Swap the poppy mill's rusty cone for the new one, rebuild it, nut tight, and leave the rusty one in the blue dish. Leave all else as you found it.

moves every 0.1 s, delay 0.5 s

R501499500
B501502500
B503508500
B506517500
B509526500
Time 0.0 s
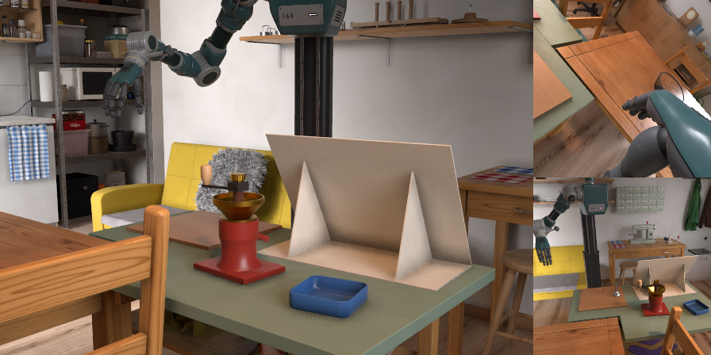C509 R404522686499600500464500407096t515488623i521606624m504606625r487607622l472604602e449491780

B512534501
R503500498 B515541501
B517548501
B519554500
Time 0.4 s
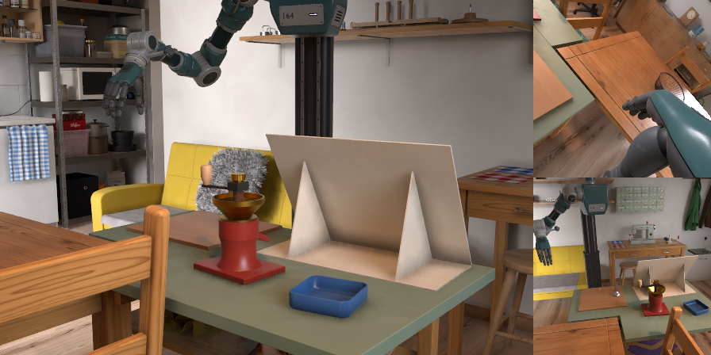C509 R405522685500600500464500407096t515488623i521606624m504606625r487607622l472604602e449491780

B521559501
B523562501
B524565501
B524567501
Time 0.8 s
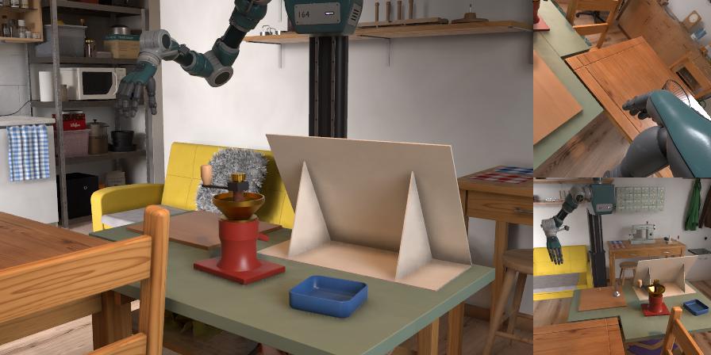C509 R420522672499600500464500407096t515488623i521606624m504606625r487607622l472604602e464491767

B524569501
B524569501
B524568500
B524565501
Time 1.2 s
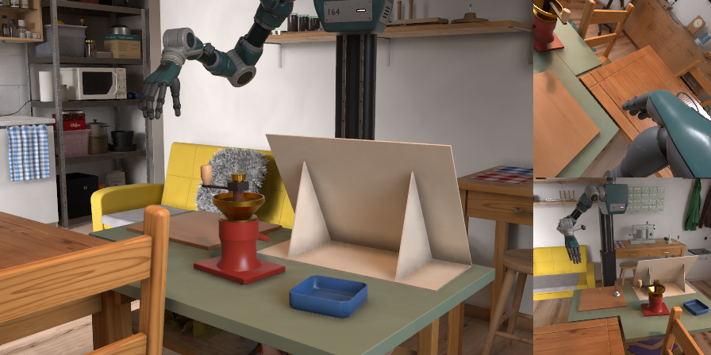C509 R441522654499600500465500406096t515488623i521606624m504606625r487607622l472604602e485491749

B522561501
B521557501
B519552500
B517546500
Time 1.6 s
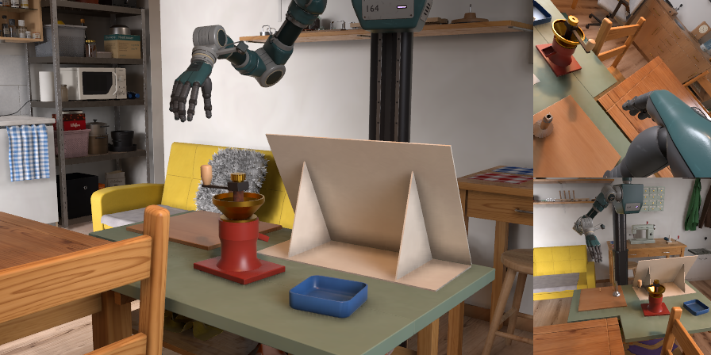C509 R461522636499600500465500406096t515488623i521606624m504606625r487607622l472604602e502491734

B513539501
B511531501
B508523500
B506515500
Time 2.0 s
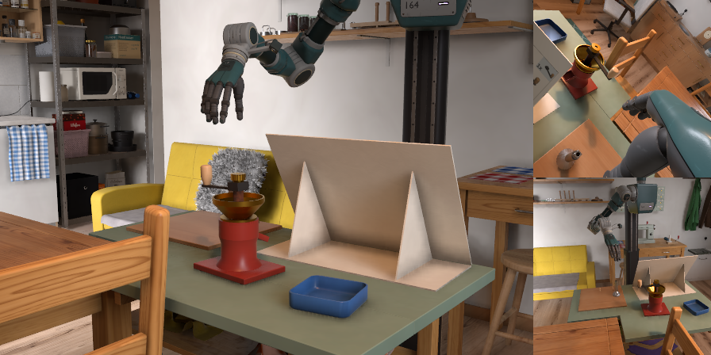C509 R484522616499600500465500406096t515488623i521606624m504606625r487607622l472604602e528491712

hold
hold
hold
hold
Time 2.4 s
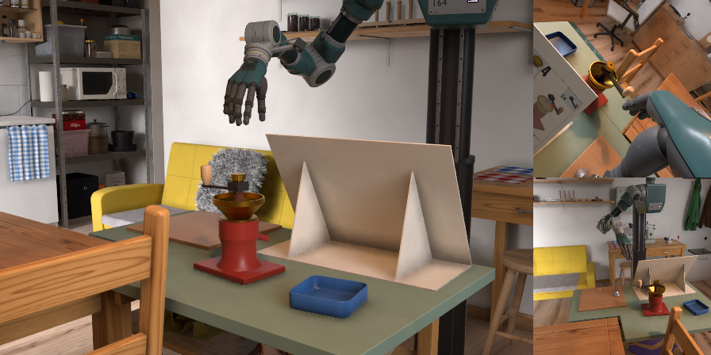C509 R495522607499600500465500406096t515488623i521606624m504606625r487607622l472604602e539491702

hold
hold
hold
hold
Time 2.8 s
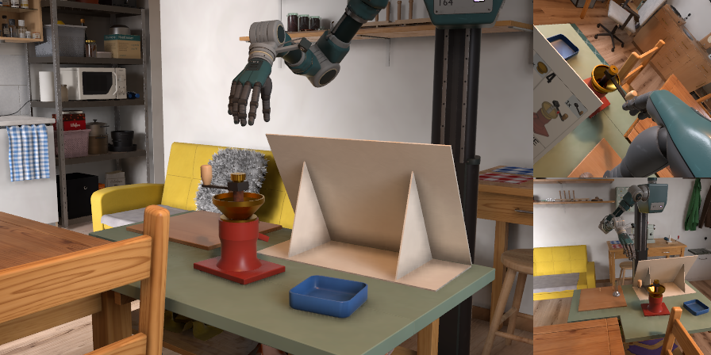C509 R496522606500600500465500406096t515488623i521606624m504606625r487607622l472604602e540491701

hold
R501499500
hold
Re498503500
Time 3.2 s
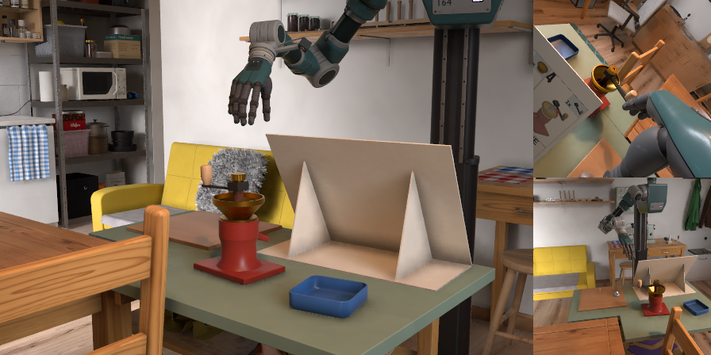C509 R497522606499600500465500406096t515488623i521606624m504606625r487607622l472604602e540491701

Re497505500
R501499500e496507500
Re495508500
Re494510500
Re493511499
Re492512499
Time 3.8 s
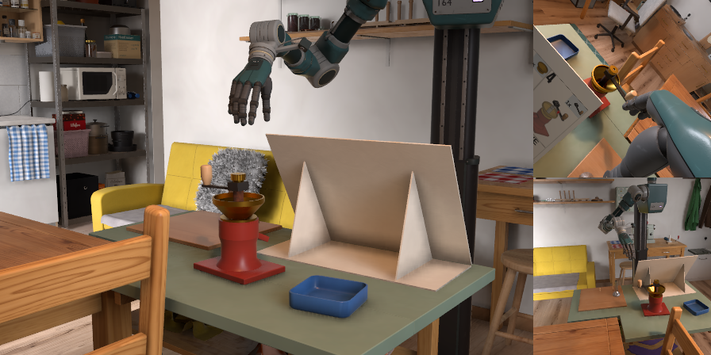C509 R497522606499600500465500406096t515488623i521606624m504606625r487607622l472604602e540492701

Re492513499
Re491515498
Re490515498
R501499500e490515497
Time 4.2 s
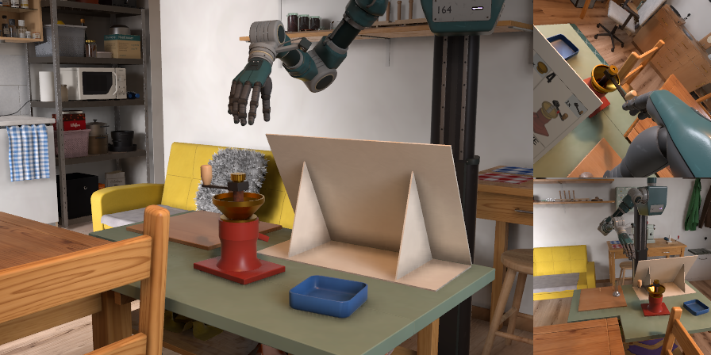C509 R497522606499600500465500406096t515488623i521606624m504606625r487607622l472604602e538495701

Re490515497
Re489515497
Re489515496
Re489515496
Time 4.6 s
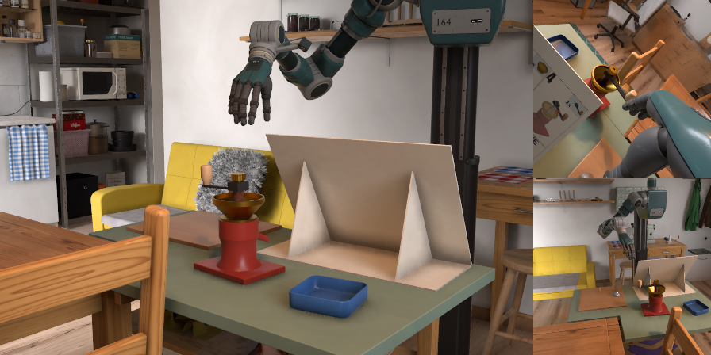C509 R497522606499600500465500406096t515488623i521606624m504606625r487607622l472604602e535500700

Re489515495
Re489514495
Re489513495
Re489513495
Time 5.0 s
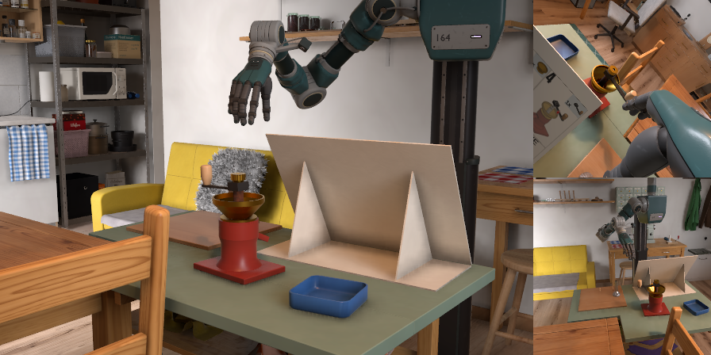C509 R497522606499600500465500406096t515488623i521606624m504606625r487607622l472604602e531507699

Re489513495
R501500499e490511496
Re492509496
Re493508497
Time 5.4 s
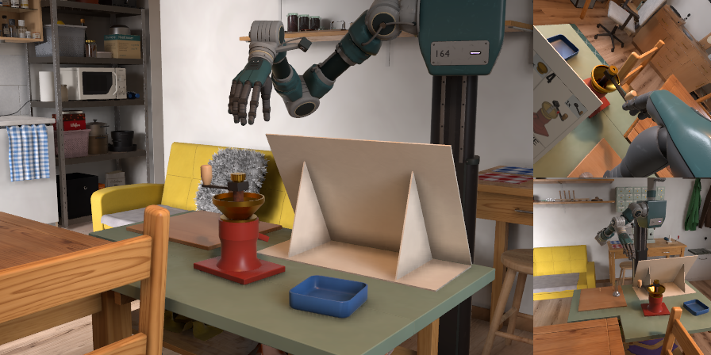C509 R497522606499600500465500406096t515488623i521606624m504606625r487607622l472604602e526513698

Re494508497
hold
Re497505499
hold
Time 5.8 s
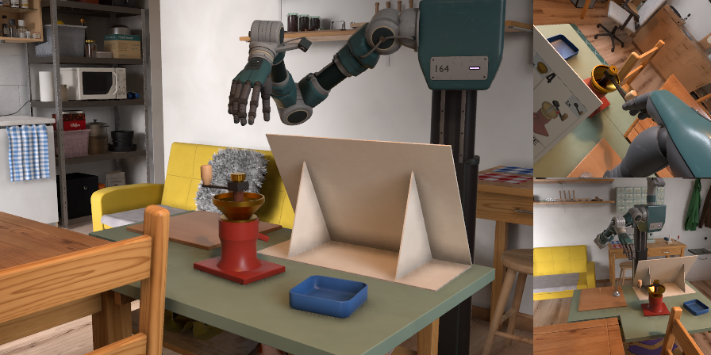C509 R497522606499600500465500406096t515488623i521606624m504606625r487607622l472604602e521519695

hold
hold
hold
hold
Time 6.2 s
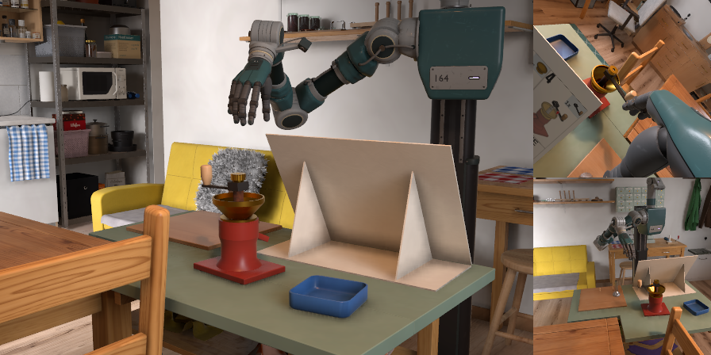C509 R497522606499600500465500406096t515488623i521606624m504606625r487607622l472604602e519521694

Rr500499500
Ri501500500m501500500r500482501l500495503
Ri502500500r501452490l503467506
Ri502500500m502500500r502439461l507440489
Rr502458450l507444459
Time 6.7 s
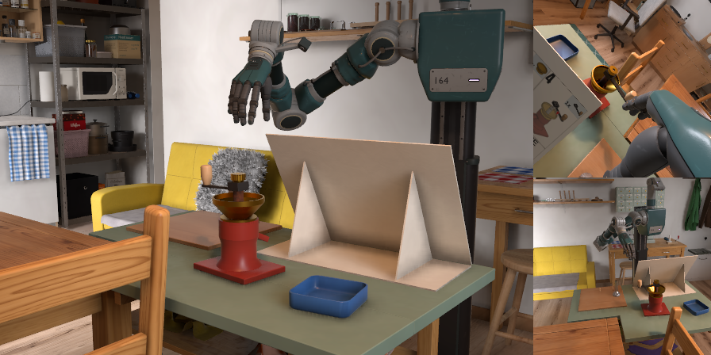C509 R497522606499600500465500406096t515488623i521606624m504606625r487607622l472604602e518521694

Rl502473455
Rr501498482l501496474
Rl500501491
R501500499t500502501i500495501m500498500r500500495l501500496
R499497488500501500500t500507501i500489501m500492500
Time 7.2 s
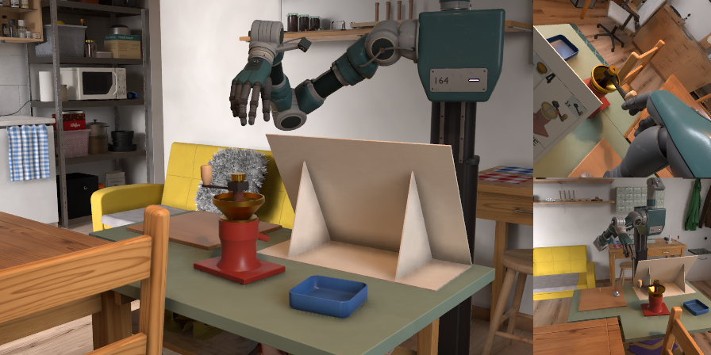C509 R497522606499600500465500406096t515488623i523605624m506606625r489546596l477553600e518521694

R497494473500503500500t500511501i500486501m500488500
R495495457500505500500t500512501i501488500m500488500
R494498449500506500500t500512500i501489500m500488500
R495501458500506500500t500512500i500489500m500488500
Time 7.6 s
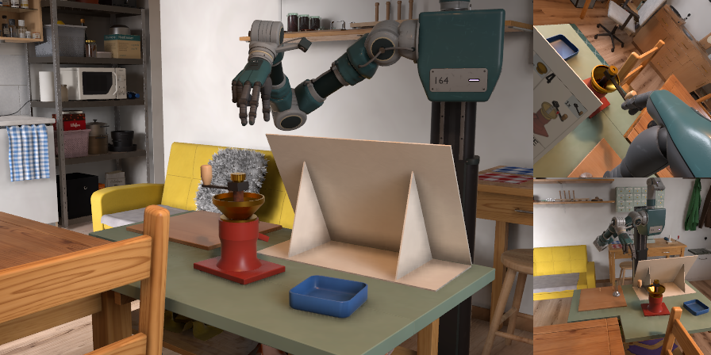C509 R497522606499600500465500406096t515488623i523605624m506606625r490540568l479538562e518521694

R497503472499504500500t500512500i500489500m500488500e484467489
R499503481499503500500t500511500i500495500m500490500
R500503482499502500500t500503500i500497500m500495500e490465495
R497503484499503500500t500503500m500497500e491446498
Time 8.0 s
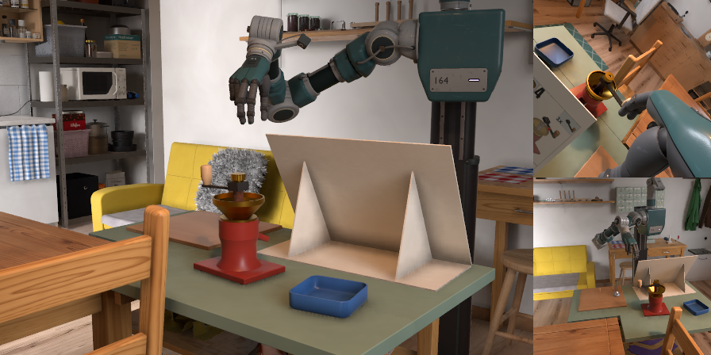C509 R495521593500600500461500408075t515501625i524589626m506593625r490540566l479539560e507508686

R496504484499503501500t500502500i500497500m500498500e494417494
R497506477499504501500t500499500i500499500m500499500e498405475
R498510467500504500500t500501500e502418453
R497513460500504499500e504444442
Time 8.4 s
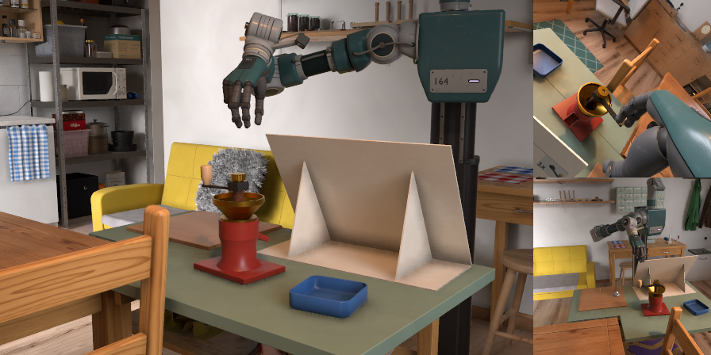C509 R493522581500600501455501411048t515515625i524578626m506578625r490540566l479539560e501492682

R495515456499505499500t500502500e505467439
R494516453499506500500e506483438
R496514458499506500500
R498511467499504500500
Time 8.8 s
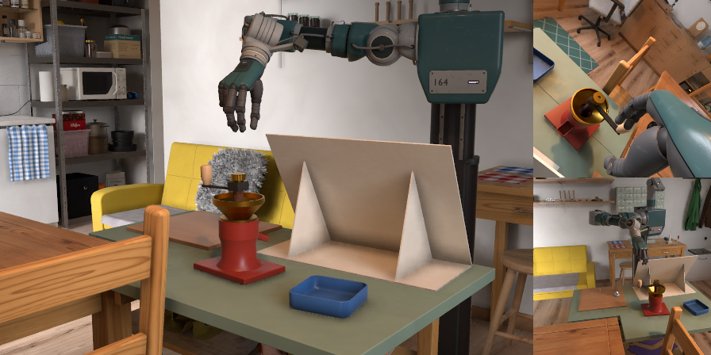C509 R491524573499600501451500413045t515515625i524576626m506576625r490540566l479539560e500456672

R500505482
R501502494499501500500
hold
hold
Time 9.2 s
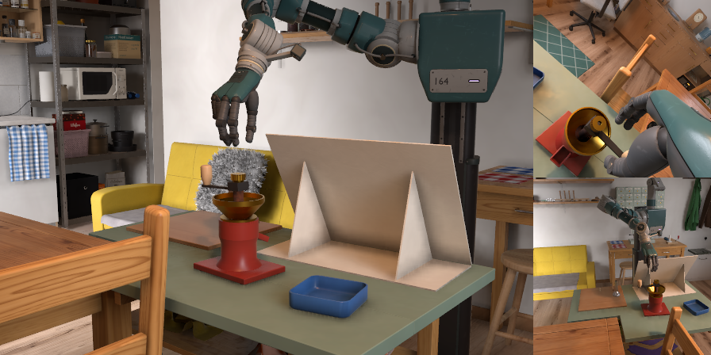C509 R488531554500600501445501417044t515517625i524576626m506576625r490540566l479539560e503446647

hold
hold
hold
R503499501
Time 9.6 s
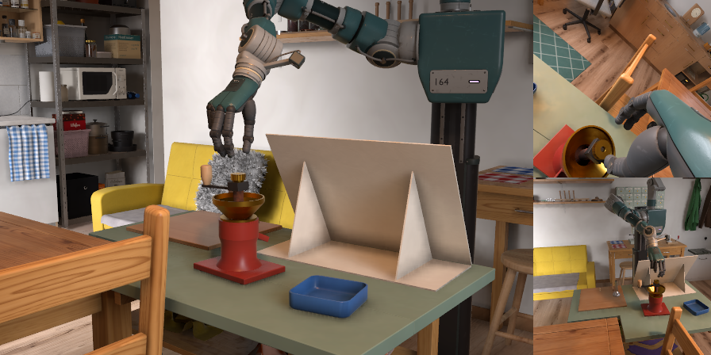C509 R488533547500600501442501418044t515517625i524576626m506576625r490540566l479539560e503446641

hold
hold
hold
R501499501
R499497503
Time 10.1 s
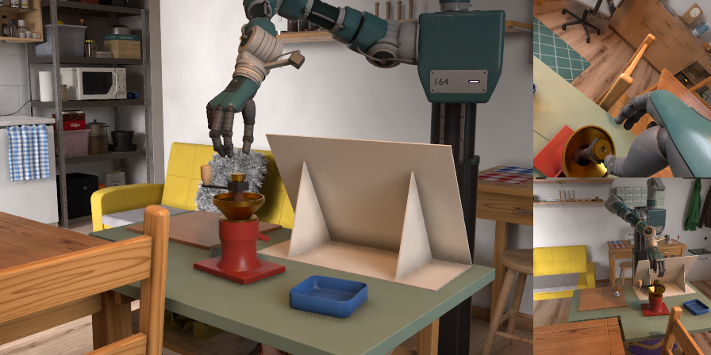C509 R488533547500600500442500418044t515517625i524576626m506576625r490540566l479539560e503446641

R494494506500501501500
R488491510500503503500
R482489515499504503500
R478486520499505503500
R474484525500506504500
R472483528500506504500
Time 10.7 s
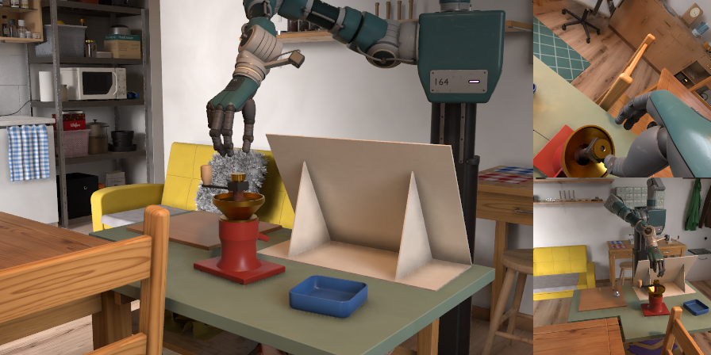C509 R487532548500600500442500419044t515517625i524576626m506576625r490540566l479539560e503446642

R471484532500507504500
R472486535500507504500
R475489536500507503500
R478494536500507501500
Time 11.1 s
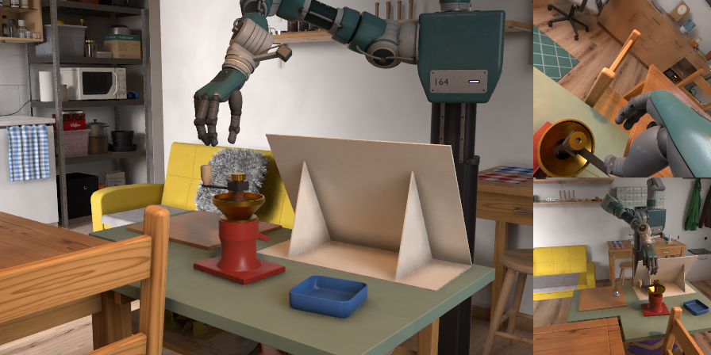C509 R477527555495600500436497423044t515517625i524576626m506576625r490540566l479539560e502446651

R482498535501507500500
R487502531501506499500e498529529
R493506526501505498500e498534525
R499511520501503497500e498538519
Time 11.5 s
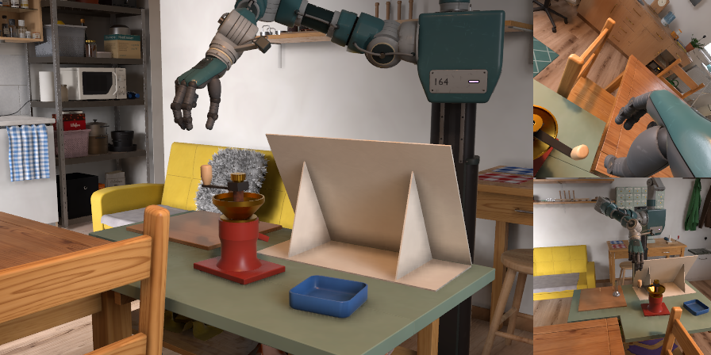C509 R464521569490600500429493430044t515517625i524576626m506576625r490540566l479539560e501450666

R505513512500501497500e499539514
R511514504500500497500e498541506
R516513496500498496500e499542501
R520512489500496496500e499542493
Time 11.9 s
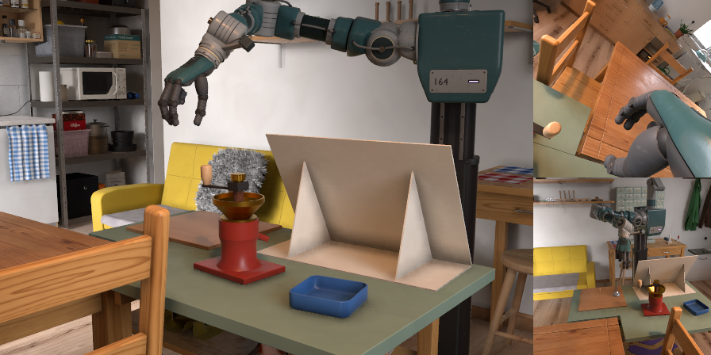C509 R458522583492600501423495436044t515517625i524576626m506576625r490540566l479539560e500462678

R523508482500494497500e499539486
R526505477500493497500e499535480
R527502474500493498500e500532479
R527499473500492499500e500526476
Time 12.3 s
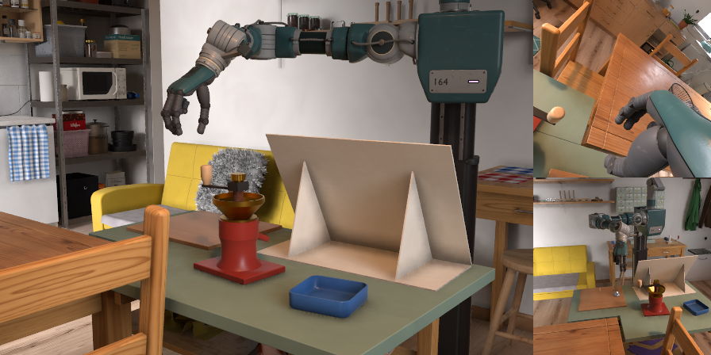C509 R461528585498600501423499436044t515517625i524576626m506576625r490540566l479539560e499479682

R527495473499492499500e500520474
R526492474499492500500e501517475
R525491476499492501500e501514476
R523491479500493501500e501510478
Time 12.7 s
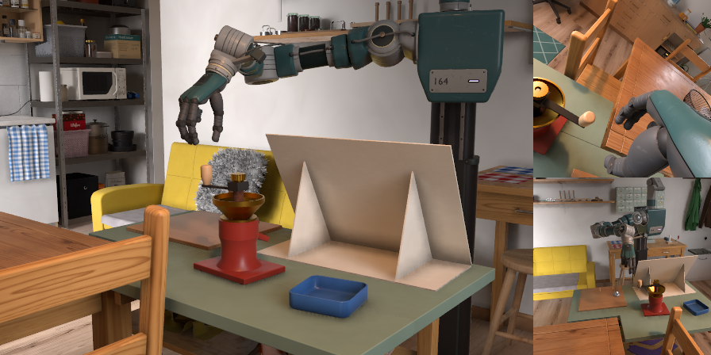C509 R469530577502600501428502430044t515517625i524576626m506576625r490540566l479539560e499491677

R519491483500494501500e501507482
R515492487499496501500e501504486
R511494491499497501500
R507496495
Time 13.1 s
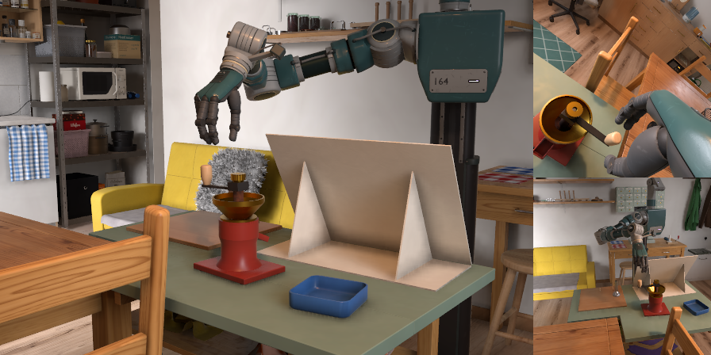C509 R481528565502600500438501422044t515517625i524576626m506576625r490540566l479539560e499502664

R504498498500499500500
R502499500
hold
hold
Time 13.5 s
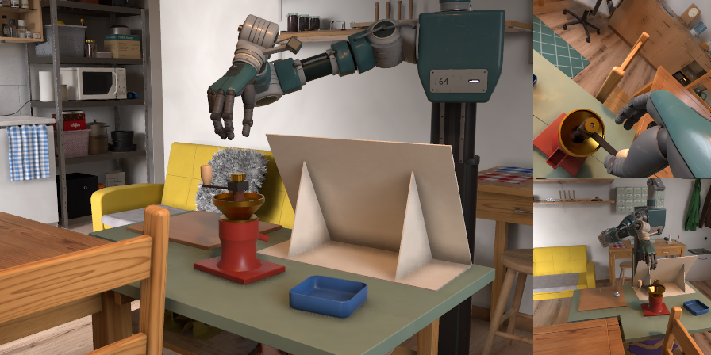C509 R487525558500600500443500418044t515517625i524576626m506576625r490540566l479539560e500504657

hold
R501499501
hold
hold
R501499501
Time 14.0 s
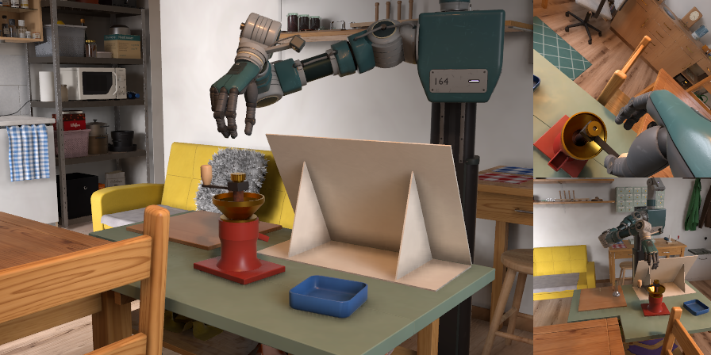C509 R488525558500600500444500417044t515517625i524576626m506576625r490540566l479539560e500504657

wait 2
R502499500
R503499499 B500500499
R505499498500499500500 B501500496
R507499496 B502500493
R508499494500498500500 B502500491
R510499492500498500500 B503500489
R512499491500497500500 B504500487
R514499489500497501500 B504500484
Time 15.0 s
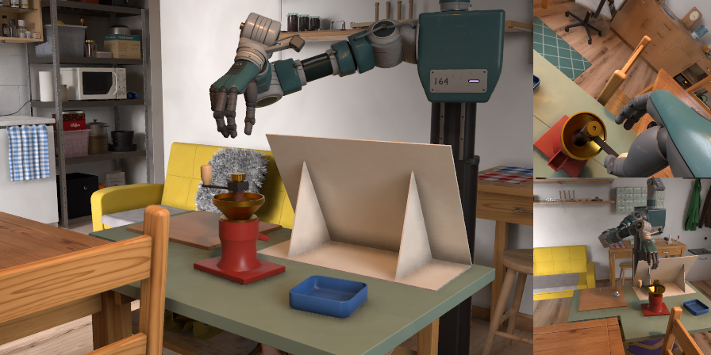C509 R488525558500600500444500417044t515517625i524576626m506576625r490540566l479539560e500504657

R515499488500496501500 B504500482
R517500488500496500500 B505500480
R518499487500496500500 B506500479
R519499484500495500500 B506500478
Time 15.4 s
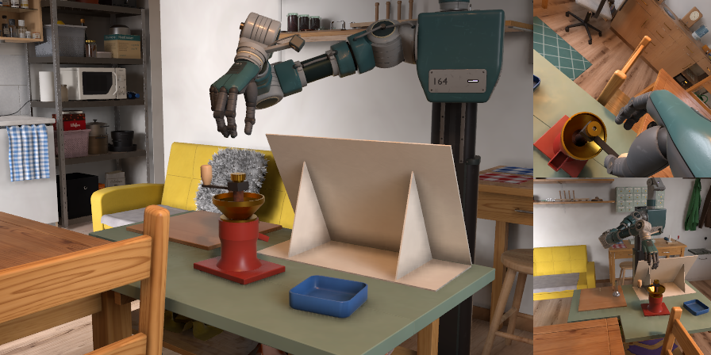C509 R488525558500600500444500417044t515517625i524576626m506576625r490540566l479539560e500505656

R520499483499495500500 B506500477
R520499484499495500500 B506500476
R521499484500495500500 B506500476
R521500484500495500500 B506501476
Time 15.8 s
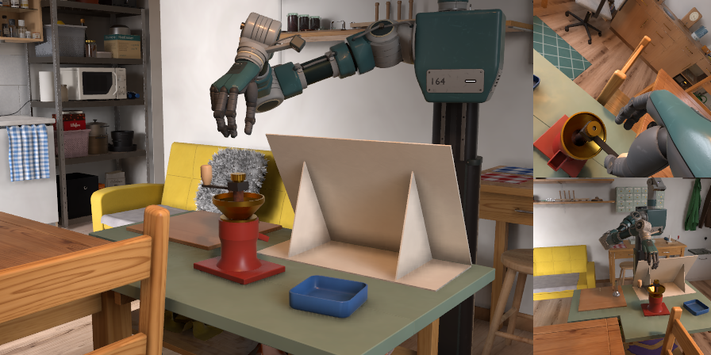C509 R488525558500600500444500417044t515517625i524576626m506576625r490540566l479539560e500507655

R521499484500495500500 B506501476
R521499484500495500500 B506500476
R520499484500496500500 B506500477
R518500485500496500500 B506500478
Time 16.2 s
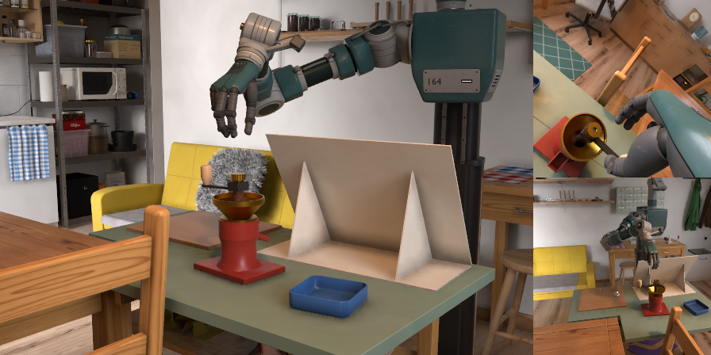C509 R488524558500600500444500417044t515517625i524576626m506576625r490540566l479539560e500510654

R517499486500496500500 B506500479
R517499487500496500500 B505500481
R515499489500496500500 B504500483
R514499490499497500500 B504500485
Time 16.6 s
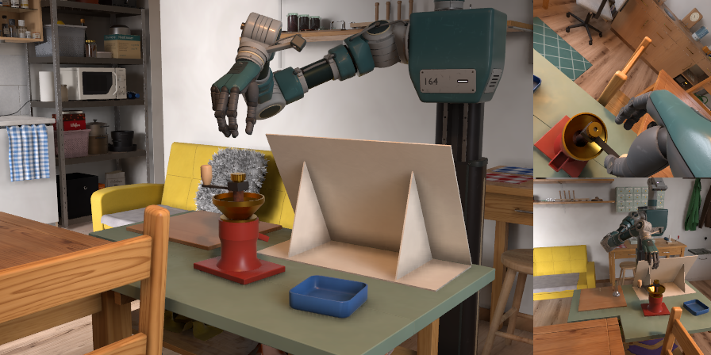C509 R488525558500600500444500417044t515517625i524576626m506576625r490540566l479539560e501512653

R512499491499497500500 B504500486
R510500492 B503500489
R508500494500498500500 B502500491
R506499496 B501500494
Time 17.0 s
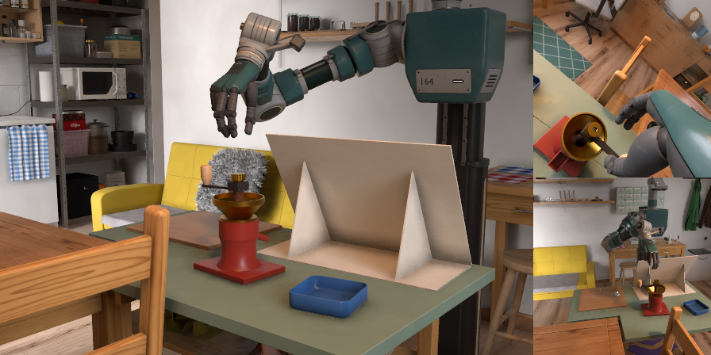C509 R488525558500600500444501417044t515517625i524576626m506576625r490540566l479539560e501513652

hold
hold
R502499500
hold
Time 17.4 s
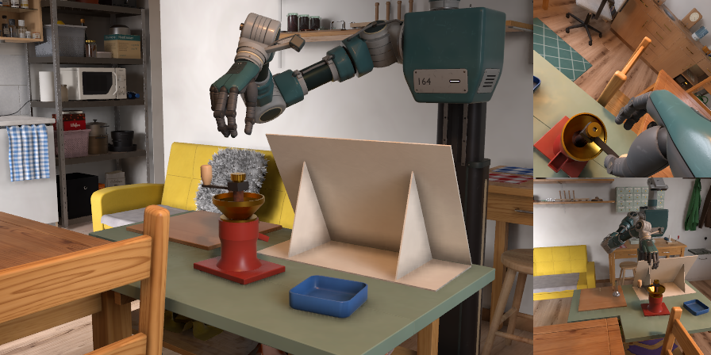C509 R488525558500600500444500417044t515517625i524576626m506576625r490540566l479539560e501513652

hold
hold
R500510492500506500500
R499522483500511500500
R500529479501513500500
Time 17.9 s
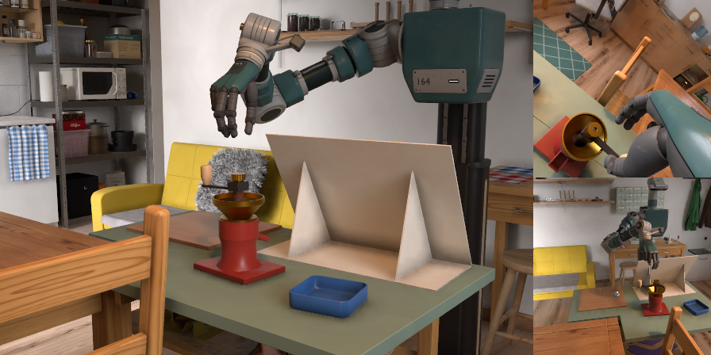C509 R488525558500600500444500417044t515517625i524576626m506576625r490540566l479539560e501514652

R500529482501512501500
R500527489500508501500
R501525495499504501500
R501522499
R501519500500501500500
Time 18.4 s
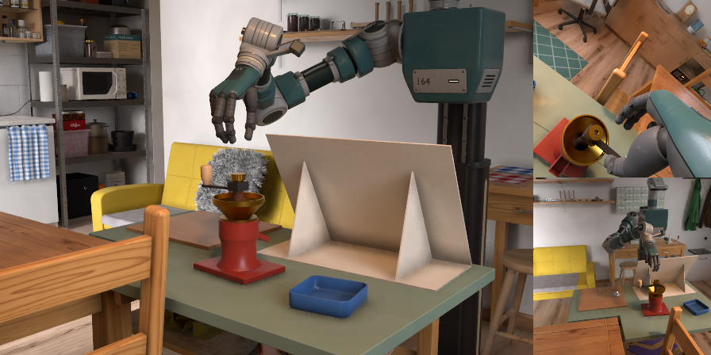C509 R487530553501600500436500423044t515517625i524576626m506576625r490540566l479539560e503517647

R501510500
R502503500
hold
hold
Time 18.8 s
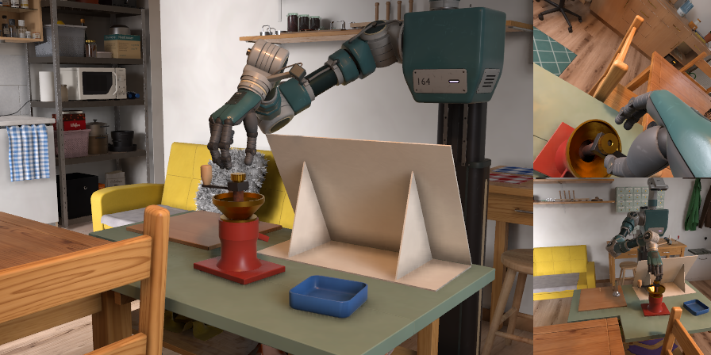C509 R487540549500600500429500430044t515517625i524576626m506576625r490540566l479539560e506520645

R502499501t500503500i500496500m500497500
R502500502t500505500i500494500m500495500
Rt500505500i500494500m500495500
Rt500505500i500494500m500495500
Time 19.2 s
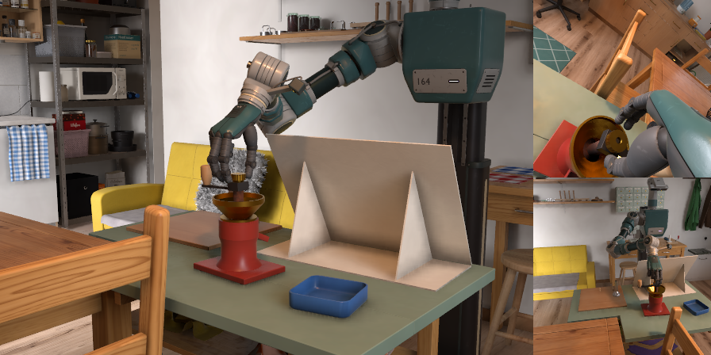C509 R487546549500600500428500431044t515517625i524576626m506576625r490540566l479539560e507522646

Rt500505500i500494500m500495500
Rt500505500i500494500m500495500
Rt500505500i500494500m500495500
Rt499500500i500498500m500495500
Rm500495500
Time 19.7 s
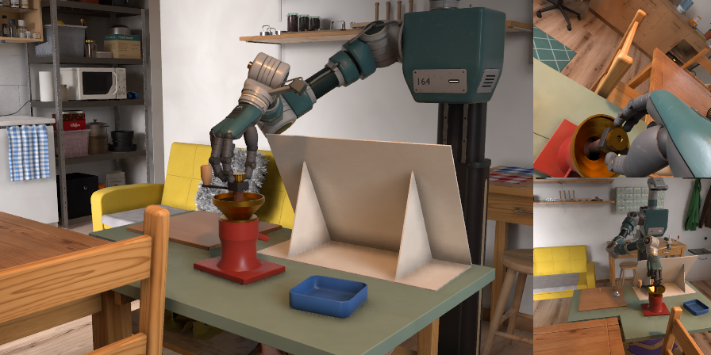C509 R487546549500600500428500431035t515521625i524570626m506572625r490540566l479539560e507523646

Rt500500499m500497500
Rt501517496i499490497m500495497r500500499l500501498
Rt503530491i498484495m500490495r500500497l500500497
Rt503529491m500489495l501500497
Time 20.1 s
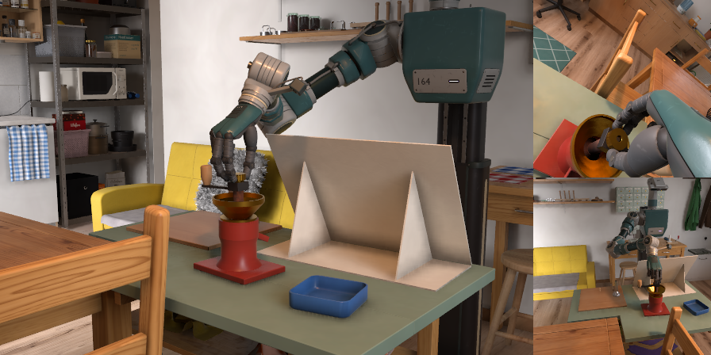C509 R487546549500600500428500431025t515525625i524565626m506566625r490540566l479539560e507523646

Ri497485495r500500497l501500497
Rm499489495r500500497
Rr500500497l500500498
R501499500500499501500r500500497l500500498
R501498500500494501500
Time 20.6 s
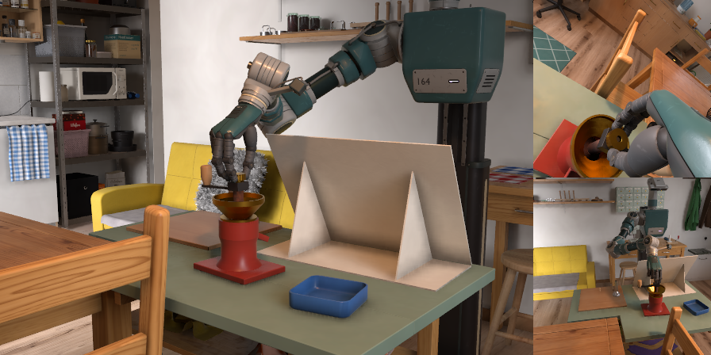C509 R487546549500600500428500431020t514527624i525563626m506563625r490540564l479539558e507523646

R502498500500489500500t505527490r500501497l500501498
R502498500500483500500
R502498500499477500500
R503498499499471500500t502530489i497481493m500488495r500501499l500501498
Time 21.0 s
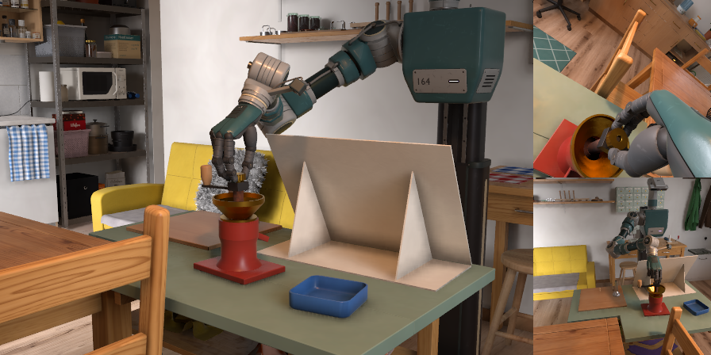C509 R487546549500600500428500431020t514527625i525563626m506562625r490540561l479539555e507523646

R503498499500466500500t500532487i496479492m500488494
R504498499500460500500t498535485i496476491m500488494r500501499l500501499
R505498499499454499500t496535485r499501499
R506497500499449499500t493534485i498475490m500491495r499502499
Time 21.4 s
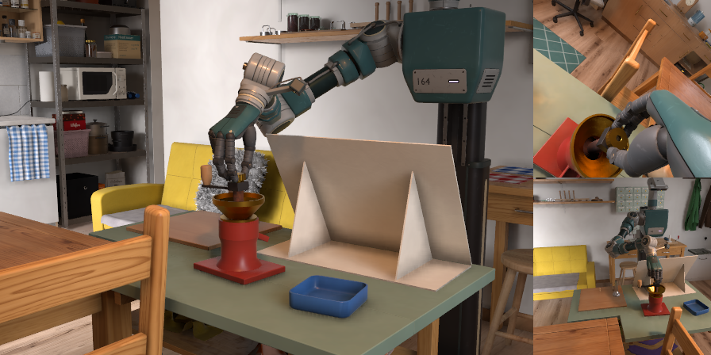C509 R487546549500600500442500418020t518528624i524564626m506561625r490541557l478540553e505521650

R506497500499451500500
R505497500499468500500
R504497500500487500500i495478491m499485492
R502497500500497500500t506535485i495481492m499485493
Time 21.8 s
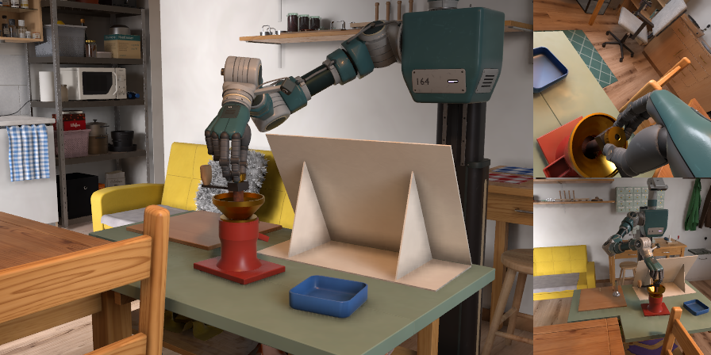C509 R486546549499600501481501402017t523529624i522565626m506558624r490541557l478541551e503518651

hold
Rt509535485i497480492
R502499500
hold
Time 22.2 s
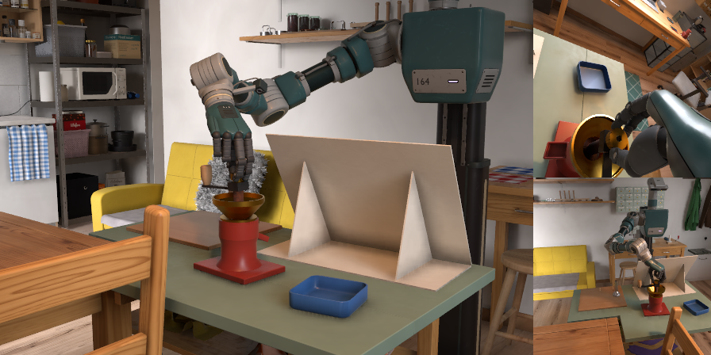C509 R487546549500600500542500409018t511529624i525562626m506562625r490543556l478541551e502515644

hold
hold
Rt507531488i498482493m500487494
R501498501t503513497i499492498m500494498
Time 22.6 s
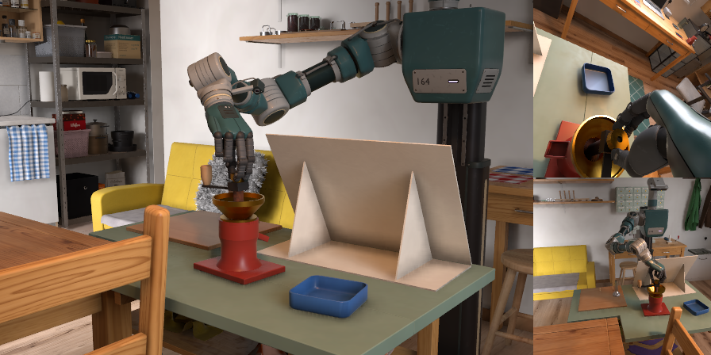C509 R487546549500600500544500410018t511529624i523563626m505562625r490543556l478541551e503514644

Rt500499500i499500500m500501500
Ri499501500
Rt500499500i499502500m500502500
Rt500499500i500502500m500502500
Rt500496499i500504499m500504499
Rt502492500i500509499m500510500r500499502l500499501
Rt503490500i500511499m501512500r500498506l501498505
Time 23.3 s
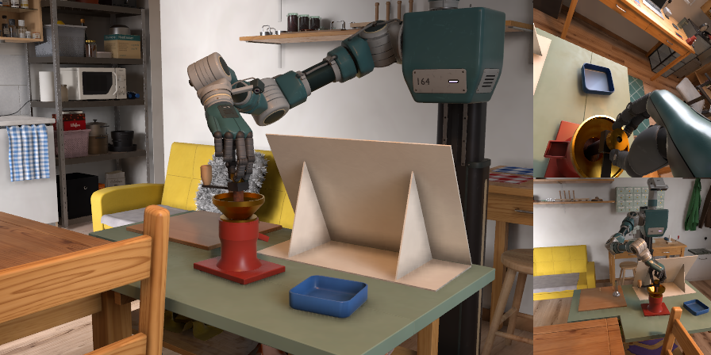C509 R487546549500600500544500410022t511526624i523564626m505563625r490543556l478541551e503514644

Rt503493500r500499504l501499504
R502499500t502497500m501504500r501497504l500499503
Rr500498504l500500502
hold
Rr500500502l501500502
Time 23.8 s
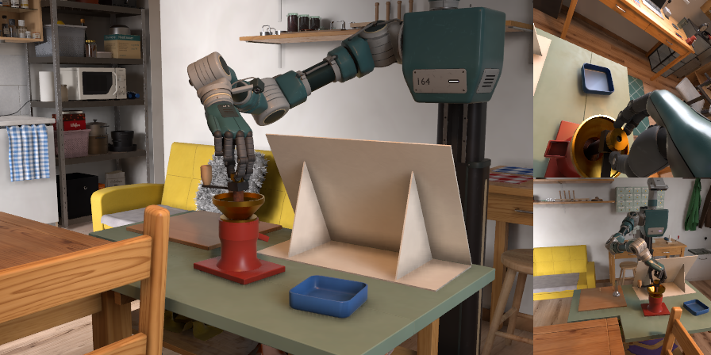C509 R487545549500600500544500410036t512520624i523572625m505572625r490542557l478541552e503514644

R501499493r500501502
R499498480l500500502
R501498472l500500502
R506498474
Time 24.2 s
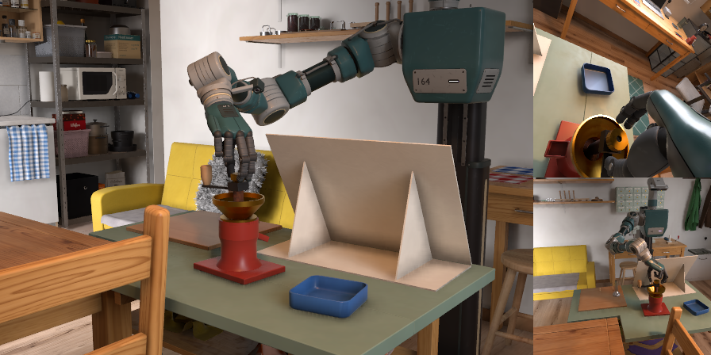C509 R487545549500600500544500410047t515515624i523578625m506578625r490539563l478540556e503514644

R514498482500500500500t501505500
R522498492
R524499503t505507500
R521500514
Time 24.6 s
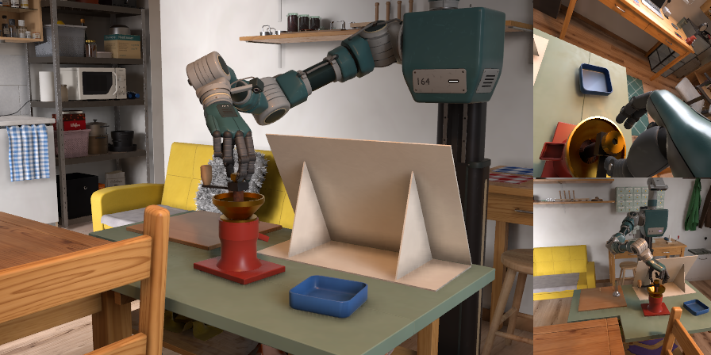C509 R486545544500600500544500410049t515514624i523578625m506578625r490540566l478539559e504513636

R510500521t507500500
R498500522t503498500
R489500516t500497500
R483500509t498495501
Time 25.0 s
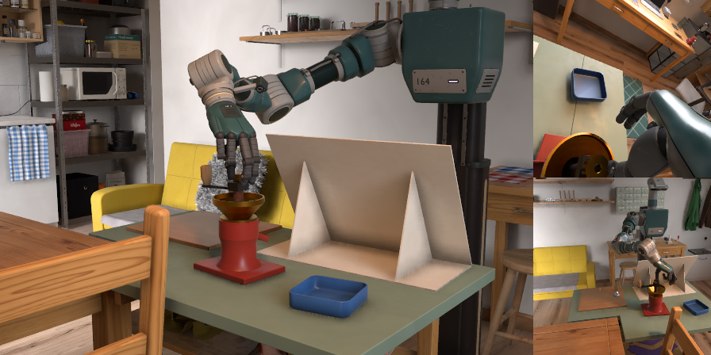C509 R492545537500600500544500410046t510517624i523578625m506578625r490540566l478539559e505513634

R481499498t496496501
R483499488t494497500
R492500481t493500500
R504499478t494504500
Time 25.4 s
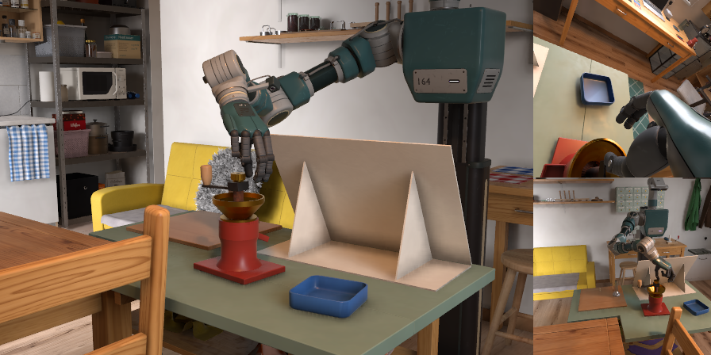C509 R494545545500600500544500410042t519520624i523578625m506578625r490540566l478539560e504515641

R515499482t497505500
R522498491t500506500
R523499503t503504500
R520499513t506504500
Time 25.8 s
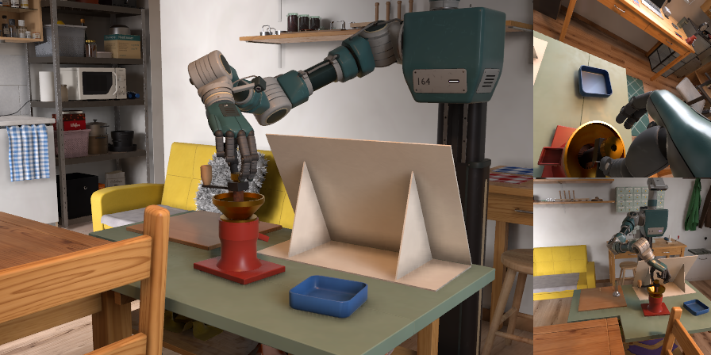C509 R487545544500600500544500410052t517511625i523578625m506578625r490540566l478539560e504513636

R511500520t508500500
R499500522t508496500
R488500518t505493501
R481501510t502490501
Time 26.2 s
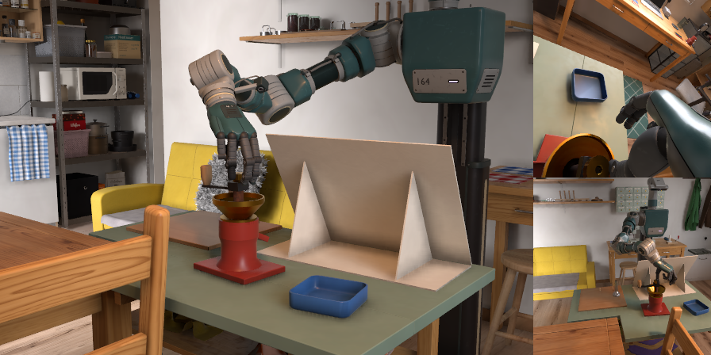C509 R491545538500600500544500410048t508515624i523578625m506578625r490540566l478539560e505513633

R480501499t498490501
R483500488t494492500
R492499481t493497500
R503498478t494502500
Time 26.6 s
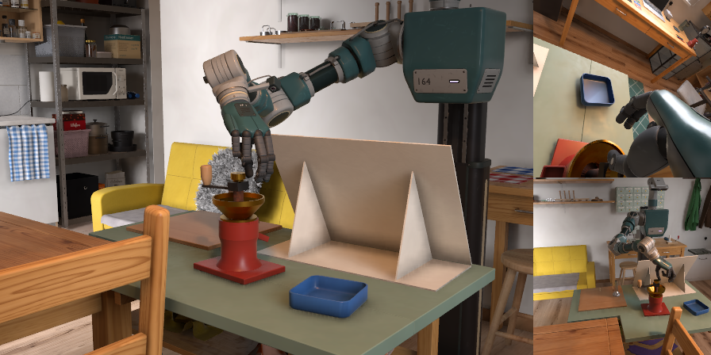C509 R495544545500600500544500410039t518524623i523578625m506578625r490540566l478539560e504516641

R514498483t496505500e503496487
R522499491t499506500
R523499502t503508500
R521499513t508507501
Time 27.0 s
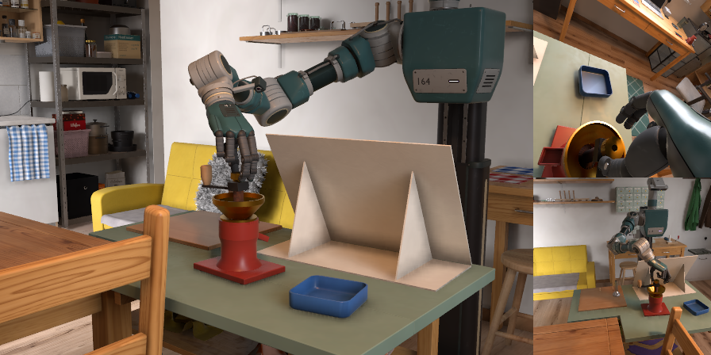C509 R487545545500600500544500410052t520511624i523578625m506578625r490540566l478539560e504514638

R512500521t511502501
R501501523t510497501
R489502519t506494501
R481501510t501494501
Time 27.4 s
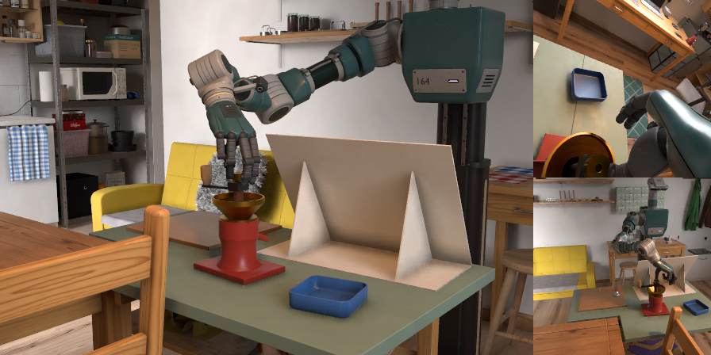C509 R490545538500600500544500410052t507511624i523578625m506578625r490540566l478539560e505512633

R481500498t498495500
R485499487t497497500
R493499481t495500500
R503499479t494504500
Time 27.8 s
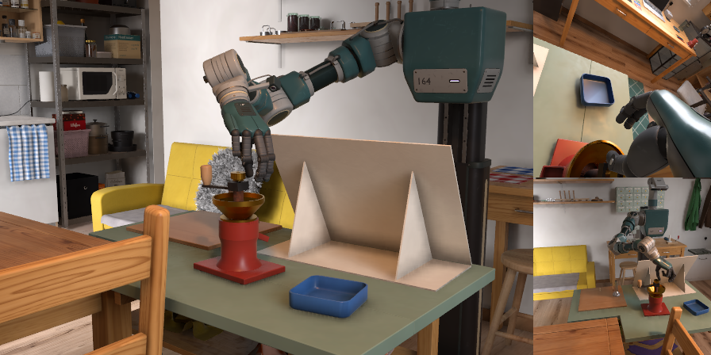C509 R495545545500600500544500410042t518520624i523578625m506578625r490540566l478539560e504515642

R514499482t495507499
R523499490t498509499
R525498501t503510499
R522499512t507507500
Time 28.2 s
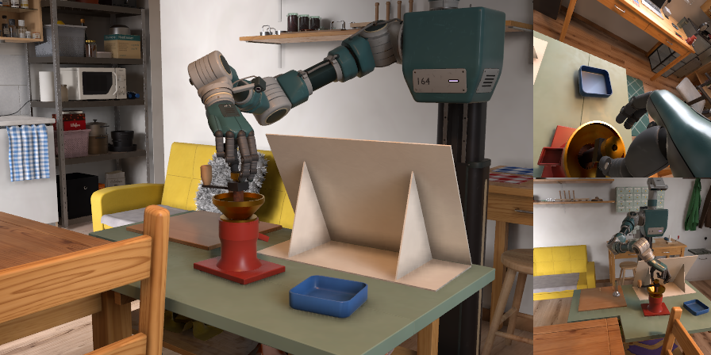C509 R487545544500600500544500410053t520510625i523578625m506578625r490540566l478539560e504513636

R512500520t508502501
R500501523t506498501
R489500518t503495501
R482500509t500494501
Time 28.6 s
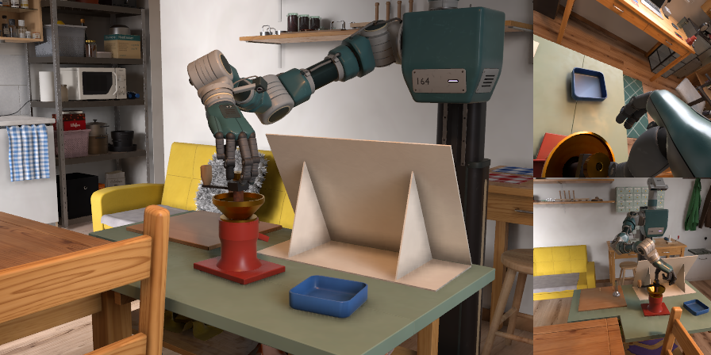C509 R491545537500600500544500410047t507515623i523578625m506578625r490540566l478539560e505514634

R481500498t497494501
R484499487t496496500
R492499481t494499500
R503499478t493503499
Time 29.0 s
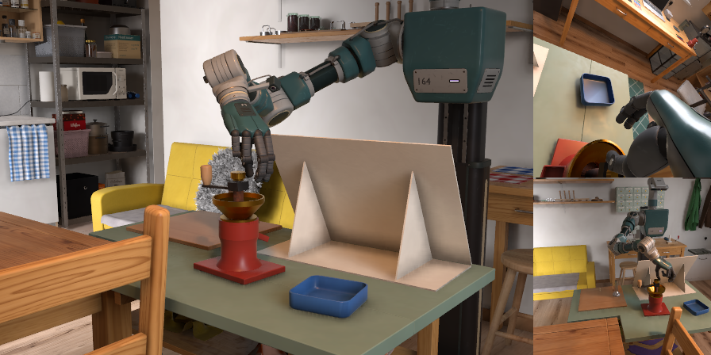C509 R495545544500600500544500410040t517522624i523578625m506578625r490540566l478539560e504516640

R514499482t495506499
R523498489t499508499
R524498500t503508500e499504507
R522499512t507507501
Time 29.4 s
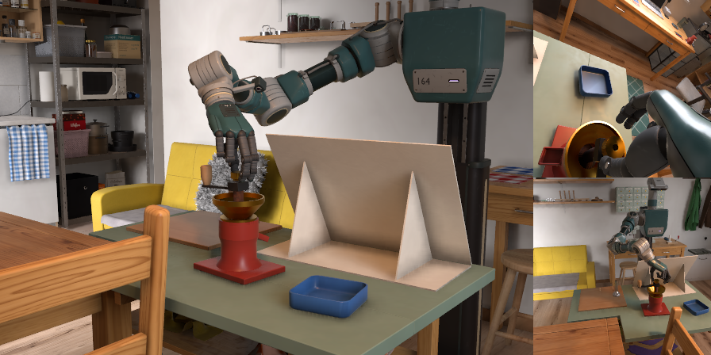C509 R487545544500600500544500410052t519511625i523578625m506578625r490540566l478539560e504513636

R512500520t509502501
R501501523t509497501
R490501518t506493501
R482501511t502491501
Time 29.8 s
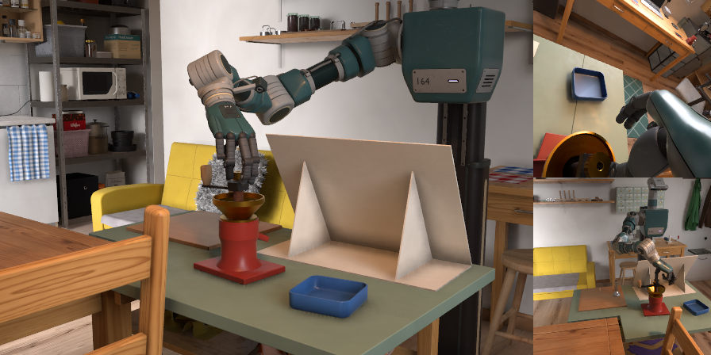C509 R490545538500600500544500410050t507512623i523578625m506578625r490540566l478539560e505513633

R480501499t498491501
R483500489t495492501
R492499481t493497500
R503499478t492501500
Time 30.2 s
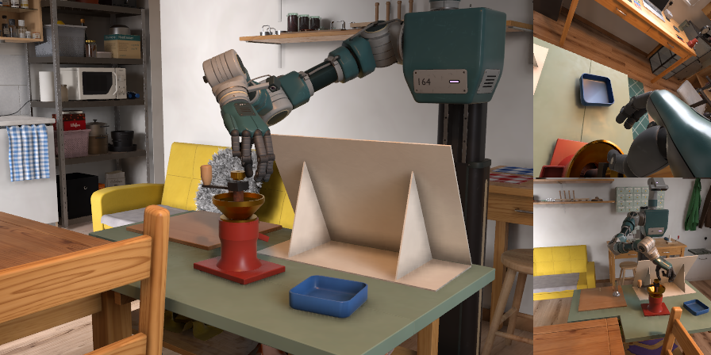C509 R495545545500600500544500410038t518524624i523578625m506578625r490540566l478539560e503515641

R514498481t495504499
R522498489t498507500
R524498500t502509500
R522499512t508508500
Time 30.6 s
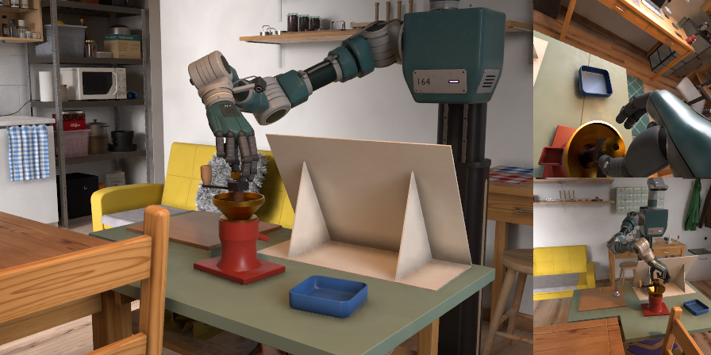C509 R487545544500600500544500410052t520510625i523578625m506578625r490540566l478539560e504513637

R514500520t512504501
R502501523t511497501
R488500521t506495501
R478499518t502495500
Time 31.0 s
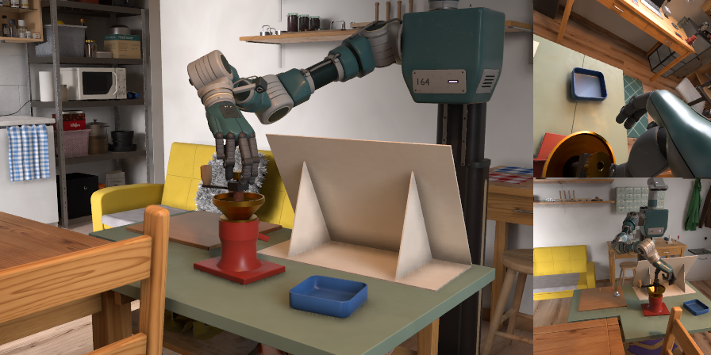C509 R490545538500600500544500410052t507510624i523578625m506578625r490540566l478539560e505513633

R480498512
R490498505t497498500
Rt496499500
hold
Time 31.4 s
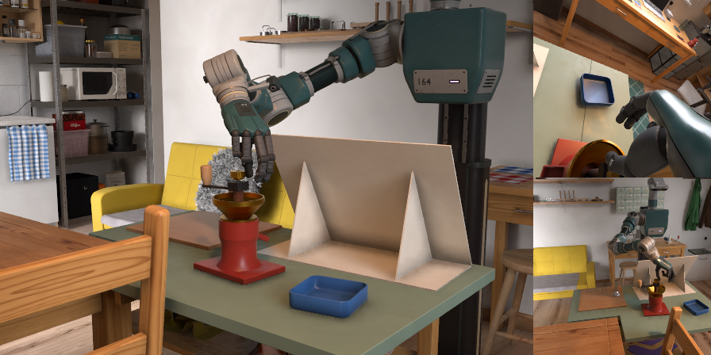C509 R495545544500600500544500410042t517521624i523578625m506578625r490540566l478539560e504515640

hold
hold
R501500501t500503500i500498500m500498500
Rt500505500i500496500m500496500
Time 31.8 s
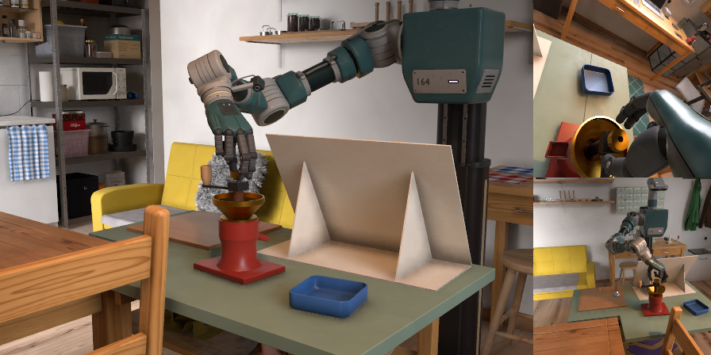C509 R487544549500600500544500410046t518516624i523578625m506578625r490540566l478539560e503514643

Rm500496500
Rt500504500i501496500m500496500
Rt500504500i501496500m500496500
R502500500500501500500i500496500m500496500
Rt500504500i500496500m500496500
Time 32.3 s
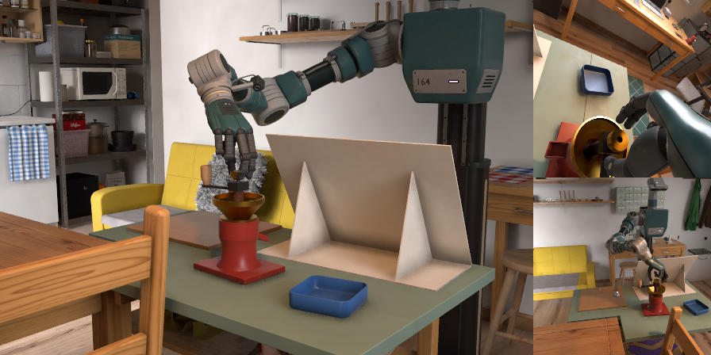C509 R487544549500600500544500410044t515517624i523577625m506577625r490540566l478539560e503514643

Rt500504500i500496500m500496500
Rt500504500i500496500m500496500
Rt500504500i500496500m500496500
Rt500501500i500496500m500496500
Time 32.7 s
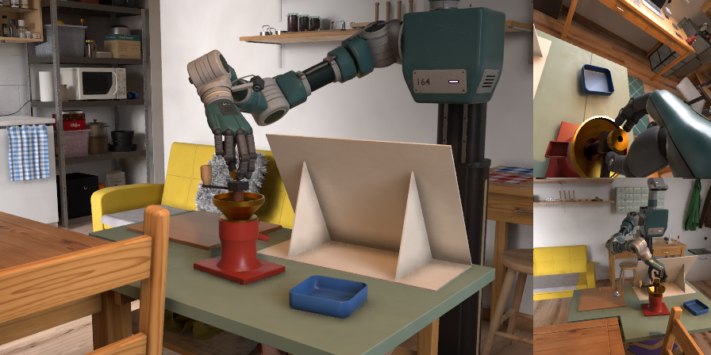C509 R487544549500600500544500410034t515522624i524571625m506571625r490540566l478539560e503514644

Rt499499500i500496500m500501500
Ri500496500
Rt500506499i499500500m500497499
Rt501513497i499497499m500493498r500500498l501500498
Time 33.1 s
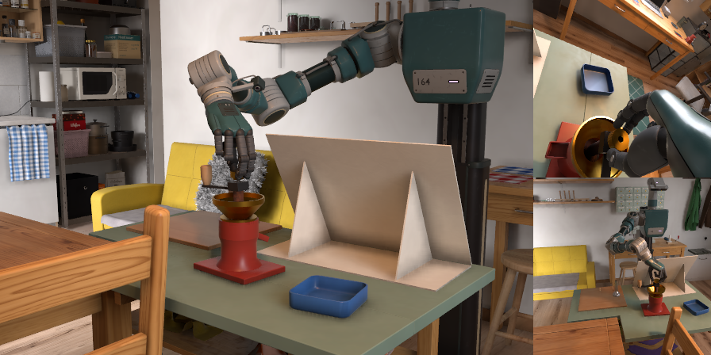C509 R487545549500600500543500410026t515526624i524567625m506567625r490540566l478539560e503514644

Rt501511498r500500497
Rt501512497i499494498m500494498r500500497l501500497
Rt500512497r500500497
Rr500500497l500500498
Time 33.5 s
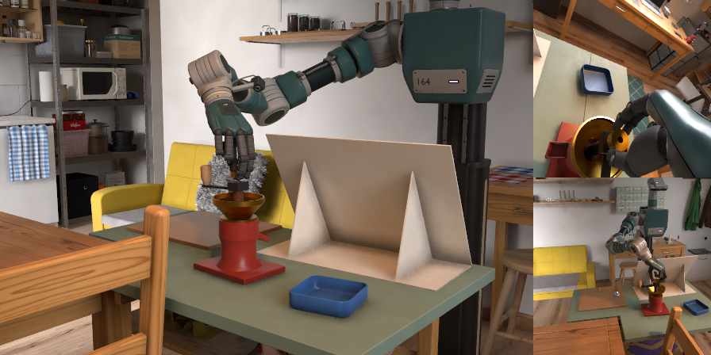C509 R488545549500600500543500410025t515525625i524563625m506567625r490540566l478539560e503514644

Rm500493498r500500497l500500498
Rt500513497r500500497l500500498
Rr500501497l500501498
Rt500514496i499494498l500501498
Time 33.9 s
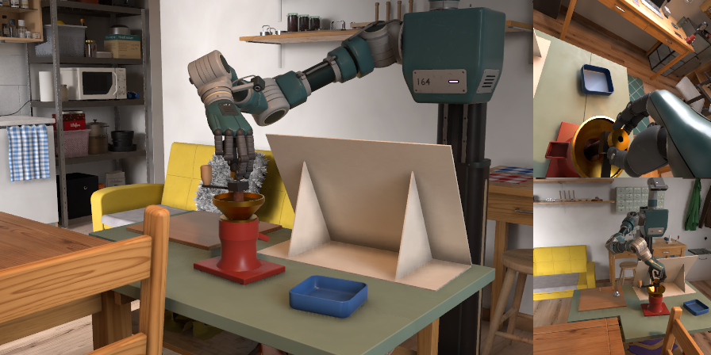C509 R488545549500600500543500410021t516528624i524564625m506565625r490540562l479540556e503514644

R501499500r500501498l500501498
R501497500r500501498l500501498
R501495500t500514496m499492497
R501494500i499493498r499501499l500501499
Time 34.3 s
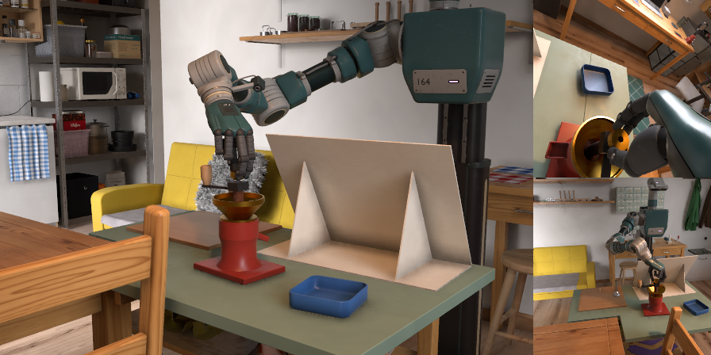C509 R488545549500600500543500410021t515528624i524563625m506565625r490540559l479540554e503514644

R501494501
Rt500515496r500502499
hold
Rt500516495m500491496r500501500
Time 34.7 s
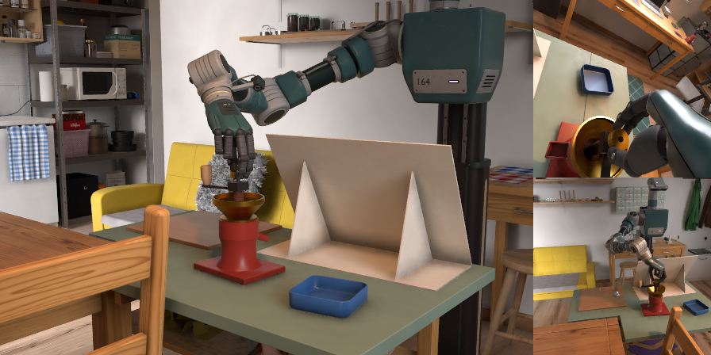C509 R487544549500600500543500410021t515528624i524564625m506565625r490541556l478541551e502514643

hold
hold
R502499500
hold
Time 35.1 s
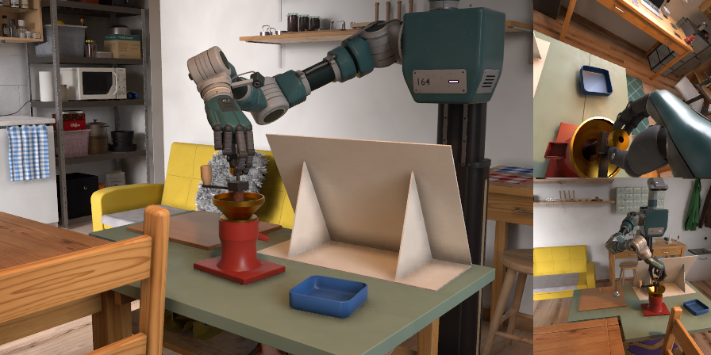C509 R487543549500600500543500410021t515528624i524563625m506565625r490543556l478542551e502514643

R503499499
hold
hold
hold
R501489501
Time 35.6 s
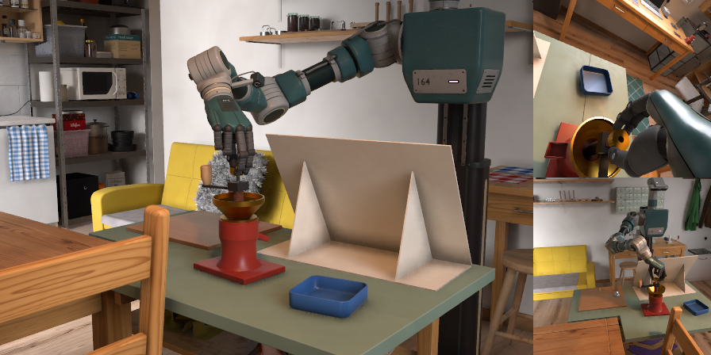C509 R487543549500600500543500410021t515528624i524563625m506565625r490543556l478542551e502514643

R501480502
R500480509500502501500
R499487519501505500500
R495494536500509500500e494498539
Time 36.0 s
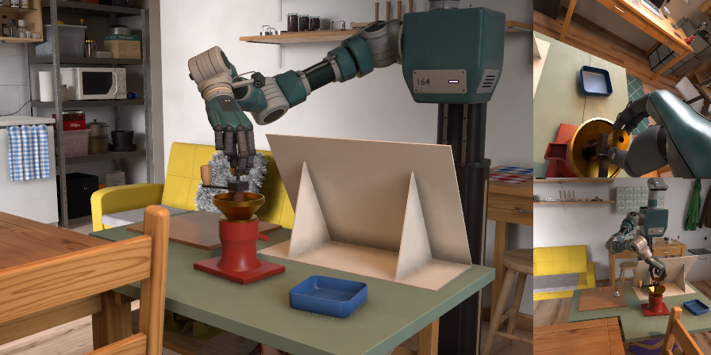C509 R488543549500600500543500410021t515528624i524563625m506565625r490543556l478542551e502514643

R493498549500513500500
R490503559500516500500
R490508560500517500500
R487519554500519500500
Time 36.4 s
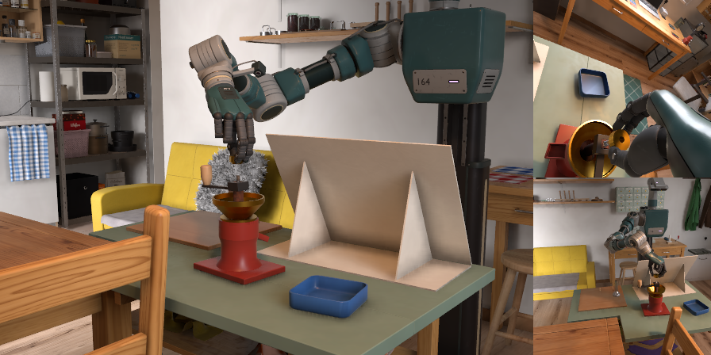C509 R487536553500600500540500409020t515529624i524563625m506565625r490543556l478542551e501512647

R485532545501519499500
R483545534501519499500
R482553525501518500500
R483557519500517501500
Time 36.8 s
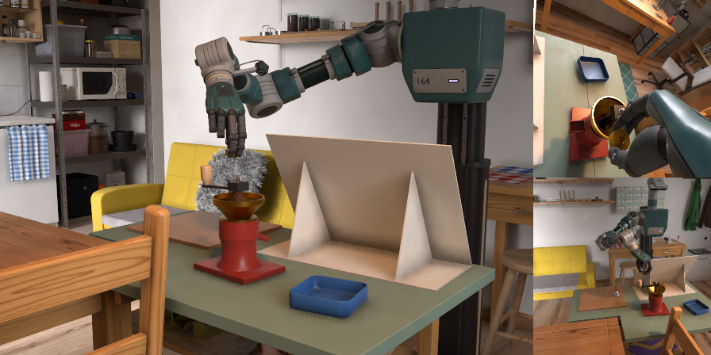C509 R483537572500600500523500403020t515529624i524563625m506565625r490543556l478542551e500511666

R483558517500517501500
R483558516500516500500
R485556515500515500500
R490546510500510501500
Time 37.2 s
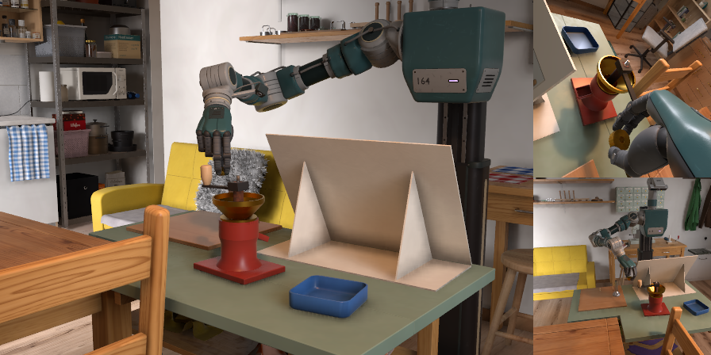C509 R475555591500600500493500400020t515529624i524563625m506565625r490543556l478542551e505509691

R496534505501506501500
R499520501
R501509500
R501502500
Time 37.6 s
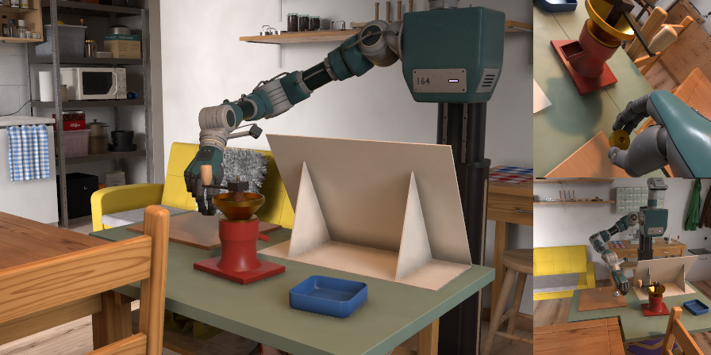C509 R468576597501600500472500404020t515529624i524563625m506565625r490543556l478542551e508514693

R501501500
hold
hold
hold
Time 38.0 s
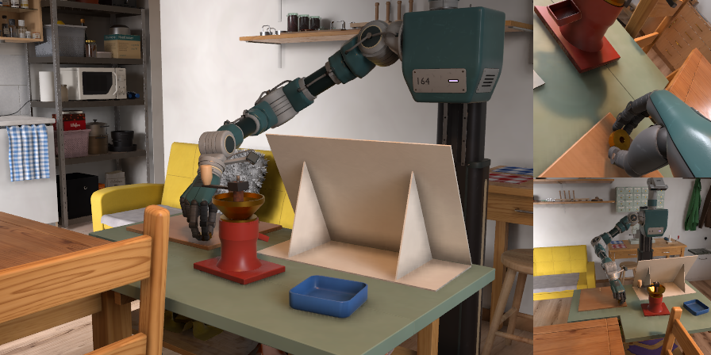C509 R466589599500600501465501406020t515529624i524563625m506565625r490543556l478542551e511520692

Rt500508498i500498499m500495498
R502500500t500501500i500500501m500499500
Rt500499500i500501500m500501500
R502498500t500499500i500502500m500502500
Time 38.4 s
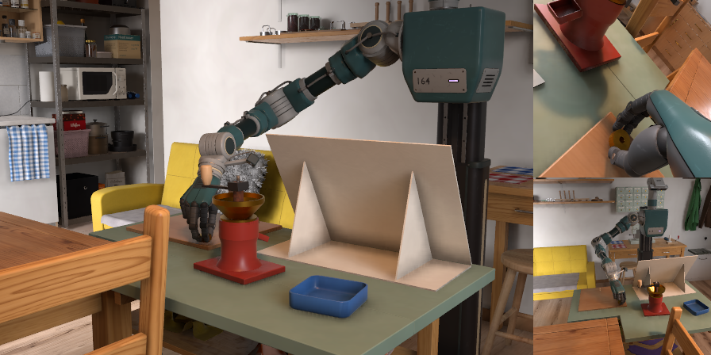C509 R466589599500600501465501406020t515528624i524562625m506565625r490543556l478542551e511521691

R501489501t500499500i500503500m500502500
R501477500t500498500i500503500m500503500
R503464498t500492500i500509500m500508500r500498503l501498502
R505456496499502500500t500487500i500514500m500513500r500499503l500499503
R510449492499504500500t500488500i500514500m500512500r500498506l501498506e492478508
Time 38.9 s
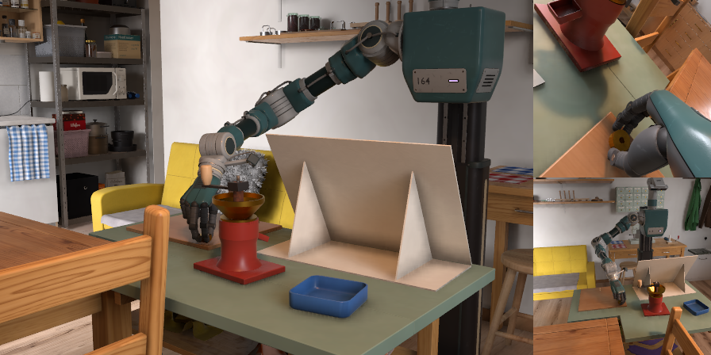C509 R466589599500600501465501406024t514526624i524564625m506567625r490543556l478542551e511521691

R516445489500506500500r500500504l500499504
R519442486501507500500r500500503l500500502
R519443484501508500500m501501500r500500502l500500502
R519444481500508500500t501499500r500500502
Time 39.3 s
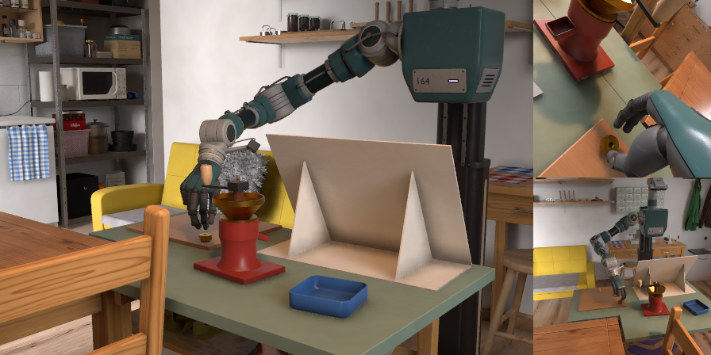C509 R467576598500600500464500407040t514519624i524574625m506575625r490542558l478541553e509515694

R520447478500508499500r500500502
R520455471500508499500r500500502l501500501
R519466462500509500500
R518482452501509500500r500499501l500500501
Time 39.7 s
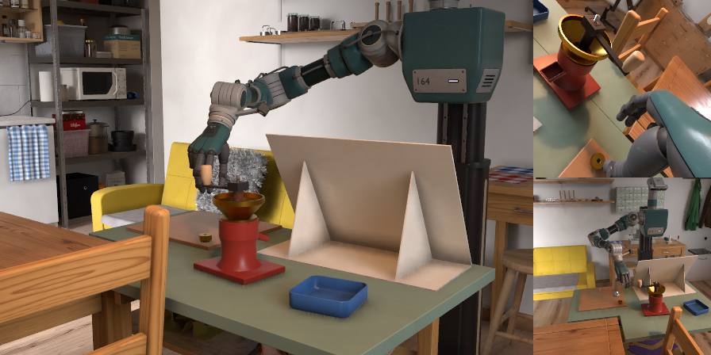C509 R473553593499600500455500411055t514512624i524582625m506583625r490541563l478540557e506508694

R516494446501509500500r500499501
R513505444500508500500
R511511446500507501500
R509512456500506501500
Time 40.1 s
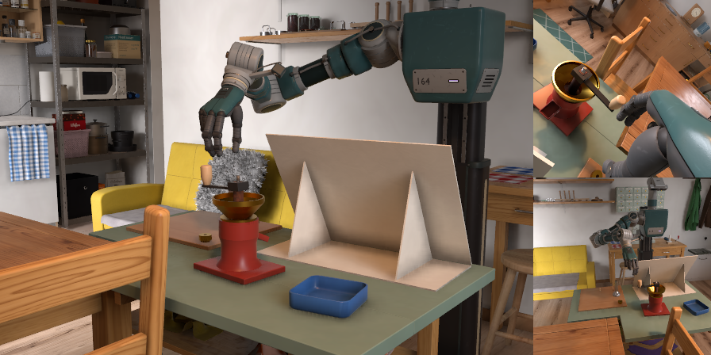C509 R481535581500600500444500417056t515511624i524582625m507583625r490541565l479540559e502511680

R507508468500504501500
R504504484
hold
hold
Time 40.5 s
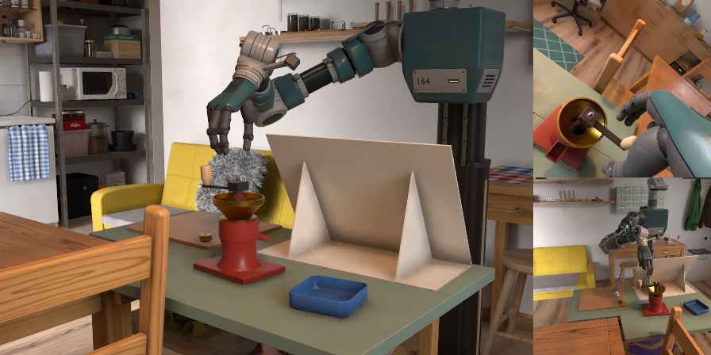C509 R486535560501600500435501424056t515511624i524582625m507583625r490540566l478539559e502516659

hold
R502500500
hold
R502500500
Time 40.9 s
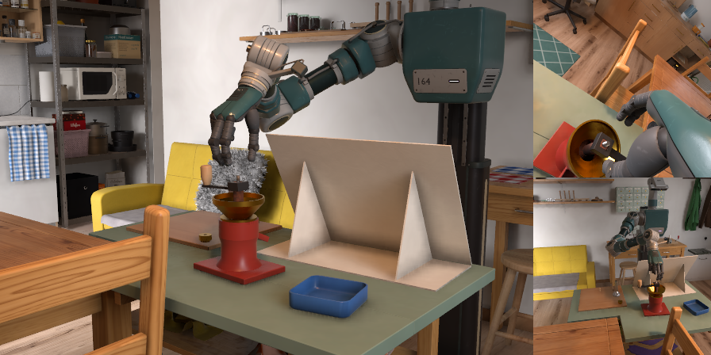C509 R488538549500600501432501427056t515511624i524582625m507583625r490540566l478540559e505519645

R501500500
hold
hold
hold
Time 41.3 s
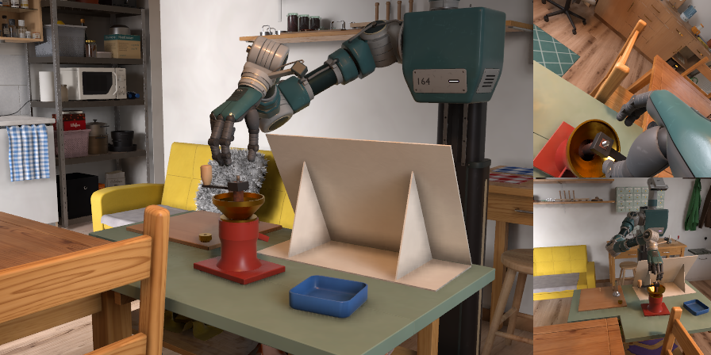C509 R488538549500600501432500427056t515511624i524582625m507583625r490540566l478540559e505519645

R501513499499502500500t500505500i500495500m500495500
R501526498499503500500
R501531499500503500500t500505500i500495500m500495500
R501524500t500504500i500495500m500495500
R501513501t500504500m500495500
R501504501t500504500i500496500m500495500
Rt500504500i500496500m500495500
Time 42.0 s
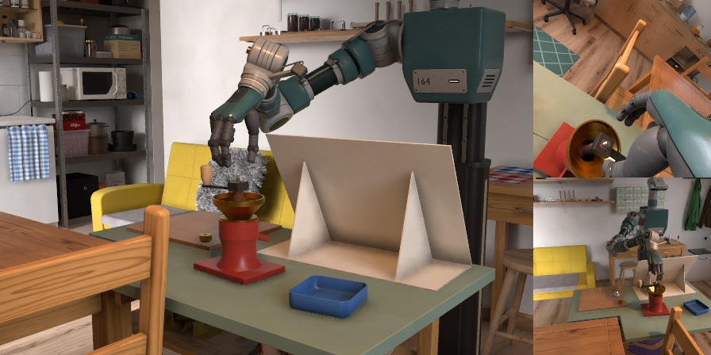C509 R487541549500600500430500428051t515513624i524579625m507580625r490540566l478540559e506521646

Rt500504500i500496500m500495500
Rt499504500i500496500m500495500
Rt499504500i500496500m500495500
Rt500505500i500496500m500495500
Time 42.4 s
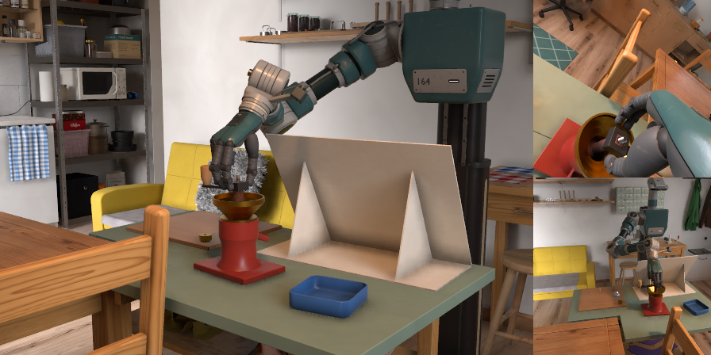C509 R487550548500600500429500429041t515518624i524574625m507574625r490540566l478540559e507524646

Rt500499500i500496500m499500500
Rt500499500i500496501
Rt500508499i500499500m500496499
Rt501518496i499495498m500491497r500500497l501500498
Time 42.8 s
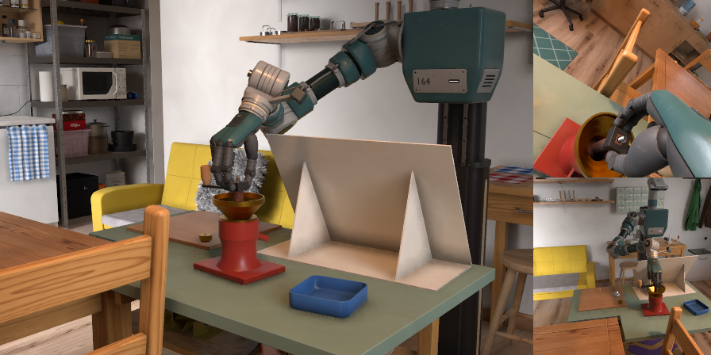C509 R487550549500600500429500429030t515523625i524569625m507567625r490540566l478540559e507524647

Rt502525492i498490496m500488495
Rt502525492i498489496m499488495r500500497l501500497
Rt502525492i498488496m499487495r500500497
Rr500500497l501500498
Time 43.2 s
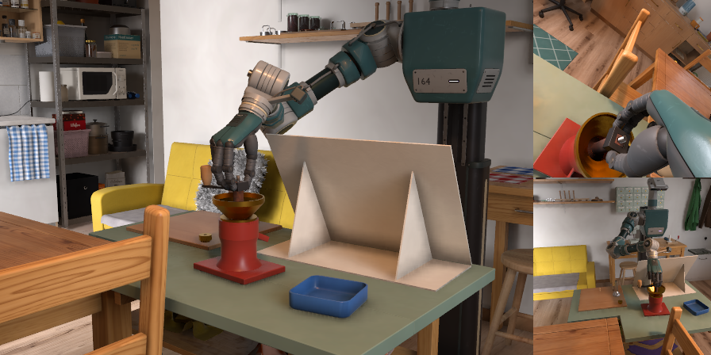C509 R487550549500600500429500429028t515523625i524566626m506567626r490540566l478540559e507524647

Rr500500497l500500498
R501498500r500500497l500500498
hold
Rr500501497l500501498
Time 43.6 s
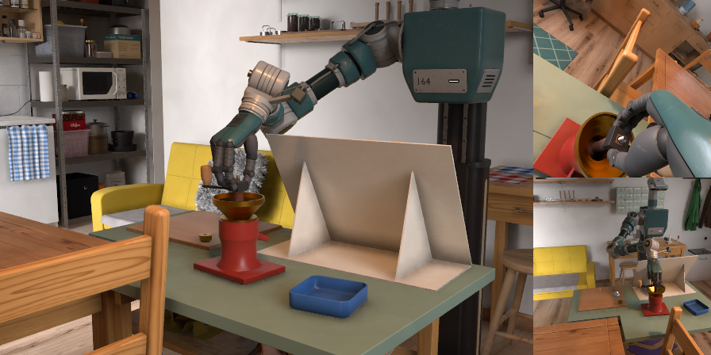C509 R487550549500600500429500429024t515526624i523565625m506565625r490540563l479540557e507524647

hold
hold
R501485501i499489497r499501499l500501499
R501473501
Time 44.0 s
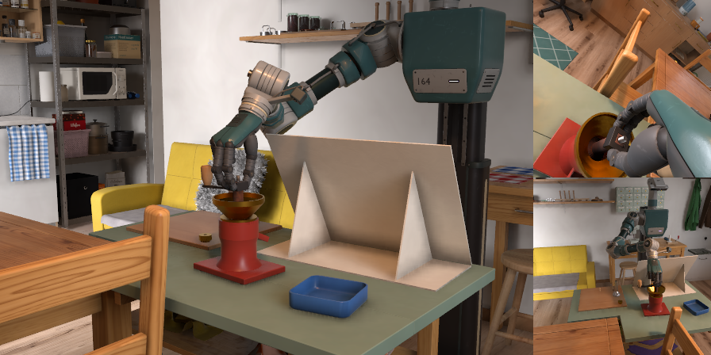C509 R487550549500600500429500429024t515526624i523565625m506565625r490540559l479540554e507524647

R500467502
R497473504501500500500r500502499l500501499
R487487512502501501500e492489508
R477503520502501502500
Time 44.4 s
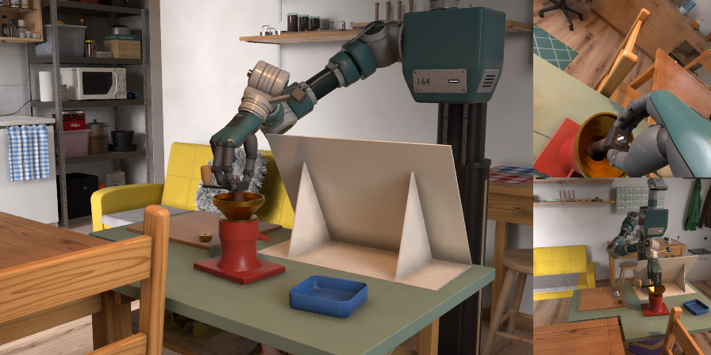C509 R487550549500600500429500429024t515526624i523565625m506565625r490541557l479541552e507523646

R467519530502501502500
R462530535503502503500
R463541534504503503500
R468549529503502504500
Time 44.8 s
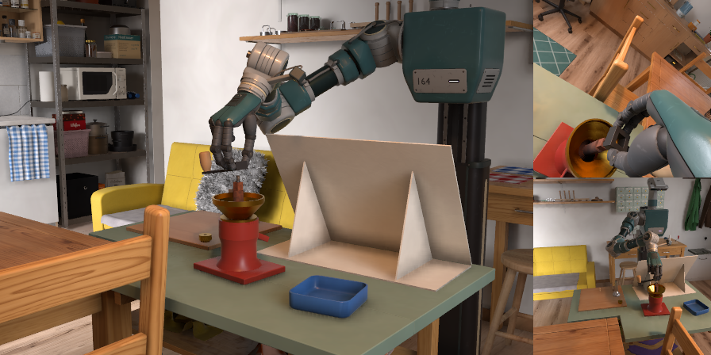C509 R486538550500600500429500430024t515526624i523565625m506565625r490543556l478542551e504519646

R473555525503502504500
R476558523503502504500
R477559522503502503500
R479557521503502503500e507511503
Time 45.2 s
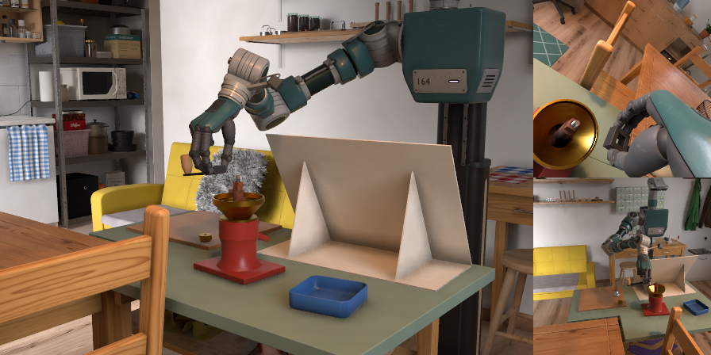C509 R471547563497600504427500431024t515526624i523565625m506565626r490543556l478542551e503519659

R485548515502502503500e506509498
R493537507501501502500
R499522502
R501509501t501524492i499489497m500486494
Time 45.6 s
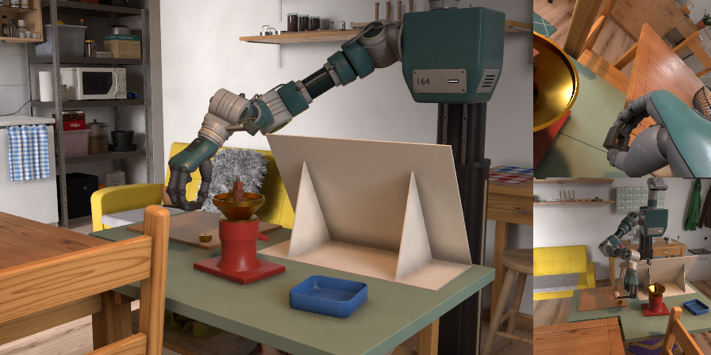C509 R460568572493599508426500433024t515526624i523565625m506565626r490543556l478542551e506523664

R501502500
hold
hold
hold
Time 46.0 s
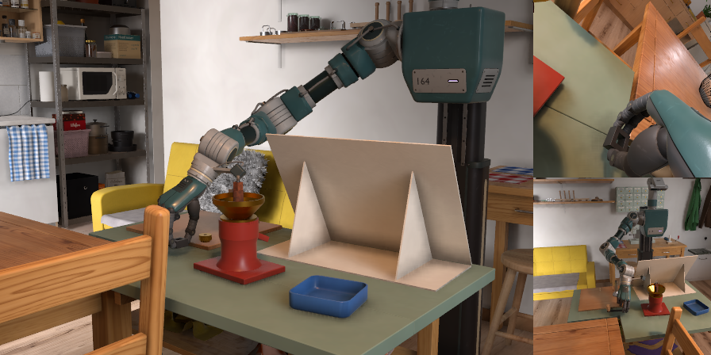C509 R452590579491599512424501435024t515526624i523565625m506565626r490543556l478542551e509528664

R502499500t500513497i499495499m500493497
R502500500t500500501i500499500m500499500
Rt500499500i500501500m500501500
R501498500t500499500i500502500m500502500
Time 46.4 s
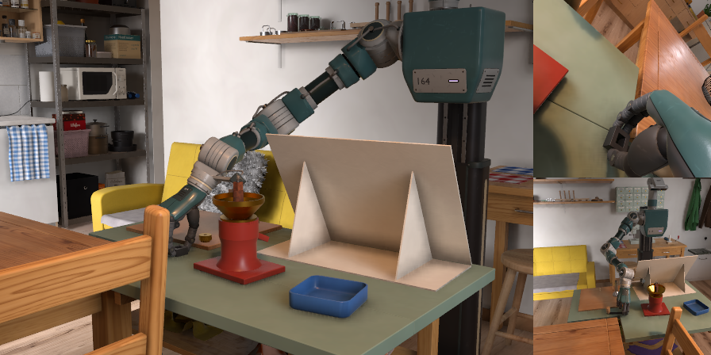C509 R452592579490599512424500435024t515526624i524565625m506565625r490543556l478542551e509528664

R501487500t500499499i500503500m500502500
R501474499499499501500t500498499i500503500m500503500
R501464496496494501500t500497500i500504500m500505500r500498504l501498502
R502462493491487500500t500498500i500504500r500499504l500499502
R503462488487479500500r500498507l500499504
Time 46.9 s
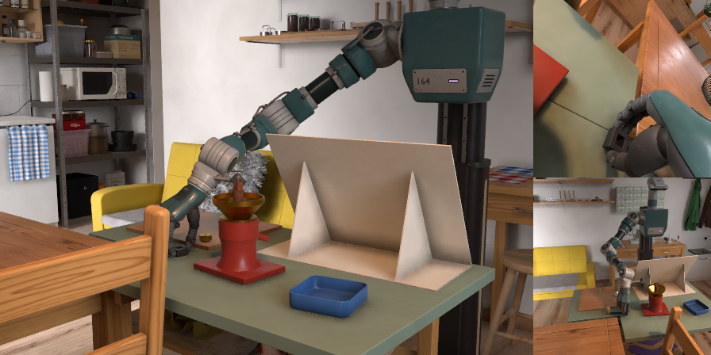C509 R452592579490599512424500435028t515523625i524566625m507567626r490543556l478542551e510529664

R505464486484474501500l500499503
R508466487482473501500r500500503l501498505
R513469490481474500500r500500502l501499504
R519473494482474500500r500500502l501499503
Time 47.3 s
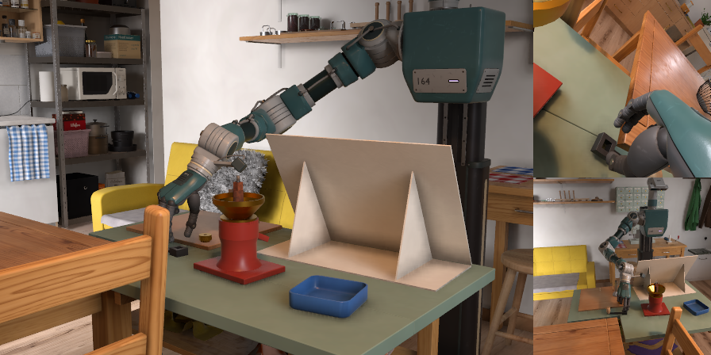C509 R453579577489599505430495429036t515521624i524571625m507572626r490542559l478541552e507524669

R523475497482474501500
R527476499481474501500r500500501l500500501
R531478500481473500500
R533479500481472500500
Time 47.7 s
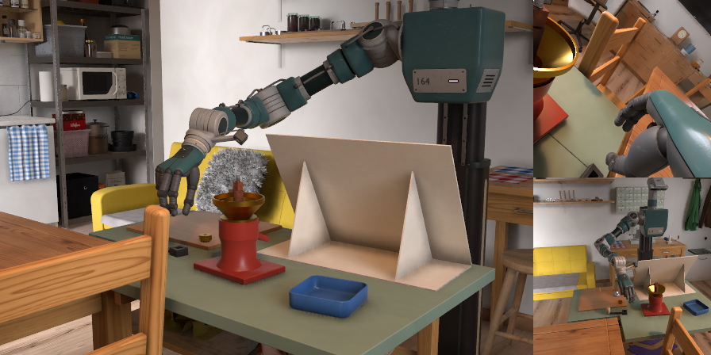C509 R456565570491597478461476411037t515521624i524573625m507573626r490541564l479539558e504518677

R533479500481473501500
R528482501484477501500
R522487501488482500500
R514493500493489499500
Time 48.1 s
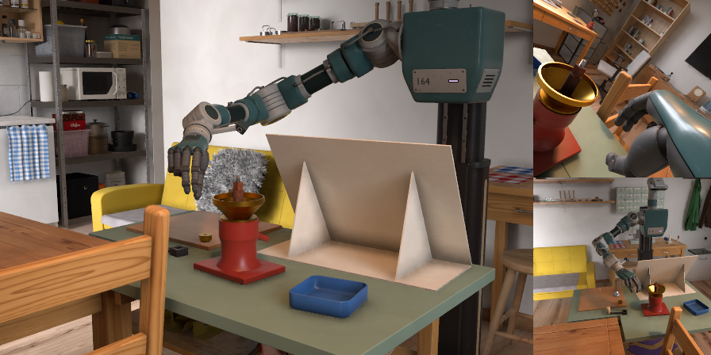C509 R467555569503588453496453412037t515521624i524573625m507573626r490541565l479539559e507520682

R507497500497495499500
hold
hold
hold
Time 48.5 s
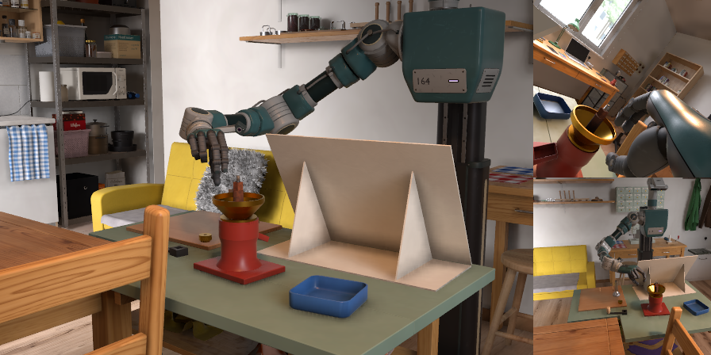C509 R478547568520576438523435428037t515521624i524573625m507573626r490541566l479539560e511527678

hold
hold
R502500499
hold
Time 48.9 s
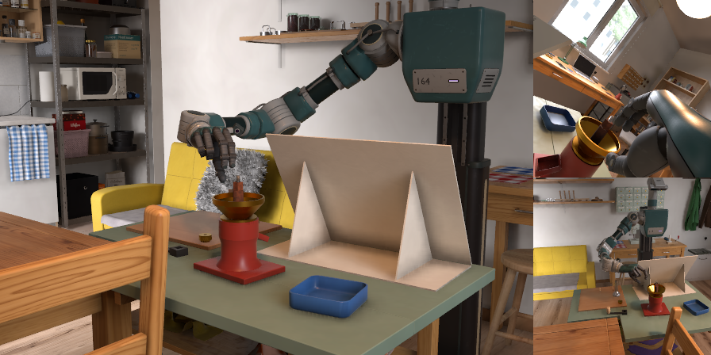C509 R480547568524574437526433430037t515521624i524573625m507573626r490541566l479539560e511528677

R502500500
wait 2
R504510496t500504500i500496500m500494499
R506520491t500505500i500495500
R508525488t500505500i500495500m500494500
R507522488t500504500i500495500m500495500
R507518489t500504500i500495500m500495500
R506513491500500501500t500504500i500495500m500495500
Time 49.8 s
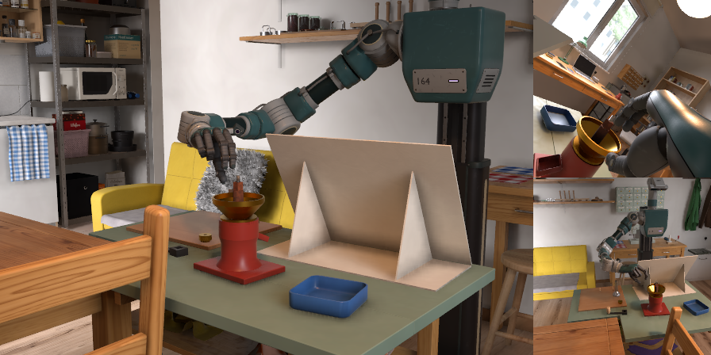C509 R480547568524574437526433430036t515521624i524572625m507573626r490541566l479539560e512529676

R504507495t500504500i500495500m500495500
R502502498t500504500i500495500m500495500e498498498
Rt500504500i500495500m500495500
Rt500504500i500495500m500495500
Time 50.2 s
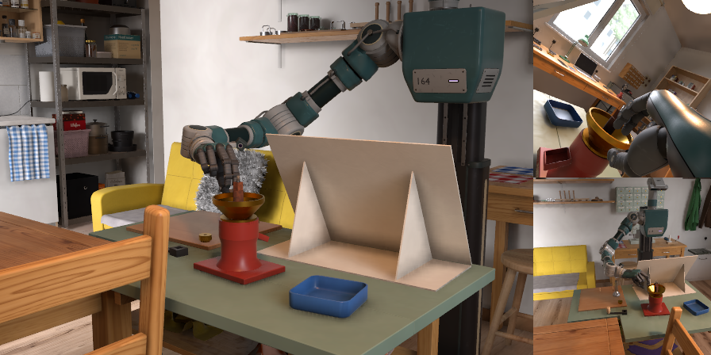C509 R482557563524574437526433431023t515527624i524566625m507564625r490541566l479539560e514533670

Rt500505500i500495500m500495500
Rt500505500i500499500m500500499
Rt500505500
Rt500505500
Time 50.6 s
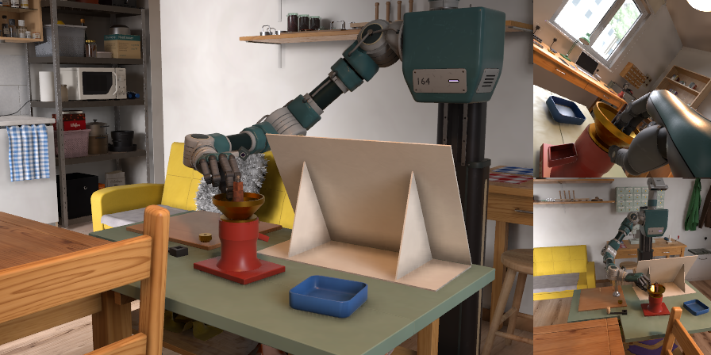C509 R483560561523574437526433431012t515532624i524559626m507558625r490541566l479539560e514533669

Rt500505500
Rt500503499i499496499m499498500
Rt501509496i499492497m499495498r500500498l500500498
Rt502516493i498490496m499492496r500500497l501500497
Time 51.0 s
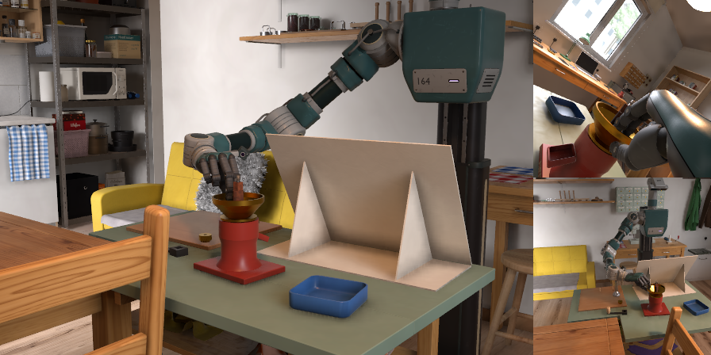C509 R483560561523574437526433431004t515537624i524556626m507555626r490541566l479539560e514533669

Rt502517492i498491496m500492496r500500497
Rt502517493r500500497l501501497
Rr500500497
Rl500500498
Rr500500497l500500498
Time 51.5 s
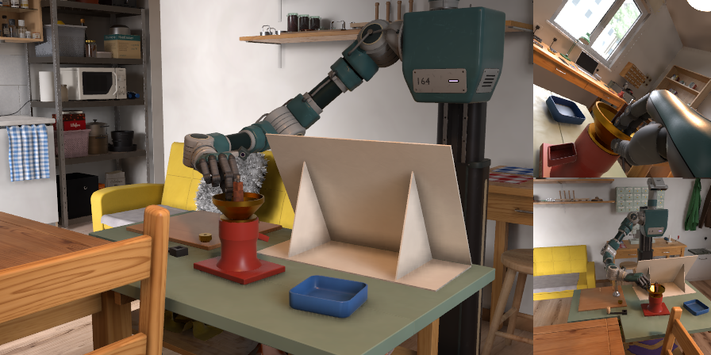C509 R483560561523574437526433430000t515540624i524555625m506556625r490541565l478539559e514533669

R501497501
Ri498492497r500501497l500501498
hold
hold
R501488501r500501499l500501499
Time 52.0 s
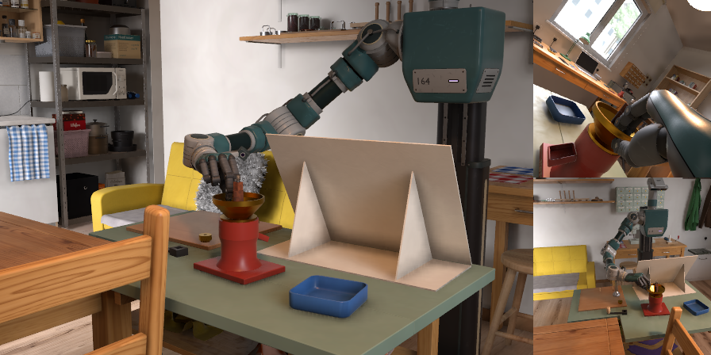C509 R483560561523574437526433430000t515541624i524554625m507555624r490541560l479540554e514534669

R501475501
R501462501
R502454500
R502450500
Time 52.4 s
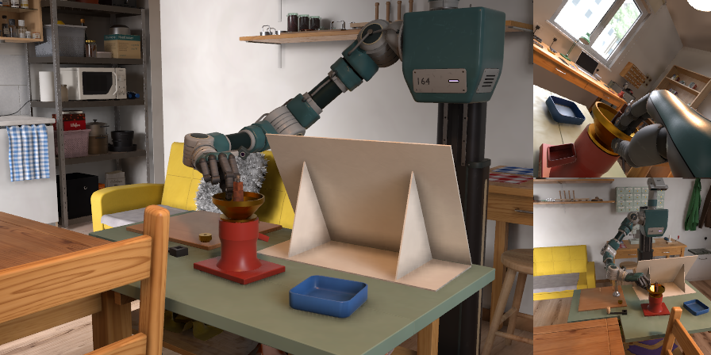C509 R483560561523574437526433430000t515541624i523555625m507555624r490541557l478541552e514533670

R501452500e487481506
R500461503
R499473508499501499500
R495489518499504499500
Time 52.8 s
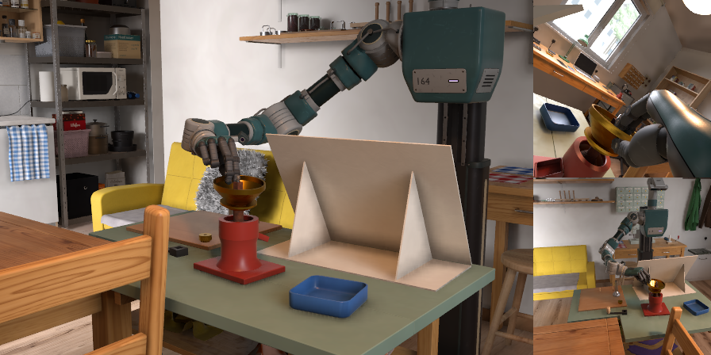C509 R483546561523575437526433430000t515541624i523555625m507555625r490542556l478541551e511529673

R490503529499507500500
R484513542499509500500
R481517551498511500500e516497544
R479521555498512500500
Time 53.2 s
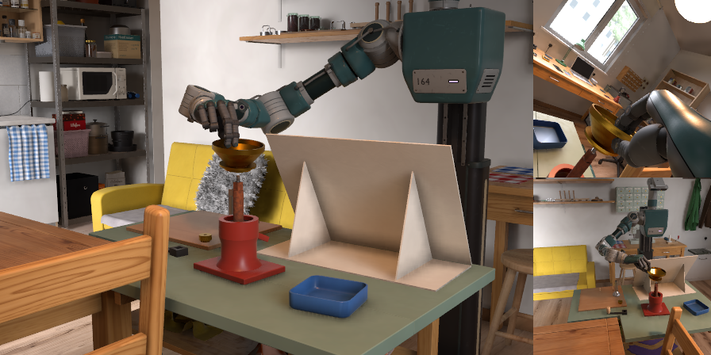C509 R483531562523575437526433430000t515541624i523555625m507555625r490542556l478541551e507523675

R480524555499512500500
R481529552499512500500
R481532550499512500500
R482537548499512500500e526515517
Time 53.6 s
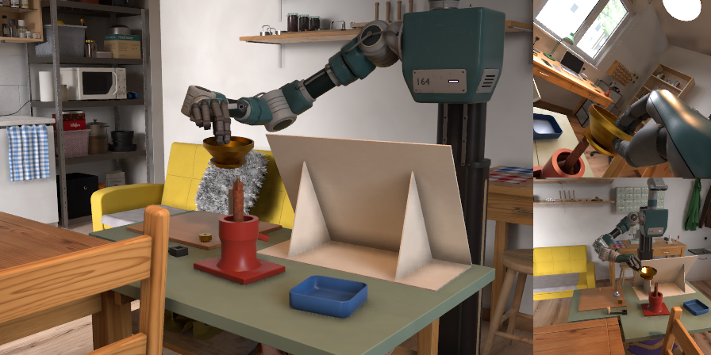C509 R476534578515573434517432429000t515541624i523555625m507555625r490542556l478541551e511521691

R483540547498512500500e525516512
R484542545498513500500
R484543543499512500500t501516494i499492498m498492496r499501499
R486541541499511500500
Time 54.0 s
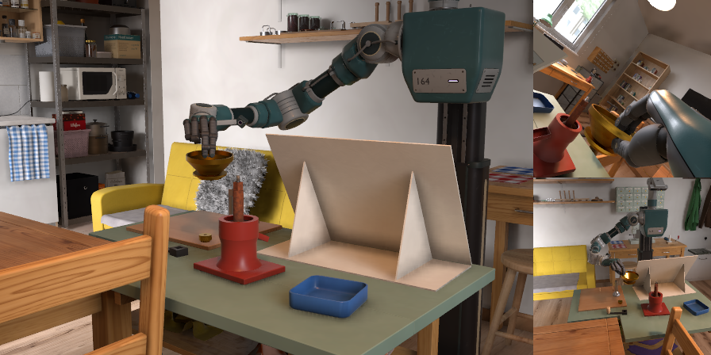C509 R467546600503572431504431428000t515541624i523555625m507555625r490542556l478541551e522524705

R487538537499511500500
R491532527499508500500e511519487
R495525516500505500500
R499514507500502500500
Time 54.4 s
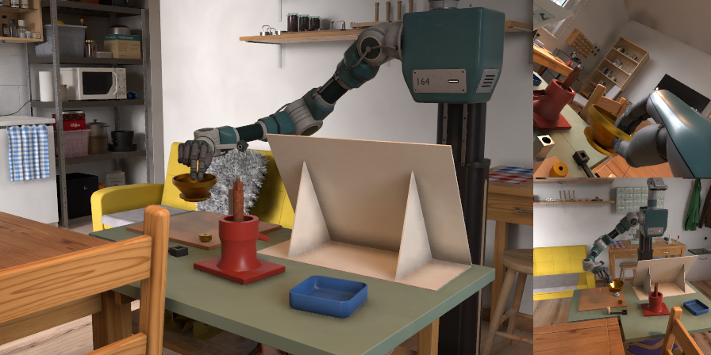C509 R458563619491570429491429430000t515541624i523554625m507555625r490542556l478541551e532531709

hold
hold
hold
R499506500496500497500
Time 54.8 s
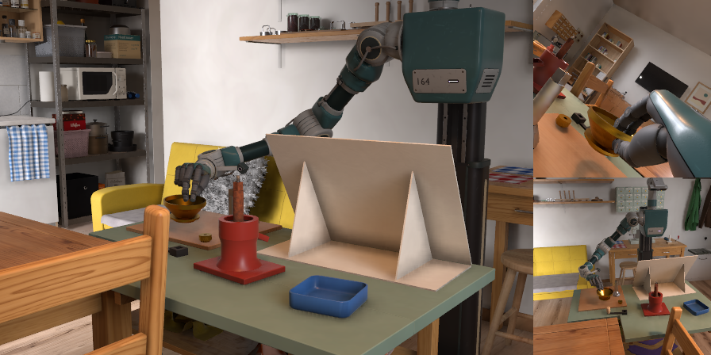C509 R453576631483569430484428433000t514540624i524554626m505555625r490543556l478542551e537537706

R498513500492500494500
R499513499493500495500
R500506499
R501502500
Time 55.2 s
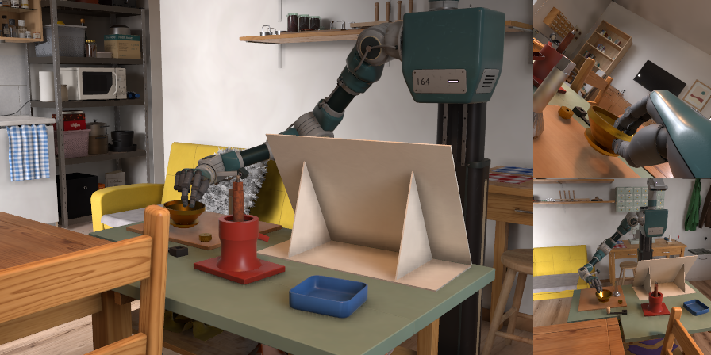C509 R453578632482569430483428433000t514540624i524554626m505555625r490543556l478542551e538539704

R502500500
hold
Rt504517493i498493497
hold
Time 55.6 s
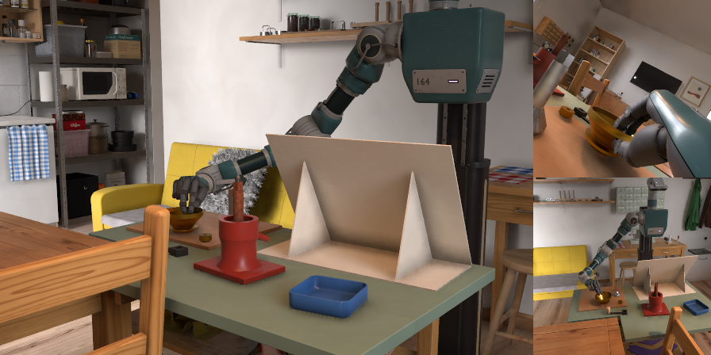C509 R452583632487565425478424439000t514540624i524554626m505555625r490543556l478542551e535541698

hold
R501499500t501508497i500496499m500496498
Rt499500500i500499500m500499500
Rt500499500i500501500m500501500
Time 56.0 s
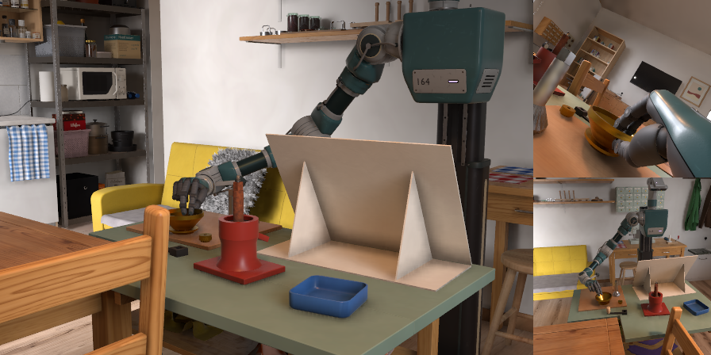C509 R452583631486565425478424438000t514540624i523554625m505555625r490543556l478542551e535541698

Rt500499500i500501500m500502500
R502500501t500498500i500502500m500502500
R502499502t500498500i500503500m500503500
R503491509t501491500i500510499m500508500r500499504l500499502
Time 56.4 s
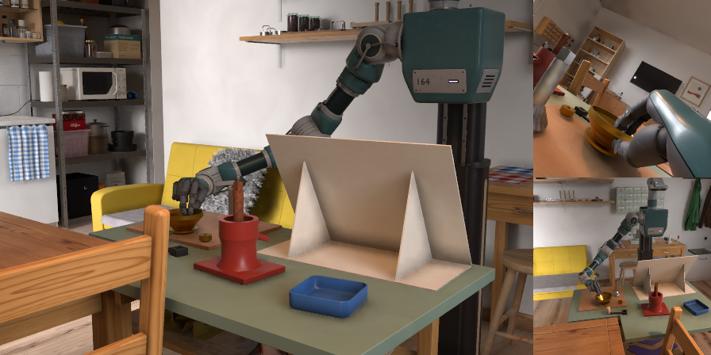C509 R452583631486565425478424438001t514539624i524554626m505555625r490543556l478542551e535541698

R505482518t501486500i500516499m500513500l501498505
R507476525t501483500i500517500m501518500r501497504l500499504e510493519
R508474524501500500500t501486500i500512500r500499505e511494519
R509476509503499500500m501506500r500499505l500500502
R511478491505498500500i500502500m500501500r500500504
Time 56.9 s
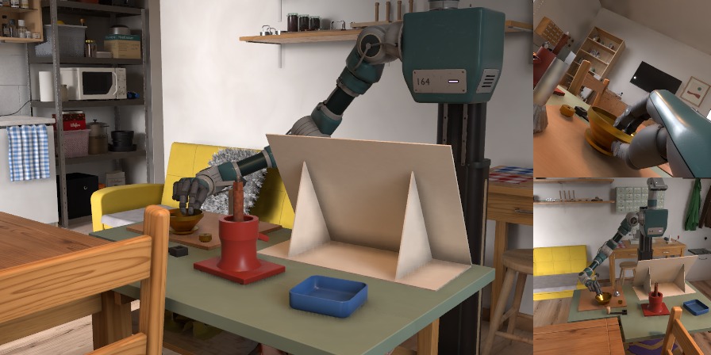C509 R452583632486565425478424439007t513536624i524558626m505559625r490543556l478541551e536541699

R514475470508497499500
R518470455512497499500r500500501l501500502e492478519
R522467447514496499500r500500501e481467519
R523466445514496499500e468457515
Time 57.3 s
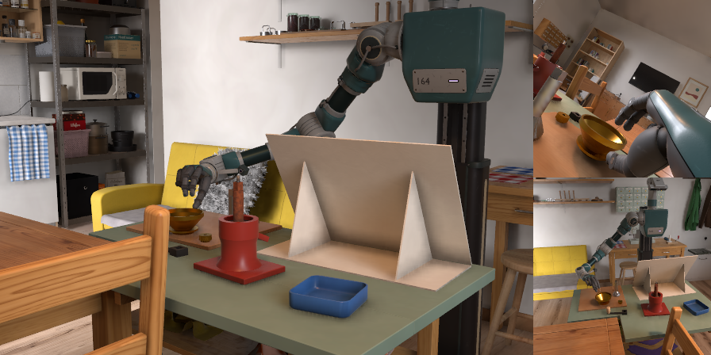C509 R454575641486565425478425438041t515520624i524575625m506577625r490540561l478540556e540539706

R523466443514496499500l500499501e455446507
R523467444514496499500e447435497
R520472453512496499500e452439489
R515478464509497499500e464455484
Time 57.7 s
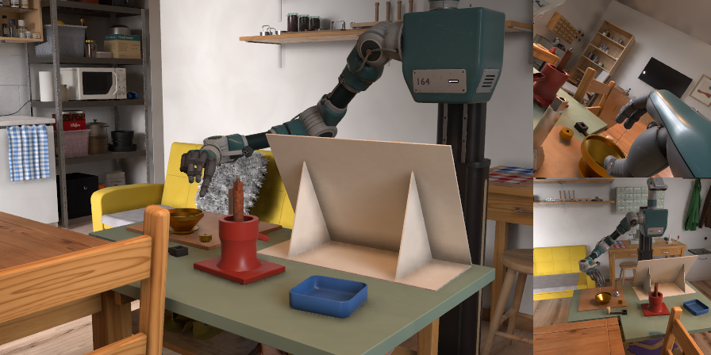C509 R461563628490576435480435427046t515516624i524578625m506578625r490540566l479540558e538529715

R513482469508498499500e475474482
R513481470508498500500e482493480
R514480468508497500500e488516476
R515481466508498499500e491535468
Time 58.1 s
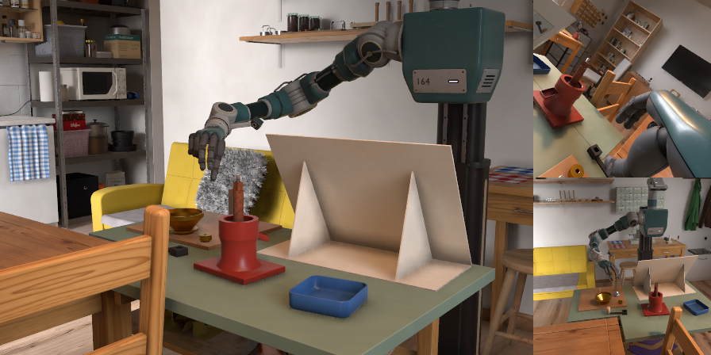C509 R469552608494586449484449415047t515516624i524578625m506578625r490540566l479539559e523510717

R515480463509498499500e492543458
R517482453512500499500e491550437
R518485442514503499500e488541417
R518494435516508498500e489525410
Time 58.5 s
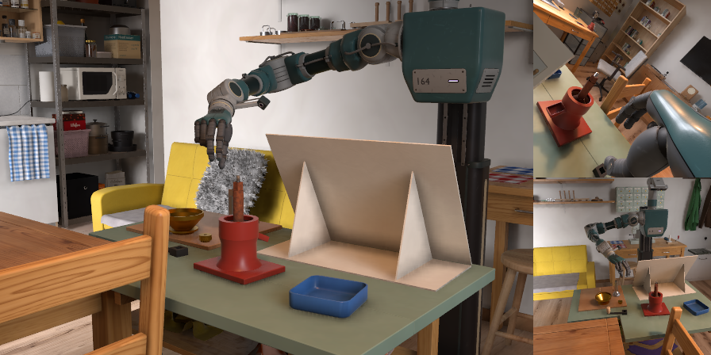C509 R476543593497593463487462408047t515516624i524578625m506578625r490540566l478539559e510499707

R515502436516513499500
R512507447513513500500
R508510462509511500500
R504508481505507500500
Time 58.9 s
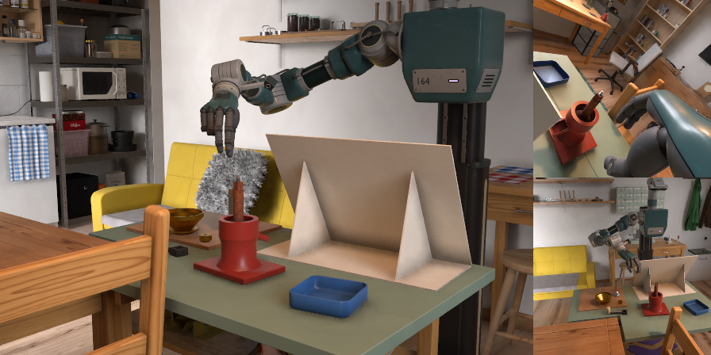C509 R482536576500597477487477404047t515516624i524578625m506578625r490540566l478539559e506518681

hold
hold
R501500501
hold
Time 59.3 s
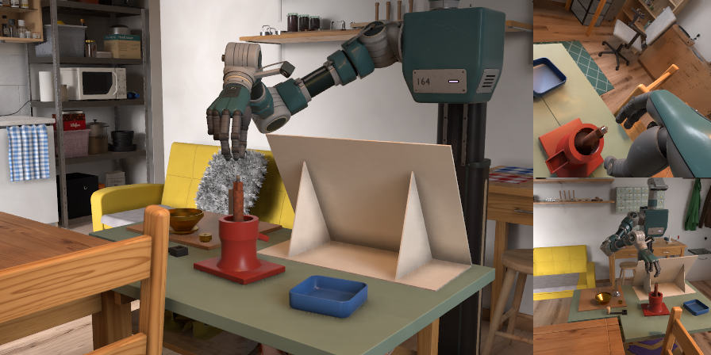C509 R487537554500600496473496404047t515516624i524578625m506578625r490540566l478539559e504520655

Re494490504
Re488480509
Re485473510
Re486472509
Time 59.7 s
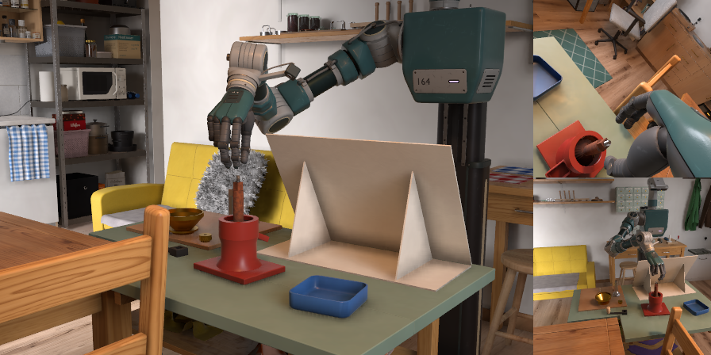C509 R487539549500600500467500406047t515516624i524578625m506578625r490540566l478539559e505520649

Re487471508
Re489473506
Re491474505
Re492473504
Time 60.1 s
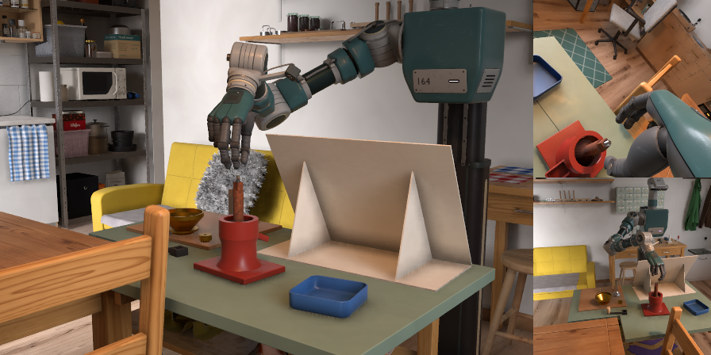C509 R487539549500600500467500406047t515516624i524578625m506578625r490540566l478539559e503516650

Re493473502
Re494474501
Re495474500
R501499500500501500500e497480500
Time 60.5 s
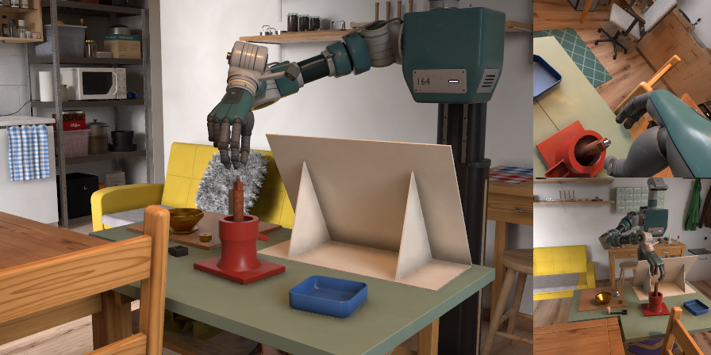C509 R487539549500600500467500406047t515516624i524578625m506578625r490540566l478539559e496502654

Re499490499
hold
hold
hold
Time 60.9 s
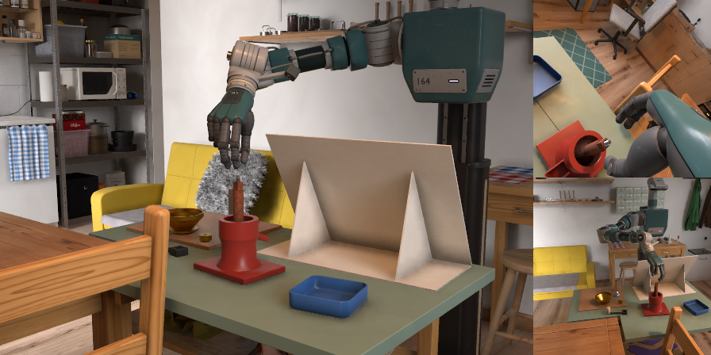C509 R487539549500600500467500406047t515516624i524578625m506578625r490540566l478539559e494494655

R502512500t500505500i500495500m500495500
R501525499
R501532499i500495500m500495500
R500530499t500504500i500495500m500495500
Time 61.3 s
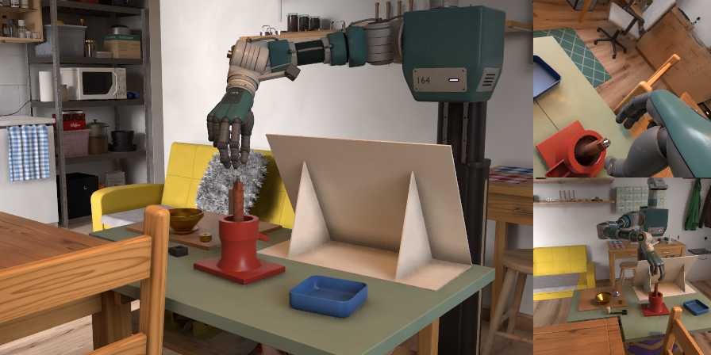C509 R487539549500600500466500406047t515516624i524578625m506578625r490540566l478539559e493488655

R502526500i500495500m500495500
R502520500t500504500i500495500m500495500
R502510500t500504500i500495500m500495500
Rt500504500i500495500m500495500
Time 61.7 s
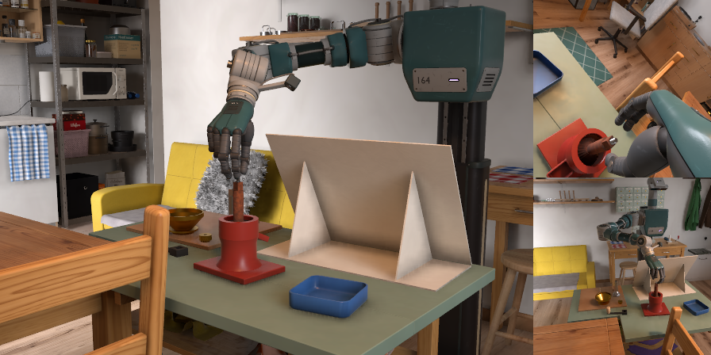C509 R487547549500600500466500406037t515520624i524573625m506573625r490540566l478539559e494492654

Rt500504500i500495500m500495500
Rt500504500i500495500m500495500
Rt499504500i500495500m500495500
Rt499504500i500495500m500495500
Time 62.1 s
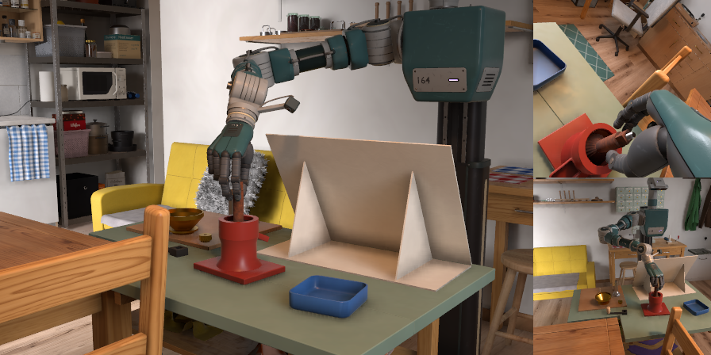C509 R487556549500600500467500406027t515524624i524566625m506566625r490540566l478539559e495496654

Rt500502500m500499500
Rt501507498i499497499m500497498r500500499
Rt502516495i498494497m500493496r500500497l501501498
Rt502521492i498491496m499490495
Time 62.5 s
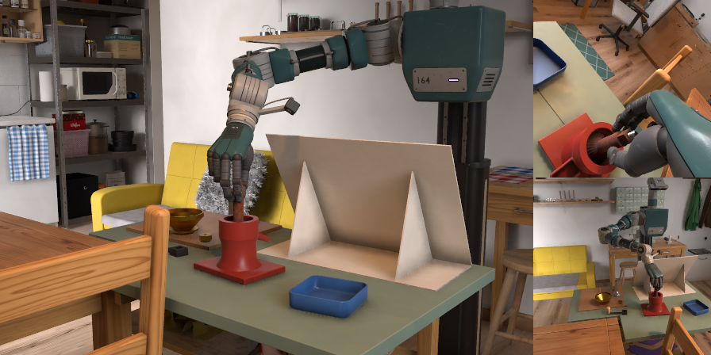C509 R487556549500600500467500406016t515529624i524560626m506560626r490540566l478539559e495496654

Rt502520493i498490496r500500497l501500497
Rt502520493i498489496m499490496r500500497l500500498
Rm500491496r500500497l500500498
Rr500500497l500500498
R501498500e499497499
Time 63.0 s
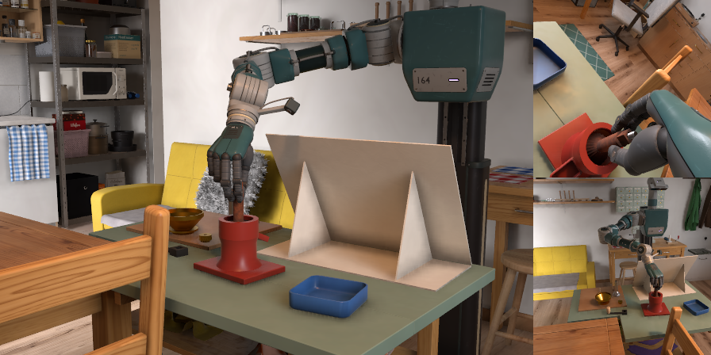C509 R487556549500600500467500406012t515531624i523559625m506559625r490540564l479539558e495496654

R501494500t501520493r500501497l500501498e499492499
R501487500e499487499
R502479500l500501498e500482499
R502472500r500501498l500501498e500477500
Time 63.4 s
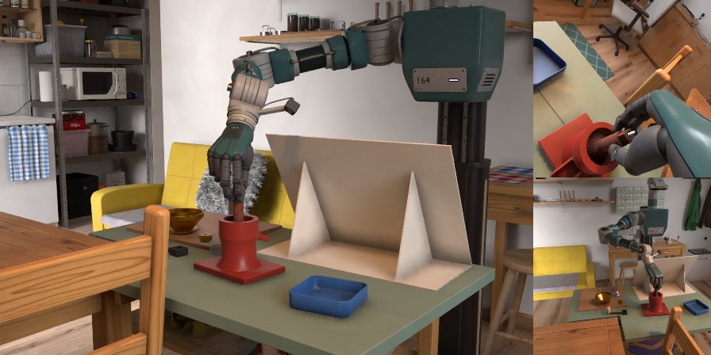C509 R487556549500600500467500406011t516532624i523558625m505557625r490540561l479540555e495496654

R501467500e500474500
R501470500e500475499
R501474500r499502499e500476499
R502477500e500477499
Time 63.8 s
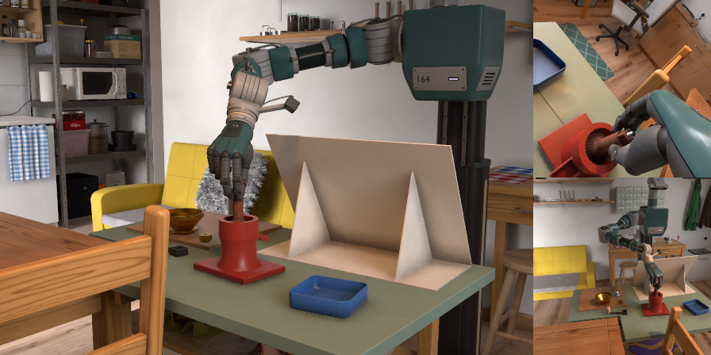C509 R487553549500600500467500406011t515532624i523558625m505557625r490541558l479541553e494491654

R502476500e500478499
R502476500e500479499
R502479500e500480499
R502485500e501482499
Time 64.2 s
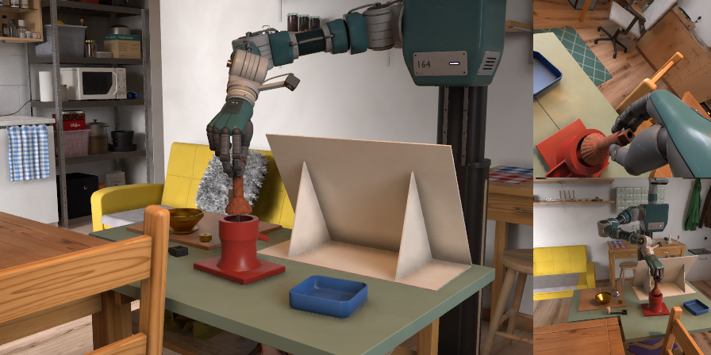C509 R487541549500600500467500406011t515532624i523558625m505557625r490542556l478541551e494480654

R502492500e501490499
hold
hold
hold
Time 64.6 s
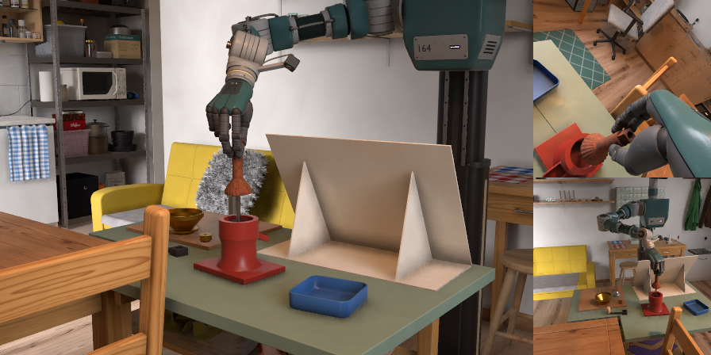C509 R487533549500600500467500406011t515532624i523558625m505558625r490543556l478541551e494473654

hold
R502485501
R502475500
R505473496500499500500
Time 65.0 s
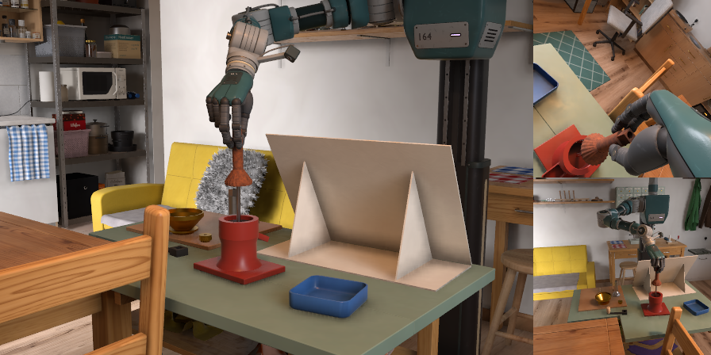C509 R487530549500600500467500406011t515532624i523558625m505558625r490543556l478541551e495469654

R510482492500498500500
R518496481500496500500
R527511471500494500500
R535522462500493500500e509512461
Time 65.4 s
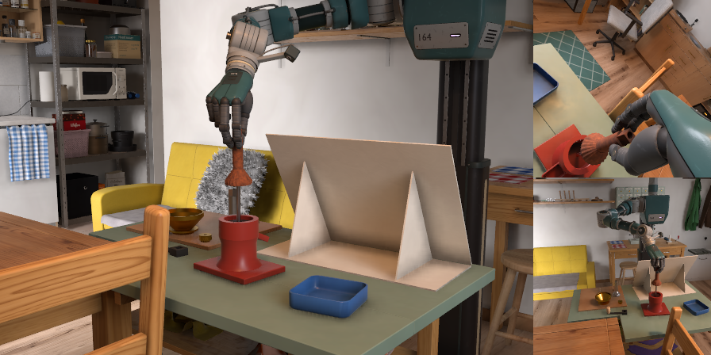C509 R487527549500600500467500406011t515532624i523558625m505558625r490543556l478541551e494467654

R540526458500492501500e513514456
R540531457499491501500e517516455
R539535459499491500500
R537540462499491500500
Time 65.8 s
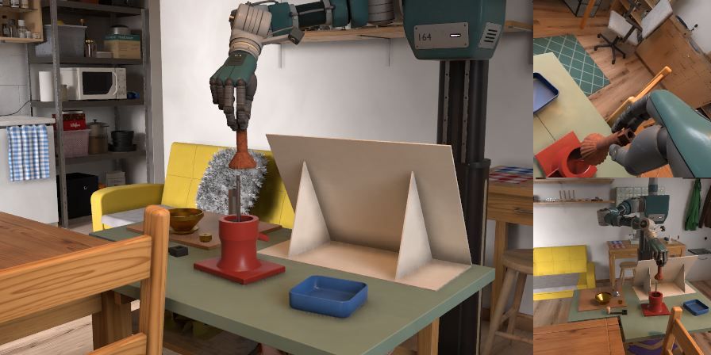C509 R490521545500600500469500405011t515532624i523558625m505558625r490543556l478541551e494466651

R536542463499491500500
R534544464499492501500
R532543466499492501500
R527536473499493501500
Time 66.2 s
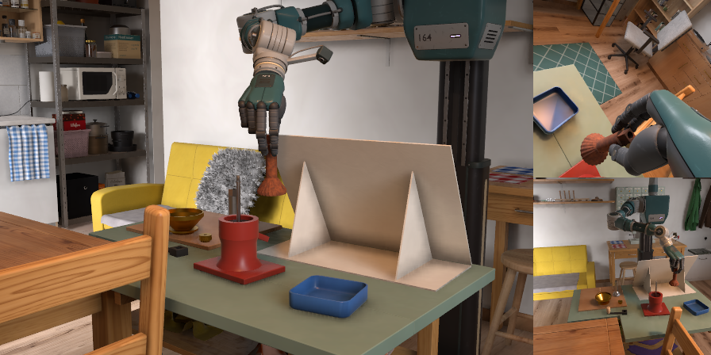C509 R507535525500600500482500402011t515532624i523558625m505558625r490543556l478541551e502474628

R520526481499495500500
R510513490
hold
hold
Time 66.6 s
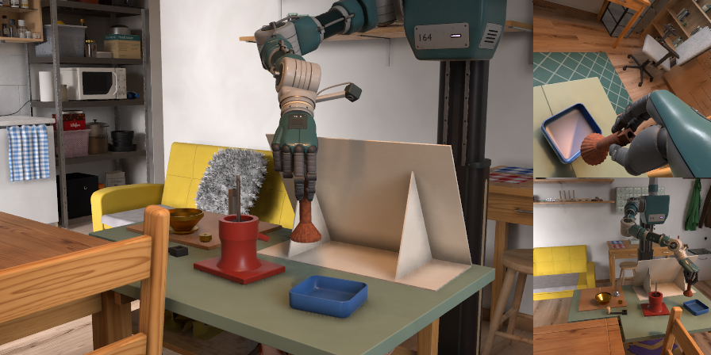C509 R521553510500600500495500400011t515532624i523558625m505558625r490543556l478541551e516485611

hold
hold
hold
R501507500500500501500
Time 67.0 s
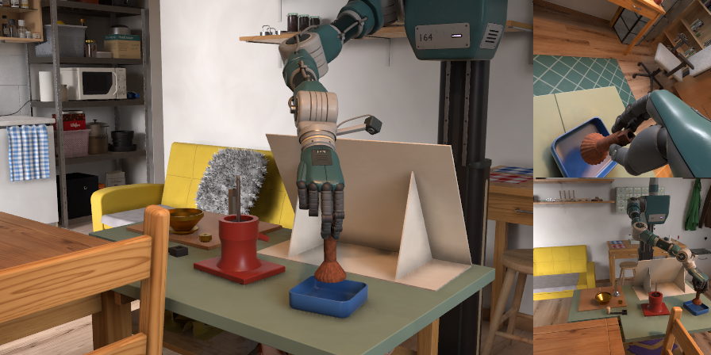C509 R528563502500600499501499400011t515532624i523558625m505558625r490543556l478541551e525489605

R500517500
R500521501499500501500
R500517501
R500511500499500501500
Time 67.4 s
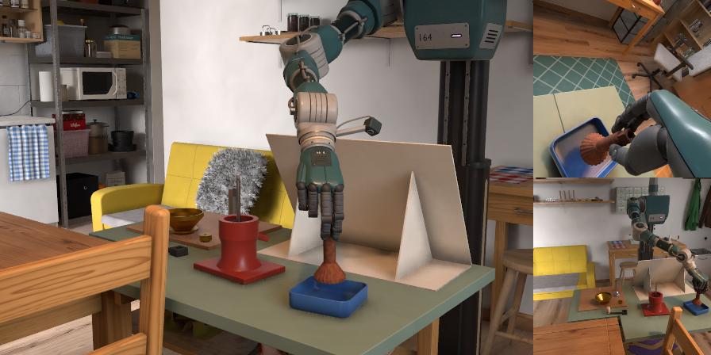C509 R528563502500600499501499400011t515532624i523558625m505558625r490543556l478541551e524489605

R501506501
R502501501
R502499501
hold
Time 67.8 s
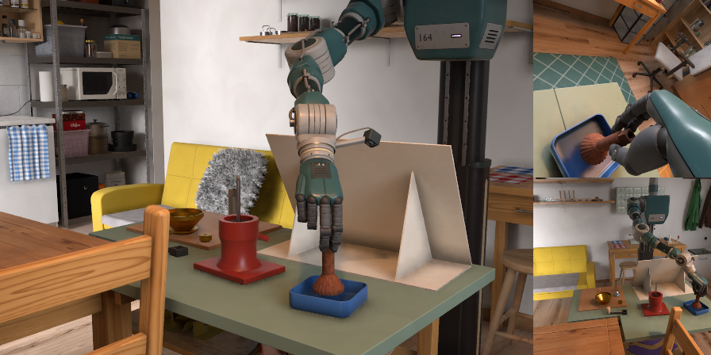C509 R527569502499600499501499400011t515532624i523558625m505558625r490543556l478541551e528492604

hold
R502498501t500519494i498488496m500492497
hold
hold
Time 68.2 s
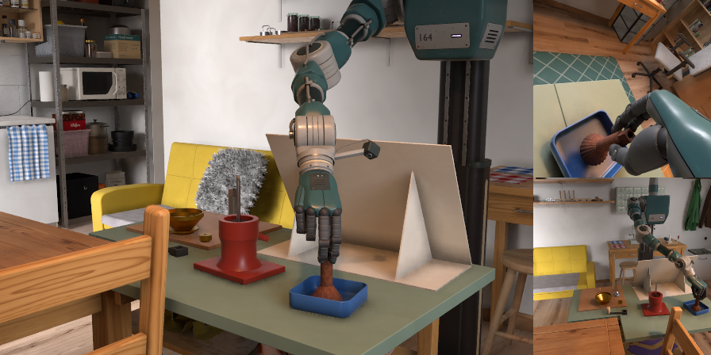C509 R527573502498600498501498400011t515532624i523558625m505558625r490543556l478541551e531494603

R502499501
R502501501
R502503501t503519493
R502497501
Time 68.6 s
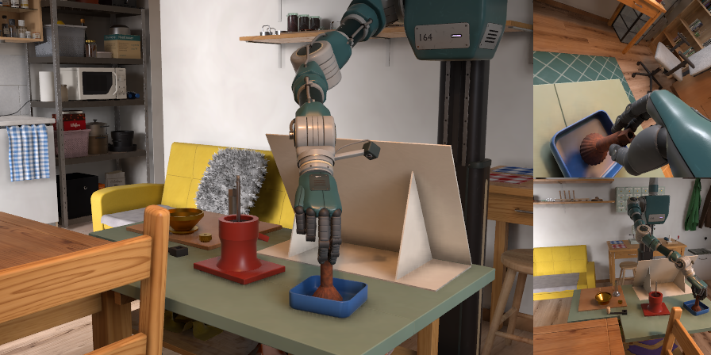C509 R527573502498600498501498400011t515532624i524558625m505558625r490543556l478541551e531494603

hold
hold
hold
hold
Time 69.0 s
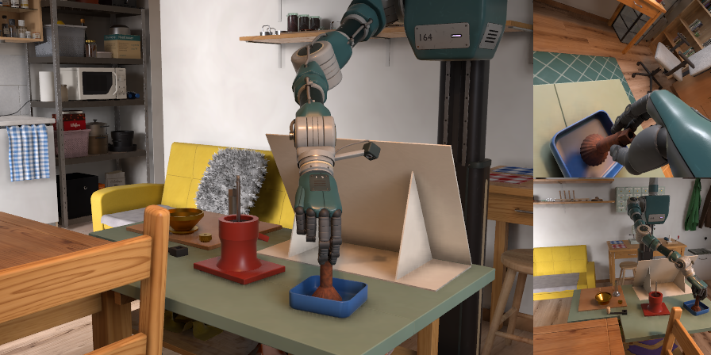C509 R527574502498600498501498400010t513532624i524557625m505558625r490543556l478541551e532494602

hold
R502499501t501510497i499494498m500495498
R502500501t500499500i500499500m500499500
Ri500501500m500501500
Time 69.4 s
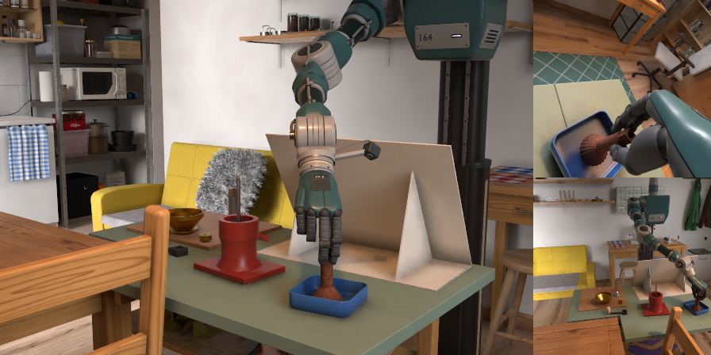C509 R527573502498600498501498400010t514532624i524558625m505558626r490543556l478541551e531494603

R501497502t500499500i500502500m500502500
R501487502t500499500i500503500m500503500
R501474501t500498500i500503500m500503500
R501463502t501493500i499510500m500510500r500498504l500499502
R500460506t501488500i499514500m500514500r500499504l501498505
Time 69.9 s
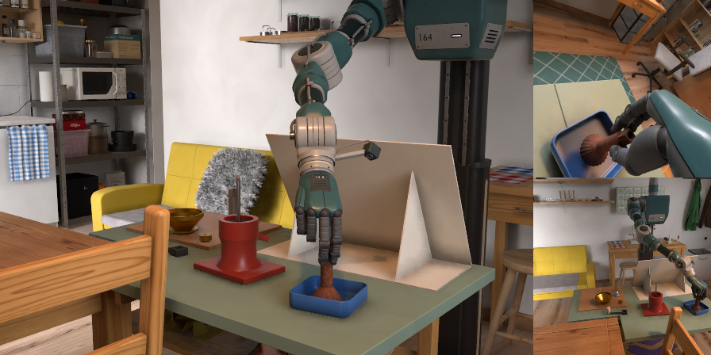C509 R527574502498600498501498400012t514531624i524558626m505558626r490543556l478541551e532494603

R495464516500501500500t501488500i500514499m501514499r500498507l500499504
R491471528501503500500t501493500e468485528
R485472542501505500500r500501503l500500502e463485539
R482470552501506500500i500501500m500501500r500500502e463485549
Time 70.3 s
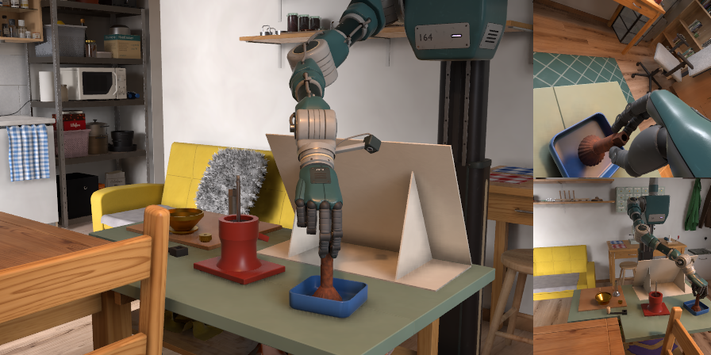C509 R527568502498600498501498400017t514529624i524561626m505561626r490543556l478541551e528492604

R480468556501506499500r500500502l501500502e466485554
R480469556501506499500e472484554
R480470556501506499500r500500501l500500502e477483554
R480469555501506499500r500499501l500500501e481480555
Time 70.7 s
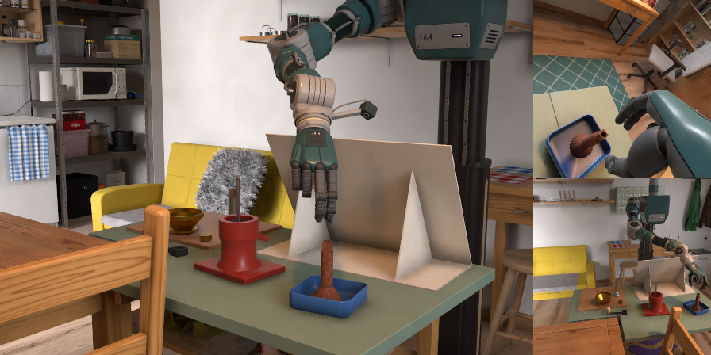C509 R524554508498600498499498400045t515516624i524577625m506577625r490540563l478540556e516485613

R480468555501506499500
R480468556501507500500l501499501
R479469556501507500500
R479469556501506499500
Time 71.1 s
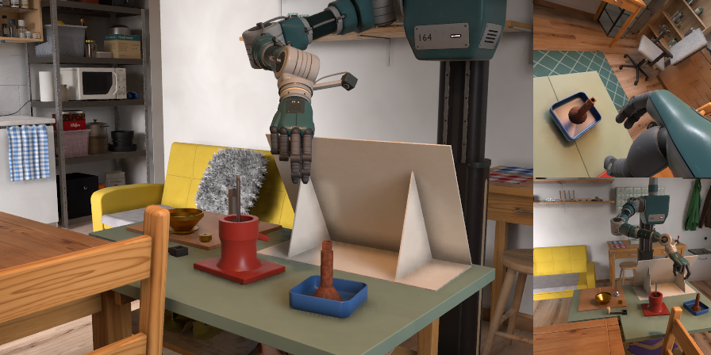C509 R515540533498600498489498401047t515516624i524578625m506578625r490541565l478540558e499477641

R479470556501506499500
R479473557501506499500
R478481559501507499500
R477491560501507499500
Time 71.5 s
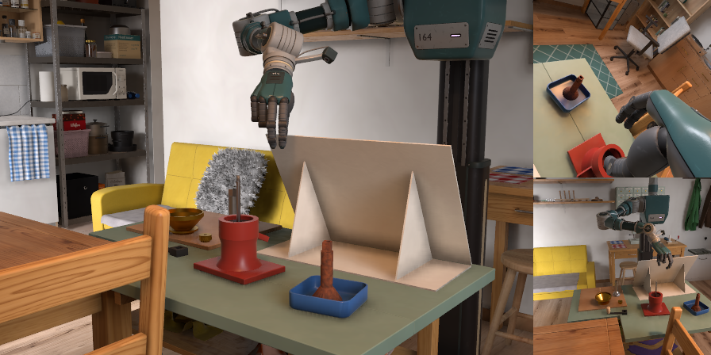C509 R507528553498600498480498402047t515516624i524578625m506578625r490540566l478539559e495471659

R478506560501507500500
R479518558501507500500
R480529555501507499500
R481534549501507499500
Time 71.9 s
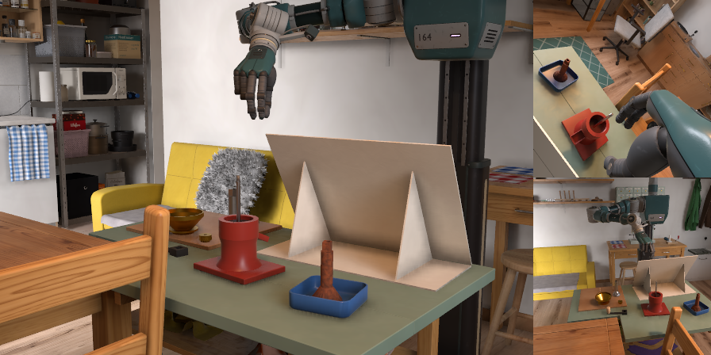C509 R498516577499600498471498404047t515516624i524578625m506578625r490540566l479539560e496462683

R486531540501505500500
R490523529500504501500
R495512516
hold
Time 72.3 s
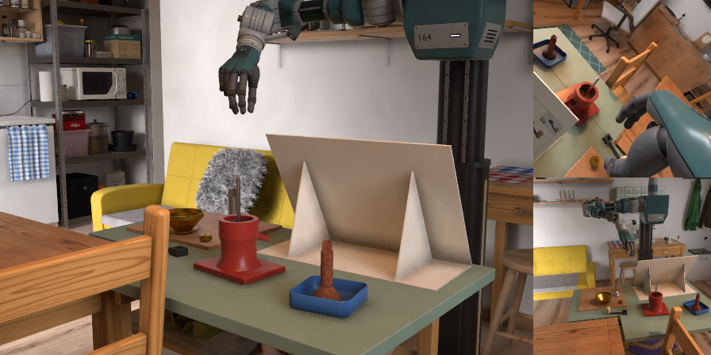C509 R488517602499600499462499408047t515516624i524578625m506578625r490540566l479539560e506455706

R502499500501500500500
R502499499
hold
hold
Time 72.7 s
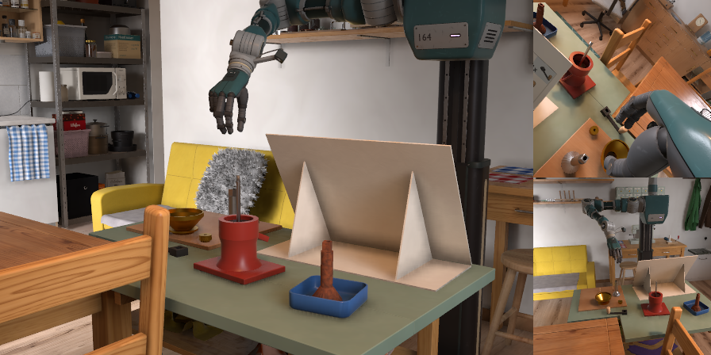C509 R481530620500600500454499411047t515516624i524578625m506578625r490540566l479539560e512450715

hold
hold
R502500500
hold
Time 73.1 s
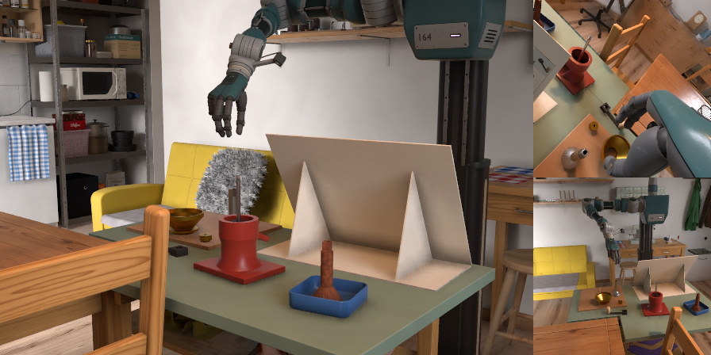C509 R481530621500600500454500411047t515516624i524578625m506578625r490540566l479539560e512450715

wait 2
R502501500e500503501
R502507500e501510501
R501515500e501517501
R501522500e501523501
R502526500e500525500
R502528499e499525499
R502527500e499524499
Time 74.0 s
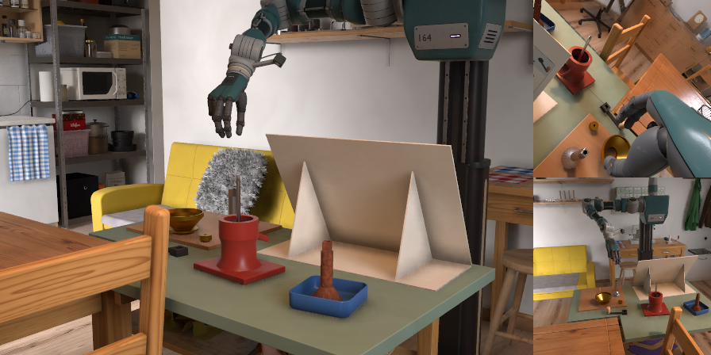C509 R481532621500600500454500411047t515516624i524578625m506578625r490540566l479539560e512452715

R502525500e500523500
R502522500e501522501
R502521500e501522501
R502519500e501522501
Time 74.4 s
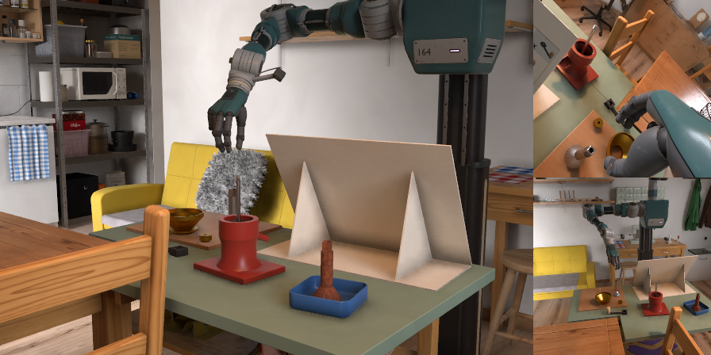C509 R481541621500600500454500411047t515516624i524578625m506578625r490540566l479539560e512459715

R502515500e502520502
R501507500e502511502
Re500503501
hold
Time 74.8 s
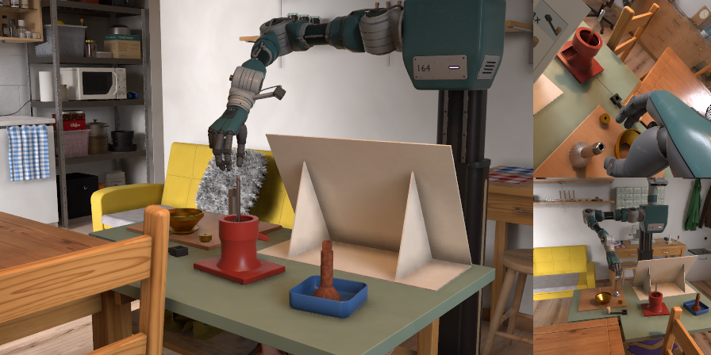C509 R481552620500600500454500411047t515516624i524578625m506578625r490540566l479539560e512469715

hold
hold
R501514500t500502500i500499500m500499500
R500528501t500505500i500496500m500495500
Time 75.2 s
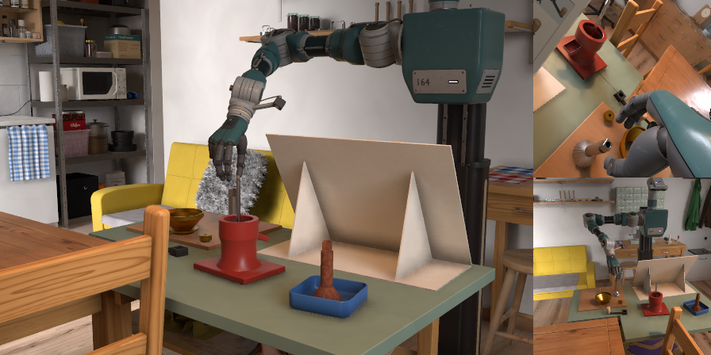C509 R481557621500600500454500411047t515516624i524578625m506578625r490540566l479539560e512477715

R501535501
R501533500t500504500i500496500m500496500
R502530500t500504500i500496500m500496500
R502525501i500496500m500496500
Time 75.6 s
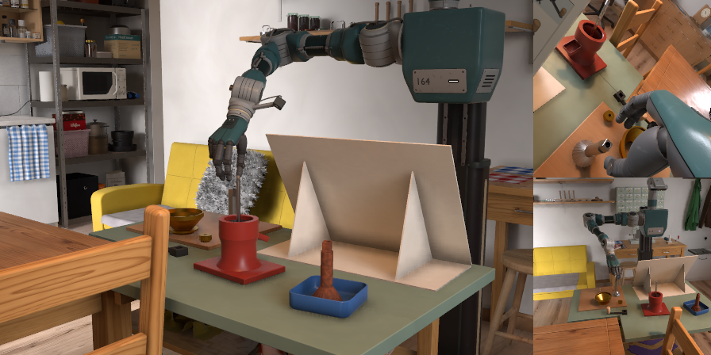C509 R481557620500600500454500411047t515516624i524578625m506578625r490540566l479539560e512477715

R502514500t500504500i500496500m500496500
Rt500504500i500496500m500496500
Rt500504500i500496500m500496500
Rt499504500i500496500m500496500
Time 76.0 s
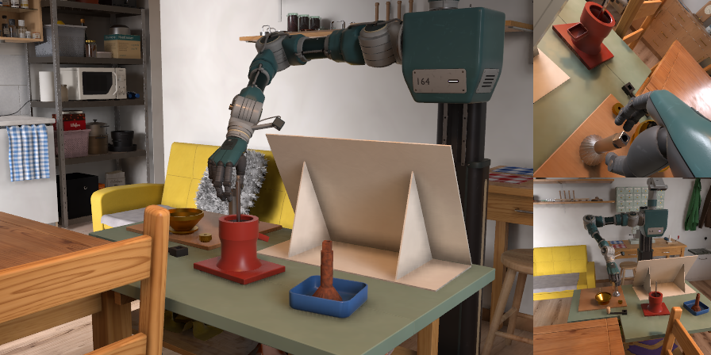C509 R480573621500600500454500411035t515521624i524572625m506572625r490540566l479539560e508481710

Rt499504500i500496500m500496500
Rt500504500i500496500m500496500
Rt500504500i500496500m500496500
Rt500499500i500496500m500496500
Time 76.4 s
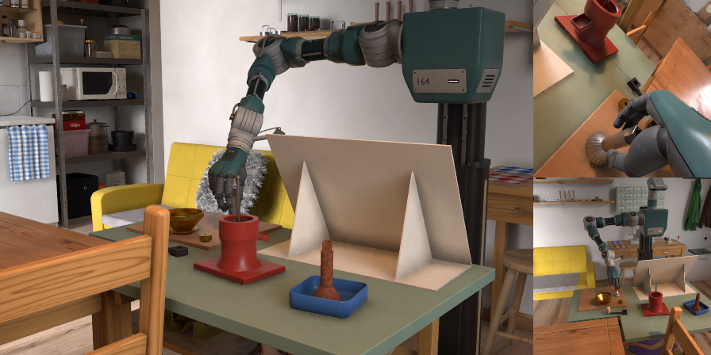C509 R480576621500600500454500411026t516526624i524567625m506567625r490540566l479539560e508482709

Rt500499500i500496500m500496500
Ri500496500m500495500
Rt500502500i500499500m501500500
Rt501510498i499497499m500497498r500501499l500500499
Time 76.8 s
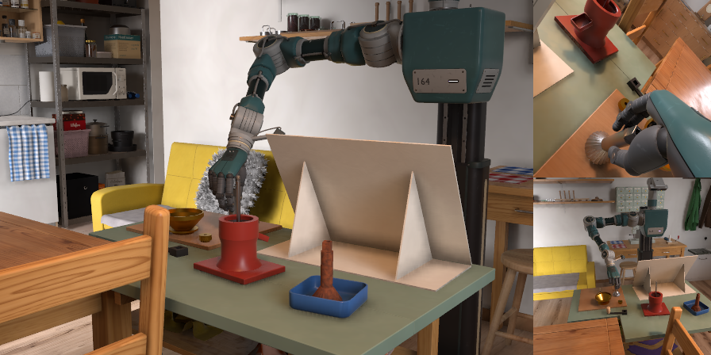C509 R480576621500600500454500411017t515530625i524562625m506562625r490540566l479539560e508482709

Rt502518495i498494498m499494497r500500497l500500497
Rt502522492i498491496m499490495l501500497
Ri498490496r500500497
Rt501514496i499492497m500492497r500500497l501501497
Rr500500497
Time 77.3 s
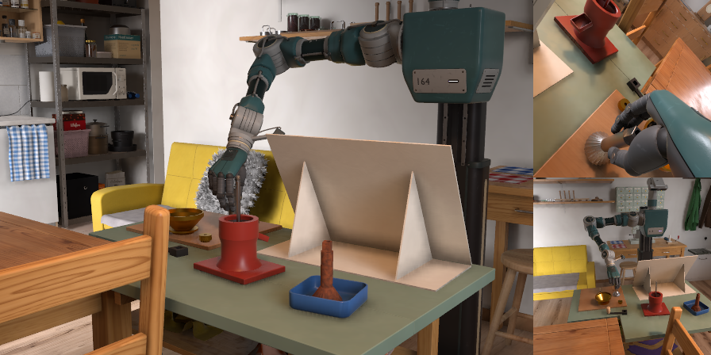C509 R480576620500600500454500411015t515529625i524559625m507559626r490540566l479539560e508482709

Rr500500497l500500498
Rr500501497l500500498
hold
hold
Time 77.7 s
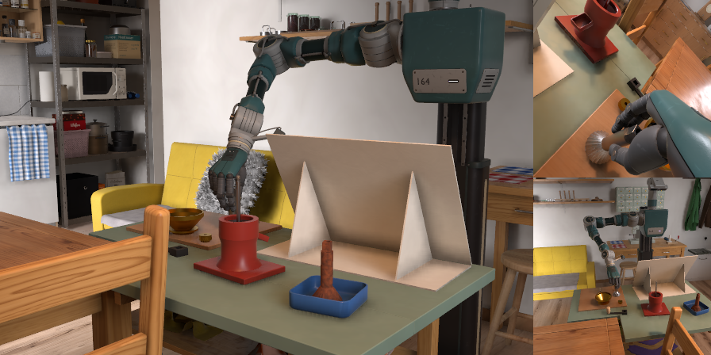C509 R480576621500600500454500411011t515532624i524559625m506559625r490540563l479539557e508482709

R501489500i498493498r500501498l500501498
R502477499
R502465494499500500500t501516495
R503460488t501518494i498491497m500491495r499501499l500501499
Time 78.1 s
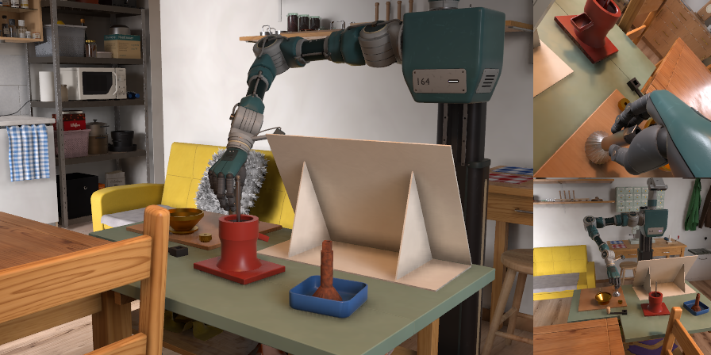C509 R480576621500600500454500411012t515531624i524558625m506558625r490540559l479540554e508482709

R504459474500501500500t501520493i498490496m499490495
R505461463500502500500m499489495r500502499
R506460454500502500500t502521493i498490496
R506459452500502500500
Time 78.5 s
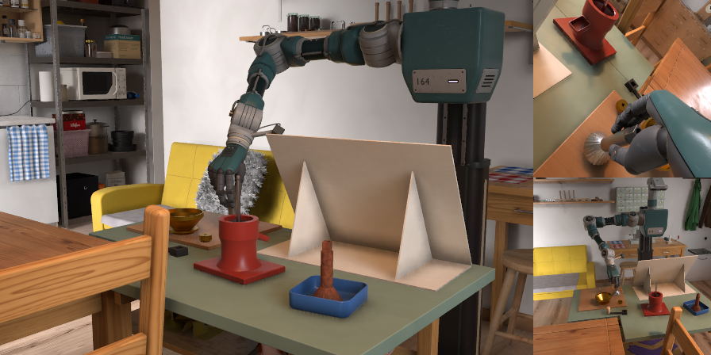C509 R480572621500600500454500411012t515532624i524559625m506558625r490541557l478541551e509481710

R506458452500502500500e481506466
R506458453500502500500e481502461
R506458452500502501500
R506460451500502501500
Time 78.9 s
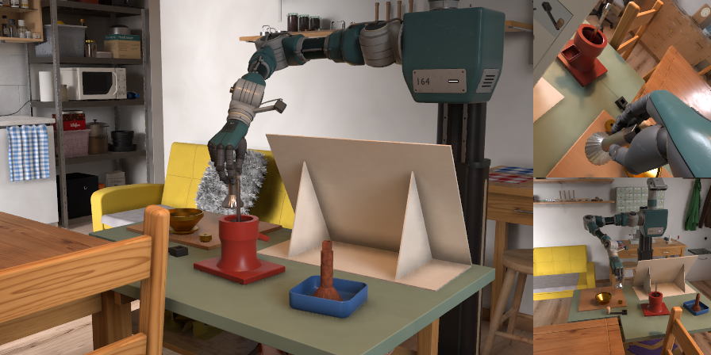C509 R481557611500600500453500412011t515532624i524558625m505558625r490542556l478542551e508481709

R507465448500502500500t500520493
R507472446500502500500
R507483443500503500500
R507494444
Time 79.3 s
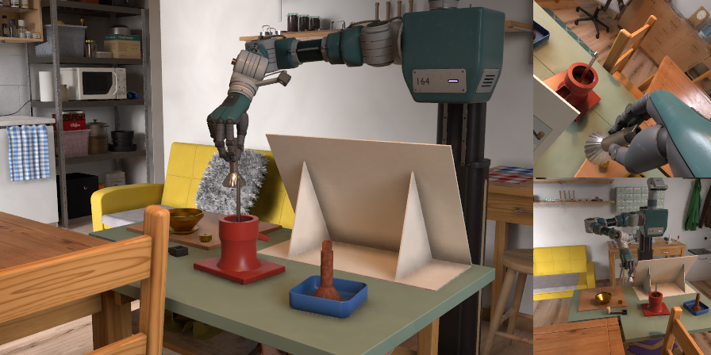C509 R483538589500600500450500414011t515532624i524558625m505558625r490543556l478542550e498484690

R507502454499502501500
R505505468e501501470
R503504485
hold
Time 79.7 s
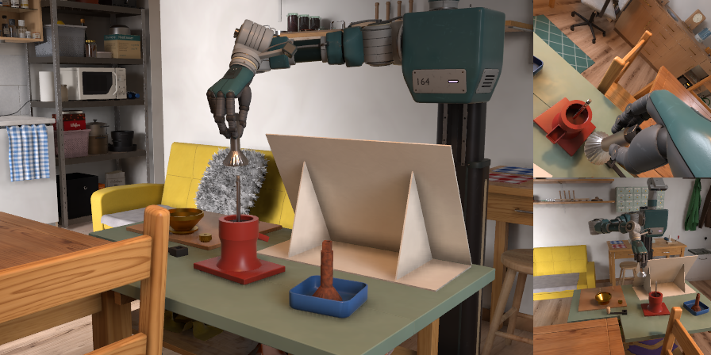C509 R485525567500600500447500415011t515532624i524558625m505558625r490543556l478542550e493484667

R501498500500500500500
hold
hold
hold
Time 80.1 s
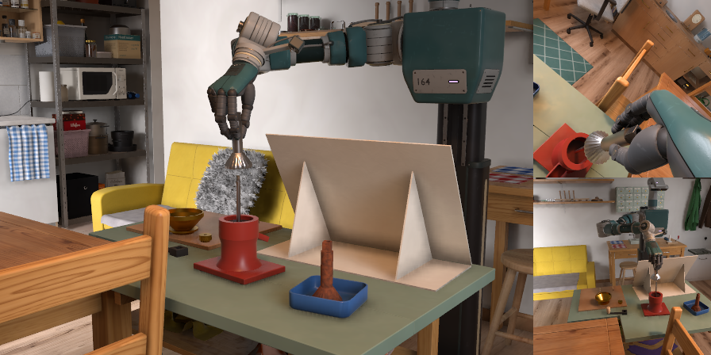C509 R487526549500600500445500417011t515532624i524558625m505558625r490543556l478542550e493485652

R501500501
R501503501499500501500
R501504501
R501504501
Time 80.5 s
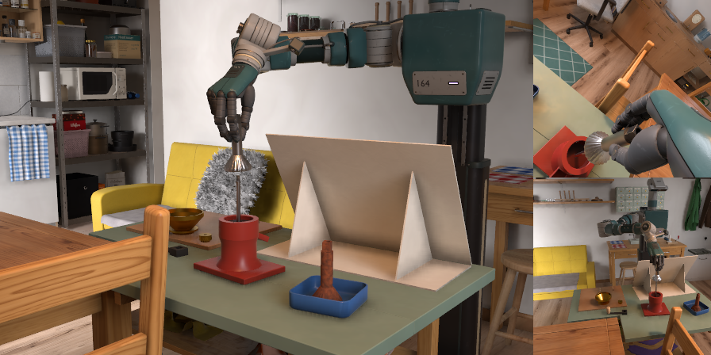C509 R487526549500600500445500417011t515532624i524558625m505558625r490543556l478542550e493485652

R502504501
R502504500
R502504500
R501504500
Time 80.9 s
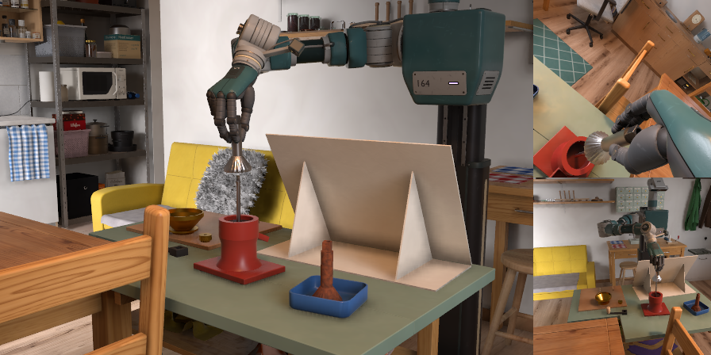C509 R487527549500600499445499417011t515532624i524558625m505558625r490543556l478542550e493485652

R501504500
R501503500
R502502500500500501500
Rt499519493m500489494
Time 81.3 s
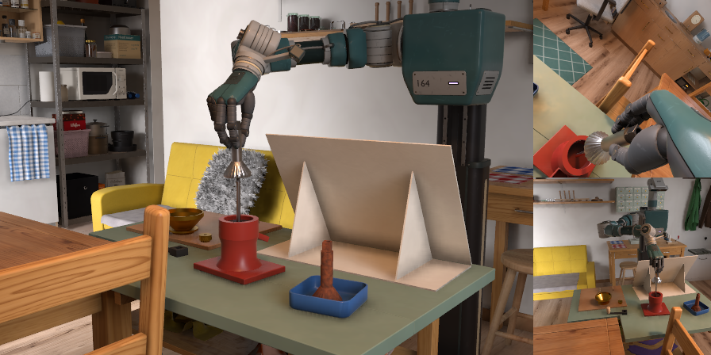C509 R487530549499600499445499417011t515532624i524558625m505558625r490543556l478542550e493487653

hold
hold
R502513501
R502528501
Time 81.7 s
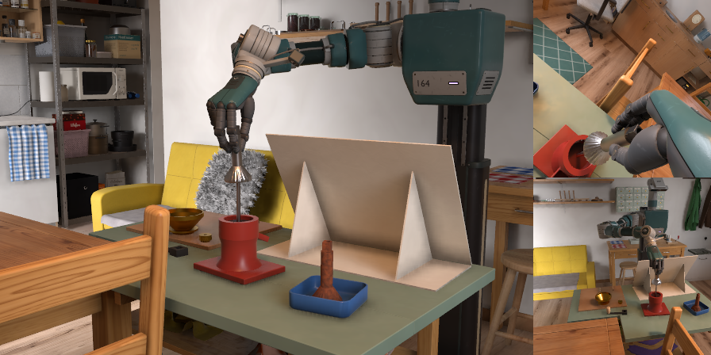C509 R487532549499600499445499417011t515532624i524558625m505558625r490543556l478542550e493487653

R501540501
R501540500
R500535500e502512499
R500526500
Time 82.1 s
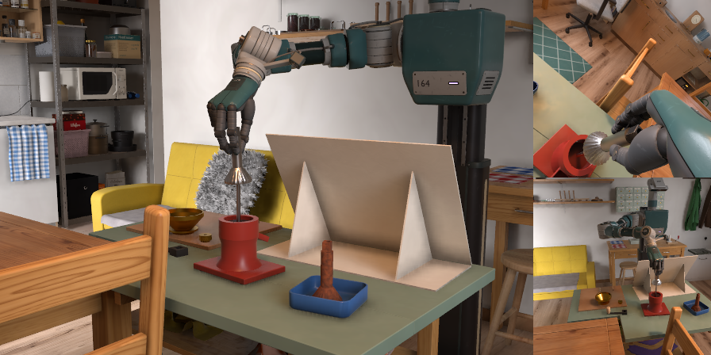C509 R487533549499600499445499417011t514532624i523558625m506558625r490543556l478542550e493488653

R500513501t501521493m500490495
hold
hold
hold
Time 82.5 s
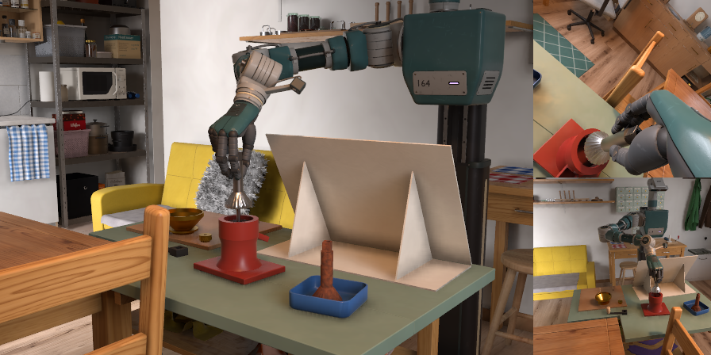C509 R487549549499600500445499416011t514531624i523558625m506558625r490543556l478542550e494495652

R500498500
R500501500
R500503500
R500503500
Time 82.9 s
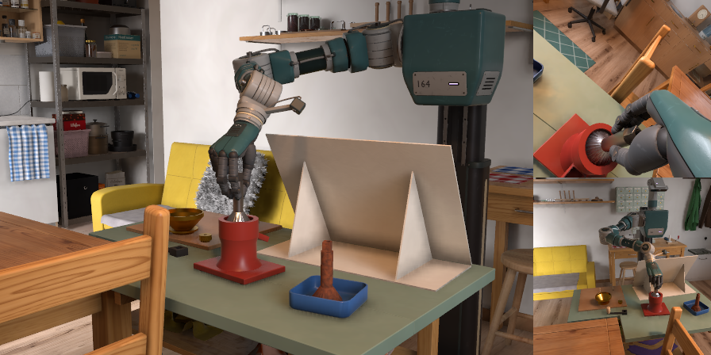C509 R487555549499600499445499416011t514531624i523558625m506557625r490543556l478542550e495496652

R500503500
R500503501
R500504500
R500504500500501500500
R500504500
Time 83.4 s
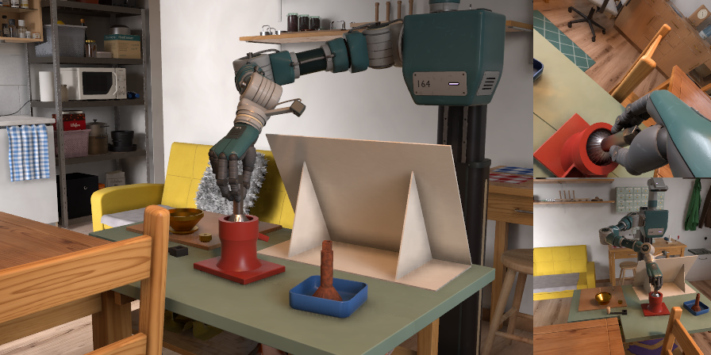C509 R487556549499600499445499416011t514531624i523557625m506557625r490543556l478542550e495497652

R500503500
R500503501
R501498500
Rt502522492i499492497
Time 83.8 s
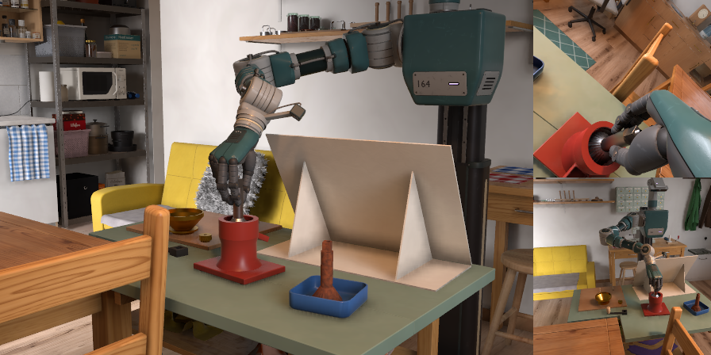C509 R487559549499600499445499417011t514531624i523557625m506557625r490543556l478542550e495498652

hold
hold
hold
hold
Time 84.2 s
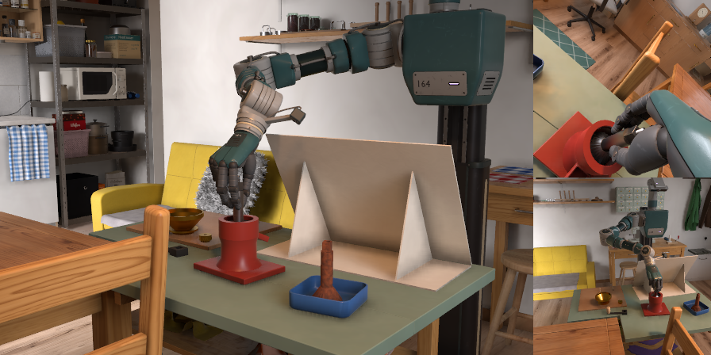C509 R487560549499600499444499417011t514531624i523557625m506557625r490543556l478542550e495499652

R500499500t502519494i498493498m500491496
R500500500t501509498i499497499m500496498
Rt499500500i500501500m500501500
R500498500t500499500
R500490501t500499500i500502500m500502500
R501478501t500499499i500502500m500503500
R502463500t500498499i500504500m500504500
R502454500t500492499i500510500m500511500r500498504l501498502
R502457500t501487500i500515500m500515500l500498505
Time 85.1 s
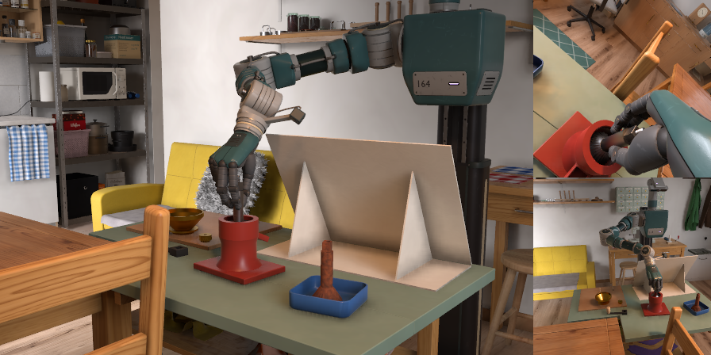C509 R487560549499600499444499417013t514530625i525558625m506558625r490543556l478542550e495499652

R502467501t501490500i499513500m500513500r500498507l500499504
R502482500r500500504l500499506e499491498
Rt500499500r500500504e499493500
hold
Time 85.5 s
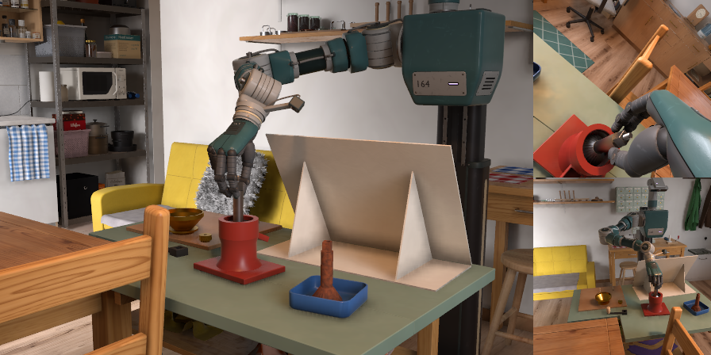C509 R486552549499600499444499417018t514527624i525561625m506561625r490543556l478542550e494496652

Rr500500502l501500502
hold
Rr500499501e502513499
Re504524499
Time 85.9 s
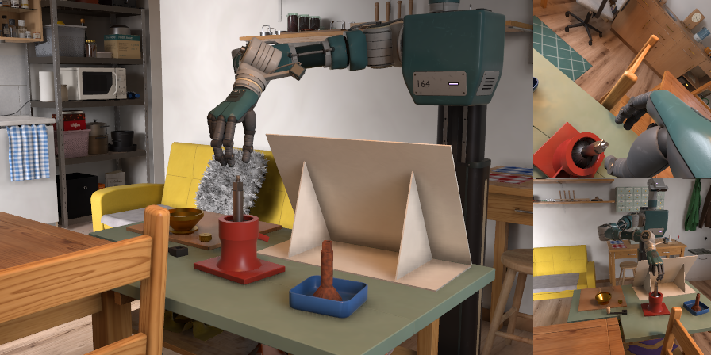C509 R487538549499600499444498417045t515516624i524576625m506576625r490541562l478539556e494490653

Rr500499501e505527500
Re506526498
Re508529497
Re509529496
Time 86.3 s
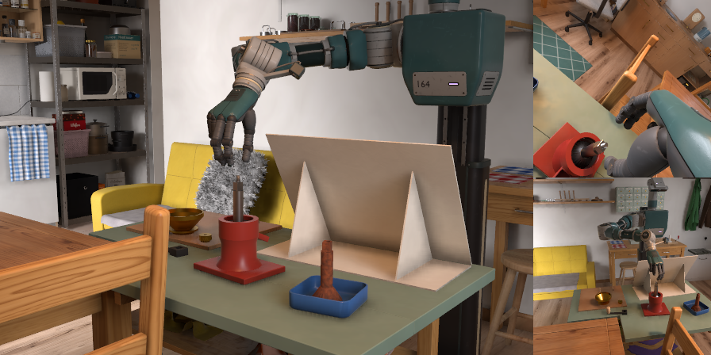C509 R487538549499600499444499417046t515516624i524577625m506577625r490541565l479539560e494491653

Re510528494
Re512529493
Re514529491
Re515528490
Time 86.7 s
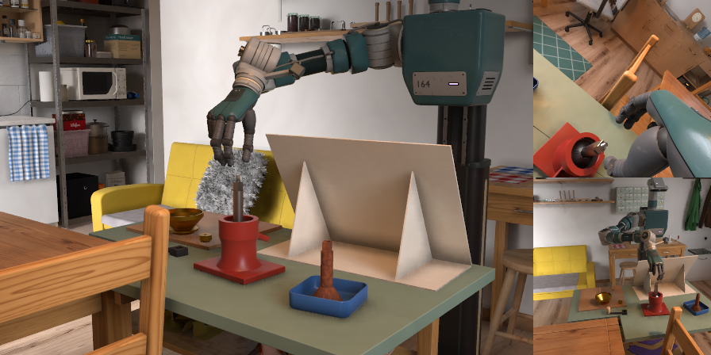C509 R487538549499600499444499417046t515516624i524577625m506577625r490540566l479539560e496503652

Re513523491
hold
hold
hold
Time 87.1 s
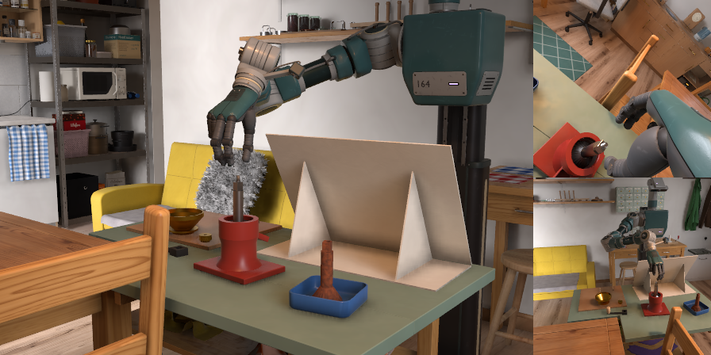C509 R487538549499600499444499417046t515516624i524577625m506577625r490540566l479539560e500511650

R490500512497493501500t500505500i500496500m500496500
R478501524494487502500
R469504539490484503500t500501500i500499500m500499500
R468508547488483503500t500505500i500498500m500498500r500500499l500500499
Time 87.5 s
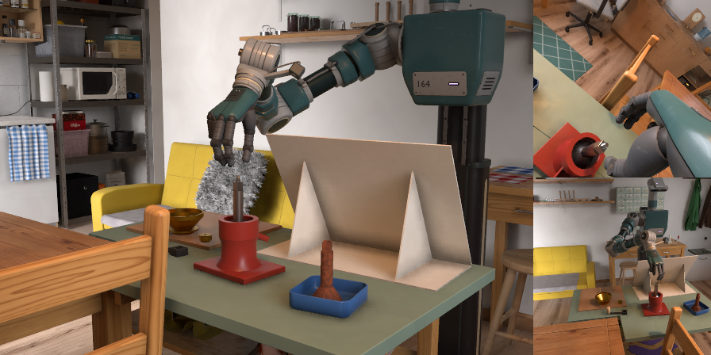C509 R487538549499600499444499417046t515516624i524577625m506577625r491540566l479539560e504520647

R471512553487486504500t500501500r499500500
R476516555487490504500t500504500
R482520556488495504500t501512498i499494499m500494499r500501498l500501498
R487521556488498504500t500499500i500500501m500500501r500501500l500500501
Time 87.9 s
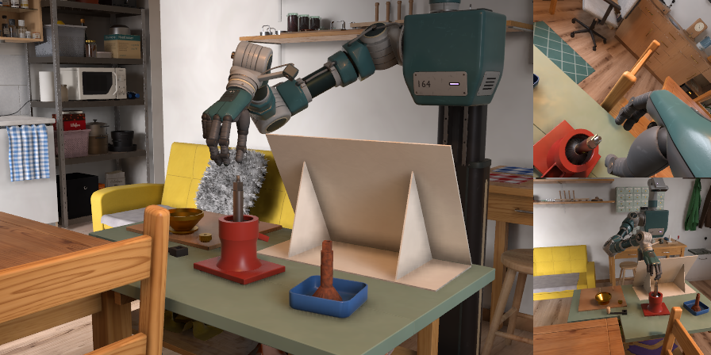C509 R480538555497600494455493411039t515520624i524574625m506574625r491540566l479539560e503520660

R491520552489499503500i500502501m500502501r500500501l500500501
R492519546491500503500
R492519543492500503500
R492520543492500503500
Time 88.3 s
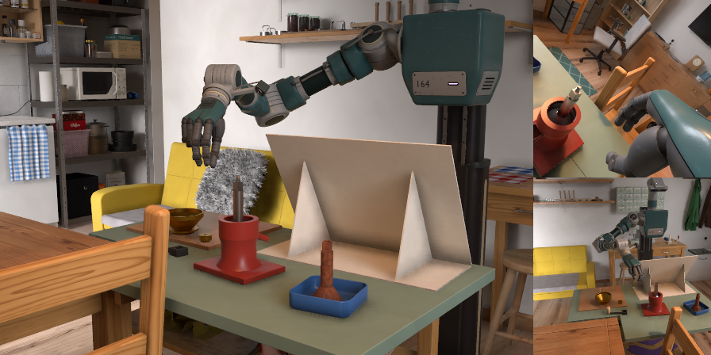C509 R469544576495597475473475407034t515523624i524572625m506572625r490540566l479539559e507515690

R492520546491500502500
R492522551490500502500
R492524556489499503500
R492525556489499504500
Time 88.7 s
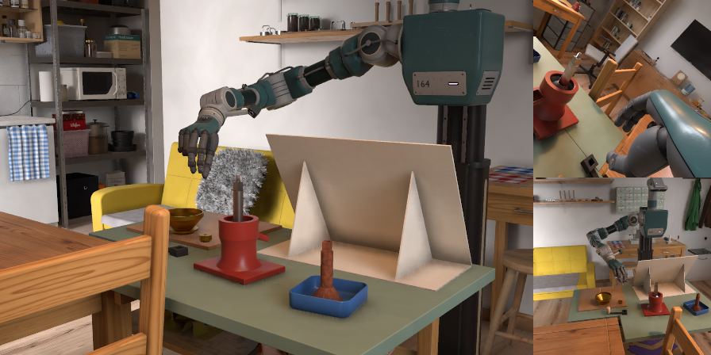C509 R464552596490592461476460412036t515521624i523573626m506572625r490540566l478539560e514507709

R493525554489499504500e529533491
R494521544491499503500
R496516533493499502500
R498509517
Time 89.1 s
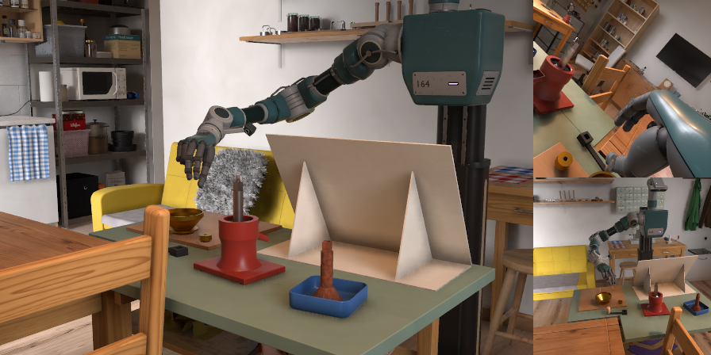C509 R460559613487586450477449417036t515521624i523573626m506573625r490540566l478539560e527521715

R501503505499499500500
hold
R502500499
Rt500501501i500497500m500498500
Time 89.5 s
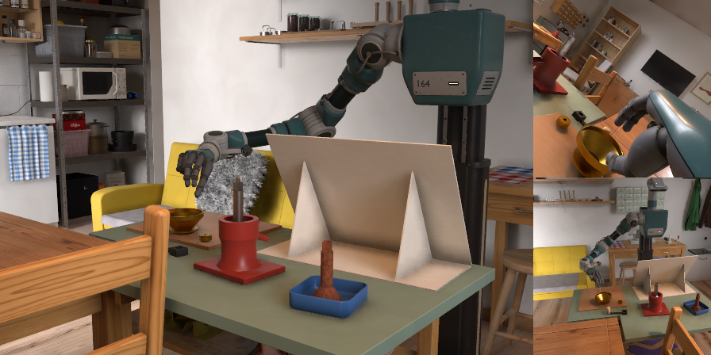C509 R455569637483576437481435427036t515521624i523573626m506573625r490540566l478539560e542537712

R500508495t500505501i500494500m500495500
R500517489t500505500i500494500m500495500
R499523485t500507500i500494500m500494500
R499522485t500506500i500494500m500494500
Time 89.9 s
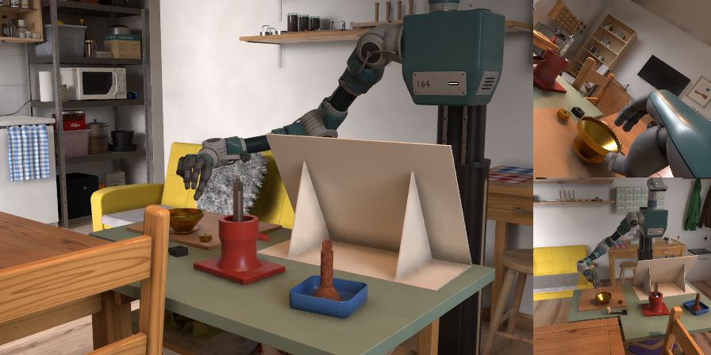C509 R455570640483574435482433428036t515521624i523573626m506573625r490540566l478539560e542537711

R499519487t500505500i500494500m500494500
R499514489t500505500i500493500m500494500
R499508493t500506500i500493500m500494500
Rt500506500i500493500m500494500
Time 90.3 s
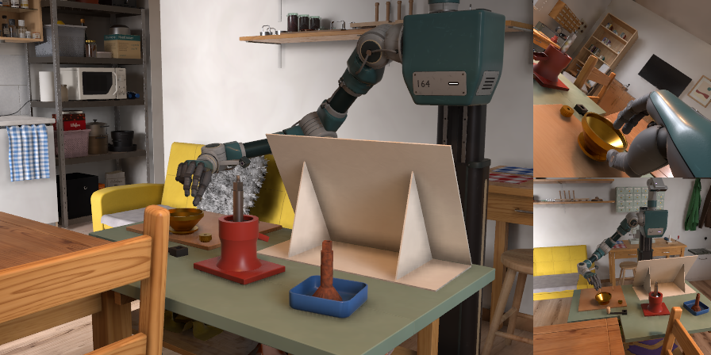C509 R454577636483574435482433428025t515526625i523566626m506567626r490540566l478539560e540540707

Rt500506499i500493499m500494499
Rt500506499m500494499
Rt500505500i500498499m500495500
Rt500505498i499496498m500499499r500500499
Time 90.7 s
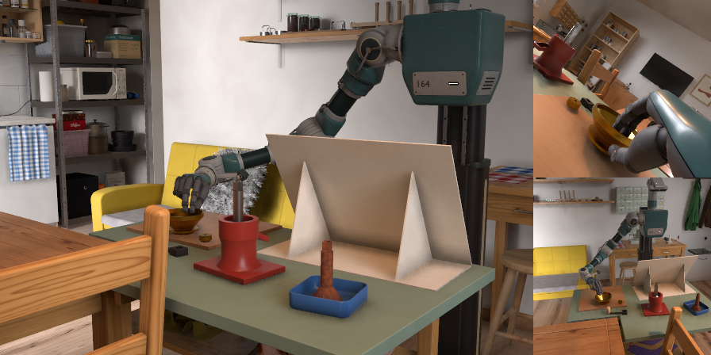C509 R453583631483574435482433428010t515533625i524558626m506559626r490540566l478539560e539543701

Rt501512495i498492497m499496497r500500497l501500498
Rt502518492i497489496m499493495
Rr500500497l501500497
Rr500500497
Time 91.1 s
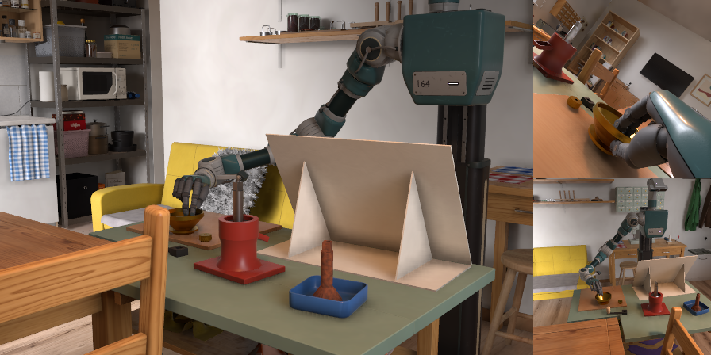C509 R453583631483574435482433428000t515538625i524553626m506553626r490540566l478539560e539543701

Rr500500497l501500497
R501499500500500500500r500500497
hold
Rr500501497l500500498
R502498500
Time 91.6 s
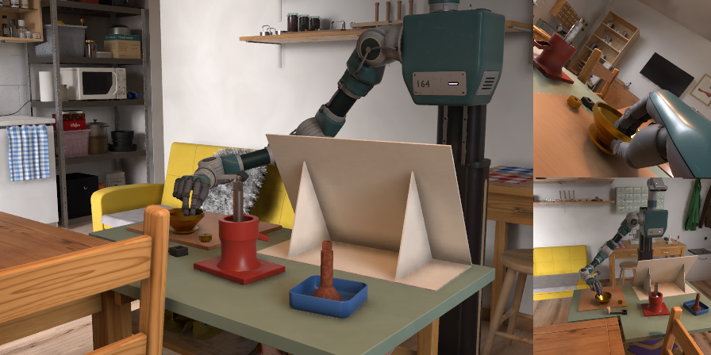C509 R453583631483574435482433428000t515539624i524552625m506552624r490540563l479539557e539543701

R502490500
R501479500r500501498l500501499e498492511
R504471494500498500500e496489512
R507467485499496500500t502513496i499494498m500495498l500501499e494490509
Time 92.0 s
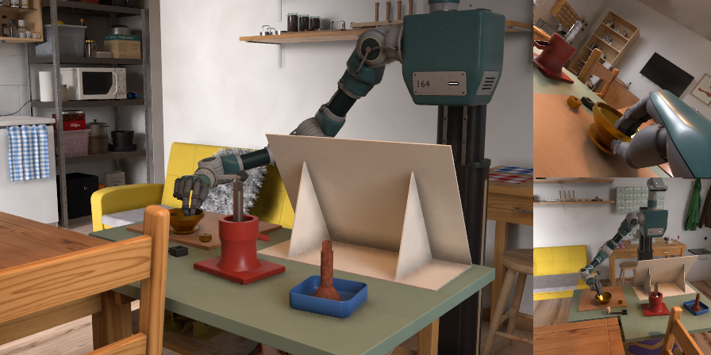C509 R453583631484574435482433428000t515539624i523552625m506552624r490540560l479539554e539543701

R512464472498493500500t502513495i499493497r499501499l500501499e491491504
R516460462498490500500t502515494i498492497m499493497l500501499
R518457456498488500500t503518493m499492496r500502499l500501499
R518457455498488500500
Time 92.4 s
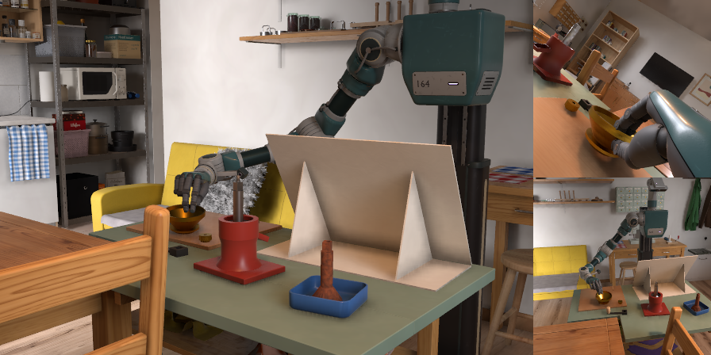C509 R453580631484575435482433428000t515539624i523551625m506553624r490541557l479539553e539542703

R519457455498488500500r500501500
R519456455498488500500e475487487
R519456455498488500500
R519457455498488500500
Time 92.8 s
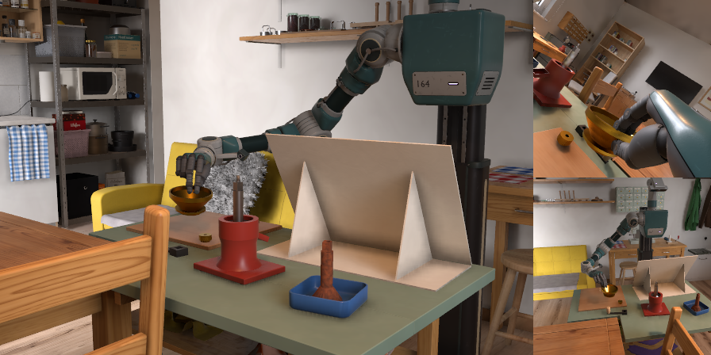C509 R459563618492574433490432427000t514539624i524551625m506553625r490542556l478541551e533536705

R520462452498488500500
R522469449498488500500
R523480446497487500500
R524491445497487500500e485505450
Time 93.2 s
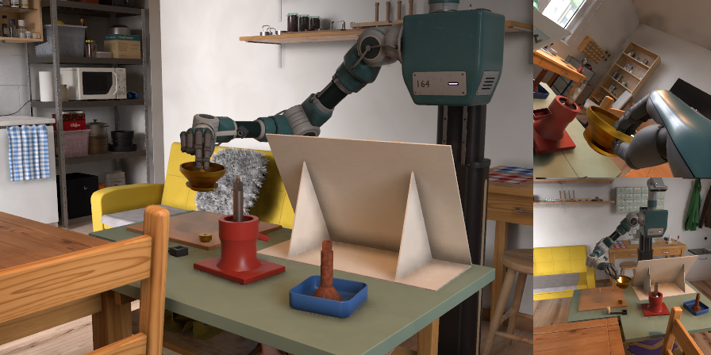C509 R466545599504572431502431428000t514539624i523551625m507553625r490543556l478542551e523531700

R520500452498489500500
R516504464499493500500
R510504480499496500500
hold
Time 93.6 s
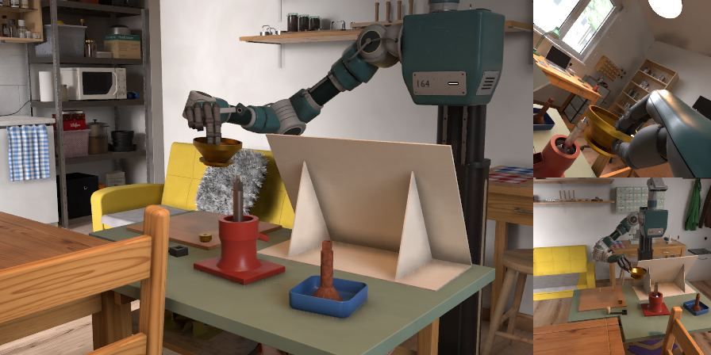C509 R475531579516571432515430430000t514539624i523551625m507553625r490543556l478542551e514530685

Rt504517494m499491495
hold
R502500500
R500505499499500497500
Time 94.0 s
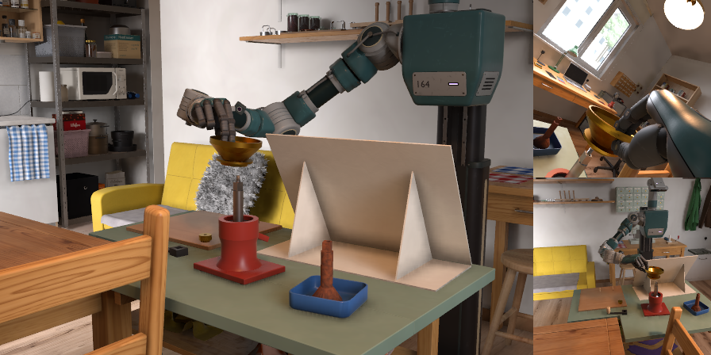C509 R483532561526570433524429434000t514539624i523551625m507553625r490543556l478542551e511532670

R498511498498500493500
R498520498498500492500
R500528499499500494500
R501536500
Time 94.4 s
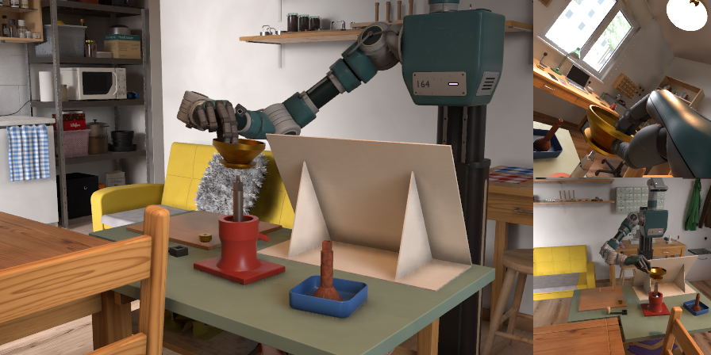C509 R483532560526570433525428435000t515539624i523551625m507553625r490543556l478542551e511532669

R501539501
R502536501
R502529500e504504494
R502516500e501501496
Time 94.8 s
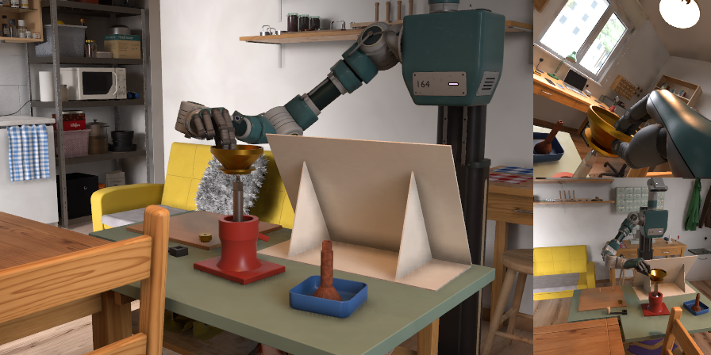C509 R482538559532566432518425436000t515539624i523551625m507552625r490543556l478542551e514535666

hold
hold
hold
hold
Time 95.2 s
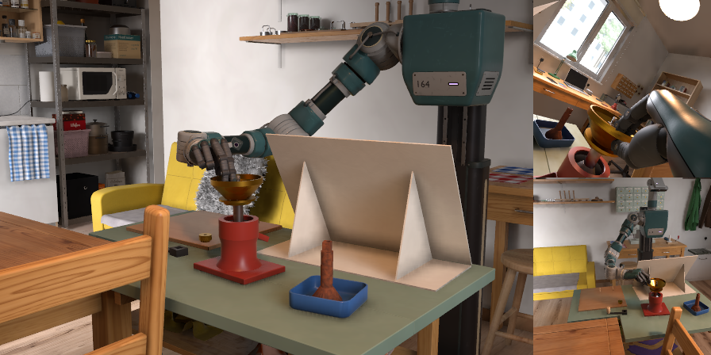C509 R482552559533565432517425436000t515539624i523551625m507552625r490543556l478542551e517539663

R501499500
hold
R502500500500500501500
R503502501501500502500
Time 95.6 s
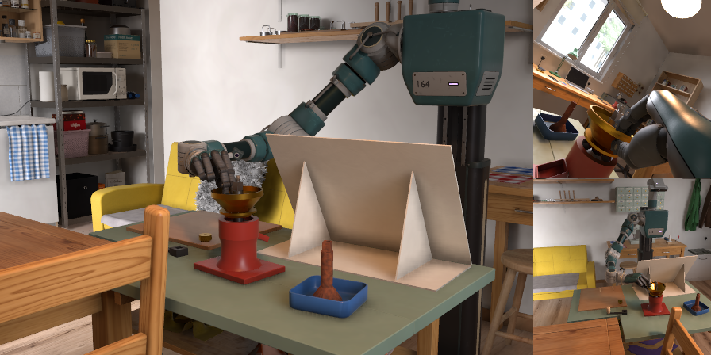C509 R482557559533565432518425436000t515539624i523551625m507552625r490543556l478542551e517539663

R503503501
R502503501
R501503500500500501500
R501503500
R502503500
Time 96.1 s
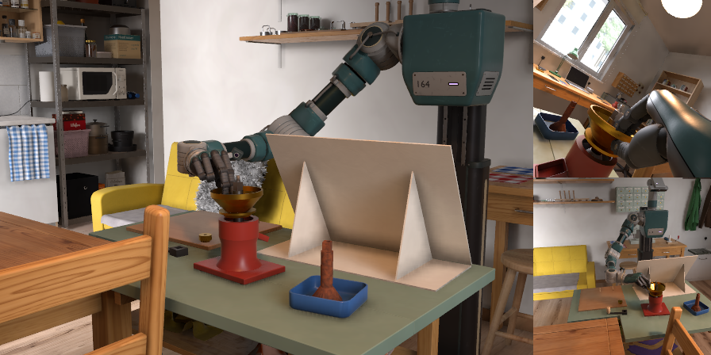C509 R482557559532566432518425436000t515539624i523551625m507552625r490543556l478542551e517539663

R502504500
R501504500
R501504500
R502499500
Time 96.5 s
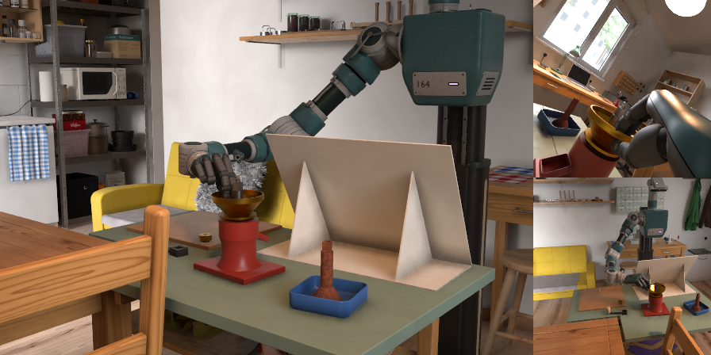C509 R482559560531567433519426435000t515539624i523551625m507552625r490543556l478542551e518540663

R502498500
hold
hold
hold
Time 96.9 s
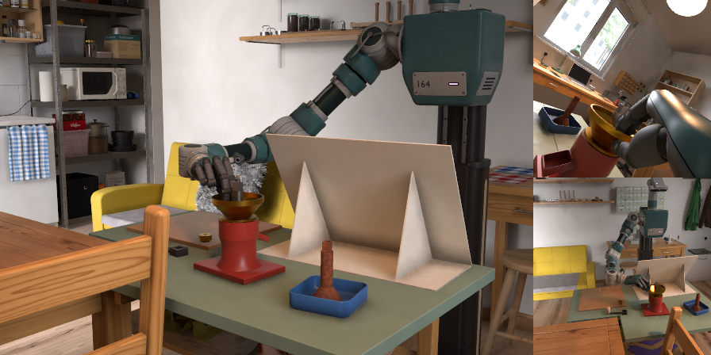C509 R482560560531567433520426436000t515539624i524551625m507553625r490543556l478542551e518540662

hold
R501500500t502509497i499496499m499495498
Rt500501500i500499500m500499500
R502500500500501500500t500499500i500501500m500501500
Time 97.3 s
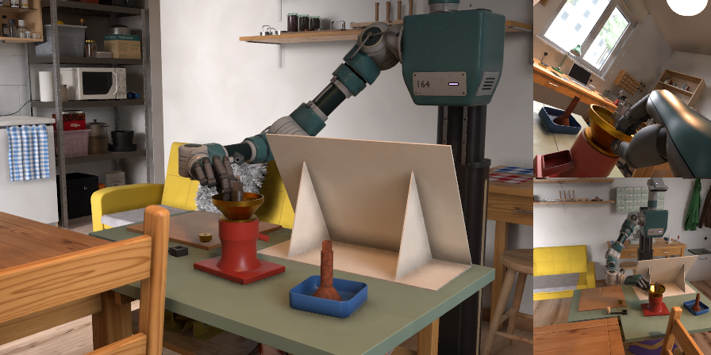C509 R482560560531567433519426435000t515539624i524551625m507553625r490543556l478542551e518540662

Rt500499500m500502500
Rt500498499i500502499m500502499
R500498501t500497500i500503500m500502500
R497491508t500492500i500511500m500509500r500498504l500499503
R494482517t500487500i500515500m500514500r500499503
R491476524t500484500i500518500m500517500r500498507l501498506
R489476526501501500500t500482500i500518500m500518500r500500504l501499503
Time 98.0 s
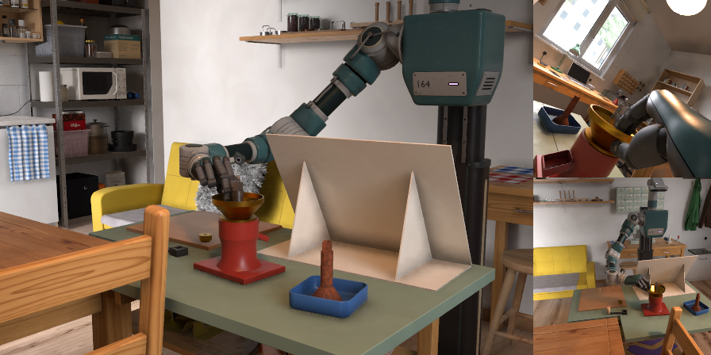C509 R482560559531567433519426435002t515537624i524553626m507555625r490543556l478542551e518540663

R489486519505506499500i500513500m500513500r500500504
R489500512509511498500r500500502l500500502
R488512507514517497500i500503500r500500502
R485518506518522497500e496486528
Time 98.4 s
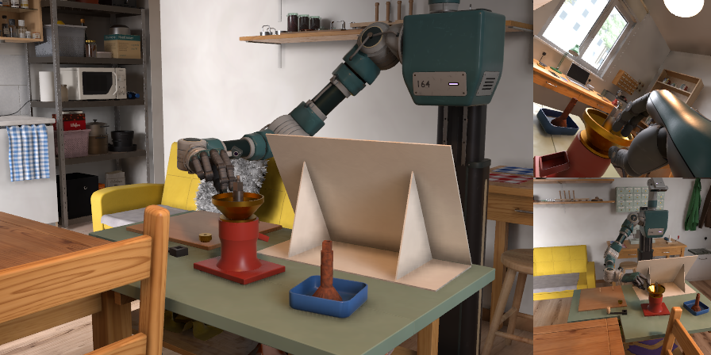C509 R479554565530567433519426435030t515524624i524569626m507569625r490541560l478540554e517538668

R484521505520525497500r500499501l501500502
R484521506520526497500r500499501
R484520505519525498500r500499501
R484519504519524498500
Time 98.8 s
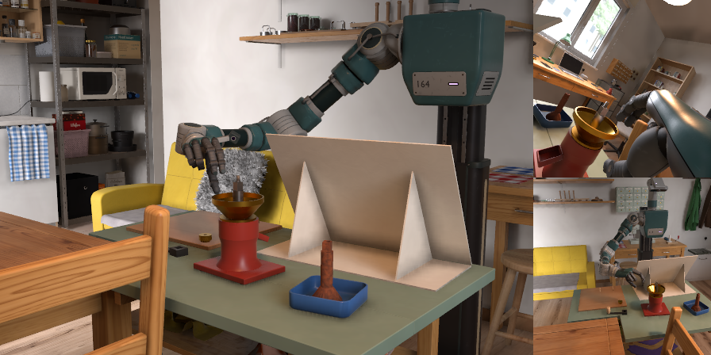C509 R474553571524573436510432427055t515512624i524582626m507582625r490541564l478539557e516536675

R484520504519524497500
R484521504519525497500e495500484
R482522504520525497500
R481521504520525498500
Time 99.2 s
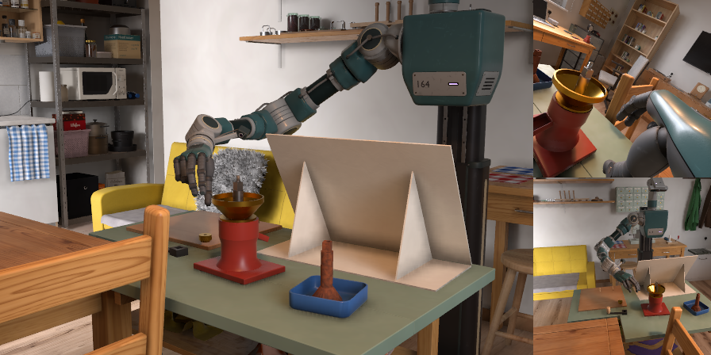C509 R466563575507589456474459413056t515511624i524582626m507582625r490540566l479539559e511525686

R484517503517522498500
R489514503513517499500
R495508502508510499500
hold
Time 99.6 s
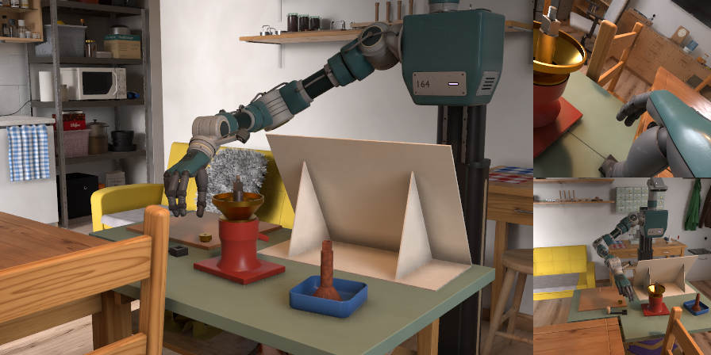C509 R458573577500598481443484419056t515511624i524582626m507582625r490540566l479539560e507523680

R501499501
hold
hold
hold
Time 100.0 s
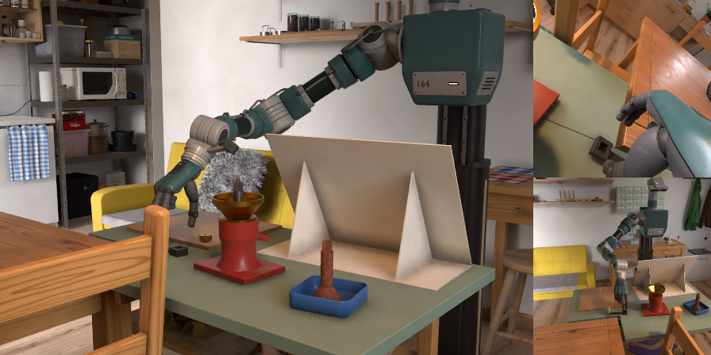C509 R452579579500600498425499434056t515511624i524582626m507582625r490540566l479539560e507526672

R502510500t500505500i500496500m500496500
R502520500i500495500m500495500
R502526500t500505500i500495500
R501523499t500504500i500495500m500495500
R501519500t500504500i500494500m500495500
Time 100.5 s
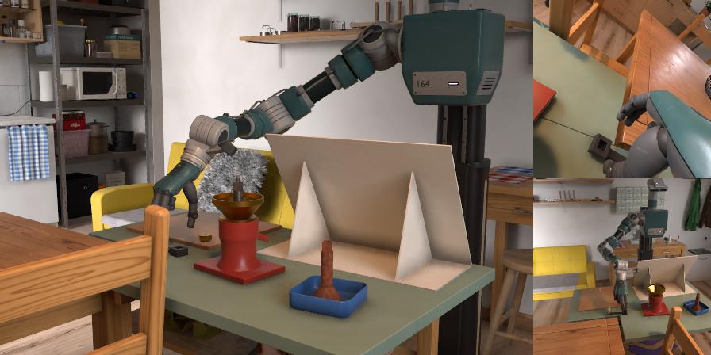C509 R452579579500600500424500435056t515511624i524582626m507582625r490540566l479539560e507526670

R502515501t500504500i500494500m500495500
R502508501t500504500i500494500m500495500
Rt500504500i500494500m500495500
Rt500504500i500494499m500495500
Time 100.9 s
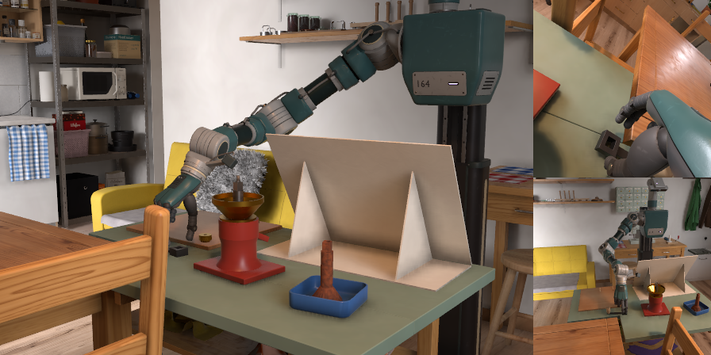C509 R452587579500600500424500435046t515516624i524577626m507578625r490540566l479539560e509529669

Rt500504500i500493499m500495500
Rt500504500i500494500m500495500
R501500500t500499500i500501500m500495500
Rt500505499i499498499m499499499
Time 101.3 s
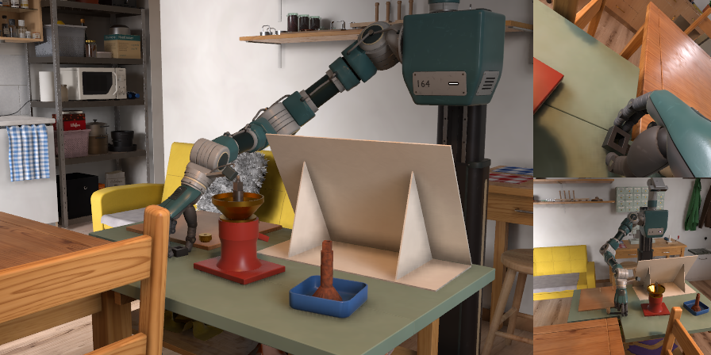C509 R452592579500600500424500435033t515522624i524570626m507570625r490540566l479539560e510531667

Rt501515497i499494498m499496498r500500498l500500498
Rt502525493i498490497m499492496r500500497
Rt503525492i498489497m500490496r500500497l501500497
Rt503525493i498488497m500489496r500500497
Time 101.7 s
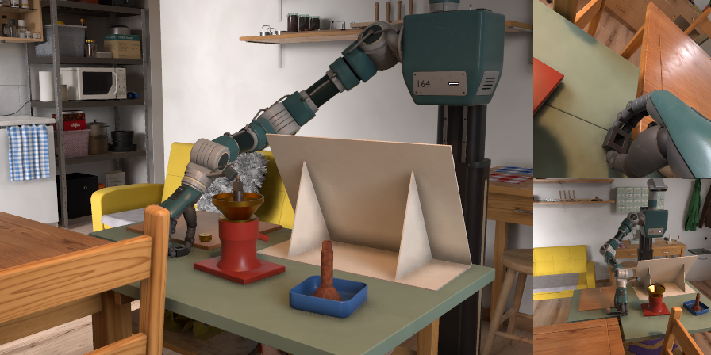C509 R452592579500600500424500435027t515523625i524565626m507565625r490540566l479539560e510531667

Rt502524493r500500497l501500498
Rr500500497l500500498
Ri499488496r500500497l500500498
R501498501
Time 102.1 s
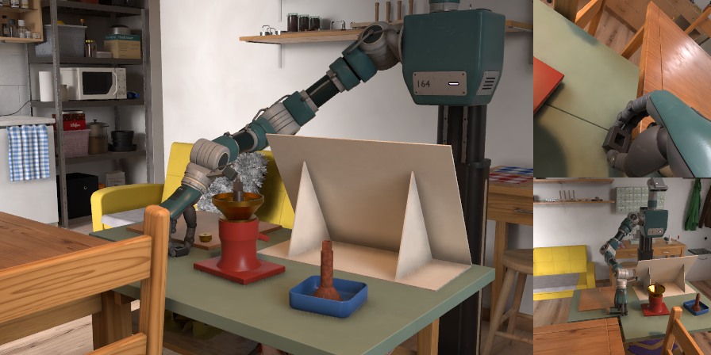C509 R452592579500600500424500435024t515525624i523565625m506565625r490540563l479539557e510531667

R502490501r500501497l500501498
R502478500
R503464498
R505455496501500501500r499501499l500501499
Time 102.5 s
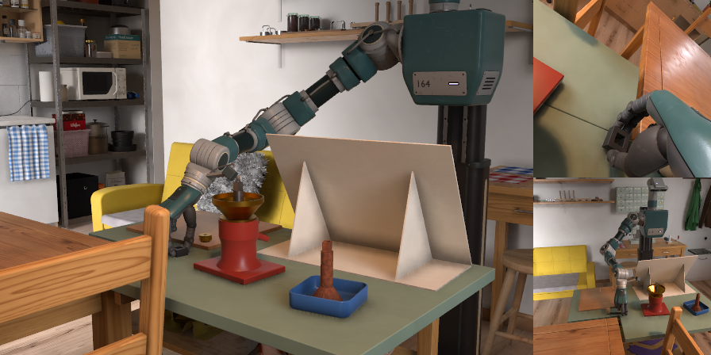C509 R452592579500600500424500435024t515525624i523564625m507565625r490540560l479539555e510531667

R513451489
R520450482502501502500
R527450477503501502500r500502499l500501499
R530450475504500503500
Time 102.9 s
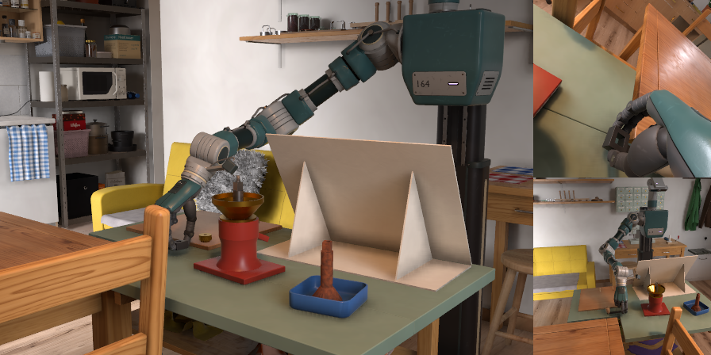C509 R452584579500600500424500435024t514525624i524564625m507565625r491541557l479540552e509529669

R531451475504500503500e492489474
R530451475504500502500
R530452474503500502500
R531456473503500502500
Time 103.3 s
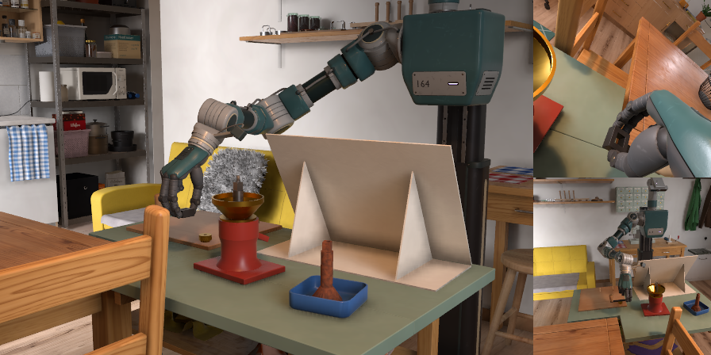C509 R459564573498600502424500436024t514525624i524564625m507565625r490542556l478542552e506525666

R533469473504500503500
R534483472504500503500
R531496475
R524503481502501502500
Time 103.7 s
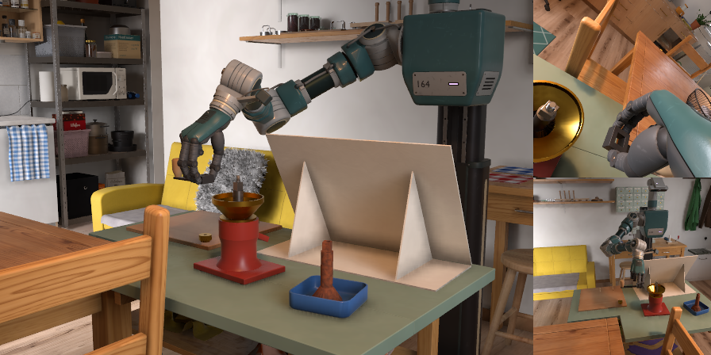C509 R471544562494600507423500436024t514525624i524564625m507565625r490543556l478542551e503520654

R514504490t504524492
R506501496
hold
hold
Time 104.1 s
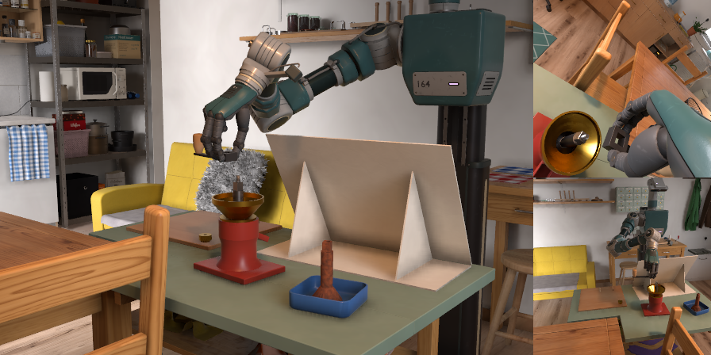C509 R483536552491599511423500436024t514525624i524564625m507565625r490543556l478542551e504519642

R500509502497500499500
R499517503494500499500
R499519503
R500514501
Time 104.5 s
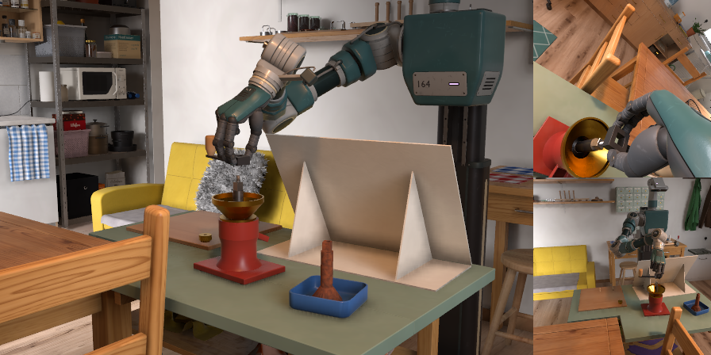C509 R487537548490599512423500437024t515526624i524565625m507565625r490543556l478542551e507519636

R501508500
R502503500
hold
hold
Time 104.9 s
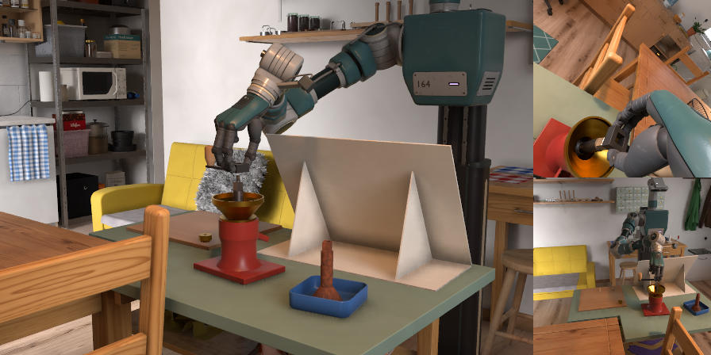C509 R487542549491599507423498437024t515526624i524565625m507565625r490543556l478542551e507522639

hold
hold
R501500500
R501502500
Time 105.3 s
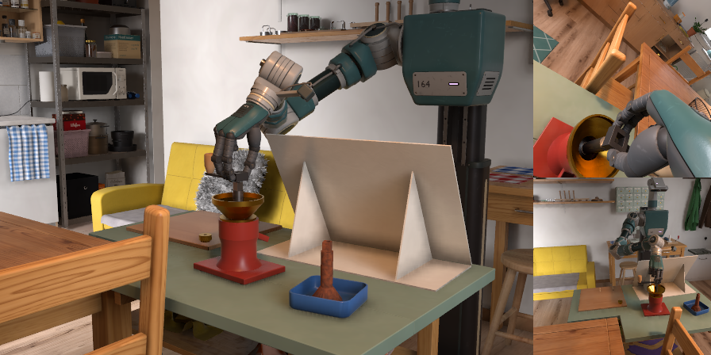C509 R487545549491599507423497437024t515526624i524565625m507565625r490543556l478542551e508524641

R502505500t502523493m499488495
R502505500e499500503
R501505500
R501504500
R502505500
R502505500
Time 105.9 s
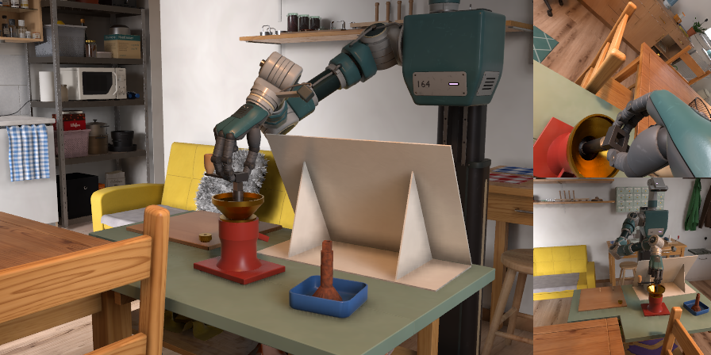C509 R487546549491599507423497437024t515526624i524565625m507565625r490543556l478542551e508524641

R501505501
R501505501
R501504500
R501499500
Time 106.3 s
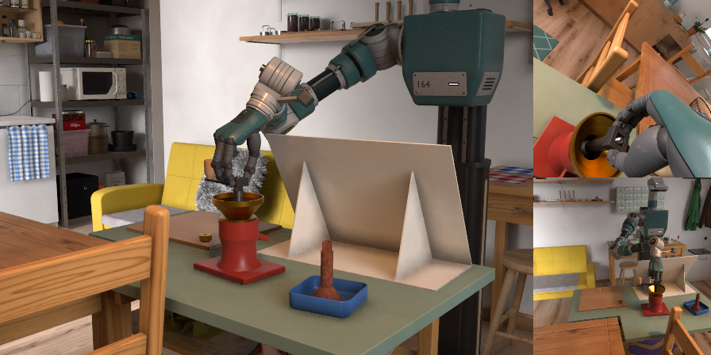C509 R487549549491599507423497437024t515525624i524565625m507565625r490543556l478542551e508525641

R501499500500500500500
hold
hold
hold
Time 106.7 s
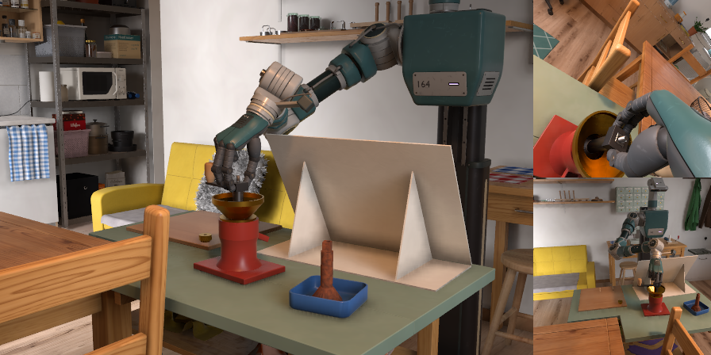C509 R487550549491599507423497437024t515525624i524565625m507565625r490543556l478542551e508525642

hold
Rt502520494i498490497m499490496
R502500501t501509498i499496499m500496498
Rt500499500i500501500m500501500
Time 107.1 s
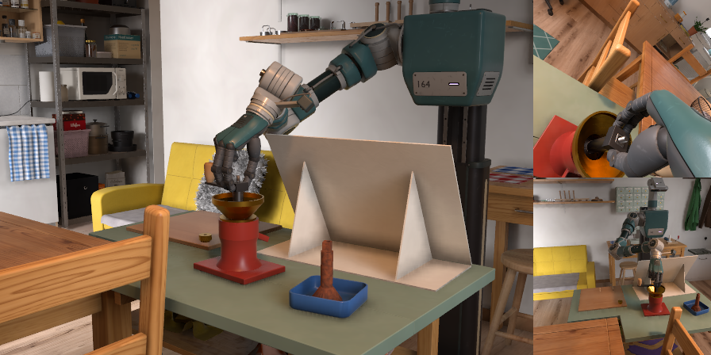C509 R487550549491599507423497437024t515525624i524564625m506565625r490543556l478542551e508525642

R502498500t500499500
R501488500t500498500i500501500m500501500
R501475500t500498500i500502500m500502500
R500466503t500496500i500505500m500505500
R498466508500499500500t500492500i500510500m500511500r500499502l500500503
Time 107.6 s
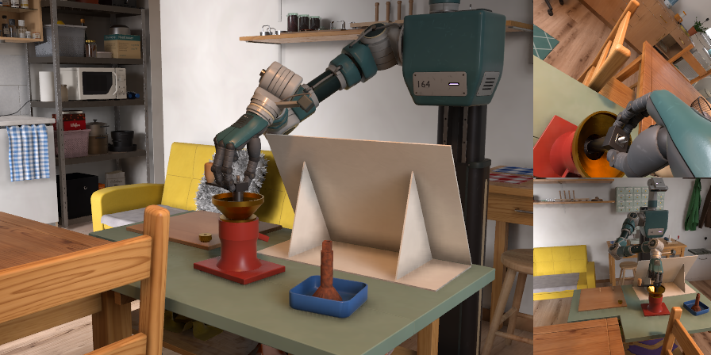C509 R487550549491599507423497437025t515525624i523565625m506565625r490543556l478542551e508525642

R491473521499496499500t500491500i500512500m500512500r500498506l501498505
R484481535499493499500r500499504l501497506
R477486549499491498500t500497500r500497504l500499503
R474487557499490498500r500498504l500500502e489485562
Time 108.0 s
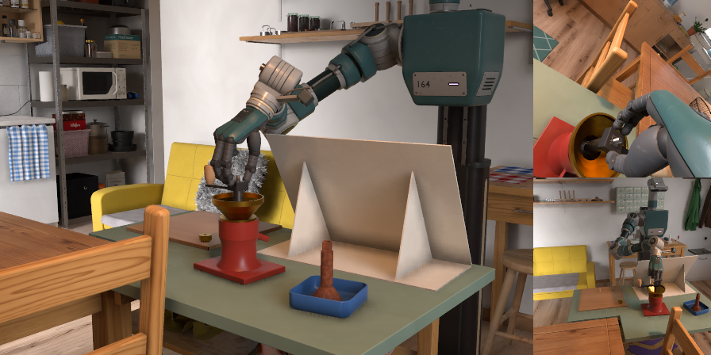C509 R486544549491599506423497437030t515522624i524567625m506568625r490543556l478542551e507522640

R473493559499489497500l500500502e493482568
R475503556499488497500l501499502
R480520548499487497500r500501501
R486536540499487498500r500501501
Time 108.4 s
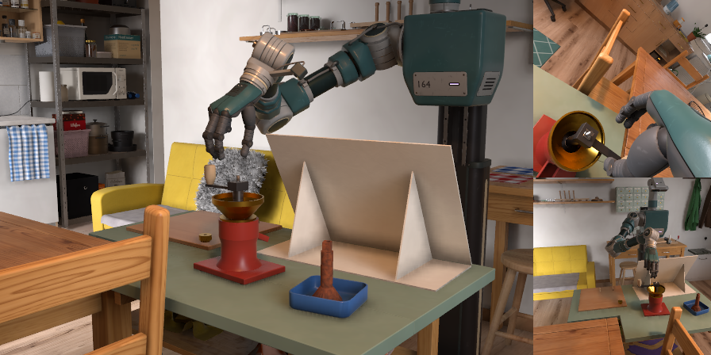C509 R483535557491599505426497433051t515513624i524579625m507580625r490541561l479540556e504520648

R491551529499488498500r500501501l500500501
R496561521499489498500
R499566516499489497500
R500564514499490498500
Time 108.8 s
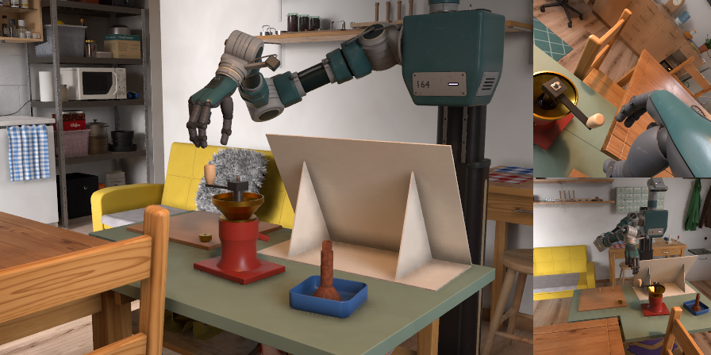C509 R471533581494600503438499422053t515512624i524580625m507581625r490539564l478539559e501513675

R500552511499492499500
R501538508500494499500
R501520505
R502507502500499500500
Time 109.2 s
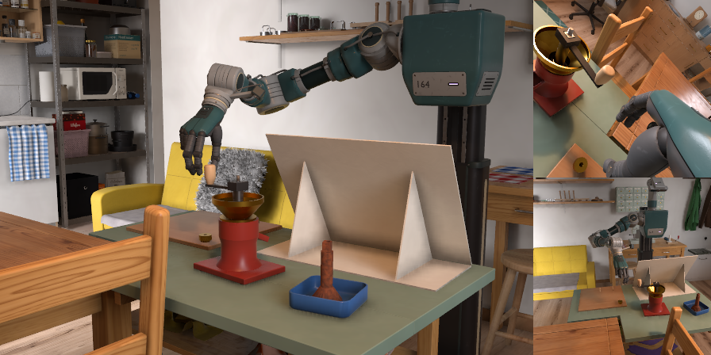C509 R467552594497600501453499412053t515512624i524580625m507581625r490540566l479539560e506511692

hold
hold
R499513499t500503500i500497500m500497500
R498527499t500505500i500495500m500495500
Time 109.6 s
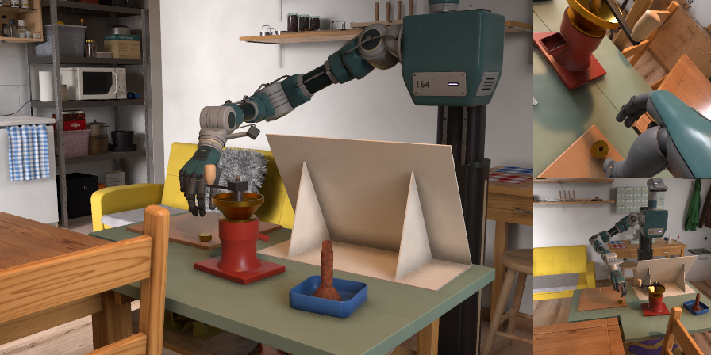C509 R466575598500600500464500407053t515512624i524580625m507581625r490540566l479539560e509516695

R500531499t500505500i500495500m500495500
R501524500t500504500i500495500m500495500
R502513501t500504500i500495500m500495500
Rt500504500i500495500m500495500
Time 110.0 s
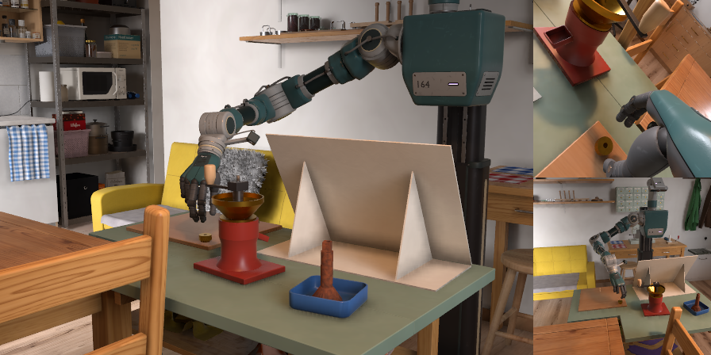C509 R466577599500600500465500406053t515512624i524580625m507581625r490540566l479539560e510518694

R501499500t500504500i500495500m500495500
Rt500504500i500495500m500495500
Rt500504500i500495500m500495500
Rt500504500i500495500m500495500
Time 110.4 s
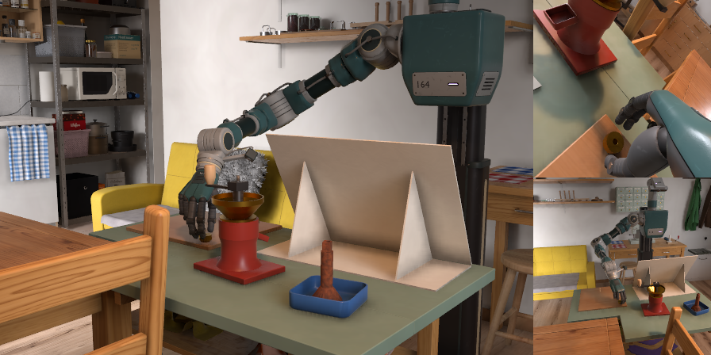C509 R465589598500600500465500406041t515518624i524574625m506574625r490540566l479539560e511523692

Rt500504500i500495500m500495500
Rt500505500i500495500m500495500
Rt500503499i500499499m500498499
Rt500510498i499497499m500496498r500500499l500500498
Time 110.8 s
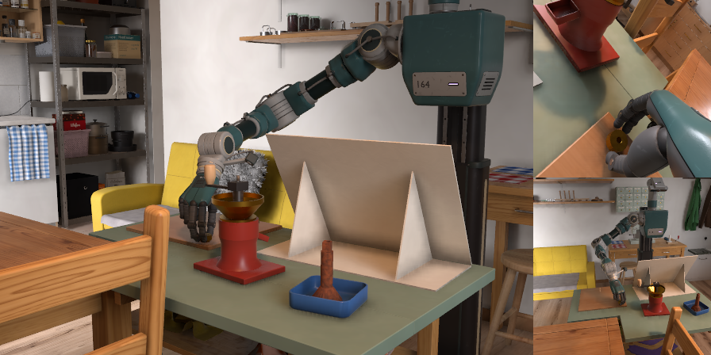C509 R465589599500600500465500406029t515523624i524567625m506568625r490540566l479539560e511523692

Rt501516496i499494498m499493497r500500497l501500497
Rt501518495i499492498m499492496
Rt501518495i499491497m499490496r500500497l501501497
Rm500490496r500500497
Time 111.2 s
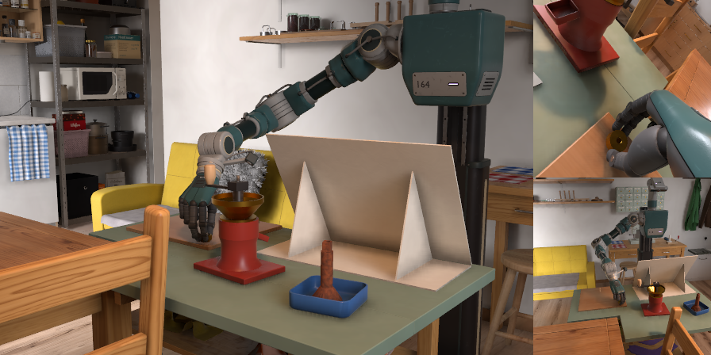C509 R465589598500600500465500406023t515525624i524563625m507564626r490540566l478539559e511523692

R501497500l500500498
R502487500r500500497l500500498
R502472499500498500500
R503455494500492500500r500501497l500501498
R506442489500485500500
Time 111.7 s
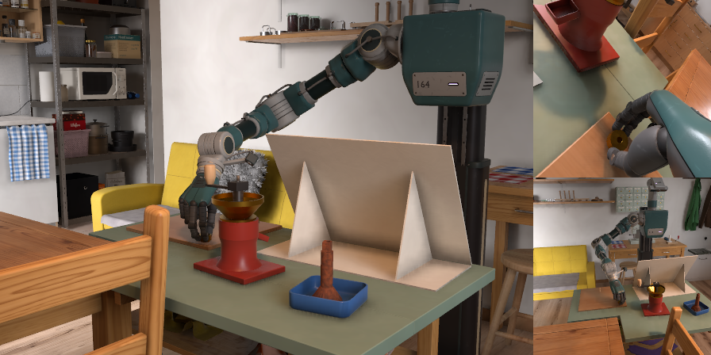C509 R465589599500600500465500406021t515527624i524562625m506563625r490540562l479540556e511523692

R507434485500480500500
R507432485500478500500i498492498r499501499l500501498
R508432483499478500500
R510434480499477499500
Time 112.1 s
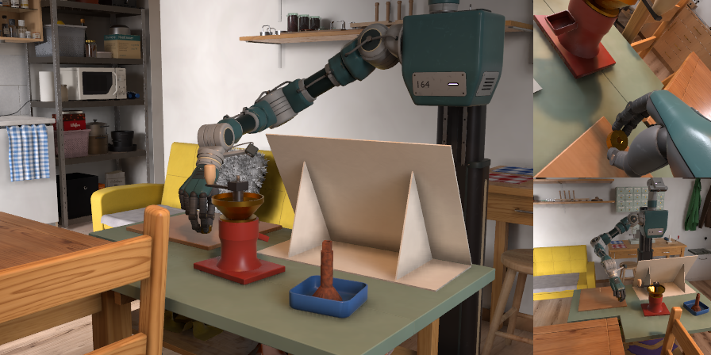C509 R466579598500600500469500405021t515527624i524562625m506563625r490540559l479540553e509519693

R514442472500475499500r500501499
R518452463500474500500
R523468452500474500500
R526483445500475500500
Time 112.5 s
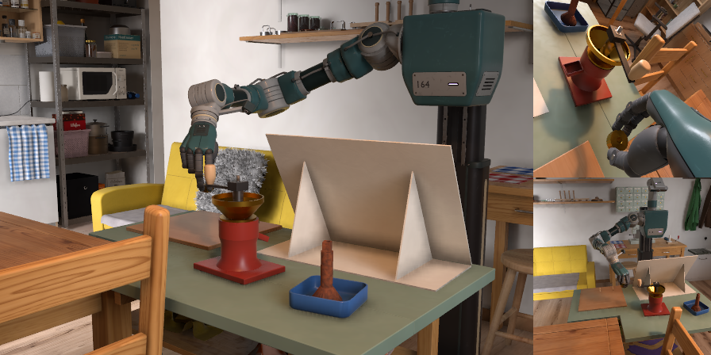C509 R468552592499600500498500400021t515527624i524562625m506563625r490542557l478542551e504512688

R528498441500476500500
R528506442500479500500
R524507452500483500500
R518505465500488501500
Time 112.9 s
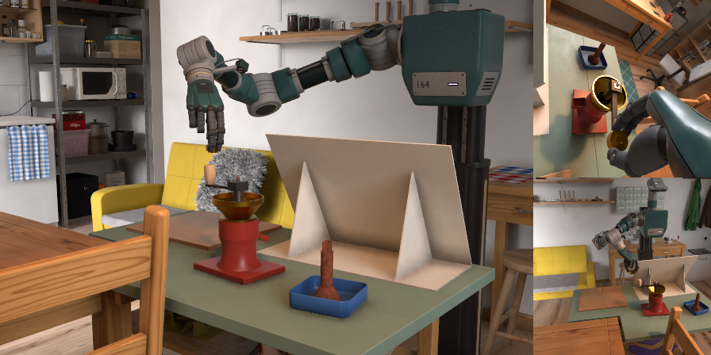C509 R475532577500600500534500406021t515527624i523562625m506563625r490542556l478542551e499510667

R510502482499494501500
hold
hold
R501500500500500500500
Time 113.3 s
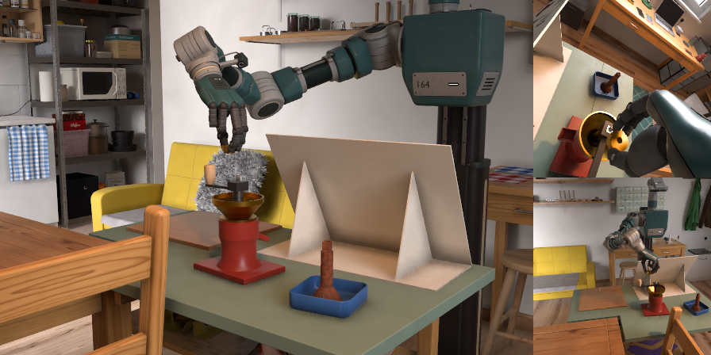C509 R485533553501600501561500421021t515527624i523562625m506563625r490542556l478542551e501510640

R502500499
hold
R502500501
R502508501
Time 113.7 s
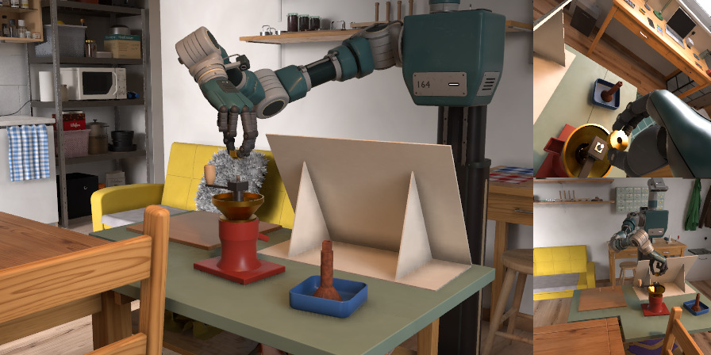C509 R487534549500600500566500425021t515527624i523562625m506563625r490542556l478542551e502509635

R502517501
R503520501
R502515500
R502508500
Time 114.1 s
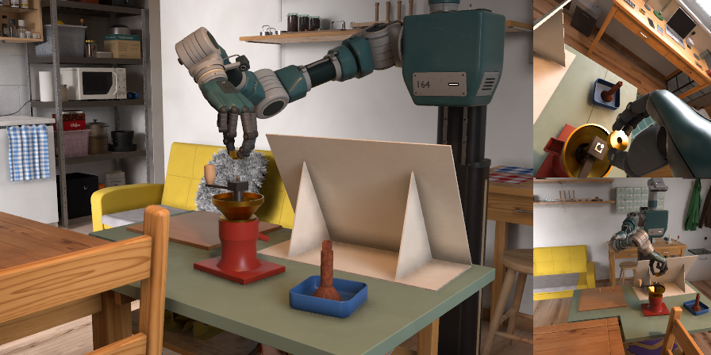C509 R488534549500600500566500425021t515527624i523562625m506563625r490542556l478542551e502509635

hold
hold
hold
R502500501
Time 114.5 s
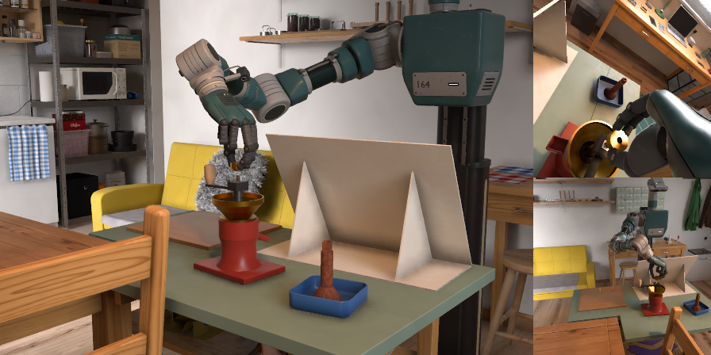C509 R488541549500600500566500425021t515527624i523562625m506563625r490542556l478542551e503512636

R501502501
R501503500
R502503500
R502504500
R501498500
hold
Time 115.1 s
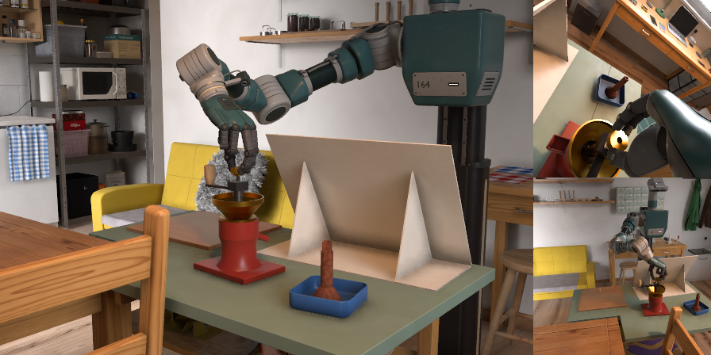C509 R488542549500600500566500425021t515527624i523562625m506563625r490542556l478542551e503513636

hold
hold
hold
hold
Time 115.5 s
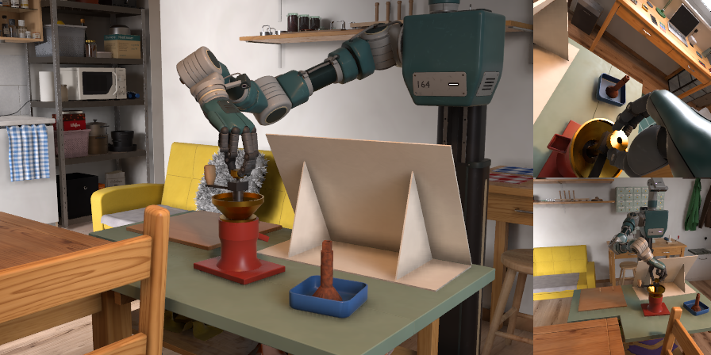C509 R488544549500600500566500425021t515527624i523562625m506563625r490542556l478542551e503513636

R502500500
R502502500
R502504500
R502505500
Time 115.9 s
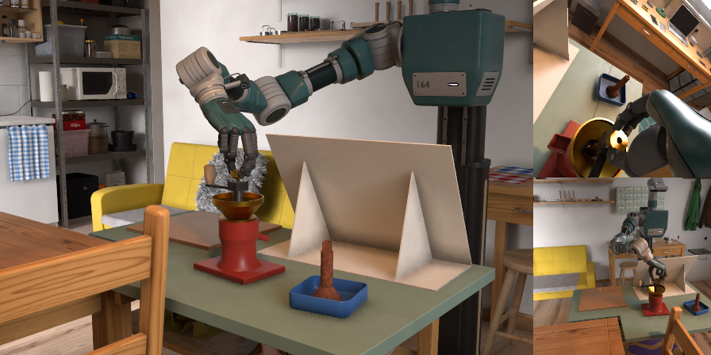C509 R488543549500600500566500425021t516527624i523562625m506563625r490542556l478542551e503513636

R502504500
R502499500
Rt499518495m500492497r500501500
hold
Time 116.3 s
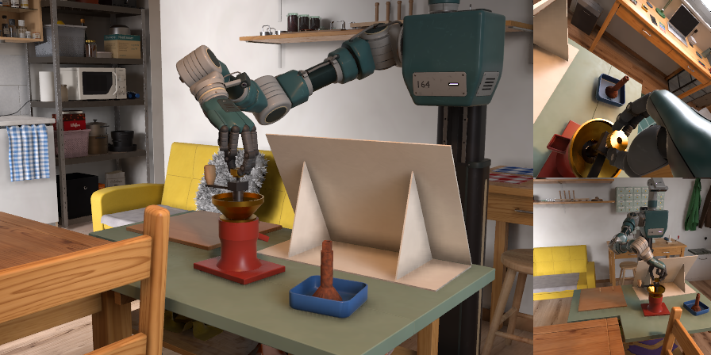C509 R488543549500600500566500425021t516527624i523562625m506563625r490542556l478542551e503513636

hold
hold
hold
R501500499500519500500
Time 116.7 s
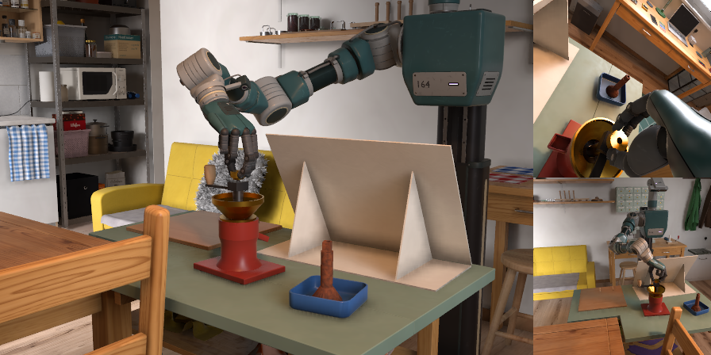C509 R488544549500600500566500425021t516526624i523562625m506563625r490542556l478542551e504514636

R501500498500539500500
R501500498500548500500
R501500497500545500500
R501500497500529500500
hold
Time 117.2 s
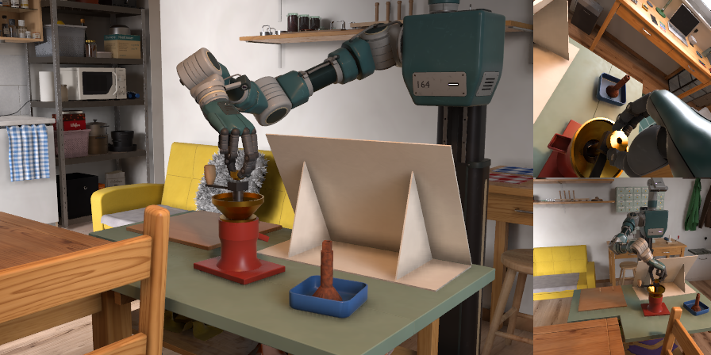C509 R488544549500600501558500419021t515526624i523561625m507563625r490543556l478542551e503515638

hold
R501499499499500501500t503519494i499495498
hold
hold
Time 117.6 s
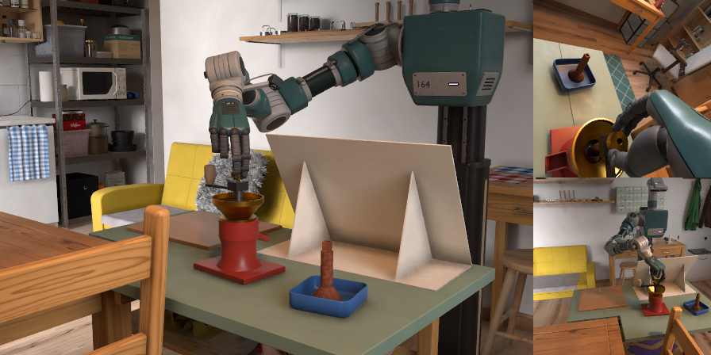C509 R488544548501600500504500400021t513526624i523560625m507563625r490543556l478542551e503519648

R502499500500500500500
hold
hold
hold
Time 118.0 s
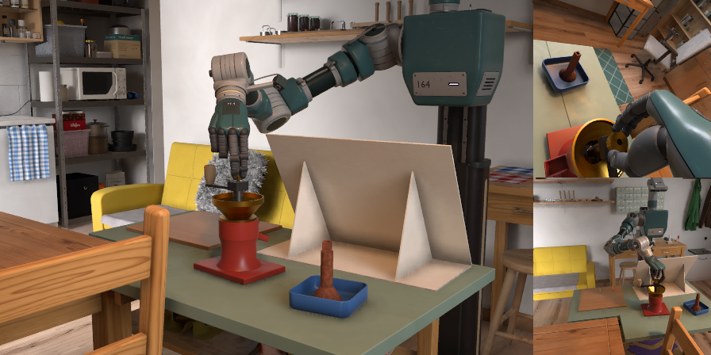C509 R488544548500600500502500400021t514525624i523560625m507562625r490543556l478542551e504520648

R502499500500500500500
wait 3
Rt503518496
R501499499t501509498i500498499m499497499
Rt500499500i500501500m500500501
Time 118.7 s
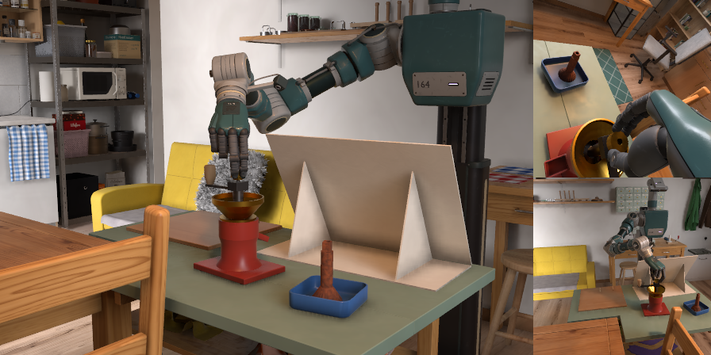C509 R488544548500600499501499400021t514525624i523560625m507562625r490543556l478542551e503520649

Rm500501500
R501500499501496500500t500499500i500502500m501502500
R501501501501480501500t500499499i500503500m500503499
R501502503500462501500t500498500i500504500m500504500
R500501503499453500500t500492500i500511501m500511500r500500503l500499501
R501500501499455499500t500492500i500513500m500512500r500498506l501498506
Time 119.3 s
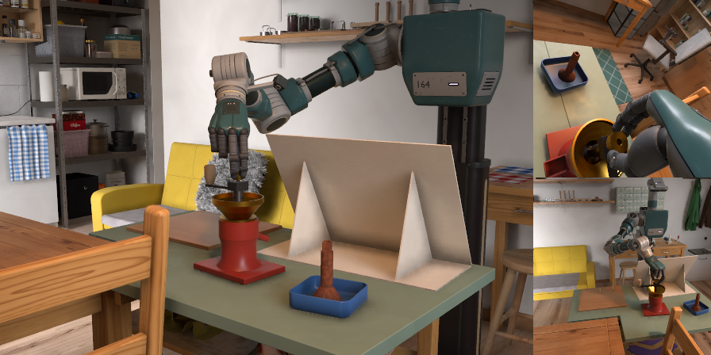C509 R488544548500600499501499400024t514523624i523561625m506563626r490543556l478542551e503520648

R502498500499471500500t501496500i500510500r500499504l500499504
Rr500497504l500499503
R502499501500498500500r500498504l501498503
Rl501499503
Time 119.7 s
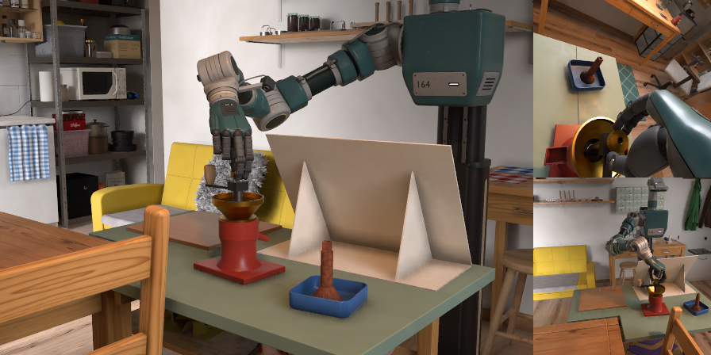C509 R487545549500600501544501410033t514519624i523567625m507569625r490543557l478541551e503516642

hold
Rr500501502l500500501
R503499500l500500501
R514499499l500500501
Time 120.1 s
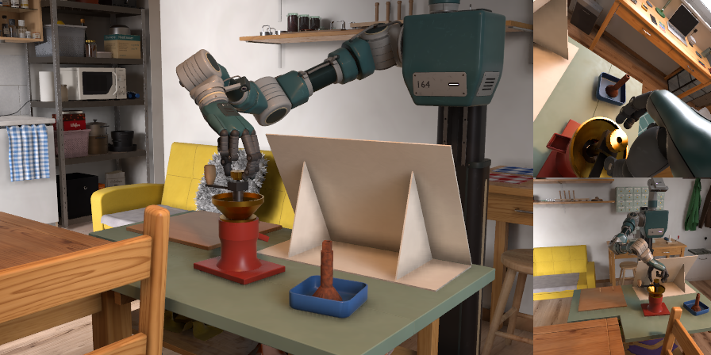C509 R488545549500600500566500425047t515515624i523577625m507578625r490540563l478539556e503514636

R525500497500500501500
R527500491
R520499485
R509500480t499503500
R498500478t497505500
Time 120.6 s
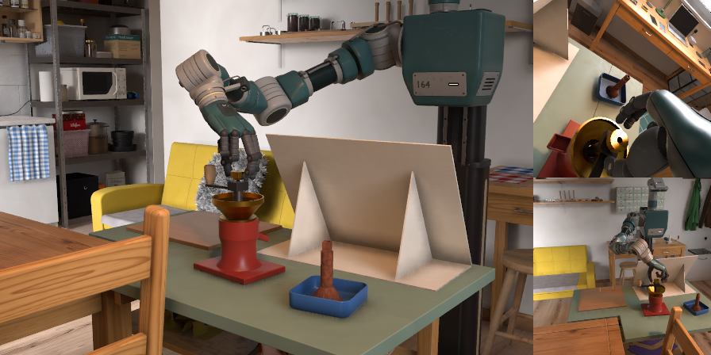C509 R488545549501600500566500425047t515515624i523577625m507578625r490540566l479539559e504514637

R487500484t494504500
R479500492t491501500
R478500505t492498500
R482500515t495494500
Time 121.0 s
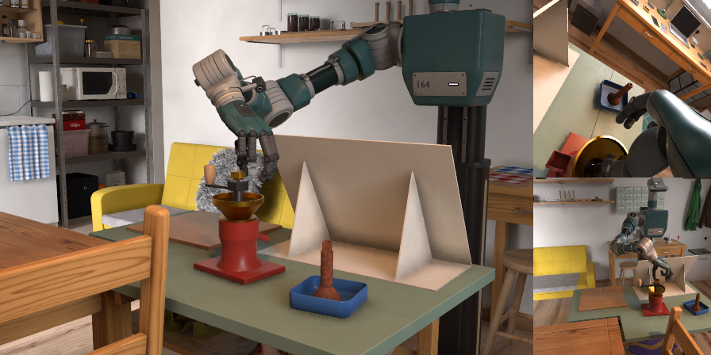C509 R497545546500600500566500425050t517512624i523577625m507578625r490541566l479539559e505516635

R492499522t498493500
R504499523t501492500
R515499517t503495500
R522499508t505498501
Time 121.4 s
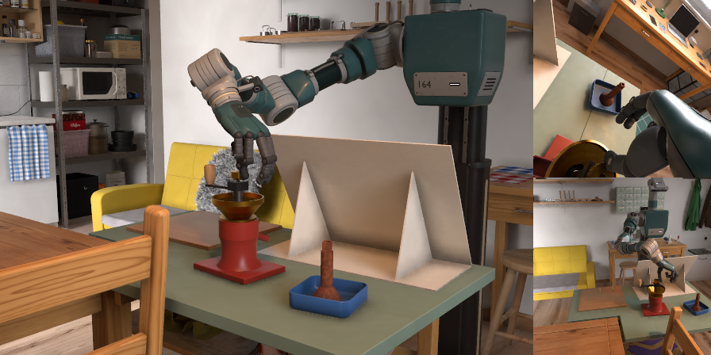C509 R492545538500600500566500425040t515522624i523577625m507578625r490541566l479539559e506512627

R522499495t505500501
R517500486t504503500
R508500480t502506500
R498499479t499506500
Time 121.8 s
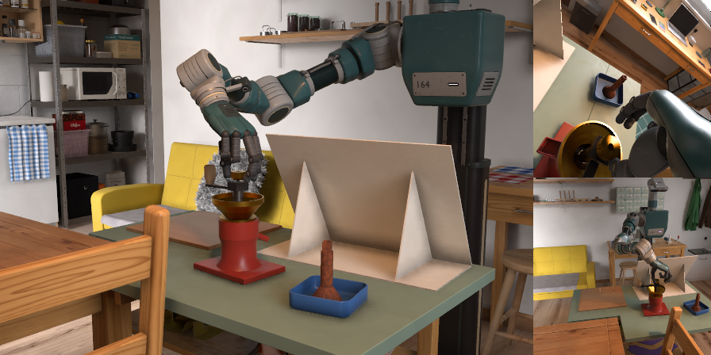C509 R489545546500600500566500425047t509515624i523577625m507578625r490541566l479539559e504514634

R487499484t495506500
R480500492t492503500
R478501505t491499500
R482500515t493495500
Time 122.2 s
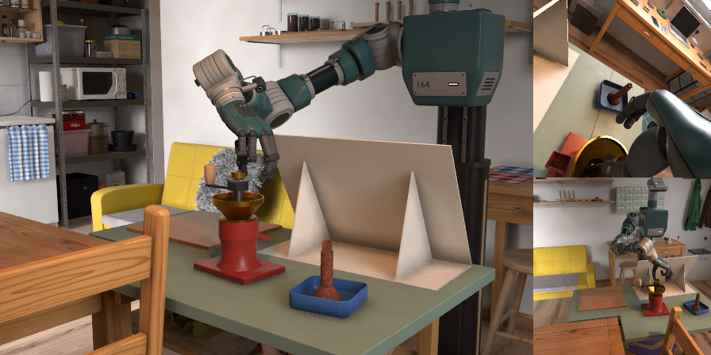C509 R497545544500600500566500425052t518510625i523577625m507578625r490541566l479539559e506516633

R491500523t496492500
R503500524t501491500
R515500518t504492501e496507520
R522499509t507496501
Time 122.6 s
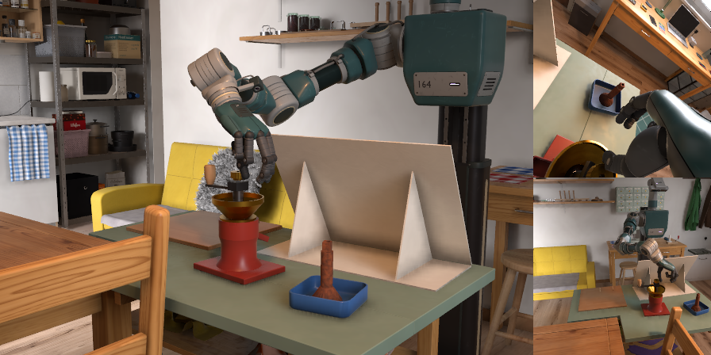C509 R493545538500600500566500425040t517522624i523577625m507578625r490541566l479539559e506512627

R522499496t506500501
R517500486t505503500
R508500480t502504500
R498500480t499505500
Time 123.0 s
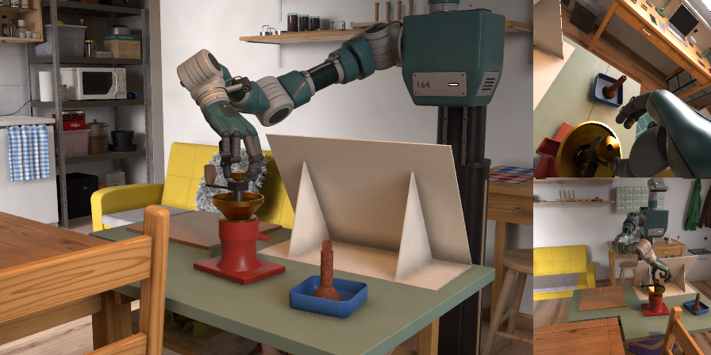C509 R489545546500600500566500425048t508514624i523577625m507578625r490541566l479539559e504515636

R487499485t496505500
R479499493t492503499
R478500505t491499499
R482501515t492495500
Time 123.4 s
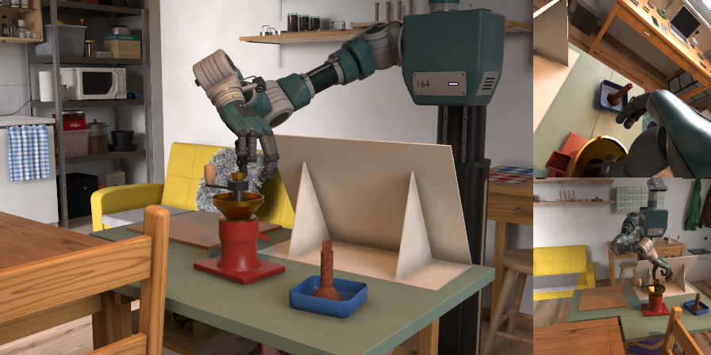C509 R497545544500600500566500425051t518511625i523577625m507578625r490541566l479539559e506516633

R492500523t496492501
R503500524t500490501
R514500519t504491501
R522499509t507495501
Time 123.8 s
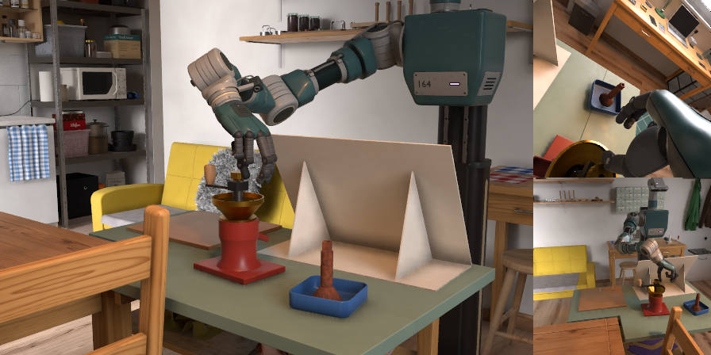C509 R492545538500600500566500425040t518523624i523577625m507578625r490541566l479539559e506512627

R522499496t506499501
R517500486t504503500
R507500481t502504500
R498499479t499507500
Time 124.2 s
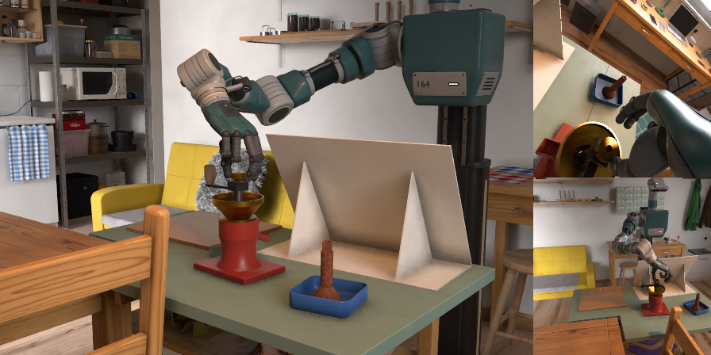C509 R489545545500600500566500425046t507516624i523577625m507578625r490541566l479539559e504514633

R487499485t496506500
R479500492t491504500
R478501505t490500499
R481501517t492496500
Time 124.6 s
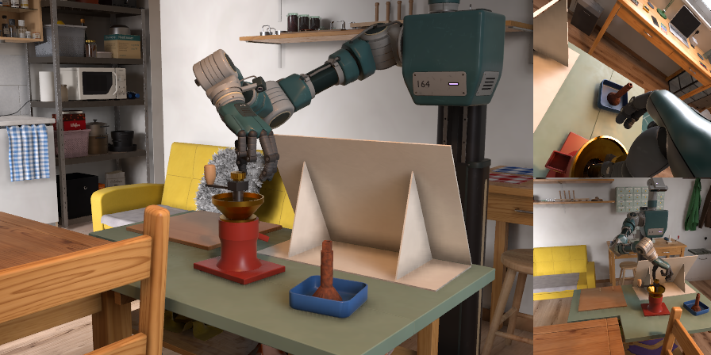C509 R497545544500600500566500425052t518510625i523577625m507578625r490541566l479539559e506516633

R488501527t496493500
R494501531t500491501
R500500523t504492501
R501499509t503498500
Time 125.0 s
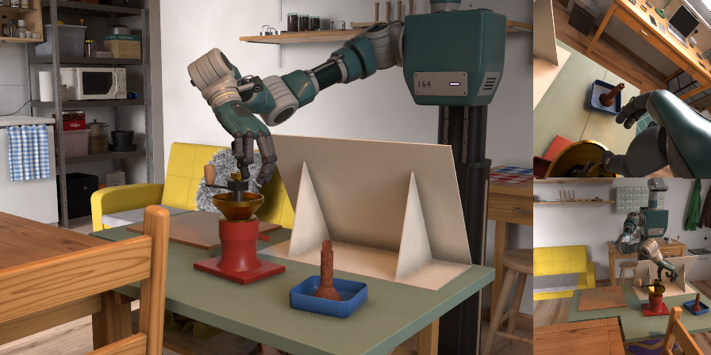C509 R492545538500600500566500425040t517522624i523577625m507578625r490541566l479539559e507512627

Rt503501500
hold
R503499500
R515499498e500502501
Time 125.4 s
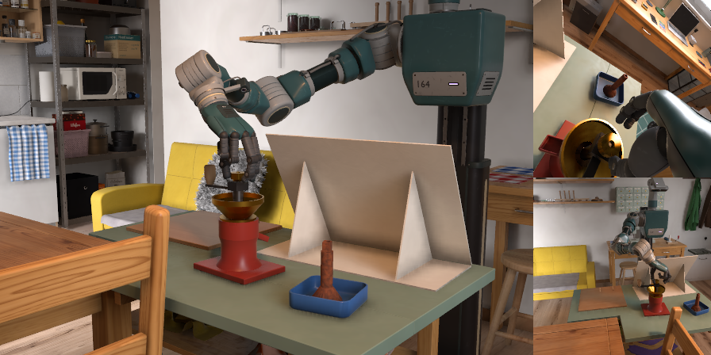C509 R487545549500600500566500425046t511516624i523577625m507578625r490541566l479539559e504515636

R526499494e501504501
R527499488
R520499483
R509500479t499506500
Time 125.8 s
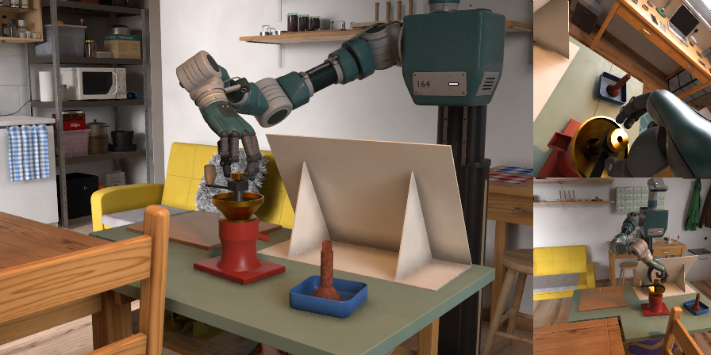C509 R488545549500600500566500425047t514515624i523577625m507578625r490541566l479539559e504515636

R498500478t497507500
R487499484t494506499
R480500493t493502499
R480500505t496499500
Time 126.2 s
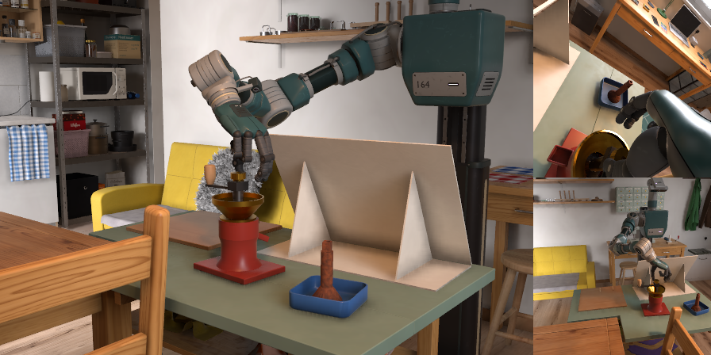C509 R495545547499600500566500425051t516511624i523577625m507578625r490541566l479539559e504516636

R485499515t497497500
R495498521t501496501
R506499521t502496500
R516500516t505496501
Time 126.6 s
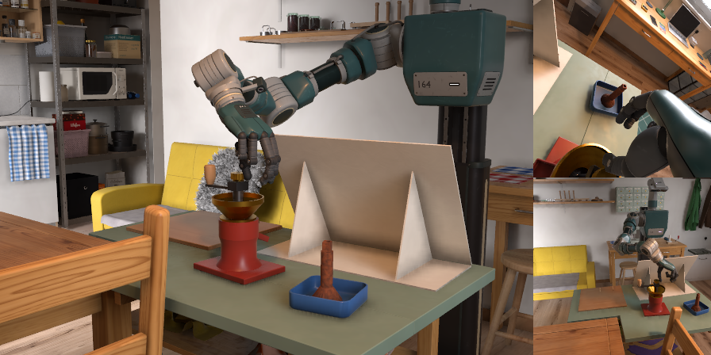C509 R495545539500600500566500425043t517519624i523577625m507578625r490541566l479539559e507514628

R523499507t507498501
R524499495t508502501
R520500485t506505500
R509500479t502506499
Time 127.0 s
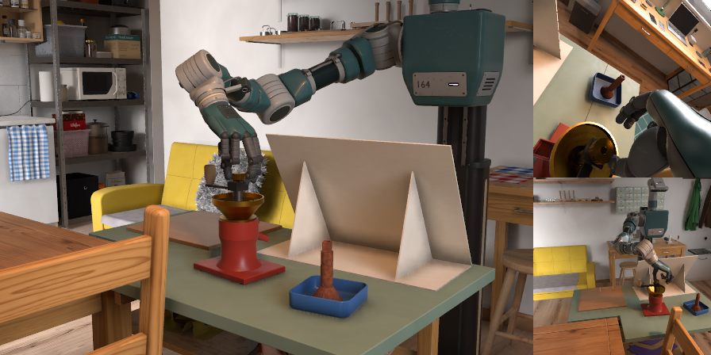C509 R488545544500600500566500425044t509518624i523577625m507578625r490541566l479539559e504514633

R498499479t498506499
R487499485t496504500
R481500493t494502500
R480500505t493498500
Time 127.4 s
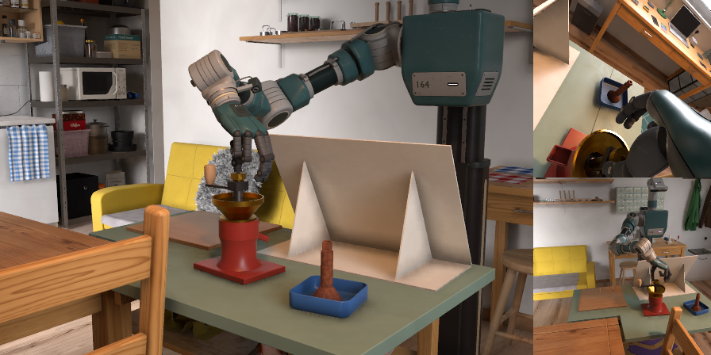C509 R496545546500600500566500425051t518511625i523577625m507578625r490541566l479539559e505516635

R483500515t494495500
R489501526t496492501
R495502531t499490501
R500502522t502492501
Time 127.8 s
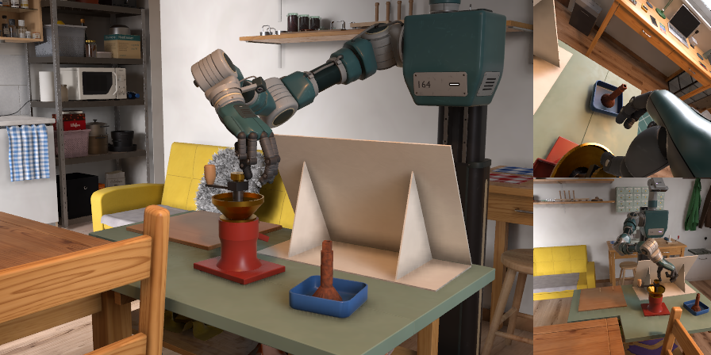C509 R494545538500600500566500425041t520521624i523577625m507578625r490541566l479539559e507513627

R502499508t503498500
Rt503501500
Rt502502500
R503500500
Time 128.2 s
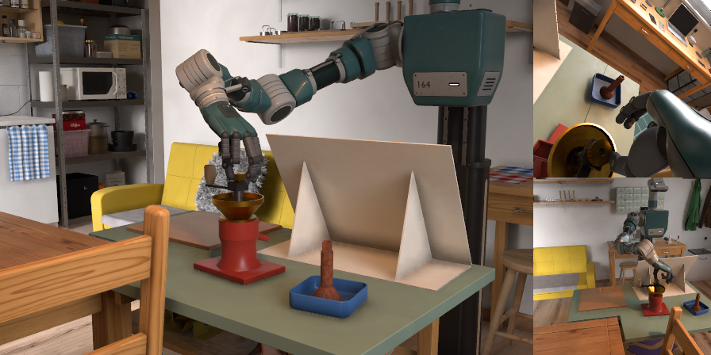C509 R488545543500600500566500425042t511521624i523577625m507578625r490541566l479539559e505513631

R515498499
R526497496e501504502
R528497490e502502496
R521498485
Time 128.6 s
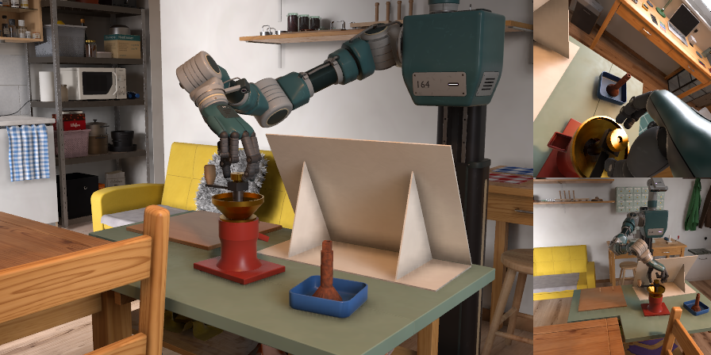C509 R488546549500600500566500425048t514515624i523577625m507578625r490541566l479539559e504515636

R511499479t500506500
R499499478t498507499
R488499483t495507499
R480500492
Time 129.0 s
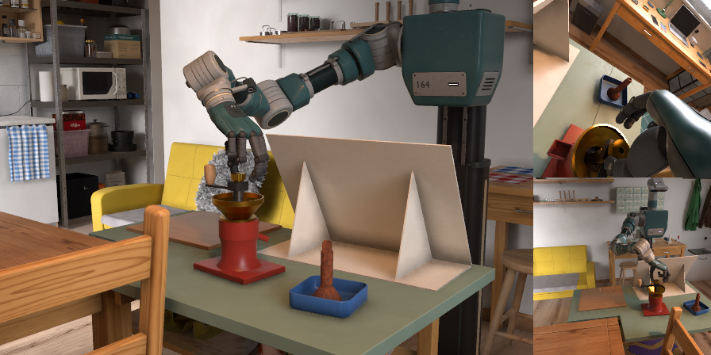C509 R494545548499600500566500425051t515512625i523577625m507578625r490541566l479539559e504516637

R481500504t498499500
R485499515t499497500
R490500525t501494501
R496502530t503492501
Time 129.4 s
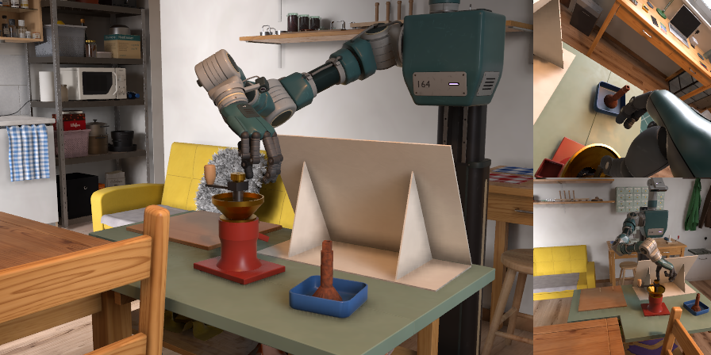C509 R497545541500600500566500425046t520516624i523577625m507578625r490541566l479539559e506515631

R500502522501500500500t505493501
R502500509
Rt501500500
Rt500501500
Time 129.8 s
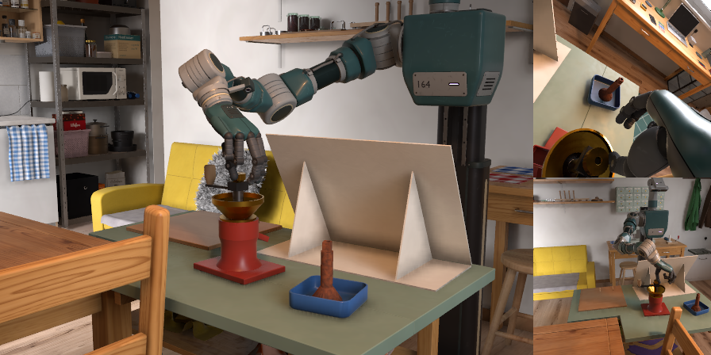C509 R489545540500600500566500425040t512522623i523577625m507578625r490541566l479539559e506512628

hold
Rt499501500
hold
R501499501
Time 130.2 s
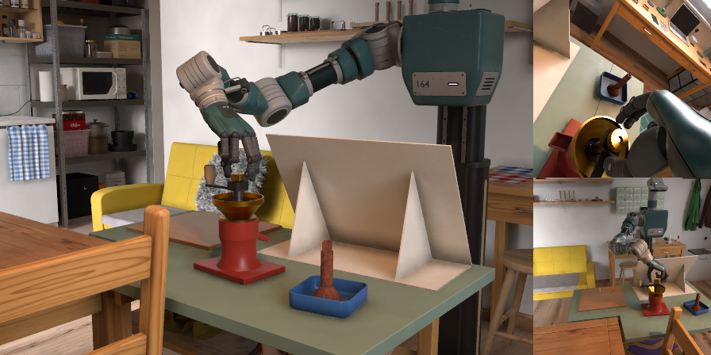C509 R488546549500600500566500425048t516514624i523577625m507578625r490541566l479539559e504514636

hold
hold
hold
R502499502t500505500i500496500m500495500
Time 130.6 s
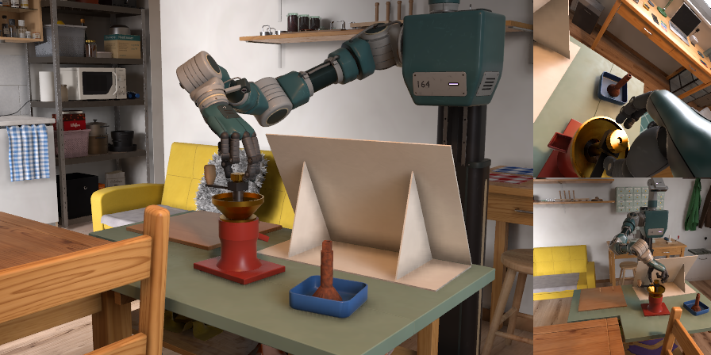C509 R488546549500600501566501425047t515515624i523577625m507578625r490541566l479539559e504514636

R502499503
Rt500505500i500496500m500495500
Rt500504500i500496500m500495500
Rt500504500i500496500m500495500
Rt500504500i500496500m500495500
Rt500504500i500496500m500495500
Rt500504500i500496500m500495500
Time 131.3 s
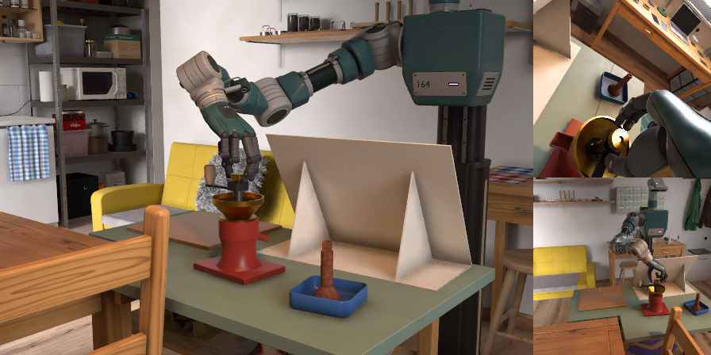C509 R488546550500600501566501425038t515520624i523573625m507573625r490541566l479539559e504514637

Rt500504500i500496500m499500500
Rt500499500i500496500
Ri500496501
Rt500507499i500498500m500496499r500500499
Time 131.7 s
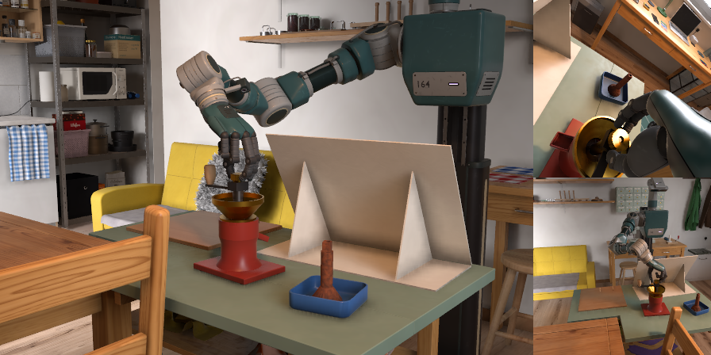C509 R488546550500600501566501425028t515525624i523568625m507567625r490541566l479539559e504514637

Rt501517496i499494498m500491497r500500497l500501498
Rt501518495i499494497l501500497
Rt501519495i499492497m500491497r500500497l501501497
Rt501519494i499491497m500490496r500500497l501501498
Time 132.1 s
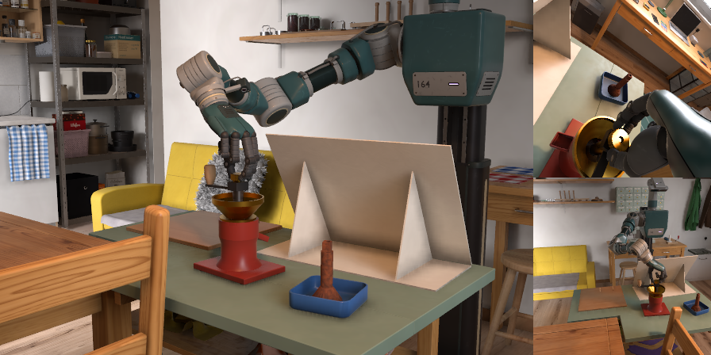C509 R488546550500600501566500425026t515525625i524565626m506567625r490541566l479539559e504514637

Rt501519494r500500497l501501498
Rt501520494i498490497r500500497l500500498
Rt501520493m500489496r500500497l500500498
Rt501521493l500500498
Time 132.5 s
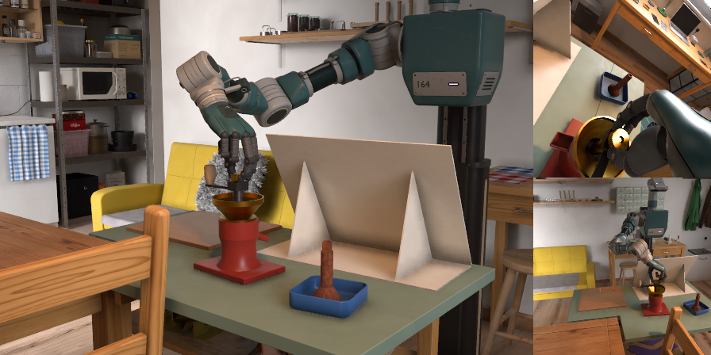C509 R488546550500600501566501425022t515528624i524565625m506566625r490541564l479539557e504514637

Rr500501497l500501498
R502499499t502522493
Ri499489496m499488495l500501499
Rt502523492r499501499l500501499
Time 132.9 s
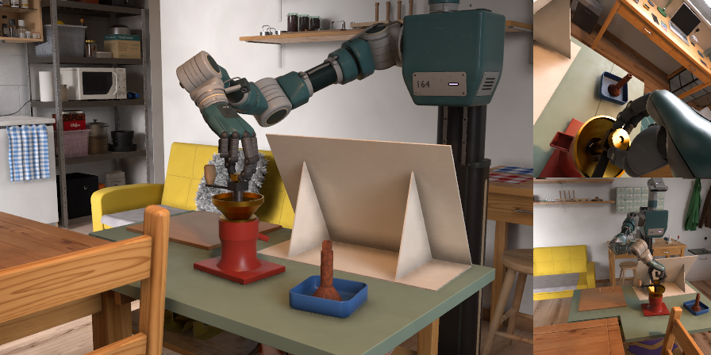C509 R488546550500600501566501425021t515528624i523564625m506566625r490541559l479540553e504514637

Rt502526491i498488496m499487495
Rt501527490r500501499
R502499500499506500500r500501499
R502499500499518500500
R501499499500526500500
R501499499500529500500
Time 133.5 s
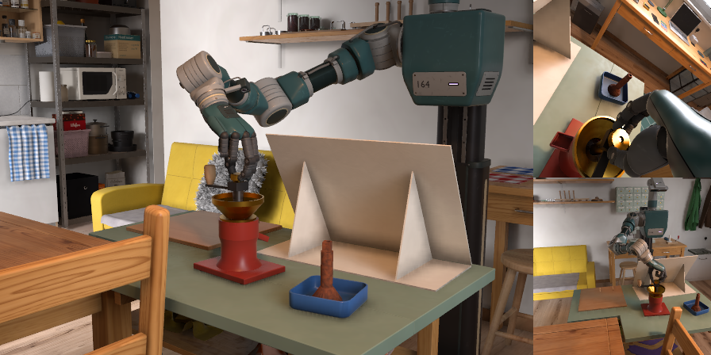C509 R488546550500600501566501425021t516528624i524563625m506565625r490542556l478542551e504514636

R501499499500529500500
R500499499500530500500
R499499499500530500500t506527490i499491497m500486494
R499499499500530501500
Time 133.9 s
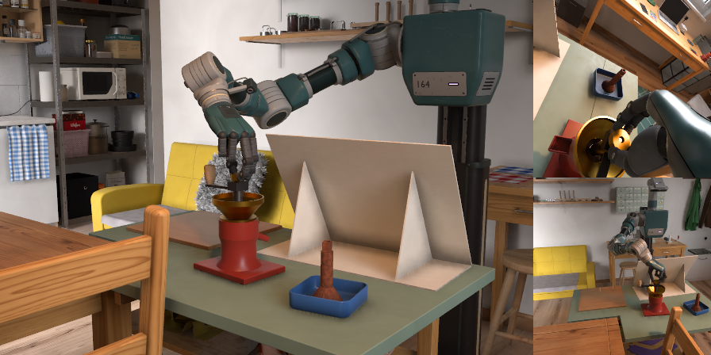C509 R488546550500600500549500413020t514529624i523563625m506565625r490543556l478542551e504517642

R499499499500526501500t509527490
R498499500500519501500e499500505
R498499500500513500500t511527490i498494498m498484493
R501499500500498500500
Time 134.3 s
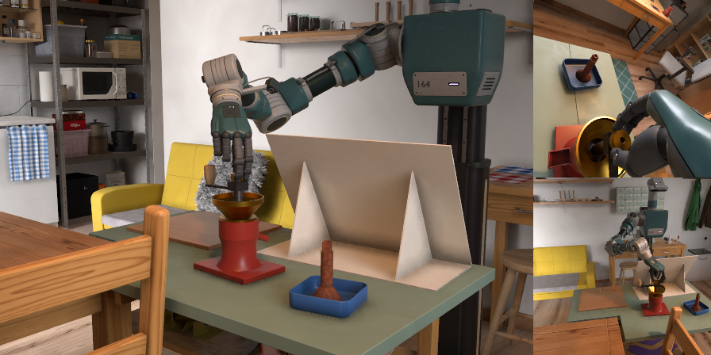C509 R488546549501600500509500400019t511529624i524561624m507566625r490543556l478542551e504520648

hold
Rt512527490
hold
hold
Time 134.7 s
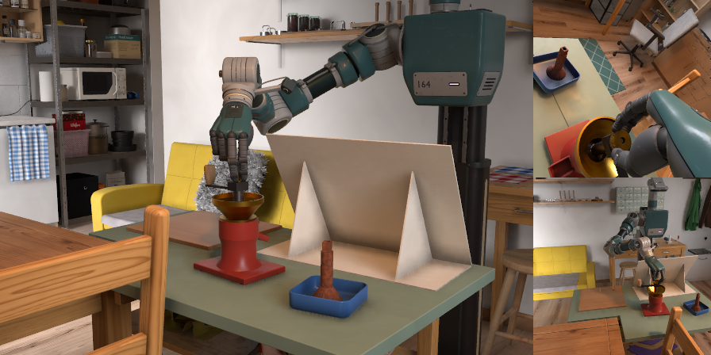C509 R489546549500600500483500401019t510529624i524560624m508566625r490543556l478542551e504521650

Rt508522492i499495498m498487494
Rt503508498i500498499m499495498
R500499500500502500500t499500500i500501500m501500500
R500499500500501500500t500499500i500501500m501501500
R498500501500497501500t500499500i500502500m500502500
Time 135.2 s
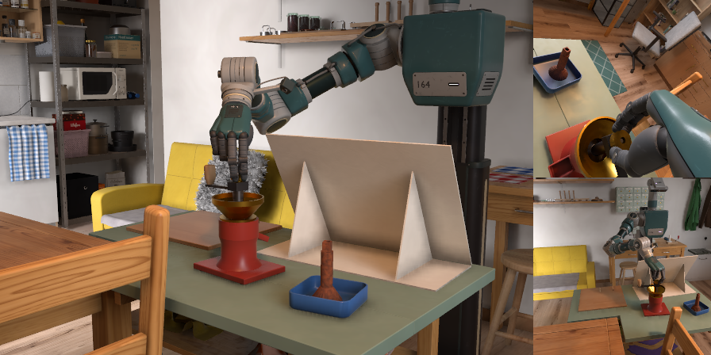C509 R489546549500600500488500401019t514529624i524560624m507566625r490543556l478542551e504521650

R496500502500494501500t500499500i500502500m500502500
Rt500495500i500506500m500505500r500500501l500500501
R499499501t501490500i499511501m500508500r500500503l500498504
Rt501493500i499512500m499505500r500499503l500499503
Ri499507500r500498506l501498505
Rt501500500i500501500r500499504l500500503
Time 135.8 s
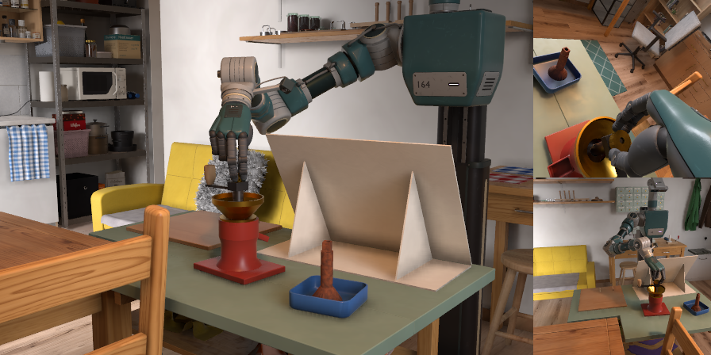C509 R488546549500600500490500401024t513526624i524564624m507568625r490543556l478542551e504520650

Rr500500504l500500503
Rt501504500m500497500r500499504l501499503
R503499499t500505500i500496500m500495500
R505499498i500496500m500495500
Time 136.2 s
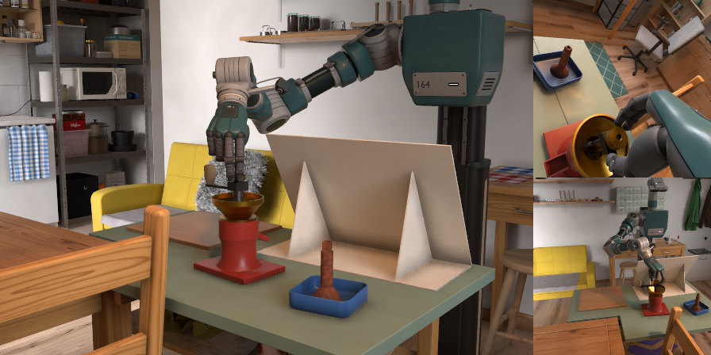C509 R487546549500600500492500400042t514518624i523576625m507575625r490542559l478540554e503520651

Rt500504500i500496500m500495500
Rt500503500i500496500m500495500
Rt500503500i500496500m500495500
Rt500504500i500496500m500495500
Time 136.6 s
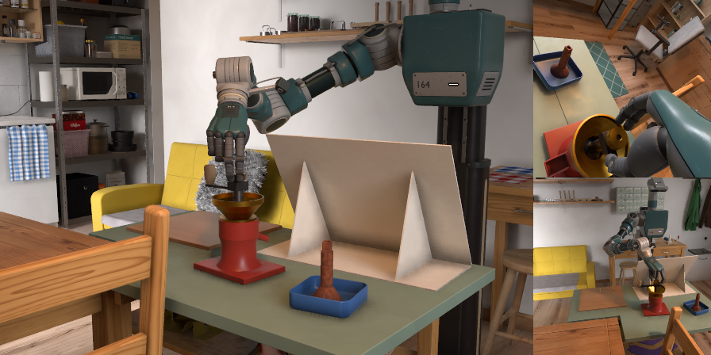C509 R487546549500600500492500400039t515520624i523575625m506573625r490540565l479539559e503520650

Rt500504500i500496500m500499500
Rt500499500i500496500
Ri500496500
Ri500496500
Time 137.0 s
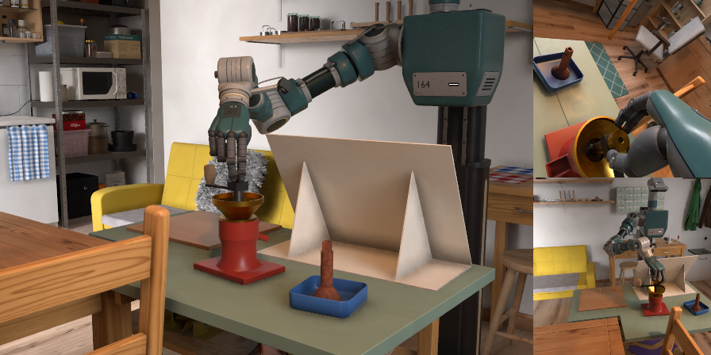C509 R488546549500600500492500400029t515525624i523570625m506567625r490540566l479539559e504520650

Ri500495500
Rt501511498i499496499m500494498r500500499l500501499
Rt502519495i499493497m500491496r500500497l500500497
Rt501516496i499494497m500492497
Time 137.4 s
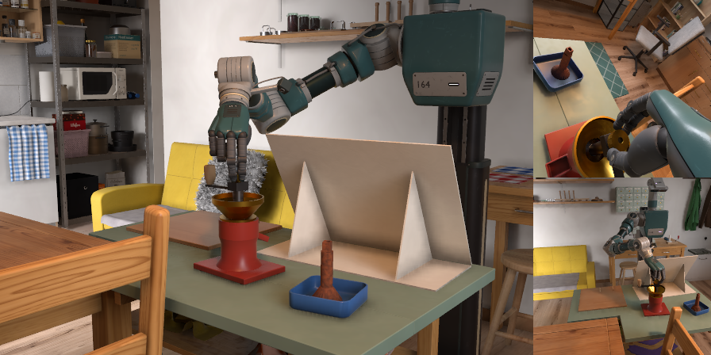C509 R488546549500600500492500400025t515525624i523564625m506566626r490540566l479539559e504520650

Rt501518495i499492497m499491497r500500497l501500497
Rt501520494i498491497m499489496r500500497
Rr500500497l501501498
Rt502521493i499490497r500500497l500500498
R501499500500501500500i499490497r500500497l500500498
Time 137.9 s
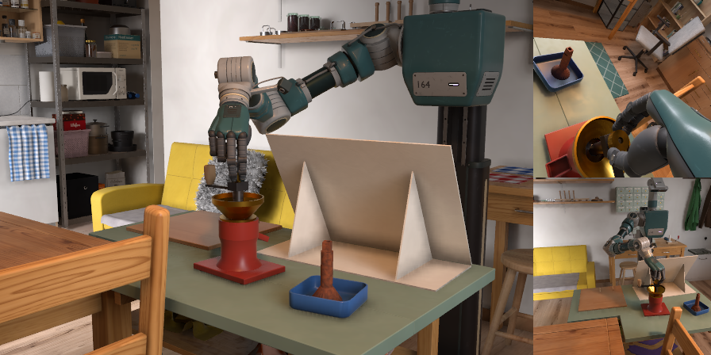C509 R488546549500600500492500400021t515527624i524562625m507565625r490540564l479539557e504520650

R501499500500507500500l500500498
R501499500500514500500m500488496r500501498l500501498
R501499500500519500500t502523493m499487495
R501499500500519501500t504526491i498489496m499485494l500501499
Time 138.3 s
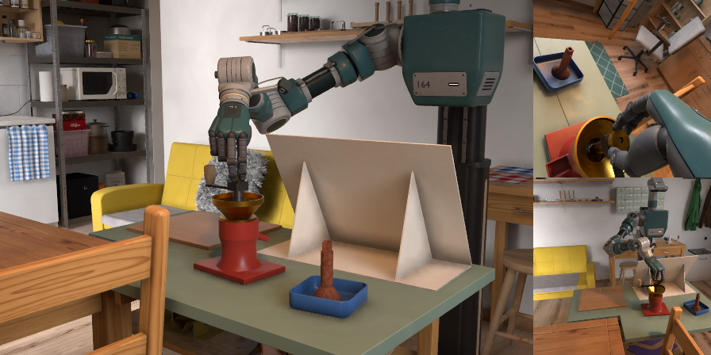C509 R488546549500600500492500400020t515528624i523562625m506565625r490540560l479540554e504520650

R500500501500517501500t506529490i498488496m499484493r499501499l500501499
R500500501501514500500t509530489m499483492
R500499501501512500500i497489496m499482492r500501499
R500499500500511500500t511530489r500502499l500501500
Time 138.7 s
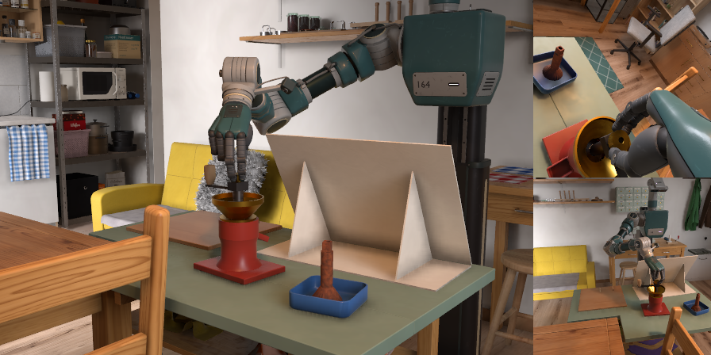C509 R488546549500600500476500403020t512528624i524561625m507565626r490540557l479540552e504521650

R500499501500509501500
R500499501501508500500t513530488
R499500501501506500500
R499499501500504500500t515530488i497488495
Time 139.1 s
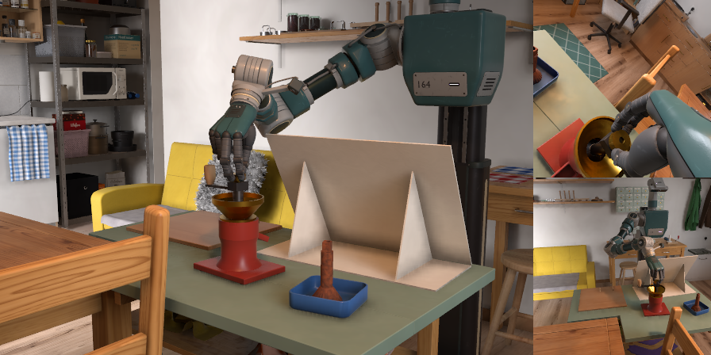C509 R488546549500600500456500410019t509529624i525560625m506565626r490541556l478541551e505523649

R500499501500504501500
hold
R500499501501503500500t516530488
R500499501501503500500
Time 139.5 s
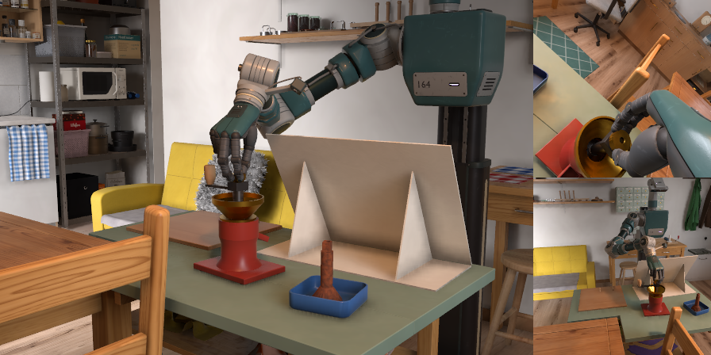C509 R488546549500600500447500415019t509529624i525560625m507565626r490543556l478542551e506523648

R500499501500504500500
R500499501500504500500
Rt516530488i496487495
R501499500500499500500
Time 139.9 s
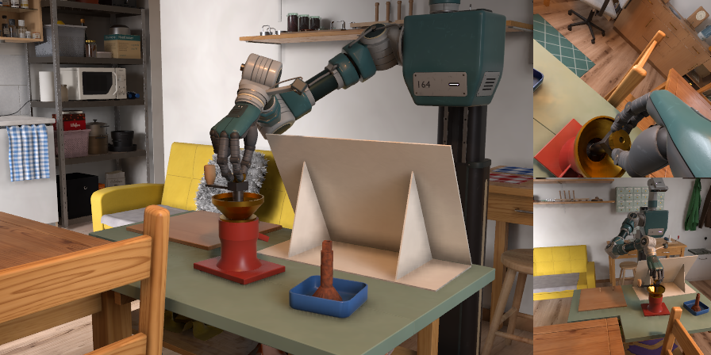C509 R488546549500600500444500417019t510529624i525560625m507565626r490543556l478542551e506524648

Rt517531487m498482491
hold
hold
Rt518531487m501483492
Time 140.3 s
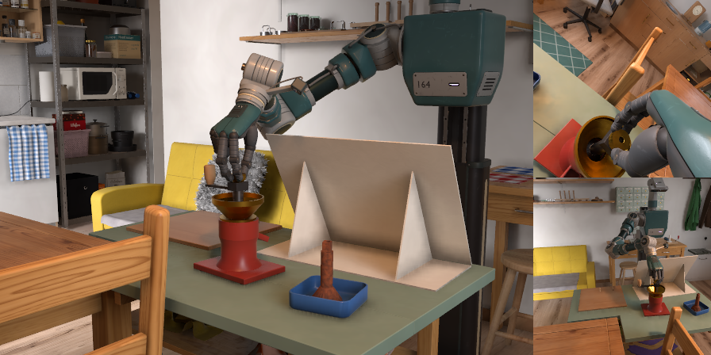C509 R488546549500600500441500419019t511529624i525560625m507565626r490543556l478542551e506524648

R501499500t511518495i497492497m501491496
R501500500t501502500i500499500m500499500
Rt499499500i500501500m499500500
Rt500499500i500502500m499501500
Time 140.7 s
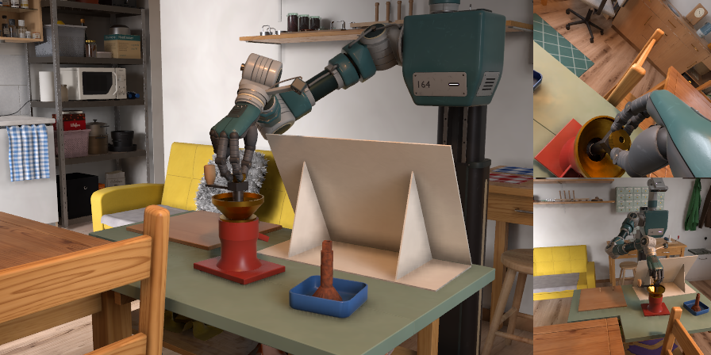C509 R488546549500600499443500418019t512528624i525561625m505565625r490543556l478542551e506524648

R501496501t501499500i500502500m499502500
R502487501t501498500i500502500m500503500
R501476502t502493500i500509500m501508500r500499502l500499501
R500467504t503489500i499516500m501512500r500498506l501498505
R498463510500498501500t503486500i498518500m501516500r500499505l500499503
R495461518501497501500t502488500i498513500m501512500r500499503l501499505
R493465522501496500500m501506500r500500502l500499504
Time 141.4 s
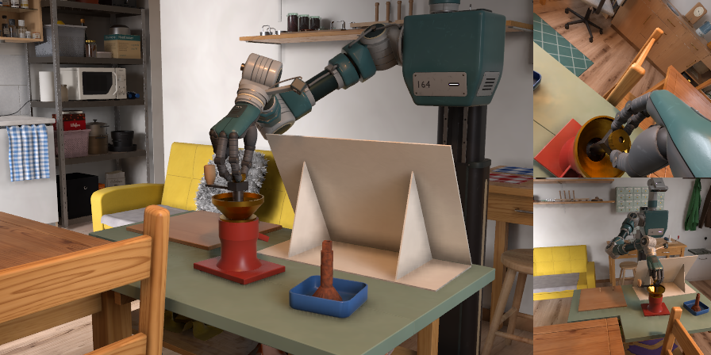C509 R488545549500600499443500418025t511526624i526564625m504567625r490543556l478542551e506523648

R493471519r500500502
R496481513500498500500r500500502
R499490506r500500502l501500501
Rr500500502l501500501
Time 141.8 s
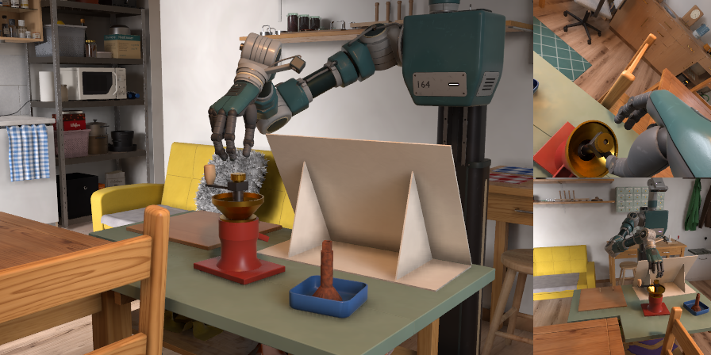C509 R487531552499600499444499417054t514513624i525581625m505582625r490541561l478540555e502517648

Rr500500502
R502500500
Rr500499501
hold
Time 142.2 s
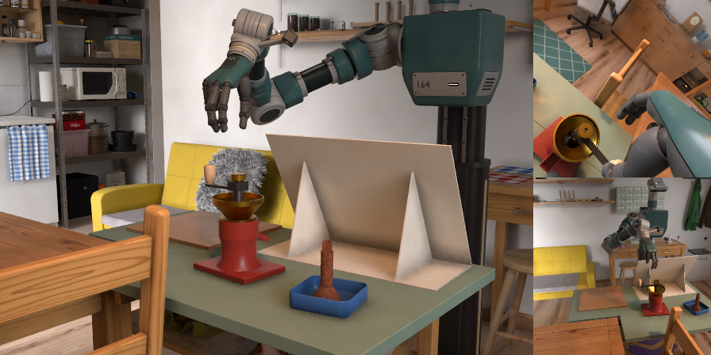C509 R484521559500600500447500415063t514508624i524585625m506586625r490541563l478539558e500514651

hold
hold
hold
hold
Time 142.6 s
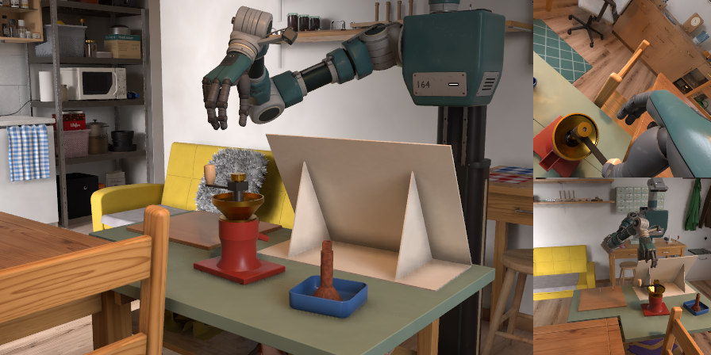C509 R484521559500600500447500415063t514508624i524585625m506586625r490541566l479539559e500514651

hold
hold
hold
hold
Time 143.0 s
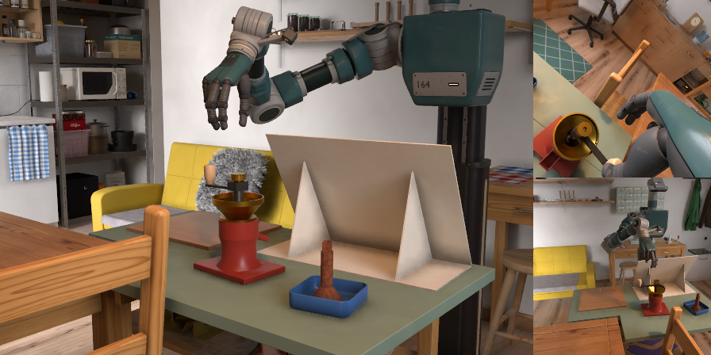C509 R484521559500600500447500415063t514508624i524585625m506586625r490540566l479539559e500514651

hold
hold
hold
hold
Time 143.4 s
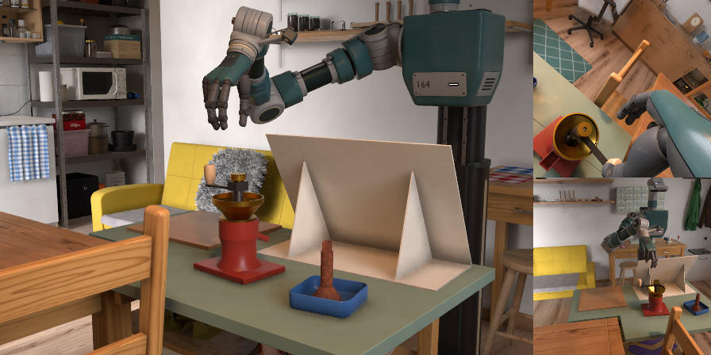C509 R484521559500600500447500415063t514508624i524585625m506586625r490540566l479539559e500514651

done
